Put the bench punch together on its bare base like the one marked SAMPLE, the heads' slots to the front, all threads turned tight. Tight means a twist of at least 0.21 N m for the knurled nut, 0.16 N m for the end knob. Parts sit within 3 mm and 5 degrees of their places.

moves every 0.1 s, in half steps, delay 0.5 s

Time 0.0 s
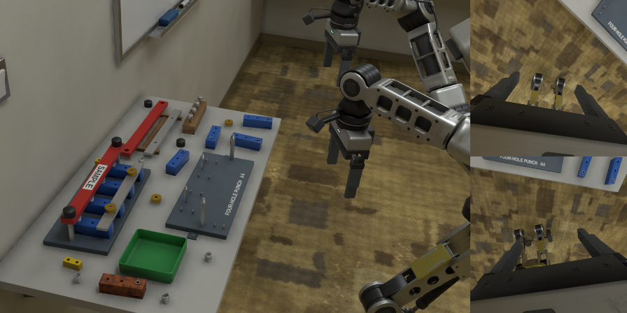C533 R572649581500600500484500599110e627617622 L566666490500600500484500599110e622624446

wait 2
R500502500e500496504 L500502500e499496498
Re500490506 Le498490494
Re499486509 Le497484493
Re500482511 Le497482493
Re500478511 Le496478491
Re499476513 Le496474491
Re497474514 Le496472489
Re497472514 Le494472490
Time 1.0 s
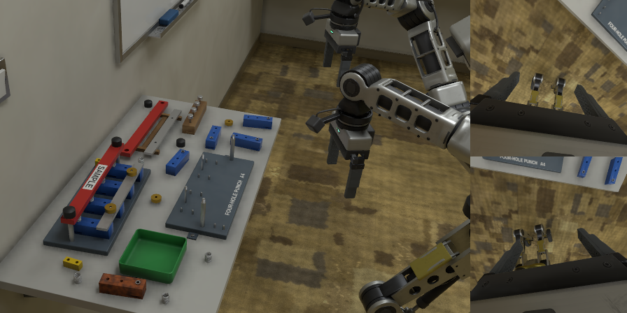C533 R572649581500600500484500599110e627615623 L566666490500600500484500599110e622622445

Re498470511 Le494470491
Re498470511 Le494470491
Re495472510 Le494472491
Re495474510 Le493474494
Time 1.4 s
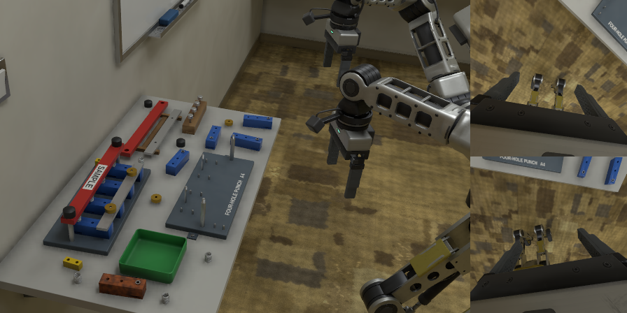C533 R572649581500600500484500599110e627611625 L566666490500600500484500599110e621618444

R500500500e497476508 Le494476496
Re496478506 Le494478496
R500498500e498482505 L500498500e497482497
Re497486503 Le497488497
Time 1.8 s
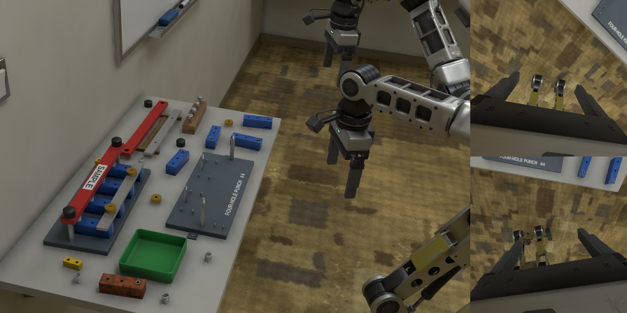C533 R572649581500600500484500599110e626605627 L566666490500600500484500599110e620611442

hold
hold
hold
hold
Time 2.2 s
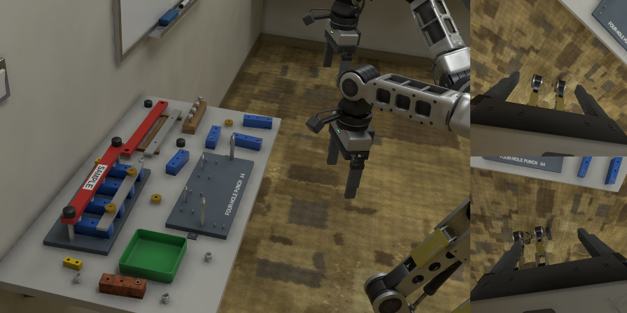C533 R572649581500600500484500599110e625600629 L566666490500600500484500599110e618606441

hold
B503500495
B509500483
B517500468
B524499455
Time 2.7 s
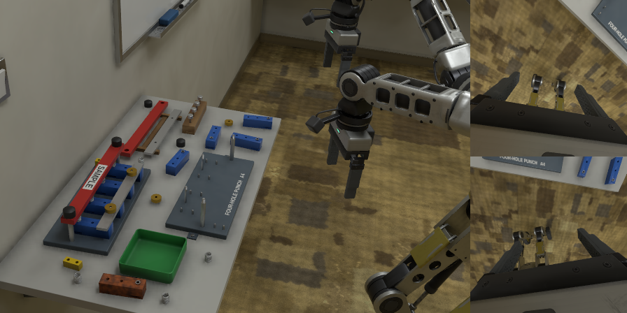C533 R572649581500600500484500599110e625598630 L566666490500600500484500599110e618605440

R499500503 L499500503 B529498445
L499500503 B534498437
L499500503 B537498431
B539498427
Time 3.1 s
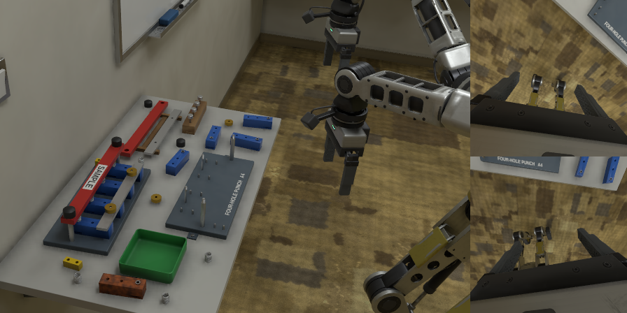C533 R572649584500600500488500599110e626598630 L562666493500600500487500599110e615605441

R501500502 B538497427
B537497430
B534498436
R499500498 B529498444
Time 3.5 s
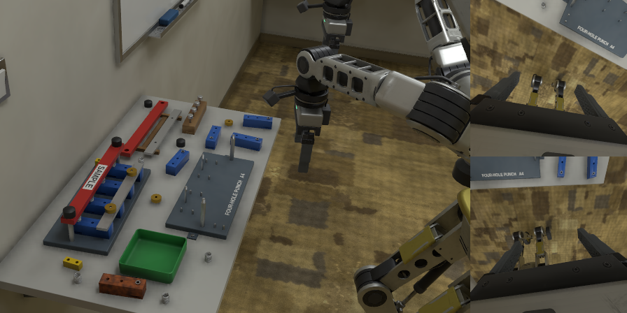C533 R570649600500600500505500600110e631598636 L544666513500600500505500600110e589605452

B523499455
B517499468
B510500481
R499500498 L501500497 B505500495
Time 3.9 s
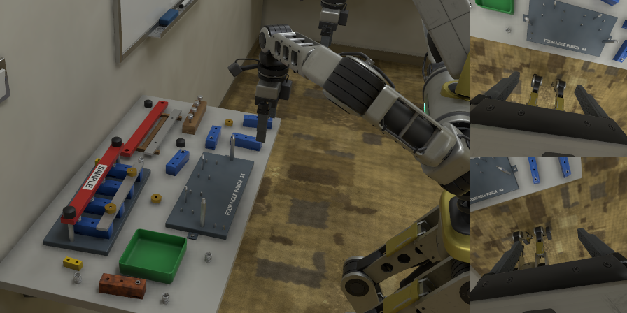C533 R572649623500600500529500596110e641598644 L526666544500600500529500596110e552605477

L500498496 B510500505
B523500511
B537501516
R494502502 B549501521
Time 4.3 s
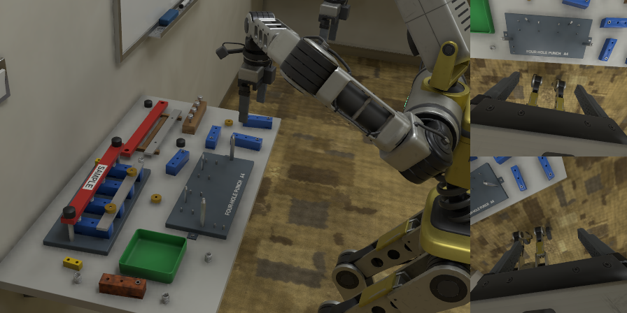C533 R574649632500600500538500592110e645598646 L521666558500600500538500592110e540605488

R497500499 B557501525
R497500499 B561501526
L500502500 B561502526
B558502525
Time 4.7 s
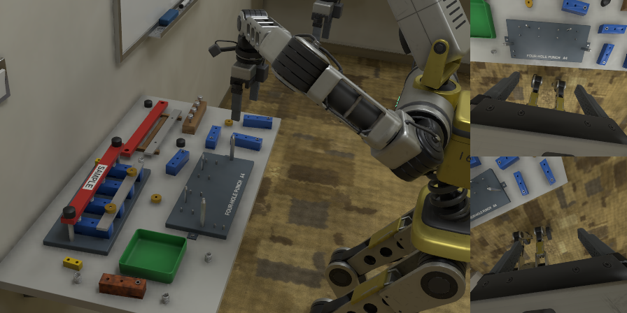C533 R566649634499600500537500593110e639598648 L514666558500600500537500593110e536605489

B552501523
B542501519
B530500513
B516500507
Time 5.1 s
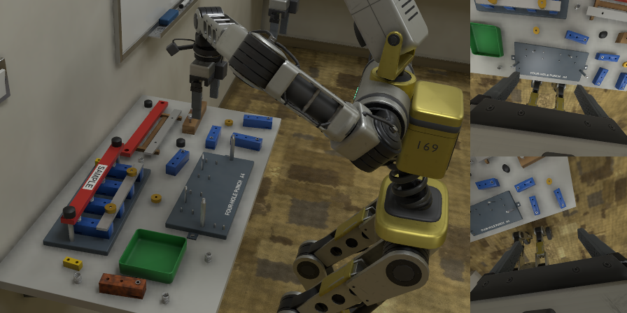C533 R535649637500600500530500596110e609598656 L489666558500600500529500596110e517605491

L503498501
hold
hold
hold
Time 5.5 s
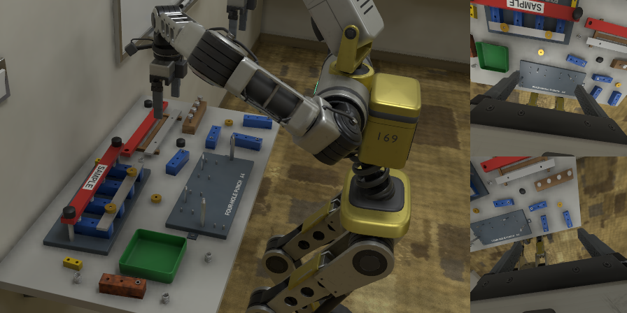C533 R507649638500600500523500597110e575598663 L466666556500600500523500597110e496605491

hold
hold
hold
R501500504
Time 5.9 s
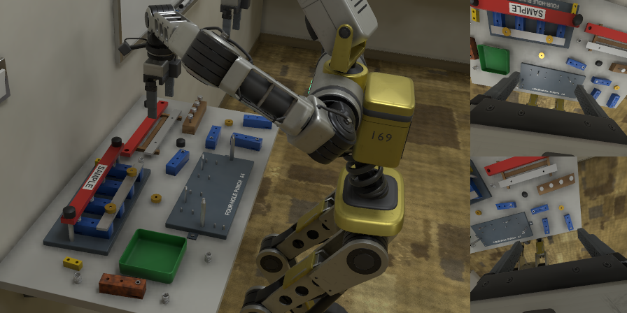C533 R506649638500600500523500597110e573598663 L466666556500600500523500597110e495605491

R506500510500504500500
R512502521500508500500
R521502531501512502500
R529504540501516502500e537514513
R535510546500518500500e544518515
R541516550498520501500e547528520
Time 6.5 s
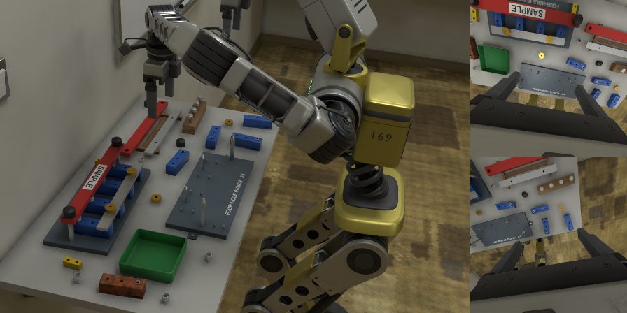C533 R506649638500600500523500597110e574598663 L466666556500600500523500597110e495605491

R546522551497522499500e551538525
R548528546496522500500e551548525
R548536539493520498500e549558526
R546546529490518497500e542568526
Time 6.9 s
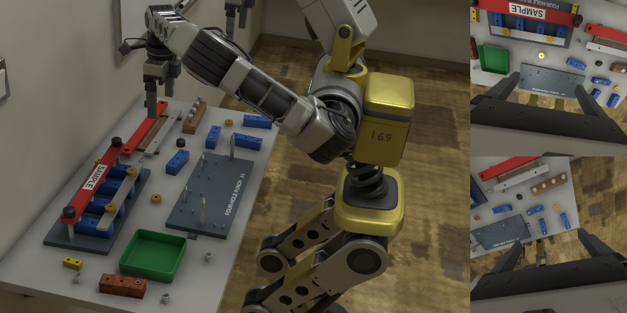C533 R510650644499600500531500595110e579601666 L466666556500600500523500597110e495605491

R541552518490516495500e533572524
R532558505490512495500
R522560491490506495500
R513560478490500495500e495582519
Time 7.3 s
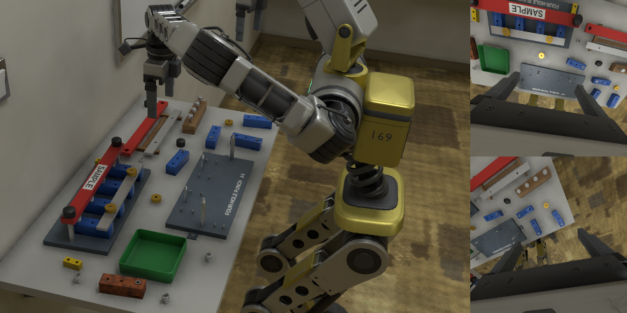C533 R520654655499600498546502589110e591609671 L466666556500600500523500597110e495605491

R504556466492496497500e483582517
R496552457495492498500
R489544449497488499500e455576511
R483536445499484498500e445568508
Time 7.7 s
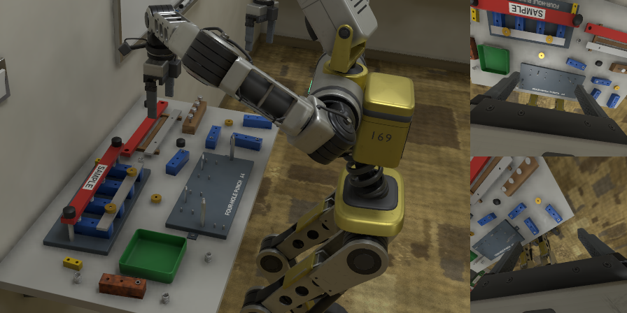C533 R529666659500600490556508582110e598626676 L466666556500600500523500597110e495605491

R477528442503482501500e439554502
R478520444505480502500e435544498
R481514447508480503500e436534495
R481508452510480505500e438520494
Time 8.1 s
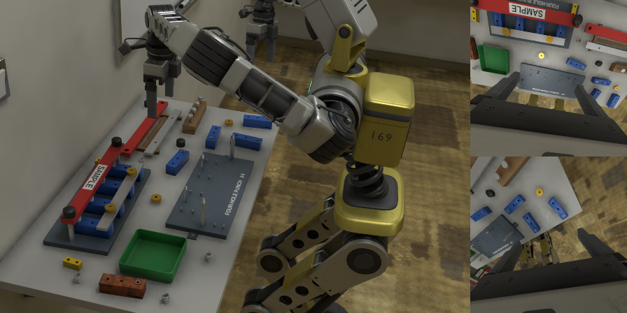C533 R530678652502599484554512583110e595643680 L466666556500600500523500597110e495605491

R483504455510482505500e441510493
R485500463510484505500e444504490
R488500470508486505500e455502490
R491500476508488503500e462500491
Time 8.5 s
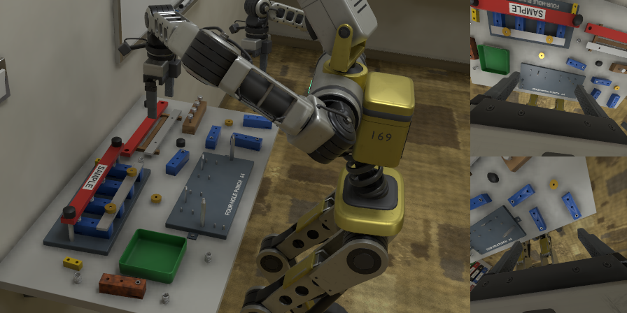C533 R525685640504599486543511590110e582655681 L466666556500600500522500597110e495604491

R493500483506492504500e476498494
R496498489503494503500e486498497
hold
hold
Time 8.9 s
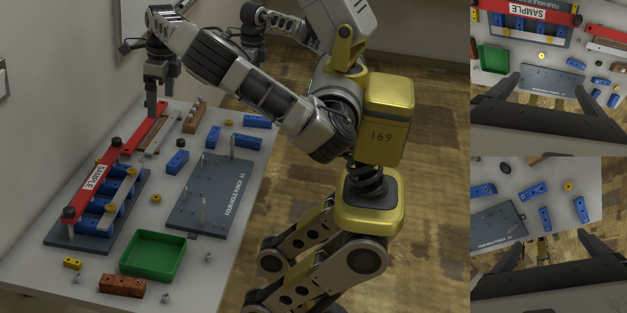C533 R522686630503600495530504595110e569658679 L466666556500600500523500597110e495605491

hold
R500524500500502500460e512494504 L499510477
R502552499500504500460e521496505 L497520448
R506576498500506500460e530510505 L494532419
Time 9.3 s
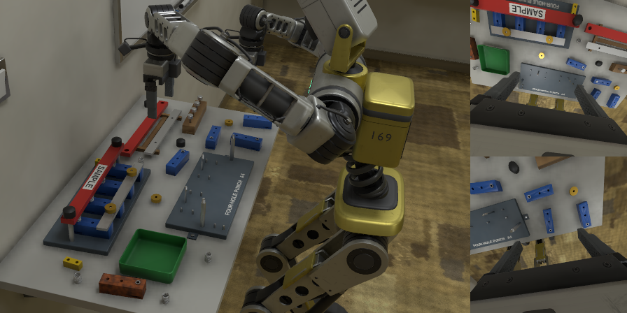C533 R520685626500600500523500597110e562658678 L466666556500600500523500597110e495605491

R506592500500506500477 L492540398
R506598500500506500500 L492546387
R506594498500506500500 L494546384e526532406
R504576500 L494546384e531540409
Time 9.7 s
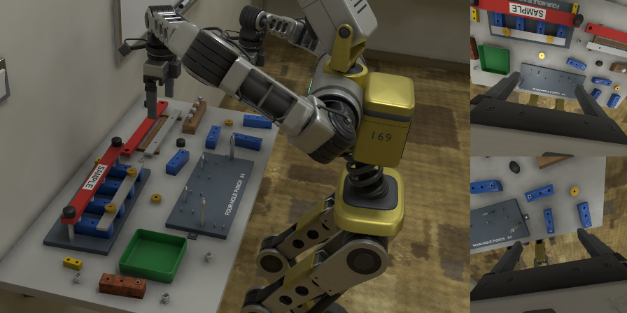C533 R520689626500600500524500597080e565658678 L465668553500600500523500597110e496605486

R503552501501502502500 L492546385e533556410
R500526500 L492546387e534564418
L493542395e538562427
L496532418
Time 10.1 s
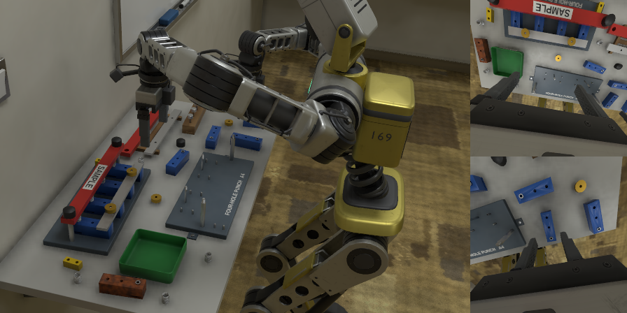C533 R521706626500600500527500596047e569662678 L464675533500600500523500597110e498610471

L496522446
L499510475
hold
L500500500
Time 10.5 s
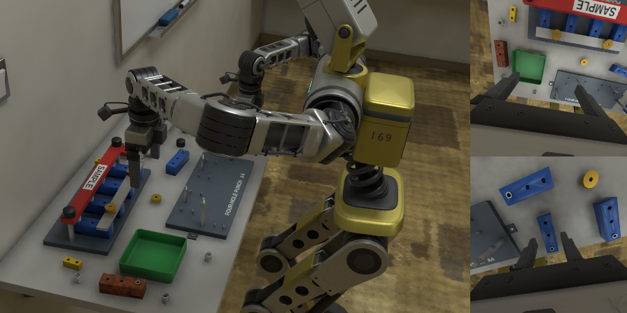C533 R522719626500600500529500596047e572665678 L462685508500600500523500597110e505621451

hold
hold
R500516500
R501532497500502500500
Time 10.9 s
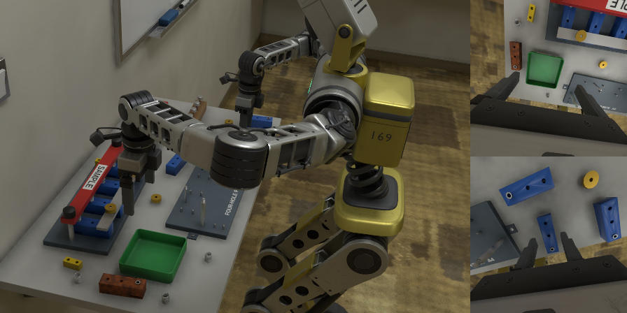C533 R522719626500600500529500596047e572665678 L461690496500600500523500597110e510628443

R503542497
R502542499
R502538499
R500528500
R500516500
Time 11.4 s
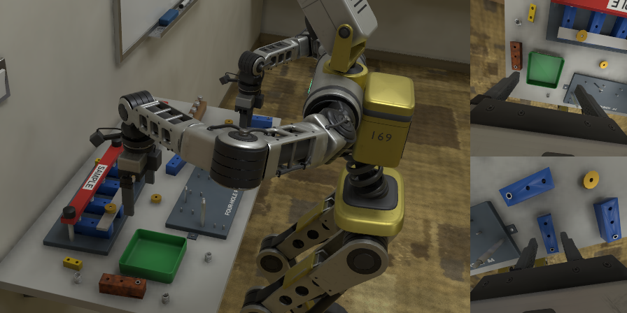C533 R521720626500600500529500596047e572665678 L461690495500600500523500597110e510628443

hold
hold
hold
hold
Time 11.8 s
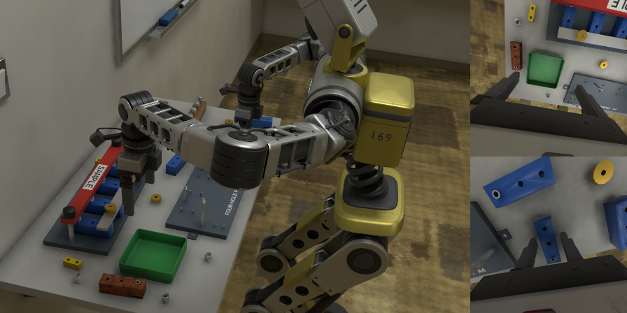C533 R522729626500600500530500595047e572669677 L461690496500600500523500597110e510628443

R500498500500500500460
R500500500500500500460
R500500500500500500462
hold
R499486498
R497458497
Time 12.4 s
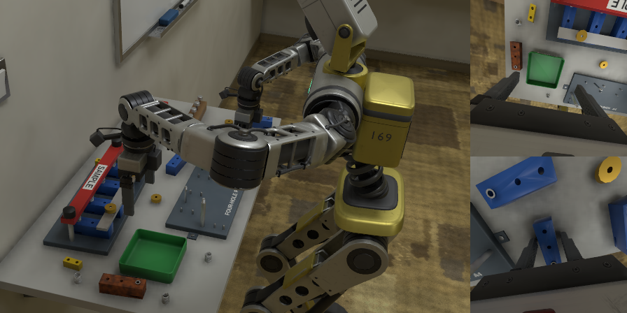C533 R522731626500600500530500595047e572669677 L461690496500600500523500597110e510628443

R490432485500498500500
R478416466
R466416445500496500500
R455428429500494500500e396508464
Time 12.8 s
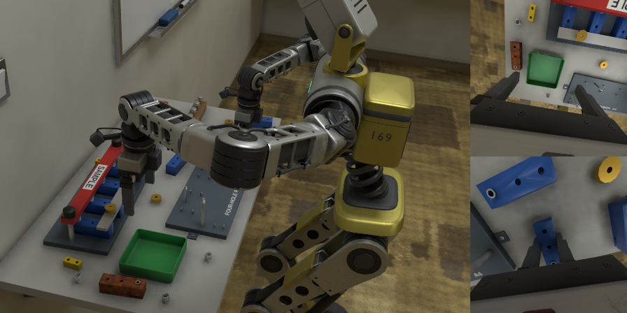C533 R522730626500600500530500595029e572669677 L461690496500600500523500597110e510628443

R450438423500494500500e386486455
R450440421500494500500e387454452
R449448419500494500500e397438450
R448466417500494500500e409440443
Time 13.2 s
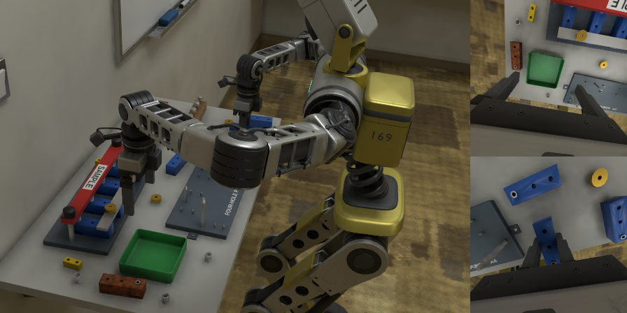C533 R519718622500600500529500596029e567668676 L461690496500600500523500597110e510628443

R456502431e438474451
R473546459498498501500e473514470
R489576483498498501500e497536488
R497584497
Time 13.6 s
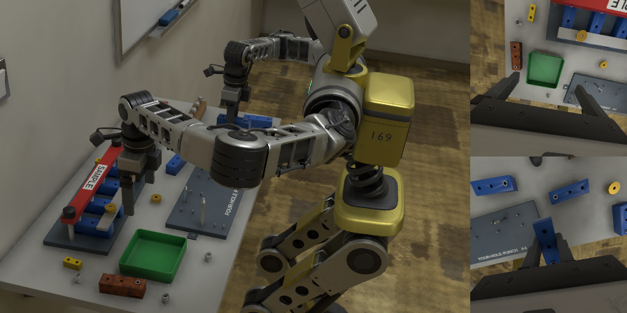C533 R509703606500600500525500597029e543665667 L461690496500600500523500597110e510628443

R500574500
R501558502
R500538500
R500516500
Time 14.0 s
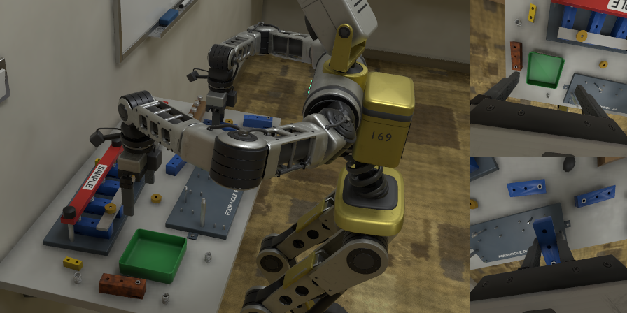C533 R500703592500600501522499598029e529659657 L461690495500600500523500597110e510628443

hold
hold
hold
hold
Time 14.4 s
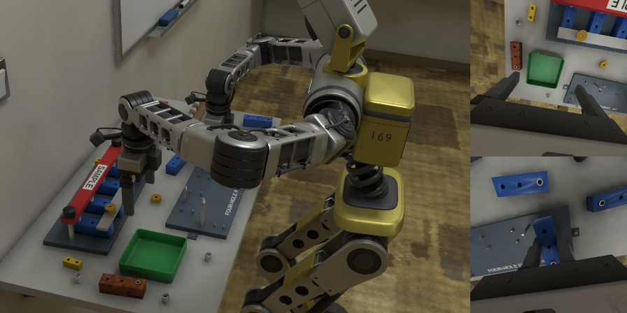C533 R500721591500600500522500598029e531667656 L461690496500600500523500597110e510628443

R504500499
R507500497
R506500498
hold
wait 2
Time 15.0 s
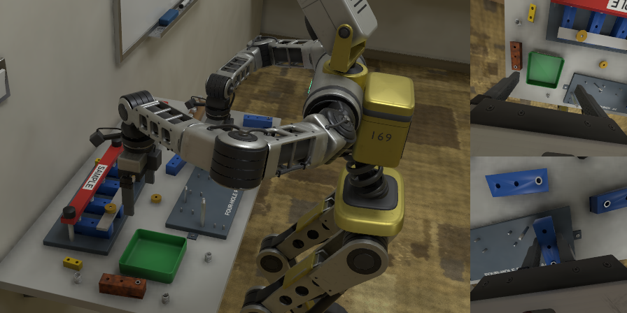C533 R500722591500600500522500598029e531667656 L461690496500600500523500597110e510628443

hold
R498504501500502500500
R498510501
R500514500
R500514500
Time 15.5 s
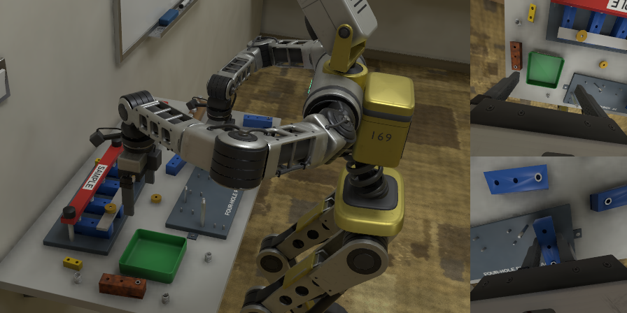C533 R501722591500600500522500598029e531668656 L461690496500600500523500597110e510628443

R500514500
R500512500
hold
hold
hold
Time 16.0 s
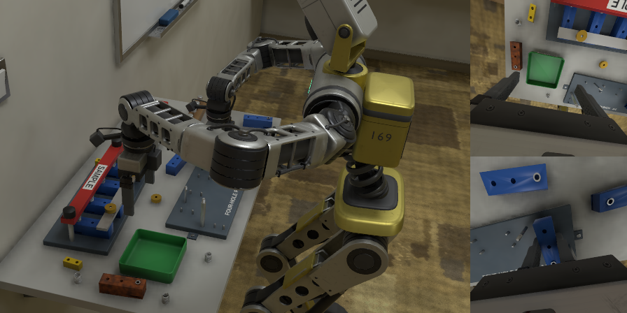C533 R500724591500600500522500597029e531669656 L461690496500600500523500597110e510628443

hold
hold
R500502500500500500512
hold
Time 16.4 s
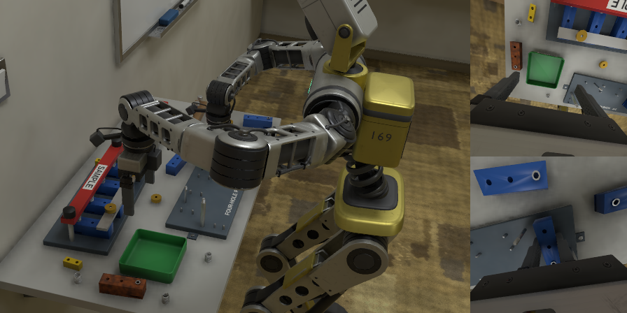C533 R500726591500600500522500597029e531670656 L461690496500600500523500597110e510628443

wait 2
R500492500
R500474500
R500458500
R500448500
R504436509
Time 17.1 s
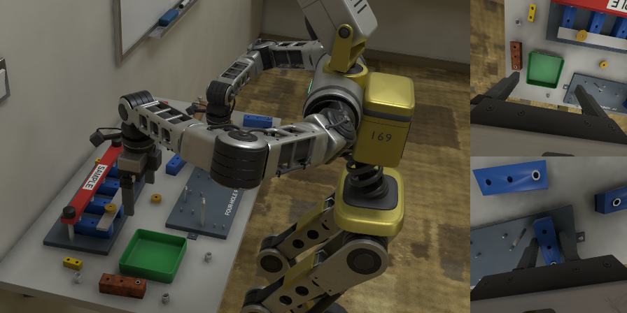C533 R500727591500600500522500597041e531670656 L461690496500600500523500597110e510628443

R509422522499498498500
R522432550500496494500
R535462583498496490500
R543492605497494488500
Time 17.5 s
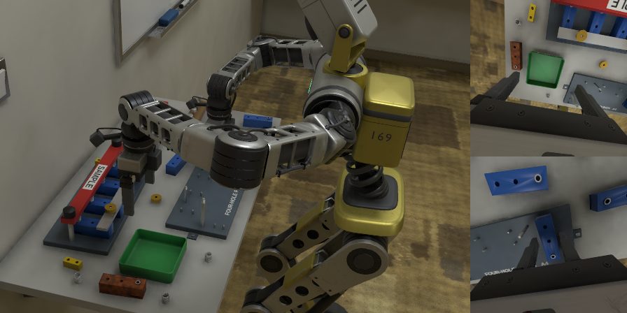C533 R500719591500600500522500597041e530666656 L461690496500600500523500597110e510628443

R549510614497492488500
R550516616499492487500
R550518616499492486500
R550518616499492486500
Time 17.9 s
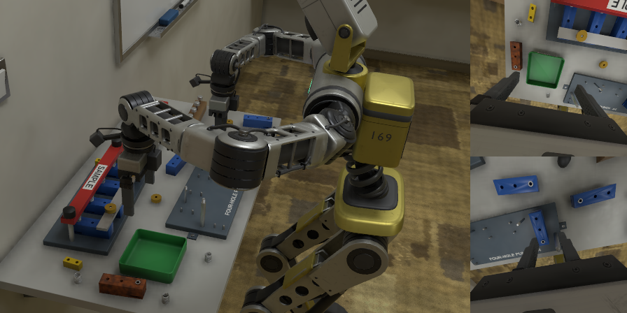C533 R504706599502600500521500598041e533660661 L461690495500600500523500597110e510628443

R550518618499492487500
R548518617500492489500
R546518613499494487500
R537524589500494489500
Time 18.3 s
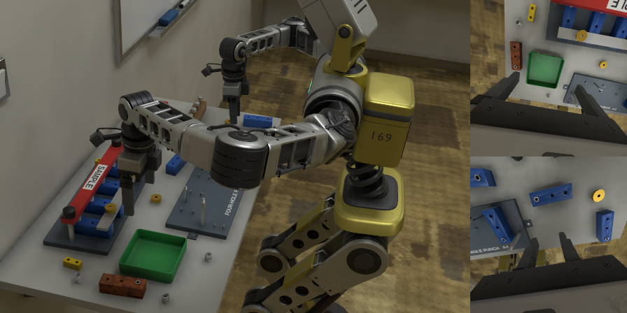C533 R514708624511599498515500599041e555657675 L461690496500600500523500597110e510628443

R521534548
R507530519
R502516506502500499500
hold
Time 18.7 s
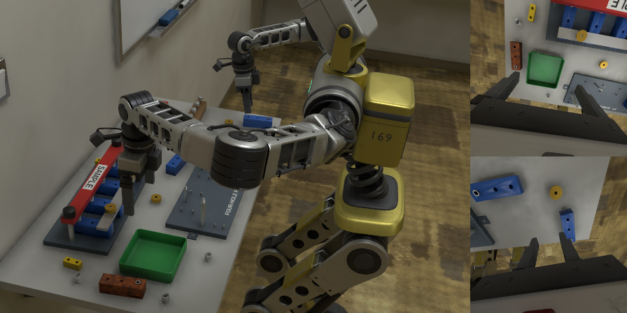C533 R525712649521598497510501600041e577653681 L461690496500600500523500597110e510628443

hold
hold
hold
R503514497500498500506
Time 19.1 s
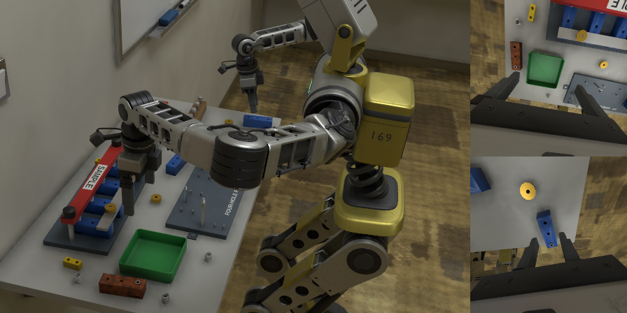C533 R530718659524597498508500600041e584652681 L461690496500600500523500597110e510628443

R505532496
R507542497
R509544496
R510538498
R506528500
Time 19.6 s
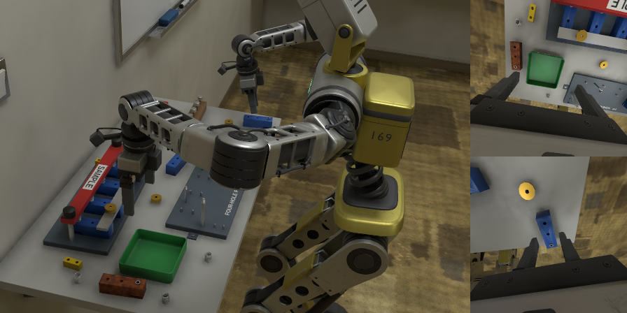C533 R530718659524597498508500600041e584652681 L461690496500600500523500597110e510628443

R503516501
hold
R500500500
hold
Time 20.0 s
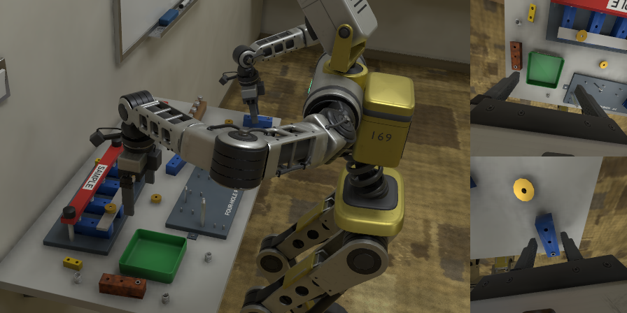C533 R532727658525597498507500600047e583653681 L461690496500600500523500597110e510628443

hold
R500500500500500500460
R500500500500500500460
R500500500500500500464
hold
R500486500
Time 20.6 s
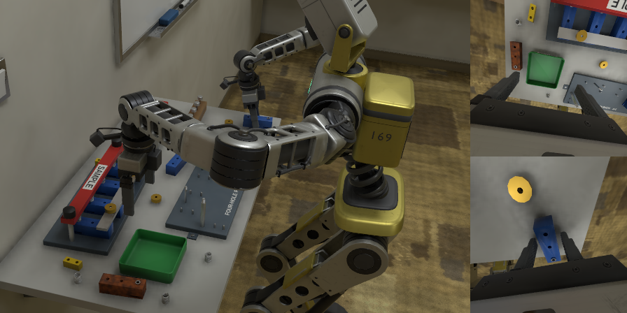C533 R532730658525597498507500600047e583654681 L461690496500600500523500597110e510628443

R500460500
R498432494
R492414484500502500500
R482416460
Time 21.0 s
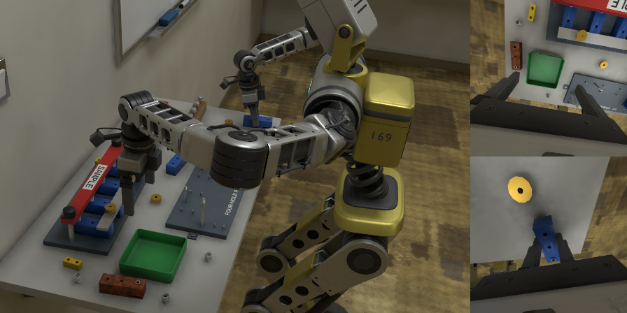C533 R532730658525597499507500600029e583654681 L461690496500600500523500597110e510628443

R472430427500504500500e448502499
R461452401500504500500e418510493
R454470387499504498500e396514487
R452482382499506498500e382520473
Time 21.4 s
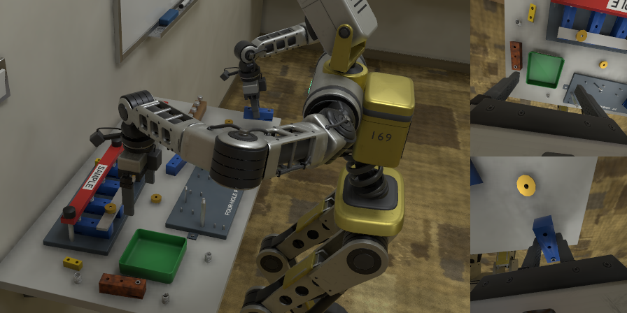C533 R532720657524597498507500600029e585652681 L461690496500600500523500597110e510628443

R451484380500506500500
R452484377498506501500
R450484378498508501500
R450484378e391492429
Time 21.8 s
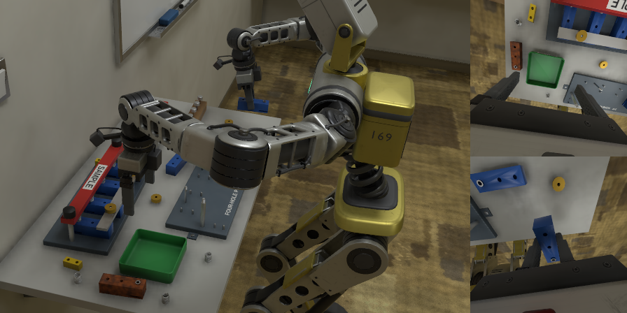C533 R523706637525597498510500599029e569653680 L461690496500600500523500597110e510628443

R451482380498506501500e398476422
R451484380500506500500e408482413
R451490380500506500500
R456512393499506503500
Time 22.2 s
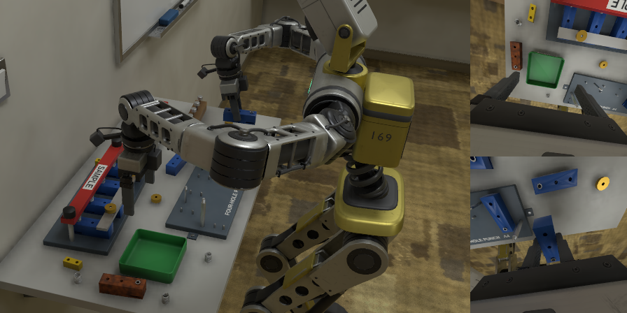C533 R513702610525597497515500599029e543658669 L461690496500600500523500597110e510628443

R465542417499506503500 L500500500
R477566447
R488580475
R495576493
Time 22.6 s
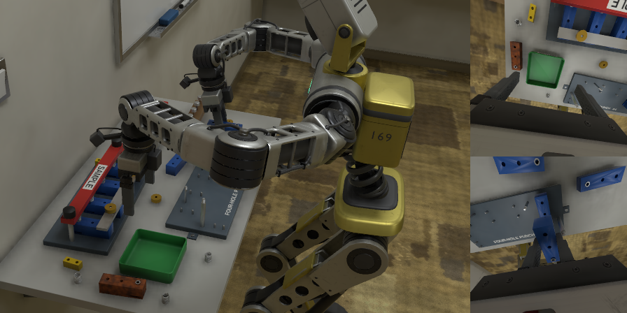C533 R502699584525597496519499598029e522654649 L461690496500600500523500597110e510628443

R500560500
R501538502
hold
R499502503
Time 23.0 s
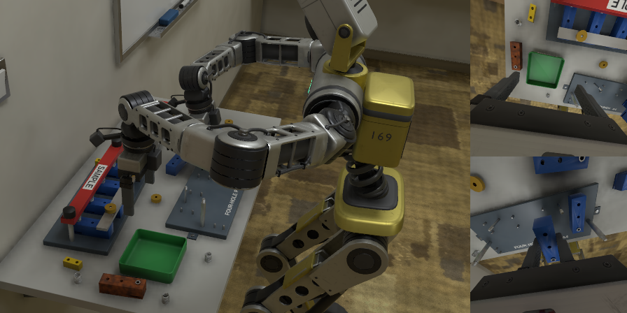C533 R497710571524597495522499598029e516658639 L461690496500600500523500597110e510628443

hold
hold
hold
R501504502
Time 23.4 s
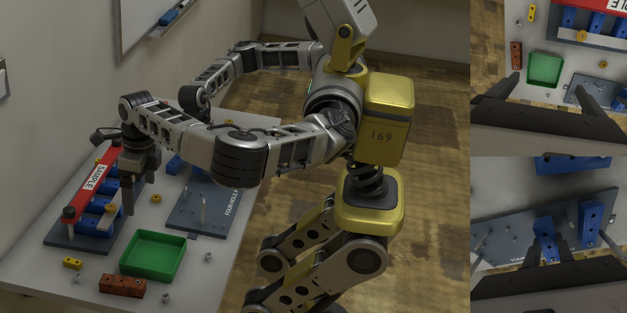C533 R497721571524597495522500598029e517665637 L461690496500600500523500597110e510628443

R501510502
R501514502
R500516500
R500516500
R500514500
R500506500
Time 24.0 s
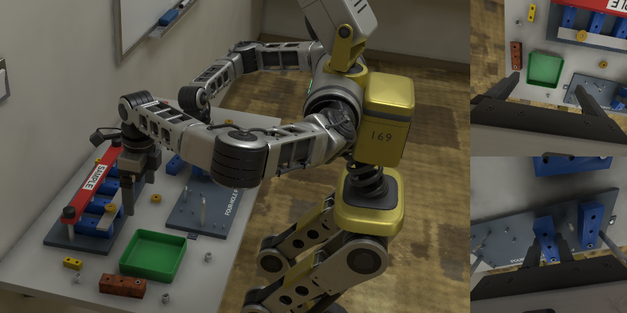C533 R497722571524597495522500598029e517665638 L461690496500600500523500597110e510628443

hold
R500500500
hold
hold
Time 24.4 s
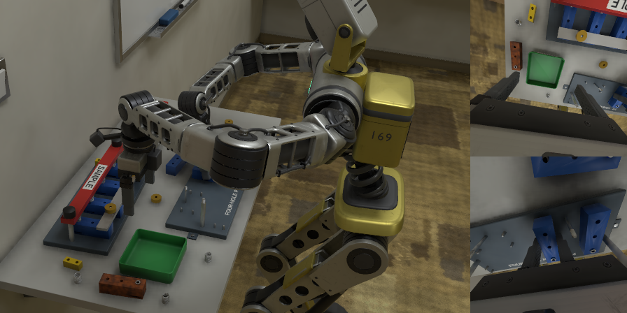C533 R497725571524597495522500598029e518667637 L461690496500600500523500597110e510628443

R500500500500500500512
hold
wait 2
R500492500
R500474500
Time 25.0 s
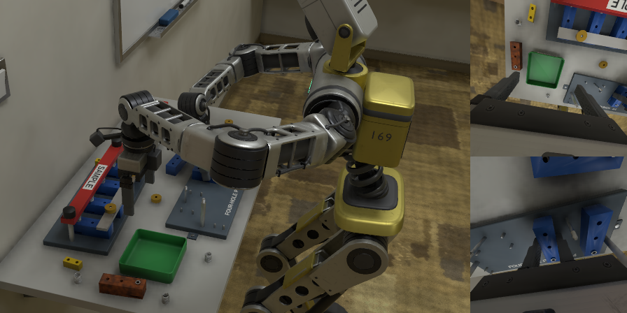C533 R497726571524597495522500598032e518667637 L461690496500600500523500597110e510628443

R501454502500502500500
R501442508500506500500
R499446537501528504500
R499460580504562509500
R498476617507588512500
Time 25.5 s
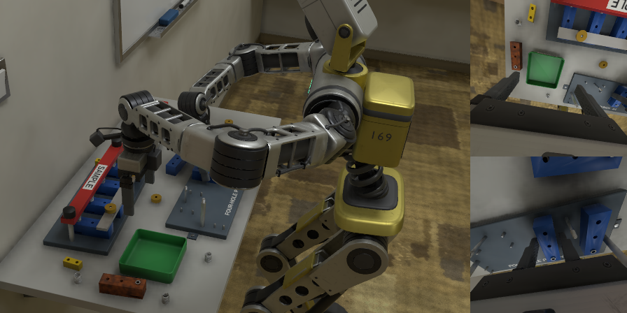C533 R497725571524597495522500598041e518667637 L461690496500600500523500597110e510628443

R500488631511598513500
R500496633513602510500
R501496635514602508500
R501502635517600504500
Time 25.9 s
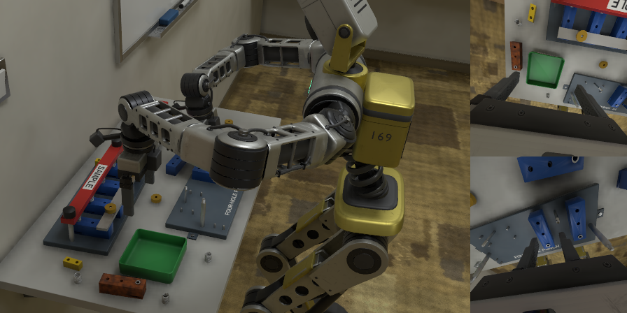C533 R497713577521598492537500593041e518662642 L461690495500600500523500597110e510628443

R502510630516596502500
R503524600513572499500
R503540551506538500500
R501538514
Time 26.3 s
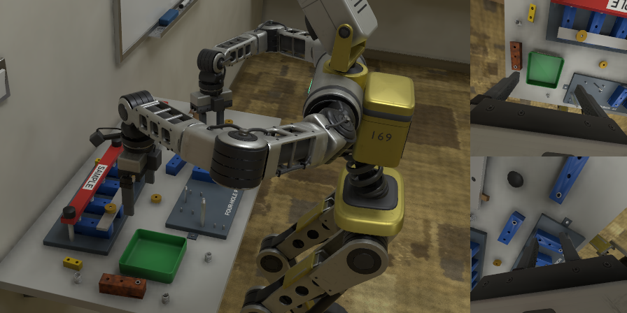C533 R497711605504599491590500544041e537658665 L461690496500600500523500597110e510628443

R501520502502502499500
hold
hold
hold
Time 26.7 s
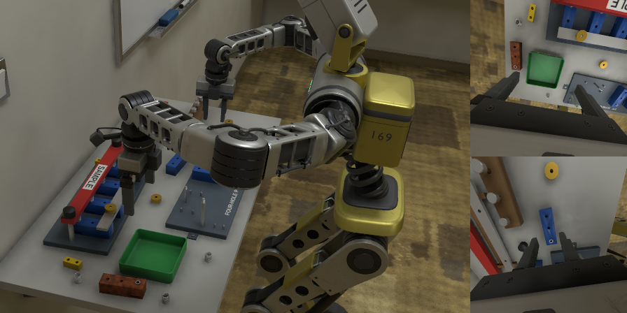C533 R497714630500600499599500484041e553656675 L461690496500600500523500597110e510628443

hold
hold
R500516500500500500506
R502532499e500504500
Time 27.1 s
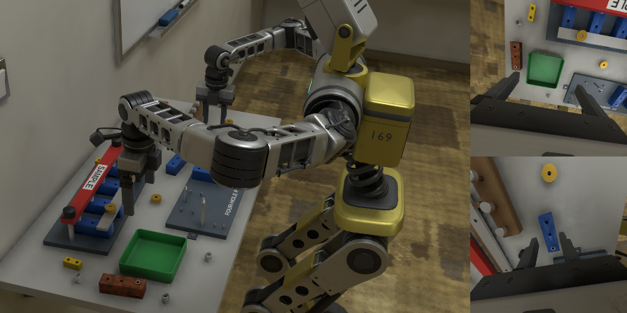C533 R497718630500600500598500481041e554658675 L461690496500600500523500597110e510628443

R502544499
R500544500
R502540499
R501530502
R500516500
hold
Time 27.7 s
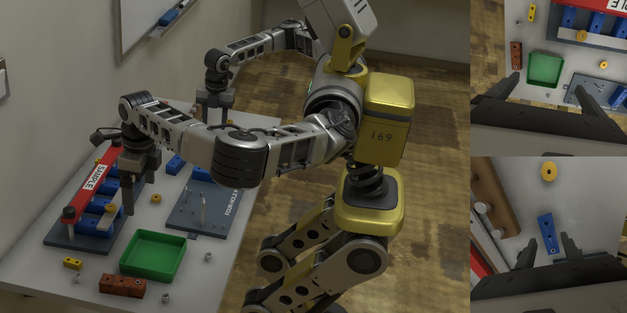C533 R498722630500600500598500482047e554659674 L461690496500600500523500597110e510628443

hold
hold
hold
R500498500500498500460
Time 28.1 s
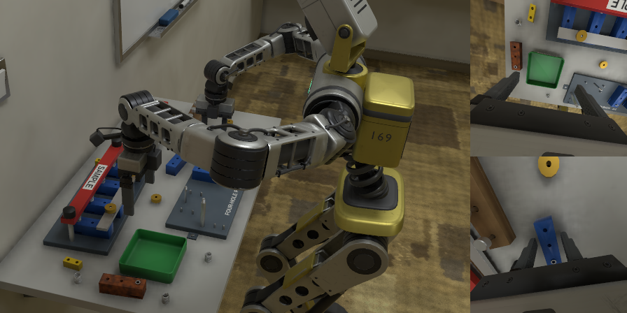C533 R498730630500600500598500482047e553661674 L461690496500600500523500597110e510628443

R500498500500500500460
R500500500500500500460
R500500500500500500490
R500488500500500500490
R499464498500498500490
R498438484500490500500
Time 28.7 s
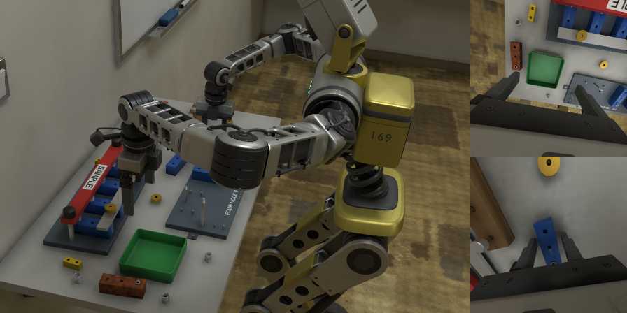C533 R498731630500600500598500482031e553662674 L461690496500600500523500597110e510628443

R498424462500480500500
R495432433500464500500
R491454405500448500500
R491474388500436500500
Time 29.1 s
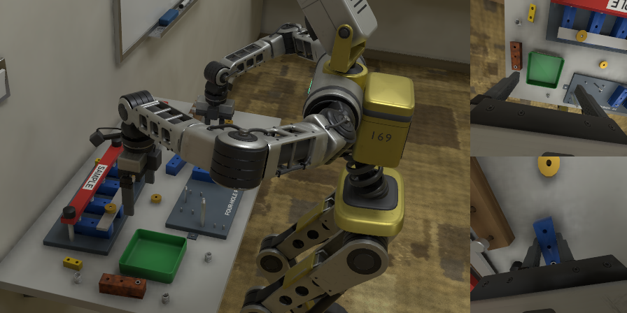C533 R498730630500600500598500482029e553661674 L461690496500600500523500597110e510628443

R492484381500432500500e417496440
R492488376500432500500
R491488377500432500500
R491490377498432501500
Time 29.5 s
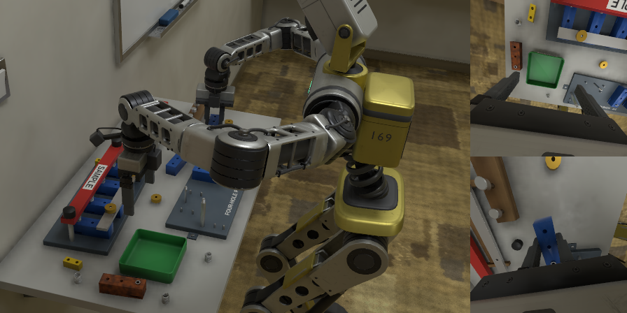C533 R497716622500600500600500498029e549657672 L461690496500600500523500597110e510628443

R491490379498432501500
R491490379498432501500
R491494379500432500500
R492514396500442500500
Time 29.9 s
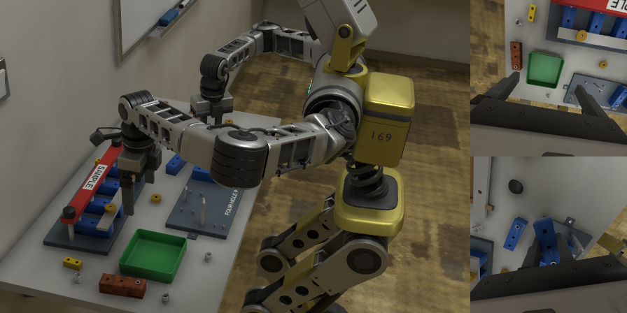C533 R495711596500600501589500546029e530657659 L461690496500600500523500597110e510628443

R494544423498458501500
R498558456498474501500
R500552483
R499534496
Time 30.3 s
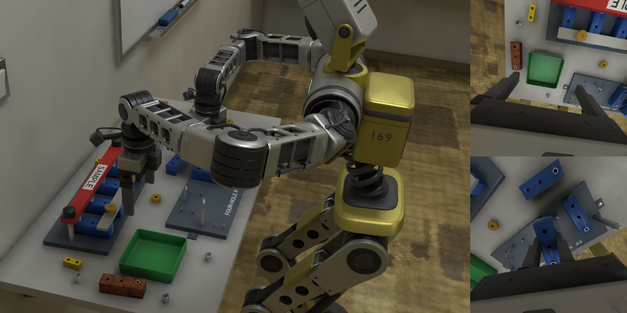C533 R493709566500600501548500588029e513656632 L461690496500600500523500597110e510628443

R500514500500500500500
hold
R501498502
hold
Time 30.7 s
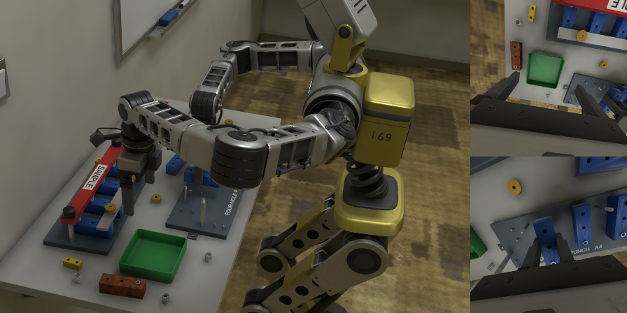C533 R492717552500600501523499597029e510660621 L461690496500600500523500597110e510628443

hold
hold
R500504500
R503510501
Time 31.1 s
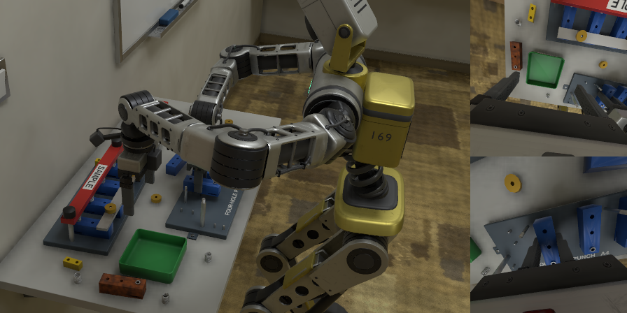C533 R492722552500600501522500598029e511662621 L461690496500600500523500597110e510628443

R503514501
R500516500
R498516501500498500500
R500514500
hold
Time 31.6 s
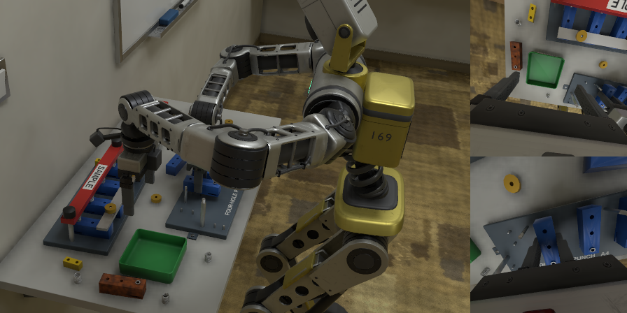C533 R492722552500600501522500598029e511662621 L461690496500600500523500597110e510628443

hold
hold
hold
hold
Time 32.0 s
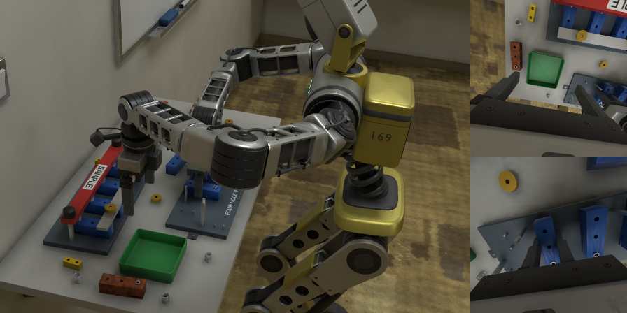C533 R492726552500600500521500598029e511664621 L461690496500600500523500597110e510628443

hold
R500500500
hold
L499498503
L497498503e496506501
L495498504501498502500e496516500
L493496505e495522498
L493494505500498500500e492522501
L493494505500494500500e492524501
L492494501501492502500e492528501
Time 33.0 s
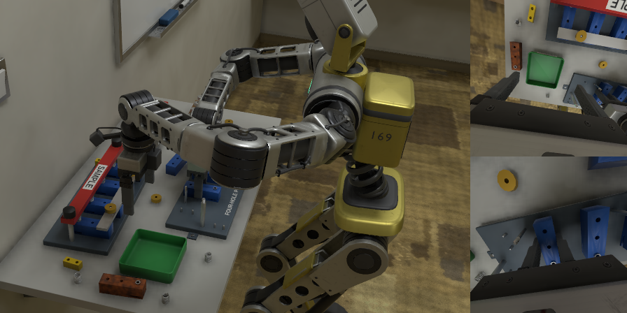C533 R492727552500600500521500598029e511664621 L461690496500600500523500597110e510628443

L490494497501492502500e495532498
L489494494501490502500e494534500
L490494491501488502500e499538496
L492492484501486502500e500538496
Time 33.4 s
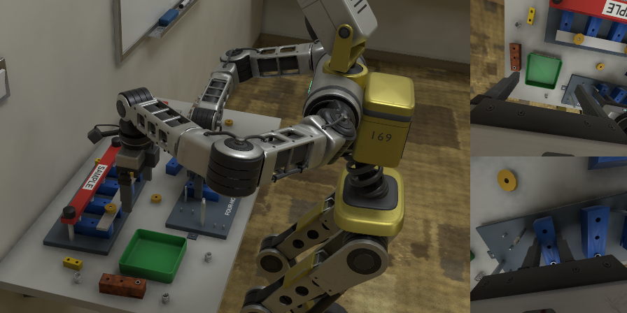C533 R492727552500600500521500598029e511664621 L460689497500600500521500598110e509632443

L491492478502484499500e502534495
Re500502500 L492494473502480499500e505534496
L495496470500480500500e509534494
L497496465500480500500e510532494
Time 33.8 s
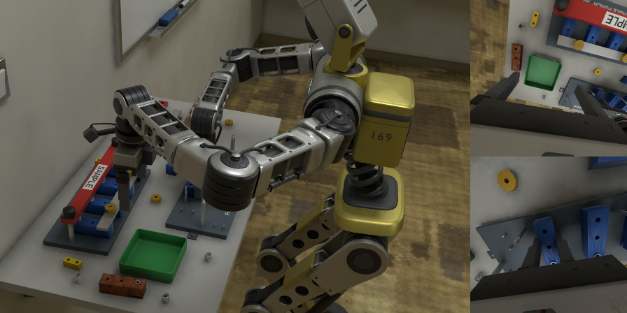C533 R492727552500600500521500598029e511664621 L457688496498600501512500599110e507641443

L499494464499480498500e510530494
L501496463499480498500e510524494
L501498465499482498500e512524493
L504498466499482498500e512520493
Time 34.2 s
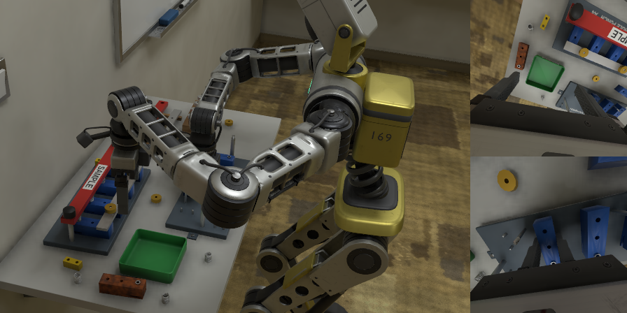C533 R492727552500600500521500598029e511664621 L456686491498600501500499600110e508646442

L504498471497484499500e507516497
L503498475497488499500e506512498
L502500482500492500500e509508494
L502500489500496500500e507504495
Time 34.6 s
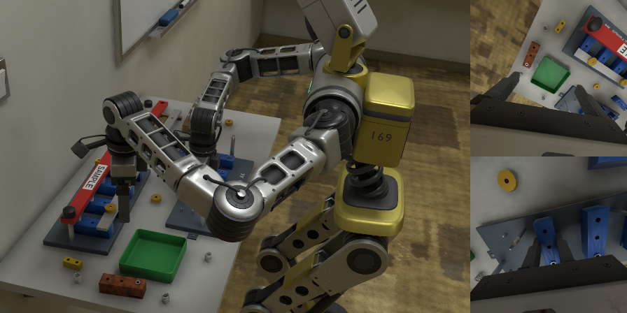C533 R492727552500600500521500598029e511664621 L456685483499600501485499599110e510653441

Le500500500
hold
hold
R500500500500500500512 L500500500500500500460
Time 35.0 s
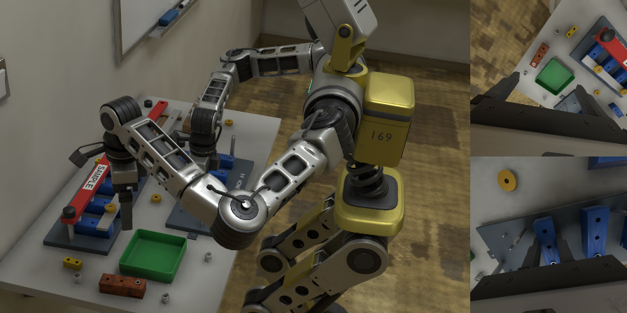C533 R492727552500600500521500598029e511664621 L456685477500600500475500597110e512656440

L500500500500500500460
L500500500500500500460
L500500500500500500470
hold
hold
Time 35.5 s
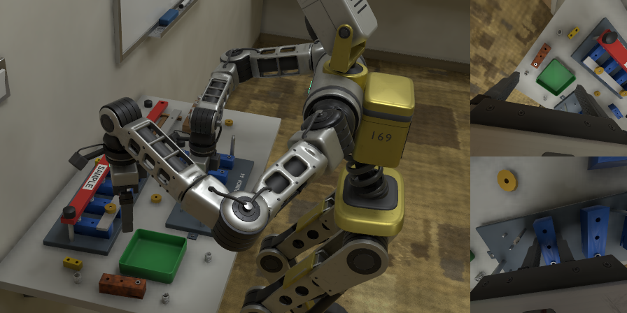C533 R492727552500600500521500598029e511664621 L457685476500600500474500596110e513657439

hold
R500488500 L503504518500494500500
R500472500 L506512543500488500500e490492506
R501458502 L510520575500482500500e478486515
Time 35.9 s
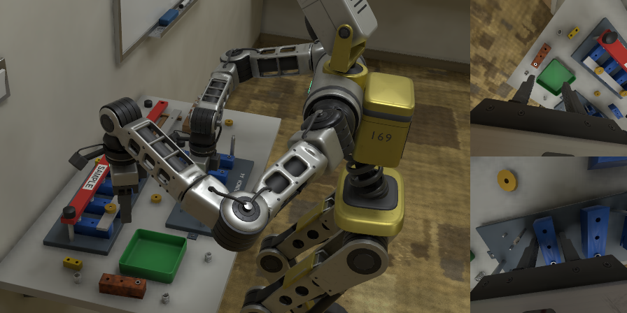C533 R492727552500600500521500598041e511664621 L457685476500600500474500596047e513657439

R500450506 L514524602500476500500e464494529
R511446528 L516528618500472500500e451502545
R525444559 L515530621502472499500e451506549
R536450587 L516530623502472499500e447512562
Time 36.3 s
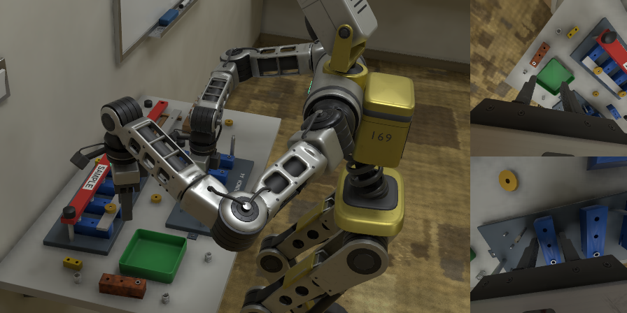C533 R492725552500600500521500598041e511664621 L457686479500600500471500596047e512657440

R542460602 L518530622500470500500e446508571
R543468610499502498500 L516530623500470500500e450508575
R540470613 L515530621500470500500e453508583
R532470616 L518532622502470499500e458516591
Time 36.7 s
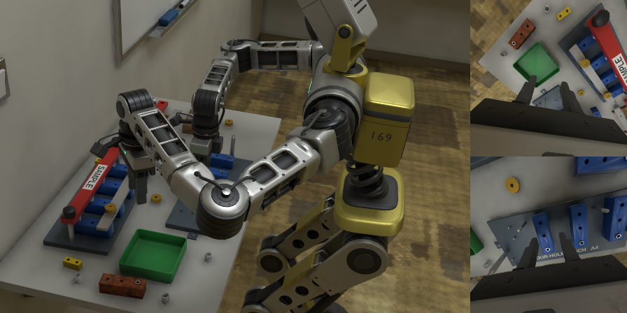C533 R494714556500600500521500598041e511659624 L460691501500600499454500589047e505656446

R522470618 L515530621503470501500e466524599
R512468620 L515530621501470502500e474522603
R503470619 L517532620500470500500
R493470619 L516530623500470500500
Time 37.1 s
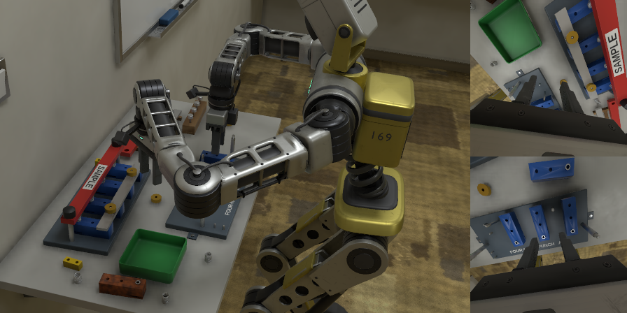C533 R503705578500600500522501598041e519654645 L464698528500600499436501577047e494657461

R484470618502502499500 L516530623500472500500
R478472618 L516530618503472501500
R472474616 L514530613503472501500
R471474612 L510532582501480502500
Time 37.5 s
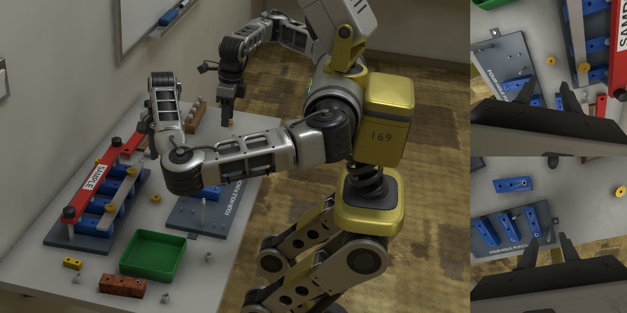C533 R507698604500600499522501598041e537650666 L468705555500600500420500560047e486661483

R471474606 L506538543501490502500
R476490580 L499530513
R485512549 L498514501
R494518524 L500502500
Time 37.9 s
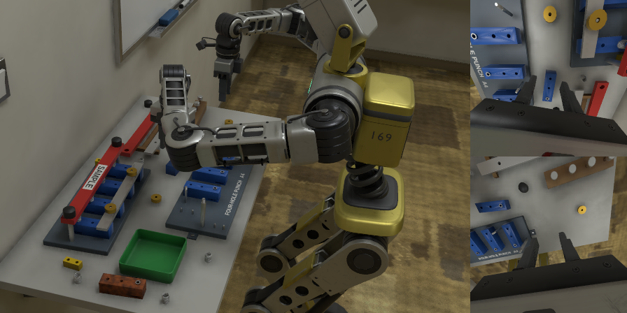C533 R503692630500600500523500597041e555647676 L471712581501600500409501541047e485664508

hold
hold
hold
hold
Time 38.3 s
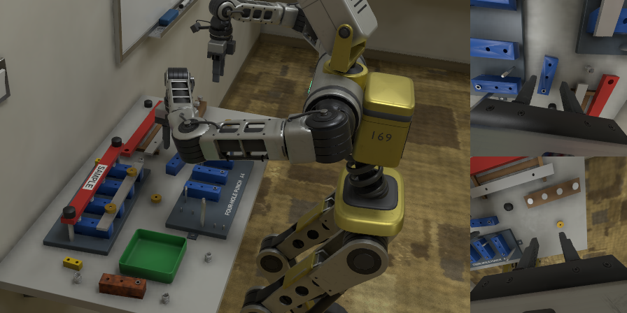C533 R498688650500600500523500597041e562646679 L472718590500600500406500535047e488666519

L502516499
L504532499
L503544497
L501544497
L499538498
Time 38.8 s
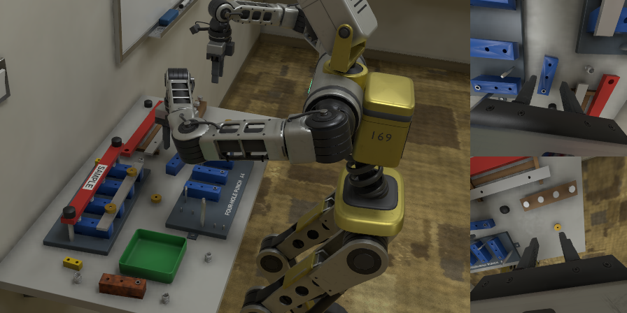C533 R498690652500600500523500597041e563647679 L472718590500600500406500535047e488667519

L501530502
L501516502
hold
hold
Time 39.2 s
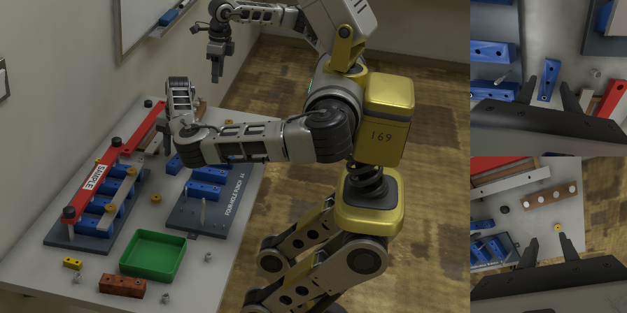C533 R498690651500600500523500597041e563647679 L473726589500600500406500535047e489670519

hold
hold
L500500500500500500460
L500500500500500500460
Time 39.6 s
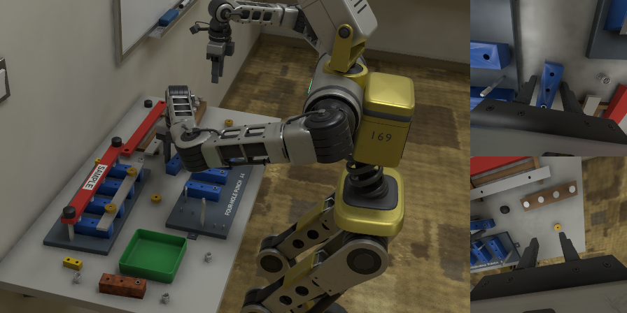C533 R498690651500600500523500597041e563647679 L473730589500600500406500535047e490672519

L500500500500500500470
hold
L500486500
L500460500
L502430495500504500500
L504410483500512500500
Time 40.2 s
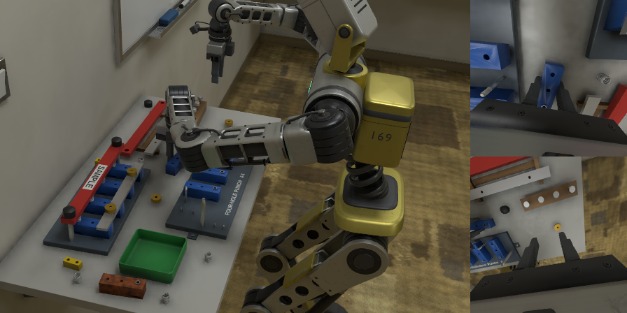C533 R498690651500600500523500597041e563647679 L473730589500600500406500535029e490672519

L511414457500530500500e481472456
L520432424499556498500
L526454397499574498500
L530472383499584498500
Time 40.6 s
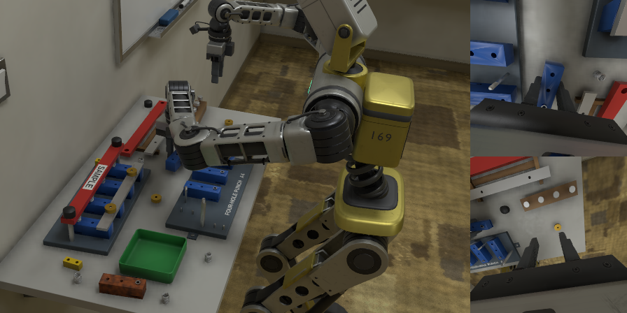C533 R498690651500600500523500597041e563647679 L473725589500600500406500535029e489670519

L532484378499588498500
L534486377499590498500
L533494380499588498500
L532508384500586500500
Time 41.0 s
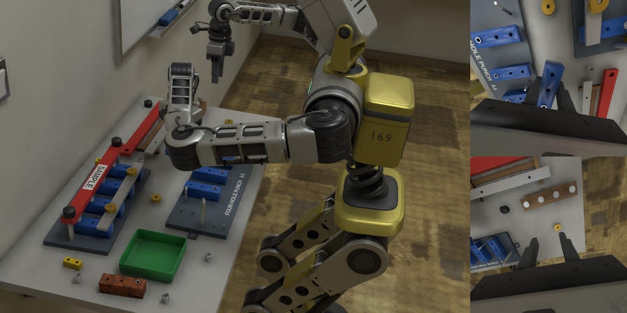C533 R498690651500600500523500597041e563647679 L476709577500600500421500562029e485664509

L527534404499570498500
L518564437499546498500
L509574469497524499500
L504562488
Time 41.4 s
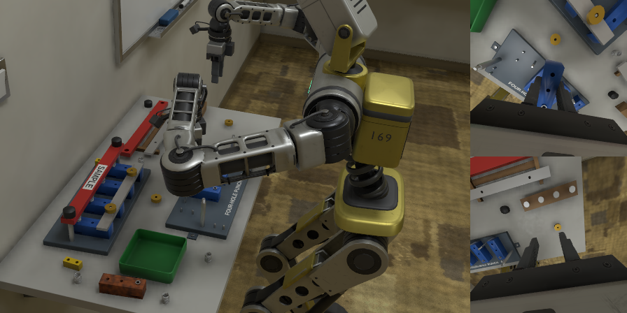C533 R498690651500600500523500597041e563647679 L483705551500600500476500597029e486662482

L501538497
L500516500
hold
hold
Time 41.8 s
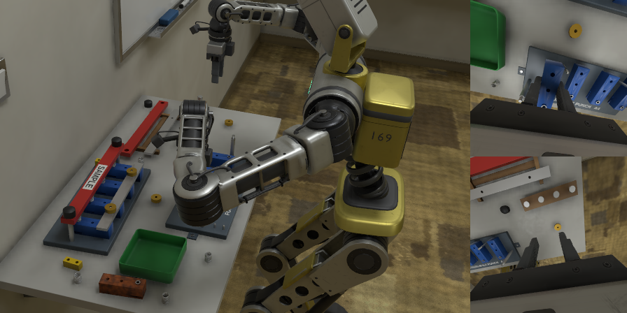C533 R498690651500600500523500597041e563647679 L488714533501600500520500598029e494663462

hold
hold
hold
hold
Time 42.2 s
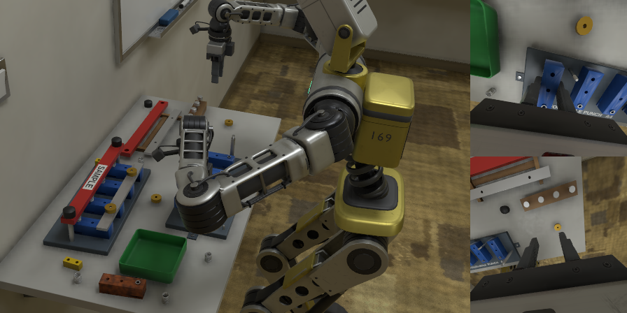C533 R498690651500600500523500597041e563647679 L488721532501600499521500598029e496667461

L500506500
L499512498
L502514499
L502516499
L500516500
L500514500
L500508500
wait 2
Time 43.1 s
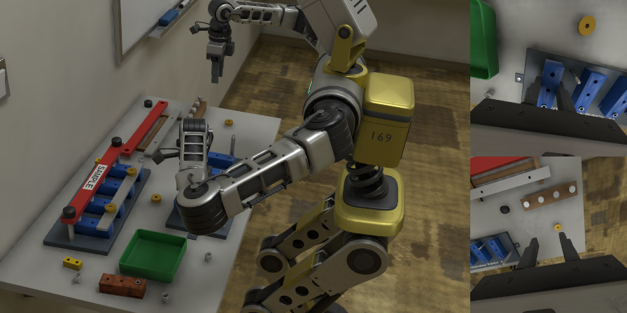C533 R498690651500600500523500597041e563647679 L488724532501600499521500598029e496667461

hold
L500500500500500500500
hold
hold
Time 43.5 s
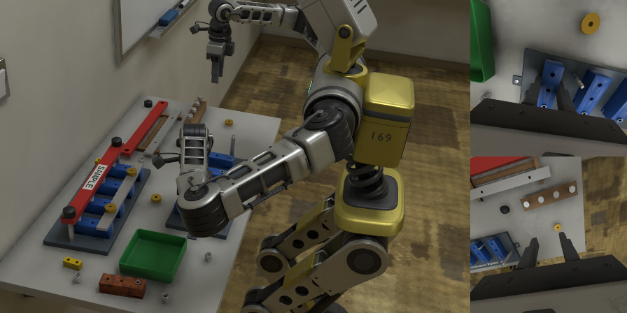C533 R498690651500600500523500597041e563647679 L488727532500600500521500598029e497669461

R484510491500518500500e483498496 L500502500500500500512
R464520480500540500500e467496492 L500498500
R443530469500562500500e443508479 L500484500
R429538461500580500500e429512472 L500464500
R421546456500590500500e421514462 L499450496
R417546453501594502500e420522454 L493440488500498500500
R417548453501594502500e422520449 L476438456500490500500
R418548455501594502500e426522443 L461442421500484500500
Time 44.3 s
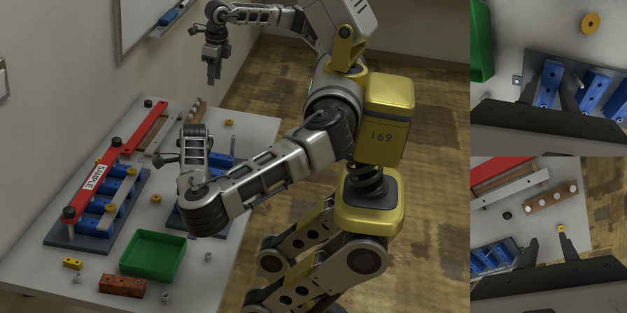C533 R494692649500600500536500593041e559646678 L488727532501600500521500598041e497668461

R421544456501590502500 L451450397500478500500
R430544459501580502500 L444456389500476500500
R456544474501550502500 L442462385500476500500
R481538490500522500500 L442462385500476500500
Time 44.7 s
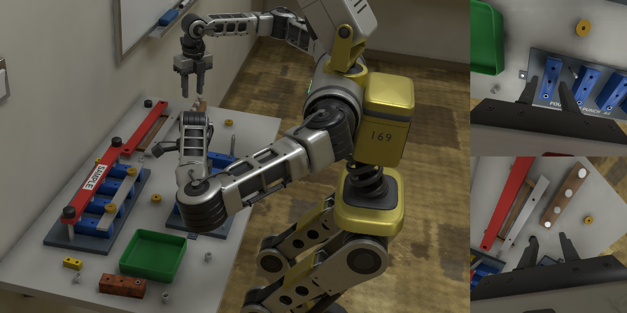C533 R477701640501600500585500552041e543650670 L487716531500600500521500598041e496664459

R496522500 L445460386500476500500
L445462386498476501500
L446464388498476501500
L448464396498476501500
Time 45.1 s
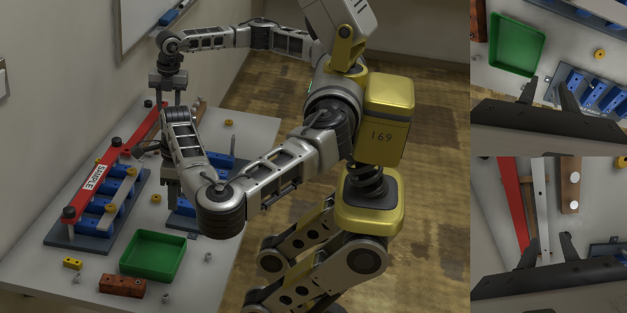C533 R460712631501600500599499489041e527655656 L477705511500600500506500600041e506656445

L460472419498482501500
L472482444500488500500
L485492474
L495498493498498501500
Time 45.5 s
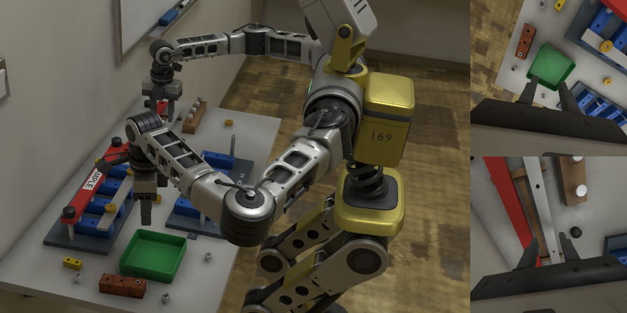C533 R458717630501600500598499479041e525657654 L463696482500600500485500599041e518650435

hold
hold
hold
hold
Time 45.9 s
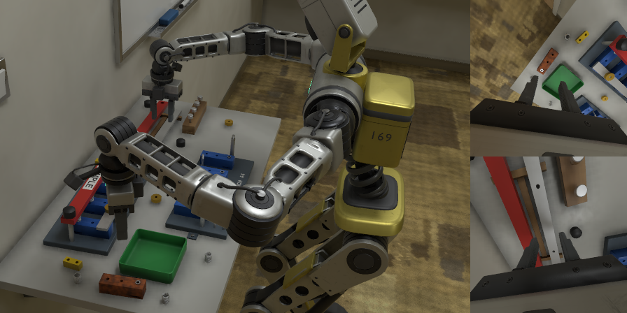C533 R458717630501600500598499480041e525657654 L455690468500600501474499597041e518649435

hold
R500518500501502502500
R500534500
R501544502500502500500
R500544500
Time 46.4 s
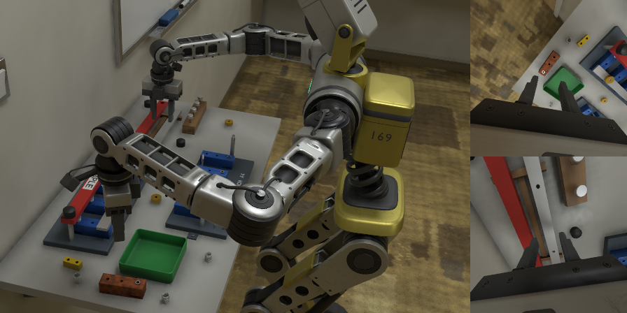C533 R458717630501600500598499480041e525657654 L455690467500600500473500596041e518649435

R500540500
R500530500
R500516500
hold
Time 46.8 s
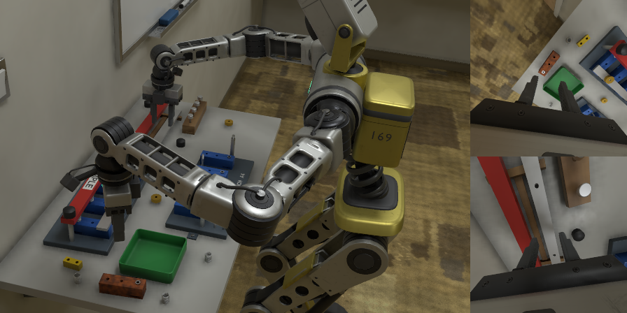C533 R458721630500600500598500479041e526659654 L455690467500600500473500596041e518649435

R500500500
hold
hold
hold
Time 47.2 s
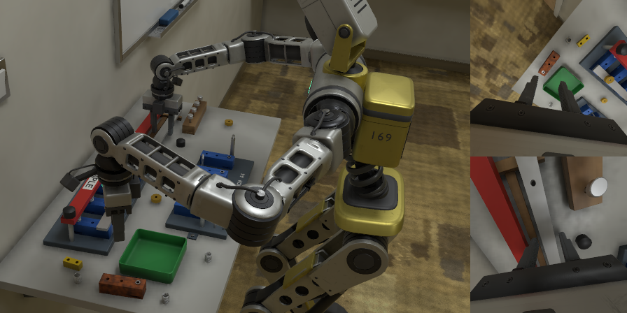C533 R458729630500600500598500478041e525663652 L455690467500600500473500596041e518649435

hold
R500500500500500500460
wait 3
R499486498
R501462497
R506440483
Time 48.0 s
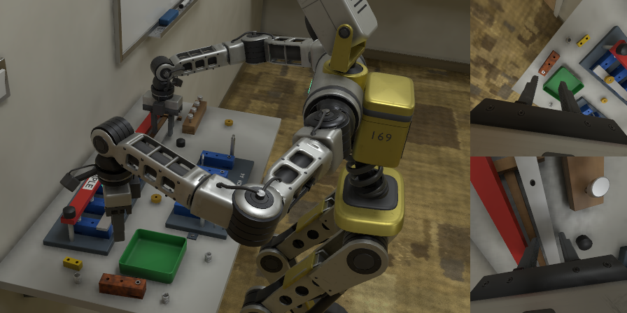C533 R458729630500600500598500478026e526663652 L455690467500600500473500596041e518649435

R517432457
R528444433
R536466415
R539484407
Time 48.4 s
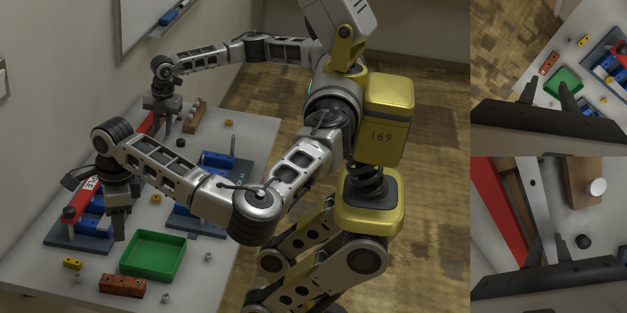C533 R458726629500600500598500478025e526661653 L455690467500600500473500596041e518649435

R540488405
R540490405
R538490406
R538490406
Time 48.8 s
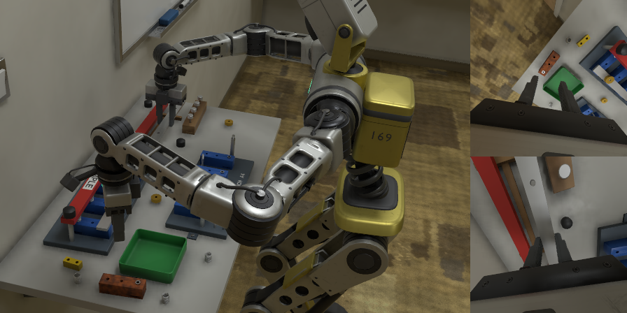C533 R462715619499600500598501478025e526657654 L455690467500600500473500596041e518649435

R540488405
R540488405
R538488406
R536490406
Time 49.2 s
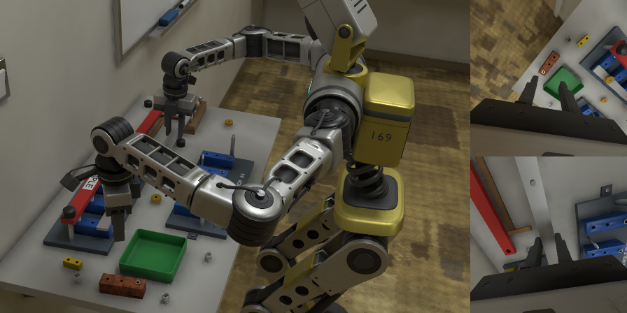C533 R471713598500600500598500478025e522657650 L455690467500600500473500596041e518649435

R537492408
R530504428
R516524464
R505528490 L500500500
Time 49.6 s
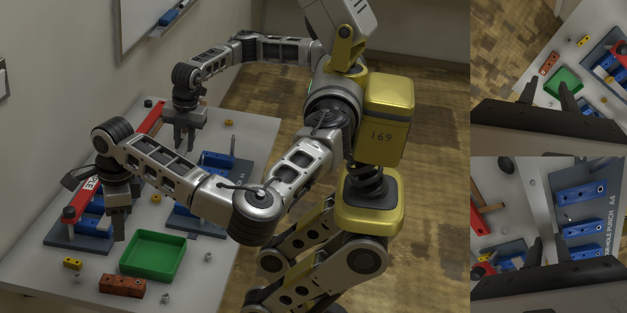C533 R479710577500600500598500478025e517658641 L455690467500600500473500596041e518649435

hold
hold
hold
hold
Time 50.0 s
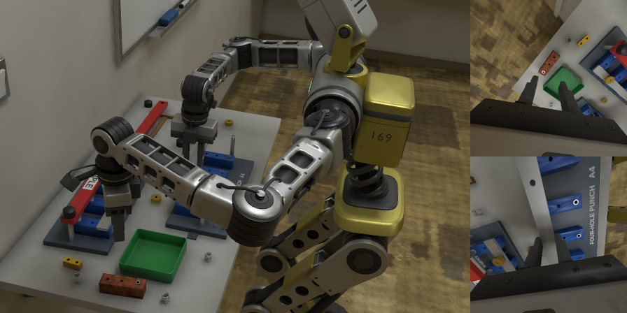C533 R486710560500600501598500478025e512658628 L455690467500600500473500596041e518649435

hold
R500506500
R500512500
R500514500
R500510500
R500506500
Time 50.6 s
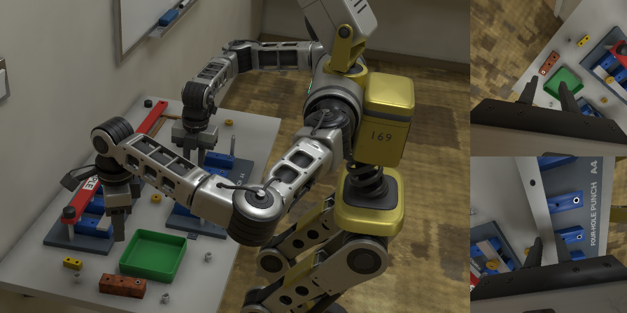C533 R486713560500600500598500478025e512660627 L455690467500600500473500596041e518649435

hold
hold
hold
R500512500
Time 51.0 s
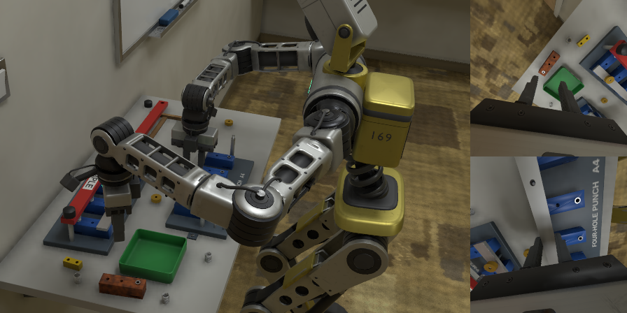C533 R486715559500600500598500478025e512661627 L455690467500600500473500596041e518649435

R500522500
R500518500
hold
hold
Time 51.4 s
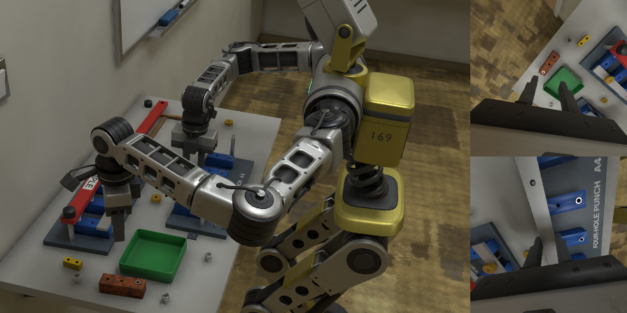C533 R486716560500600500598500478025e512662627 L455690467500600500473500596041e518649435

hold
R501504502
R501508502
R500508500
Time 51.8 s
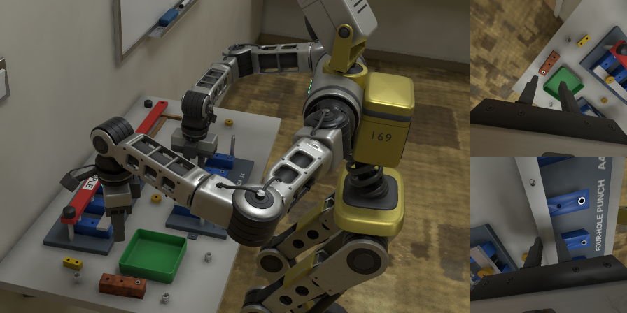C533 R486720559500600500598500478025e512663627 L455690467500600500473500596041e518649435

hold
hold
hold
hold
R500502500500498500512 L480518504500482500492
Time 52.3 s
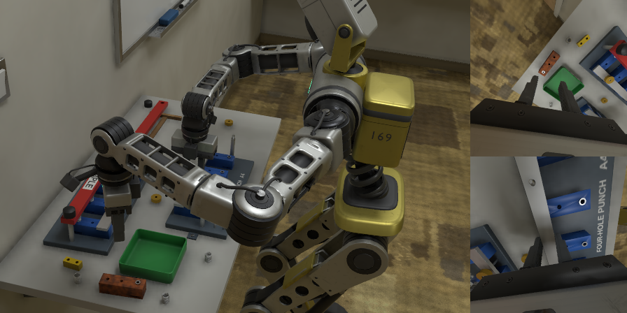C533 R486721560500600500598500478025e513664627 L455690467500600500473500596041e518649435

R500498500 L459540510500462500500
R500480506 L437564516500440500500
R503460518500496500500 L423580517500424500500e443520546
R507458555500484500500 L417586518500418500500e435528560
R512466596500474500500 L421582518498422501500e441530564
R514470619500470500500 L449570513499448503500e462526545
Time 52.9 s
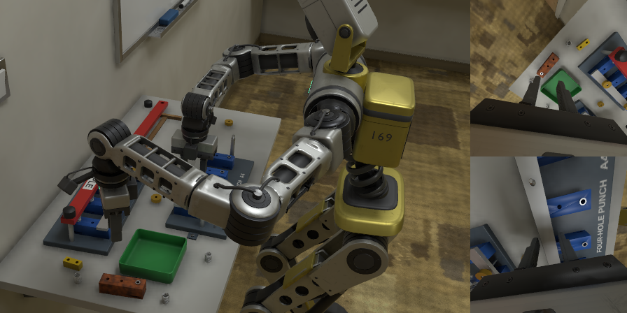C533 R486721560500600500598500479037e513664627 L452693467500600500464500593033e517650436

R518472622499468498500 L476550505499478503500
R518472622502466499500 L493528498501494502500
R516472623502466499500 L498510501
R516472623499466498500
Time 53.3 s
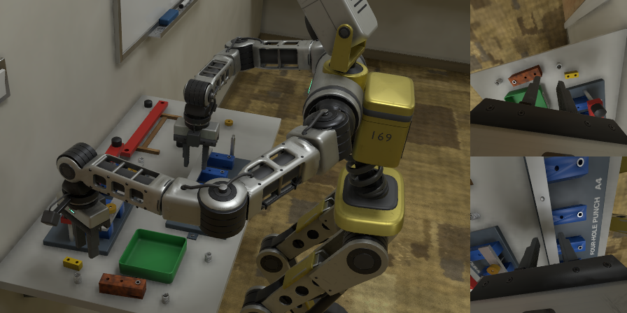C533 R488714568500600500599500487037e514660632 L436710471501600500420501560033e505655446

R518474624499466498500
R518474622502468499500
R516472623502468499500
R516472623500466500500
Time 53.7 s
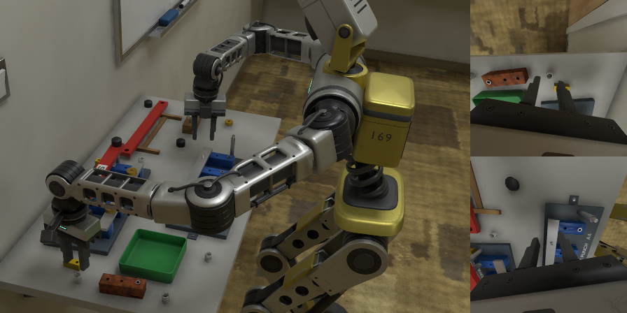C533 R491707595499600500599501512037e526656655 L431719472501600500411500546033e500659452

R516474623500466500500
R516474623502466499500
R516472623502466499500
R517474620500466500500
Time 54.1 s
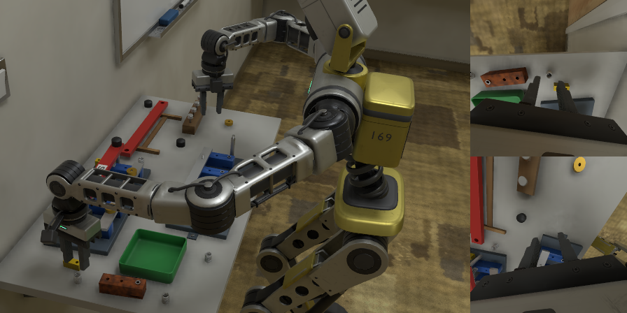C533 R496701625500600500592500538037e549651673 L431719472500600500411500546033e500659452

R516476612500468500500
R512480586502476499500
R507486555502484499500
R503494529
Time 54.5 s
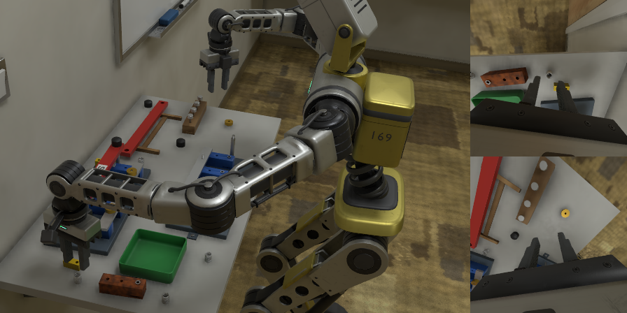C533 R499695649500600500582500558037e562649678 L431719472500600500411500546033e500659452

hold
R500500500500498500500
hold
hold
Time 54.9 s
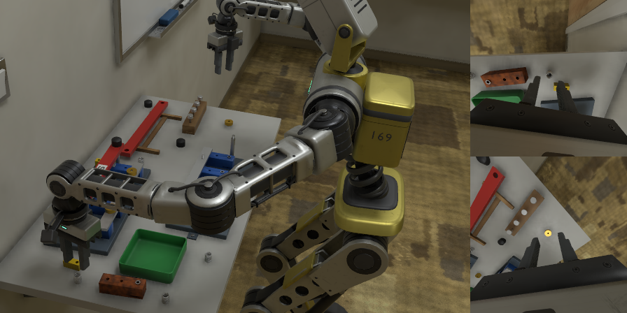C533 R502691670500600499568500573037e572647681 L431719472500600500411500546033e500659452

L498516501
L498534501
L499544503
L501544502
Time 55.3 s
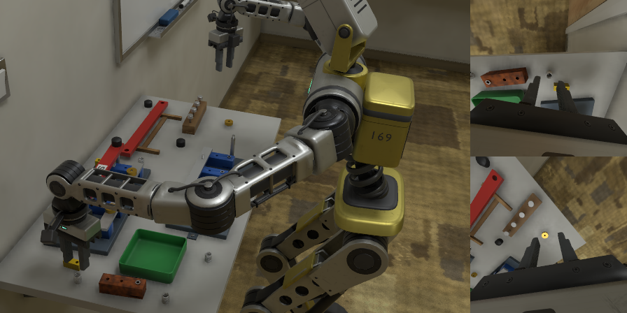C533 R502690672500600500566500575037e573647681 L431719472500600500411500546033e500659452

L500538500
L500530500
L500516500
hold
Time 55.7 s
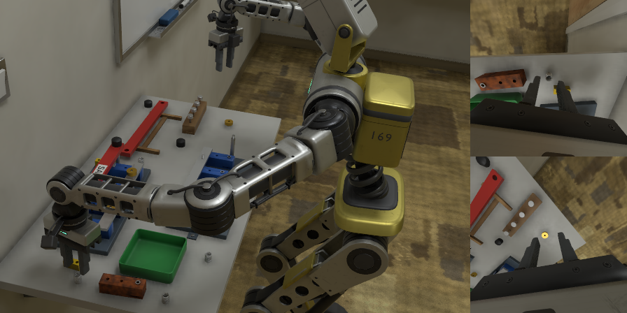C533 R502690672500600500566500575037e573647681 L430724472500600500411500546033e500661453

hold
L500500500500498500500
hold
hold
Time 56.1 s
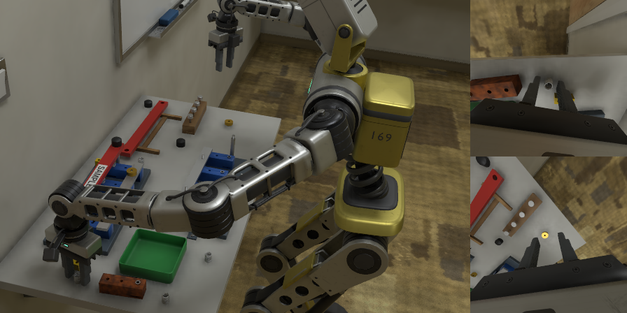C533 R502690672500600500566500575037e573647681 L430731473500600500411500546033e499664455

L500500500500500500467
hold
hold
hold
L501486502
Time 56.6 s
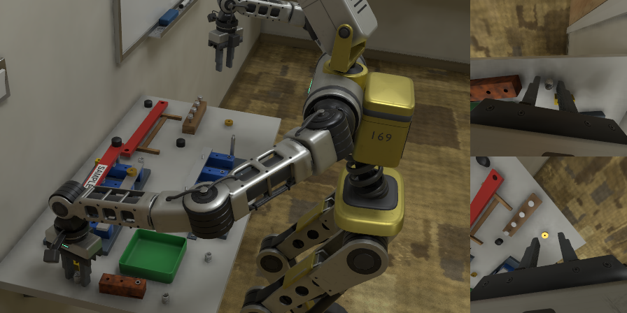C533 R502690672500600500566500575037e573647681 L430732473500600500411500545033e499664455

L501462504
L516442513
L538432532
L562440553
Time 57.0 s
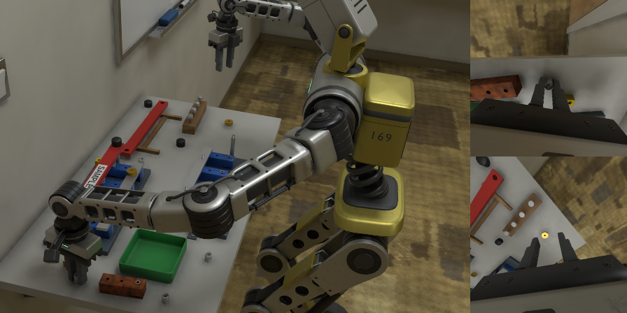C533 R502690672500600500566500575037e573647681 L430732473500600500411500545015e499664455

L577456571
L586468578
L591472580
L592472582501502497500
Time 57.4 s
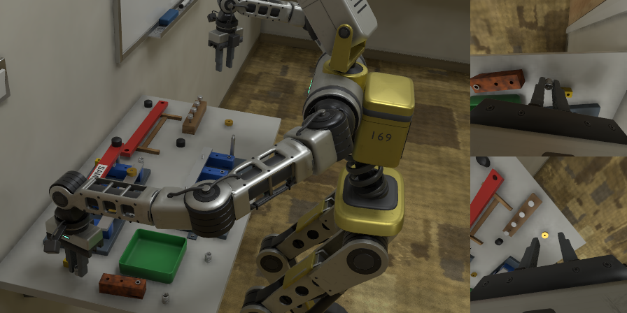C533 R502690672500600500566500575037e573647681 L432724474500600500411500545015e500661452

L592474582
L592474582
L592472582
L592472582
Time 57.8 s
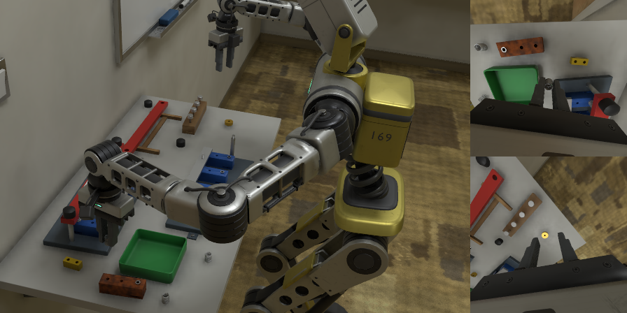C533 R502690672500600500566500575037e573647681 L447714488499600500411500545015e506658445

L592472582
L589482579
L582502573e460510552
L563530557
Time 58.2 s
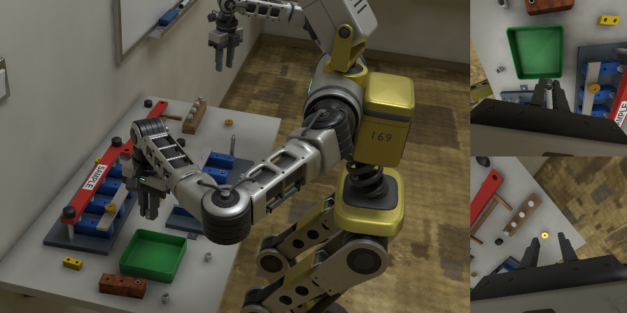C533 R502690672500600500566500575037e573647681 L468708505500600500411500546015e507657444

L537558535
L518570514
L506558504
L500536500
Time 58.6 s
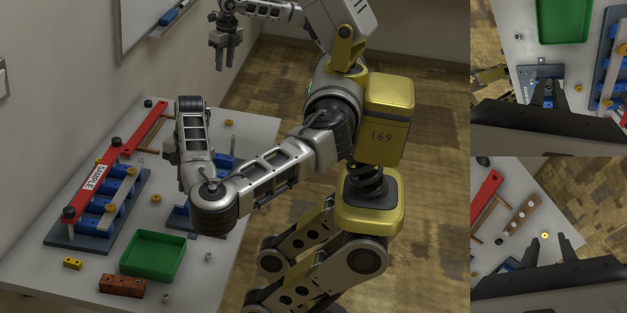C533 R502690672500600500566500575037e573647681 L488702522500600500411500546015e500659452

hold
hold
hold
hold
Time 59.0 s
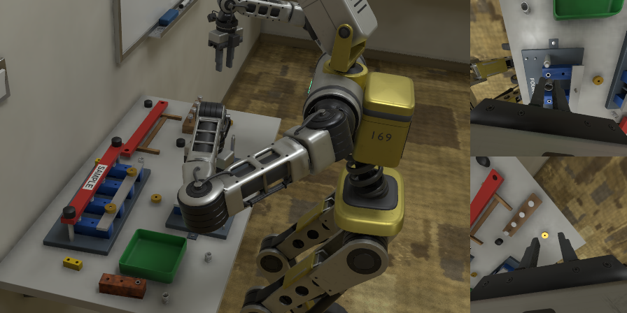C533 R502690672500600500566500575037e573647681 L497713530500600500411500546015e497665458

hold
hold
hold
L500506500
L499512498
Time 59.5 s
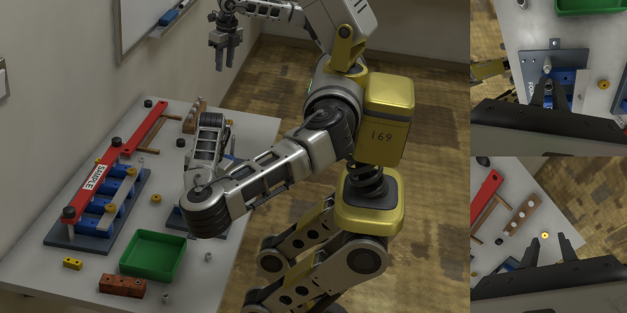C533 R502690672500600500566500575037e573647681 L497717530500600500411500546015e498667458

L499514498
L500512500
L500508500
hold
L500502500
hold
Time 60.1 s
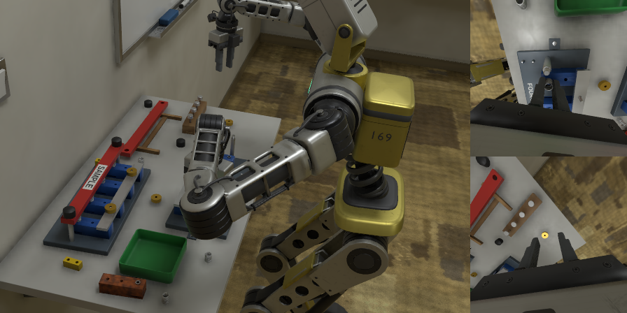C533 R502690672500600500566500575037e573647681 L497719530500600500411500546015e498668458

hold
hold
hold
L500502500500500500513
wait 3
L500490500
L500472500
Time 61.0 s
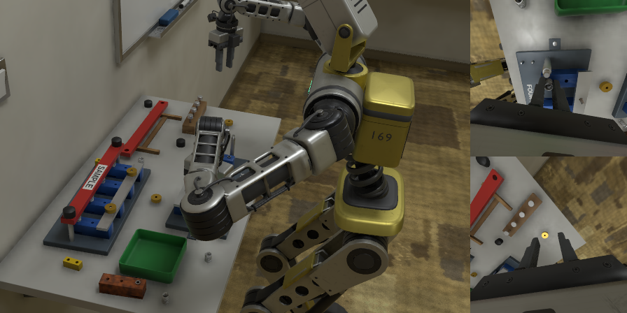C533 R502690672500600500566500575037e573647681 L497720530500600500411500546015e498668458

L499448498
L499428492500502500500
L491426467500506500500
L482442432500514500500
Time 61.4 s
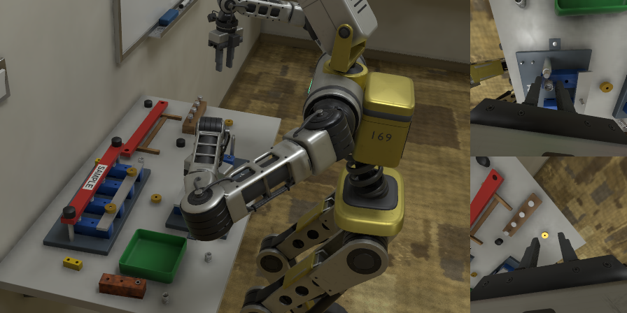C533 R502690672500600500566500575037e573647681 L497720530500600500411500546028e498668458

L476472400500522500500
L471506382500526500500
L468526375500526500500
L468530373498528501500
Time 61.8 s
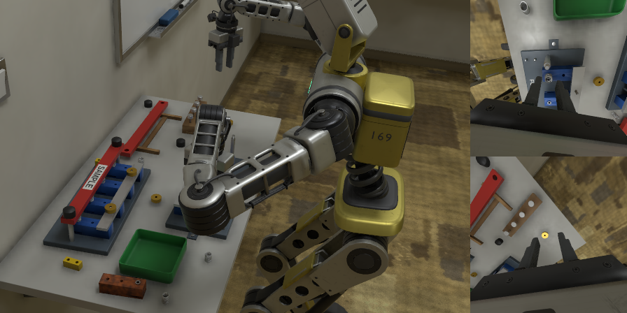C533 R502690672500600500566500575037e573647681 L497708529500600501412500547028e498661455

L469528372498528501500
L469528372500528500500
L470530374500528500500
L469530377498528501500
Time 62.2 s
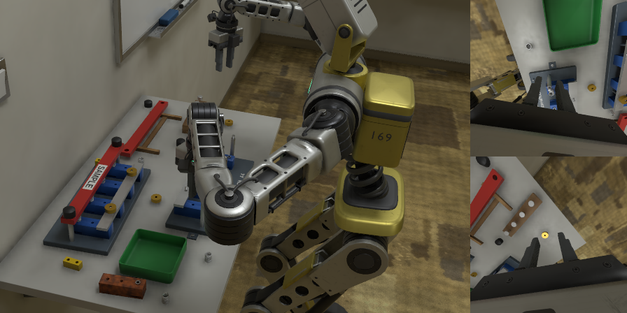C533 R502690672500600500566500575037e573647681 L492703510500600501419500559028e511656440

L475532402498522501500
L487538445498514501500
L496534478
hold
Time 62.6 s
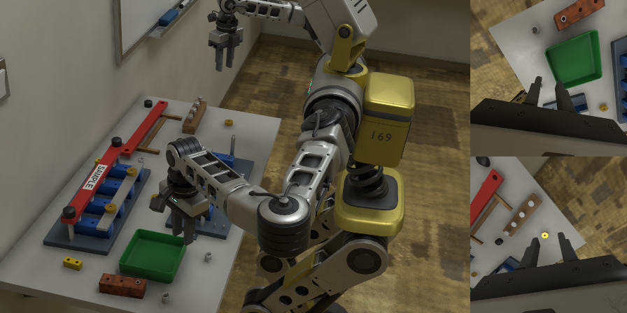C533 R502690672500600500566500575037e573647681 L485710482500600501433500574028e533648428

hold
hold
hold
hold
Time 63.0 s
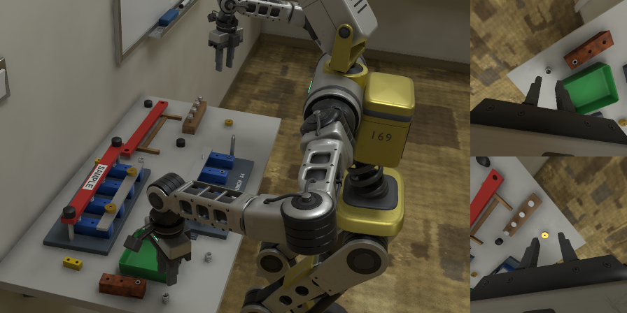C533 R502690672500600500566500575037e573647681 L480718461500600500445500584028e540644426

hold
hold
L499518503500502500505
L498534505
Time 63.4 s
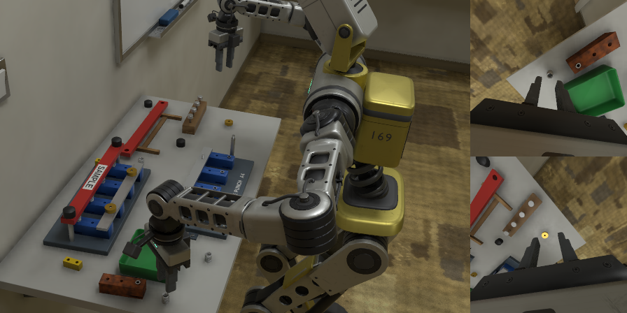C533 R502690672500600500566500575037e573647681 L480719461500600500446500584028e540644426

L497544503
L498544501
L501538502
L502530499
L500516500
hold
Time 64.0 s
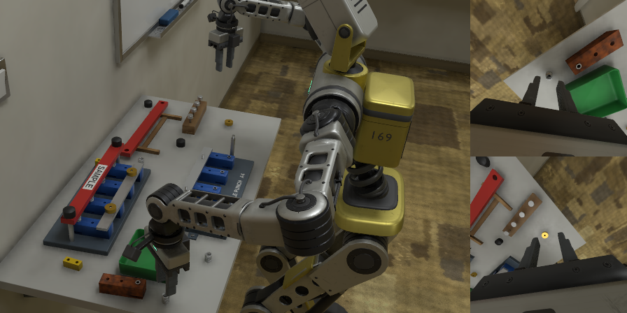C533 R502690672500600500566500575037e573647681 L479723462500600500446500584033e538646426

hold
hold
hold
hold
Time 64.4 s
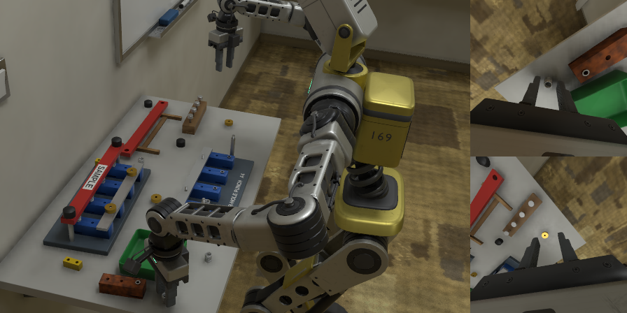C533 R502690672500600500566500575037e573647681 L479731462500600500446500584033e536648427

hold
L500500500500500500467
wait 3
L500486500
L500458500
L501432502
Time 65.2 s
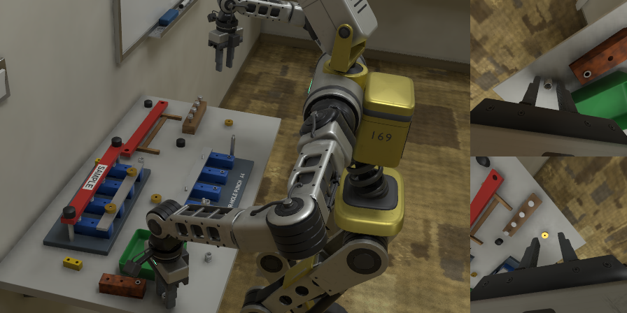C533 R502690672500600500566500575037e573647681 L479732462500600500446500584015e536648427

L502416506
L505414524
L512420553
L521440586
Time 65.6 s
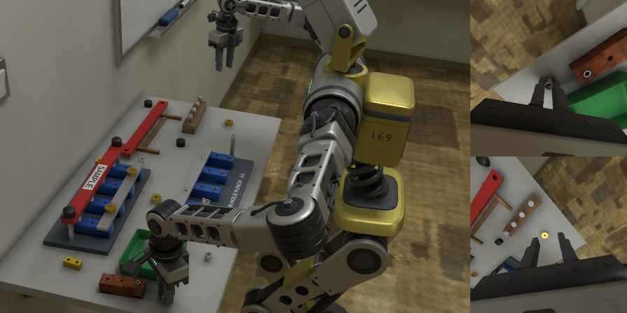C533 R502690672500600500566500575037e573647681 L479731462500600500446500584015e536648427

L527470612
L530490626e424534525
L531496630502500499500e412534539
Re501494502 L532496631
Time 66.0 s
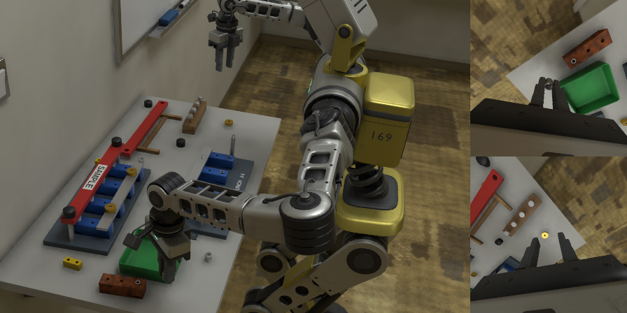C533 R502690672500600500566500575037e573647681 L480714464500600500446500584015e539644426

L532498631
R500500500 L532498631
L532498631
L532498631
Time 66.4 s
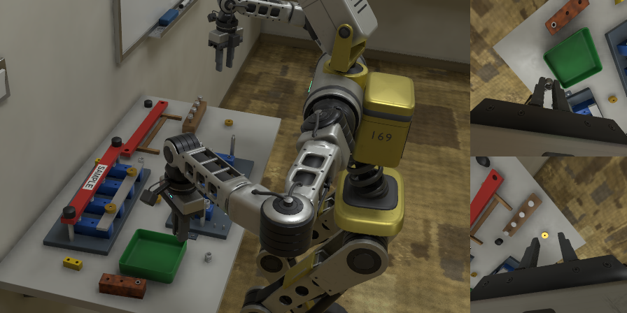C533 R502690672500600500566500575037e573647681 L485705487500600499446500584015e529649429

L532500631
L529518618e439504618
L522546590e464506589
L513560555
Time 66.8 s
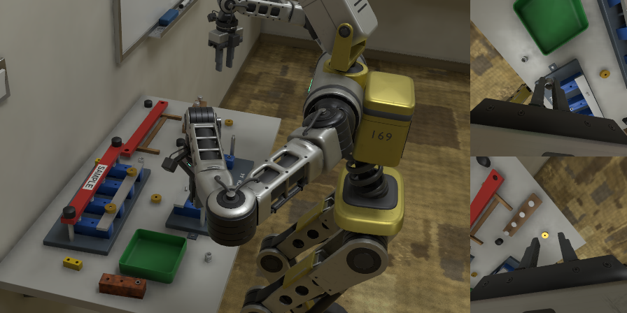C533 R502690672500600500566500575037e573646681 L493705515500600500446500584015e507657445

L508558525
L502540506
L500518500
hold
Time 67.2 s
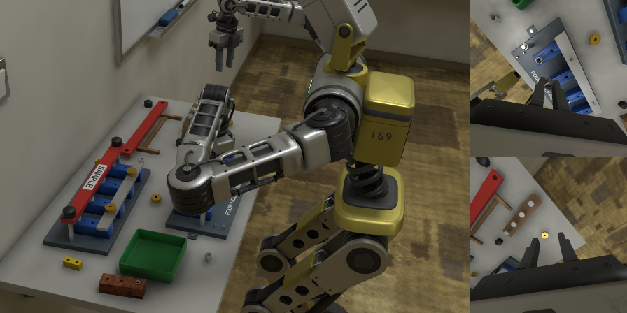C533 R502690672500600500566500575037e573646681 L499706543500600499446500584015e489662472

hold
hold
hold
hold
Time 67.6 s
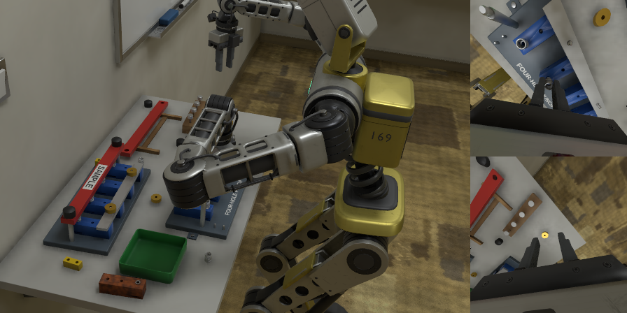C533 R502690672500600500566500575037e573646681 L501717550500600500446500584015e488667479

hold
L502506499
L501510497
L501514497
L500512500
L500510500
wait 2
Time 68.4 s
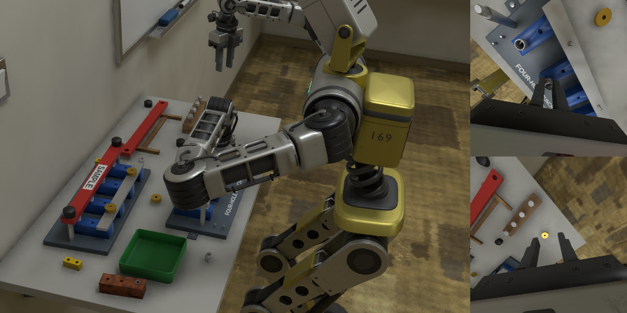C533 R502690672500600500566500575037e573646681 L501718550500600500446500584015e488667479

hold
hold
hold
hold
L501506502
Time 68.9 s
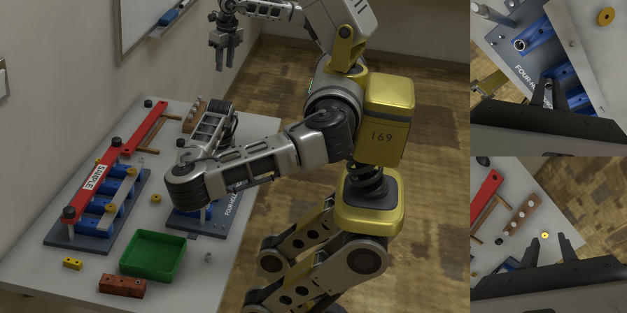C533 R502690672500600500566500575037e573646681 L501719550500600500446500584015e489668478

L499502503
hold
hold
L500506500
L500510500
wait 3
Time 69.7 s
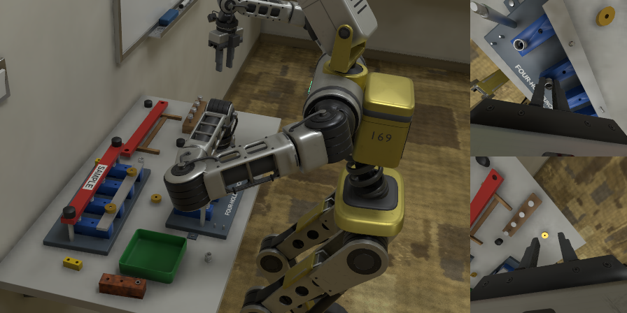C533 R502690672500600500566500575037e573647681 L501719550500600500446500584015e488668479

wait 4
L498506501
L496502500
L497502499
L499502498
L503502497
L504502499
L504502500
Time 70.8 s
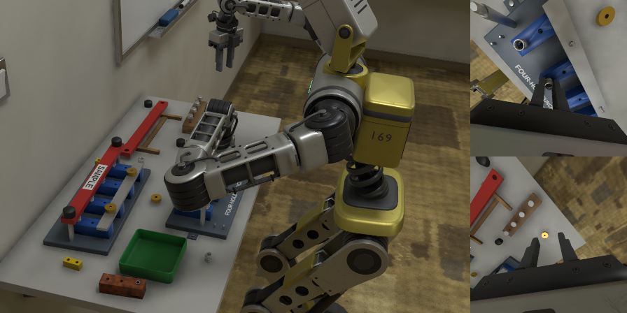C533 R502690672500600500566500575037e573647681 L501719550500600500446500584015e489668479

L503502503
L501502504
L500502504
L497500503
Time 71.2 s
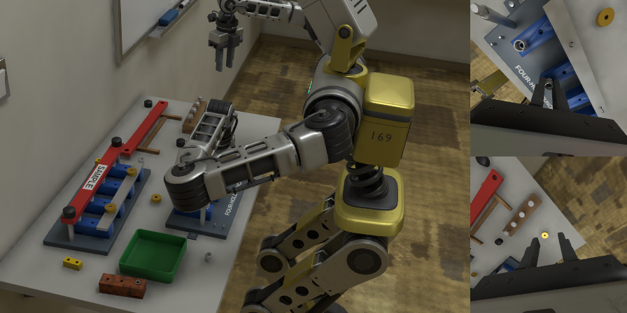C533 R502690672500600500566500575037e573647681 L501719549500600500446500584015e489668478

L496500500
hold
L495500498
L497504499
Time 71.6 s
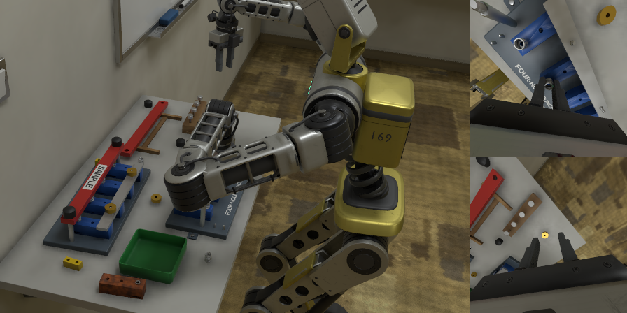C533 R502690672500600500566500575037e573647681 L502719550500600500446500584015e489668479

L500506500
L500506500
hold
hold
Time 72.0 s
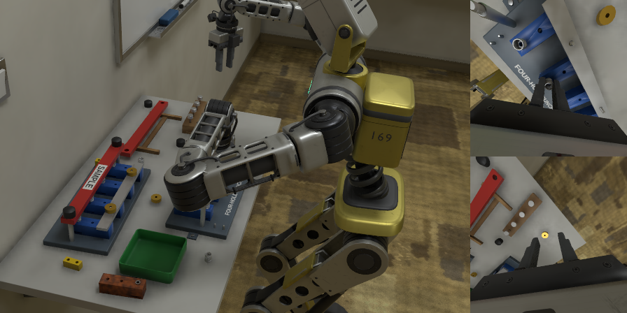C533 R502690672500600500566500575037e573646681 L501719550500600500446500584015e489668479

hold
hold
hold
hold
L500502500500500500513
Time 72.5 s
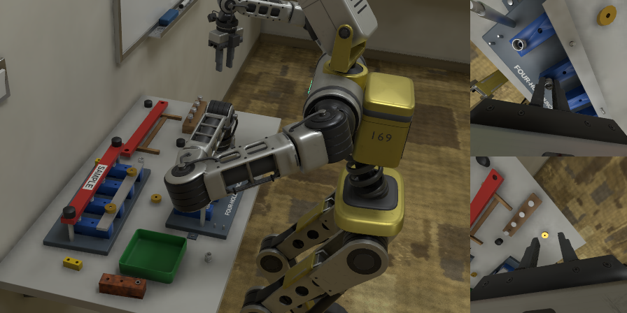C533 R502690672500600500566500575037e573646681 L501720550500600500446500584015e489668479

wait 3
L500492500
L500474500
L500454489501502497500
L499440470503508497500
L495444444504516494500
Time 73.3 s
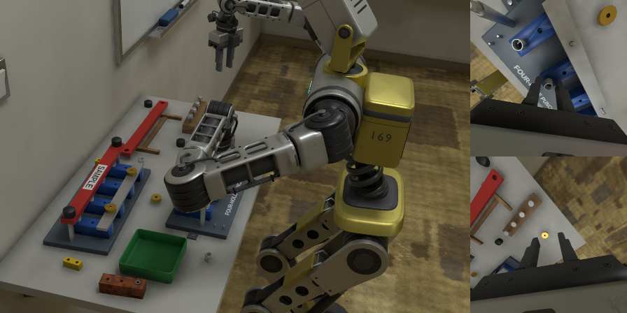C533 R502690672500600500566500575037e573647681 L501720550500600500446500584028e489669479

L495464416505522490500
L495480399504526488500
L495484394504528488500
L495484394504530488500
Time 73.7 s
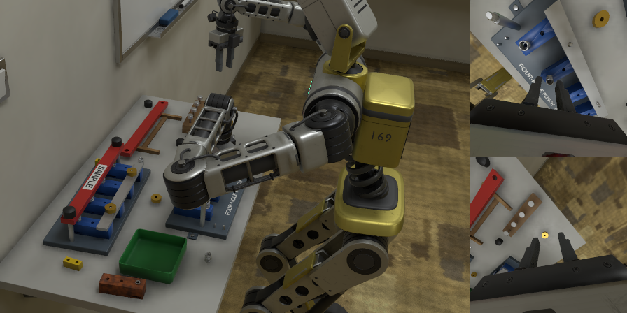C533 R502690672500600500566500575037e573646681 L501713548501600501447500585028e488666478

L495486394503530486500
L493492395503528486500
L493504395501528487500
L495528410500526489500
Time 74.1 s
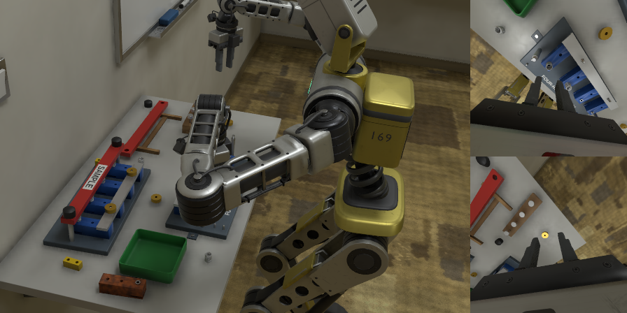C533 R502690672500600500566500575037e573647681 L500706529508600504463500593028e495660459

L496558435501518491500
L499570464500510496500
L500562485
L500540496498502501500
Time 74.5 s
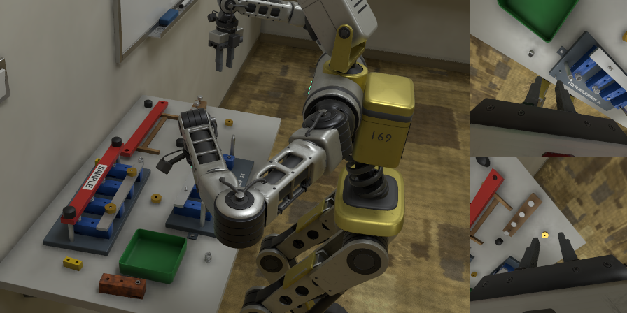C533 R502690672500600500566500575037e573647681 L499703506519598504483499599028e513654439

L500518500
hold
hold
hold
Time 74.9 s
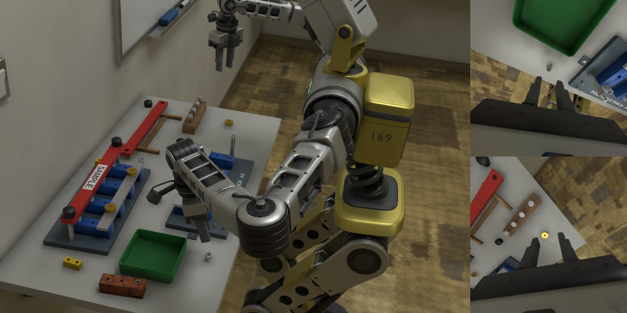C533 R502690672500600500566500575037e573646681 L498716494525597502495499600028e523654433

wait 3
L503516503500500500505
L507532506
L508542505
L510544503
L509538501
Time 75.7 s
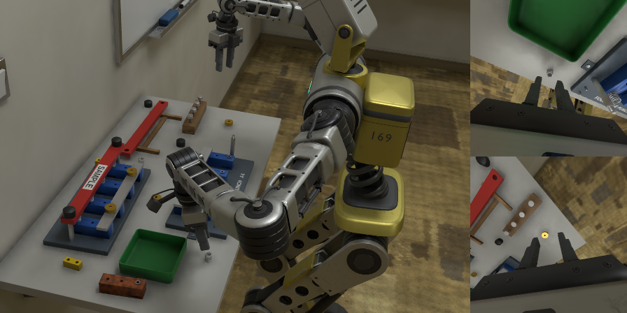C533 R502690672500600500566500575037e573646681 L498719494525597501495500600028e522655433

L506528500
L502516499
hold
hold
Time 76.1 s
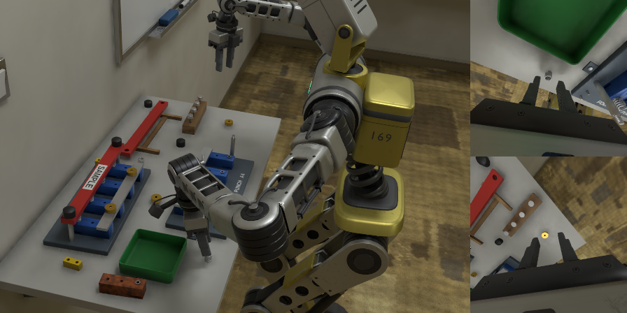C533 R502690672500600500566500575037e573646681 L500726495525597501495500600033e522657434

hold
hold
hold
hold
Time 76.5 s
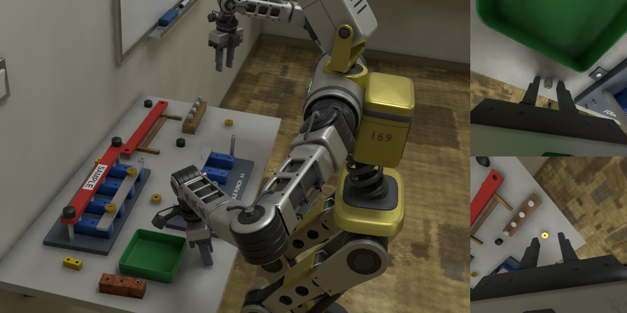C533 R502690672500600500566500575037e573646681 L501731495525597501495500600033e522658434

L500500500500500500467
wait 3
L500486500
L500462500
L501440502
L500424504e502474495
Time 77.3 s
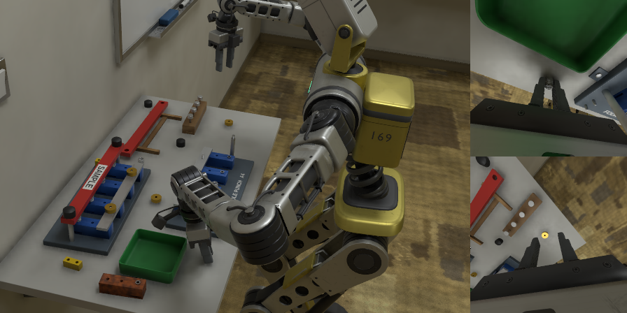C533 R502690672500600500566500575037e573646681 L501731495525597501495500600015e522658434

L501418519
L503422542
L505444573
L506474603
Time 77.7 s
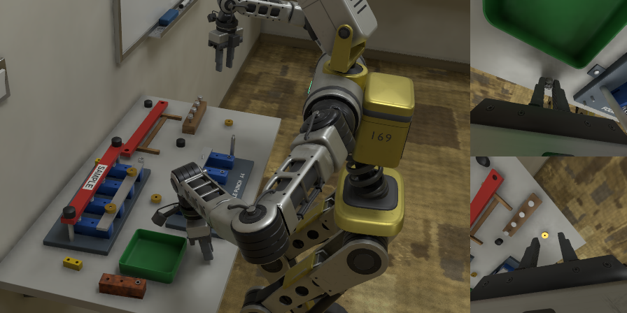C533 R502690672500600500566500575037e573646681 L501727495525597501495500600015e522657433

L508498619e404530585
L508508624
L508510624
L508512626
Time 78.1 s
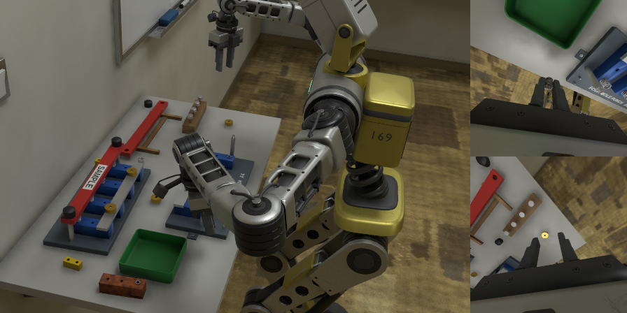C533 R502690672500600500566500575037e573646681 L501710500524597501495500600015e520654434

L508512626
L508512626
L509512621
L506514614
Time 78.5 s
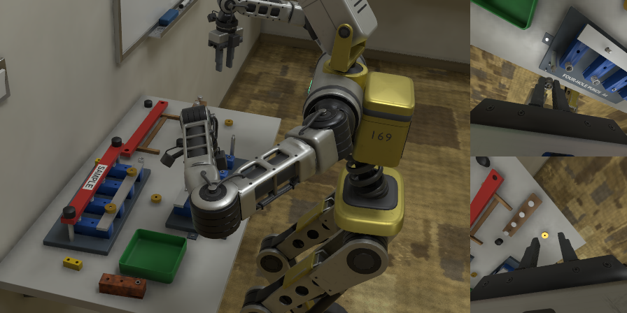C533 R502690672500600500566500575037e573646681 L503708524525597500496501600015e500660452

L504522587
L502532544
L501530513
L498516501
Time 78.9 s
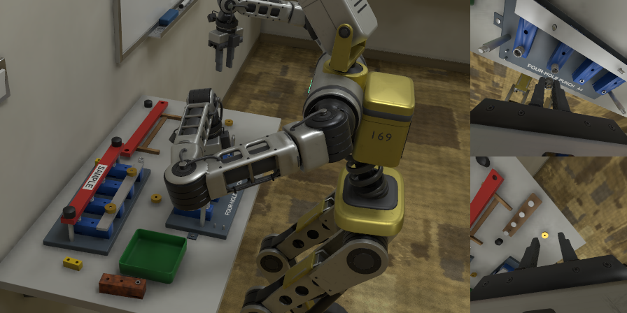C533 R502690672500600500566500575037e573646681 L505710551525597500495501600015e488665479

hold
hold
hold
hold
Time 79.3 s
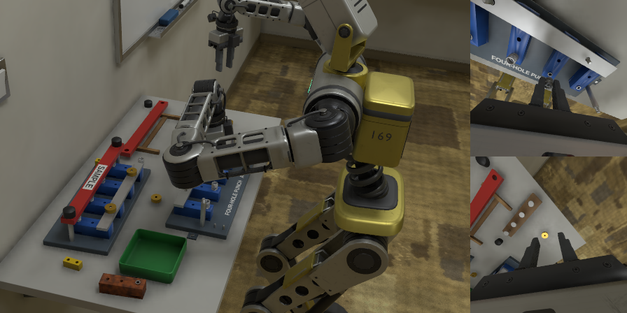C533 R502690672500600500566500575037e573646681 L506715569525597500495501600015e486668497

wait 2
L502506499
L502512499
L502514499
L500512500
L498508501
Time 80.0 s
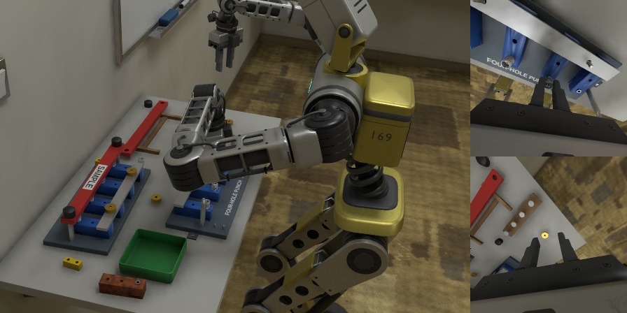C533 R502690672500600500566500575037e573646681 L506717569525597501495500600015e486669497

hold
hold
hold
hold
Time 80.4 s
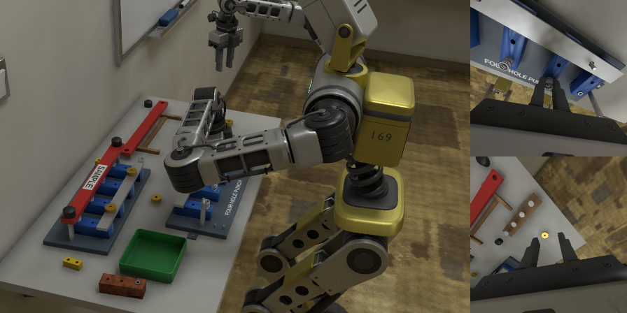C533 R502690672500600500566500575037e573646681 L506719569525597501495500600015e487670497

hold
hold
L500502500500500500513
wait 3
L500492500
L500476500
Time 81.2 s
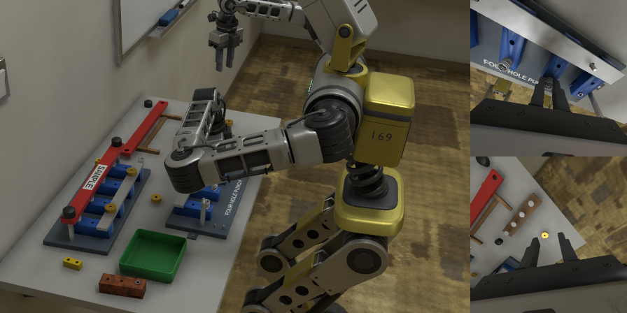C533 R502690672500600500566500575037e573646681 L506719569525597501495500600015e487671497

L488458503501502502500
L471446509500504504500
L442456521500506511500
L407484532500512517500
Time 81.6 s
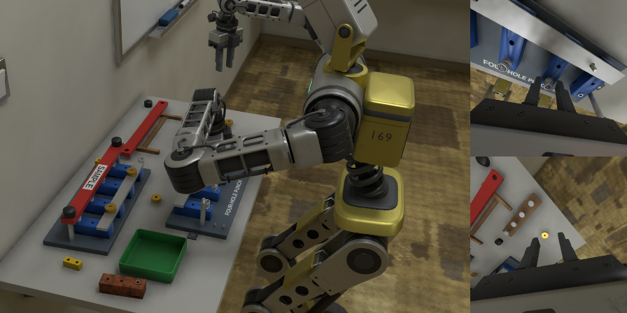C533 R502690672500600500566500575037e573646681 L506720569525597501495500600028e487671497

L386506538500516522500
L379514541500516522500
L377516542502516523500
L377516544503516525500
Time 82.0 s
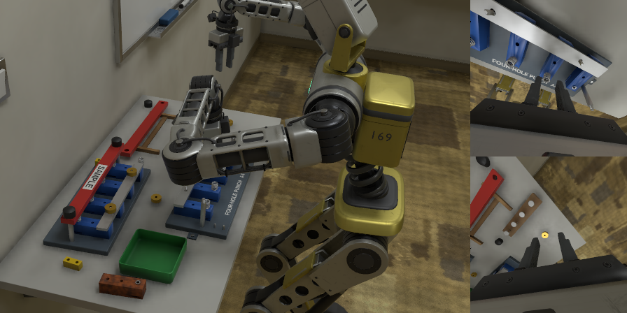C533 R502690672500600500566500575037e573646681 L500710572521598501498500600028e485664500

L379514543503516525500
L383514541504514522500
L407520532503512518500
L447532519503508512500
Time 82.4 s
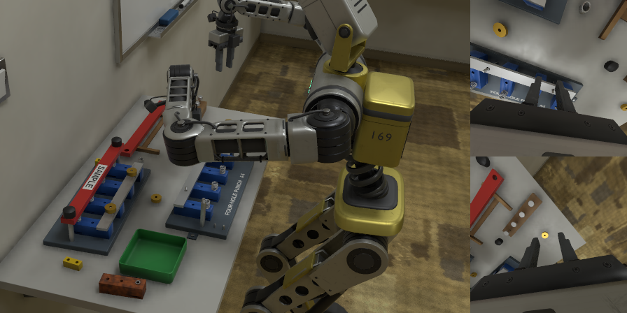C533 R502690672500600500566500575037e573646681 L477711579508600499508500600028e484660507

L480530508
L494518502501500504500
hold
hold
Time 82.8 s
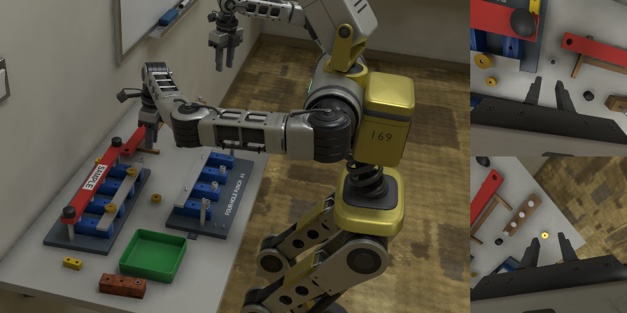C533 R502690672500600500566500575037e573646681 L452714588492600502519500598028e487657520

hold
hold
L500500500
hold
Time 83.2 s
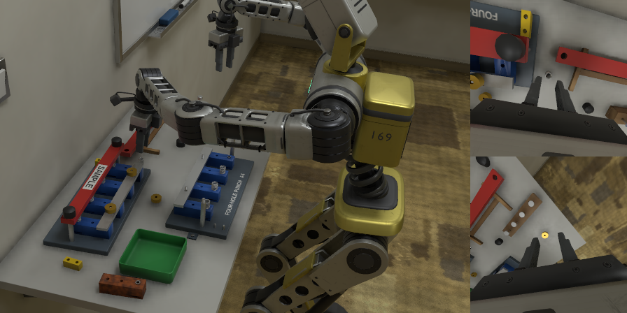C533 R502690672500600500566500575037e573646681 L448719590488599503521500598028e489658525

hold
L500516500500500500505
L498534501
L499544503
L497544503
L498538501
L497528499
L497516499
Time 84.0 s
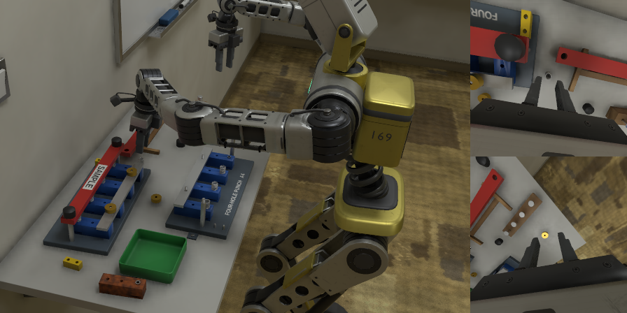C533 R502690672500600500566500575037e573646681 L448720590488599503521500598028e489659525

hold
hold
hold
hold
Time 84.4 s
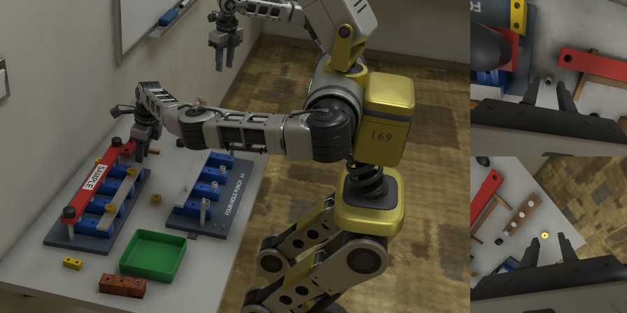C533 R502690672500600500566500575037e573646681 L447729590488599503521500598033e491663528

hold
hold
L500500500500500500467
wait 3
L503486501
L504460500
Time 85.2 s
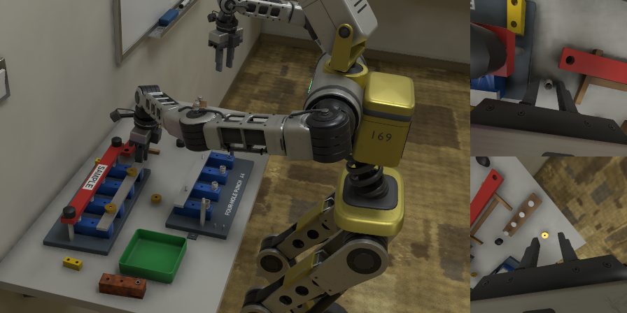C533 R502690672500600500566500575037e573646681 L447731590488599503521500598033e491664528

L523442499
L557440493
L591452490499506498500
L612468491499512498500
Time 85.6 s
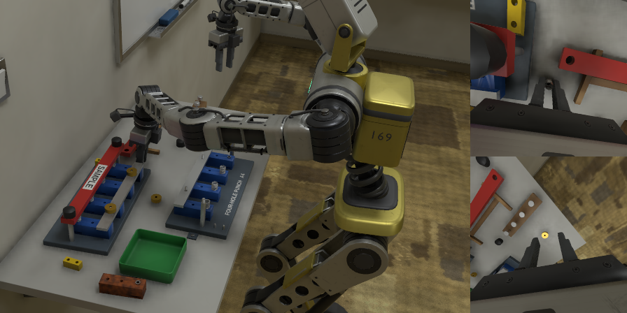C533 R502690672500600500566500575037e573646681 L447731590488599503521500598015e491664528

L624480494499524498500
L629482495499536498500
L629478499499550498500e498502490
L627476502499562498500
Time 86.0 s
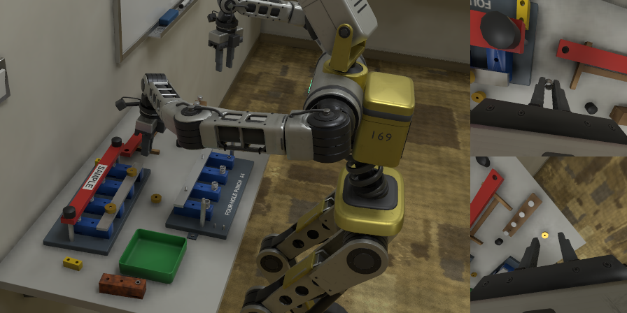C533 R502690672500600500566500575037e573646681 L453721590488599503521500598015e487660522

L623484506499570498500
L612500506499570498500
L582518507499554498500
L539534502500528500500
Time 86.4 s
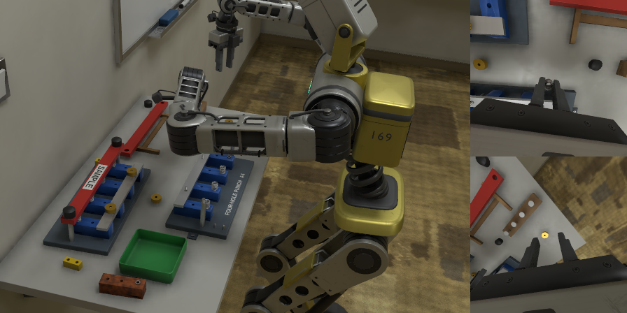C533 R502690672500600500566500575037e573646681 L482714588489599506542500591015e485658513

L511532502
L500516500
hold
hold
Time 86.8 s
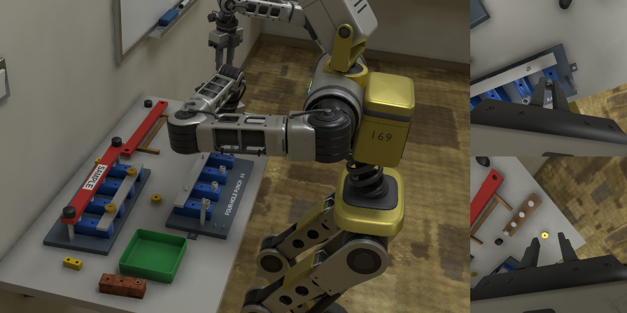C533 R502690672500600500566500575037e573646681 L505711589492599510577500564015e485658515

L500500500
hold
hold
hold
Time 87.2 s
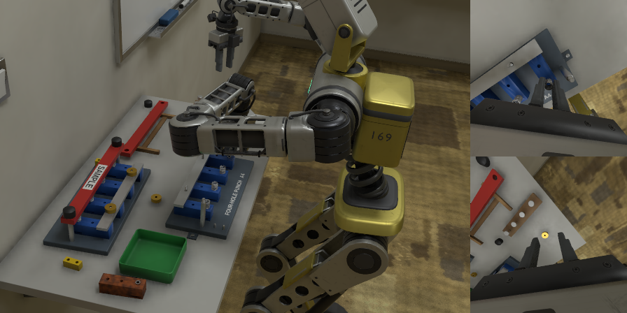C533 R502690672500600500566500575037e573646681 L510717589494599511584500554015e486661516

L500506500
L501512502
L501514502
L500514500
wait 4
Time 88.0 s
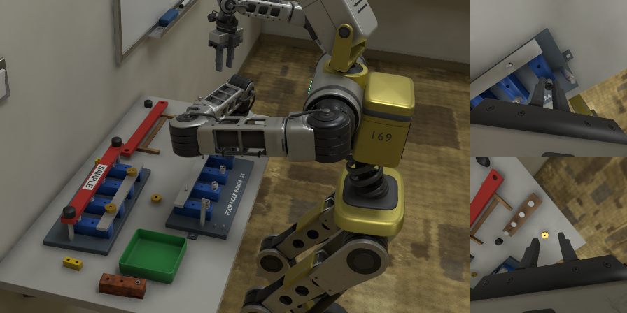C533 R502690672500600500566500575037e573646681 L510718589494599511584500554015e486661516

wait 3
R484514502500506500494 L500502500500500500513
R464530508500512500500 L500500500
R447544512500516500500 L500484500
R437552514501520502500 L499462496
R435558515503520501500 L490444480499494498500
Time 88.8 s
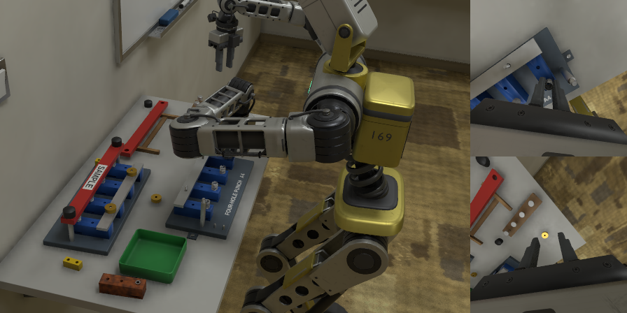C533 R502690672500600500566500575037e573646681 L510720589493599511584500554015e486662516

R440558513502520499500 L480438459497486499500
R462552508500512500500e463510487 L464452424497474499500
R484540504 L450470395497466497500
R496520501501502502500 L445478382497462497500
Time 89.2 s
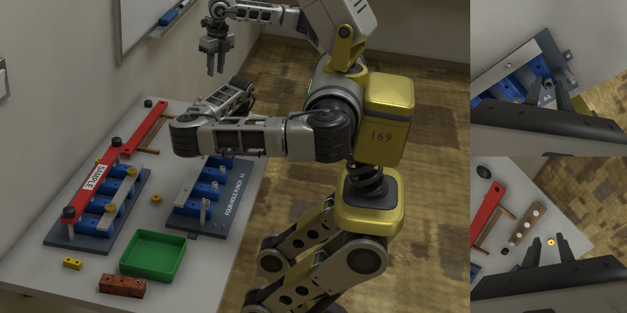C533 R492699674500600499575500567031e564649679 L510716589493599511584500554028e486660516

L445482380497462497500
L445482380497462497500
L445482380497462497500
L445482382497462497500
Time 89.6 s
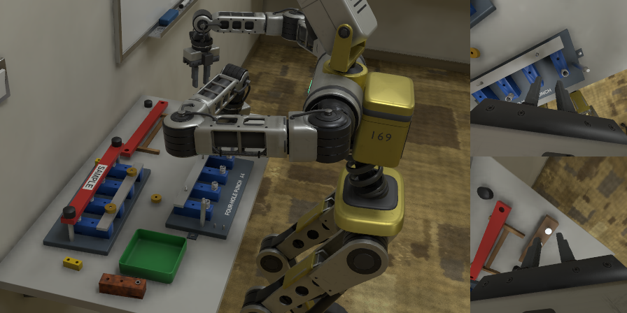C533 R484709677501600500580499559031e556651676 L504706577493599509576500565028e484655507

L445482382497462497500
L445482382499462496500
L445482382499462496500
L445482382497460497500
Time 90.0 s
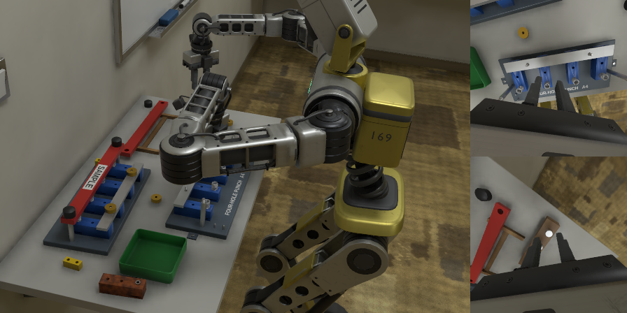C533 R483711677500600500581500559031e555652676 L492702550493600505554499584028e485653480

L445480382497460497500
L446480384499462496500
L445482382499464496500
L447482386499464498500
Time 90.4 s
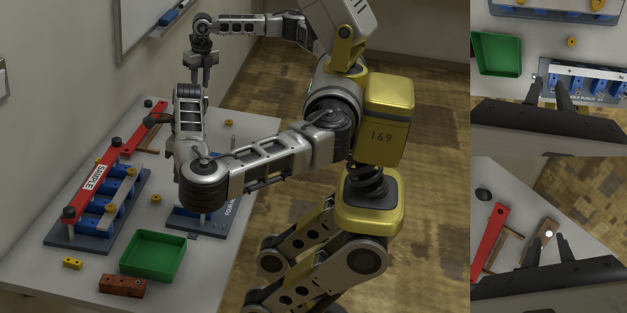C533 R483711677500600500581500559031e555652676 L480698525495600502528499596028e496650456

L451484392499464498500
L461488416499472498500
L474492446499482498500
L487494473
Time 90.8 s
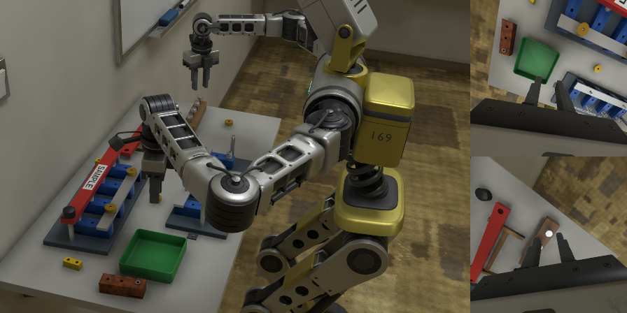C533 R483711677500600500581500559031e555652676 L467694499498600500498500600028e509648441

L496498491500498500500
hold
hold
hold
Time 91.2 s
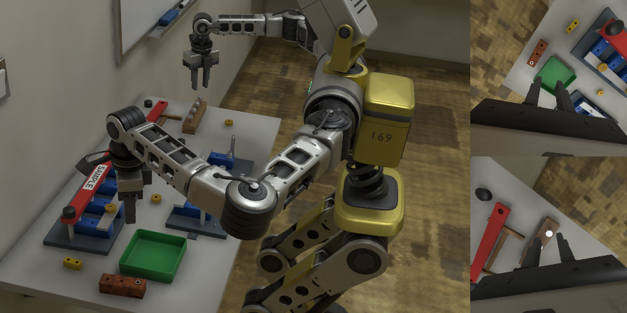C533 R483711676500600500581500559031e555652676 L458691478500600500475500597028e516647436

hold
hold
R501522497
R501544497500502500500
R502548499
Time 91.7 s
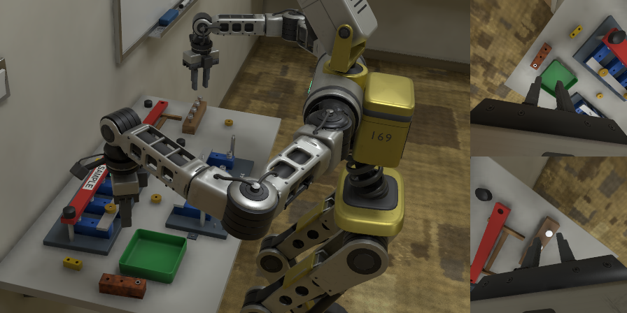C533 R483711677500600500581500559031e555652676 L457690476500600500473500596028e516647436

R501538502
R500522500
hold
hold
hold
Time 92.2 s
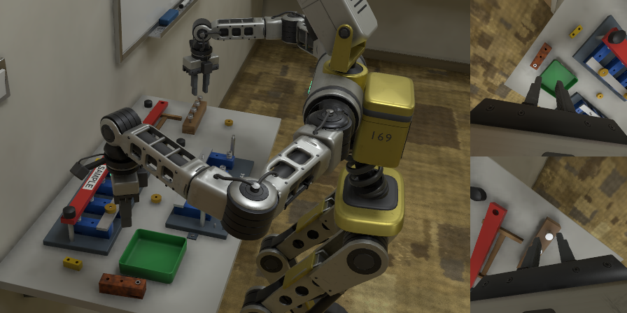C533 R484718676500600500581500558031e555654676 L457690476500600500473500596028e516647436

R501500502
hold
hold
hold
R500500500500500500469
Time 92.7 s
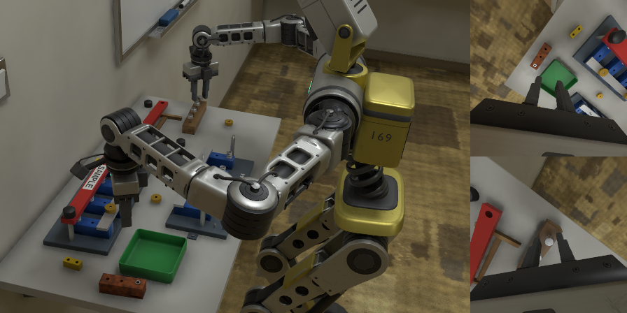C533 R484721676500600500581500558031e555656675 L457690476500600500473500596028e516647436

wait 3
R500490500
R500474500
R501456497
R502444493
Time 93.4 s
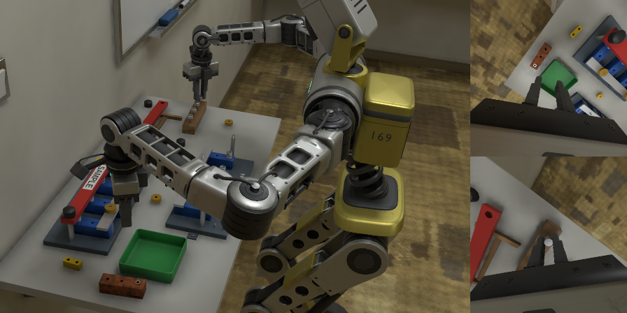C533 R484721676500600500581500558016e555655676 L457690476500600500473500596028e516647436

R509440469500502500500
R522448429
R531458398
R536470383
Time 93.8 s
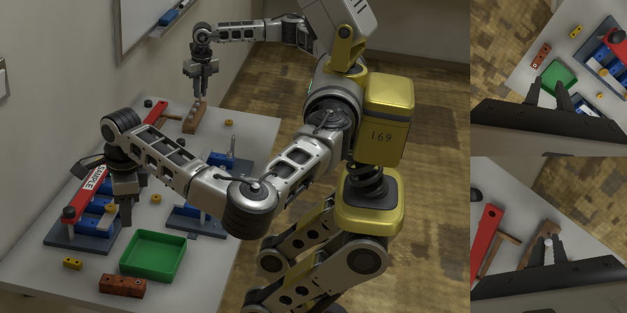C533 R484717676500600500581500558016e555655676 L457690476500600500473500596028e516647436

R538476378498502501500
R539480375
R539480373497504499500e473490491
R537478374e460492486
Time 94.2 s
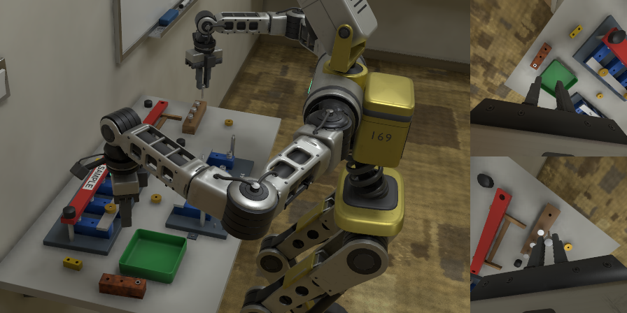C533 R487705666500600500582500557016e558651677 L457690476500600500473500596028e516647436

R537478374e446494476
R539480373498502501500
R539480375
R537480376
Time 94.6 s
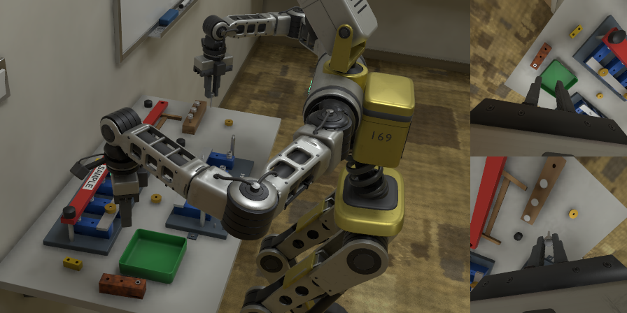C533 R495700639499600500582501557016e558650677 L457690476500600500473500596028e516647436

R532500391500502500500
R527534414
R517554444497502499500
R508554476
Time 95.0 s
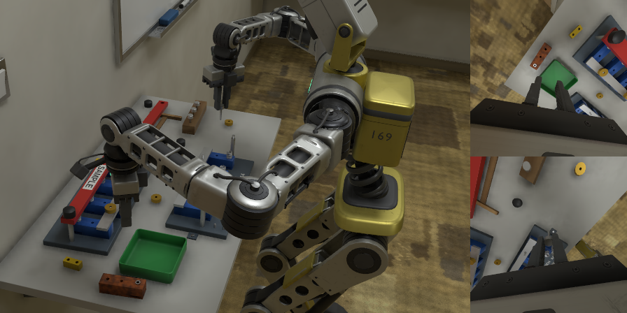C533 R503695612498600500584501555016e546648672 L457690476500600500473500596028e516647436

R502538495
R500516500
hold
hold
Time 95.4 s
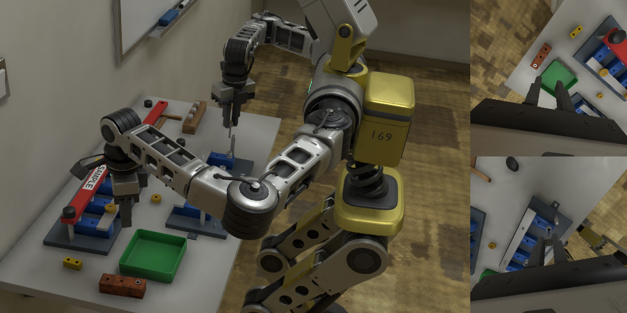C533 R510698590499600500584501554016e531650660 L457690476500600500473500596028e516647436

hold
hold
R499508503
R499514503
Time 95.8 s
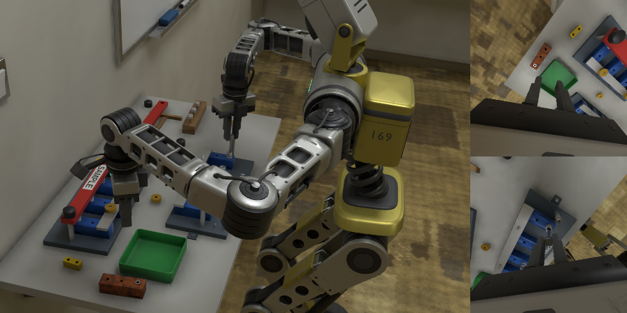C533 R510705588499600499584501554016e529654659 L457690476500600500473500596028e516647436

R499520503
R500520500
R500520500
R500520500
R500512500
hold
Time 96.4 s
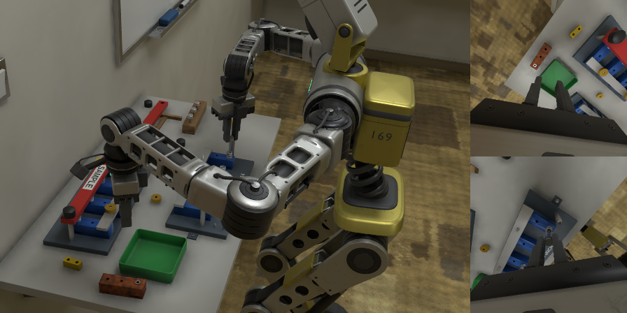C533 R510707589499600499584502554016e530655659 L457690476500600500473500596028e516647436

hold
hold
hold
R500510500e500500500
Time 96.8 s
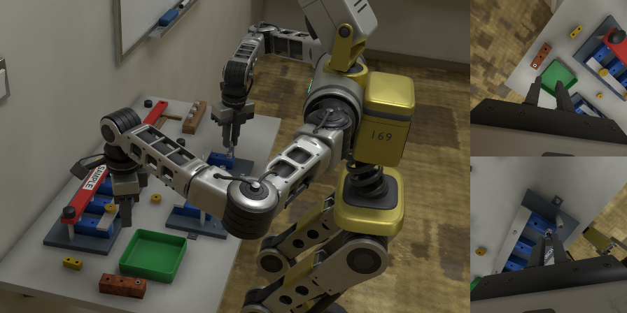C533 R510711589499600499584501554016e530658659 L457690476500600500473500596028e516647436

R500522500e500504500
R500526500
R500520500
R500512500
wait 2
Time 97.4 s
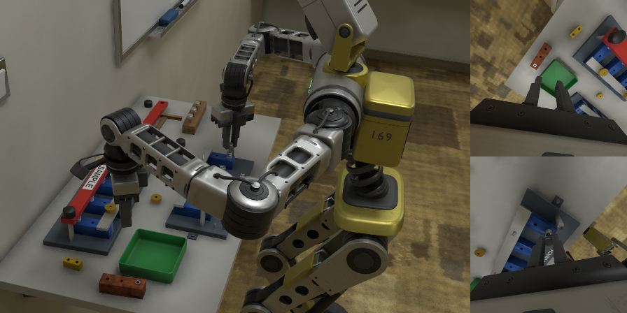C533 R510713589499600499584501554016e530658659 L457690476500600500473500596028e516647436

hold
hold
R500502500500500500513
hold
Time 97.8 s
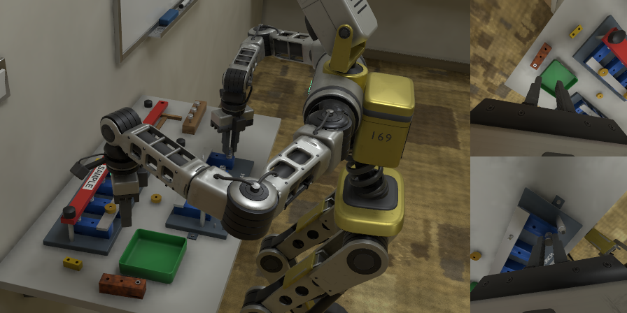C533 R510716589499600499584501554016e530659659 L457690476500600500473500596028e516647436

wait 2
R500490500
R500472500
R500448504
R496428512
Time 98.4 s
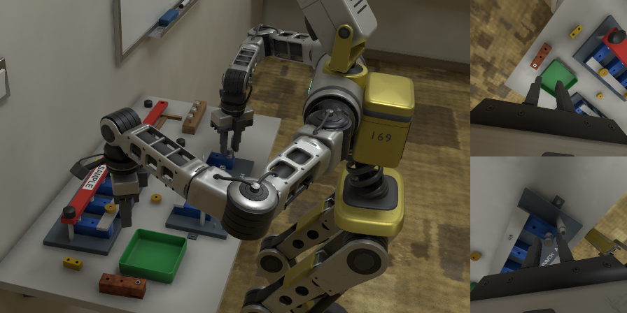C533 R510716589499600499584501554029e530659659 L457690476500600500473500596028e516647436

R485428534
R474444566500498500500
R466470595
R461496608
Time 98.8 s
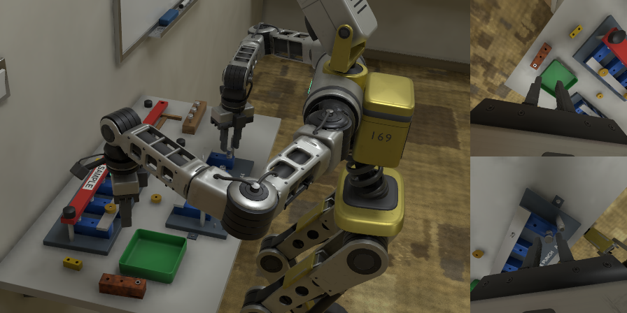C533 R510712589499600499584501554029e530658659 L457690476500600500473500596028e516647436

R456512614502498499500
R455516616
R457516616502498499500
R457516616
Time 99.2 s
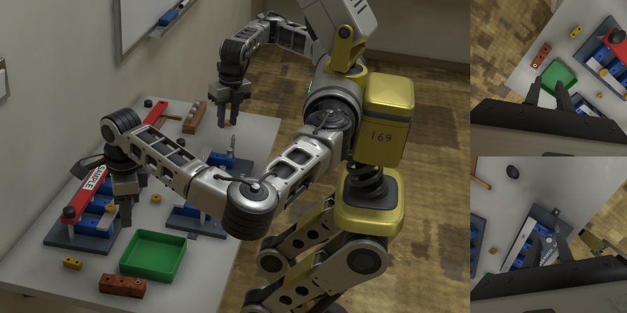C533 R506699600498600499584502555029e535651664 L457690476500600500473500596028e516647436

R457516616500496500500e526496511
R457516616e516494507
R456514614503498501500
R459516610502498499500
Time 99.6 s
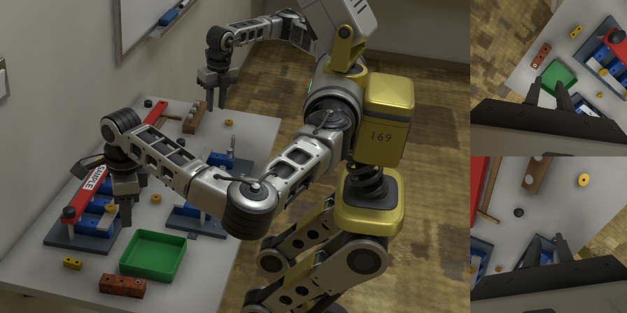C533 R496701628499600499583501555029e551651674 L457690476500600500473500596028e516647436

R467522586
R481532546
R493530516503498501500
R496516501
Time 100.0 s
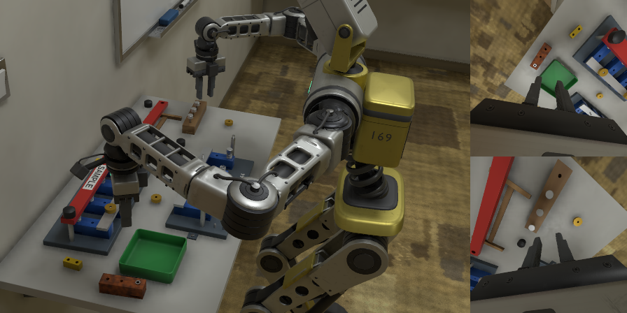C533 R488704650500600499582501557029e555650676 L457690476500600500473500596028e516647436

hold
hold
hold
hold
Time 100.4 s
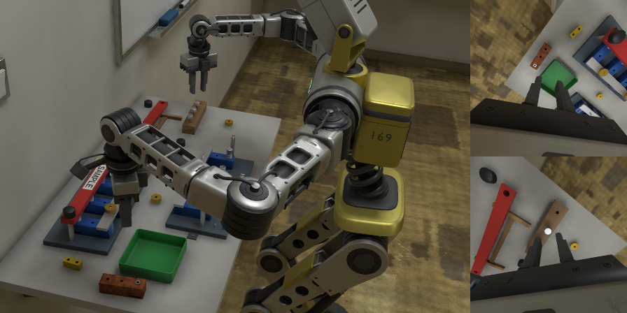C533 R482710666500600500582500558029e553652675 L457690476500600500473500596028e516647436

R499520498500500500503
R499542496
R499548498
R500540500
R500522500
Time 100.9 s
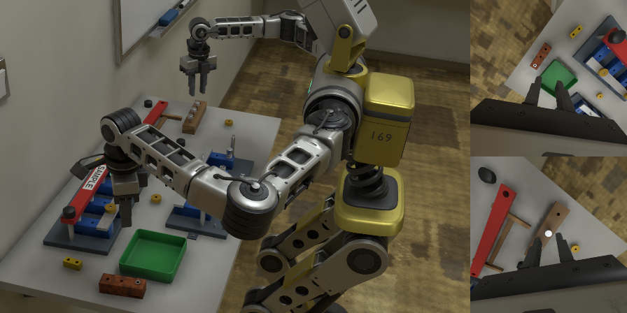C533 R482711665500600500581500558029e553652675 L457690476500600500473500596028e516647436

hold
hold
hold
hold
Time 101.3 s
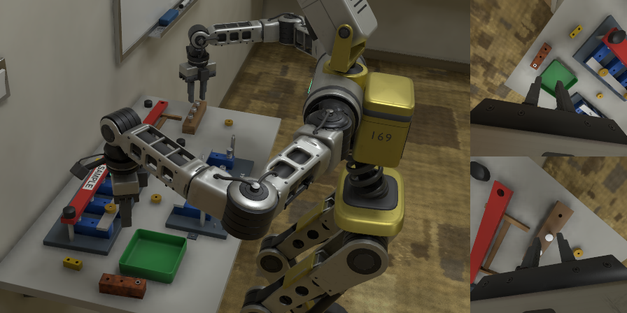C533 R482718665500600500581500558032e553655675 L457690476500600500473500596028e516647436

hold
R501500502
hold
hold
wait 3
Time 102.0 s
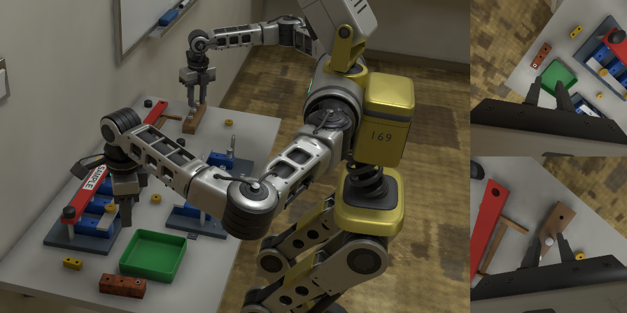C533 R482720665500600500581500558032e553656674 L457690476500600500473500596028e516647436

hold
R500500500500502500468
hold
R500500500500500500500
hold
R500490500
R500472500
R500454500
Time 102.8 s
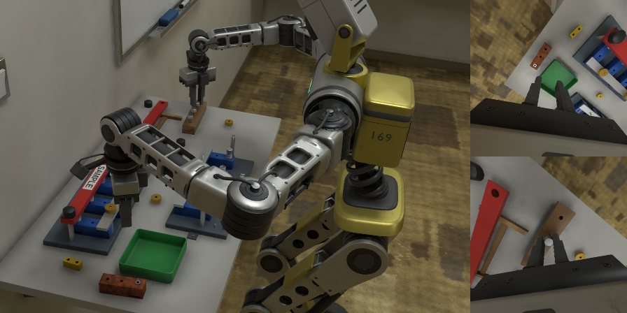C533 R482721665500600500582500557016e553656674 L457690476500600500473500596028e516647436

R502442495
R506434476500498500500
R514432443500496500500
R523448410500494500500
R528474386500492500500
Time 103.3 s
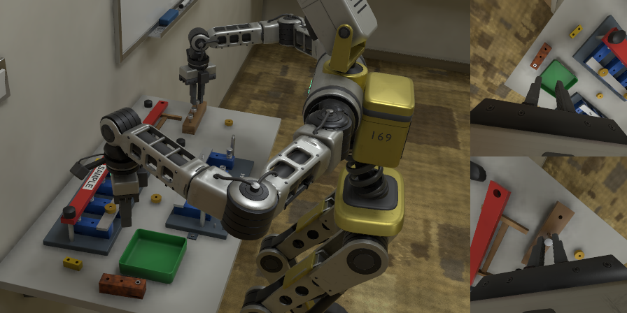C533 R482717665500600500582500557016e553654675 L457690476500600500473500596028e516647436

R532492374499492498500e474494489
R533498369499492498500
R533498369498492501500
R533498369498492501500
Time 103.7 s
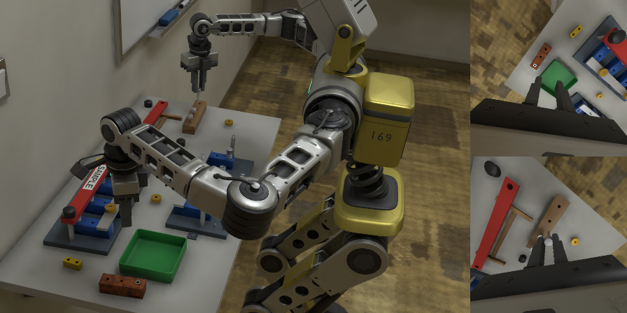C533 R484703657499600500581500559016e554650675 L457690476500600500473500596028e516647436

R533498369497492499500
R533500369499492498500
R533500369500492500500
R533498369498490501500
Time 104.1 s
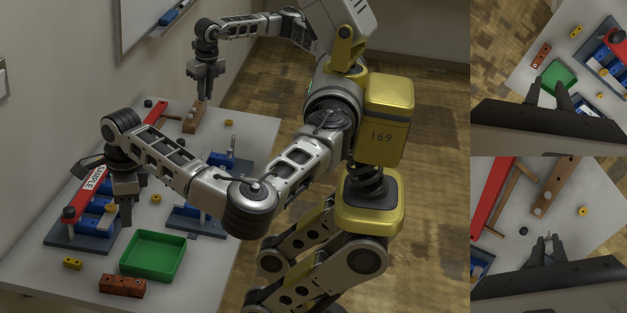C533 R490700633500600501577500563016e549649673 L457690476500600500473500596028e516647436

R531498372498492501500e427494419
R532498378500492500500e432494408
R525508404500494500500
R512528448
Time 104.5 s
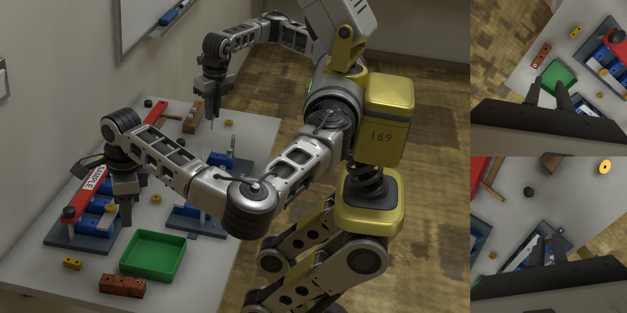C533 R497700604500600500573500568016e536651665 L457690476500600500473500596028e516647436

R502530484
R501516497497498499500
hold
R500500500500500500500 L500500500
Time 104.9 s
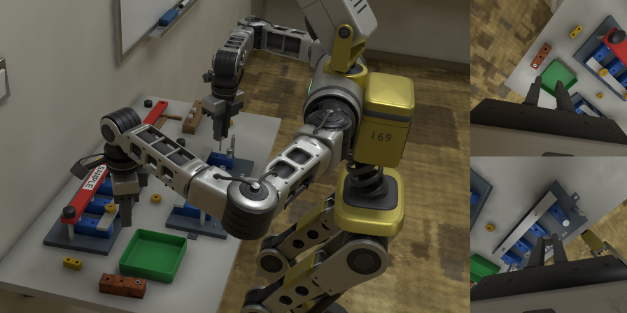C533 R504700576499600501569500573016e519650646 L457690476500600500473500596028e516647436

hold
hold
R498506501
R498514501
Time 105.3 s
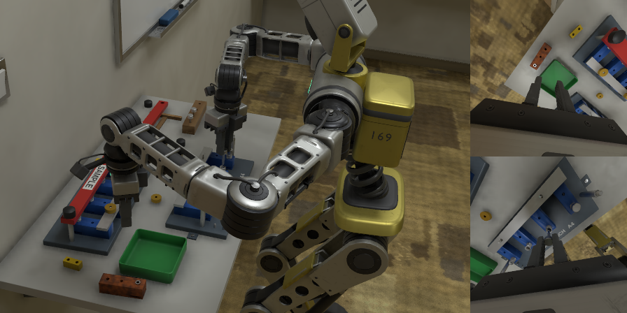C533 R506705569500600500568500574016e516653641 L457690476500600500473500596028e516647436

R501520502
R500522500
R500520500
R500518500
R500512500
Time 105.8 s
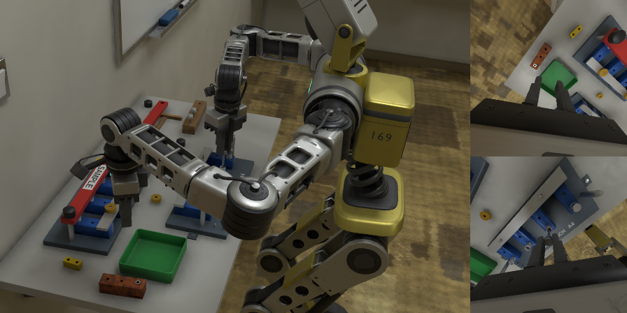C533 R505705569499600500568500574016e516654641 L457690476500600500473500596028e516647436

R500504500
hold
hold
R500510500
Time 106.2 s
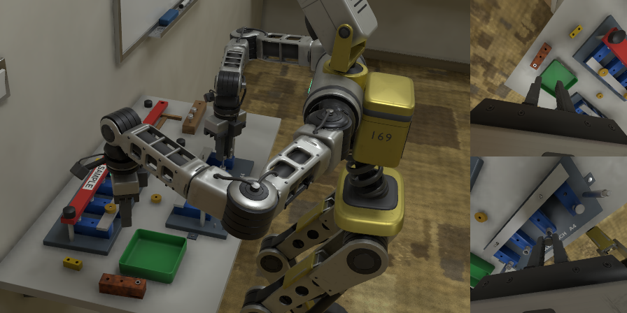C533 R505710569500600500568500574016e517656641 L457690476500600500473500596028e516647436

R500520500
R500524500
R500522500
R500514500
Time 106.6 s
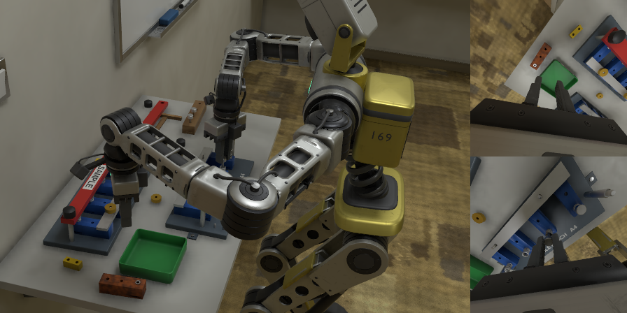C533 R505711569500600500568500574016e517657641 L457690476500600500473500596028e516647436

hold
hold
hold
hold
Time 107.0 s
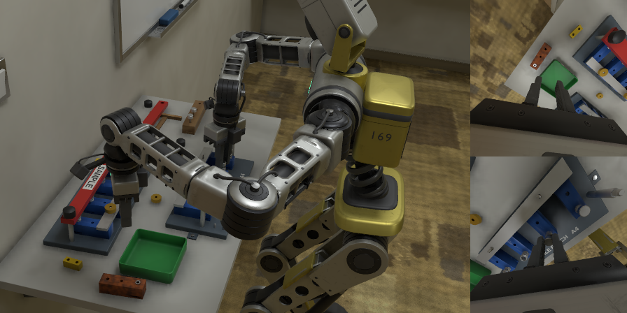C533 R505715569500600500568500574016e517659641 L457690476500600500473500596028e516647436

R500500500500500500513
hold
hold
hold
R500492500
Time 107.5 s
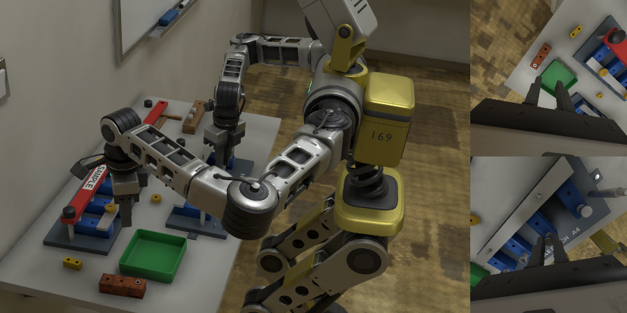C533 R505716569499600500568501574016e517659641 L457690476500600500473500596028e516647436

R500478500
R500468500
R500466500
R500474500
R500488500
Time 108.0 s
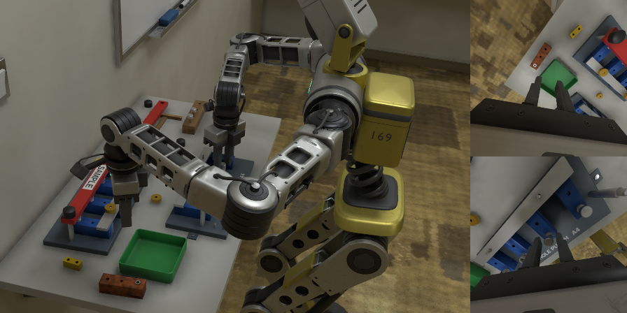C533 R505716569500600500568501574029e517659641 L457690476500600500473500596028e516647436

hold
hold
hold
hold
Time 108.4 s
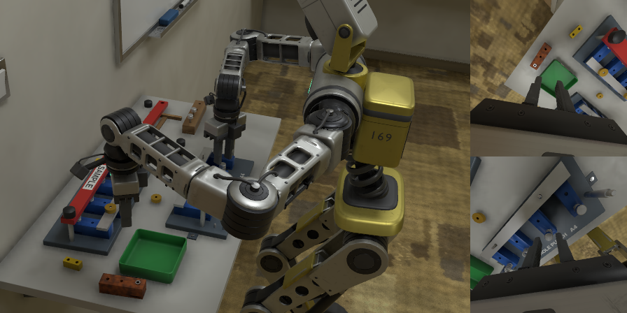C533 R505710569499600500568501574029e517656641 L457690476500600500473500596028e516647436

B499500504
B499500517
L500500500 B499500535
L501500497 B499500551
L501500497500498500500 B499500560
L501500497 B499500563
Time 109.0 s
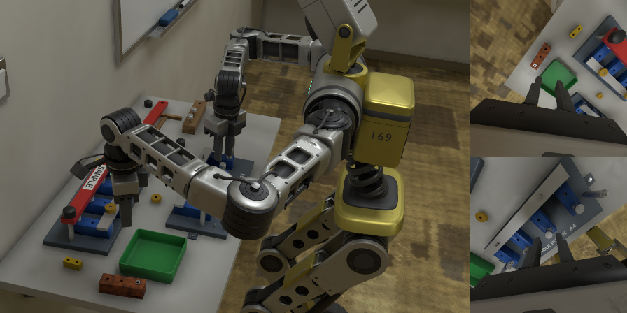C533 R505709569499600500567501574029e516656640 L457690476500600500473500596028e517647436

B499500560
B499500551
B499500536
L499500503 B499500518
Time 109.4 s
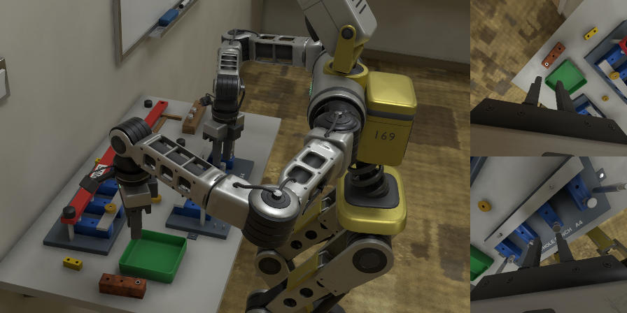C533 R504709562500600500560501580029e509656634 L465690464500600500464500593028e528647430

hold
L497500503
hold
L500500500
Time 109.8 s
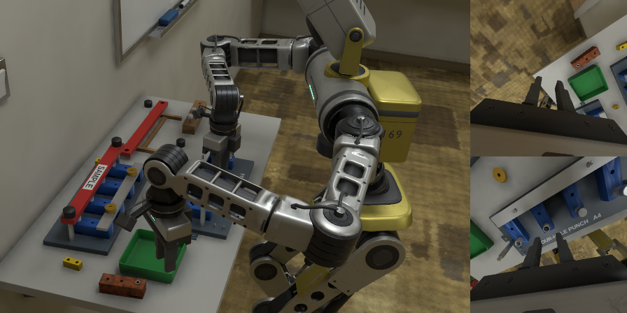C533 R504709548500600500545500589029e495656620 L483690444500600500448500585028e550647422

hold
hold
R494500528500504500503
R487498559500508500500
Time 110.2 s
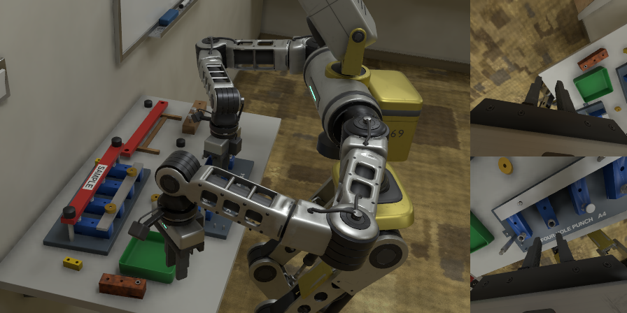C533 R504709545500600500542500591029e493656617 L486690442500600500445500584028e554647422

R479498594500512500500
R473498618500516500500
R470498628500518500500
R471496629502518499500
R471496629502518499500
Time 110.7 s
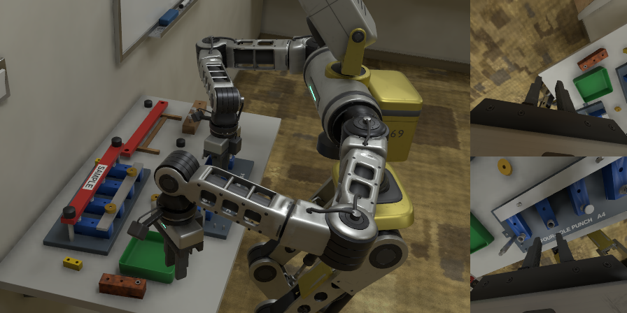C533 R503709549499600500544501590032e495655623 L486690442500600500445500584028e554647422

R469498630500518500500
R470498632500518500500
R470498632502518499500
R471496629502518499500
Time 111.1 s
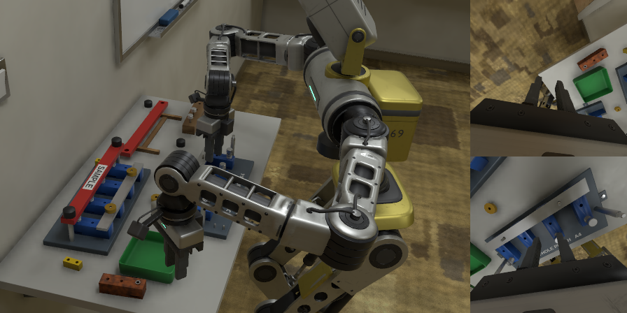C533 R498708571499600499553501585032e504654644 L486690442500600500445500584028e554647422

R471496629502518499500
R469498630502518499500
R469498630502518499500
R470498628500518500500
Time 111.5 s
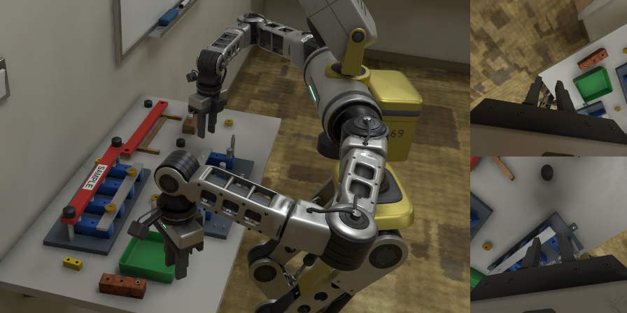C533 R492707600499600499564501577032e524651665 L486690442500600500445500584028e554647422

R473500618501516502500
R482516580503510501500
R491530538502506499500
R496524512
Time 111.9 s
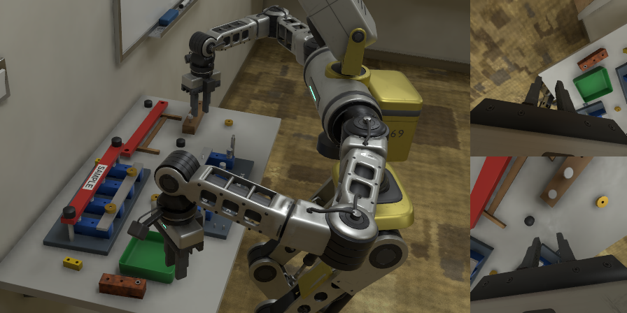C533 R486707628500600500574500567032e541649674 L486690442500600500445500584028e554647422

hold
hold
hold
hold
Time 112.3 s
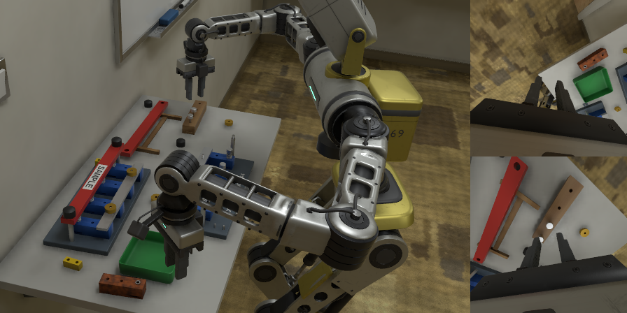C533 R480709653500600500581500558032e548648676 L486690442500600500445500584028e554647422

R500522500
R500542500
R500548500
R500538500
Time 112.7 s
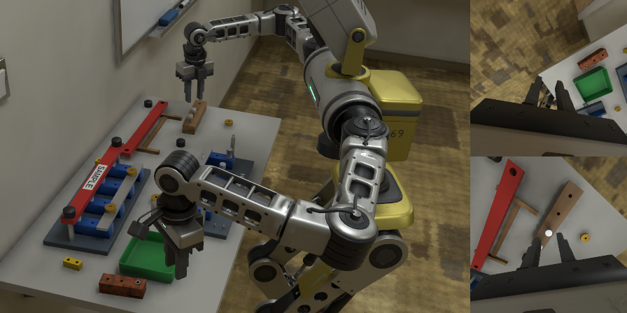C533 R480711654500600500582500558032e548648676 L486690442500600500445500584028e554647422

R500522500
hold
hold
hold
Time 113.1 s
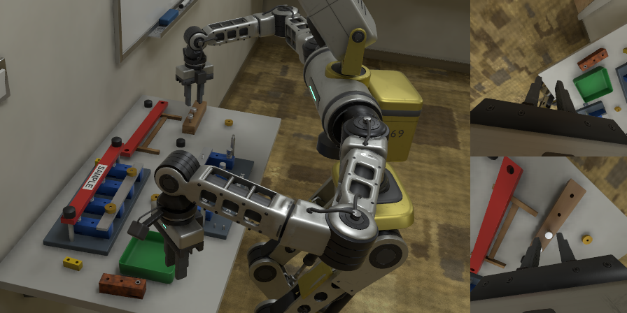C533 R480715654500600500582500558032e548649676 L486690442500600500445500584028e554647422

hold
R500500500500498500468
hold
hold
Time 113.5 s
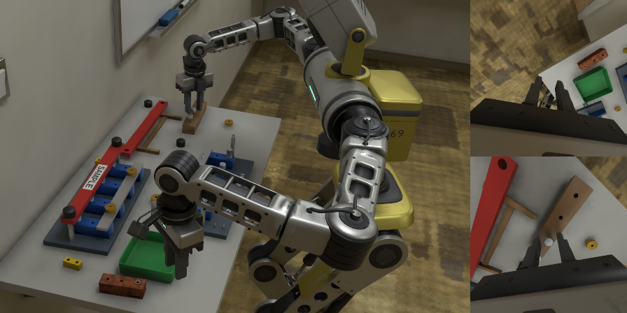C533 R480721654500600500582500558032e547650676 L486690442500600500445500584028e554647422

hold
R500490500
R500474500
R500456500
R501446497
R505438479
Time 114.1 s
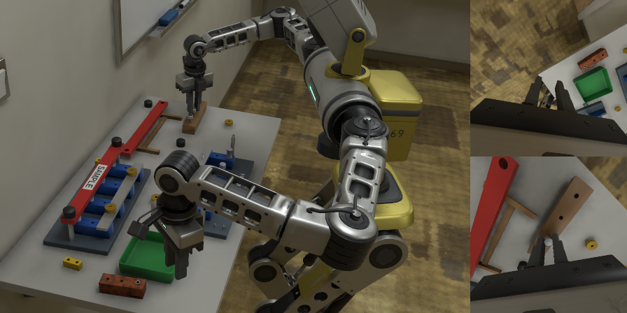C533 R480721654500600500581500558016e547650676 L486690442500600500445500584028e554647422

R509432451500498500500
R516444421500496500500e484490498
R523472394500494500500e469496493
R525492378500492500500e454502486
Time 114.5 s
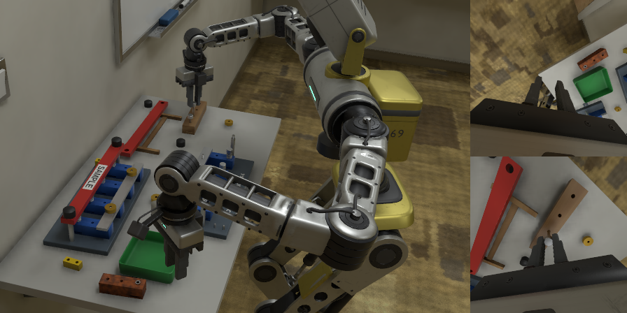C533 R480714654500600500581500559016e548649676 L486690442500600500445500584028e554647422

R526498374499492498500e440504478
R526496374499494498500e432500473
R526498374500494500500e423506463
R526498374498492501500e416510451
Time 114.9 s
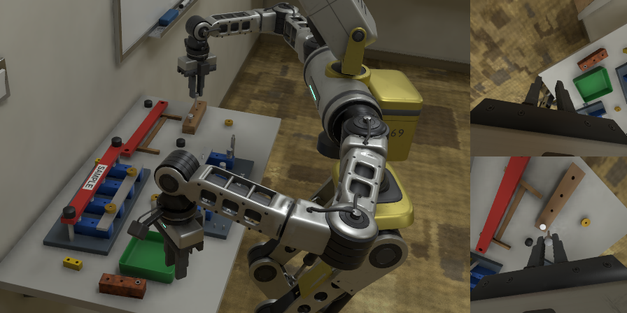C533 R483701641500600500580500560016e547647676 L486690442500600500445500584028e554647422

R528498373497492499500e411508438
R528498373499494498500e408506424
R526498374500494500500e409504409 Le500502500
R526498374498492501500e417502397
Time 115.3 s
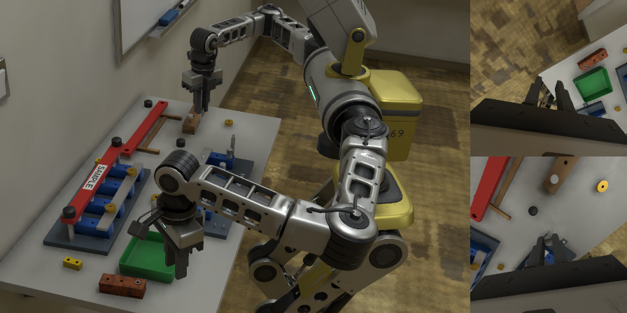C533 R488701614500600501577499564016e534647671 L486690442500600500445500584028e554647422

R526498374498492501500e426504387
R525498378500494500500e437504383
R525502383499494498500e451502386
R518510409497494499500
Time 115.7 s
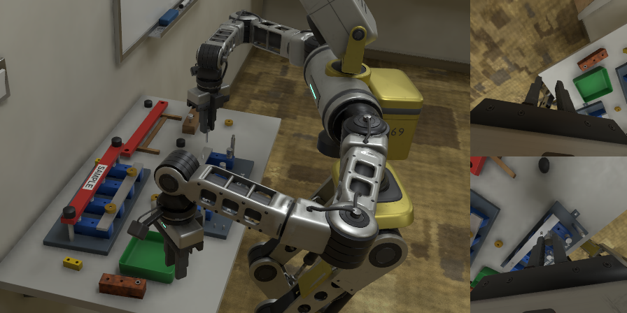C533 R494700586500600501573499568016e515649658 L486690442500600500445500584028e554646422

R510526453
R503530486
hold
hold
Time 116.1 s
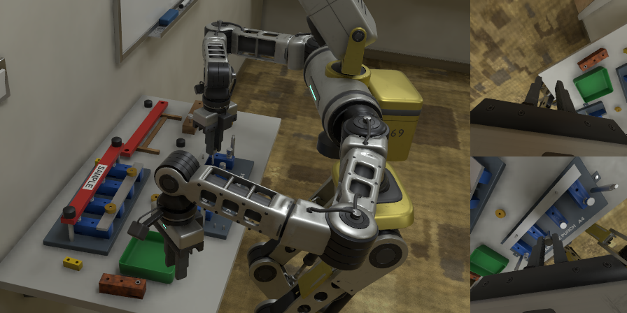C533 R499700559500600501569499572016e498650633 L486690442500600500445500584028e554647422

hold
hold
hold
R501506502499500503500
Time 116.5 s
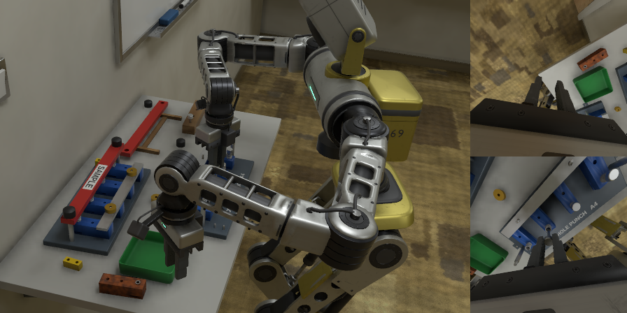C533 R501705550501600500568499573016e494652621 L486690442500600500445500584028e554647422

R501514502498500505500
R500520500497500503500
R498522501
R498522501
R500520500
R500512500
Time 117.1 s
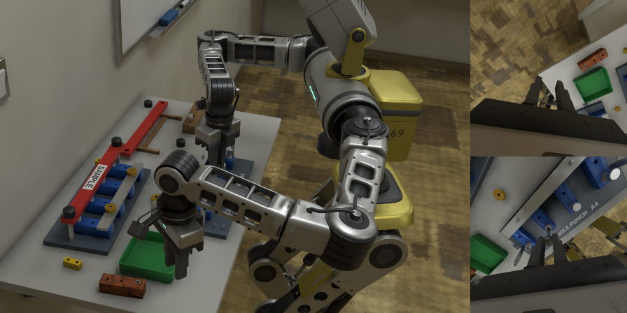C533 R501705550500600500568500574016e494652622 L486690442500600500445500584028e554647422

hold
hold
R500510500
R500520500
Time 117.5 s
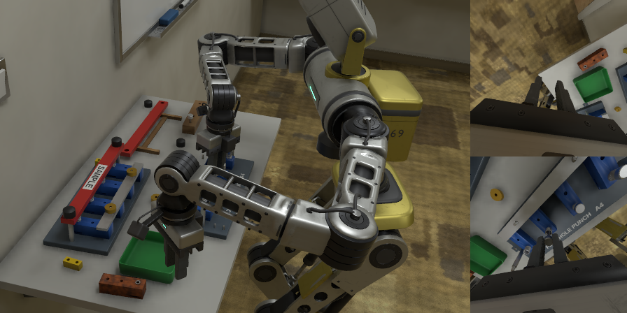C533 R501710550498600498568502574016e494655622 L486690442500600500445500584028e554647422

R500524500
R500522500
R500514500
hold
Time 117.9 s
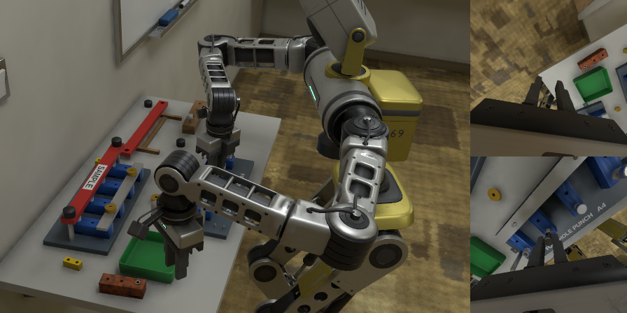C533 R501711550498600498568502574016e495656622 L486690442500600500445500584028e554647422

hold
hold
hold
R500502500500500500513
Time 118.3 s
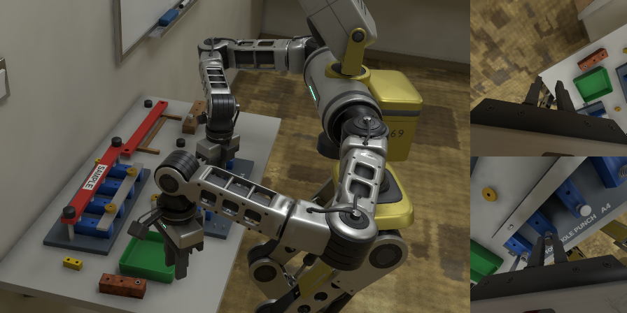C533 R501716550498600498568502574016e495658622 L486690442500600500445500584028e554647422

hold
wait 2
R501488502
R501470502
R492464524
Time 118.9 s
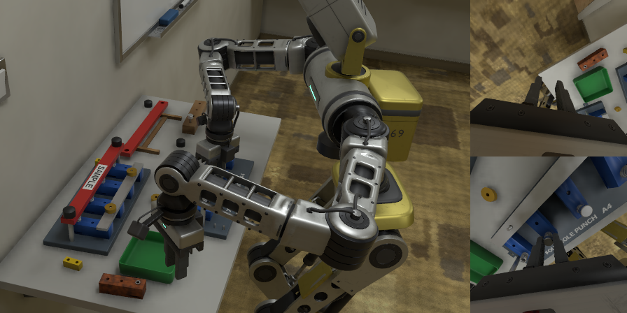C533 R501716550498600498568502574029e495658622 L486690442500600500445500584028e554647422

R482472565500498500500
R475482600
R470490617502498499500
R470494621
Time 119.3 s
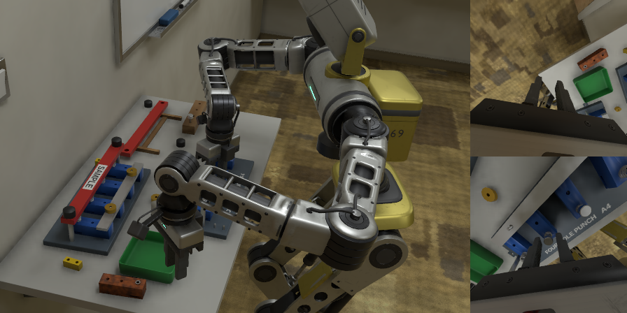C533 R501715550498600498568502574029e495658622 L486690442500600500445500584028e554647422

R468494622502498499500
R468496622
R468496622501498497500
R469496624
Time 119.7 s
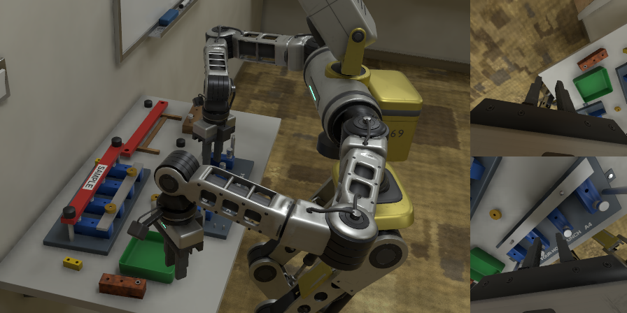C533 R497709566498600498567502574029e499654636 L486690442500600500445500584028e554647422

R469496624502498499500
R468496622502496499500
R468496622
R467496620
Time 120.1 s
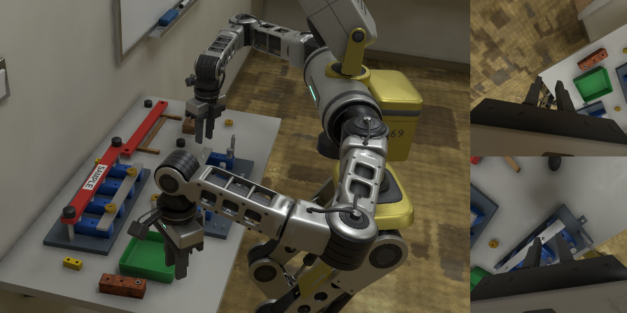C533 R491708592499600499566502575029e515651658 L486690442500600500445500584028e554647422

R469496617503498501500
R476506593
R488524552502498499500
R495528519
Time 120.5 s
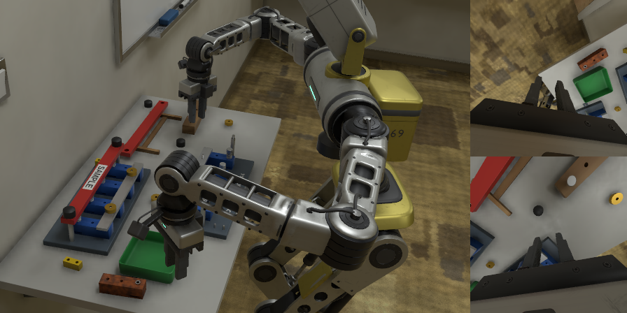C533 R484707619500600499564501576029e533649671 L486690442500600500445500584028e554647422

R498514505
hold
hold
hold
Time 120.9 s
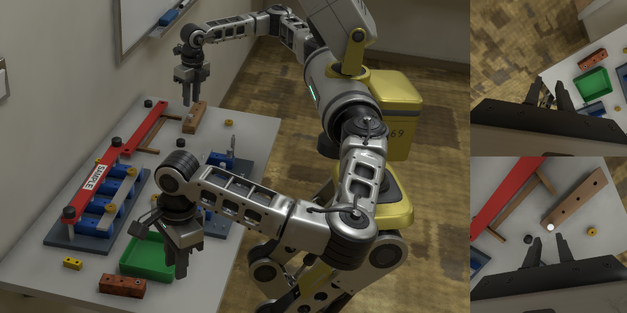C533 R478708642500600500564500577029e542648675 L486690442500600500445500584028e554647422

hold
R501522497500500500503
R501544497
R502550499
R500540500e496500500
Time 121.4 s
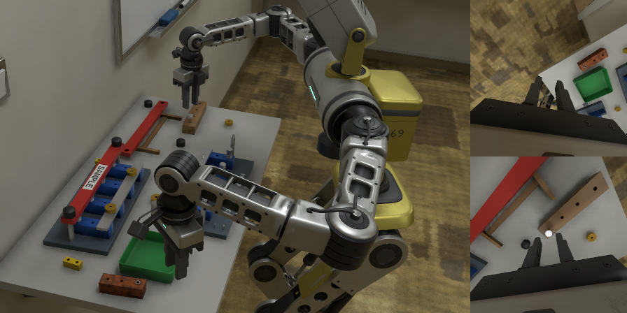C533 R478711643500600500563500577029e542649675 L486690442500600500445500584028e554647422

R500522500
hold
hold
hold
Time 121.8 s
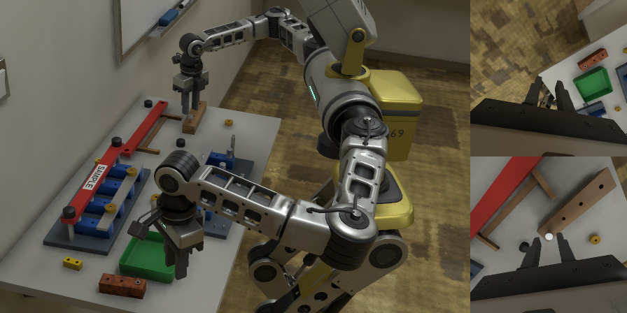C533 R478717643500600500563500577032e542650674 L486690442500600500445500584028e554647422

hold
R501500502
hold
hold
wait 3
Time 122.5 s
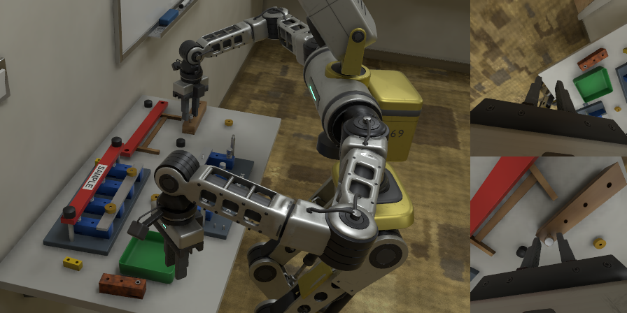C533 R478721643500600500563500577032e541650674 L486690442500600500445500584028e554647422

hold
R500500500500500500468
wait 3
R500492500
R500474500
R501456497
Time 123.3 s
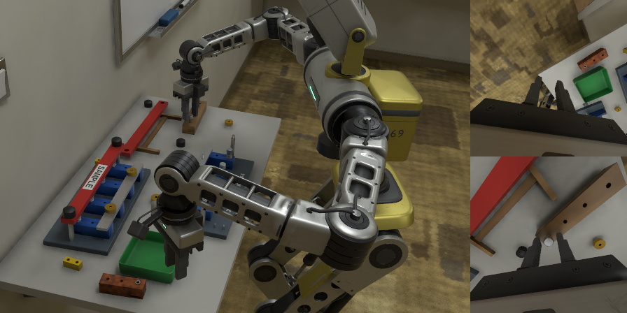C533 R478721643500600500563500577018e541650674 L486690442500600500445500584028e554647422

R502442493500502500500
R506444466500504500500
R513456424500506500500
R519472389500508500500
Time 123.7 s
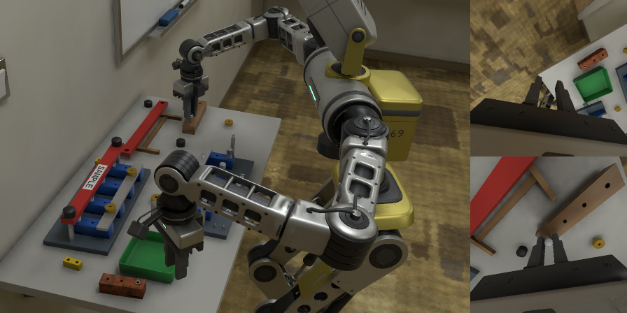C533 R478719643500600500563500577016e541650674 L486690442500600500445500584028e554647422

R520484376500510500500
R523490373499510498500e427502462
R523492371499510498500e419498452
R523492371500510500500
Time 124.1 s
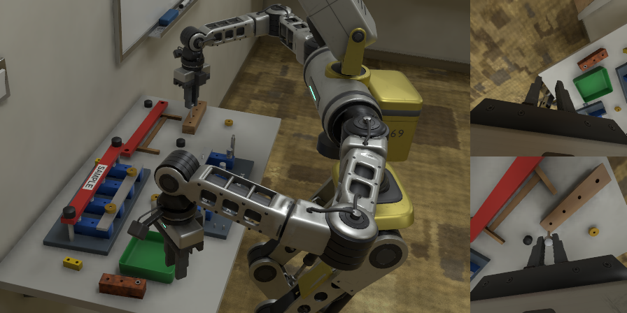C533 R479708638500600500565500576016e542648674 L486690442500600500445500584028e554647422

R523492371498510501500
R522492369498512501500
R522494369500512500500
R523494371500510500500
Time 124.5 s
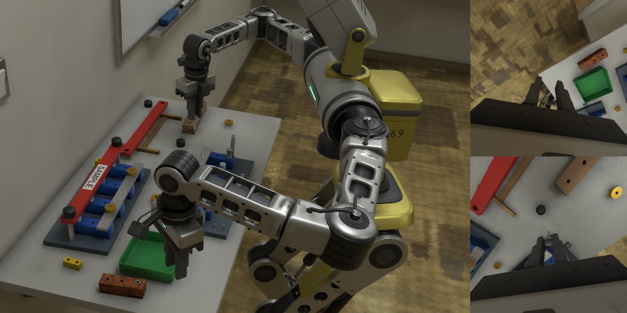C533 R484704607500600501571499570016e525648666 L486690442500600500445500584028e554647422

R523492371497510499500
R523492371497510499500e447490381
R523492371500510500500e458488375
R521492374500510500500
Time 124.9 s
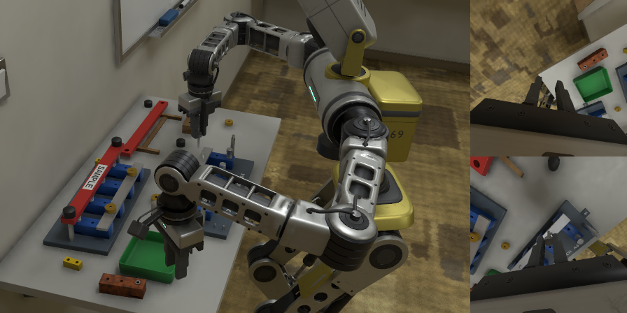C533 R489703579500600501576499565016e506649648 L486690442500600500445500584028e554647422

R521494378498510501500
R517506405498508501500
R508524450
R502530484
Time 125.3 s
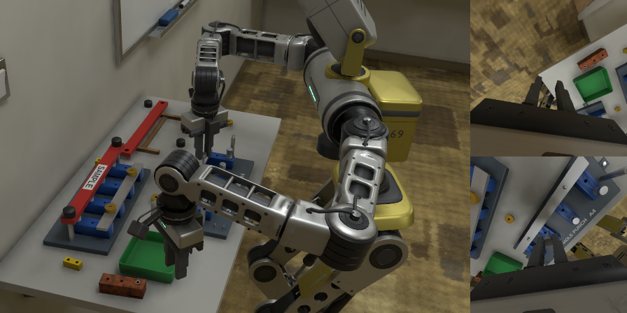C533 R493701554501600501580499559016e496649629 L486690442500600500445500584028e554647422

R499516498498500501500
hold
hold
hold
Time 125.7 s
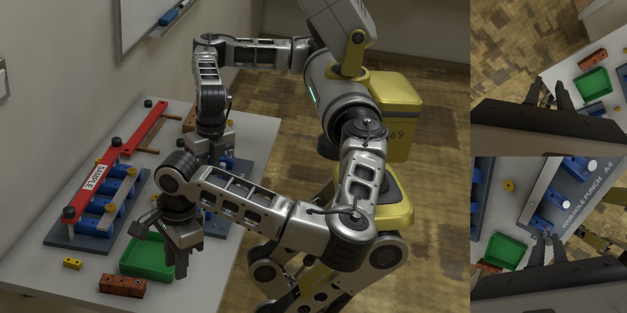C533 R497702531501600501584499554016e492648604 L486690442500600500445500584028e554647422

R500500500
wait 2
R498508501
R498514501
R498520501
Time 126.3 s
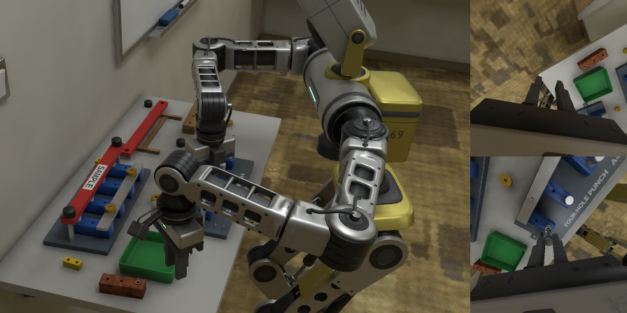C533 R497705530500600500584499554016e492650602 L486690442500600500445500584028e554647422

R500522500
R500522500
R500518500
R500512500
hold
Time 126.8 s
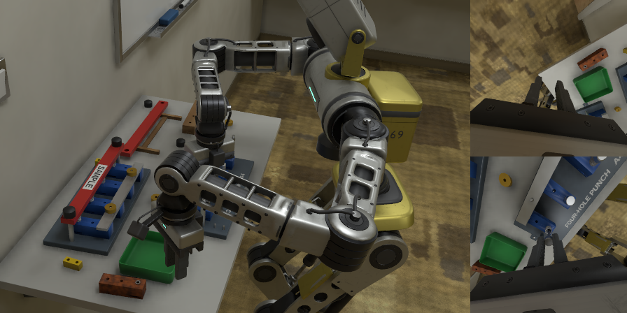C533 R497707530500600500584500554016e492651602 L486690442500600500445500584028e554647422

hold
hold
R500510500
R500520500
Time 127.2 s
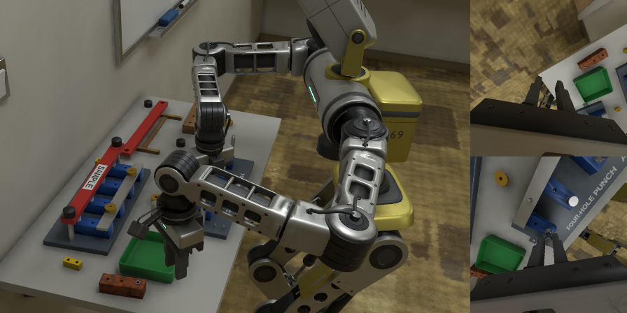C533 R497711530500600500584499554016e492654602 L486690442500600500445500584028e554647422

R500524500
R500520500
R500512500
hold
hold
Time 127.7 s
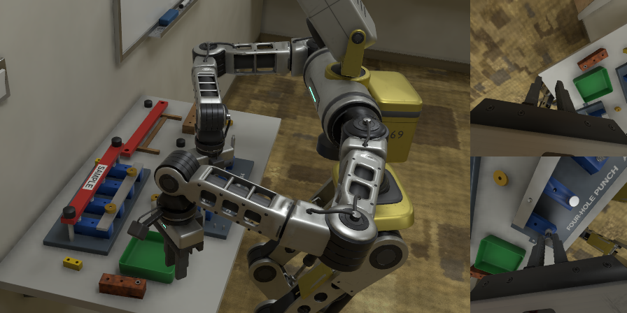C533 R497712530500600500584500554016e492654602 L486690442500600500445500584028e554647422

hold
hold
R500502500500500500513 L480508514501478497505
R501500502 L457518532503452497500
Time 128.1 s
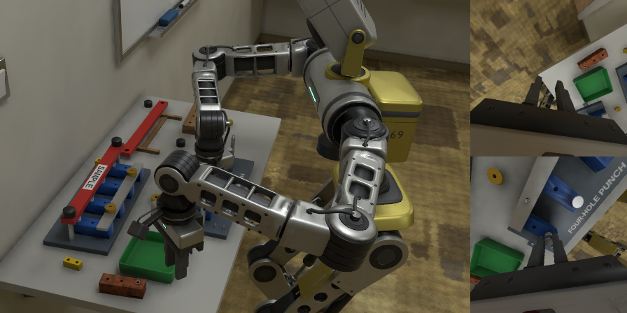C533 R497716530500600500584500554016e492656602 L486690442500600500445500584028e554647422

R499482503 L433530550507426495500
R497462510 L416536561509406494500
R489458543500494500500 L406538567510396494500e414514549
R478466582500486500500 L403540570512392497500e421510550
R473474607500482500500 L403540570511392502500e430518553
R471476619500482500500 L400538567510392503500e436522557
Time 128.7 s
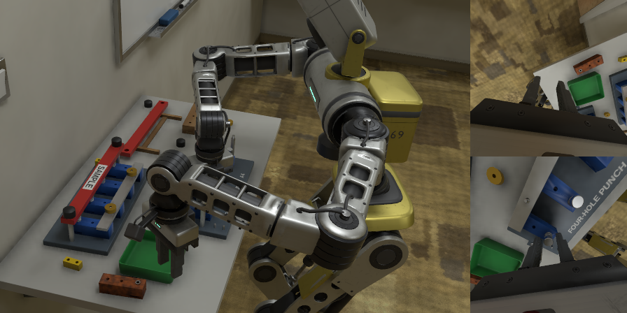C533 R497716530500600500584500554029e492656602 L481692445502600502431500573033e549648423

R469474619500482500500 L400538567511392506500
R472480620502482499500 L399538565510392509500
R469476619502482499500 L399536561508394510500
R470478621500482500500 L408538555506404510500
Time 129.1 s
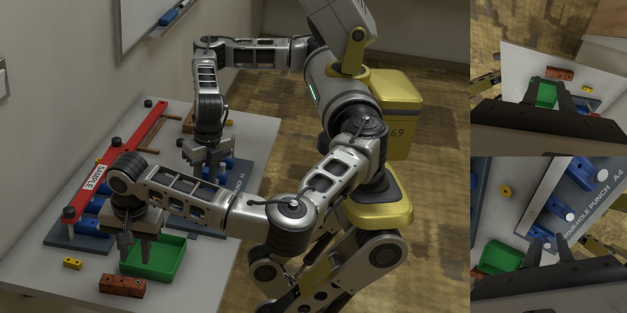C533 R494708540500600500581500558029e492651612 L462700459501599511400501506033e531651433

R470480621500480500500 L437542537503436507500
R470478621502480499500 L470540516500468506500
R469476619502482499500 L488524503500488504500
R469478619500482500500 L498508501
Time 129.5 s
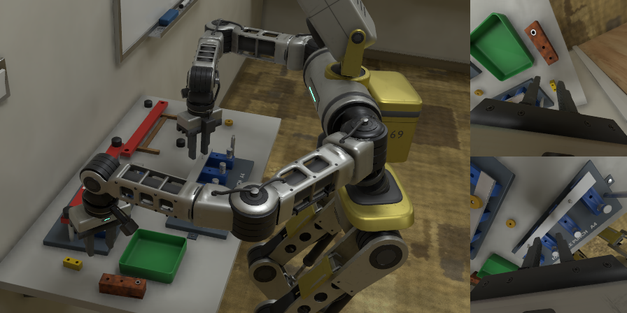C533 R488703566500600500573500569029e499648637 L441709474488598514427501432033e517656447

R470480621500480500500e563490546
R469478619502480499500e556490538
R470478615502482499500e548492529 L499500498
R473482607501482502500
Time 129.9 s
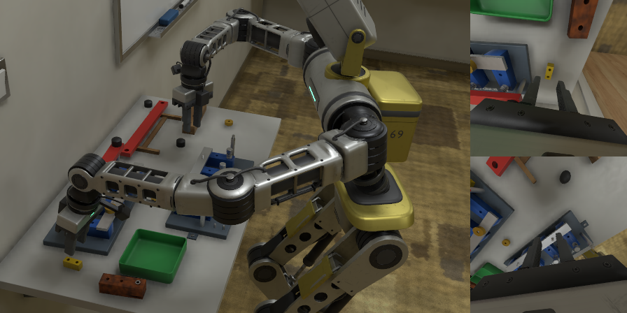C533 R482699592500600500562500578029e514647657 L427718483477597508468501405033e509660460

R480486585501486502500
R486490557502492499500
R493494526502496499500
hold
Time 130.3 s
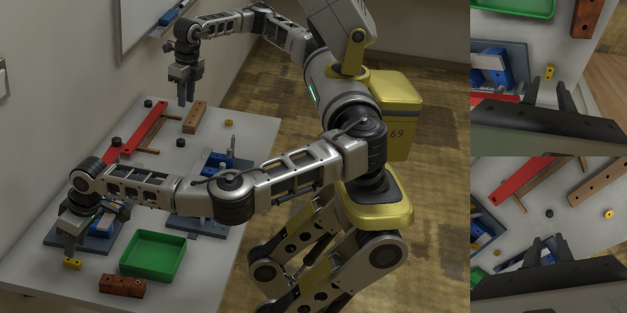C533 R475694619500600500550500586029e528645668 L427719483476597508469500405033e509660460

R500500500
hold
hold
L498516501
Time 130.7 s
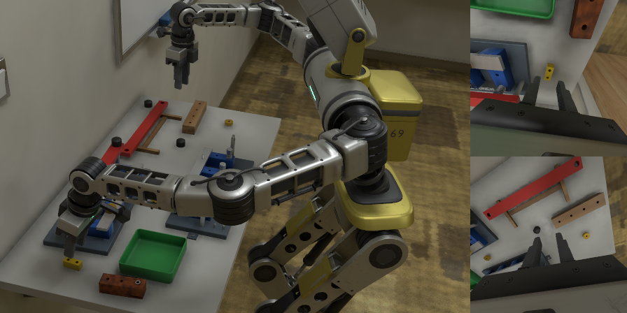C533 R471690637500600500542500591029e534644671 L427719483476597508469500405033e509660460

L494534502
L493544503
L493544503
L494538502
L494528502
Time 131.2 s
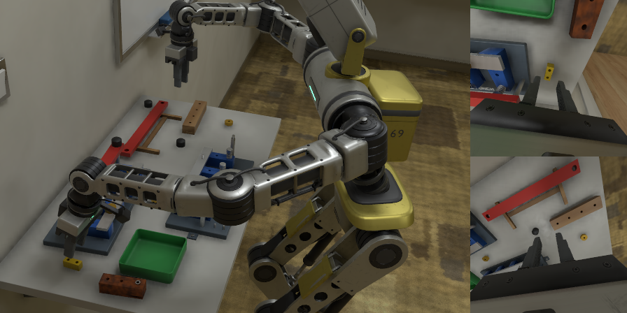C533 R471690638500600500541500591029e534644671 L427719483476597508469500405033e509660460

L496516501
hold
hold
hold
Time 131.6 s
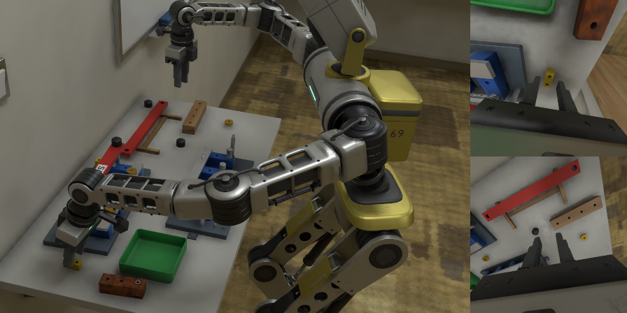C533 R471690638500600500541500591029e534644671 L425728483477597508469501405033e508664466

hold
hold
L500498500500498500467
hold
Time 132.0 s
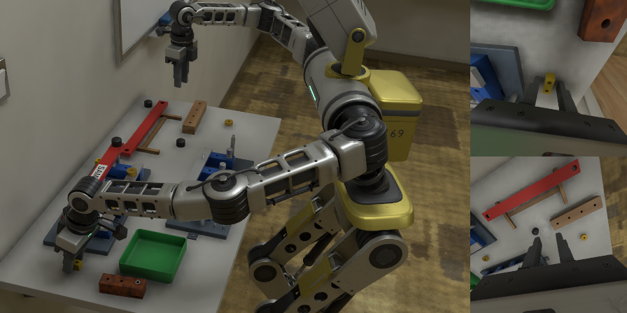C533 R471690638500600500541500591029e534644671 L425731484476597508469500405033e508665467

L500500500
hold
L500496500
L503474501
L508450503
L529436514
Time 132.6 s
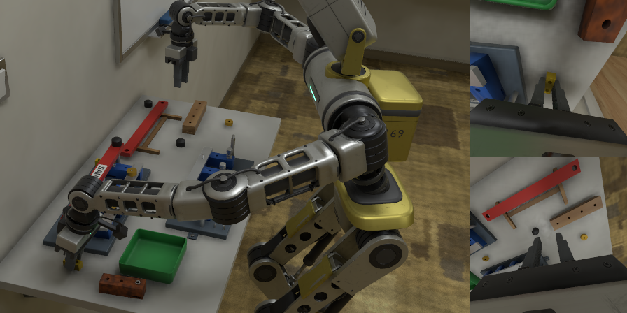C533 R471690638500600500541500591029e534644671 L425731484476597508470500405015e508665467

L553432526
L580442535499498498500
L598456543499496498500
L608466550501496497500
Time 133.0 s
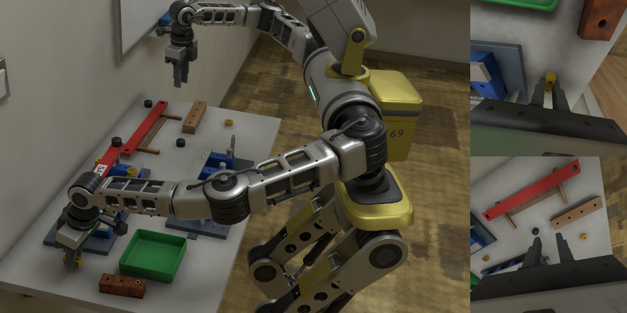C533 R471690638500600500541500591029e534644671 L425727484476597508470500405015e508664466

L610466551501496497500
L613464553
L614462554501496497500
L613464553
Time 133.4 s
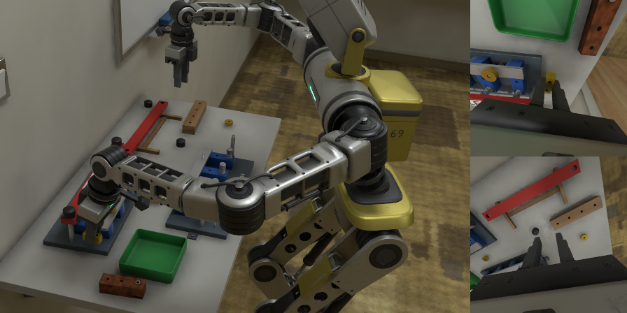C533 R471690638500600500541500591029e534644671 L441713491476597507472499404015e516658449

L613464553499496498500
L613464553
L613464553502496499500
L605486549
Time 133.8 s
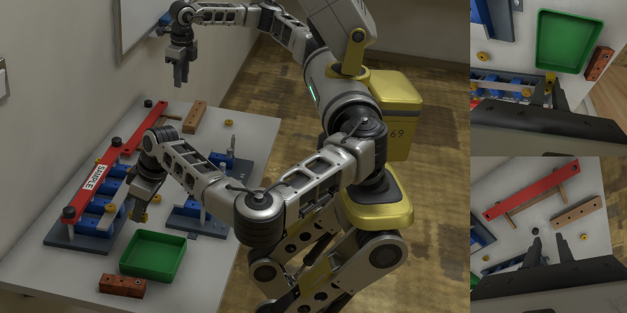C533 R471690638500600500541500591029e534644671 L462706501476597506474500404015e521656442

L595516545499498498500
L566548532499498498500
L533570517
L513580506
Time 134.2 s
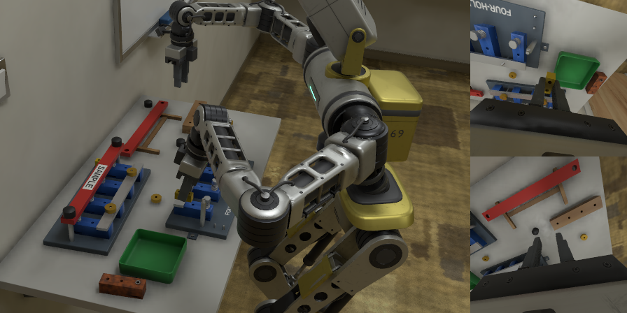C533 R471690638500600500541500591029e534644671 L487698512475597505476499403015e523654440

L503580503e511536500
L500568500
L500552500
L500532500
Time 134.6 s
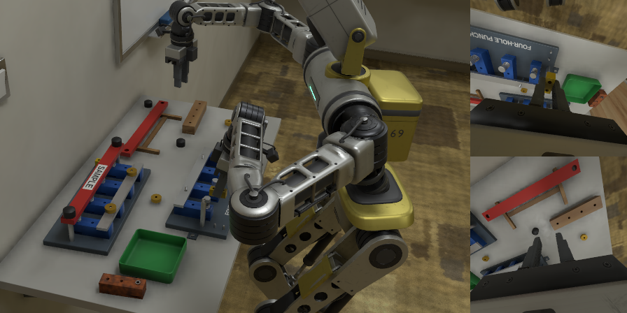C533 R471690638500600500541500591029e534644671 L504706520475597505478500402015e520660445

L500512500
hold
hold
hold
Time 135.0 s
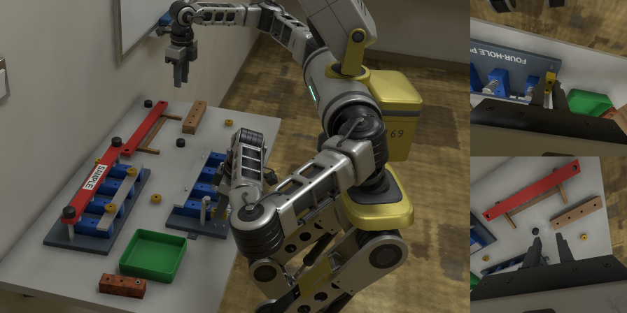C533 R471690638500600500541500591029e534644671 L505719520476597505478500402015e521665445

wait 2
L501506497
L503512497
L504516499
L502516499
L500516500
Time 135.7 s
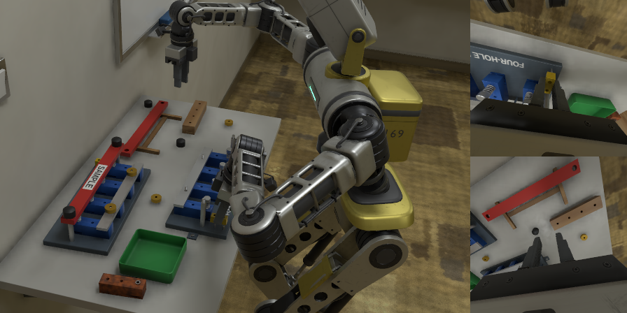C533 R471690638500600500541500591029e534644671 L505722520476597505478500402015e522668445

L500516500
hold
L500502500
hold
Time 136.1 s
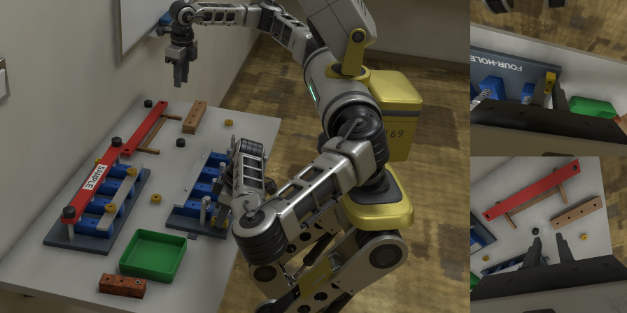C533 R471690638500600500541500591029e534644671 L506725520476597505478500402015e523669445

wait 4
R483512485500520500518 L500502500500500500512
R462524468500544500500 L500500500
R441538448500570500500 L500484500
R425548435500590500500 L499460498500504500500
R418554429500600500500e417510436 L500440483499524498500
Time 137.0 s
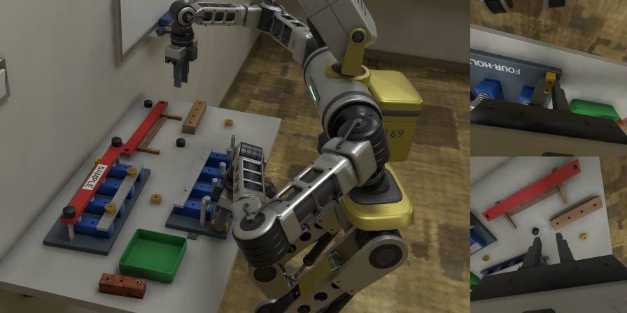C533 R471690638500600500541500591029e534644671 L505727520476597505478500402015e524670445

R418554427501602502500 L500430468498548494500
R424548433501594502500 L501442454497570493500e544432442
R432546441501584502500 L500462446497586493500e558440441
R448542456501562502500 L500472440496592495500e564456449
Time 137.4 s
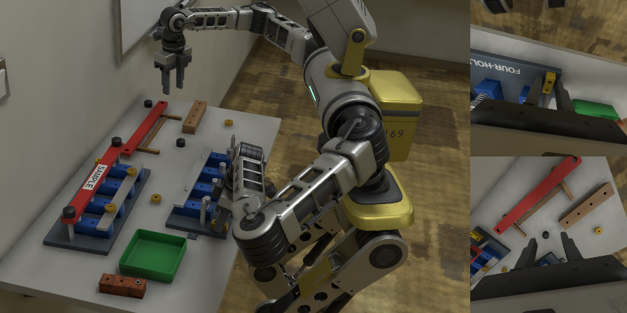C533 R463695632500600500567500574047e526646667 L505726520476597505478500402027e523670445

R473540476501534502500 L501472437494594496500
R491532493499514503500 L501470437492596497500
R497518499 L502470435490600497500
L501470431491602499500
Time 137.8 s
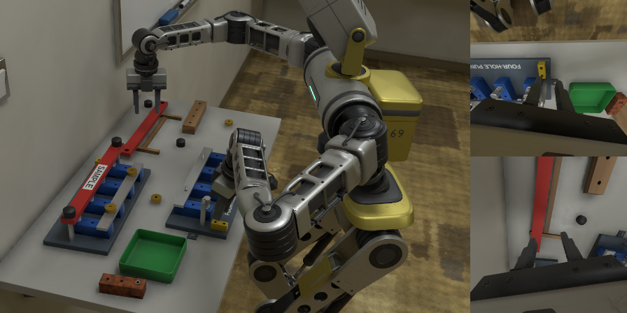C533 R446706617501600500599499510047e509649651 L506713513482598511448500415027e528658436

R500500500500500500500 L499468427492606501500
L498468423491608504500
L498468423490610506500
Re500502500 L496466424491610506500e536480488
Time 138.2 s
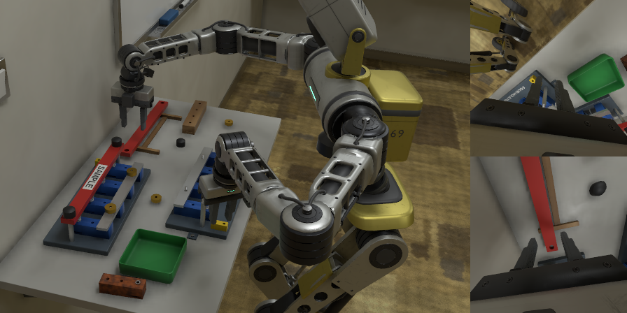C533 R439715611500600500598500479047e503653643 L506706500495599515405500468027e541650427

L494466425494608507500e541482488
R500500500 L495470431495600508500e543490490
L497478448496578506500
L498484467497552503500
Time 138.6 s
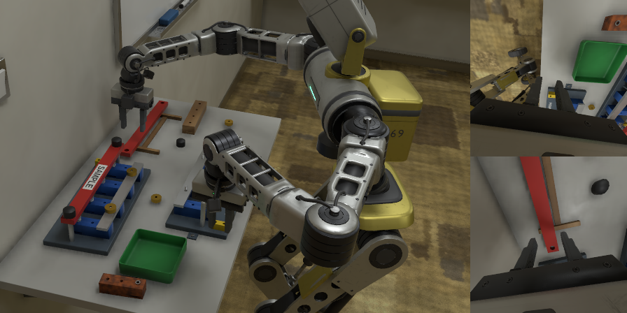C533 R439715611500600500598500479047e503653643 L505698482504600508415499553027e551647422

L498492484499526503500
hold
hold
hold
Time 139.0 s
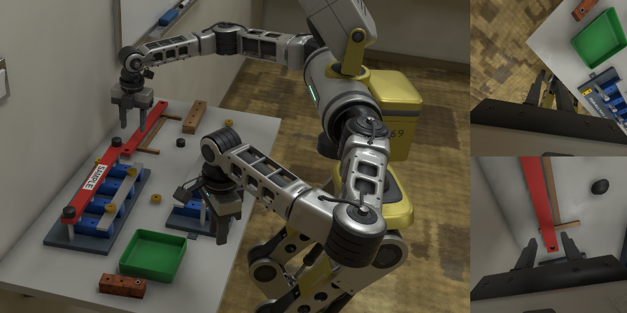C533 R439715610500600500598500479047e503653643 L505692468502600501468499595027e558644421

hold
hold
hold
R504502522
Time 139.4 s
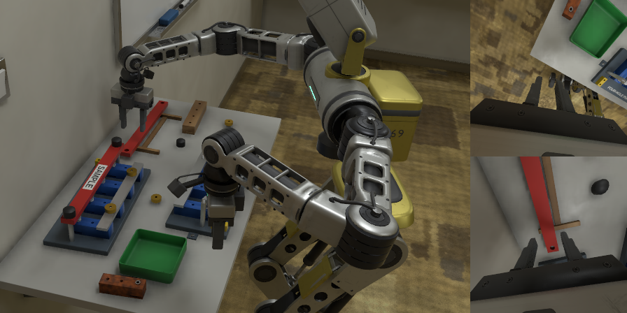C533 R439715610500600500598500479047e503653643 L504690463500600500492500600027e561644420

R510504548
R513506572
R516508584
R518514585
R515524576
R510538552
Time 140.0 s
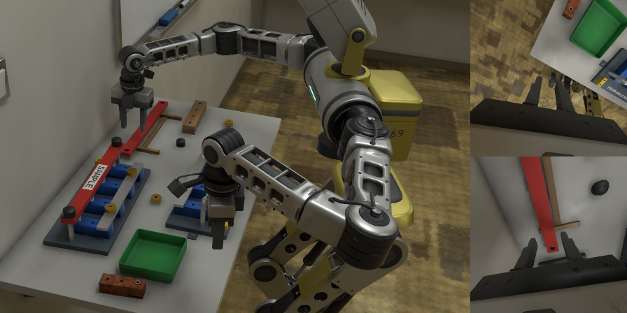C533 R439715612500600500598500479047e504653644 L504690463500600500492500600027e561644420

R506546528
R502544510
R499536503
R500522500
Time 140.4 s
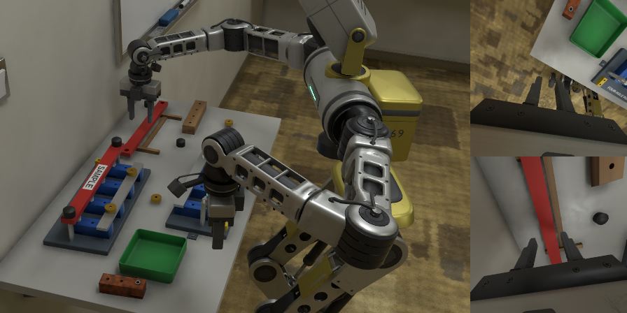C533 R442717629500600500598500479047e510654653 L504690463500600500492500600027e561644420

hold
hold
hold
hold
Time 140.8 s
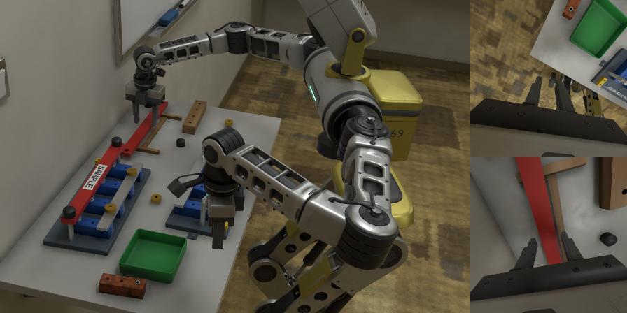C533 R444727637500600500598500479047e512658654 L504690463500600500492500600027e561644420

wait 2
R500500500500502500460
R500500500500502500460
R500500500500500500467
hold
R501486497
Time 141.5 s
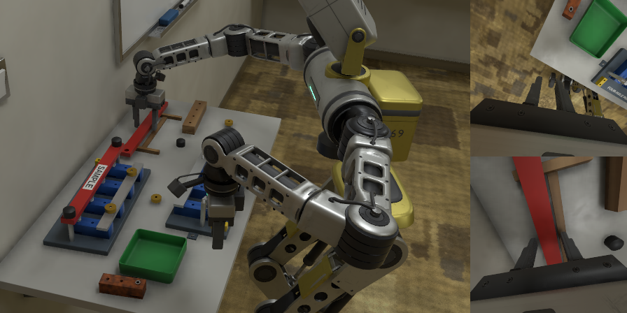C533 R444729637500600500598500479047e512658654 L504690463500600500492500600027e561644420

R505458492
R520442473
R542444447
R557456426
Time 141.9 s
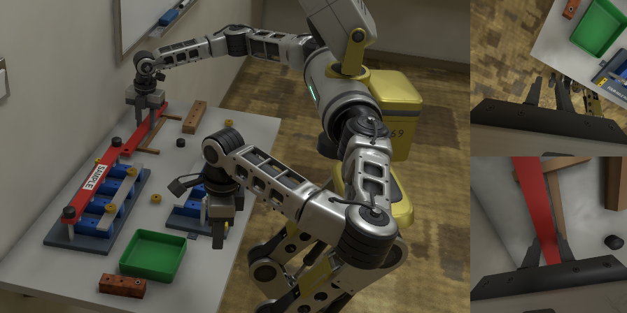C533 R444729637500600500598500478031e512658654 L504690463500600500492500600027e561644420

R564468417e515482516
R567476414
R569478413
R569476413
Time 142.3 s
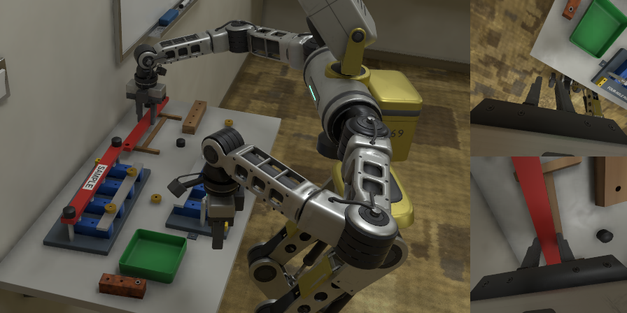C533 R446722634500600500598500478031e514655656 L504690463500600500492500600027e561644420

R568476411
R568478411
R567478414
R567476414
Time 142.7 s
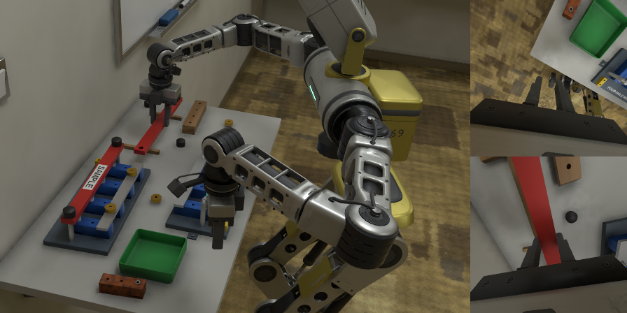C533 R459714617499600500598501478031e517652660 L504690463500600500492500600027e561644420

R567476414e461488455
R567478414
R567478414
R567478414
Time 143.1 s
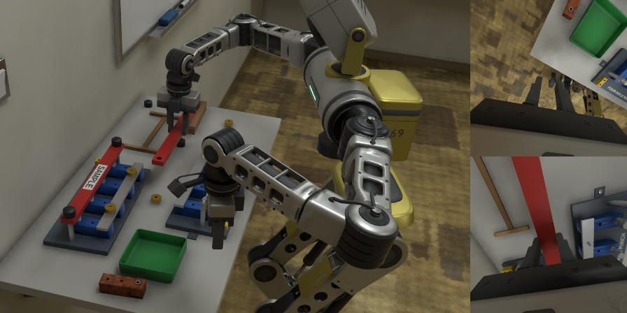C533 R474710598499600500598501478031e515651657 L504690463500600500492500600027e561644420

R565478414
R553494432
R530518462
R512526487
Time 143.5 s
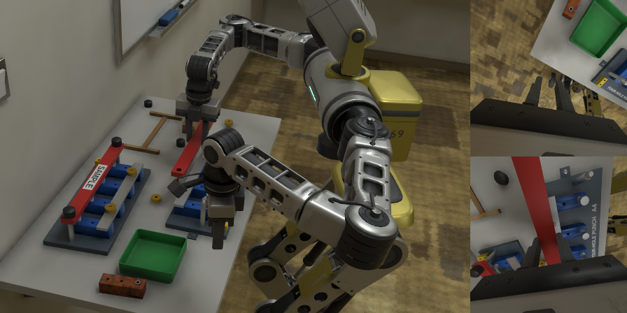C533 R489705579499600500598501478031e507650649 L504690463500600500492500600027e561644420

R503514497
hold
hold
R498500501
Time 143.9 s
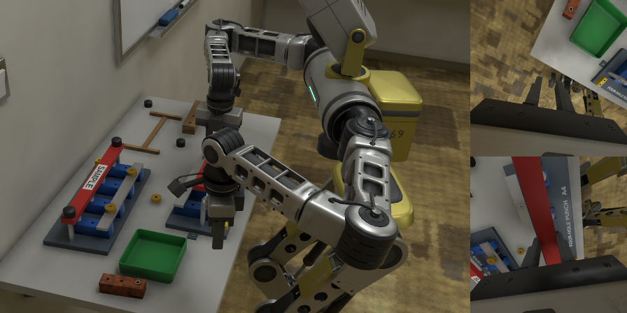C533 R503702560500600500598501479031e497650632 L504690463500600500492500600027e561644420

hold
hold
hold
R500506500
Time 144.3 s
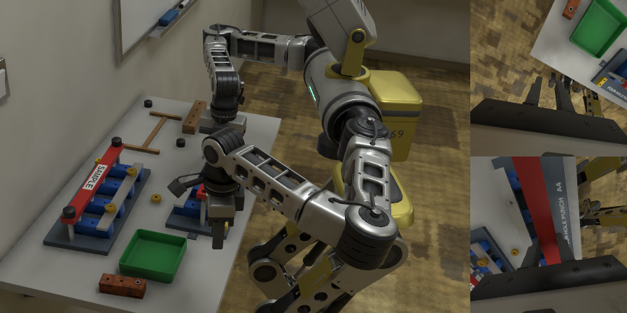C533 R504705559500600500598500478031e497651631 L504690463500600500492500600027e561644420

R498512501
R498516501
R500518500
R500518500
R500514500
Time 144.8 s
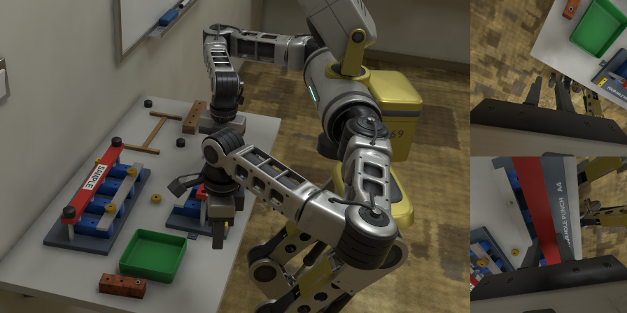C533 R504705559500600500598500478031e497652631 L504690463500600500492500600027e561644420

R500508500
hold
hold
hold
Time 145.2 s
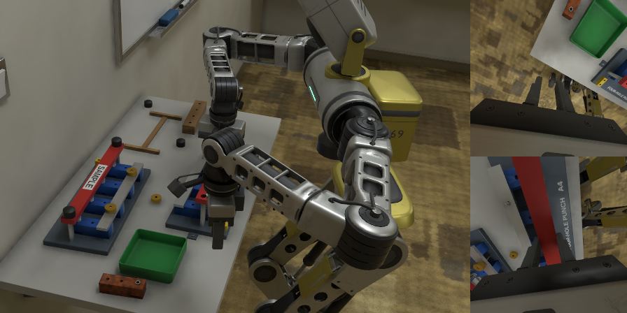C533 R503709560500600500598500478031e497653632 L504690463500600500492500600027e561644420

R500510500
R500518500
R500514500
hold
hold
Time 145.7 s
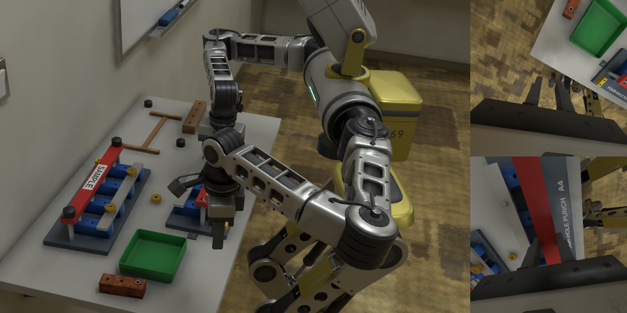C533 R503711560500600500598500478031e497654631 L504690463500600500492500600027e561644420

hold
hold
R500502500500500500512
hold
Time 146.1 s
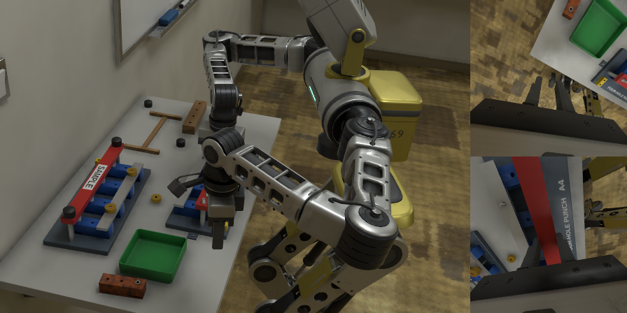C533 R503713560500600500598500478031e497656631 L504690463500600500492500600027e561644420

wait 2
R500490500
R500472500
R500452511500496500500
R500436528500492500500
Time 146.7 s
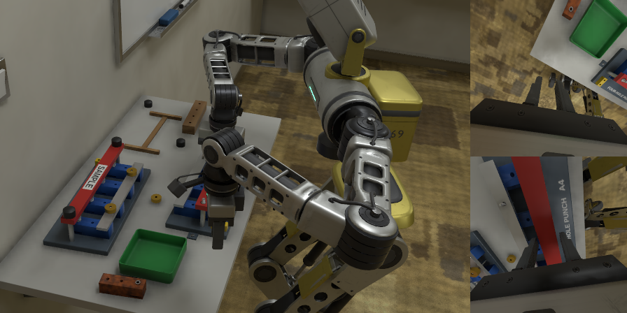C533 R503713560500600500598500478043e498656631 L504690463500600500492500600027e561644420

R502444555500482500500
R504474588502472499500
R505502612502466499500
R506516620500462500500e593496616
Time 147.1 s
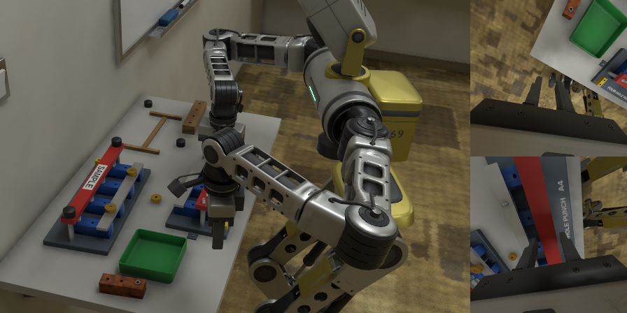C533 R503709560500600500598500479043e497655631 L504690463500600500492500600027e561644420

R506520620500462500500
R506520620502462499500
R507522622502462499500 L500500500
R505522623500462500500
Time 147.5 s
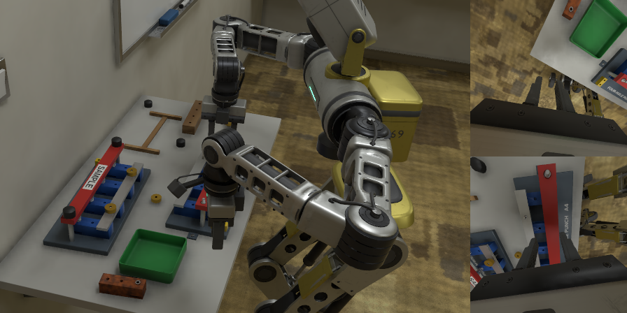C533 R504701578500600500600500498043e507649650 L504690463500600500492500600027e561644420

R506522620500462500500
R504520621502462499500
R505520623502460499500
R507522622502460499500
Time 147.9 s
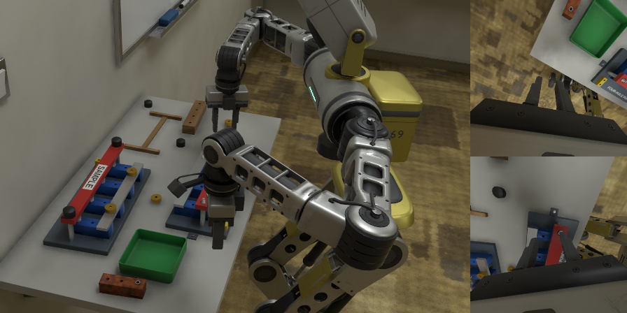C533 R505705601500600500597500523043e526649667 L504690463500600500492500600027e561645420

R505522618500462500500
R504520614500464500500
R504524588503472501500
R504534548503484501500
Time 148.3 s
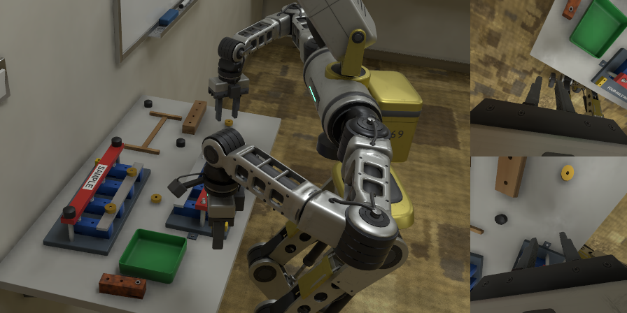C533 R507710631500600500585500553043e561646678 L504690463500600500492500600027e561645420

R500530517500492500500
R499514503
hold
hold
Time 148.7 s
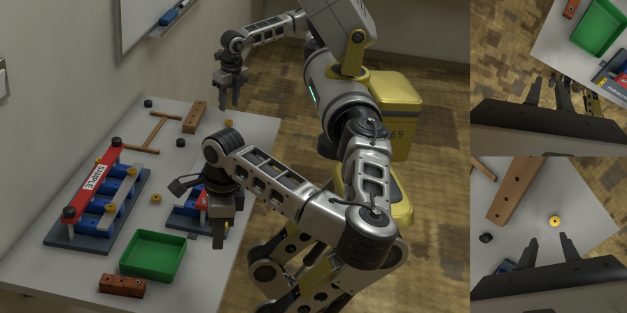C533 R508714653500600500571500570043e573643678 L504690463500600500492500600027e561645420

R500500500
hold
hold
R501518497
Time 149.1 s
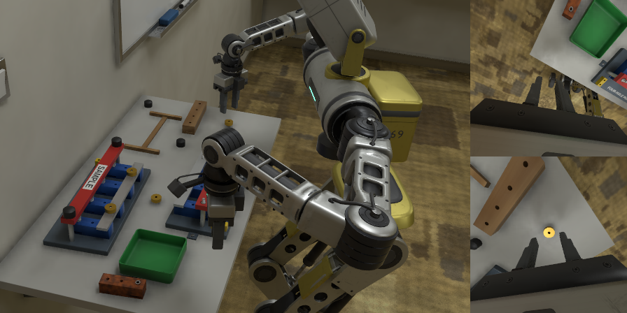C533 R508719656500600500567500574043e574643678 L504690463500600500492500600027e561645420

R503534497
R501544497
R502544499
R502540499
R500530500
R500516500
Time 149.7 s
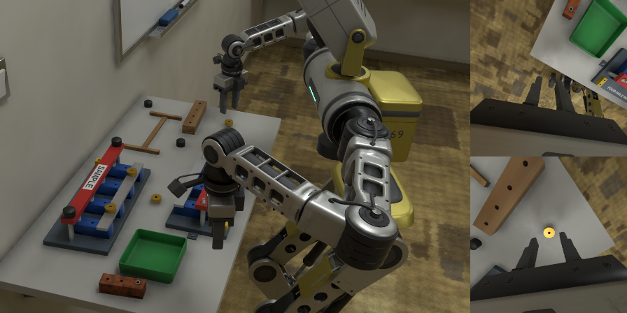C533 R509720656500600500567500574043e574643678 L504690463500600500492500600027e561645420

hold
hold
hold
hold
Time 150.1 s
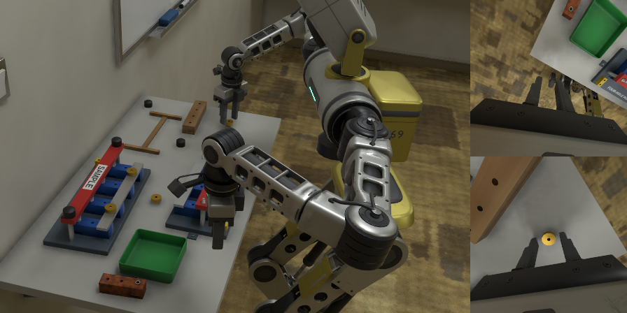C533 R509730656500600500567500574043e570643678 L504690463500600500492500600027e561645420

R500500500502500499460
R500500500502500499460
R500500500500500500473
hold
R499486498
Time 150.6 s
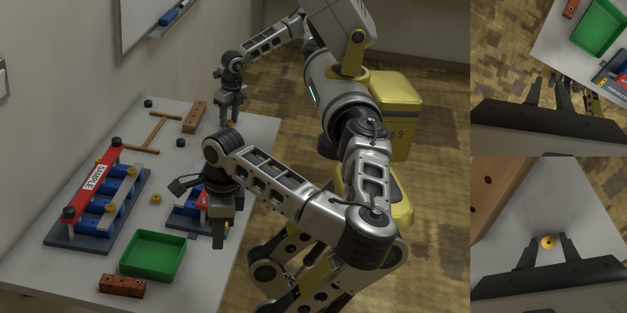C533 R509732656500600500567500574043e569644678 L504690463500600500492500600027e561645420

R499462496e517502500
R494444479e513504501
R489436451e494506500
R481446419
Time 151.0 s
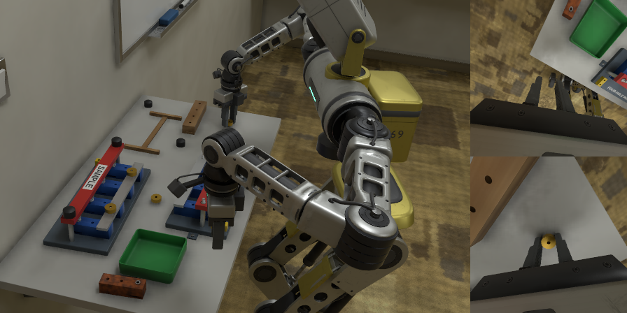C533 R509732656500600500567500574026e569644678 L504690463500600500492500600027e561645420

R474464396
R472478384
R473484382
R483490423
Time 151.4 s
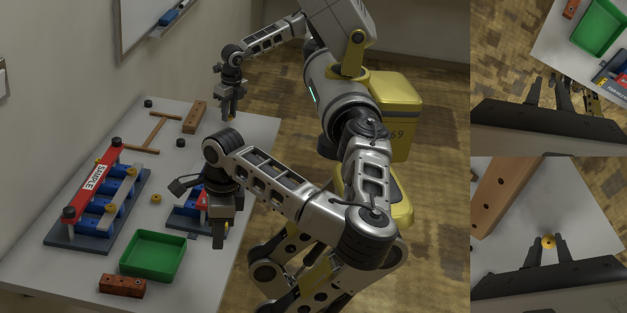C533 R509725654500600500567500574026e571644678 L504690463500600500492500600027e561644420

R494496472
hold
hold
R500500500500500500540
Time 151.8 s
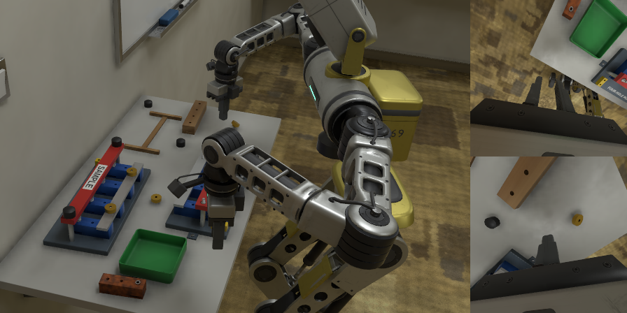C533 R503715630500600501567499574000e551648677 L504690463500600500492500600027e561644420

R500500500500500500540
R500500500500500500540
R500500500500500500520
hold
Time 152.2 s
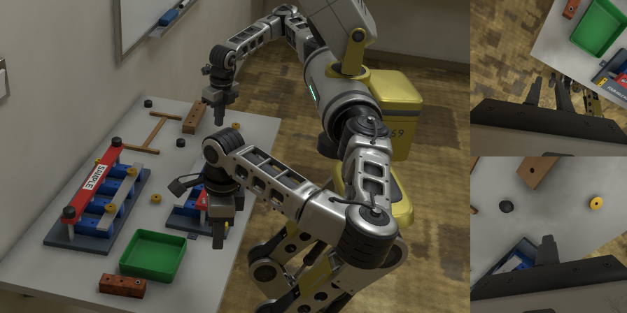C533 R501714623500600500567500574000e548648676 L504690463500600500492500600027e561644420

hold
hold
hold
hold
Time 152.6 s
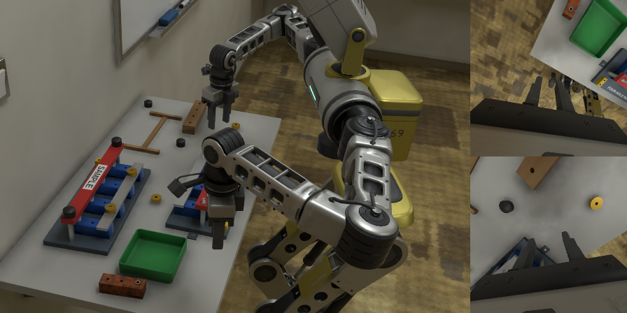C533 R501714623500600500567500574052e548648676 L504690463500600500492500600027e561644420

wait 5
R511500523500498500483
R524500551500494500500
R537500572500492500500
R542502587500490500500
R545502594500488500500
R543504588500490500500
R528518560500494500500
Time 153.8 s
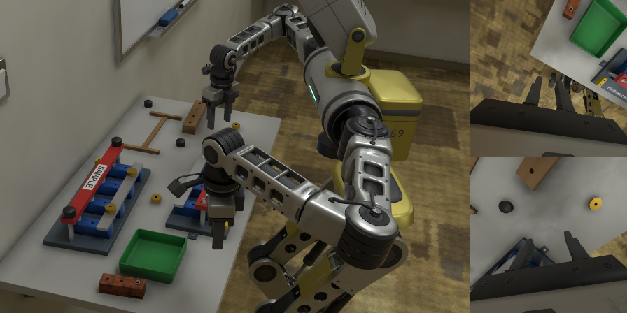C533 R503714626500600501566499575043e554647678 L504690463500600500492500600027e561644420

R514530531500496500500
R504524511
hold
hold
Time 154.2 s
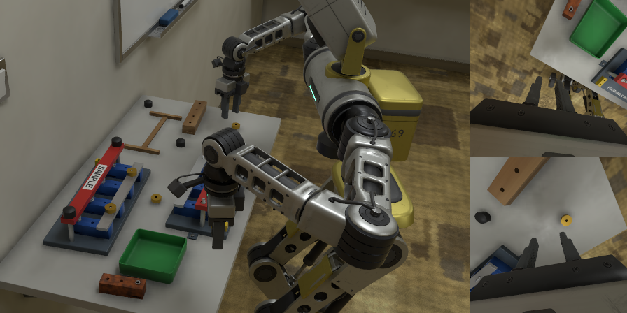C533 R511715643500600500561500579043e571643678 L504690463500600500492500600027e561644420

hold
hold
R500516500e496508501
R499534498
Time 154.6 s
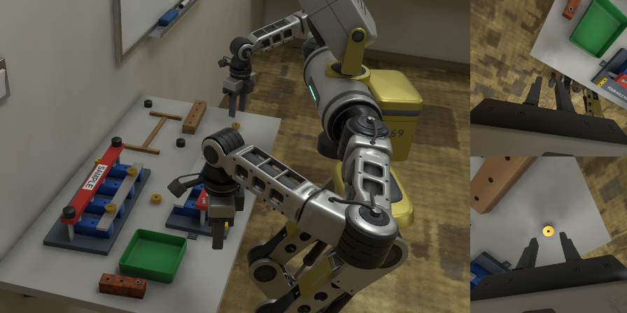C533 R515719651500600500558500581043e578641677 L504690463500600500492500600027e561644420

R499542498
R502544499
R500538500
R501530502
R500516500
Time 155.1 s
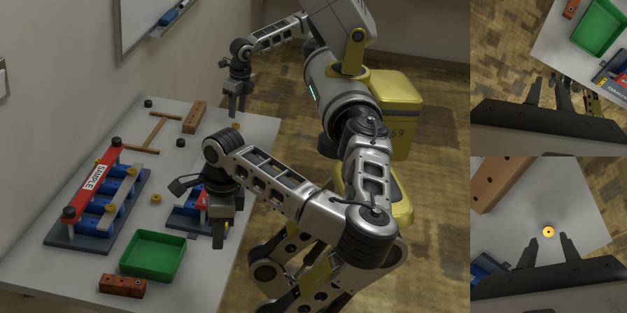C533 R515720651500600500558500581043e578642678 L504690463500600500492500600027e561644420

hold
hold
hold
hold
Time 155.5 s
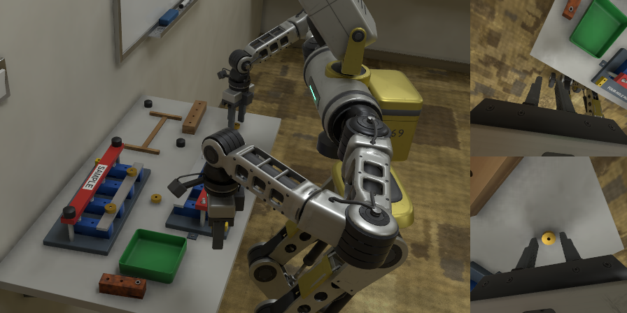C533 R515730651500600500558500581043e574643678 L504690463500600500492500600027e561644420

R500500500500500500460
R500500500500500500460
R500500500500500500471
hold
R499484498
R498456494
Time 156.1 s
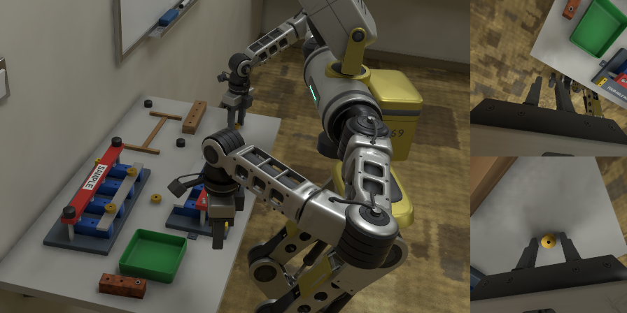C533 R515732651500600500558500581043e573643678 L504690463500600500492500600027e561644420

R491438476500498500500
R480436443
R472450417499496498500
R468468403499494498500
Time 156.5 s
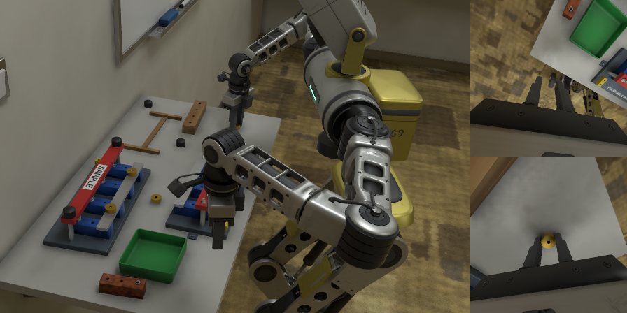C533 R515731651500600500558500581026e573643678 L504690463500600500492500600027e561644420

R466480397500494500500
R466484395500494500500
R463482394500494500500
R465482393498492501500e382516462
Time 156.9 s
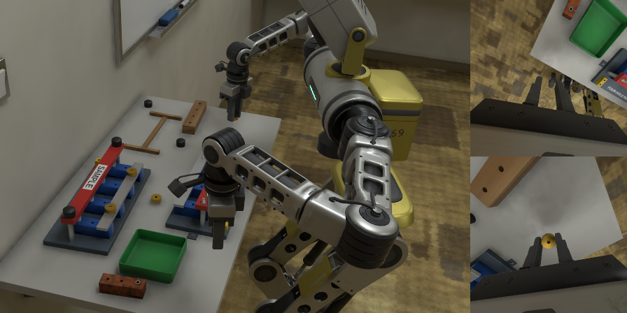C533 R512719643500600500557500582026e573643678 L504690463500600500492500600027e561644420

R466484395498492501500e383508447
R466484395500494500500e389508440
R466484395500494500500e395508429
R466484395498494501500e405502421
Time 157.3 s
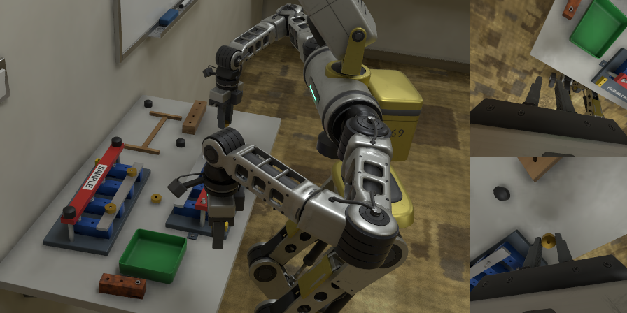C533 R504714620501600501553499585026e551648677 L504690463500600500492500600027e561644420

R472498417
R484520455500498500500
R496528484
R499516496499498503500
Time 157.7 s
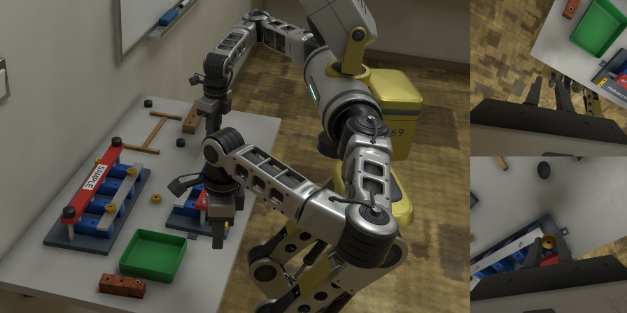C533 R497710597500600501549499587026e525651666 L504690463500600500492500600027e561644420

hold
R501500502500500500500
hold
R500500500
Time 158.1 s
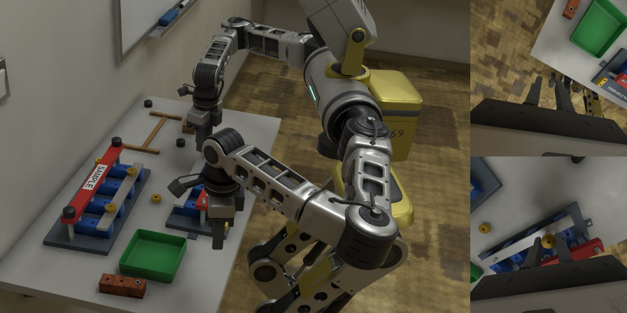C533 R492712583501600501547499588026e510652652 L504690463500600500492500600027e561644420

hold
hold
hold
R499504498
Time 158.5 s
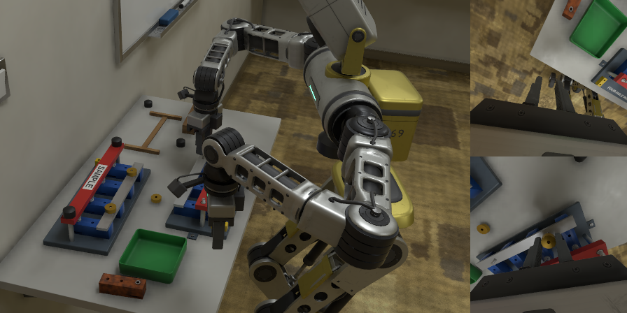C533 R492713583500600500546500589026e510653652 L504690463500600500492500600027e561644420

R499510498
R500514500
R500514500
R500512500
R500512500
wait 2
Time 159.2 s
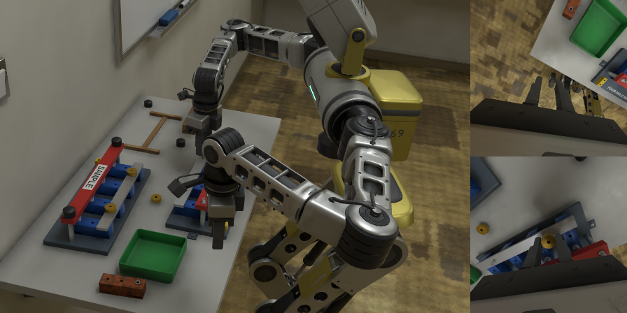C533 R491714582500600500546500589026e509654652 L504690463500600500492500600027e561644420

hold
hold
hold
R499502498500500500512
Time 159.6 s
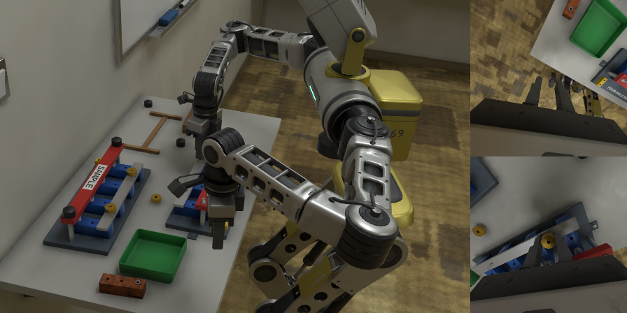C533 R492717582500600501546500589026e510655652 L504690463500600500492500600027e561644420

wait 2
R501500502
R500488500
R499468498
R486464482500492500500
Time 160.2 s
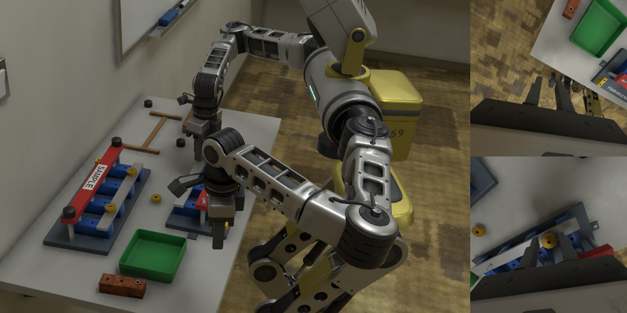C533 R491717582500600501546500589038e509655651 L504690463500600500492500600027e561644420

R462474453500478500500
R443486430500468500500
R436496420500466500500
R436500418500466500500
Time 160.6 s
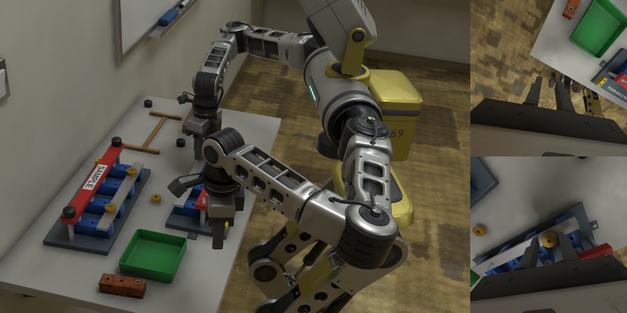C533 R491715582500600500546500589038e509655652 L504690463500600500492500600027e561644420

R436500418498464501500
R436506420498464501500
R438516423498466501500
R453530441500474500500
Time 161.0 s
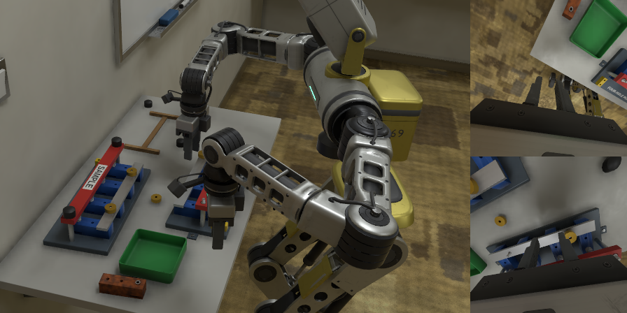C533 R482711571500600501530499595038e503653643 L504690463500600500492500600027e561644420

R476544471501486502500
R493540492
R497520499
R499504498498500501500
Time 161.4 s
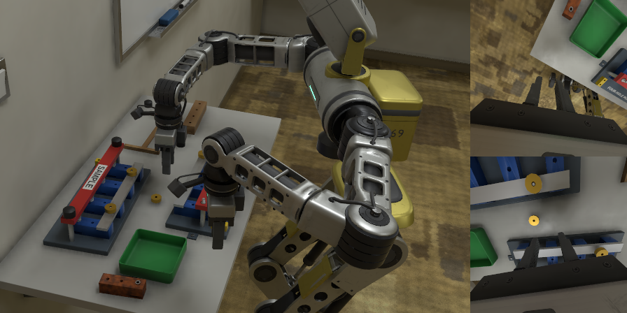C533 R468711554501600500504500600038e495653623 L504690463500600500492500600027e561644420

R500500500
hold
hold
hold
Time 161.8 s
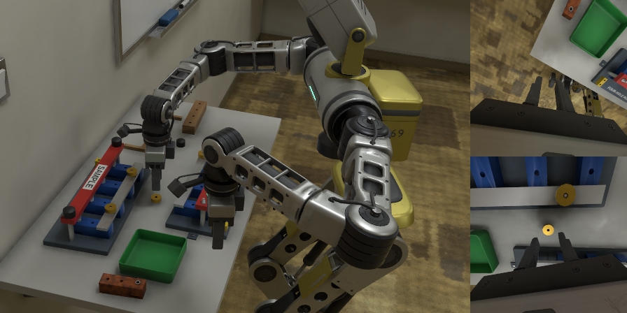C533 R464719548500600501495499600038e493657613 L504690463500600500492500600027e561644420

R498516501500500500505
R496534501
R498546501
R498546501
R500540500
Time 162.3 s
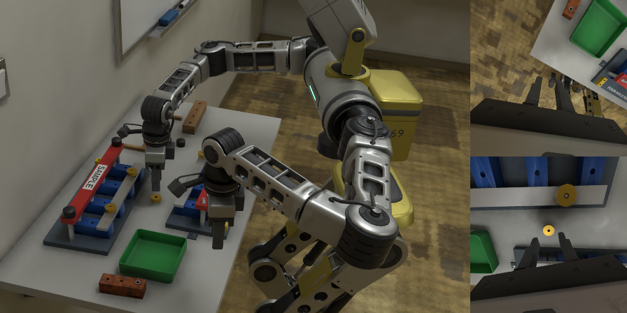C533 R464719547500600500495500600038e493657613 L504690463500600500492500600027e561644420

R500528500
R500516500
hold
hold
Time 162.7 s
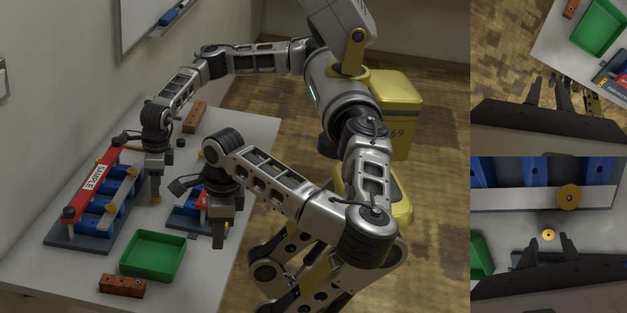C533 R463725548500600500495500600043e493660612 L504690463500600500492500600027e561644420

hold
hold
R500500500500500500460
R500500500500500500460
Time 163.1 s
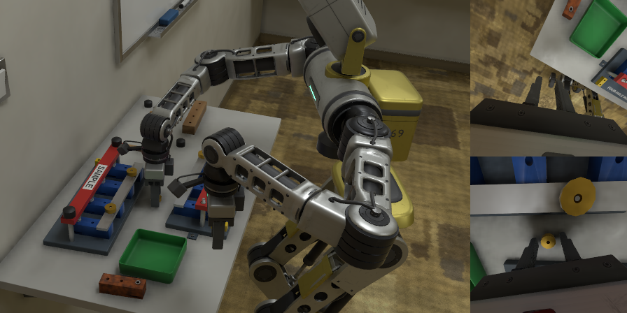C533 R463732548500600500495500600043e494663612 L504690463500600500492500600027e561644420

R500500500500500500460
R500500500500500500490
R502484499500500500490
R504456499500502500490
R518432497
R544420491
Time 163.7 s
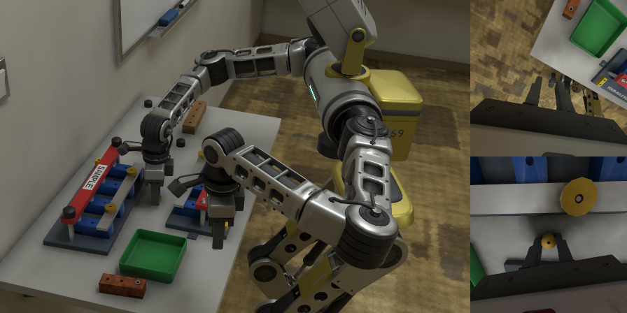C533 R463732548500600500495500600027e494663611 L504690463500600500492500600027e561644420

R567422485
R583434481
R573464484
R544504491
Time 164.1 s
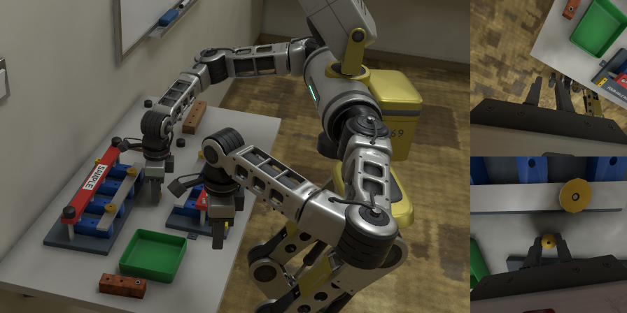C533 R463727548500600500495500600026e494661612 L504690463500600500492500600027e561644420

R517522495
R506516498
hold
hold
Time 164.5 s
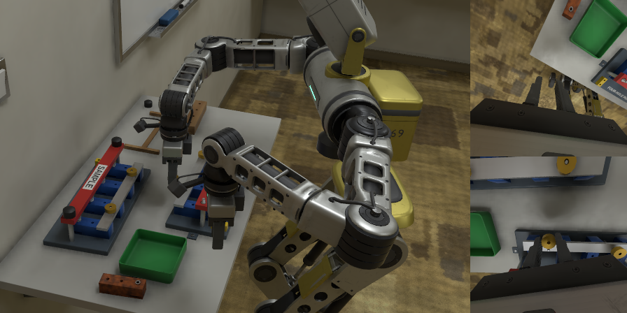C533 R477711544499600500496500600026e493654615 L504690463500600500492500600027e561644420

hold
hold
R501504502
R501510502
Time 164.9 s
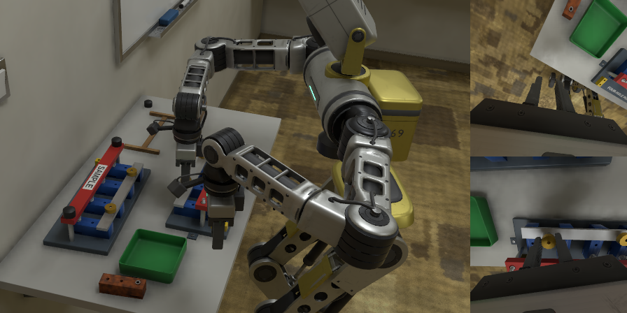C533 R483713543500600500496500600026e493655615 L504690463500600500492500600027e561644420

R500514500
R498516501
R500514500
R500512500
R500508500
R500504500
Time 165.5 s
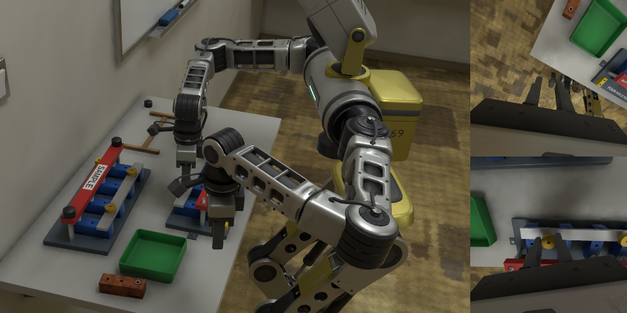C533 R483714543500600500496500600026e493655615 L504690463500600500492500600027e561644420

hold
hold
hold
R500502500500500500512
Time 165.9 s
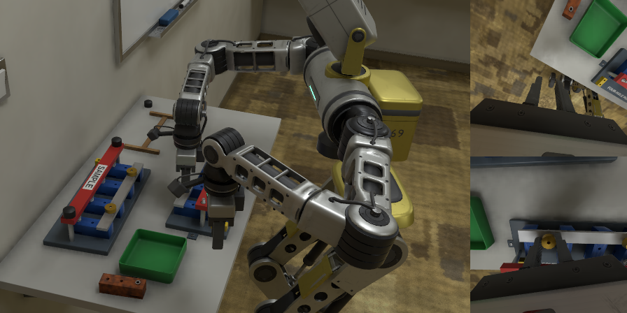C533 R483717543500600500496500600026e493657615 L504690463500600500492500600027e561644420

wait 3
R500490500
R499472503
R492464524501506502500
R479472562501514504500
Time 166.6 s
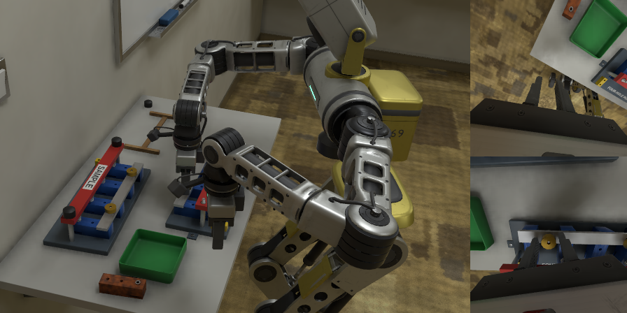C533 R483717543500600500496500600038e493657615 L504690463500600500492500600027e561644420

R469486596500522504500
R463498613500526504500
R459502621500526506500
R460504623503528507500
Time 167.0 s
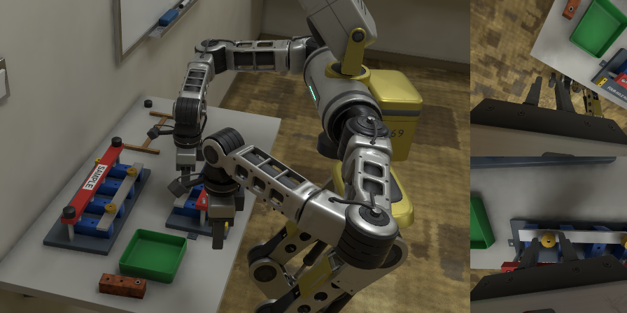C533 R483715544500600500496500600038e493656615 L504690463500600500492500600027e561644420

R461504625502528506500
R460504623502528506500e551486577
R460504623503528507500
R460502623503526507500
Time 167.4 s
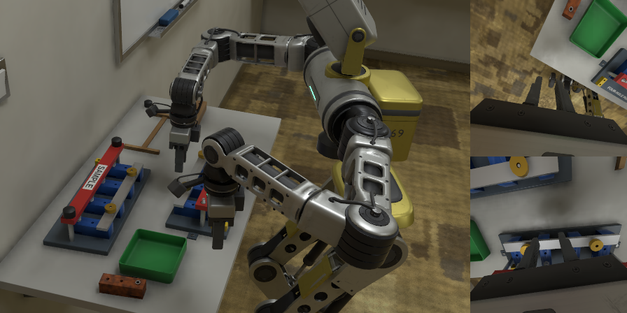C533 R477711562497600500511500599038e497653632 L504690463500600500492500600027e561644420

R461504625504528505500
R460504623504528505500
R460504623505528507500
R461502625505528507500
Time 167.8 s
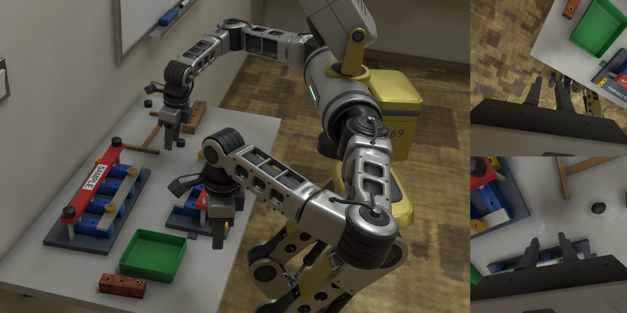C533 R467712593492600503534500594038e511651654 L504690463500600500492500600027e561644420

R461502625504526505500
R462504622504526505500
R462504622507528506500
R461504625507528506500
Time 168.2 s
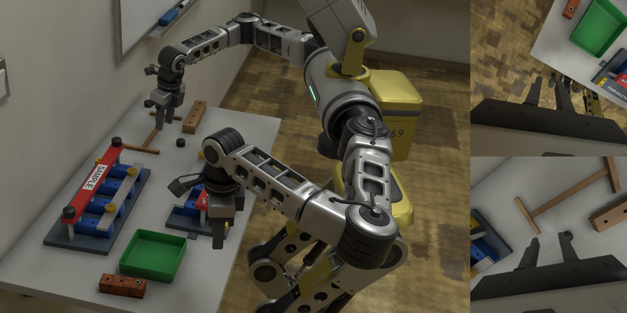C533 R460713616489599506550500586038e519651661 L504690463500600500492500600027e561644420

R462502622506528504500
R463502620506526504500e476498483
R470512593504520505500
R482526552503512503500
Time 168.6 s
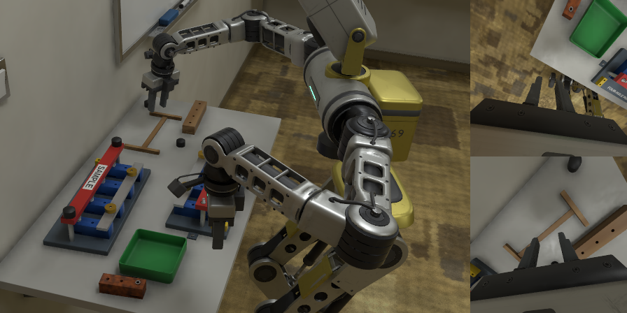C533 R451713644487598512567500574038e524651665 L504690463500600500492500600027e561644420

R492528518
R497514503
R500504500501500502500
hold
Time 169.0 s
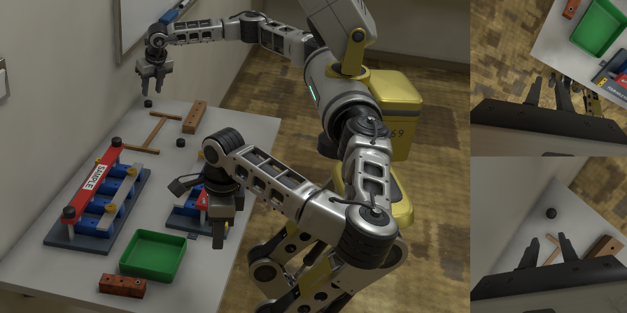C533 R443714671487597519581499559038e522651664 L504690463500600500492500600027e561644420

hold
hold
R496516501500500500505
R494532502
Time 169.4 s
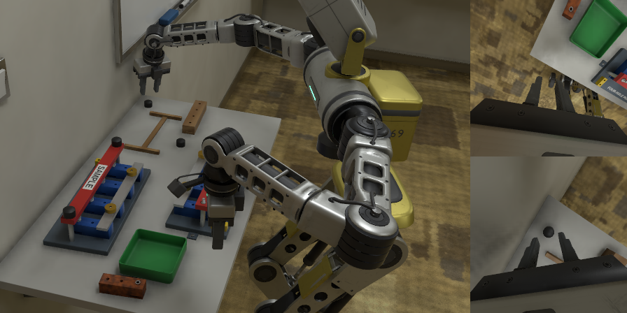C533 R441719678487597521584500554038e519653661 L504690463500600500492500600027e561644420

R495544504
R493544505
R496538506
R498528505
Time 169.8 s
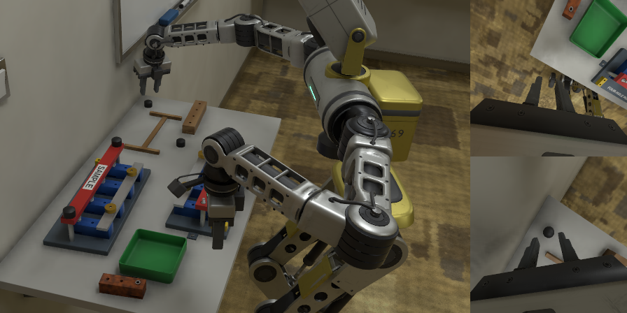C533 R441719678486597521584500554038e519653662 L504690463500600500492500600027e561644420

R500516504
hold
hold
hold
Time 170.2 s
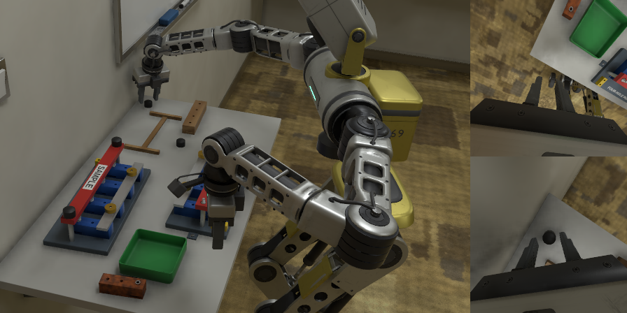C533 R440728679487597521584500554043e517657659 L504690463500600500492500600027e561644420

hold
R500500500500500500460
R500500500500500500460
R500500500500500500465
hold
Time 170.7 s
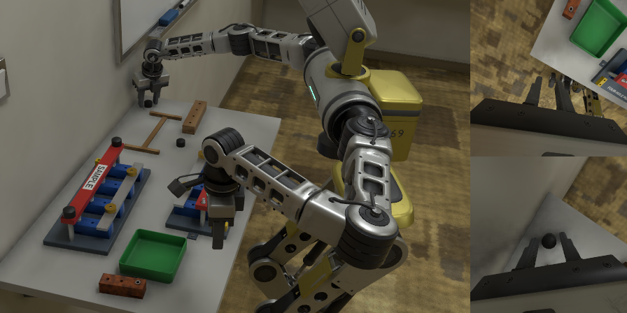C533 R440731680486597521584500554043e516659657 L504690463500600500492500600027e561644420

R499484498
R502460495500502500500
R516440481500510500500
R540434459500520500500
R561442435500530500500
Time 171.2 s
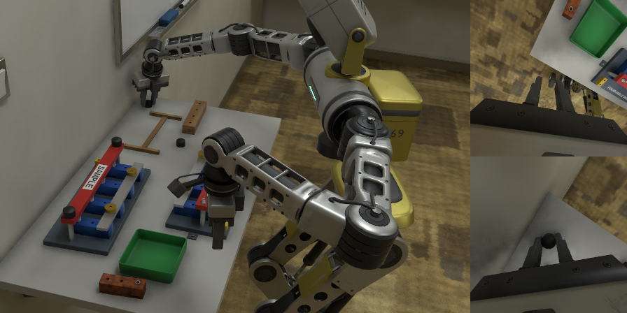C533 R440731680486597521584500554027e516659657 L504690463500600500492500600027e561644420

R577460416499540498500
R586474406499544498500
R587478404499546498500
R589478403499546498500
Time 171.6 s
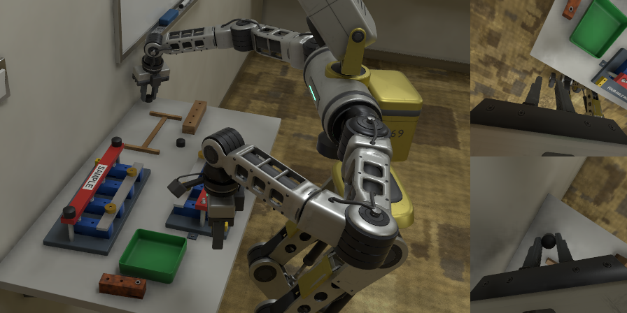C533 R441723678487597521586500552027e518655660 L504690463500600500492500600027e561644420

R588478401499546498500
R588478401499546498500
R588478401499546498500e492494497
R588478401499546498500e484490493
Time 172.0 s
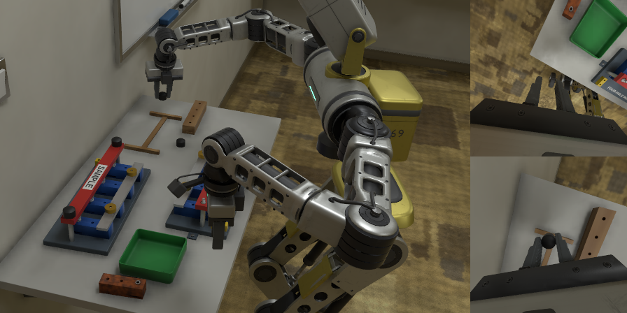C533 R456714661493597524596500527027e528650668 L504690463500600500492500600027e561644420

R588478401499546498500
R588478401499546498500
R587478399497546499500
R586480402497546499500
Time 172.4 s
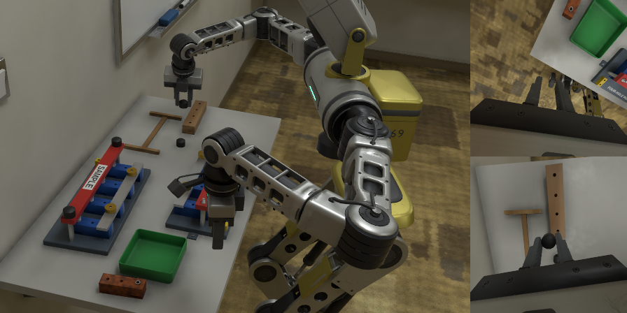C533 R475709640501597525600501493027e531649670 L504690463500600500492500600027e561644420

R583482405499544498500
R565496425499534498500
R535520458499518496500
R513528484
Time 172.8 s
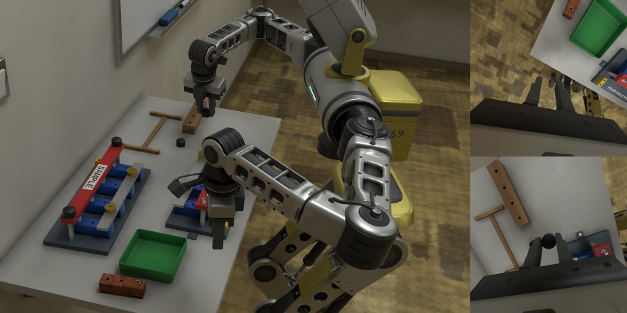C533 R496703616510597523590501456027e525648666 L504690463500600500492500600027e561644420

hold
hold
hold
hold
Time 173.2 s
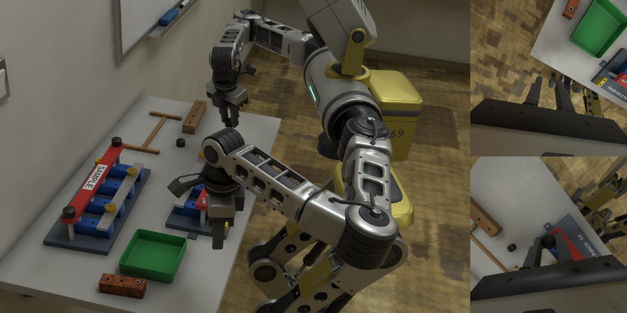C533 R511701599516597519575501434027e516650659 L504690463500600500492500600027e561644420

hold
R501506502
R501514502
R501518502
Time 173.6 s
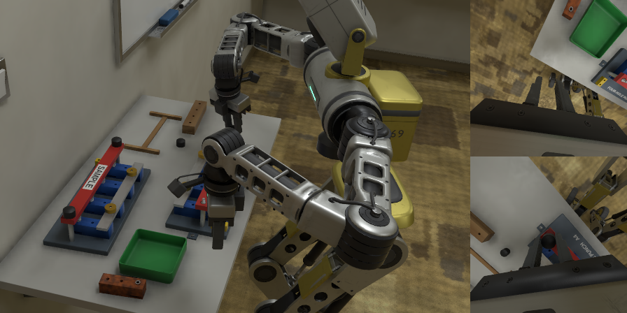C533 R512704598517597518574500433027e516651659 L504690463500600500492500600027e561644420

R500516500
R500510500
R500504500
hold
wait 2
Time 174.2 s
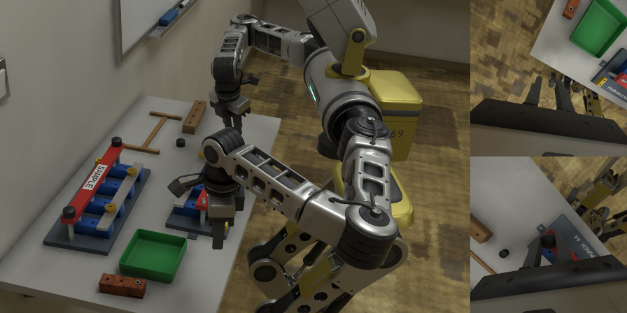C533 R512706598517597518574500433027e516652659 L504690463500600500492500600027e561644420

R500502500500500500511
hold
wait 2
R500490500
R500472500
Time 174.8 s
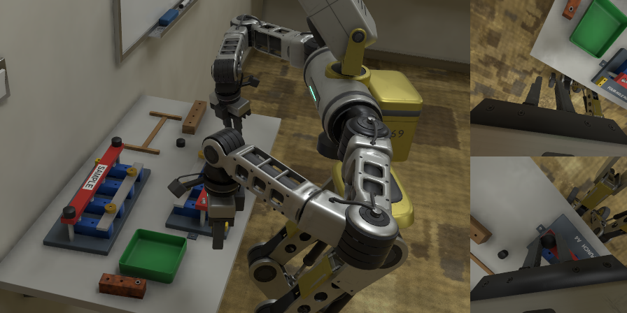C533 R512707598517597518574500433027e516653659 L504690463500600500492500600027e561644420

R489454504499494503500e502472506
R470440516495480504500
R443460531491458506500
R415508546488436507500
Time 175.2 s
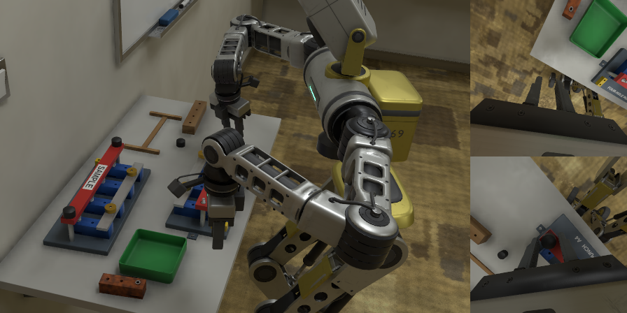C533 R513707598517597518574500433038e516653659 L504690463500600500492500600027e561644420

R399546555483424507500
R395560556483420505500
R397562555482422503500
R401560554481424501500
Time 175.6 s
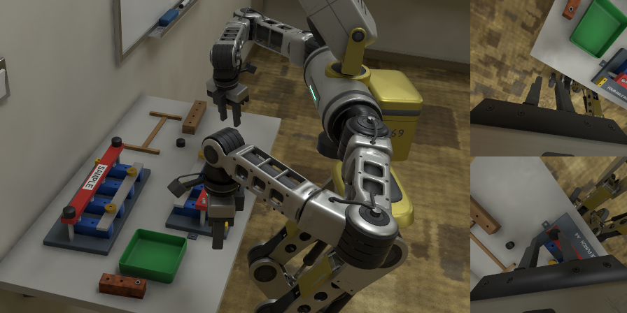C533 R508697601513598517581500441038e517648660 L504690463500600500492500600027e561644420

R422558543486438501500
R457554523492464501500
R484540508498486501500
R496518501500496500500
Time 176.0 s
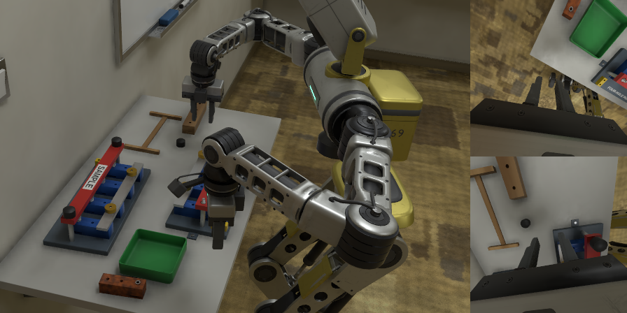C533 R487706612502600509600499493038e526650666 L504690463500600500492500600027e561644420

hold
R500500500
hold
hold
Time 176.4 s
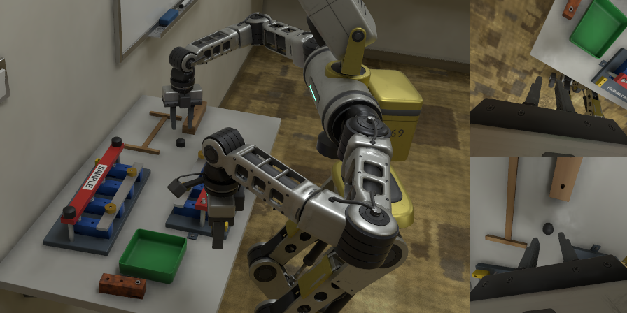C533 R473718620500600500595500530038e527653667 L504690463500600500492500600027e561644420

R500518500500500500505e497498499
R500536500
R499542498
R502544499
R502540499
R500530500
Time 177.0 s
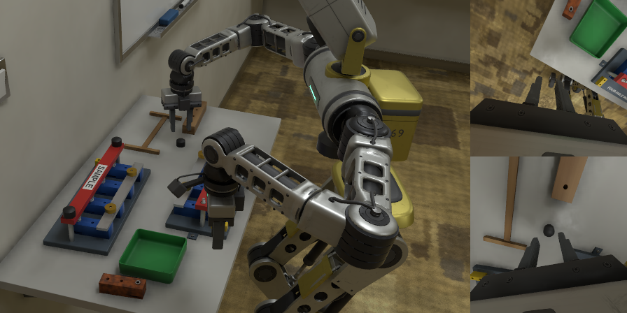C533 R473719620500600500595500531038e527654667 L504690463500600500492500600027e561644420

R500516500
hold
hold
hold
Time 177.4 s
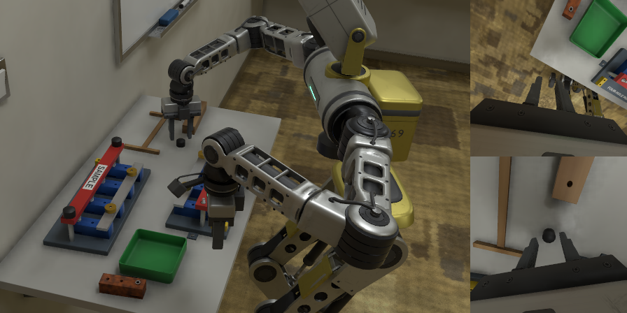C533 R473728620500600500595500531043e526656666 L504690463500600500492500600027e561644420

hold
R500500500500500500460
R500500500500500500460
R500500500500500500468
hold
R499486498
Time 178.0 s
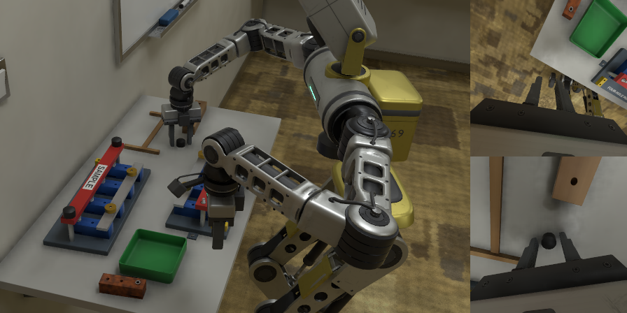C533 R473732620500600500595500531043e525657665 L504690463500600500492500600027e561644420

R501462497
R502438484
R509424462
R515430434
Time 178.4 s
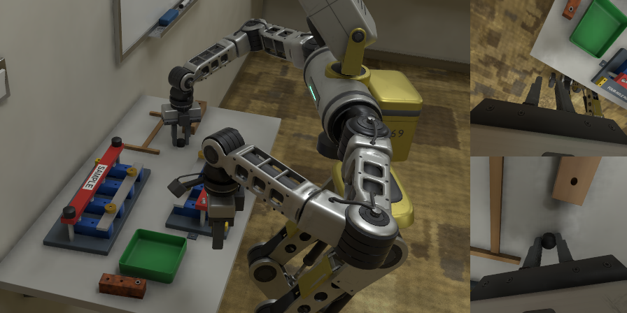C533 R473732620500600500595500531027e525657665 L504690463500600500492500600027e561644420

R521450406
R525466387e444496455
R528476380e437498443
R529482377e434502431
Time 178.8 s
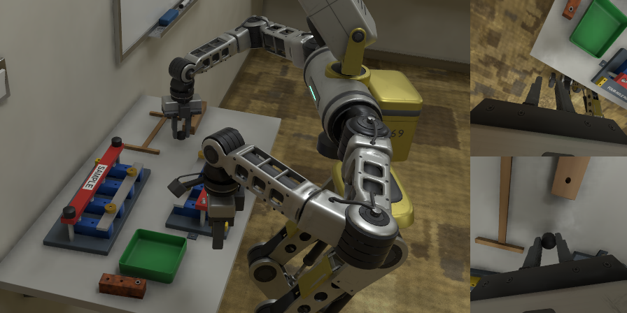C533 R473722617500600500595500531027e526655666 L504690463500600500492500600027e561644420

R529482377e435500420
R527480378
R528480380
R527480378
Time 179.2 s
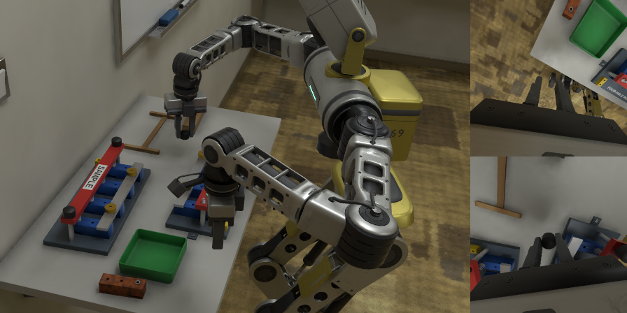C533 R478711596500600500595500531027e517653659 L504690463500600500492500600027e561644420

R527482378
R527482378
R528480380
R529480381
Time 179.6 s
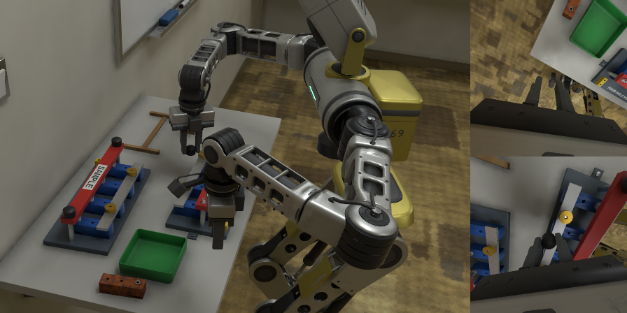C533 R484707569500600501595500531027e502653642 L504690463500600500492500600027e561644420

R527484387
R520500413
R510520455
R503526486
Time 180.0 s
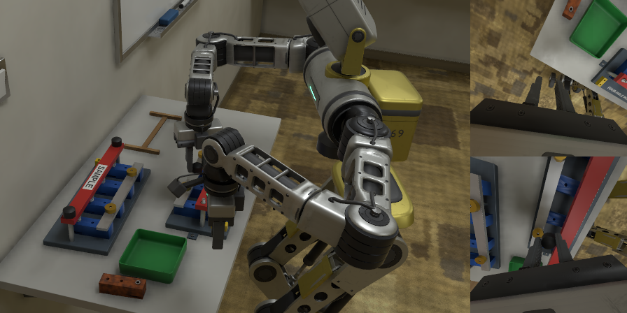C533 R490703543500600501595499530027e493652617 L504690463500600500492500600027e561644420

R499516498
hold
hold
hold
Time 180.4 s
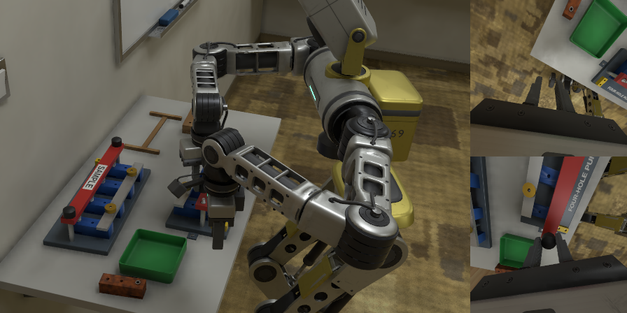C533 R495702521500600501595499531027e492651594 L504690463500600500492500600027e561644420

hold
R500506500
R501512502
R501516502
R500514500
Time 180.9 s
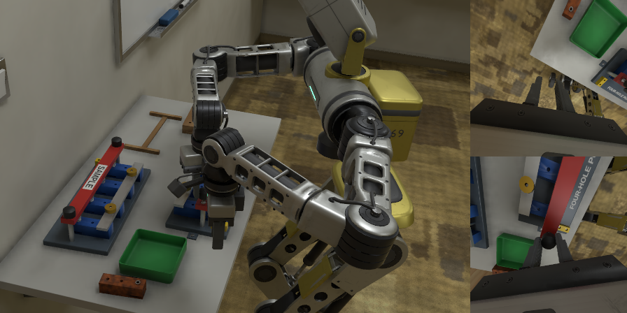C533 R495705521500600500595500531027e493653593 L504690463500600500492500600027e561644420

hold
R500502500
hold
hold
hold
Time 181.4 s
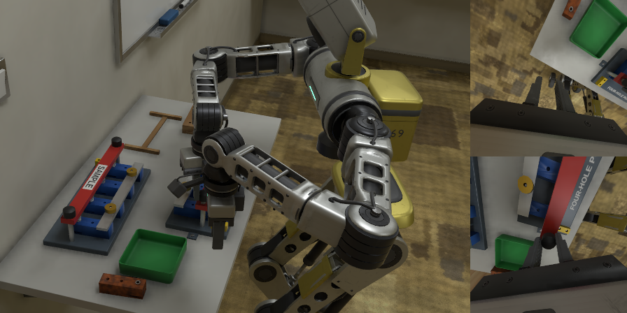C533 R495707521500600500595500531027e493654593 L504690463500600500492500600027e561644420

R500502500500502500511
hold
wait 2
R500492500
R500478500
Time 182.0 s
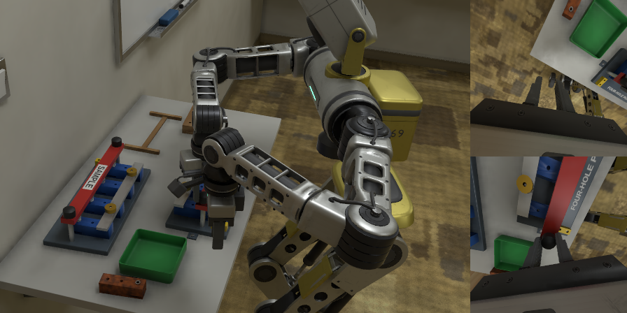C533 R495708521500600500595500530027e493654593 L504690463500600500492500600027e561644420

R500468500
R500464500
R500472500
hold
hold
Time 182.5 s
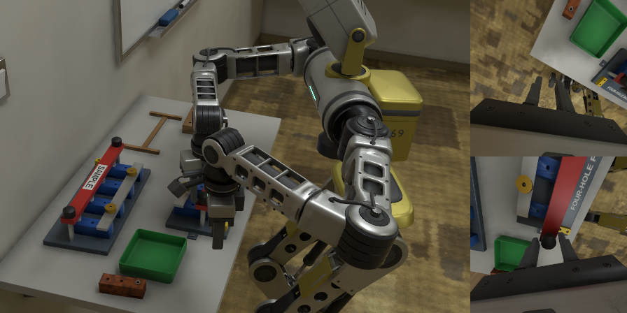C533 R495708521500600500595500530038e493654593 L504690463500600500492500600027e561644420

R500500500
hold
hold
B498500495
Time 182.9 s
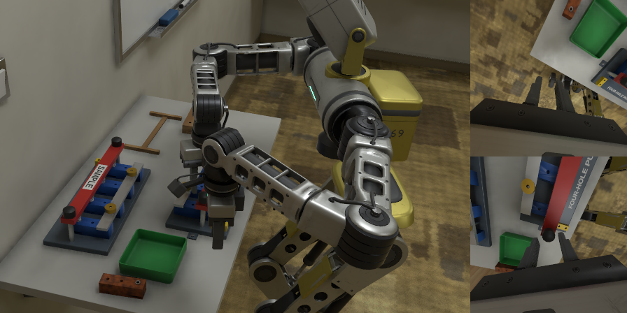C533 R495701521500600500595500530038e493650593 L504690463500600500492500600027e561644420

B492500482
B485500465
L501498502 B478501450
R501500502 B474502441
L499500503 B473502439
B476501444
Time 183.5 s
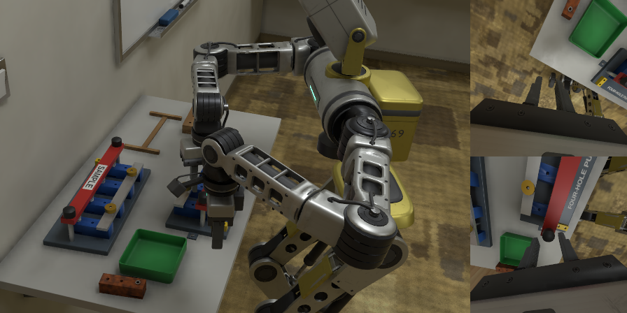C533 R495701522500600500596500529038e493650593 L504690464500600500493500600027e561644420

L500500500 B481501455
B488500470
R499500498 B495500488
L499502498
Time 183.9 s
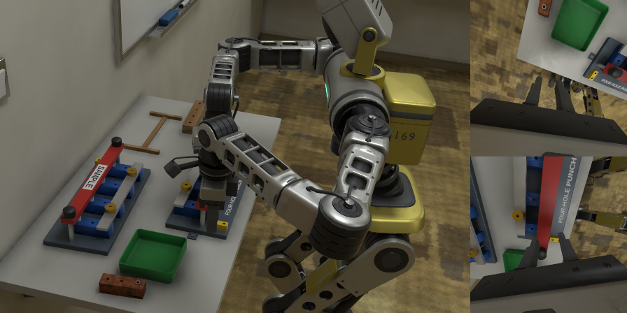C533 R502701536500600500599500513038e508650605 L501690478500600500508500600027e552644424

hold
L501500497
R500500500
hold
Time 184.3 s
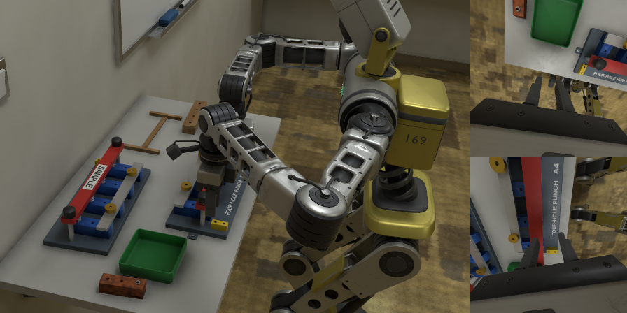C533 R508701546500600500600500501038e526651616 L501690488500600500520500598027e543644430

hold
R499500503500496500503 L500500500500496500514
R488502513500480500500 L500502504500478500500
R473504525500460500500 L498504511500456500500
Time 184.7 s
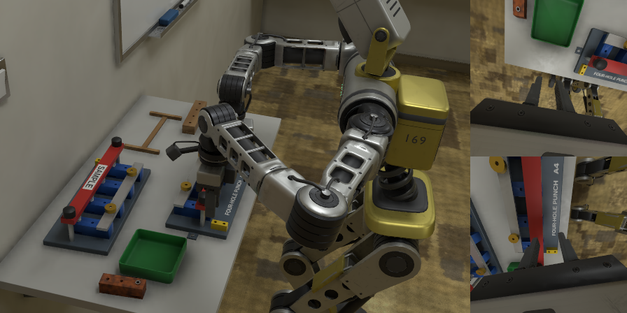C533 R508701546500600500600500502038e526650615 L501690488500600500520500598027e543644430

R460508541500436500500 L497506519500430500500
R451510556500416500500 L495508521500410500500
R450510560500406500500 L494508524500400500500
R457510560500402500500 L495508526500396500500
R464510557500402500500 L495508526500394500500e480496514
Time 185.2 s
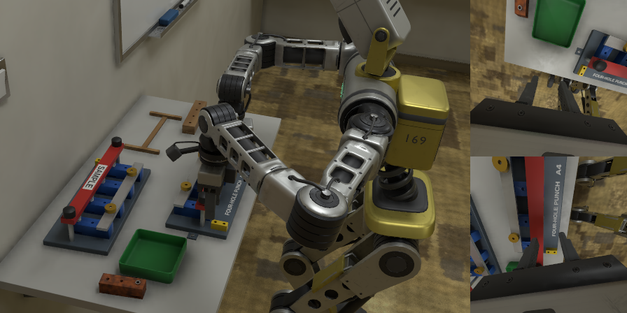C533 R507701547500600500600500508041e526650616 L501690488500600500513500599041e543644430

R471510557500402500500 L497510525500394500500e481494512
R481510555500400500500 L497508525500396500500
R489510554500400500500 L497508525500396500500
R496512551500400500500 L494510524500394500500
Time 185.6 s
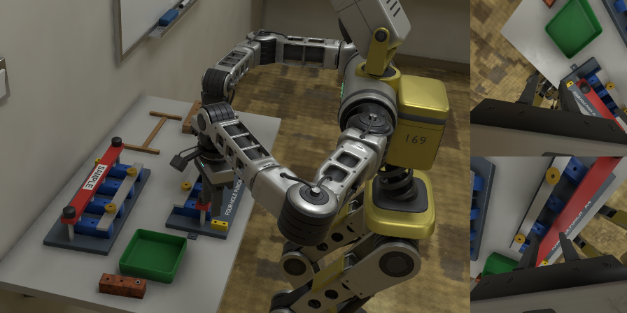C533 R497703558500600500579500561041e527650623 L500692492500600500453500588041e539645432

R504514548500404500500 L494510524500394500500
R508530542500416500500 L494508524500396500500
R507546534500432500500 L497508525500396500500e482494515
R505548517500460500500 L497510525500396500500
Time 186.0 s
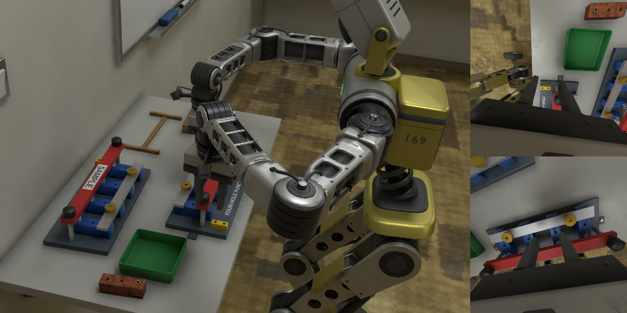C533 R491705570500600500517500599041e530650631 L499694498500600500404500529041e534644435

R502540506 L495508526500394500500
R500522500 L494508524500394500500
L496508523500396500500
L497508525500396500500
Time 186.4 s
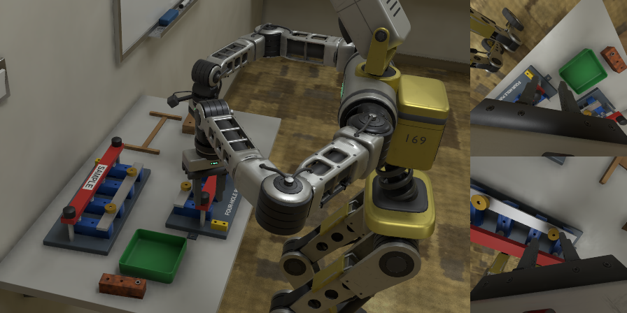C533 R492710581500600500445500583041e534653640 L498696504500600500417500444041e529645439

R500500500 L497510525500394500500
L495510526500394500500e481500518
L494508524500396500500e480498521
L494508524500396500500e482498520
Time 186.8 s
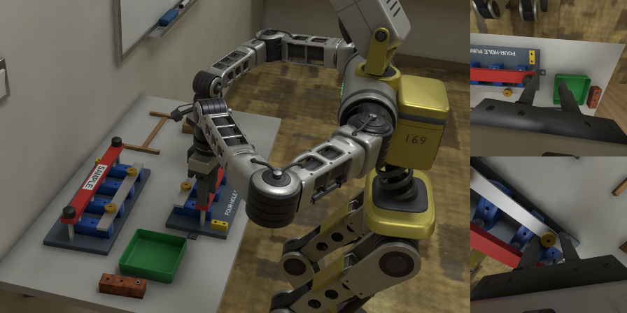C533 R492717583500600500435500576041e535655641 L497697509500600500472500404041e526645442

L497510525500396500500e482500520
L496512523500400500500
L497518520500412500500
L499528513500446500500
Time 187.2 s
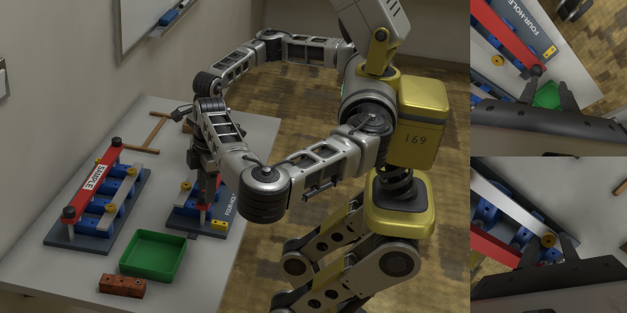C533 R492717583500600500435500576041e535655641 L496700515500600500557500418041e521646447

L500536504500478500500
L500526500
hold
hold
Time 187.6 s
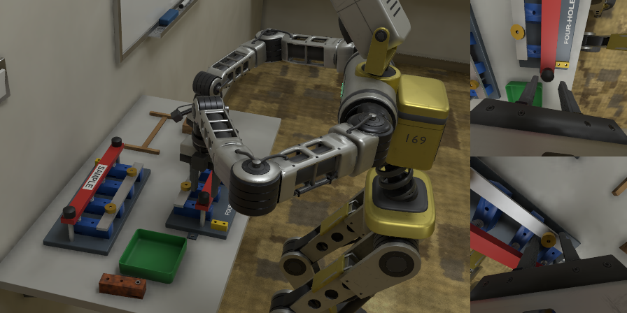C533 R492717583500600500436500576041e535655641 L495702519500600500596500471041e518646451

hold
hold
R497500499500500500460 L500500500500500500460
R497500497500508500500 L502502499500508500500
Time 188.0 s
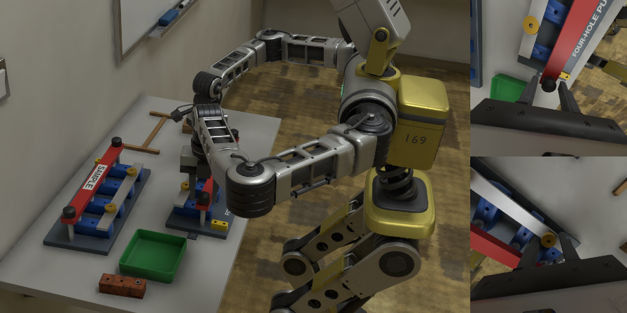C533 R492717583500600500436500576041e535655641 L495708521500600500600500496041e517649452

R497500497500546500500 L502502499500546500500
R497500497500586500500 L500502500500588500500
R497500497500606500500 L500502500500608500500
R497500497500612500500 L500502500500612500500e500496500
R497500499501612502500 L500502500500612500500
R497500499501612502500 L500502500500610500500
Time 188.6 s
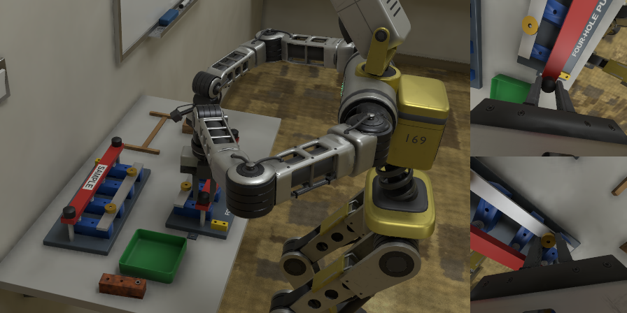C533 R492717583500600500437500578026e534655640 L495708521500600500600500493027e517649452

R497500499500612500500 L500502500500610500500
R497500499500612500500 L500502500500612500500e499492498
R497500499500612500500 L500502500500612500500
R498500501500610500500 L498502501500612500500
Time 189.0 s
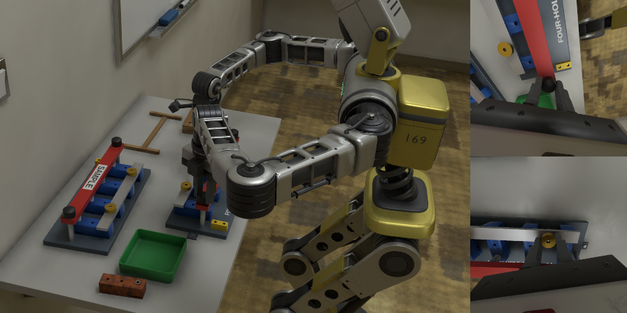C533 R492717582501600500515500599026e535657640 L495708521500600500562500421026e517648452

R498500501502610499500 L498502501500612500500
R498500501502610499500 L498502501500610500500
R498500501500610500500 L498502501500610500500e500496500
R500500500500612500500 L501502502500612500500
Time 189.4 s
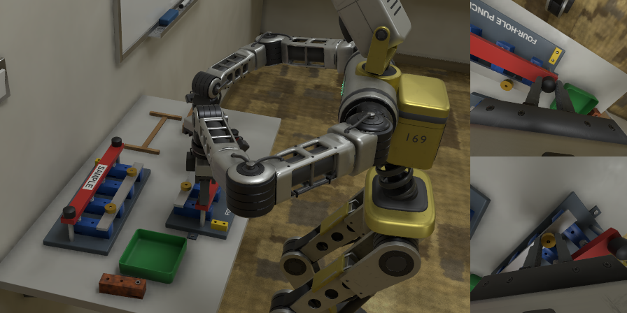C533 R492717582500600500577500564026e535659640 L495708521500600500494500400026e517648452

R500500500500612500500 L501502502502612499500
R500500500500610500500 L501502502502612499500
R500500500500610500500 L501502502500610500500
R502500499502610499500 L501502502500610500500e498494501
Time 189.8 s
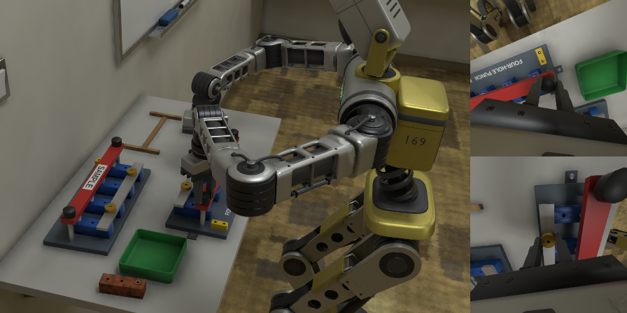C533 R491717582500600500599500486026e535661640 L495708521500600500422500438026e517648452

R502500499502610499500 L501502502502612499500
R502500499500610500500 L501504502502612499500
R502500499500610500500 L501504502500612500500
R501500497499610498500 L503504501500612500500
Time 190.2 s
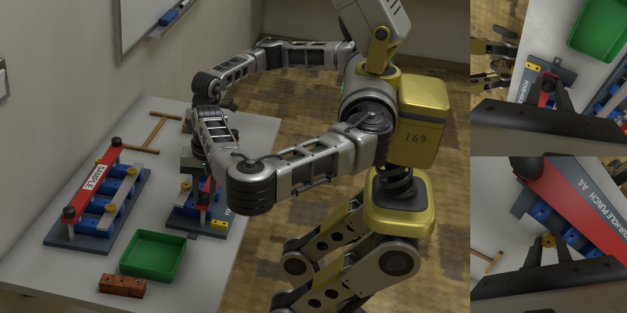C533 R491717582500600500557500418026e536662639 L495708521500600500401500516026e517647452

R501500497499612498500 L503504501500612500500e498494501
R501500497500612500500 L503504501500610500500
R501500497500610500500 L503504501500610500500
R500500496500610500500 L503504501500612500500
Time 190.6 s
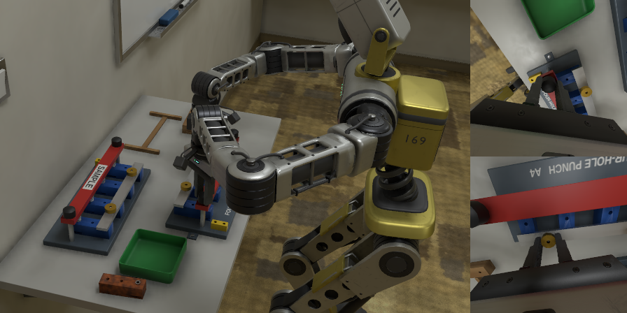C533 R491717583500600500477500403026e536666639 L495708521500600500446500584026e517647452

R500500496500610500500 L502504499499612498500
R500500496498602501500 L502504499499604498500e498496501
R499500498500564500500 L502504499500566500500
R499500498500524500500
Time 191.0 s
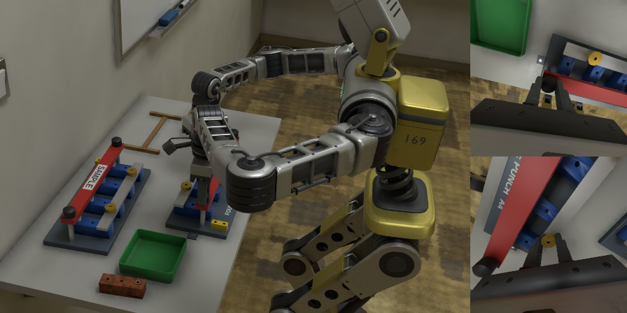C533 R491717583500600500408500461026e537670638 L495708521500600500535500594026e517646452

hold
hold
R499500498498498501513 L502502499500500500512
hold
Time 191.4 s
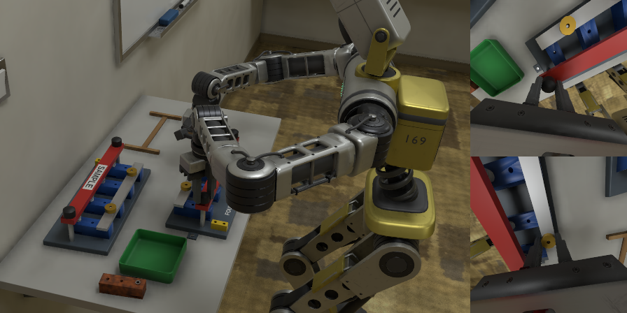C533 R492718583500600500404500529025e538672637 L495708521500600500588500548026e517646452

hold
hold
R500500500500492500500 L500500500500492500500
R500500500500454500500 L500500500500452500500
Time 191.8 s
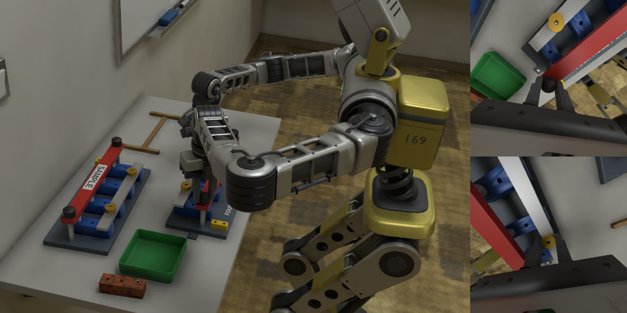C533 R492718583500600500408500540025e538673637 L495708521500600500592500538026e517646452

R500500500500412500500 L500500500500410500500
R501500502500394500500 L500500500500392500500
R500500500500390500500 L500500500500388500500e500500500
R500500500500388500500 L500500500500388500500
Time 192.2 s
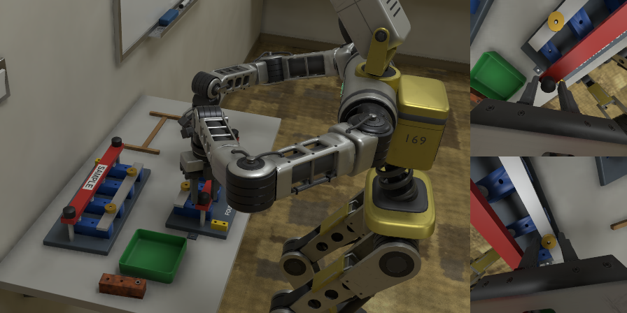C533 R491717582500600500408500539038e538673637 L495708521500600500592500538038e517646452

R498500501500388500500 L500500500500388500500
R500502500500390500500 L500500500502388499500e500496500
R500500500500390500500 L500500500502388499500
R500500500498390501500 L500500500500386500500
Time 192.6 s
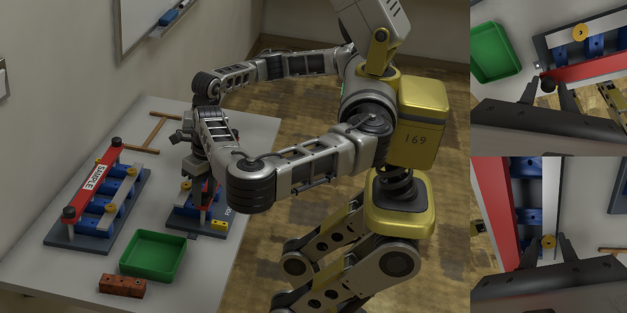C533 R491717582500600500401500486038e537670638 L495708521500600500559500581038e517647452

R500500500498390501500 L500500500500386500500
R501500502500388500500 L500500500500388500500
R500500500500388500500 L500500500500388500500
R500500500500390500500 L500500500500388500500e500500500
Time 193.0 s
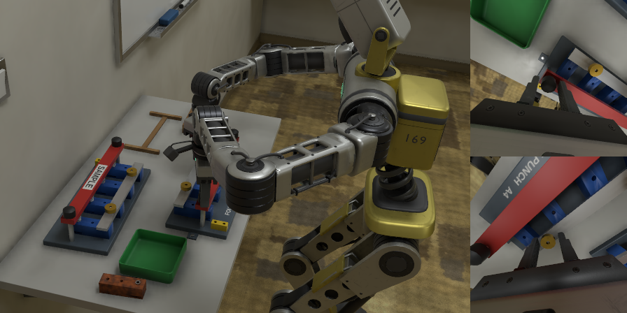C533 R491718582500600500444500417038e536667638 L495709521500600500479500598038e517646452

R500500500500390500500 L500500500500388500500
R500500500498388501500 L500500500500388500500
R500500500500388500500 L500500500500388500500e500502500
R500498500500390500500 L500500500500388500500
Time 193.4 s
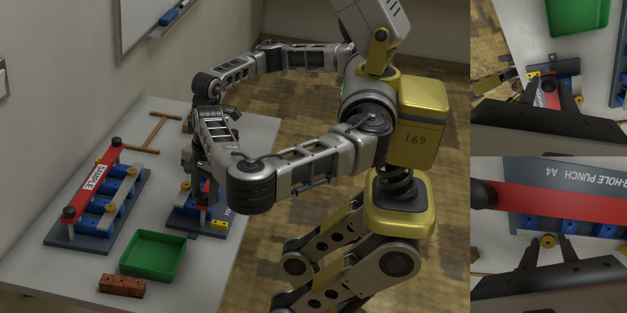C533 R492718582500600500524500403038e536664639 L495708521500600500412500548038e517647452

R499500498500390500500 L500500500500388500500
R500500500500388500500 L500502500500388500500e500500500
R500500500500388500500 L498500501500386500500
R500500500500390500500 L498500501500386500500
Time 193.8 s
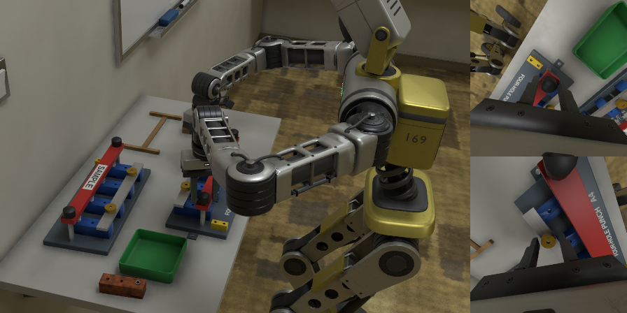C533 R492718582500600500593500462038e535660640 L495708521500600500410500457038e517648452

R500500500499390498500 L500500500500388500500
R500500500499388498500 L500500500500388500500e500500500
R500500500500388500500 L502500499500388500500
R500500500500390500500 L500500500500388500500
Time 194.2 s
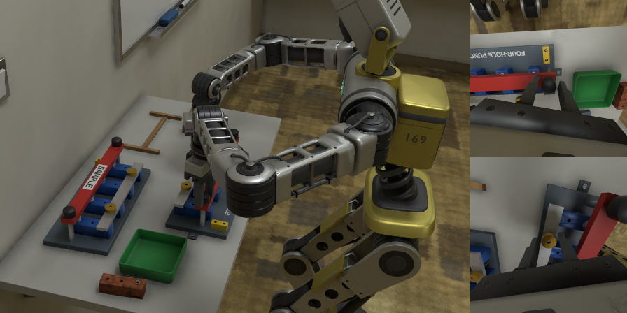C533 R491718582500600500594500533038e535658640 L496709521500600500462500408038e517648452

R500500500500390500500 L500500500500388500500e500500500
R500500500498388501500 L500500500499388498500
R500500500498396501500 L500500500499396498500
R500500500500436500500 L500500500500434500500
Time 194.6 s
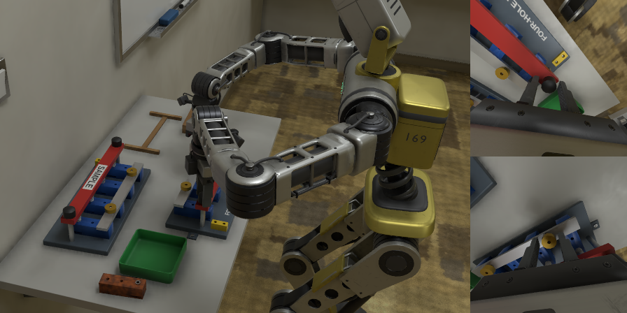C533 R491718582500600500539500592038e534657640 L495709521500600500544500410038e517649452

L500500500
R500500500500496500500 L500500500500496500500
hold
hold
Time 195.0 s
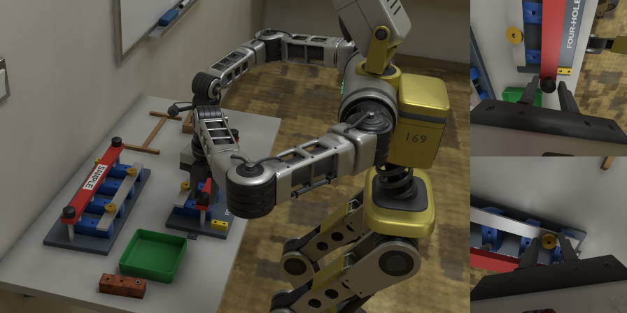C533 R491718582500600500457500590038e534655640 L495708521500600500596500473038e517649452

R500500500500500500462 L500500500500502500462
hold
L500500500500500500500
hold
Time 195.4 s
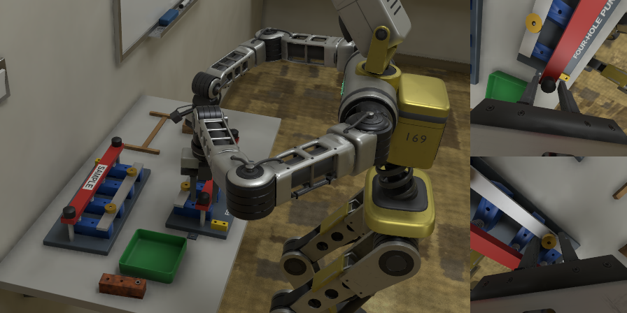C533 R491718582500600500433500575038e534655640 L495708521500600500600500503038e517650452

R500500500500508500500 L500500500500508500500
R500500500500548500500 L500500500500546500500
R500500500502588499500 L500500500500588500500e499490498
R500500500502606499500 L500500500500608500500
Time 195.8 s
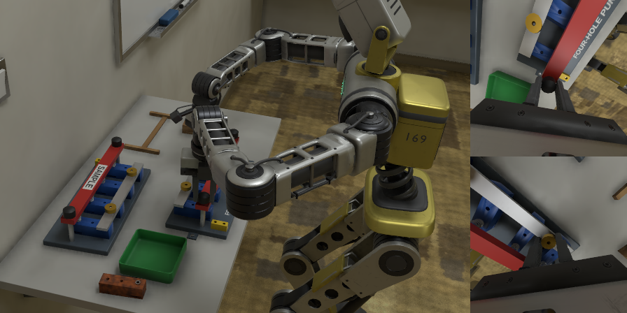C533 R491718582500600500433500574027e534655640 L495708521500600500600500502027e517650452

R500500500500610500500 L500500500500612500500
R502500499500612500500 L500500500500612500500
R501500497500612500500 L500500500500612500500
R501500497500612500500 L500500500502614499500
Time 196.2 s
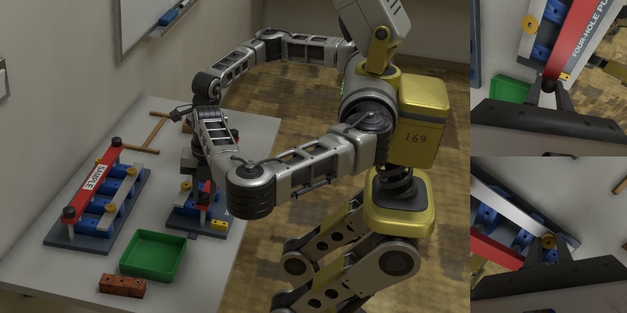C533 R491718582500600500445500584027e534655640 L495709521500600500599500488027e517650452

R501500497500612500500 L500500500502614499500e500492500
R501500497500610500500 L500500500500612500500
R501500497500610500500 L500500500500612500500
R499500498500612500500 L500500500502612499500
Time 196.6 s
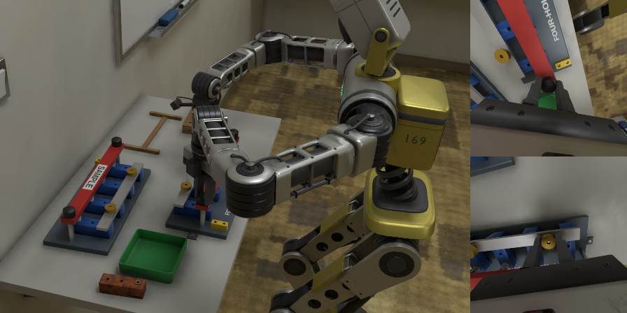C533 R491718583500600500523500597027e535657640 L495709521500600500559500419027e517649452

R499500498500612500500 L500500500502612499500
R499500498500612500500 L501500502500612500500
R499500498500610500500 L501500502500614500500e499490498
R499500498500610500500 L501500502502614499500
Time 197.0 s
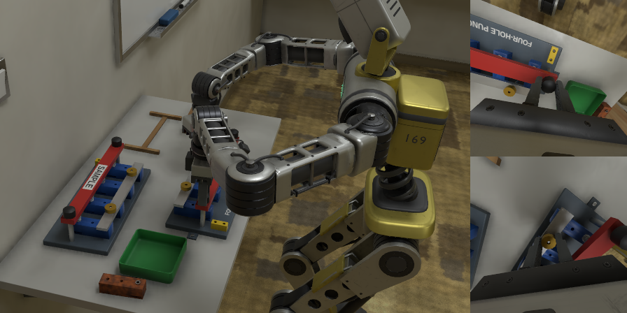C533 R491718583500600500592500539027e535659640 L495709521500600499468499405027e517648452

R499500496500612500500 L501500502502612499500
R499500496500612500500 L501500502500612500500
R499500498500612500500 L501500502500612500500
R499500498500612500500 L501500502502614499500
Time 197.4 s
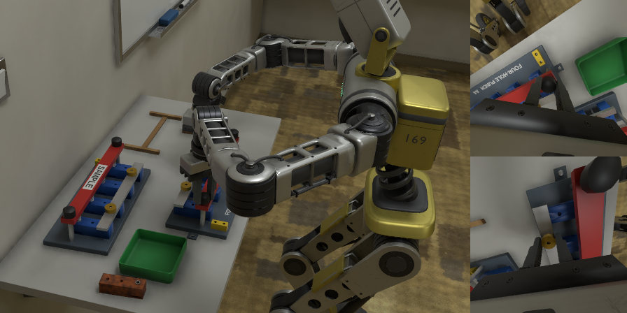C533 R492718583500600500594500467027e535661640 L495709521500600499413500451027e517648452

R497500499500610500500 L501500502500614500500e499492498
R497500499500610500500 L501500502500612500500
R497500499500612500500 L501500502499612498500
R497500499500612500500 L501500502499612498500
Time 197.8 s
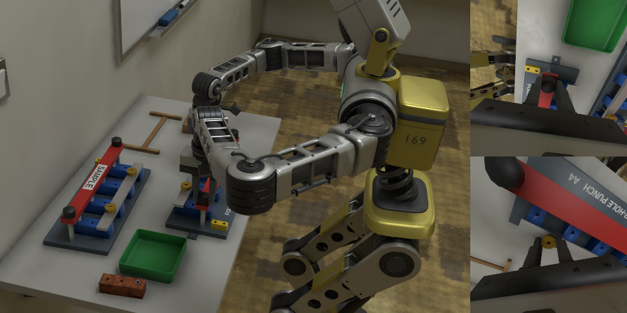C533 R492718583500600500539500408027e536663640 L495709521500600500406500533027e517647452

R497500499500612500500 L503500501500612500500
R497500499500612500500e505522492 L502500499500614500500
R500500500500612500500 L502500499499614498500
R500500500500612500500 L500500500500612500500
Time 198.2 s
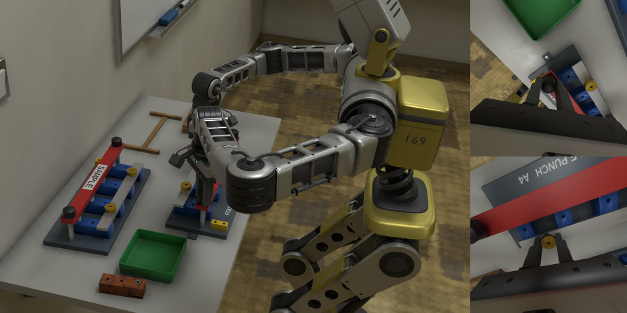C533 R492718582500600500458500409027e536666639 L495709521499600500462500593027e517646452

R500500500500604500500 L500500500500604500500
R500500500500564500500 L500500500500566500500e496492501
R500500500500522500500 L500500500500524500500
hold
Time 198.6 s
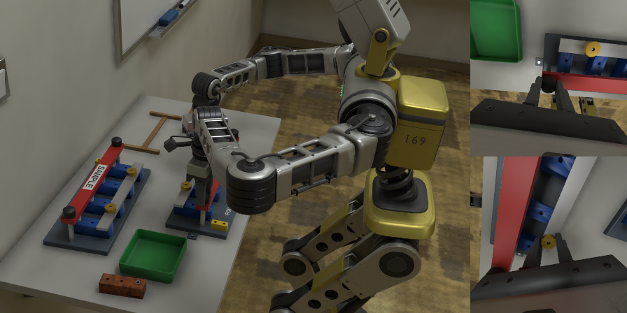C533 R492718582500600500404500471027e537670638 L495709521500600500544500590027e517647452

hold
R500500500500500500511 L500500500500500500511
hold
hold
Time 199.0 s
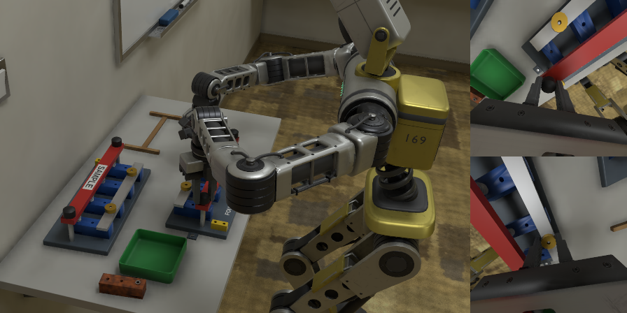C533 R491718582500600500408500539027e538673637 L495709521500600500592500540027e517646452

hold
R500500500500476500500 L500500500500474500500
R500500500500430500500 L500500500500430500500
R500500500500400500500 L500500500500398500500
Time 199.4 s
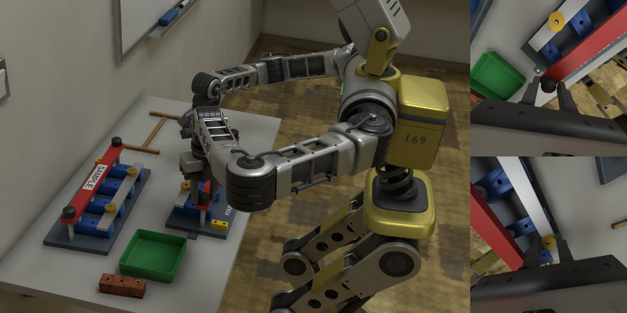C533 R491718582500600500408500540038e538673637 L495709521500600500592500538038e517646452

R500500500500390500500 L500500500500388500500
R500498500500390500500 L500500500500388500500
R500500500500390500500 L500500500500388500500e500500500
R500500500500388500500 L502500499499388498500
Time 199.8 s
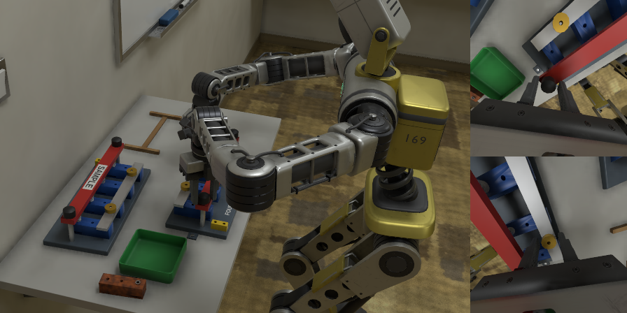C533 R491718582500600500404500527038e538673637 L495709521500600500586500551038e517646452

R500500500500388500500 L502500499499388498500
R501500502500390500500 L500500500500388500500
R500500500498390501500 L500500500500388500500e500498500
R500500500498390501500 L500500500500386500500
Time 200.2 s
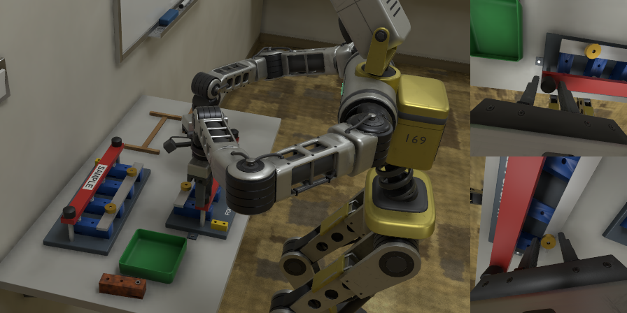C533 R491718582500600500420500439038e537668638 L495709521500600500510500600038e517647452

R500500500500388500500 L498500501500386500500
R500500500500388500500 L500500500500388500500
R500498500500390500500 L500500500500388500500e500498500
R500500500500390500500 L500500500500388500500
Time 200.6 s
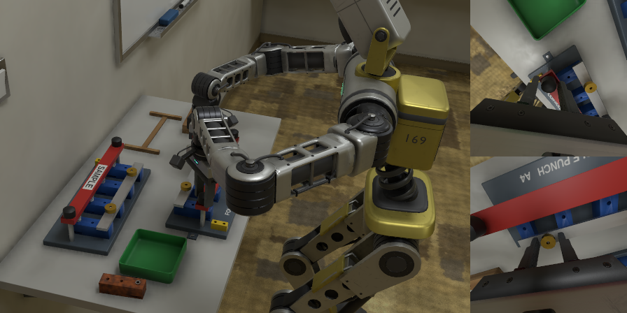C533 R492718582500600500481500402038e536666639 L495709521500600500440500580038e517648452

R500500500500388500500 L500500500500388500500
R500500500500388500500 L500500500500388500500
R500500500500390500500 L500500500500388500500
R500500500500390500500 L500500500500388500500e499498503
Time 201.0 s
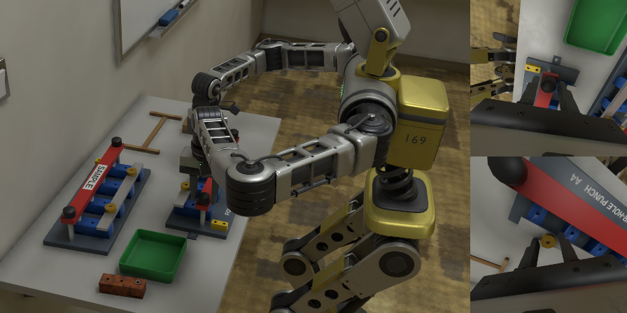C533 R492718582500600500560500420038e536663639 L495709521500600500400500508038e517648452

R500500500499388498500 L500500500500388500500
R500500500499388498500 L500500500500388500500
R500500500498390501500 L500500500500386500500
R500500500498390501500 L500500500500386500500e499500503
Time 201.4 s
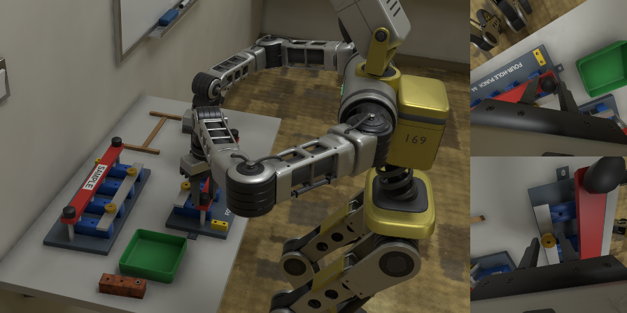C533 R492718582500600500600500491038e535660640 L495709521500600500428500431038e517648452

R500500500500388500500 L500500500499388498500
R500500500500388500500 L500500500499388498500
R500500500500390500500 L500500500500388500500
R500500500500390500500 L500500500500388500500e500496500
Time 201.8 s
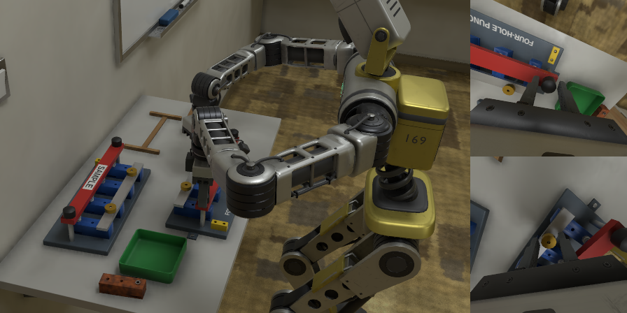C533 R492718582500600500573500568038e535658640 L495709521500600500503500400038e517649452

R499500498500388500500 L500500500500388500500
R500500500500414500500 L500500500500412500500
R500500500500458500500 L500500500500458500500
hold
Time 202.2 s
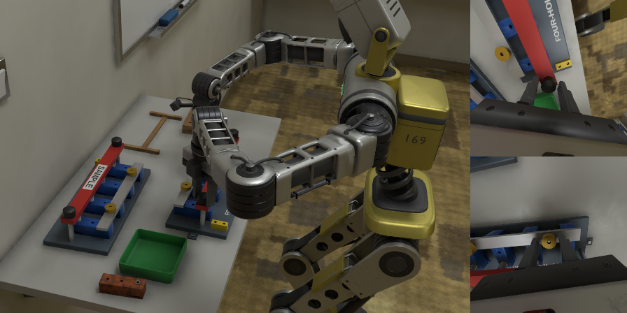C533 R492718582500600500499500600038e535657640 L495709521500600500577500437038e517649452

hold
R500500500500502500462 L500500500500500500462
hold
R500500500500500500500
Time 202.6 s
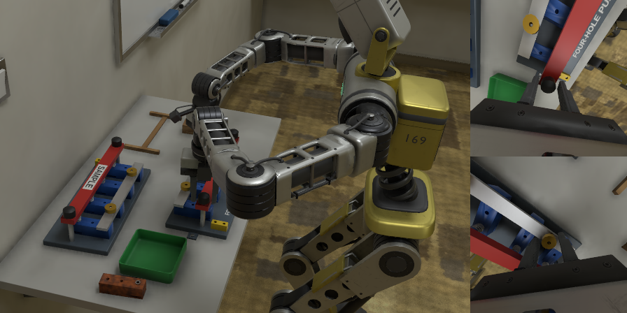C533 R492718582500600500435500576038e534655640 L495709521500600500600500502038e517649452

hold
R500500500500508500500 L500500500500508500500
R500500500500546500500 L500500500500546500500
R500500500500588500500 L500500500500588500500
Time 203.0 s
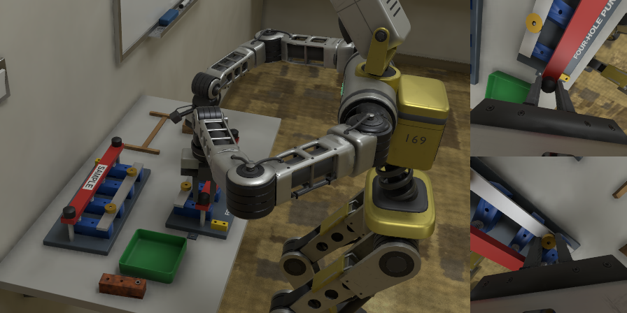C533 R491718582500600500435500576026e534655640 L495709521500600500600500503027e517649452

R500500500500606500500 L500500500500608500500
R500500500500610500500 L500500500500612500500
R502500499500612500500 L500500500500614500500e498490501
R501500497500612500500 L500500500500614500500
R501500497500610500500 L500500500500612500500
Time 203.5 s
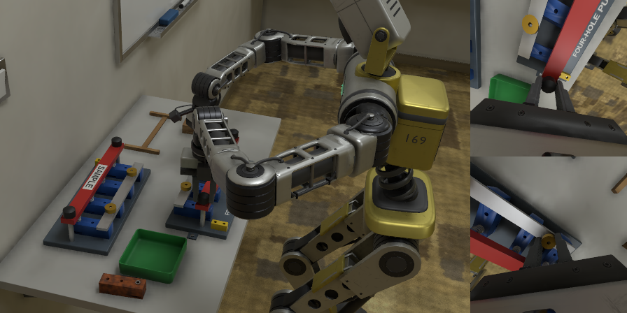C533 R491718582500600500446500584026e534656640 L495709521500600500599500488026e517649452

R501500497500610500500 L500500500500612500500
R499500498500612500500 L500500500500612500500
R499500498500612500500 L500500500501612502500e500492500
R499500498500610500500 L500500500500612500500
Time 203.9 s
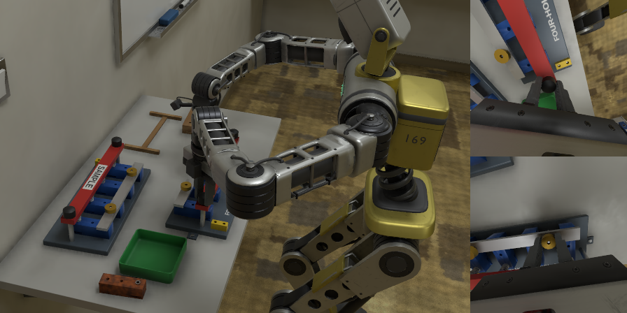C533 R491718583500600500525500597026e535657640 L495709521500600500558500419026e517649452

R499500498500610500500 L500500500500614500500
R499500498500612500500 L501500502500614500500
R499500498500612500500 L501500502500612500500
R499500498500610500500 L501500502502612499500
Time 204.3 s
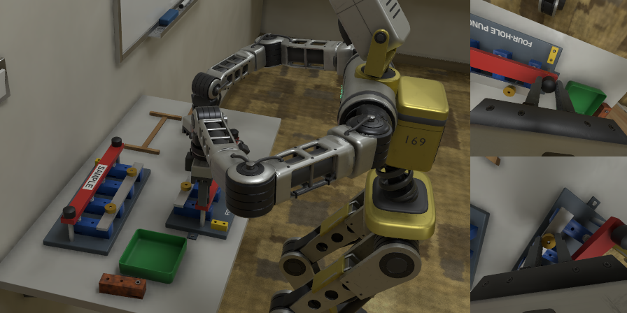C533 R492718583500600500588500547025e535659640 L495709521500600500478500402026e517649452

R499500498500610500500 L501500502502612499500e500494500
R499500498500612500500 L501500502500612500500
R499500498500612500500 L501500502500614500500
R499500498500610500500 L501500502502614499500
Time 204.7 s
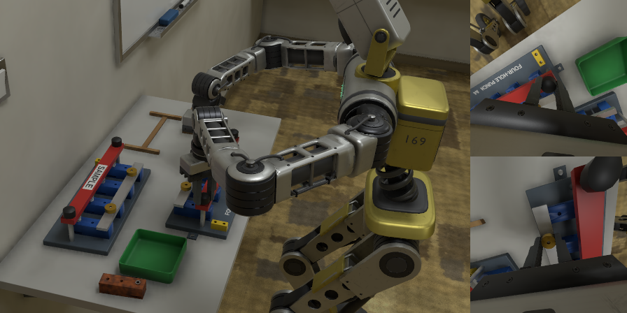C533 R492718583500600500590500456025e535662640 L495709521500600499408500461026e517648452

R499500498500610500500 L501500502502612499500
R499500498500612500500 L501500502500612500500e498492501
R499500498500612500500 L501500502500612500500
R499500498500612500500 L501500502502612499500
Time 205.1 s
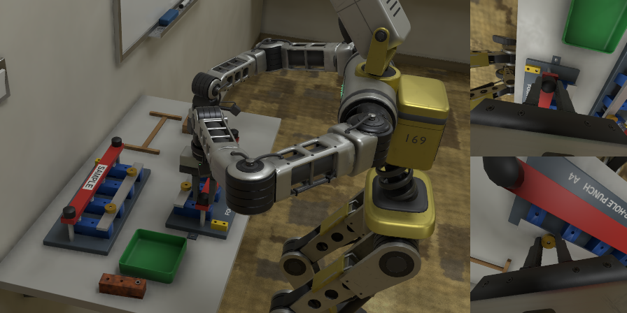C533 R492718583500600500538500408025e536663640 L495709521500600499406500533026e517647452

R499500498500610500500 L501500502502612499500
R499500498500610500500 L501500502500614500500
R499500498500612500500 L500500500500614500500
R499500498499612498500 L500500500500612500500e498492501
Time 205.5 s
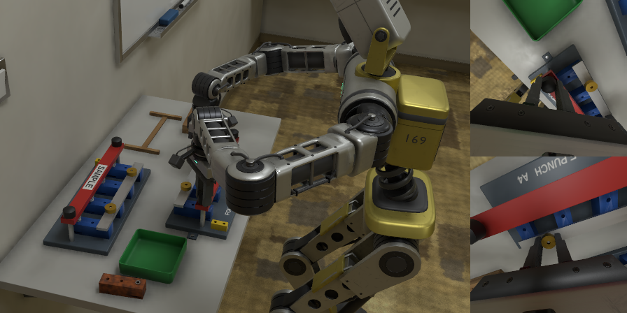C533 R492718582500600500457500410025e536666639 L495709521500600500462500593026e517647452

R499500498499604498500 L500500500500604500500
R499500498500564500500 L500500500500566500500
R499500498500522500500 L500500500500524500500
hold
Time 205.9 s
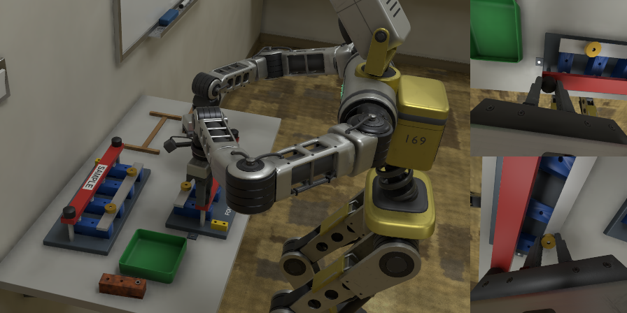C533 R492718582500600500404500471025e537669638 L495709521500600500544500590026e517647452

hold
R499500498500500500513 L500500500500500500511
hold
R500500500
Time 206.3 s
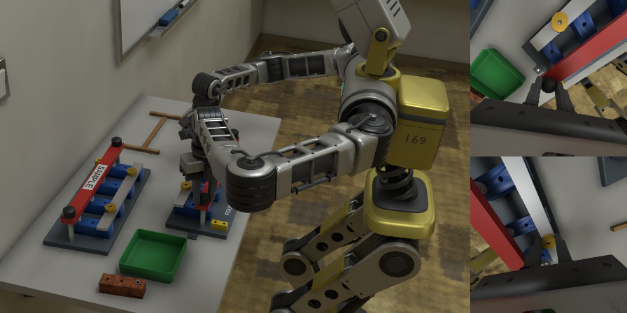C533 R492718582500600500408500539025e538672637 L495709521500600500592500540026e517646452

hold
R501500502500492500500 L500500500500492500500
R501500502500452500500 L500500500500452500500
R500500500500412500500 L500500500500410500500
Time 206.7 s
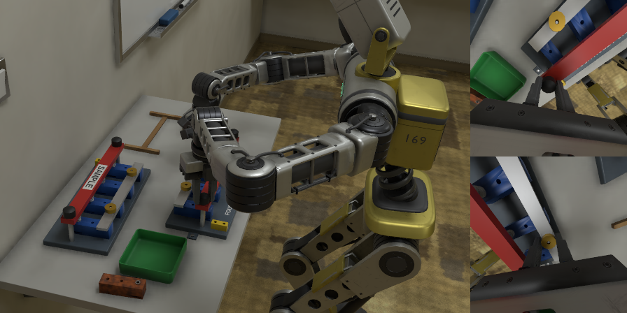C533 R491718582500600500409500541038e538672637 L495709521500600500592500539037e517646452

R499498498500394500500 L500500500500392500500
R500500500500390500500 L500500500500388500500e500500500
R501500502500388500500 L500500500500388500500
R498500501500388500500 L500500500500388500500
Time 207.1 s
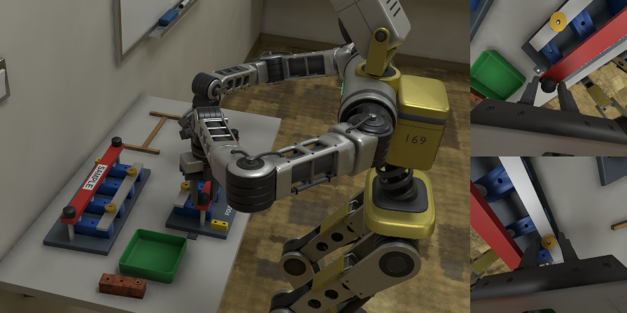C533 R492718582500600500406500534038e538672637 L495709521500600500589500545037e517646452

R500500500500388500500 L500500500502388499500e500496500
R500500500500388500500 L500500500502388499500
R500500500500390500500 L500500500500388500500
R500498500500390500500 L500500500500388500500
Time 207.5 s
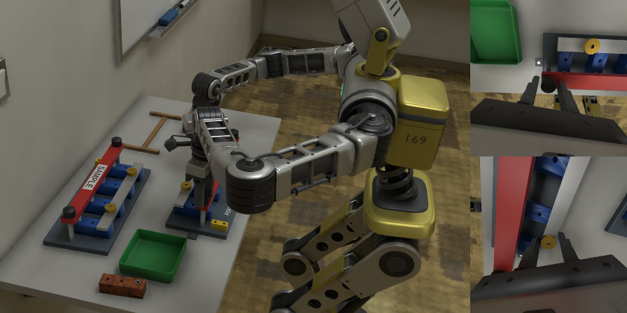C533 R492718582500600500410500457038e537669638 L495709521500600500530500595037e517647452

R500500500500388500500 L500500500500388500500
R500500500500388500500 L502500499500388500500
R500500500500390500500 L500500500500388500500
R500500500499390498500 L500500500500388500500e500498500
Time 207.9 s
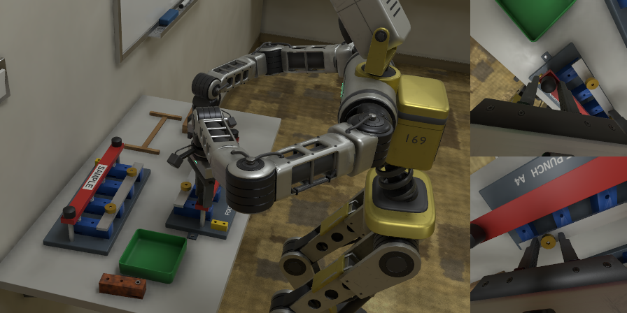C533 R491718582500600500482500402038e536665639 L495709521500600500440500580037e517647452

R500500500499388498500 L500500500500386500500
R500500500498388501500 L500500500500386500500
R500500500498388501500 L500500500500388500500
R500500500500390500500 L500500500500388500500e500500500
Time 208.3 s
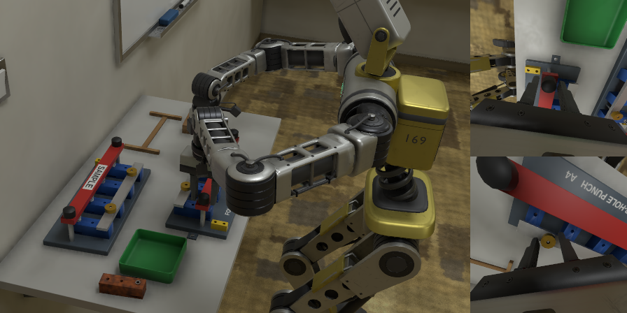C533 R491718582500600500561500420038e535662639 L495709521500600500400500509037e517648452

R500500500500390500500 L500500500500388500500
R500500500500388500500 L500500500500388500500
R500500500500388500500 L500500500500388500500e500502500
R500500500500388500500 L500500500500388500500
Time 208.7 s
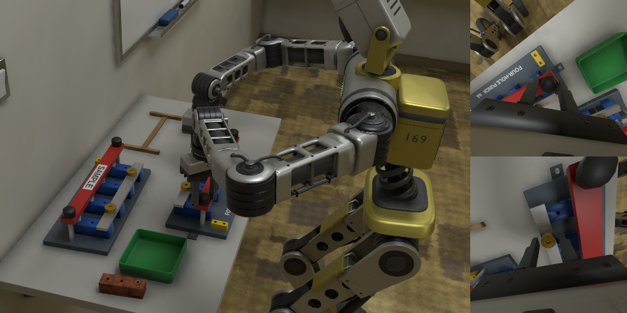C533 R492718582500600500598500482038e535660640 L495709521500600500421500439037e517648452

R500500500500388500500 L500500500500388500500
R500500500500390500500 L500500500500388500500e500500500
R500500500500390500500 L500500500500388500500
R500500500500388500500 L500500500500388500500
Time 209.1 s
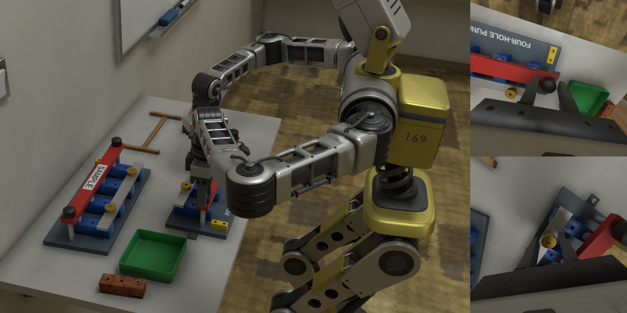C533 R491718582500600500580500561038e535658640 L495709521500600500493500400037e517649452

R500500500500388500500 L500500500499388498500e499498498
R500500500500396500500 L500500500500394500500
R500500500499436498500 L500500500500434500500
R500498500500478500500
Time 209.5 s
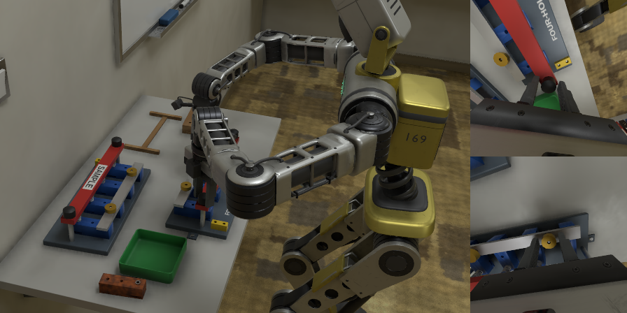C533 R491718582500600500509500600038e534656640 L495709521500600500570500428037e517649452

L500500500500496500500
R500500500500500500500
L500500500
hold
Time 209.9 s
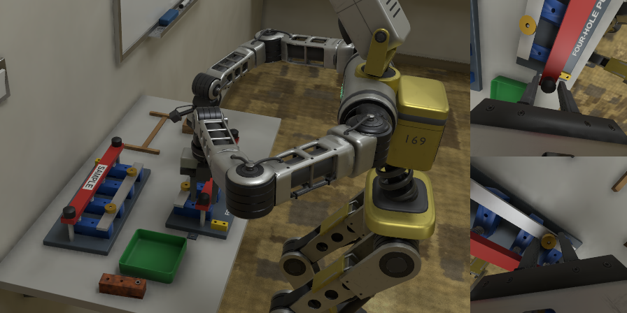C533 R492718582500600500437500577038e534655640 L495709521500600500600500498037e517649452

R500500500500500500462 L500500500500502500462
hold
hold
hold
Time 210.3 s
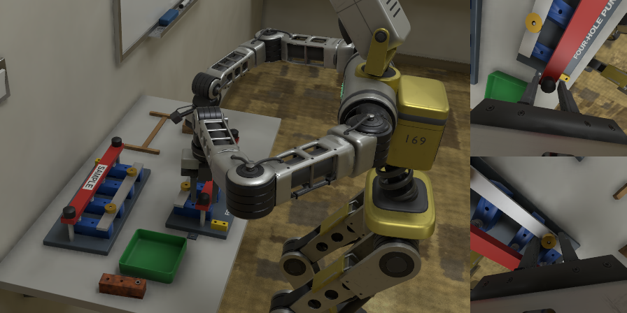C533 R491718582500600500433500574038e534655640 L495709521500600500600500503037e517649452

R500500500500508500500 L500500500500508500500
R500500500500548500500 L500500500500546500500
R500500500500588500500 L500500500500588500500
R500500500500606500500 L500500500500608500500
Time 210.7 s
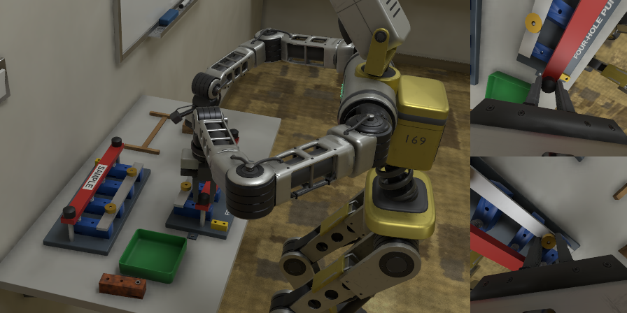C533 R491718582500600500433500574027e534655640 L495709521500600500600500502027e517649452

R500500500500610500500 L500500500500612500500
R502500499500612500500 L500500500500612500500e500494500
R501500497500612500500 L500500500500612500500
R501500497500612500500 L500500500500612500500
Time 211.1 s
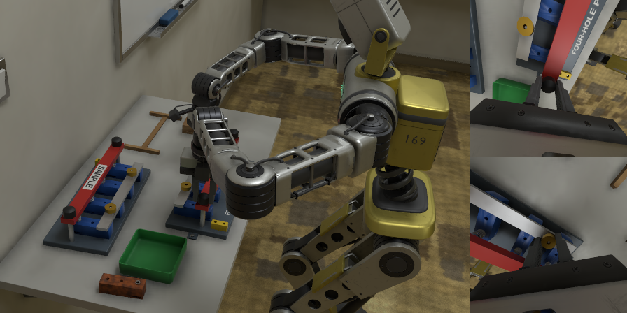C533 R491718582500600500453500588027e534655640 L495709521500600500598500478027e517649452

R501500497500610500500 L500500500500614500500
R501500497500610500500 L500500500500614500500e499492498
R501500497499612498500 L500500500500612500500
R501500497499612498500 L500500500500612500500
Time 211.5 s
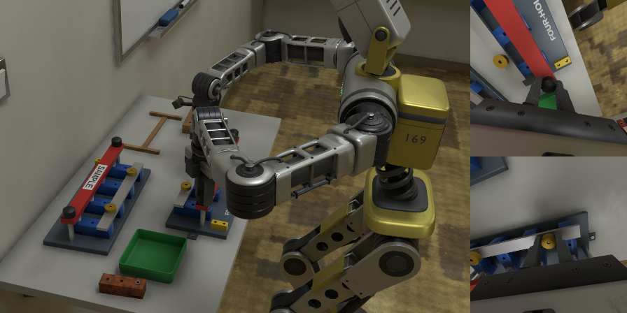C533 R491718583500600500534500594027e535656640 L495709521500600500549500413027e517649452

R499500498500610500500 L500500500500612500500
R499500498500610500500 L501500502500612500500
R499500498500612500500 L501500502500614500500e499492498
R499500498500612500500 L501500502502614499500
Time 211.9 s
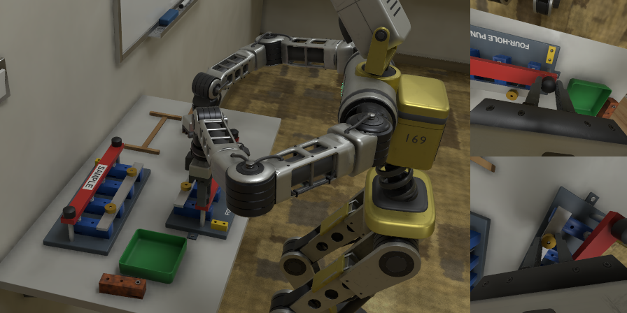C533 R491718583500600500592500538027e535658640 L495709521500600500467500405027e517648452

R499500496500612500500 L501500502500612500500
R499500496500610500500 L501500502500612500500
R499500498500610500500 L501500502502614499500
R499500498500612500500 L501500502502614499500e500494500
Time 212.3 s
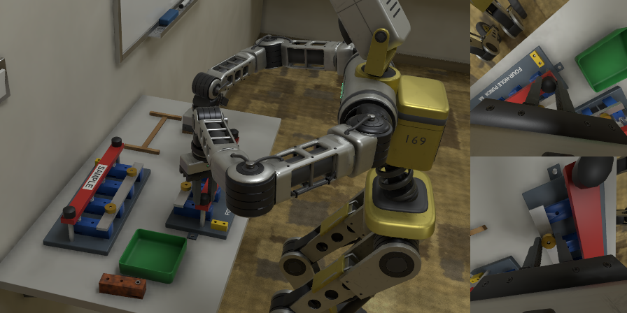C533 R492718583500600500591500457027e535661640 L495709521500600500408500461027e517648452

R497500499500612500500 L501500502500612500500
R497500499500612500500 L501500502500612500500
R497500499500612500500 L501500502502612499500
R497500499500610500500 L501500502500612500500
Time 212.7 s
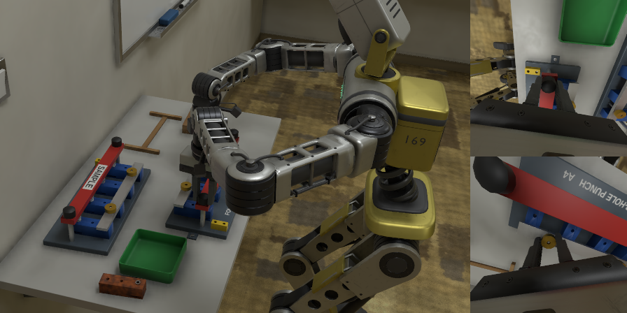C533 R492718583500600500529500404027e536663640 L495709521500600500410500543027e517648452

R497500499500610500500e504522494 L503500501500614500500e500494500
R497500499500612500500 L503500501502614499500
R500500500500612500500 L502500499500612500500
R500500500500612500500 L500500500500612500500
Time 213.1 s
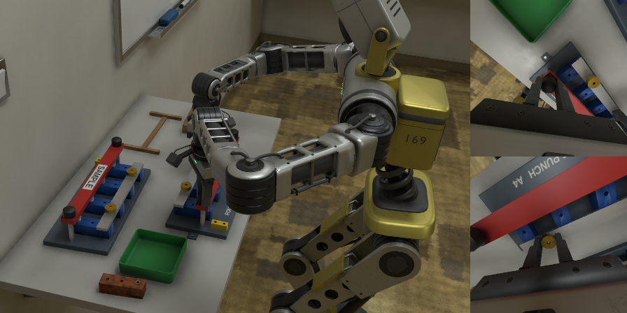C533 R492718582500600500440500420027e536666639 L495709521500600500483500599027e517647452

R500500500500604500500 L500500500500606500500
R500500500500564500500 L500500500500566500500
R500500500500524500500
L500500500500504500500
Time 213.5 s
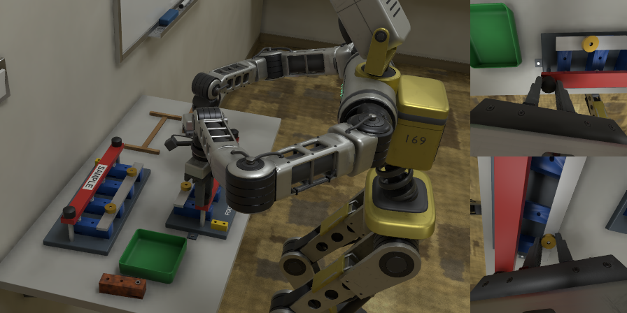C533 R492718582500600500402500481027e537669638 L495709521500600500554500584027e517646452

hold
hold
R500500500500498500511 L500500500500500500511
hold
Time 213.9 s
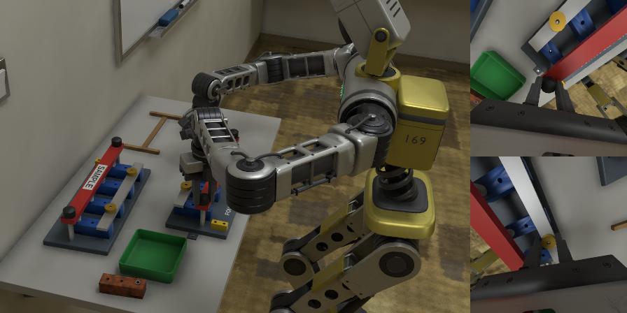C533 R491718582500600500408500539027e538673637 L495709521500600500592500538027e517647452

hold
hold
R500500500500492500500 L500500500500492500500
R500500500500452500500 L500500500500454500500e498492501
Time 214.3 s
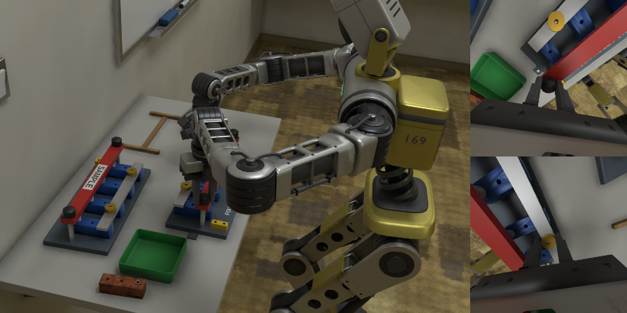C533 R491718582500600500408500540027e538673637 L495709521500600500593500538027e517647452

R500500500500410500500 L500500500500414500500
R500500500500390500500 L500500500500396500500
R500500500500386500500 L502500499499392498500
R500500500500384500500 L500500500500392500500
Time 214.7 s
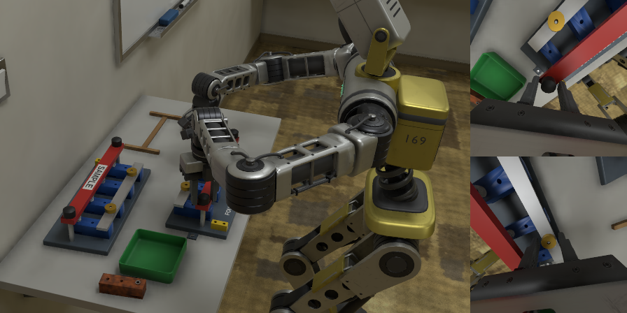C533 R491718582500600500408500539038e538673637 L495709521500600500592500538038e517647452

R498500501500384500500 L500500500500392500500
R500500500500384500500 L500500500500392500500e500500500
R500500500500386500500 L500500500500392500500
R500500500500386500500 L500500500500392500500
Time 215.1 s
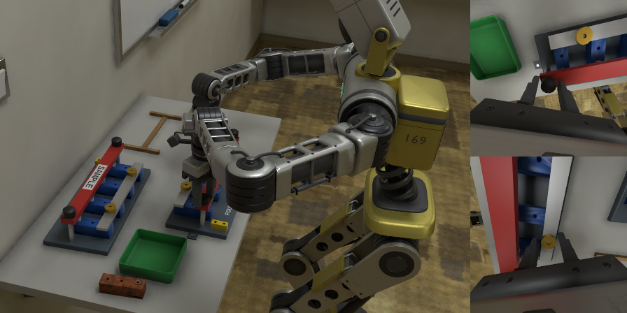C533 R492718582500600500403500474038e537670638 L495709521500600500552500585038e517646452

R500498500498384501500 L500500500500392500500e500500500
R500500500498384501500 L500500500500392500500
R500500500500384500500 L500500500500392500500
R500500500500384500500 L500502500500392500500
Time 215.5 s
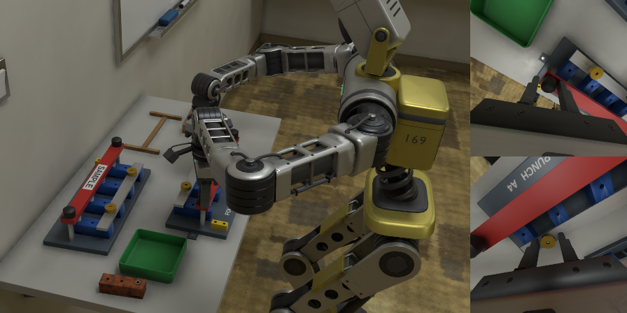C533 R491718582500600500458500409038e536666639 L495709521500600500474500597038e517647452

R500500500500386500500 L500500500500392500500e501500497
R500500500500386500500 L500500500500392500500
R500500500500392500500 L500500500500400500500
R500500500500432500500 L500500500500436500500
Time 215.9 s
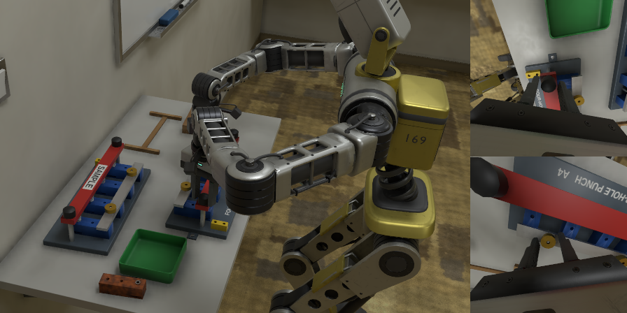C533 R492718582500600500541500409038e536663639 L495709521500600500412500548038e517647452

R500500500500476500500
hold
hold
R500500500500500500462 L500500500500500500462
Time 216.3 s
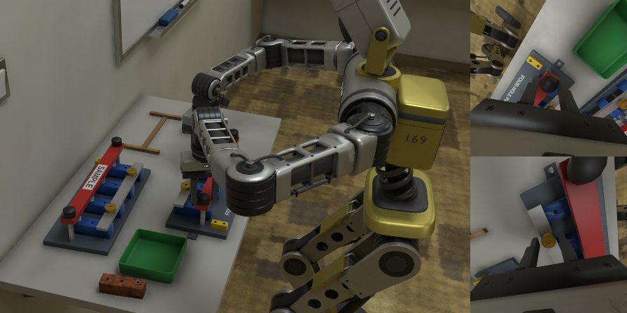C533 R491718582500600500596500472038e535661640 L495709521500600500405500470038e517648452

hold
hold
hold
hold
hold
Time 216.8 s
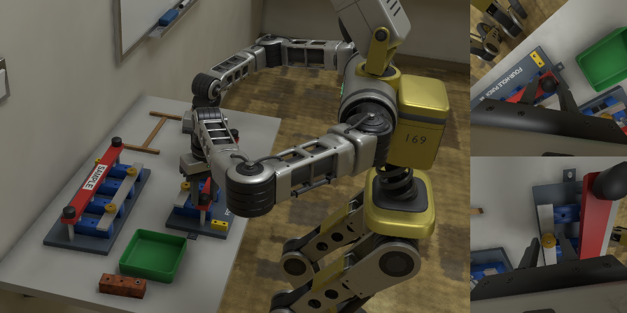C533 R491718582500600500600500492038e535660640 L495709521500600500412500452038e517648452

hold
hold
R500500500500528500500 L500500500500524500500
R500500500500574500500 L500500500500568500500e499490498
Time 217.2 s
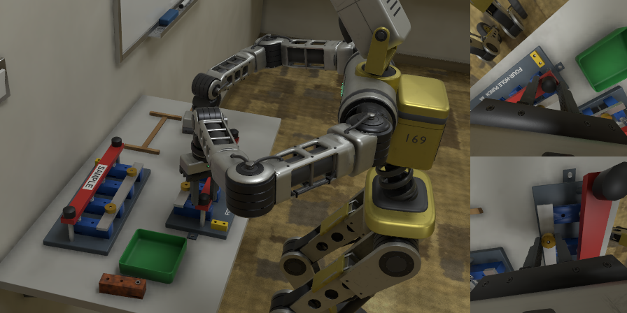C533 R492718582500600500600500492026e535660640 L495709521500600500412500452027e517648452

R500500500500606500500 L500500500500598500500
R500500500500618500500 L500500500500608500500
R500500500500620500500 L500500500500608500500
R500500500500618500500 L500500500500608500500
R500500500500618500500 L500500500500610500500
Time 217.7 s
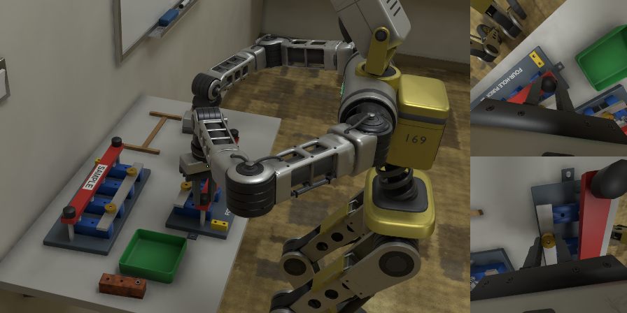C533 R492718582500600500599500484026e535660640 L495709521500600500409500458026e517648452

R502500499500618500500 L500500500502610499500e500492500
R502500499500618500500 L500500500502608499500
R501500497500620500500 L500500500501610502500
R501500497500620500500 L500500500501612502500
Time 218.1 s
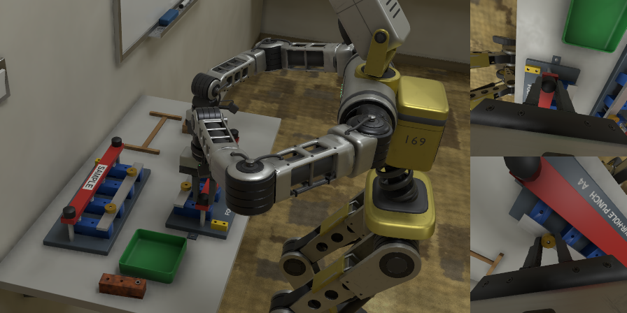C533 R491718582500600500554500416026e535663640 L495709521500600500406500533026e517648452

R501500497500620500500 L500500500500612500500
R501500497499594498500 L500500500500588500500
R501500497499548498500 L503500501500546500500
hold
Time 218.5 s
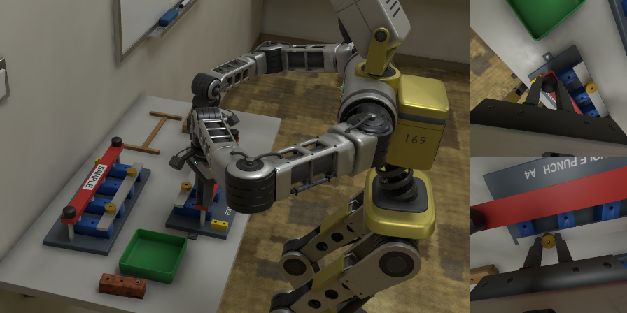C533 R491718583500600500469500405026e536665639 L495709521500600500458500591027e517647452

hold
R499500498500504500515 L502500499499504498514
hold
hold
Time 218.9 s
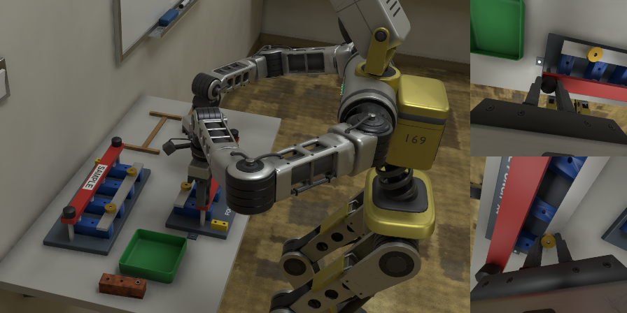C533 R491718583500600500409500459026e537668638 L495709521500600500534500594027e517647452

R500500500 L500500500
R500496500
R500482500
R500464500500496500500
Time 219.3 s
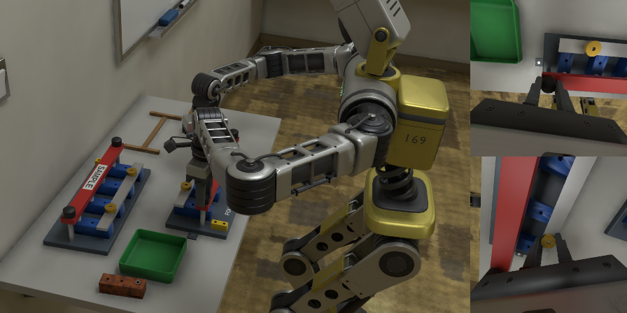C533 R491718583500600500408500462028e537668638 L495709521500600500536500593027e517647452

R503446503500478500500
R507440506500454500500
R512458508500424500500
R514482509500400500500
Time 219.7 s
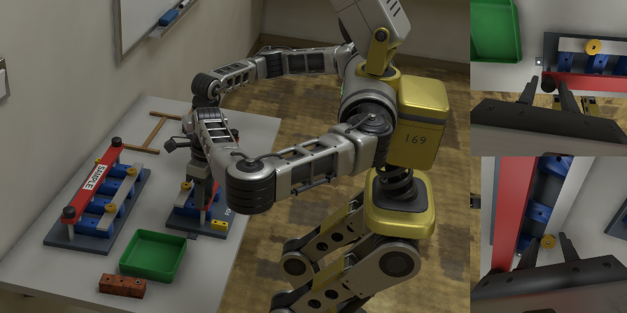C533 R491718582500600500407500463041e537668638 L495709521500600500537500593041e517647452

R515494511499392498500
R515494511499390498500
R515494511500390500500
R515494511500390500500
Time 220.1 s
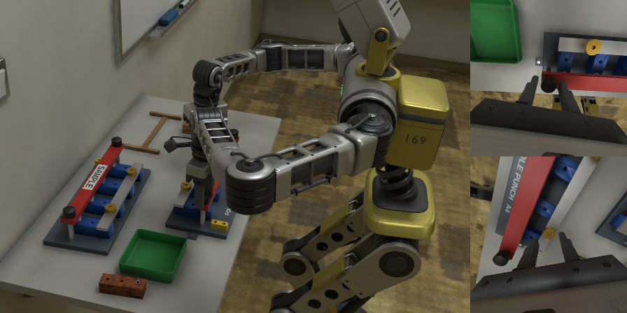C533 R492708583500600500415500447041e536663639 L495709521500600500537500593041e517647452

R515494511500390500500
R515494511498390501500 L500498500
R515494511498390501500 L500482500
R515494511500390500500 L498464501500496500500
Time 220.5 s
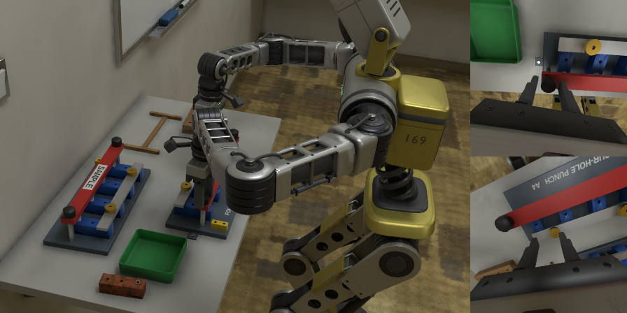C533 R495705585500600500477500403041e537660643 L495709521500600500537500593041e517647452

R515494511500390500500e506494509 L497450503501478502500e500472500
R516494513500390500500 L497446508500454500500
R516494513500390500500 L494468513500426500500
R515494511500390500500 L491496516500404500500
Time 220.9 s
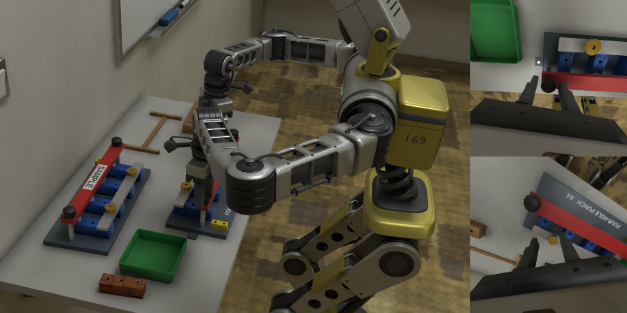C533 R499703588500600500556500417041e539657647 L495709521500600500537500593041e517647452

R513494512500390500500 L491510514500394500500
R515494511500390500500 L491510516500392500500
R515494511502390499500 L491510516500392500500e488498520
R515494511502390499500 L489510517500392500500e488496520
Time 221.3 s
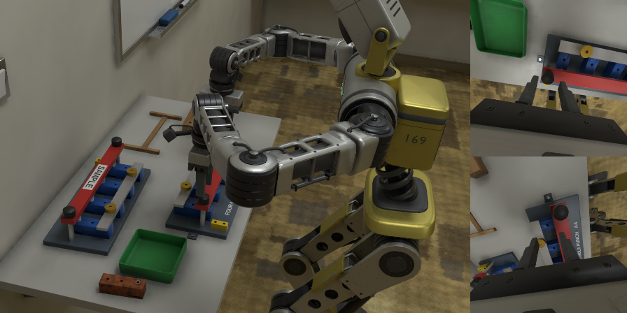C533 R503702591500600500600500495041e542656651 L495699522500600500514500599041e516642453

R515494511499390498500 L489510515500392500500e492500512
R515494511499390498500 L491512516500392500500e492504512
R515494511500390500500 L491512516500392500500e492504512
R515496511500392500500 L491510516500392500500e490502519
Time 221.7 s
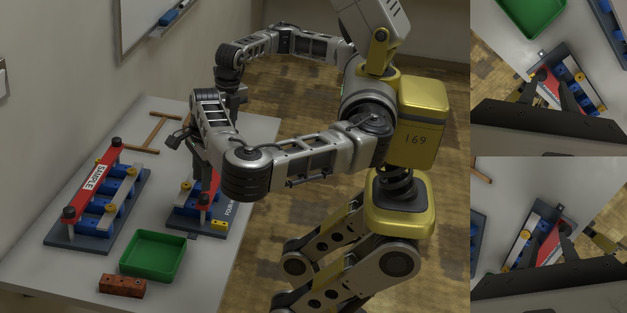C533 R505701593499600500578501563041e544654654 L493700525500600500448500585041e514643456

R513512510500398500500 L491510516500392500500
R513530510500412500500 L489510517500392500500
R508540505500446500500 L489508517501392502500
R503542501500480500500 L491510516501392502500
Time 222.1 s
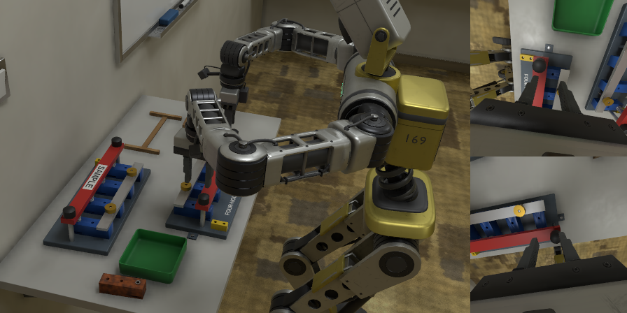C533 R509699595500600500506500600041e546653656 L491702529500600500402500520041e512643460

R500528500 L491510516500392500500
L491510516499390498500e491500521
L491510516500390500500
L491510514500392500500
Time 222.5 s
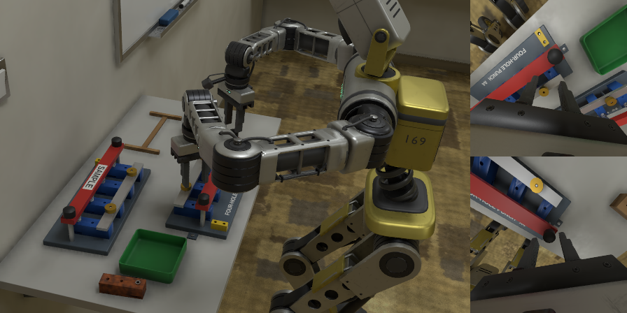C533 R512702597500600500437500577041e549654659 L489705532501600500418500443041e510644464

L491510516500392500500
L489510517500392500500
L489510517500392500500
L491510516500392500500
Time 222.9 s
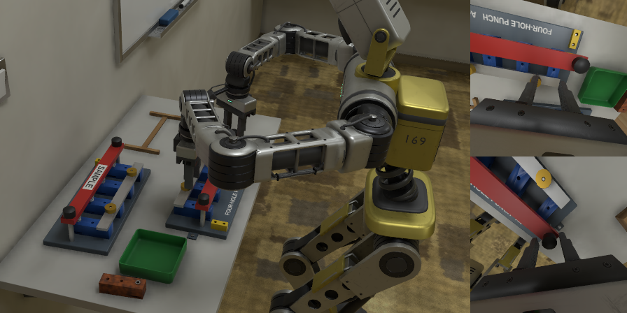C533 R512708598500600500430500571041e549657659 L487707536501600500485500401041e508645467

L491512516500396500500e494502517
L492518514500408500500e495502515
L495530508500442500500
L499538503500476500500
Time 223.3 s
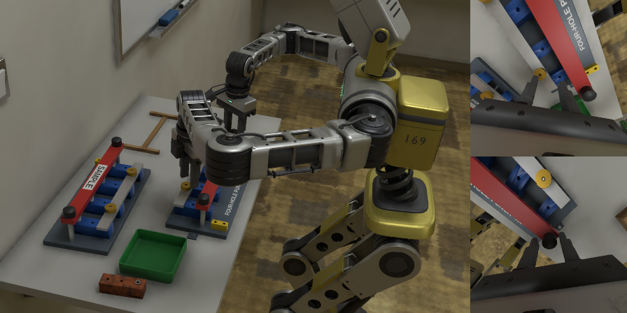C533 R512708598500600500430500572041e549656659 L485709539500600500562500421041e507646471

L500526500
hold
hold
L500500500
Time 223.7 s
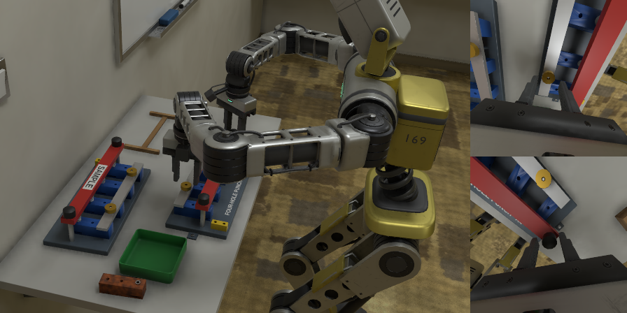C533 R512708598500600500430500572041e549656659 L483712543500600500599500486041e505647475

hold
hold
R498500501500500500460 L503500501500500500460
R499500503500508500500 L503502503500508500500
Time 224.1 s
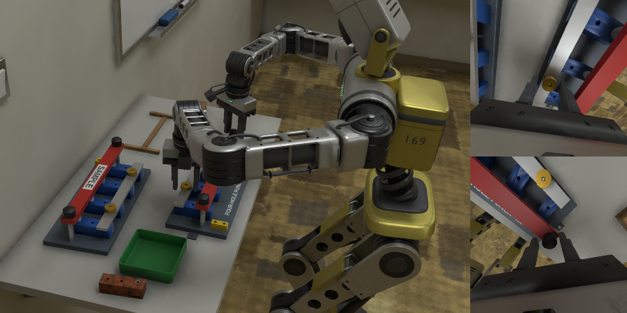C533 R512708598500600500430500572041e549657659 L483717543500600500600500496041e505650475

R499500503500546500500 L501502504500546500500
R500500500500586500500 L501502504500588500500
R500500500500606500500 L501502504500608500500
R500502500500610500500 L503502503500612500500
R500502500500610500500 L503502503500612500500
R500502500500610500500 L503502503500614500500e499490503
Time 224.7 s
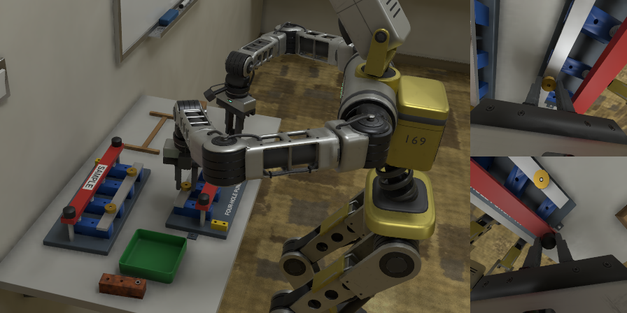C533 R512708598500600500435500576027e549657659 L483717543500600500599500490027e505650475

R500502500500610500500 L503502503500614500500
R500502500500610500500 L503502503500612500500
R500502500500610500500 L503502503500612500500
R499502498500610500500e499502498 L504502500500614500500
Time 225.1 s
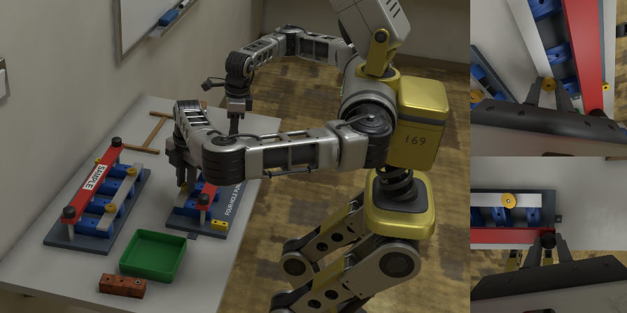C533 R512708598500600500508500600027e549658659 L483717543500600500563500423027e505650476

R499502498500610500500 L504502500499614498500
R499502498500610500500 L504502500499612498500
R499502498500610500500 L504502500499612498500
R499502498500610500500 L502502499499612498500
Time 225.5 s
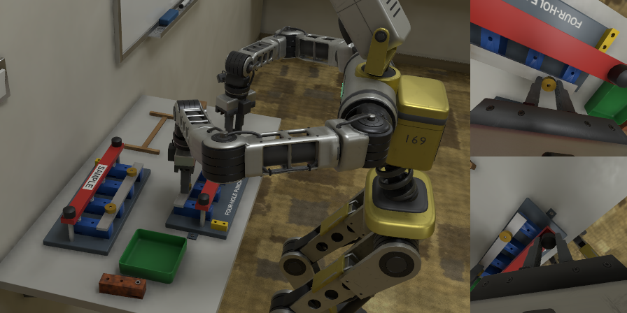C533 R512708598500600500579500562027e550660659 L483717544500600500486500401027e505649476

R499502498500610500500 L502502499500612500500
R499502498500610500500 L502502499500612500500
R497502499500610500500 L502502499499612498500
R497502499500610500500 L502502499500612500500e499494503
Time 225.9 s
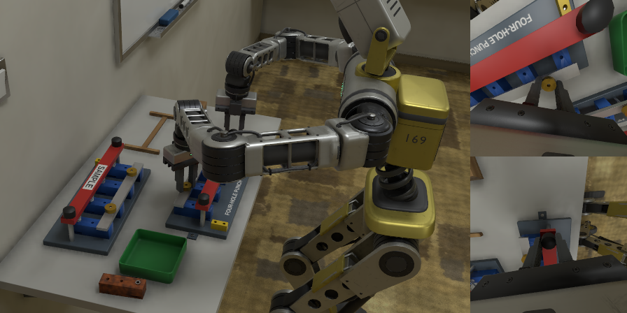C533 R512708598500600500599500484027e550661659 L483717544500600500417500444027e505649476

R497502499500612500500 L502502499500610500500
R497502499500612500500 L500502500500610500500
R497502499500610500500 L500502500500612500500
R497502499500610500500e500502500 L500502500500612500500
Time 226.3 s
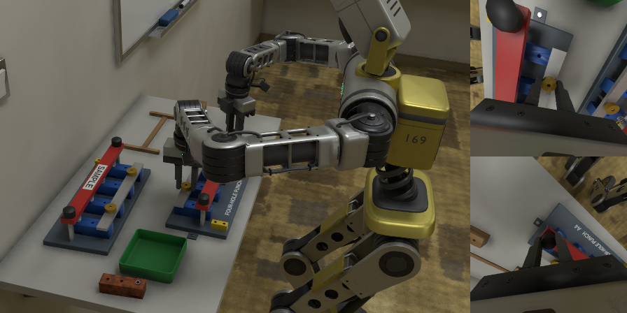C533 R512708598500600500555500417027e550663658 L483717544500600500403500525027e505649476

R498502501500610500500e500488506 L500502500500610500500
R498502501500610500500 L500502500500610500500
R498502501500610500500 L498502501500612500500
R498502501500610500500 L499502503500612500500
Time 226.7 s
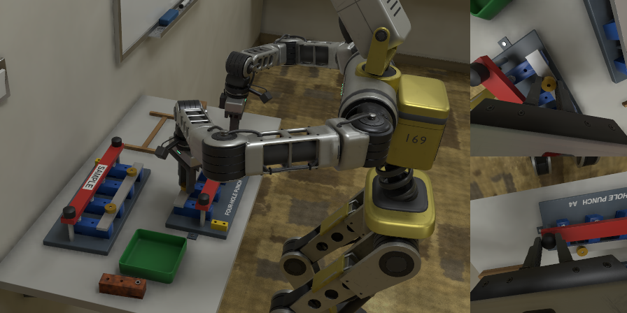C533 R512708598500600500476500403027e550666658 L483717544500600500453500588027e505648476

R498502501500610500500 L499502503500610500500e499494503
R498502501500604500500e502506499 L499502503500604500500
R498502501500566500500 L501502502500566500500
hold
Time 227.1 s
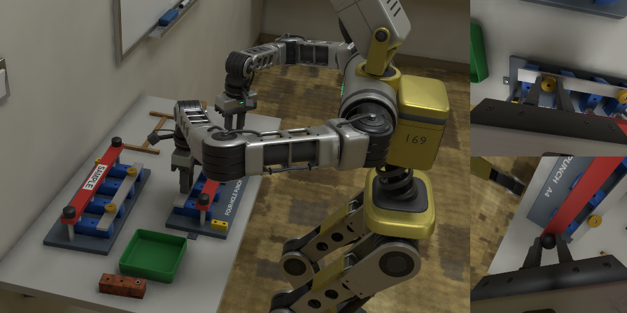C533 R512708598500600500412500452027e550665658 L483717543500600500534500594027e505648476

L501502504500504500500
hold
R500502500500500500511 L501502504500500500511
hold
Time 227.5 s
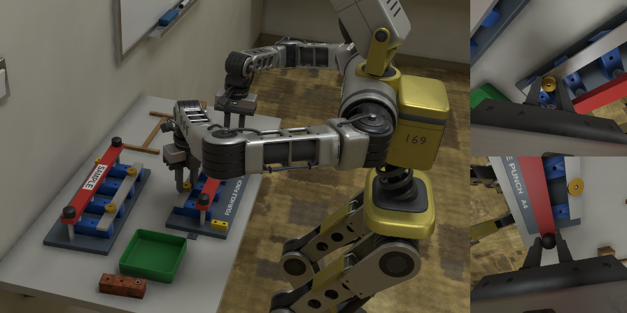C533 R512708598500600500404500529027e551668657 L483717543500600500591500542027e505647476

hold
hold
R500500500500492500500 L497500499500492500500
R500500500500452500500 L497500499500452500500
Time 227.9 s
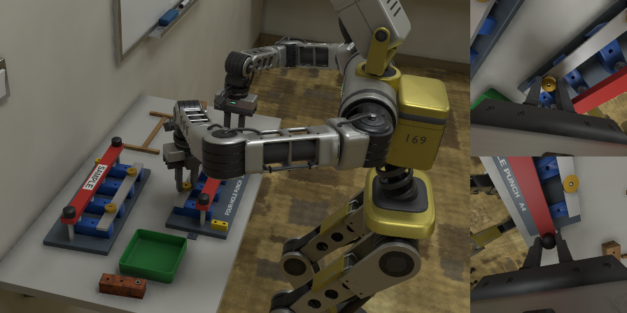C533 R512708598500600500405500530029e551668657 L483717543500600500592500540027e505647476

R500500500500412500500 L500500500500410500500
R500500500500392500500 L500500500500392500500
R498500501498388501500 L500500500500388500500
R498500501498388501500 L500500500500388500500
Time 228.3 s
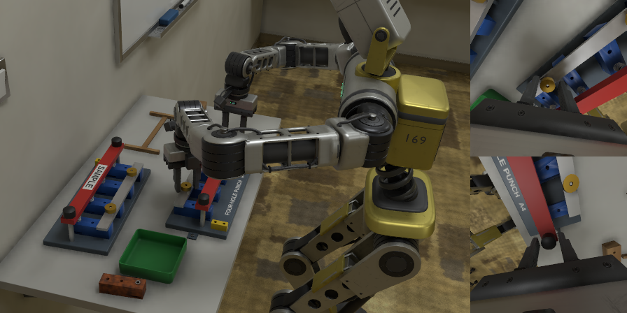C533 R512708598500600500404500528038e551668657 L483718544500600500591500542038e505647477

R501500502500390500500 L500500500500388500500
R502500499500390500500 L500500500500388500500e499496503
R500500500500388500500 L500500500500388500500
R500498500500388500500 L500500500500388500500
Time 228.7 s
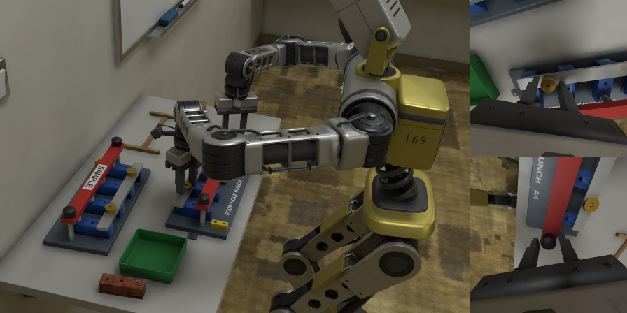C533 R512708598500600500406500466038e550666657 L483718544500600500548500588038e505648477

R500500500498388501500 L500500500500388500500
R500500500498388501500 L500500500500388500500
R500500500500388500500 L500500500500388500500
R500500500500388500500 L500500500500388500500
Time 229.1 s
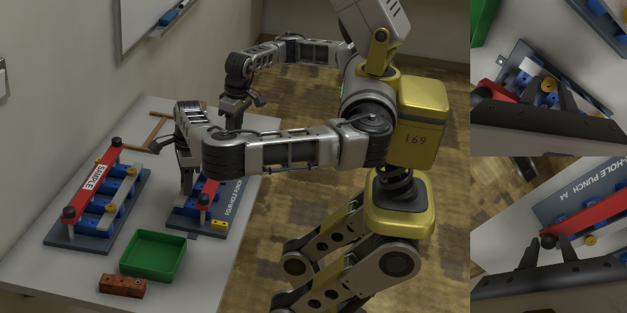C533 R512708598500600500472500404038e550664658 L483718544500600500457500590038e505648476

R500500500500390500500 L500500500500388500500e500498500
R500500500500390500500 L500500500500388500500
R500500500500388500500 L500500500500388500500
R500500500498388501500 L500500500500386500500
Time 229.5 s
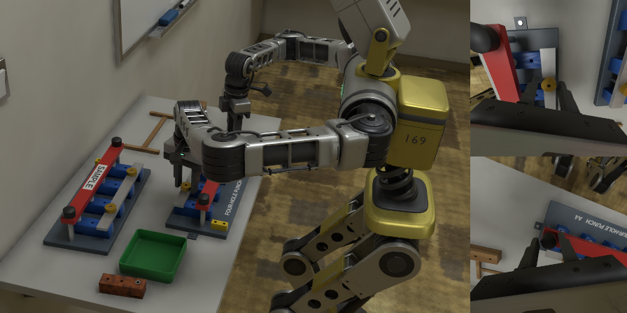C533 R512708598500600500544500410038e550662659 L483718544500600500407500538038e505649476

R500500500498388501500 L500500500500386500500
R500500500500388500500 L500500500499388498500e499496503
R500500500500390500500e499486503 L500500500499388498500
R500500500500390500500 L500498500498388501500
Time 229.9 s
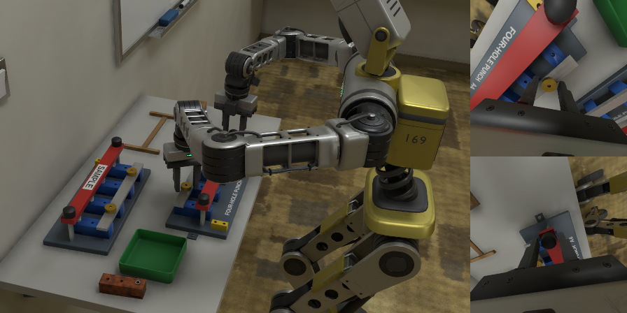C533 R512708598500600500596500472038e550660659 L483718544500600500410500456038e505649476

R500500500500388500500 L500500500498388501500
R500500500500388500500 L500502500500388500500
R500500500500388500500 L500500500500388500500
R500500500500388500500 L500500500500388500500
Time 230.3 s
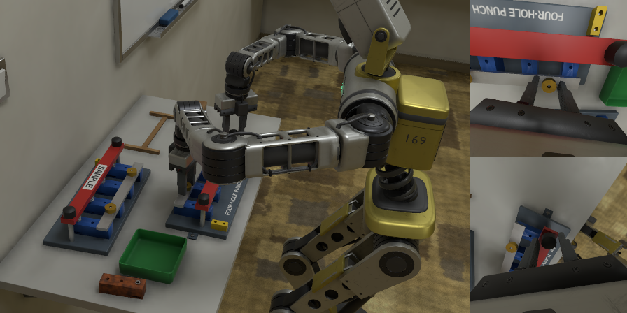C533 R512708598500600500585500553038e550659659 L483718544501600500473500404038e505649476

R500500500500388500500 L500500500500388500500
R500500500500390500500 L500500500500388500500
R500500500500396500500 L500500500500396500500e500500500
R500500500500434500500 L500500500500434500500
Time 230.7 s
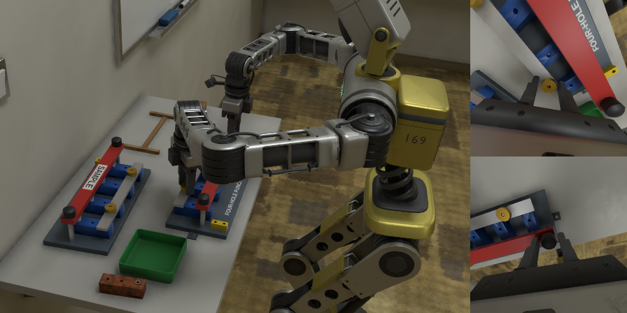C533 R512708598500600500518500598038e549656660 L483718544500600500554500416038e505649476

L500500500500476500500
hold
hold
R500500500500500500462 L500500500500502500462
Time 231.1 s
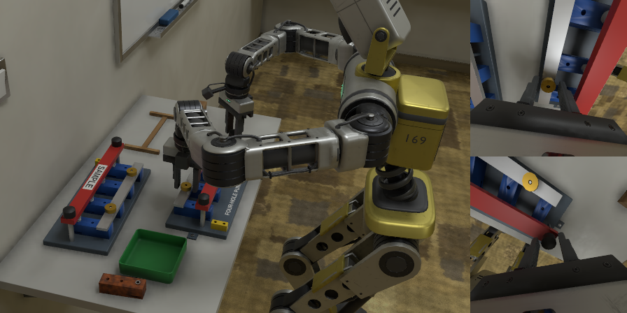C533 R512708598500600500439500579038e549655660 L483718544500600500599500484038e505651476

hold
L500500500500500500500
hold
R500500500500508500500 L502500499500508500500
R500500500500546500500 L502500499500546500500
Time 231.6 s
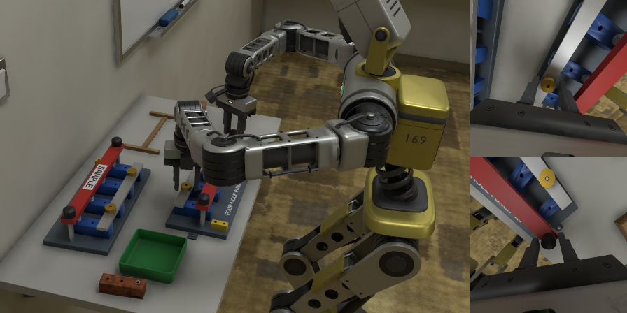C533 R512708598500600500425500566038e549655660 L483718544500600500600500504038e505651476

R500500500500588500500 L502500499500588500500
R500500500500608500500 L502500499500610500500
R500500500500612500500 L500500500500614500500
R500500500500612500500 L500500500500614500500
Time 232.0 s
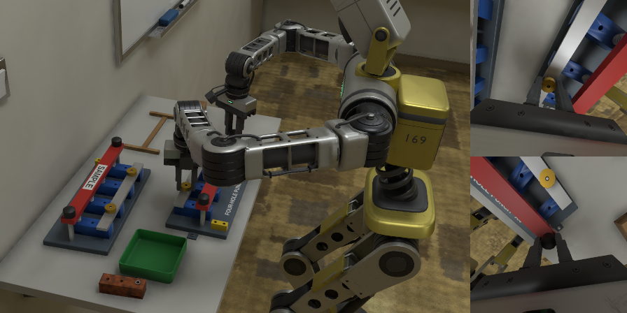C533 R512708598500600500425500566026e549655660 L483718544500600500600500503025e505650476

R500500500500612500500e500500500 L500500500500614500500e499492503
R500500500500612500500 L500500500500612500500
R500500500500612500500 L501500502500612500500
R500500500500612500500 L501500502500612500500
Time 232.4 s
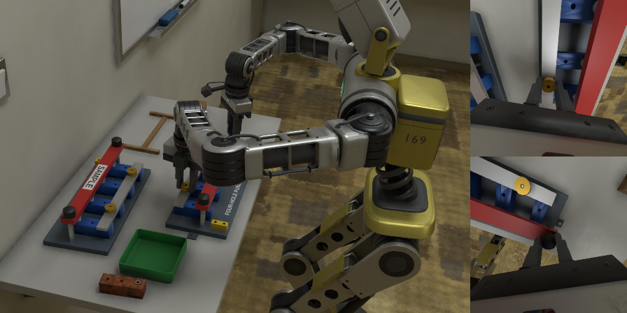C533 R512708598500600500470500596026e549656660 L483718544500600500587500451025e505650476

R499500498500612500500 L501500502500614500500
R499500498500612500500 L501500502500614500500
R499500498500612500500 L501500502500612500500
R499500498500610500500 L501500502500612500500e499494503
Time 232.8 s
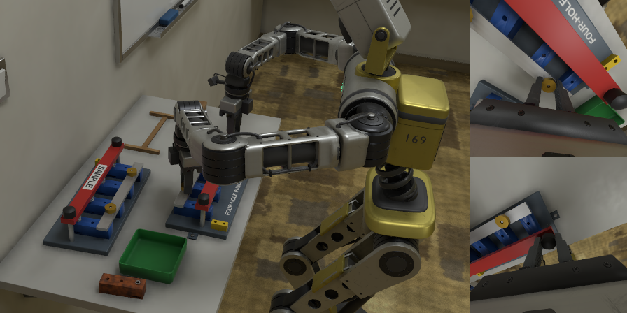C533 R512708598500600500551500586026e550657660 L483718544500600500521500402025e505649476

R499500498500610500500 L501500502500614500500
R499500498500612500500 L501500502500614500500
R499500498500612500500 L501500502500612500500
R499500498500612500500e500506500 L501500502500612500500
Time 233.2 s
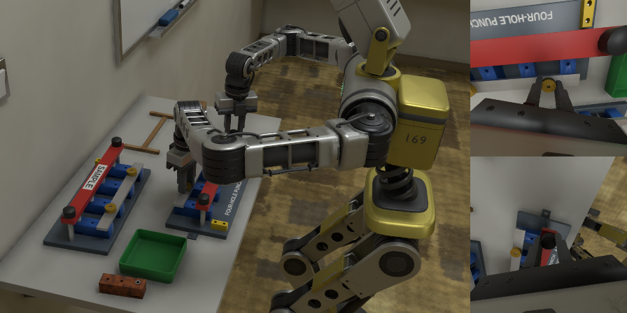C533 R512708598500600500598500519026e550659659 L483718543500600500440500420025e505649476

R497500499500612500500 L501500502500612500500
R497500499500612500500 L501500502500614500500e499494503
R497500499500612500500 L503500501500614500500
R497500499500612500500 L503500501500612500500
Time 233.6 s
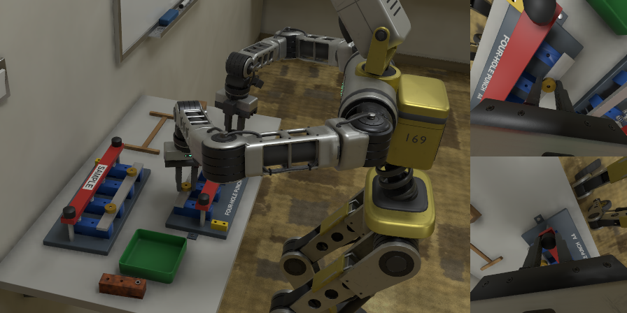C533 R512709598500600500580500440026e550661659 L483718543500600500400500491025e505649476

R497500499500612500500 L503500501500612500500
R498500501500612500500 L503500501500614500500
R498500501500612500500 L503500501500614500500
R498500501500612500500 L503500501500612500500
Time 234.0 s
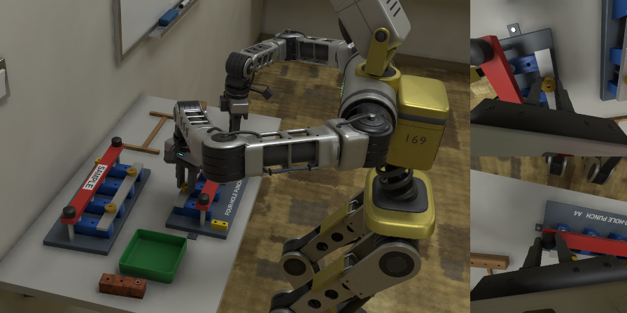C533 R512709598500600500509500400026e550662659 L483718543500600500427500569025e505648476

R498500501500612500500e501506497 L503500501500612500500e497492503
R498500501500612500500 L503500501500614500500
R498500501500604500500 L503500501500606500500
R498500501500566500500 L503500501500566500500
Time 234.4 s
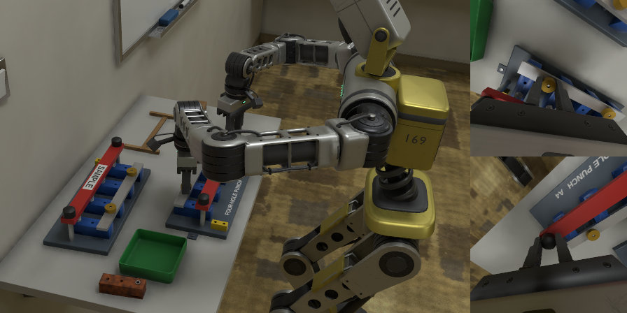C533 R512709598500600500432500427026e550665658 L483718543500600500503500600025e505648476

R500500500500524500500
hold
L503500501500500500500
R500500500500500500512 L503500501500500500513
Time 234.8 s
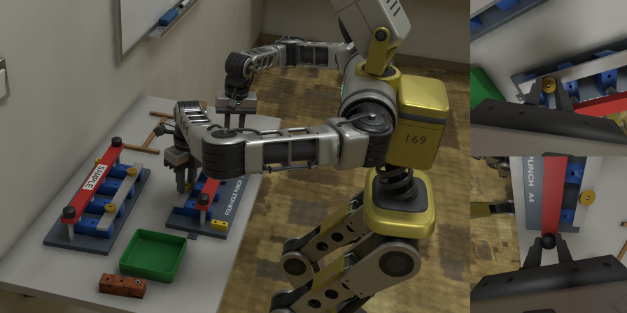C533 R512709598500600500400500502026e551667657 L483718544500600500577500564025e505647477

hold
hold
hold
R500500500500492500500 L499500498500492500500
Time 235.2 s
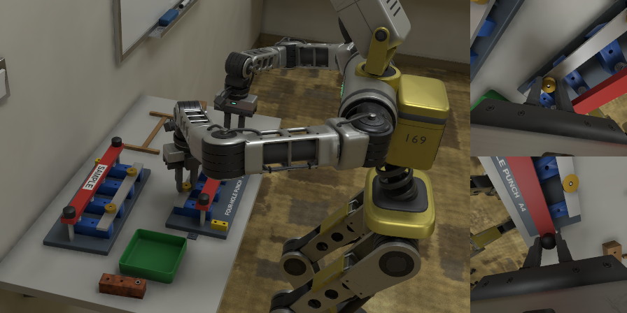C533 R512709598500600500405500531026e551668657 L483718544500600500592500539025e505647477

R500500500500454500500 L499500498500452500500
R500500500500412500500 L500500500500410500500
R500500500500392500500 L500500500500392500500
R500500500500388500500 L500500500500388500500
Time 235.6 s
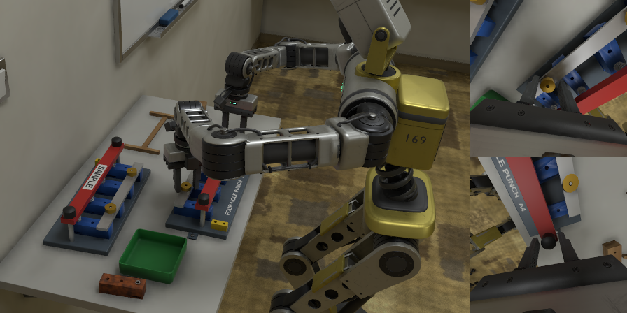C533 R512709598500600500405500531038e551668657 L483718544500600500592500539038e505647477

R500500500500388500500 L500500500500388500500e499496503
R501500502500388500500 L500500500500388500500
R501500502498388501500 L500500500500388500500
R500500500498388501500 L500500500500388500500
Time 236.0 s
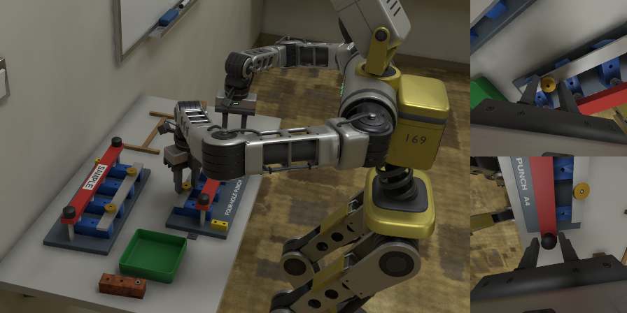C533 R512709598500600500400500498038e551667657 L483718544500600500573500568038e505648476

R499500498500388500500 L498500501500388500500
R500500500500390500500 L500500500500388500500
R500500500500390500500e500484504 L500500500500386500500
R500500500500388500500 L500500500500386500500
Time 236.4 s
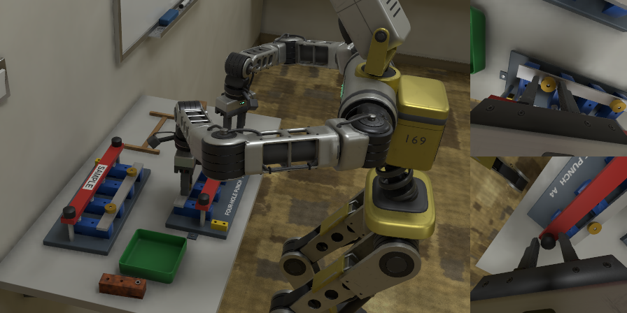C533 R512709598500600500443500418038e550664658 L483718544500600500488500599038e505648477

R500500500498388501500 L500500500500388500500
R500500500498388501500 L500500500500388500500e500498500
R498498501500388500500 L500500500501388502500
R500500500500388500500 L500500500501388502500
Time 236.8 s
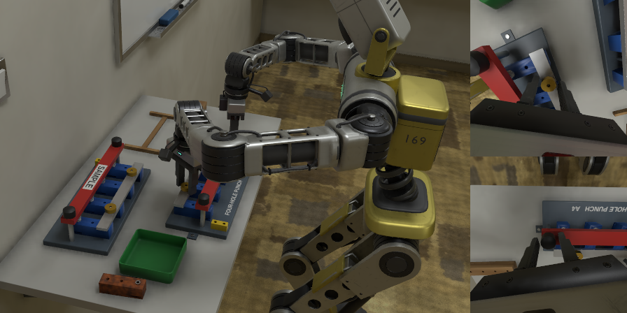C533 R512709598500600500513500401038e550663658 L483718544500600500425500566038e505649477

R500500500500388500500 L500500500500388500500
R500500500500388500500 L500498500499388498500
R500500500500388500500 L500500500500388500500e499496503
R500500500500390500500 L500502500500388500500
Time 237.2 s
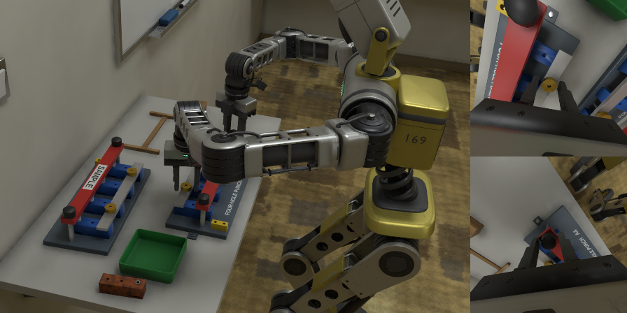C533 R512709598500600500582500443038e550660659 L483718544501600500401501487038e505649476

R500500500500390500500 L500500500500388500500
R500500500500388500500 L500500500500386500500
R500500500499388498500 L500500500500386500500
R500500500499388498500 L500500500500388500500
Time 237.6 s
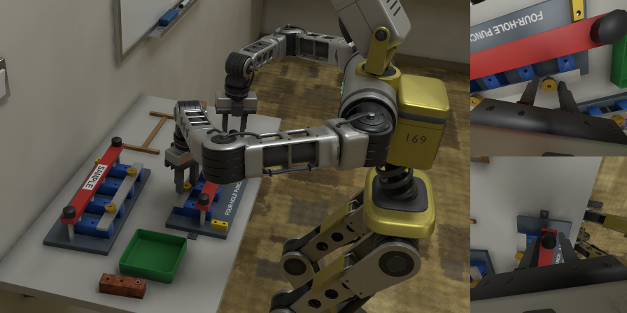C533 R512709598500600500594500534038e550658659 L483718544500600500453500412038e505649476

R500500500500388500500 L500500500500388500500e499498503
R500500500498388501500 L500500500500388500500
R500500500498388501500 L500500500500388500500
R500500500500396500500 L502500499500396500500
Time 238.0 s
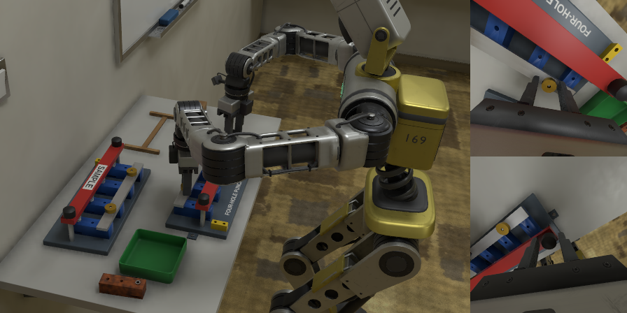C533 R512709598500600500547500588038e549657659 L483718544500600500525500403038e505650476

R500500500500436500500e497488499 L500500500500434500500
R500500500500478500500
hold
R500500500 L500500500500500500500
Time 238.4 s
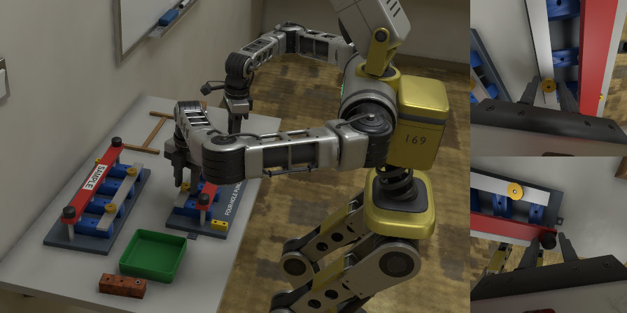C533 R512709598500600500466500594038e549656660 L483718544500600500589500454038e505650476

hold
hold
R500500500500500500462 L500500500500500500462
hold
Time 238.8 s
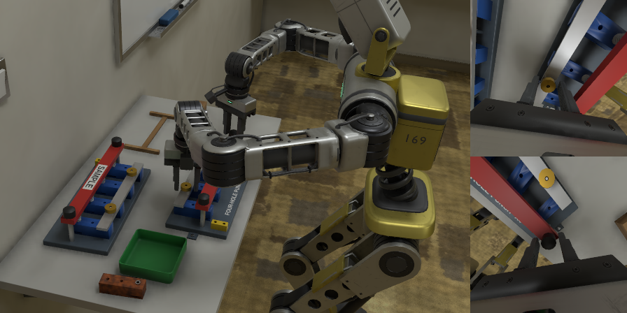C533 R512709598500600500425500566038e549654660 L483718544500600500600500503038e505651476

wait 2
R500500500500508500500 L502500499499508498500
R500500500500546500500 L502500499499548498500
R500500500500588500500 L502500499500590500500
R500500500500608500500 L502500499500608500500
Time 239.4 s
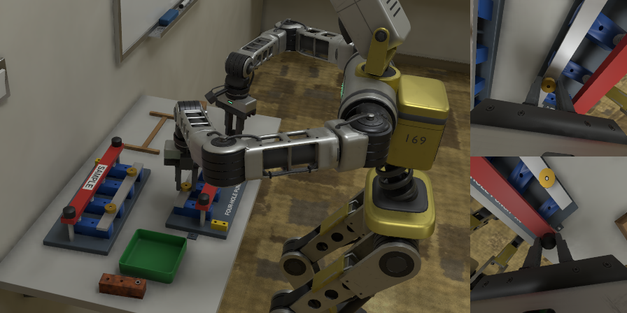C533 R512709598500600500425500566027e549654660 L483718544499600500600501503027e505651476

R500500500500610500500 L502500499499612498500
R500500500502610499500 L500500500499612498500e499492503
R500500500502612499500 L500500500500612500500
R500500500500612500500 L500500500500612500500
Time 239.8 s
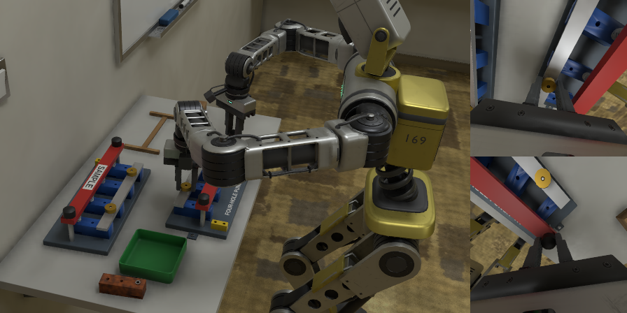C533 R512709598500600500443500582027e549655660 L483718544500600500598500479027e505651476

R500500500500612500500 L500500500500612500500
R500500500500612500500 L500500500500614500500
R500500500500612500500 L500500500500614500500
R499500498500612500500 L501500502500612500500
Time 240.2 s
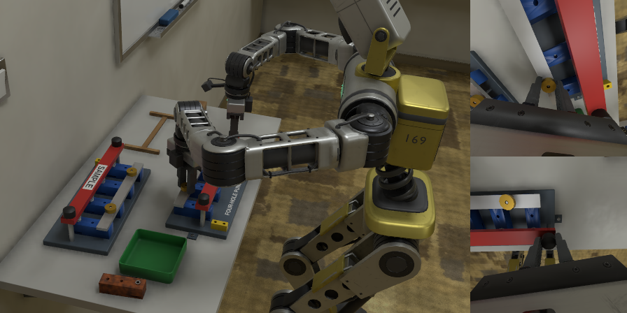C533 R512709598500600500522500598027e550656660 L483718544500600500550500413027e505650476

R499500498500612500500 L501500502500612500500e499492503
R499500498499612498500 L501500502500612500500
R499500498499612498500 L501500502500612500500
R499500498500612500500 L501500502500614500500
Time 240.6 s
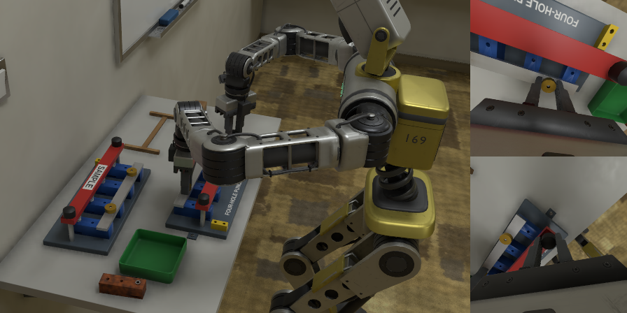C533 R512709598500600500587500549027e550658659 L483718543500600500468500405027e505650476

R499500498500612500500e497500497 L501500504500614500500
R499500498499612498500 L501500504500612500500
R497500499499612498500 L501500504500612500500
R497500499500610500500 L501500504500614500500e499490503
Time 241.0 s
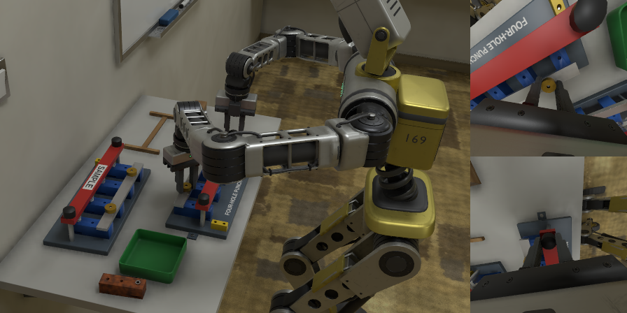C533 R512709598500600500597500477027e550660659 L483718543500600500413500451027e505649476

R497500499500612500500 L503500503500614500500
R497500499500612500500 L503500503500614500500
R498500501500612500500 L503500503502614499500
R498500501500612500500 L503500503502612499500
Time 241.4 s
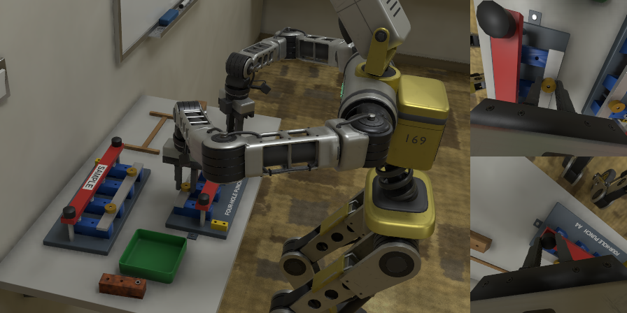C533 R512709598500600500539500408027e550661659 L483718543500600500409500542027e505649476

R498500501500612500500 L503500501500612500500
R498500501500612500500 L503500501500614500500
R498500501500612500500 L503500501499614498500
R498500501502612499500 L503500501499612498500
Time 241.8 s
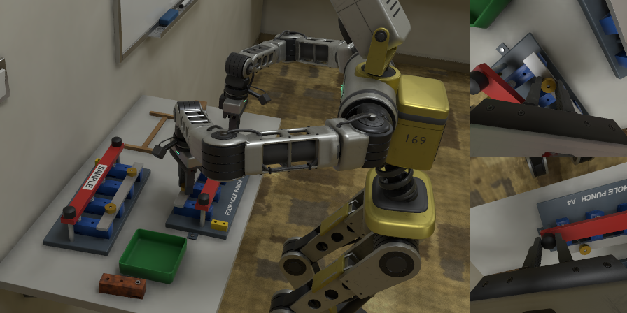C533 R512709598500600500467500406027e550663658 L483718543500600499462500592027e505648477

R498500501502604499500 L503500501500604500500e499492503
R500500500500566500500 L502500499500566500500
L502500499500524500500
hold
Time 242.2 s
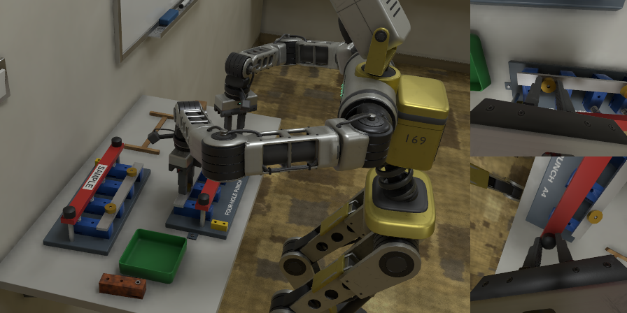C533 R512709598500600500408500461027e551666658 L483718544499600500544500590027e505648476

hold
R500500500500500500511 L502500499500500500511
hold
hold
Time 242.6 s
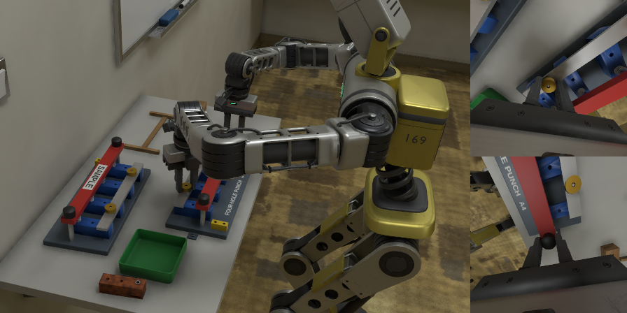C533 R512709598500600500404500529027e551668657 L483718544500600500591500541027e505647477

hold
R500500500500476500500 L500500500500474500500
R500500500500430500500 L500500500500430500500
R500500500500398500500 L500500500500398500500
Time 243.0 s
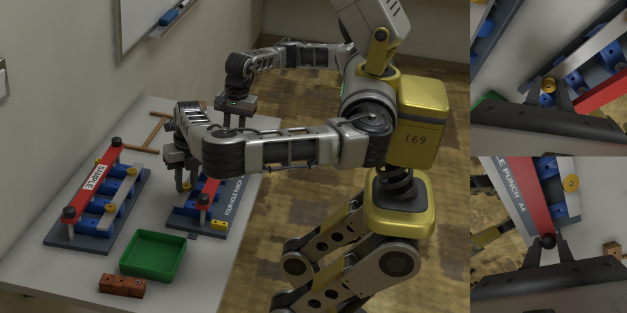C533 R512709598500600500405500531038e551668657 L483718544500600500592500538037e505647477

R500500500500390500500 L500500500500388500500
R498500501500390500500 L500500500500388500500
R500500500500388500500 L500500500500388500500
R500500500500388500500 L500500500500388500500e500498500
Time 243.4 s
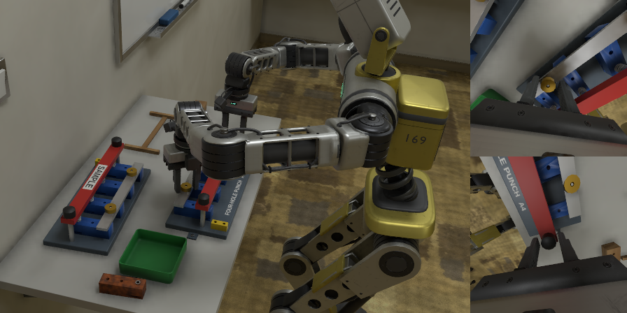C533 R512709598500600500403500524038e551668657 L483718544500600500589500545038e505647477

R500500500498388501500 L500500500500388500500
R500500500498388501500 L498500501500388500500
R500500500500388500500 L500500500500388500500
R500500500500388500500 L500500500500386500500
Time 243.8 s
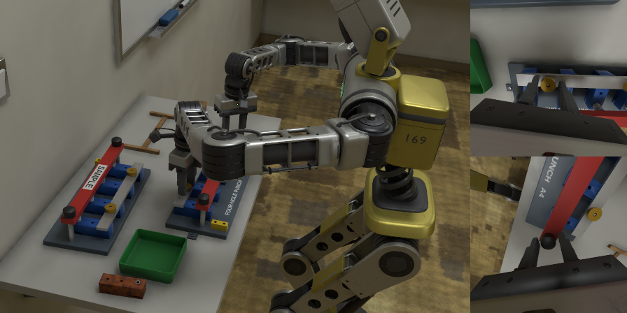C533 R512709598500600500415500448038e550666658 L483718544500600500530500595038e505648476

R500500500500390500500 L500500500500386500500e500498500
R500500500500390500500 L500500500500388500500
R500500500500388500500 L500500500501388502500
R500500500498388501500 L500500500500388500500
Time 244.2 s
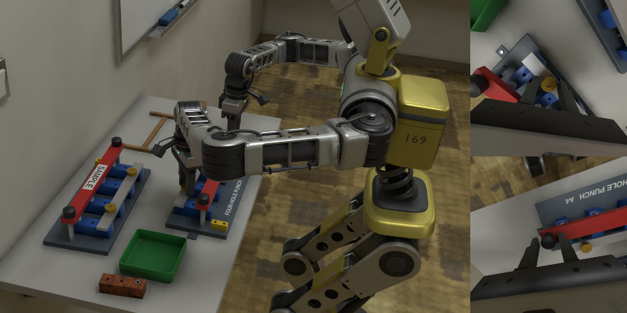C533 R512709598500600500482500402038e550663658 L483718544500600499449500586038e505648477

R500500500498388501500 L500498500500388500500
R500500500500388500500 L500500500500388500500e499496503
R500500500500388500500 L500502500500388500500
R500500500500388500500 L500500500500388500500
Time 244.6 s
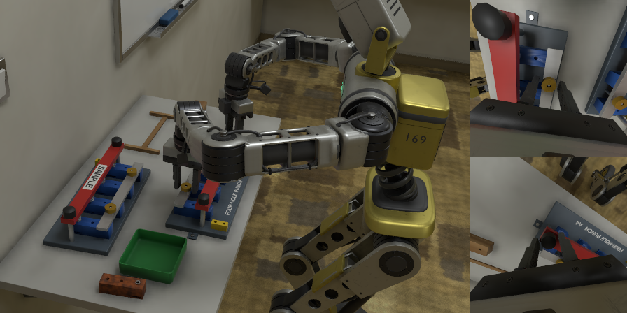C533 R512709598500600500561500421038e550661659 L483718544500600500402500518038e505649477

R500500500500390500500 L500500500500388500500
R500500500500390500500 L500500500500388500500
R500500500500388500500 L500500500500386500500
R500500500500388500500 L500500500500386500500
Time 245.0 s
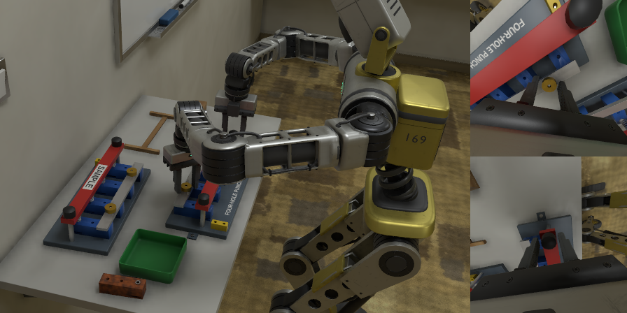C533 R512709598500600500600500493038e550659659 L483718544500600500421500439038e505649476

R500500500500388500500 L500500500500388500500e499496503
R500500500500388500500 L500500500500388500500
R500498500500388500500 L500500500500388500500
R500498500500388500500e498486501 L502500499499388498500
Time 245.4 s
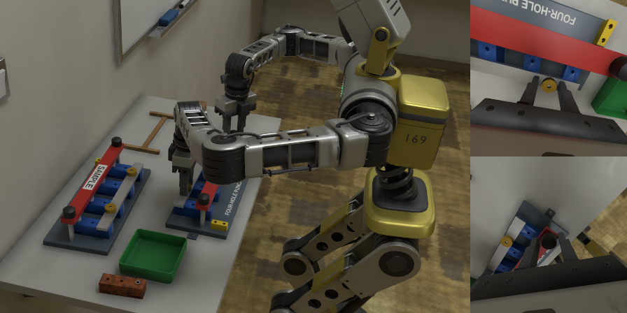C533 R512709598500600500573500569038e550658659 L483718544500600500493500400038e505650476

R500500500500390500500 L500500500499388498500
R500500500500414500500 L500500500500412500500
R500500500500458500500 L500500500500458500500
L500500500500490500500
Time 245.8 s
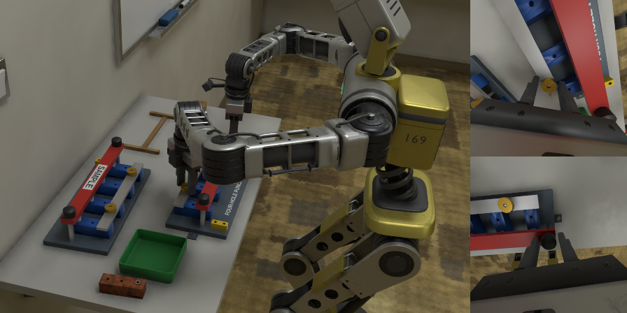C533 R512709598500600500497500600038e549656659 L483718544500600500570500429038e505650476

hold
hold
R500502500500500500462 L500500500500500500462
hold
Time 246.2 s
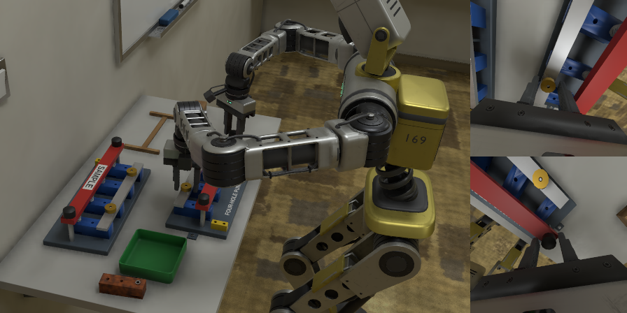C533 R512709598500600500428500570038e549654660 L483718544500600500600500498038e505651476

hold
hold
R500500500499526498500 L503500501500526500500
R500500500500570500500 L503500501500570500500
R500500500500600500500 L503500501500602500500
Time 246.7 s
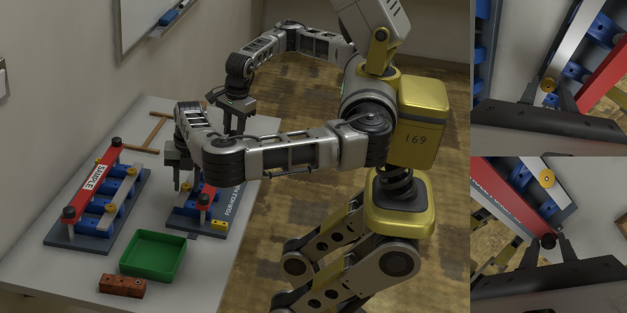C533 R512709598500600500425500566027e549654660 L483718544500600500600500503027e505651476

R500500500499610498500 L503500501500612500500e499494503
R500500500500612500500 L501500502500614500500
R500500500500612500500 L501500502500614500500
R500500500500610500500 L501500502500614500500
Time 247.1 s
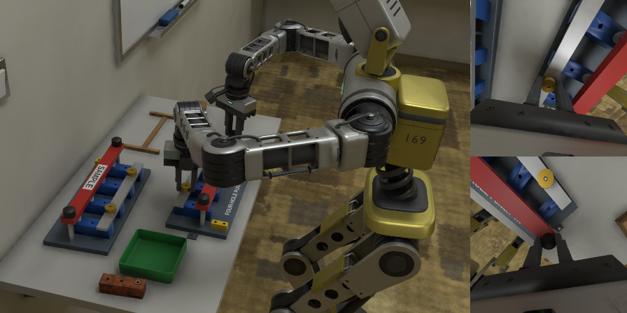C533 R512709598500600500430500572026e549654660 L483718544500600500600500496025e505651476

R500500500500610500500 L501500502500614500500
R500500500500612500500 L501500502500614500500
R499500498500612500500e500502500 L501500502500614500500e496490501
R499500498500612500500 L501500502500614500500
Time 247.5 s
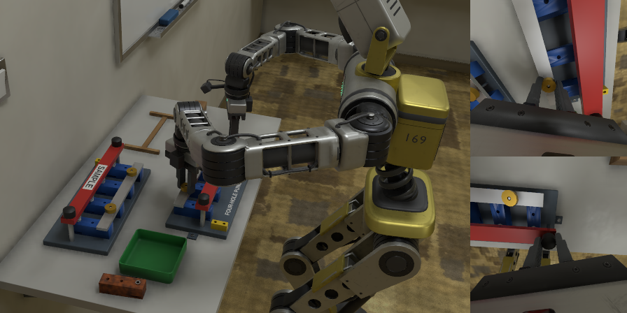C533 R512709598500600500512500599026e549656659 L483718544500600500560500420025e505650476

R499500498500612500500 L501500502500614500500
R499500498500612500500 L501500502500614500500
R499500498500612500500 L501500502500614500500
R499500498500612500500 L501500502500614500500
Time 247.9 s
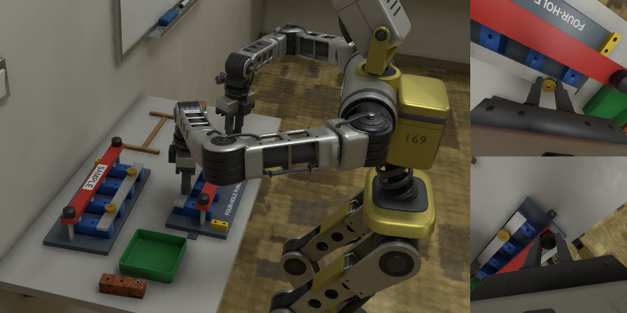C533 R512709598500600500575500566026e550658659 L483718543500600500490500401025e505650476

R499500498500612500500 L501500502500614500500
R497500499500612500500 L501500502500614500500
R497500499500612500500 L501500502500614500500
R497500499500612500500 L501500502500614500500e499494503
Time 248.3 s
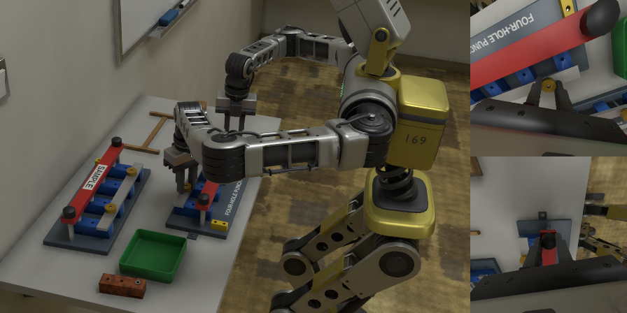C533 R512709598500600500599500488026e550659659 L483718543500600500419500441025e505649476

R497500499500612500500 L503500501500614500500
R497500499500612500500e499504498 L503500501500614500500
R497500499500612500500 L503500501500612500500
R498500501500610500500 L503500501500612500500
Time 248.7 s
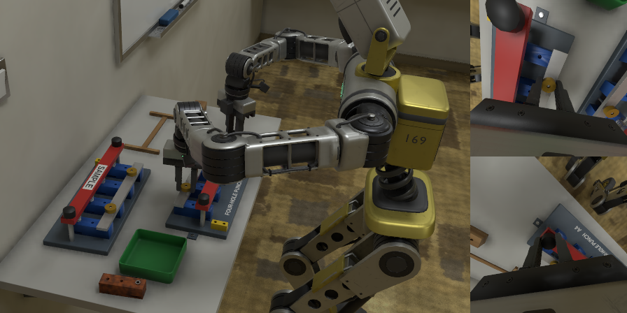C533 R512709598500600500557500418026e550661659 L483718543500600500402500522025e505649476

R498500501500610500500 L503500501500612500500
R498500501500612500500 L503500501500614500500
R498500501500614500500 L503500501500614500500e499492503
R498500501500612500500 L503500501500612500500
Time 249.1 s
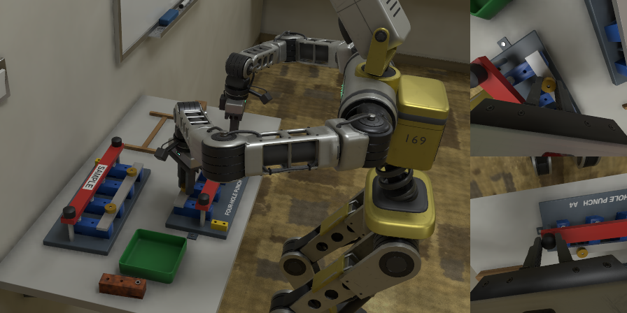C533 R512709598500600500477500403026e550663659 L483718543500600500452500588025e505648476

R498500501500612500500 L503500501500612500500
R498500501500588500500 L503500501500588500500
R498500501500542500500 L503500501500542500500
hold
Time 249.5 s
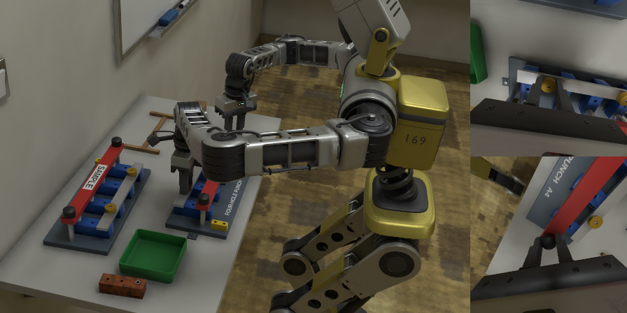C533 R512709598500600500413500451026e551666658 L483718543500600500534500594025e505648476

L503500501500502500500
hold
hold
R500500500500500500511 L503500501500498500513
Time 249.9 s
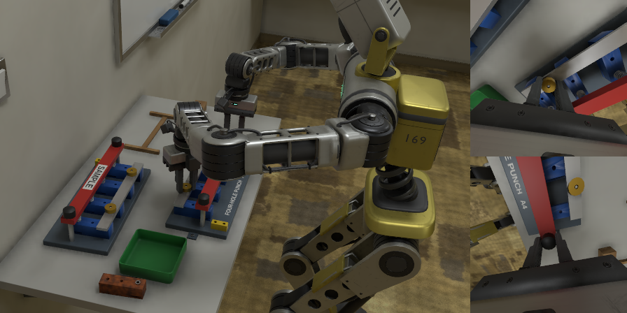C533 R512709598500600500404500526026e551668657 L483719544500600500590500544025e505648476

hold
hold
hold
R500500500500482500500 L499500498500474500500
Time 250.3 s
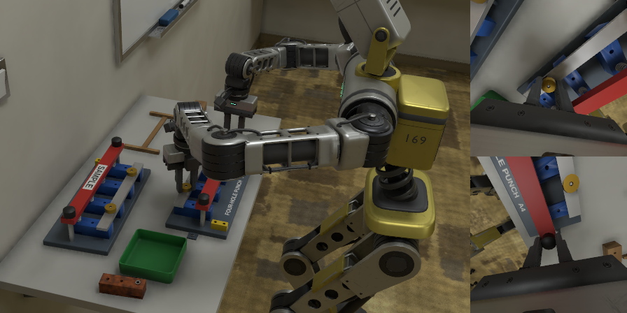C533 R512709598500600500405500531026e551669657 L483719544500600500592500539025e505648476

R500500500500452500500 L499498498500428500500
R501500502500432500500 L500500500500394500500
R501500502500424500500 L500500500499384498500
R500500500500424500500 L500500500499384498500e499494503
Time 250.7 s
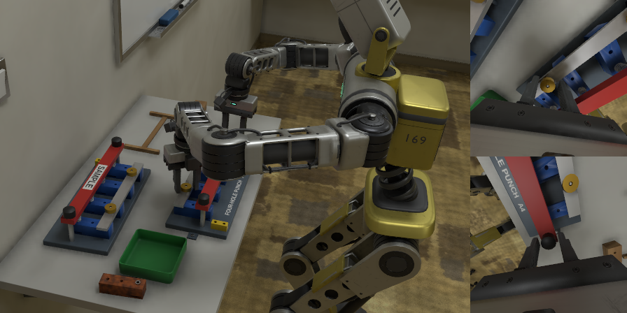C533 R512709598500600500405500531037e551669657 L483719544500600500592500540038e505648476

R500500500500424500500 L500500500500384500500
R500500500500424500500 L500500500500382500500
R500500500500426500500 L500500500500382500500
R500500500500426500500 L498500501500384500500
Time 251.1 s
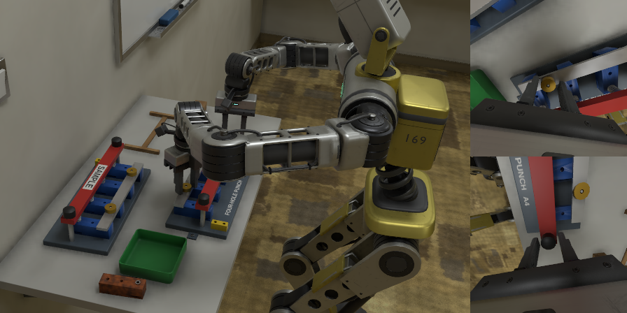C533 R512709598500600500400500501037e551668657 L483718544500600500564500576038e505648476

R500500500500424500500 L500500500500384500500
R500500500500424500500e499486503 L500500500500382500500
R500500500500424500500 L500500500500382500500
R500500500500424500500 L500500500500384500500
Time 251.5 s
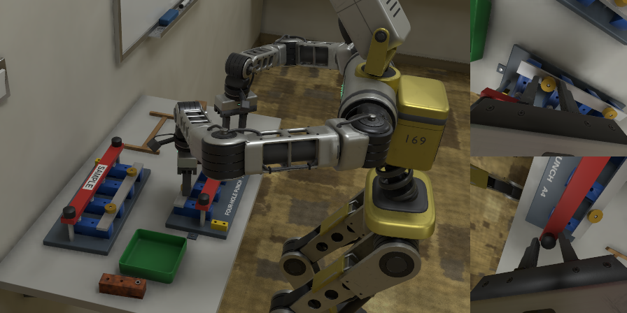C533 R512709598500600500416500446037e551666658 L483718544500600500482500598038e505648477

R500502500500424500500 L500500500500384500500
R500500500498426501500 L500500500500384500500
R500500500498426501500 L500500500500384500500e499496503
R500500500500424500500 L500500500500382500500
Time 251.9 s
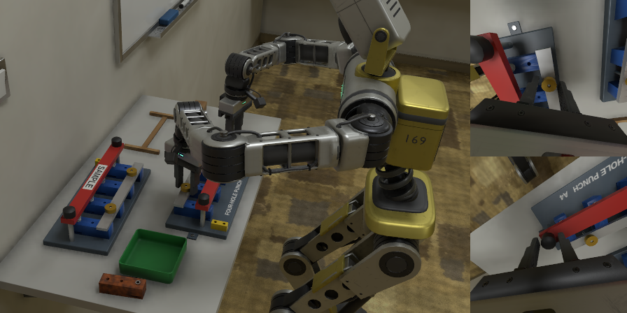C533 R512709598500600500464500407037e550663658 L483718544500600500408500539038e505649476

R500500500500424500500 L500500500500382500500
R500500500500424500500 L500500500500384500500
R500500500500424500500 L500500500500384500500
R500500500500424500500 L500500500500382500500
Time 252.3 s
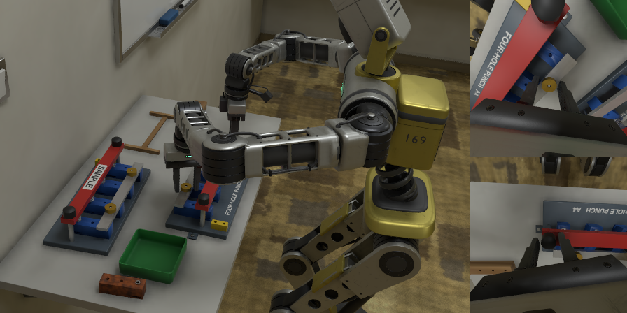C533 R512709598500600500520500402037e550662659 L483718544500600500411500455038e505649476

R500500500500426500500 L500500500499382498500
R500500500500426500500 L500500500499384498500e499496503
R500500500500424500500 L500500500500384500500
R500500500500442500500 L500500500500410500500
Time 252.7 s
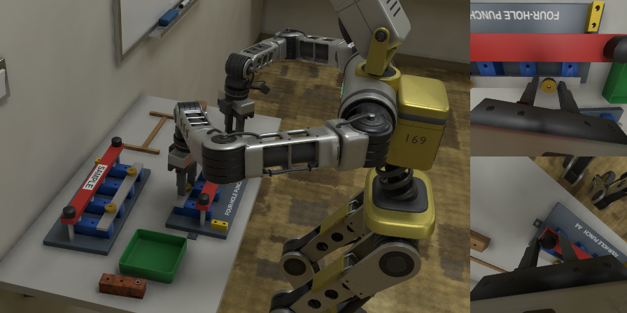C533 R512709598500600500565500424037e550661659 L483718544500600500467500405038e505649476

R500500500500472500500 L500500500500456500500
L500500500
hold
hold
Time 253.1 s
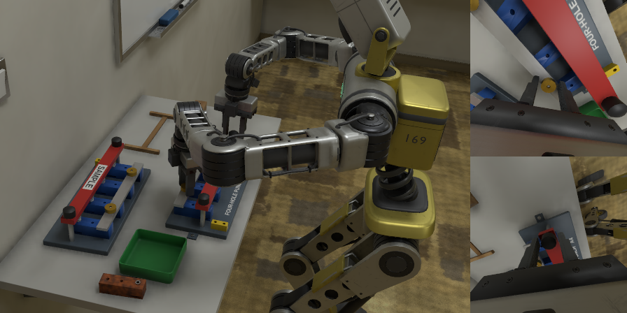C533 R512709598500600500595500470037e550660659 L483718544500600500552500415038e505650476

R500500500500500500462 L500500500500500500462
hold
hold
hold
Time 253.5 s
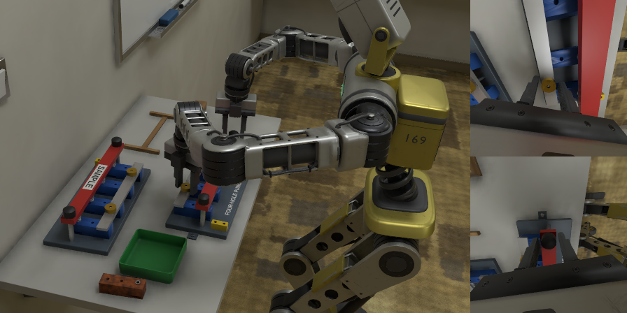C533 R512709598500600500600500497037e550659659 L483718544500600500582500443038e505650476

R500500500500516500500 L500500500500526500500
R500500500500544500500 L500500500500574500500
R500500500500564500500 L500500500500608500500
R500500500500568500500 L500500500500618500500
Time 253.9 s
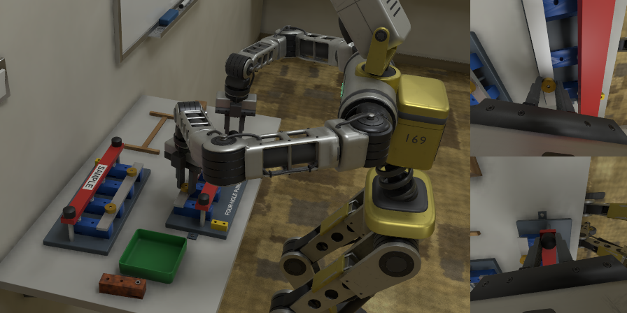C533 R512709598500600500600500497027e550659659 L483718544500600500582500443026e505650476

R500500500500568500500 L500500500500618500500
R500500500500570500500e501498502 L500500500500618500500
R500500500500570500500 L500500500500620500500
R500500500500570500500 L499500503500620500500e499492503
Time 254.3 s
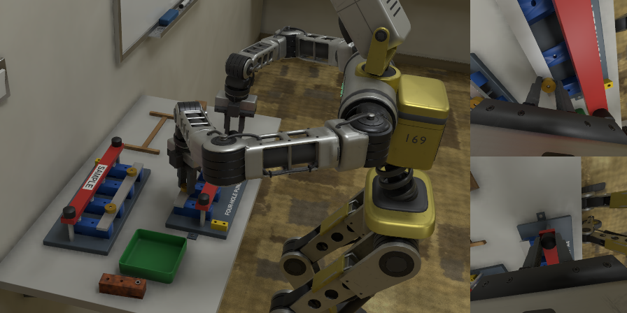C533 R512709598500600500597500476026e550660659 L483718544500600500556500417026e505650476

R500500500500570500500 L499500503500618500500
R500500500500570500500 L499500503501620502500
R500500500500568500500 L501500502501622502500
R500500500500568500500 L501500502501622502500
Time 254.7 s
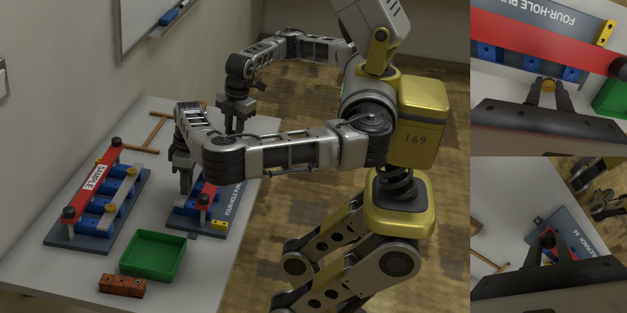C533 R512709598500600500567500426026e550660659 L483718543500600500461500408026e505650476

R500500500500570500500 L501500502500622500500
R500500500500570500500 L501500502499622498500
R500500500500572500500 L501500502500620500500e499492503
R500500500500572500500 L500500500500622500500
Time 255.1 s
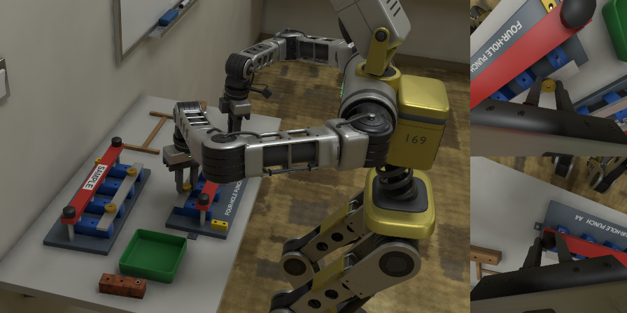C533 R512709598500600500521500402026e550662659 L483718543500600500404500471027e505649476

R500500500500574500500 L500500500500624500500
R500500500500574500500 L500500500500622500500
R500500500500574500500 L500500500500620500500
R500500500500574500500 L500500500500622500500
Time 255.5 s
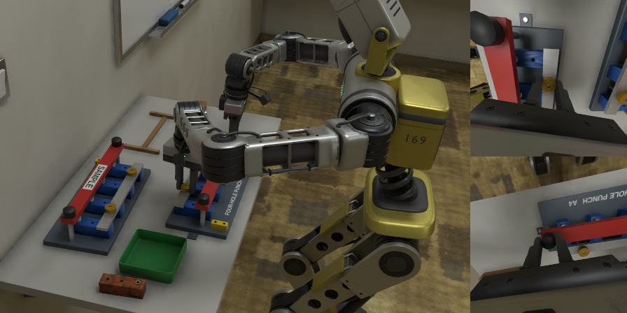C533 R512709598500600500477500403027e550663659 L483718544500600500412500547026e505649476

R500500500500558500500 L501500502500598500500
L501500502500548500500
R498500501499510498500 L501500502500514500500
hold
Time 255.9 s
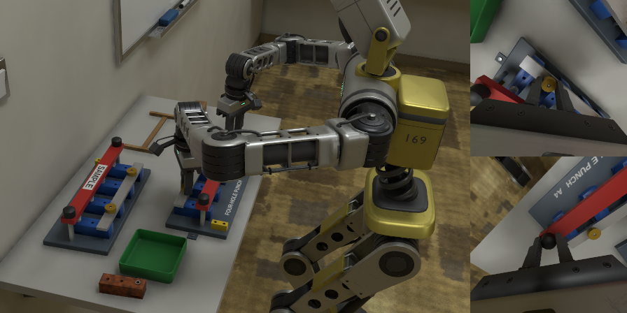C533 R512709598500600500432500427028e551665658 L483718543500600500481500598027e505648476

R498500501500504500500
hold
hold
L499500503500520500500
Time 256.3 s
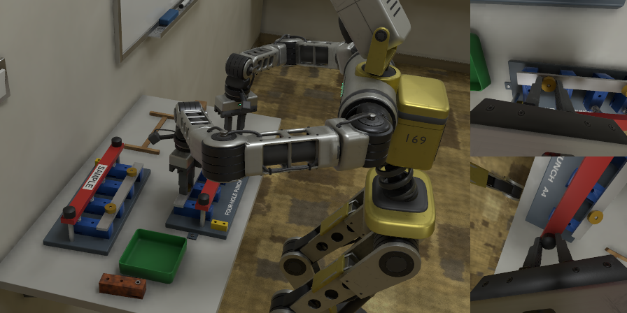C533 R512709598500600500412500452026e551666658 L483718543500600500536500593025e505648476

L499500503500538500500
L501500502502530499500
hold
hold
R498500501500502500515 L501500502499506498524
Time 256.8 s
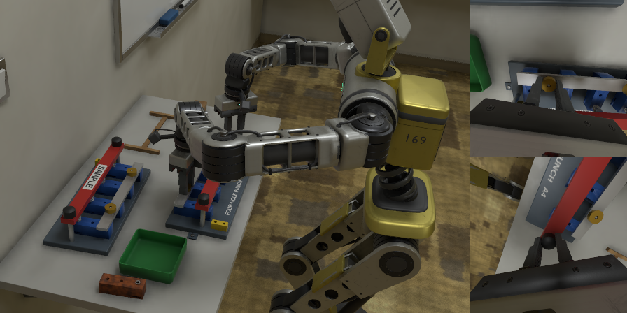C533 R512709598500600500412500452026e551666658 L483718543500600500538500593025e505648476

hold
L500500500500502500500
hold
R502496499 L499498498
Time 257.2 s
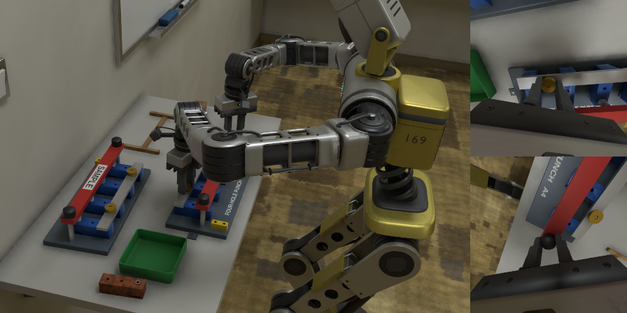C533 R512709598500600500412500452026e551666658 L483718543500600500551500586026e505648476

R500482500 L500482500
R499464498500496500500e492476501 L503464497
R493452494500478500500e486454501 L513450478500498500500e511468474
R485452489500454500500e477452492 L525440454500496500500
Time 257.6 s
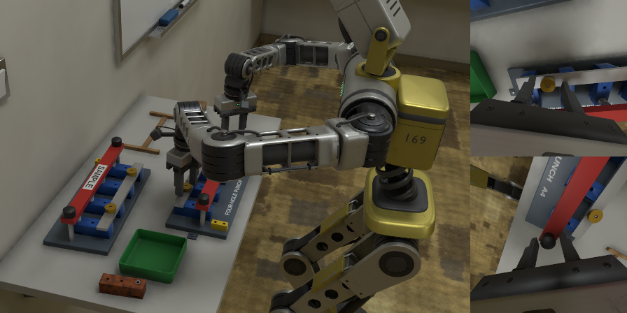C533 R512709598500600500412500453041e551666658 L483718544500600500552500585050e505648477

R475474480500426500500e476474483 L538438427500494500500
R469504476500404500500e475494473 L549440406500492500500
R464518473500394500500e476502473 L554442397499492498500
R464520473500392500500e476500471 L554442397499492498500
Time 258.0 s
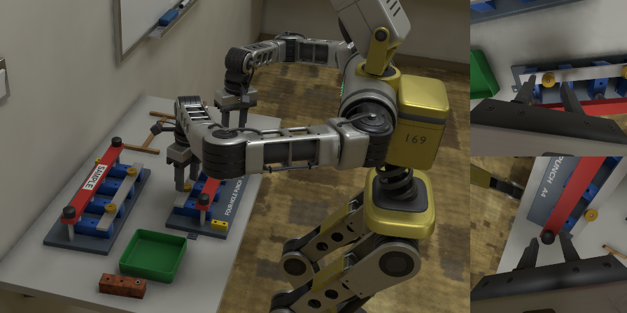C533 R512704598500600500413500450041e550664658 L484713543500600500552500585050e505647476

R466520473498392501500 L554442397499490498500
R466520473498392501500 L554442397499490498500
R464520473499392503500 L554446402499492498500
R464522473501392502500 L549458410499492498500
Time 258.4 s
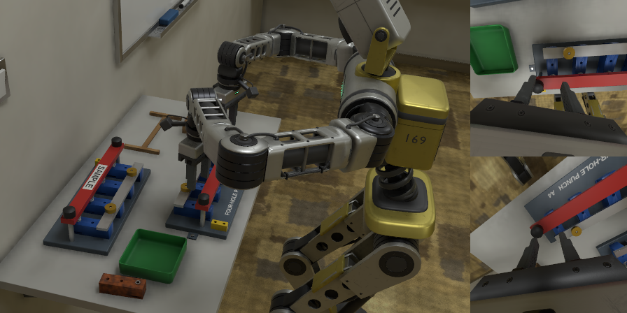C533 R506701593501600500456500410041e545657654 L493700526499600500548500588050e512639460

R469534476500402500500 L531494443
R475548480500418500500 L511526479
R485554489498450501500 L500526496497500499500
R494546496
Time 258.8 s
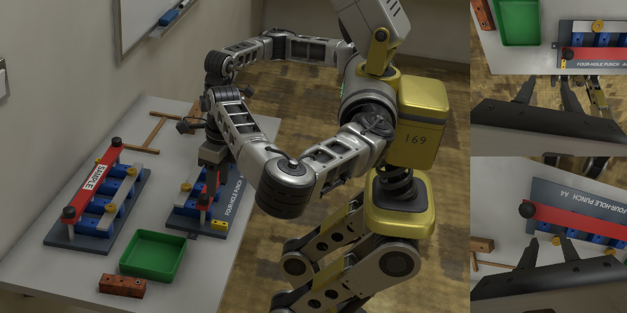C533 R498705587501600500535499406041e539657647 L504687504500600501542500591050e530637439

R499526498500496500500
R500510500
hold
hold
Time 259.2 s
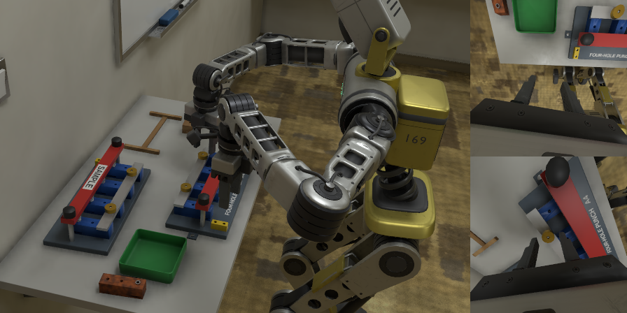C533 R492714583501600500586500448041e535659640 L510687494500600500539500592050e543641430

hold
R501498502500500500460
R501498502500508500500
R501498502501540502500
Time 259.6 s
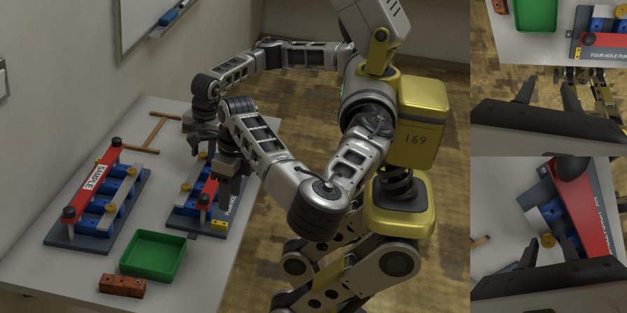C533 R491719582501600500588499452041e535662639 L510688493500600500539500592050e543641430

R501498502500576500500
R500500500500594500500
R500500500500598500500
R498500501500598500500
R498500501500598500500
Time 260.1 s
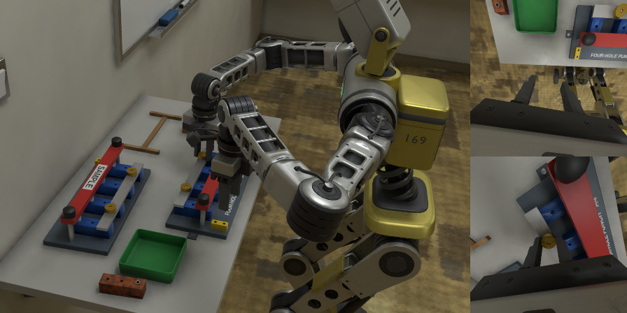C533 R492718583501600500587500450027e535662640 L510688493500600500539500592050e543641430

R499500503500600500500
R501500502500600500500
R501500502502598499500
R499500503502590499500
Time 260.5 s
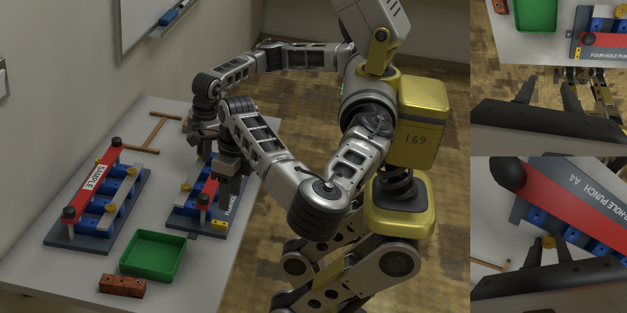C533 R492718583500600500541500409027e536664640 L510688493500600500539500592050e543641430

R499500503502560499500
hold
R501500502500506500500
hold
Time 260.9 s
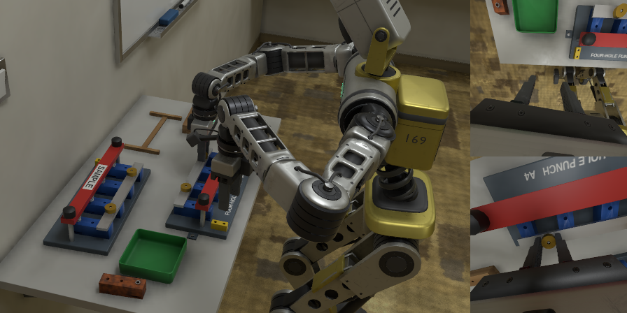C533 R492718582500600499471499404026e537666640 L510688493500600500539500592050e543641430

hold
R501500502500502500523
hold
hold
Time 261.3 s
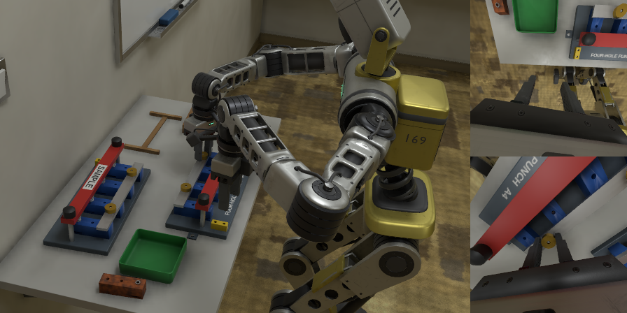C533 R492718582500600500434500425027e537667639 L510688493500600500539500592050e543641430

hold
R500492500
R500476500
R504456505
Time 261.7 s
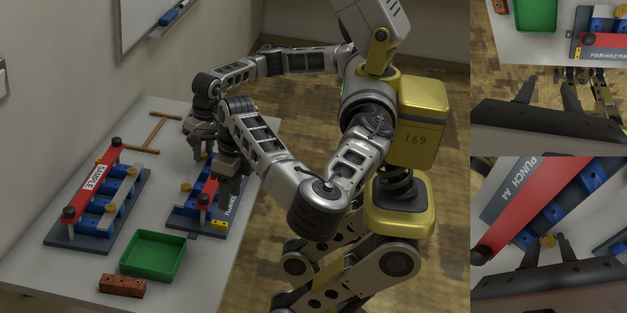C533 R492718583500600500433500426049e537668639 L510688493500600500539500592050e543641430

R512440515
R531440535
R556452562
R573462581e558468589
R577466588e570462591
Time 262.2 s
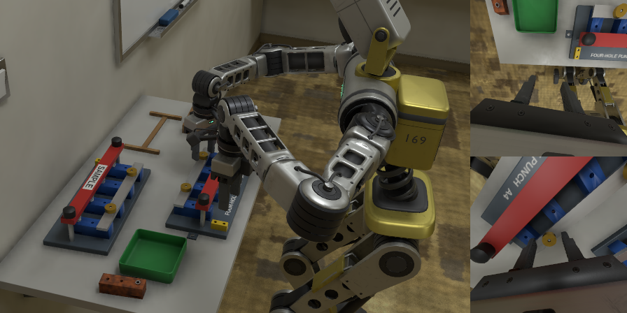C533 R492715583500600500433500426050e536665640 L510688493500600500539500592050e543641430

R579470587
R581470586
R582470588
R580470589
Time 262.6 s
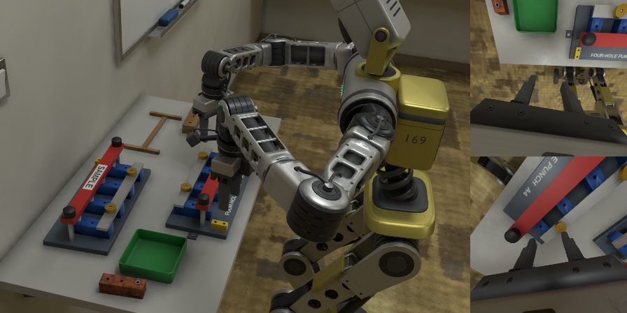C533 R501703593499600499433499426050e544660653 L510688493500600500539500592050e543641430

R577472588
R576472584
R564476570
R545484549
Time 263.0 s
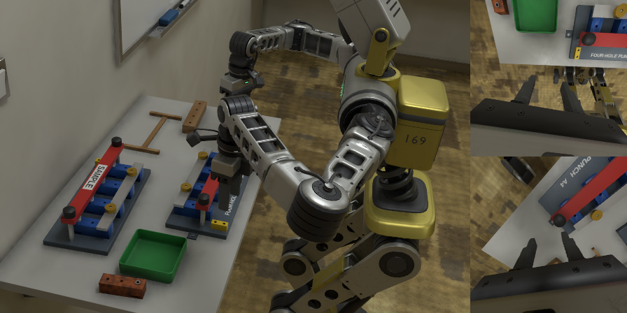C533 R516697609499600499433499426050e558656667 L510688493500600500539500592050e543641430

R526490528
R511496513
hold
hold
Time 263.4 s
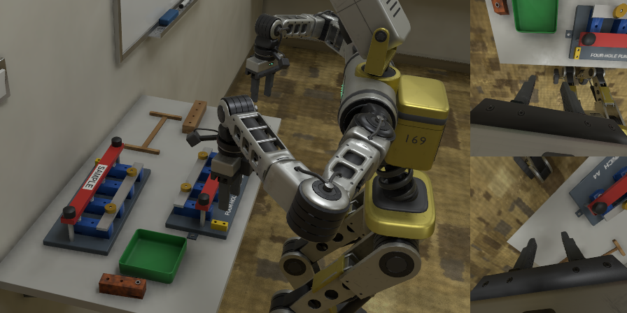C533 R533690628499600499433499426050e583651678 L510688493500600500539500592050e543641430

hold
hold
hold
hold
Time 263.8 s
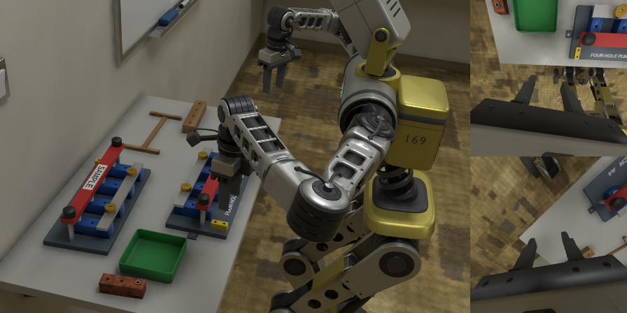C533 R540688635500600499433499426050e595648680 L510688493500600500539500592050e543641430

hold
hold
hold
hold
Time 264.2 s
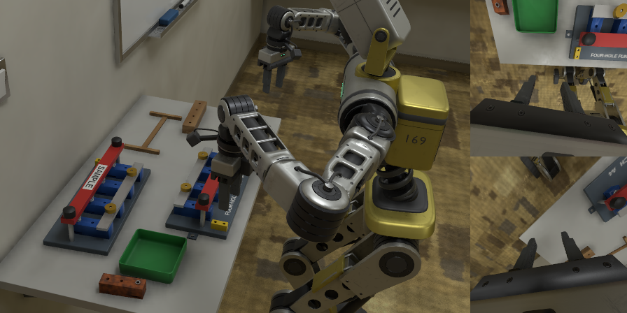C533 R540688635500600500433500426050e595648680 L510688493500600500539500592050e543641430

hold
hold
hold
hold
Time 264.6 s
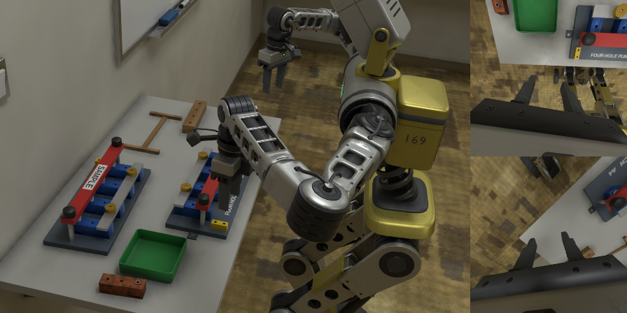C533 R540688635500600500433500426050e594648680 L510688493500600500539500592050e543641430

done
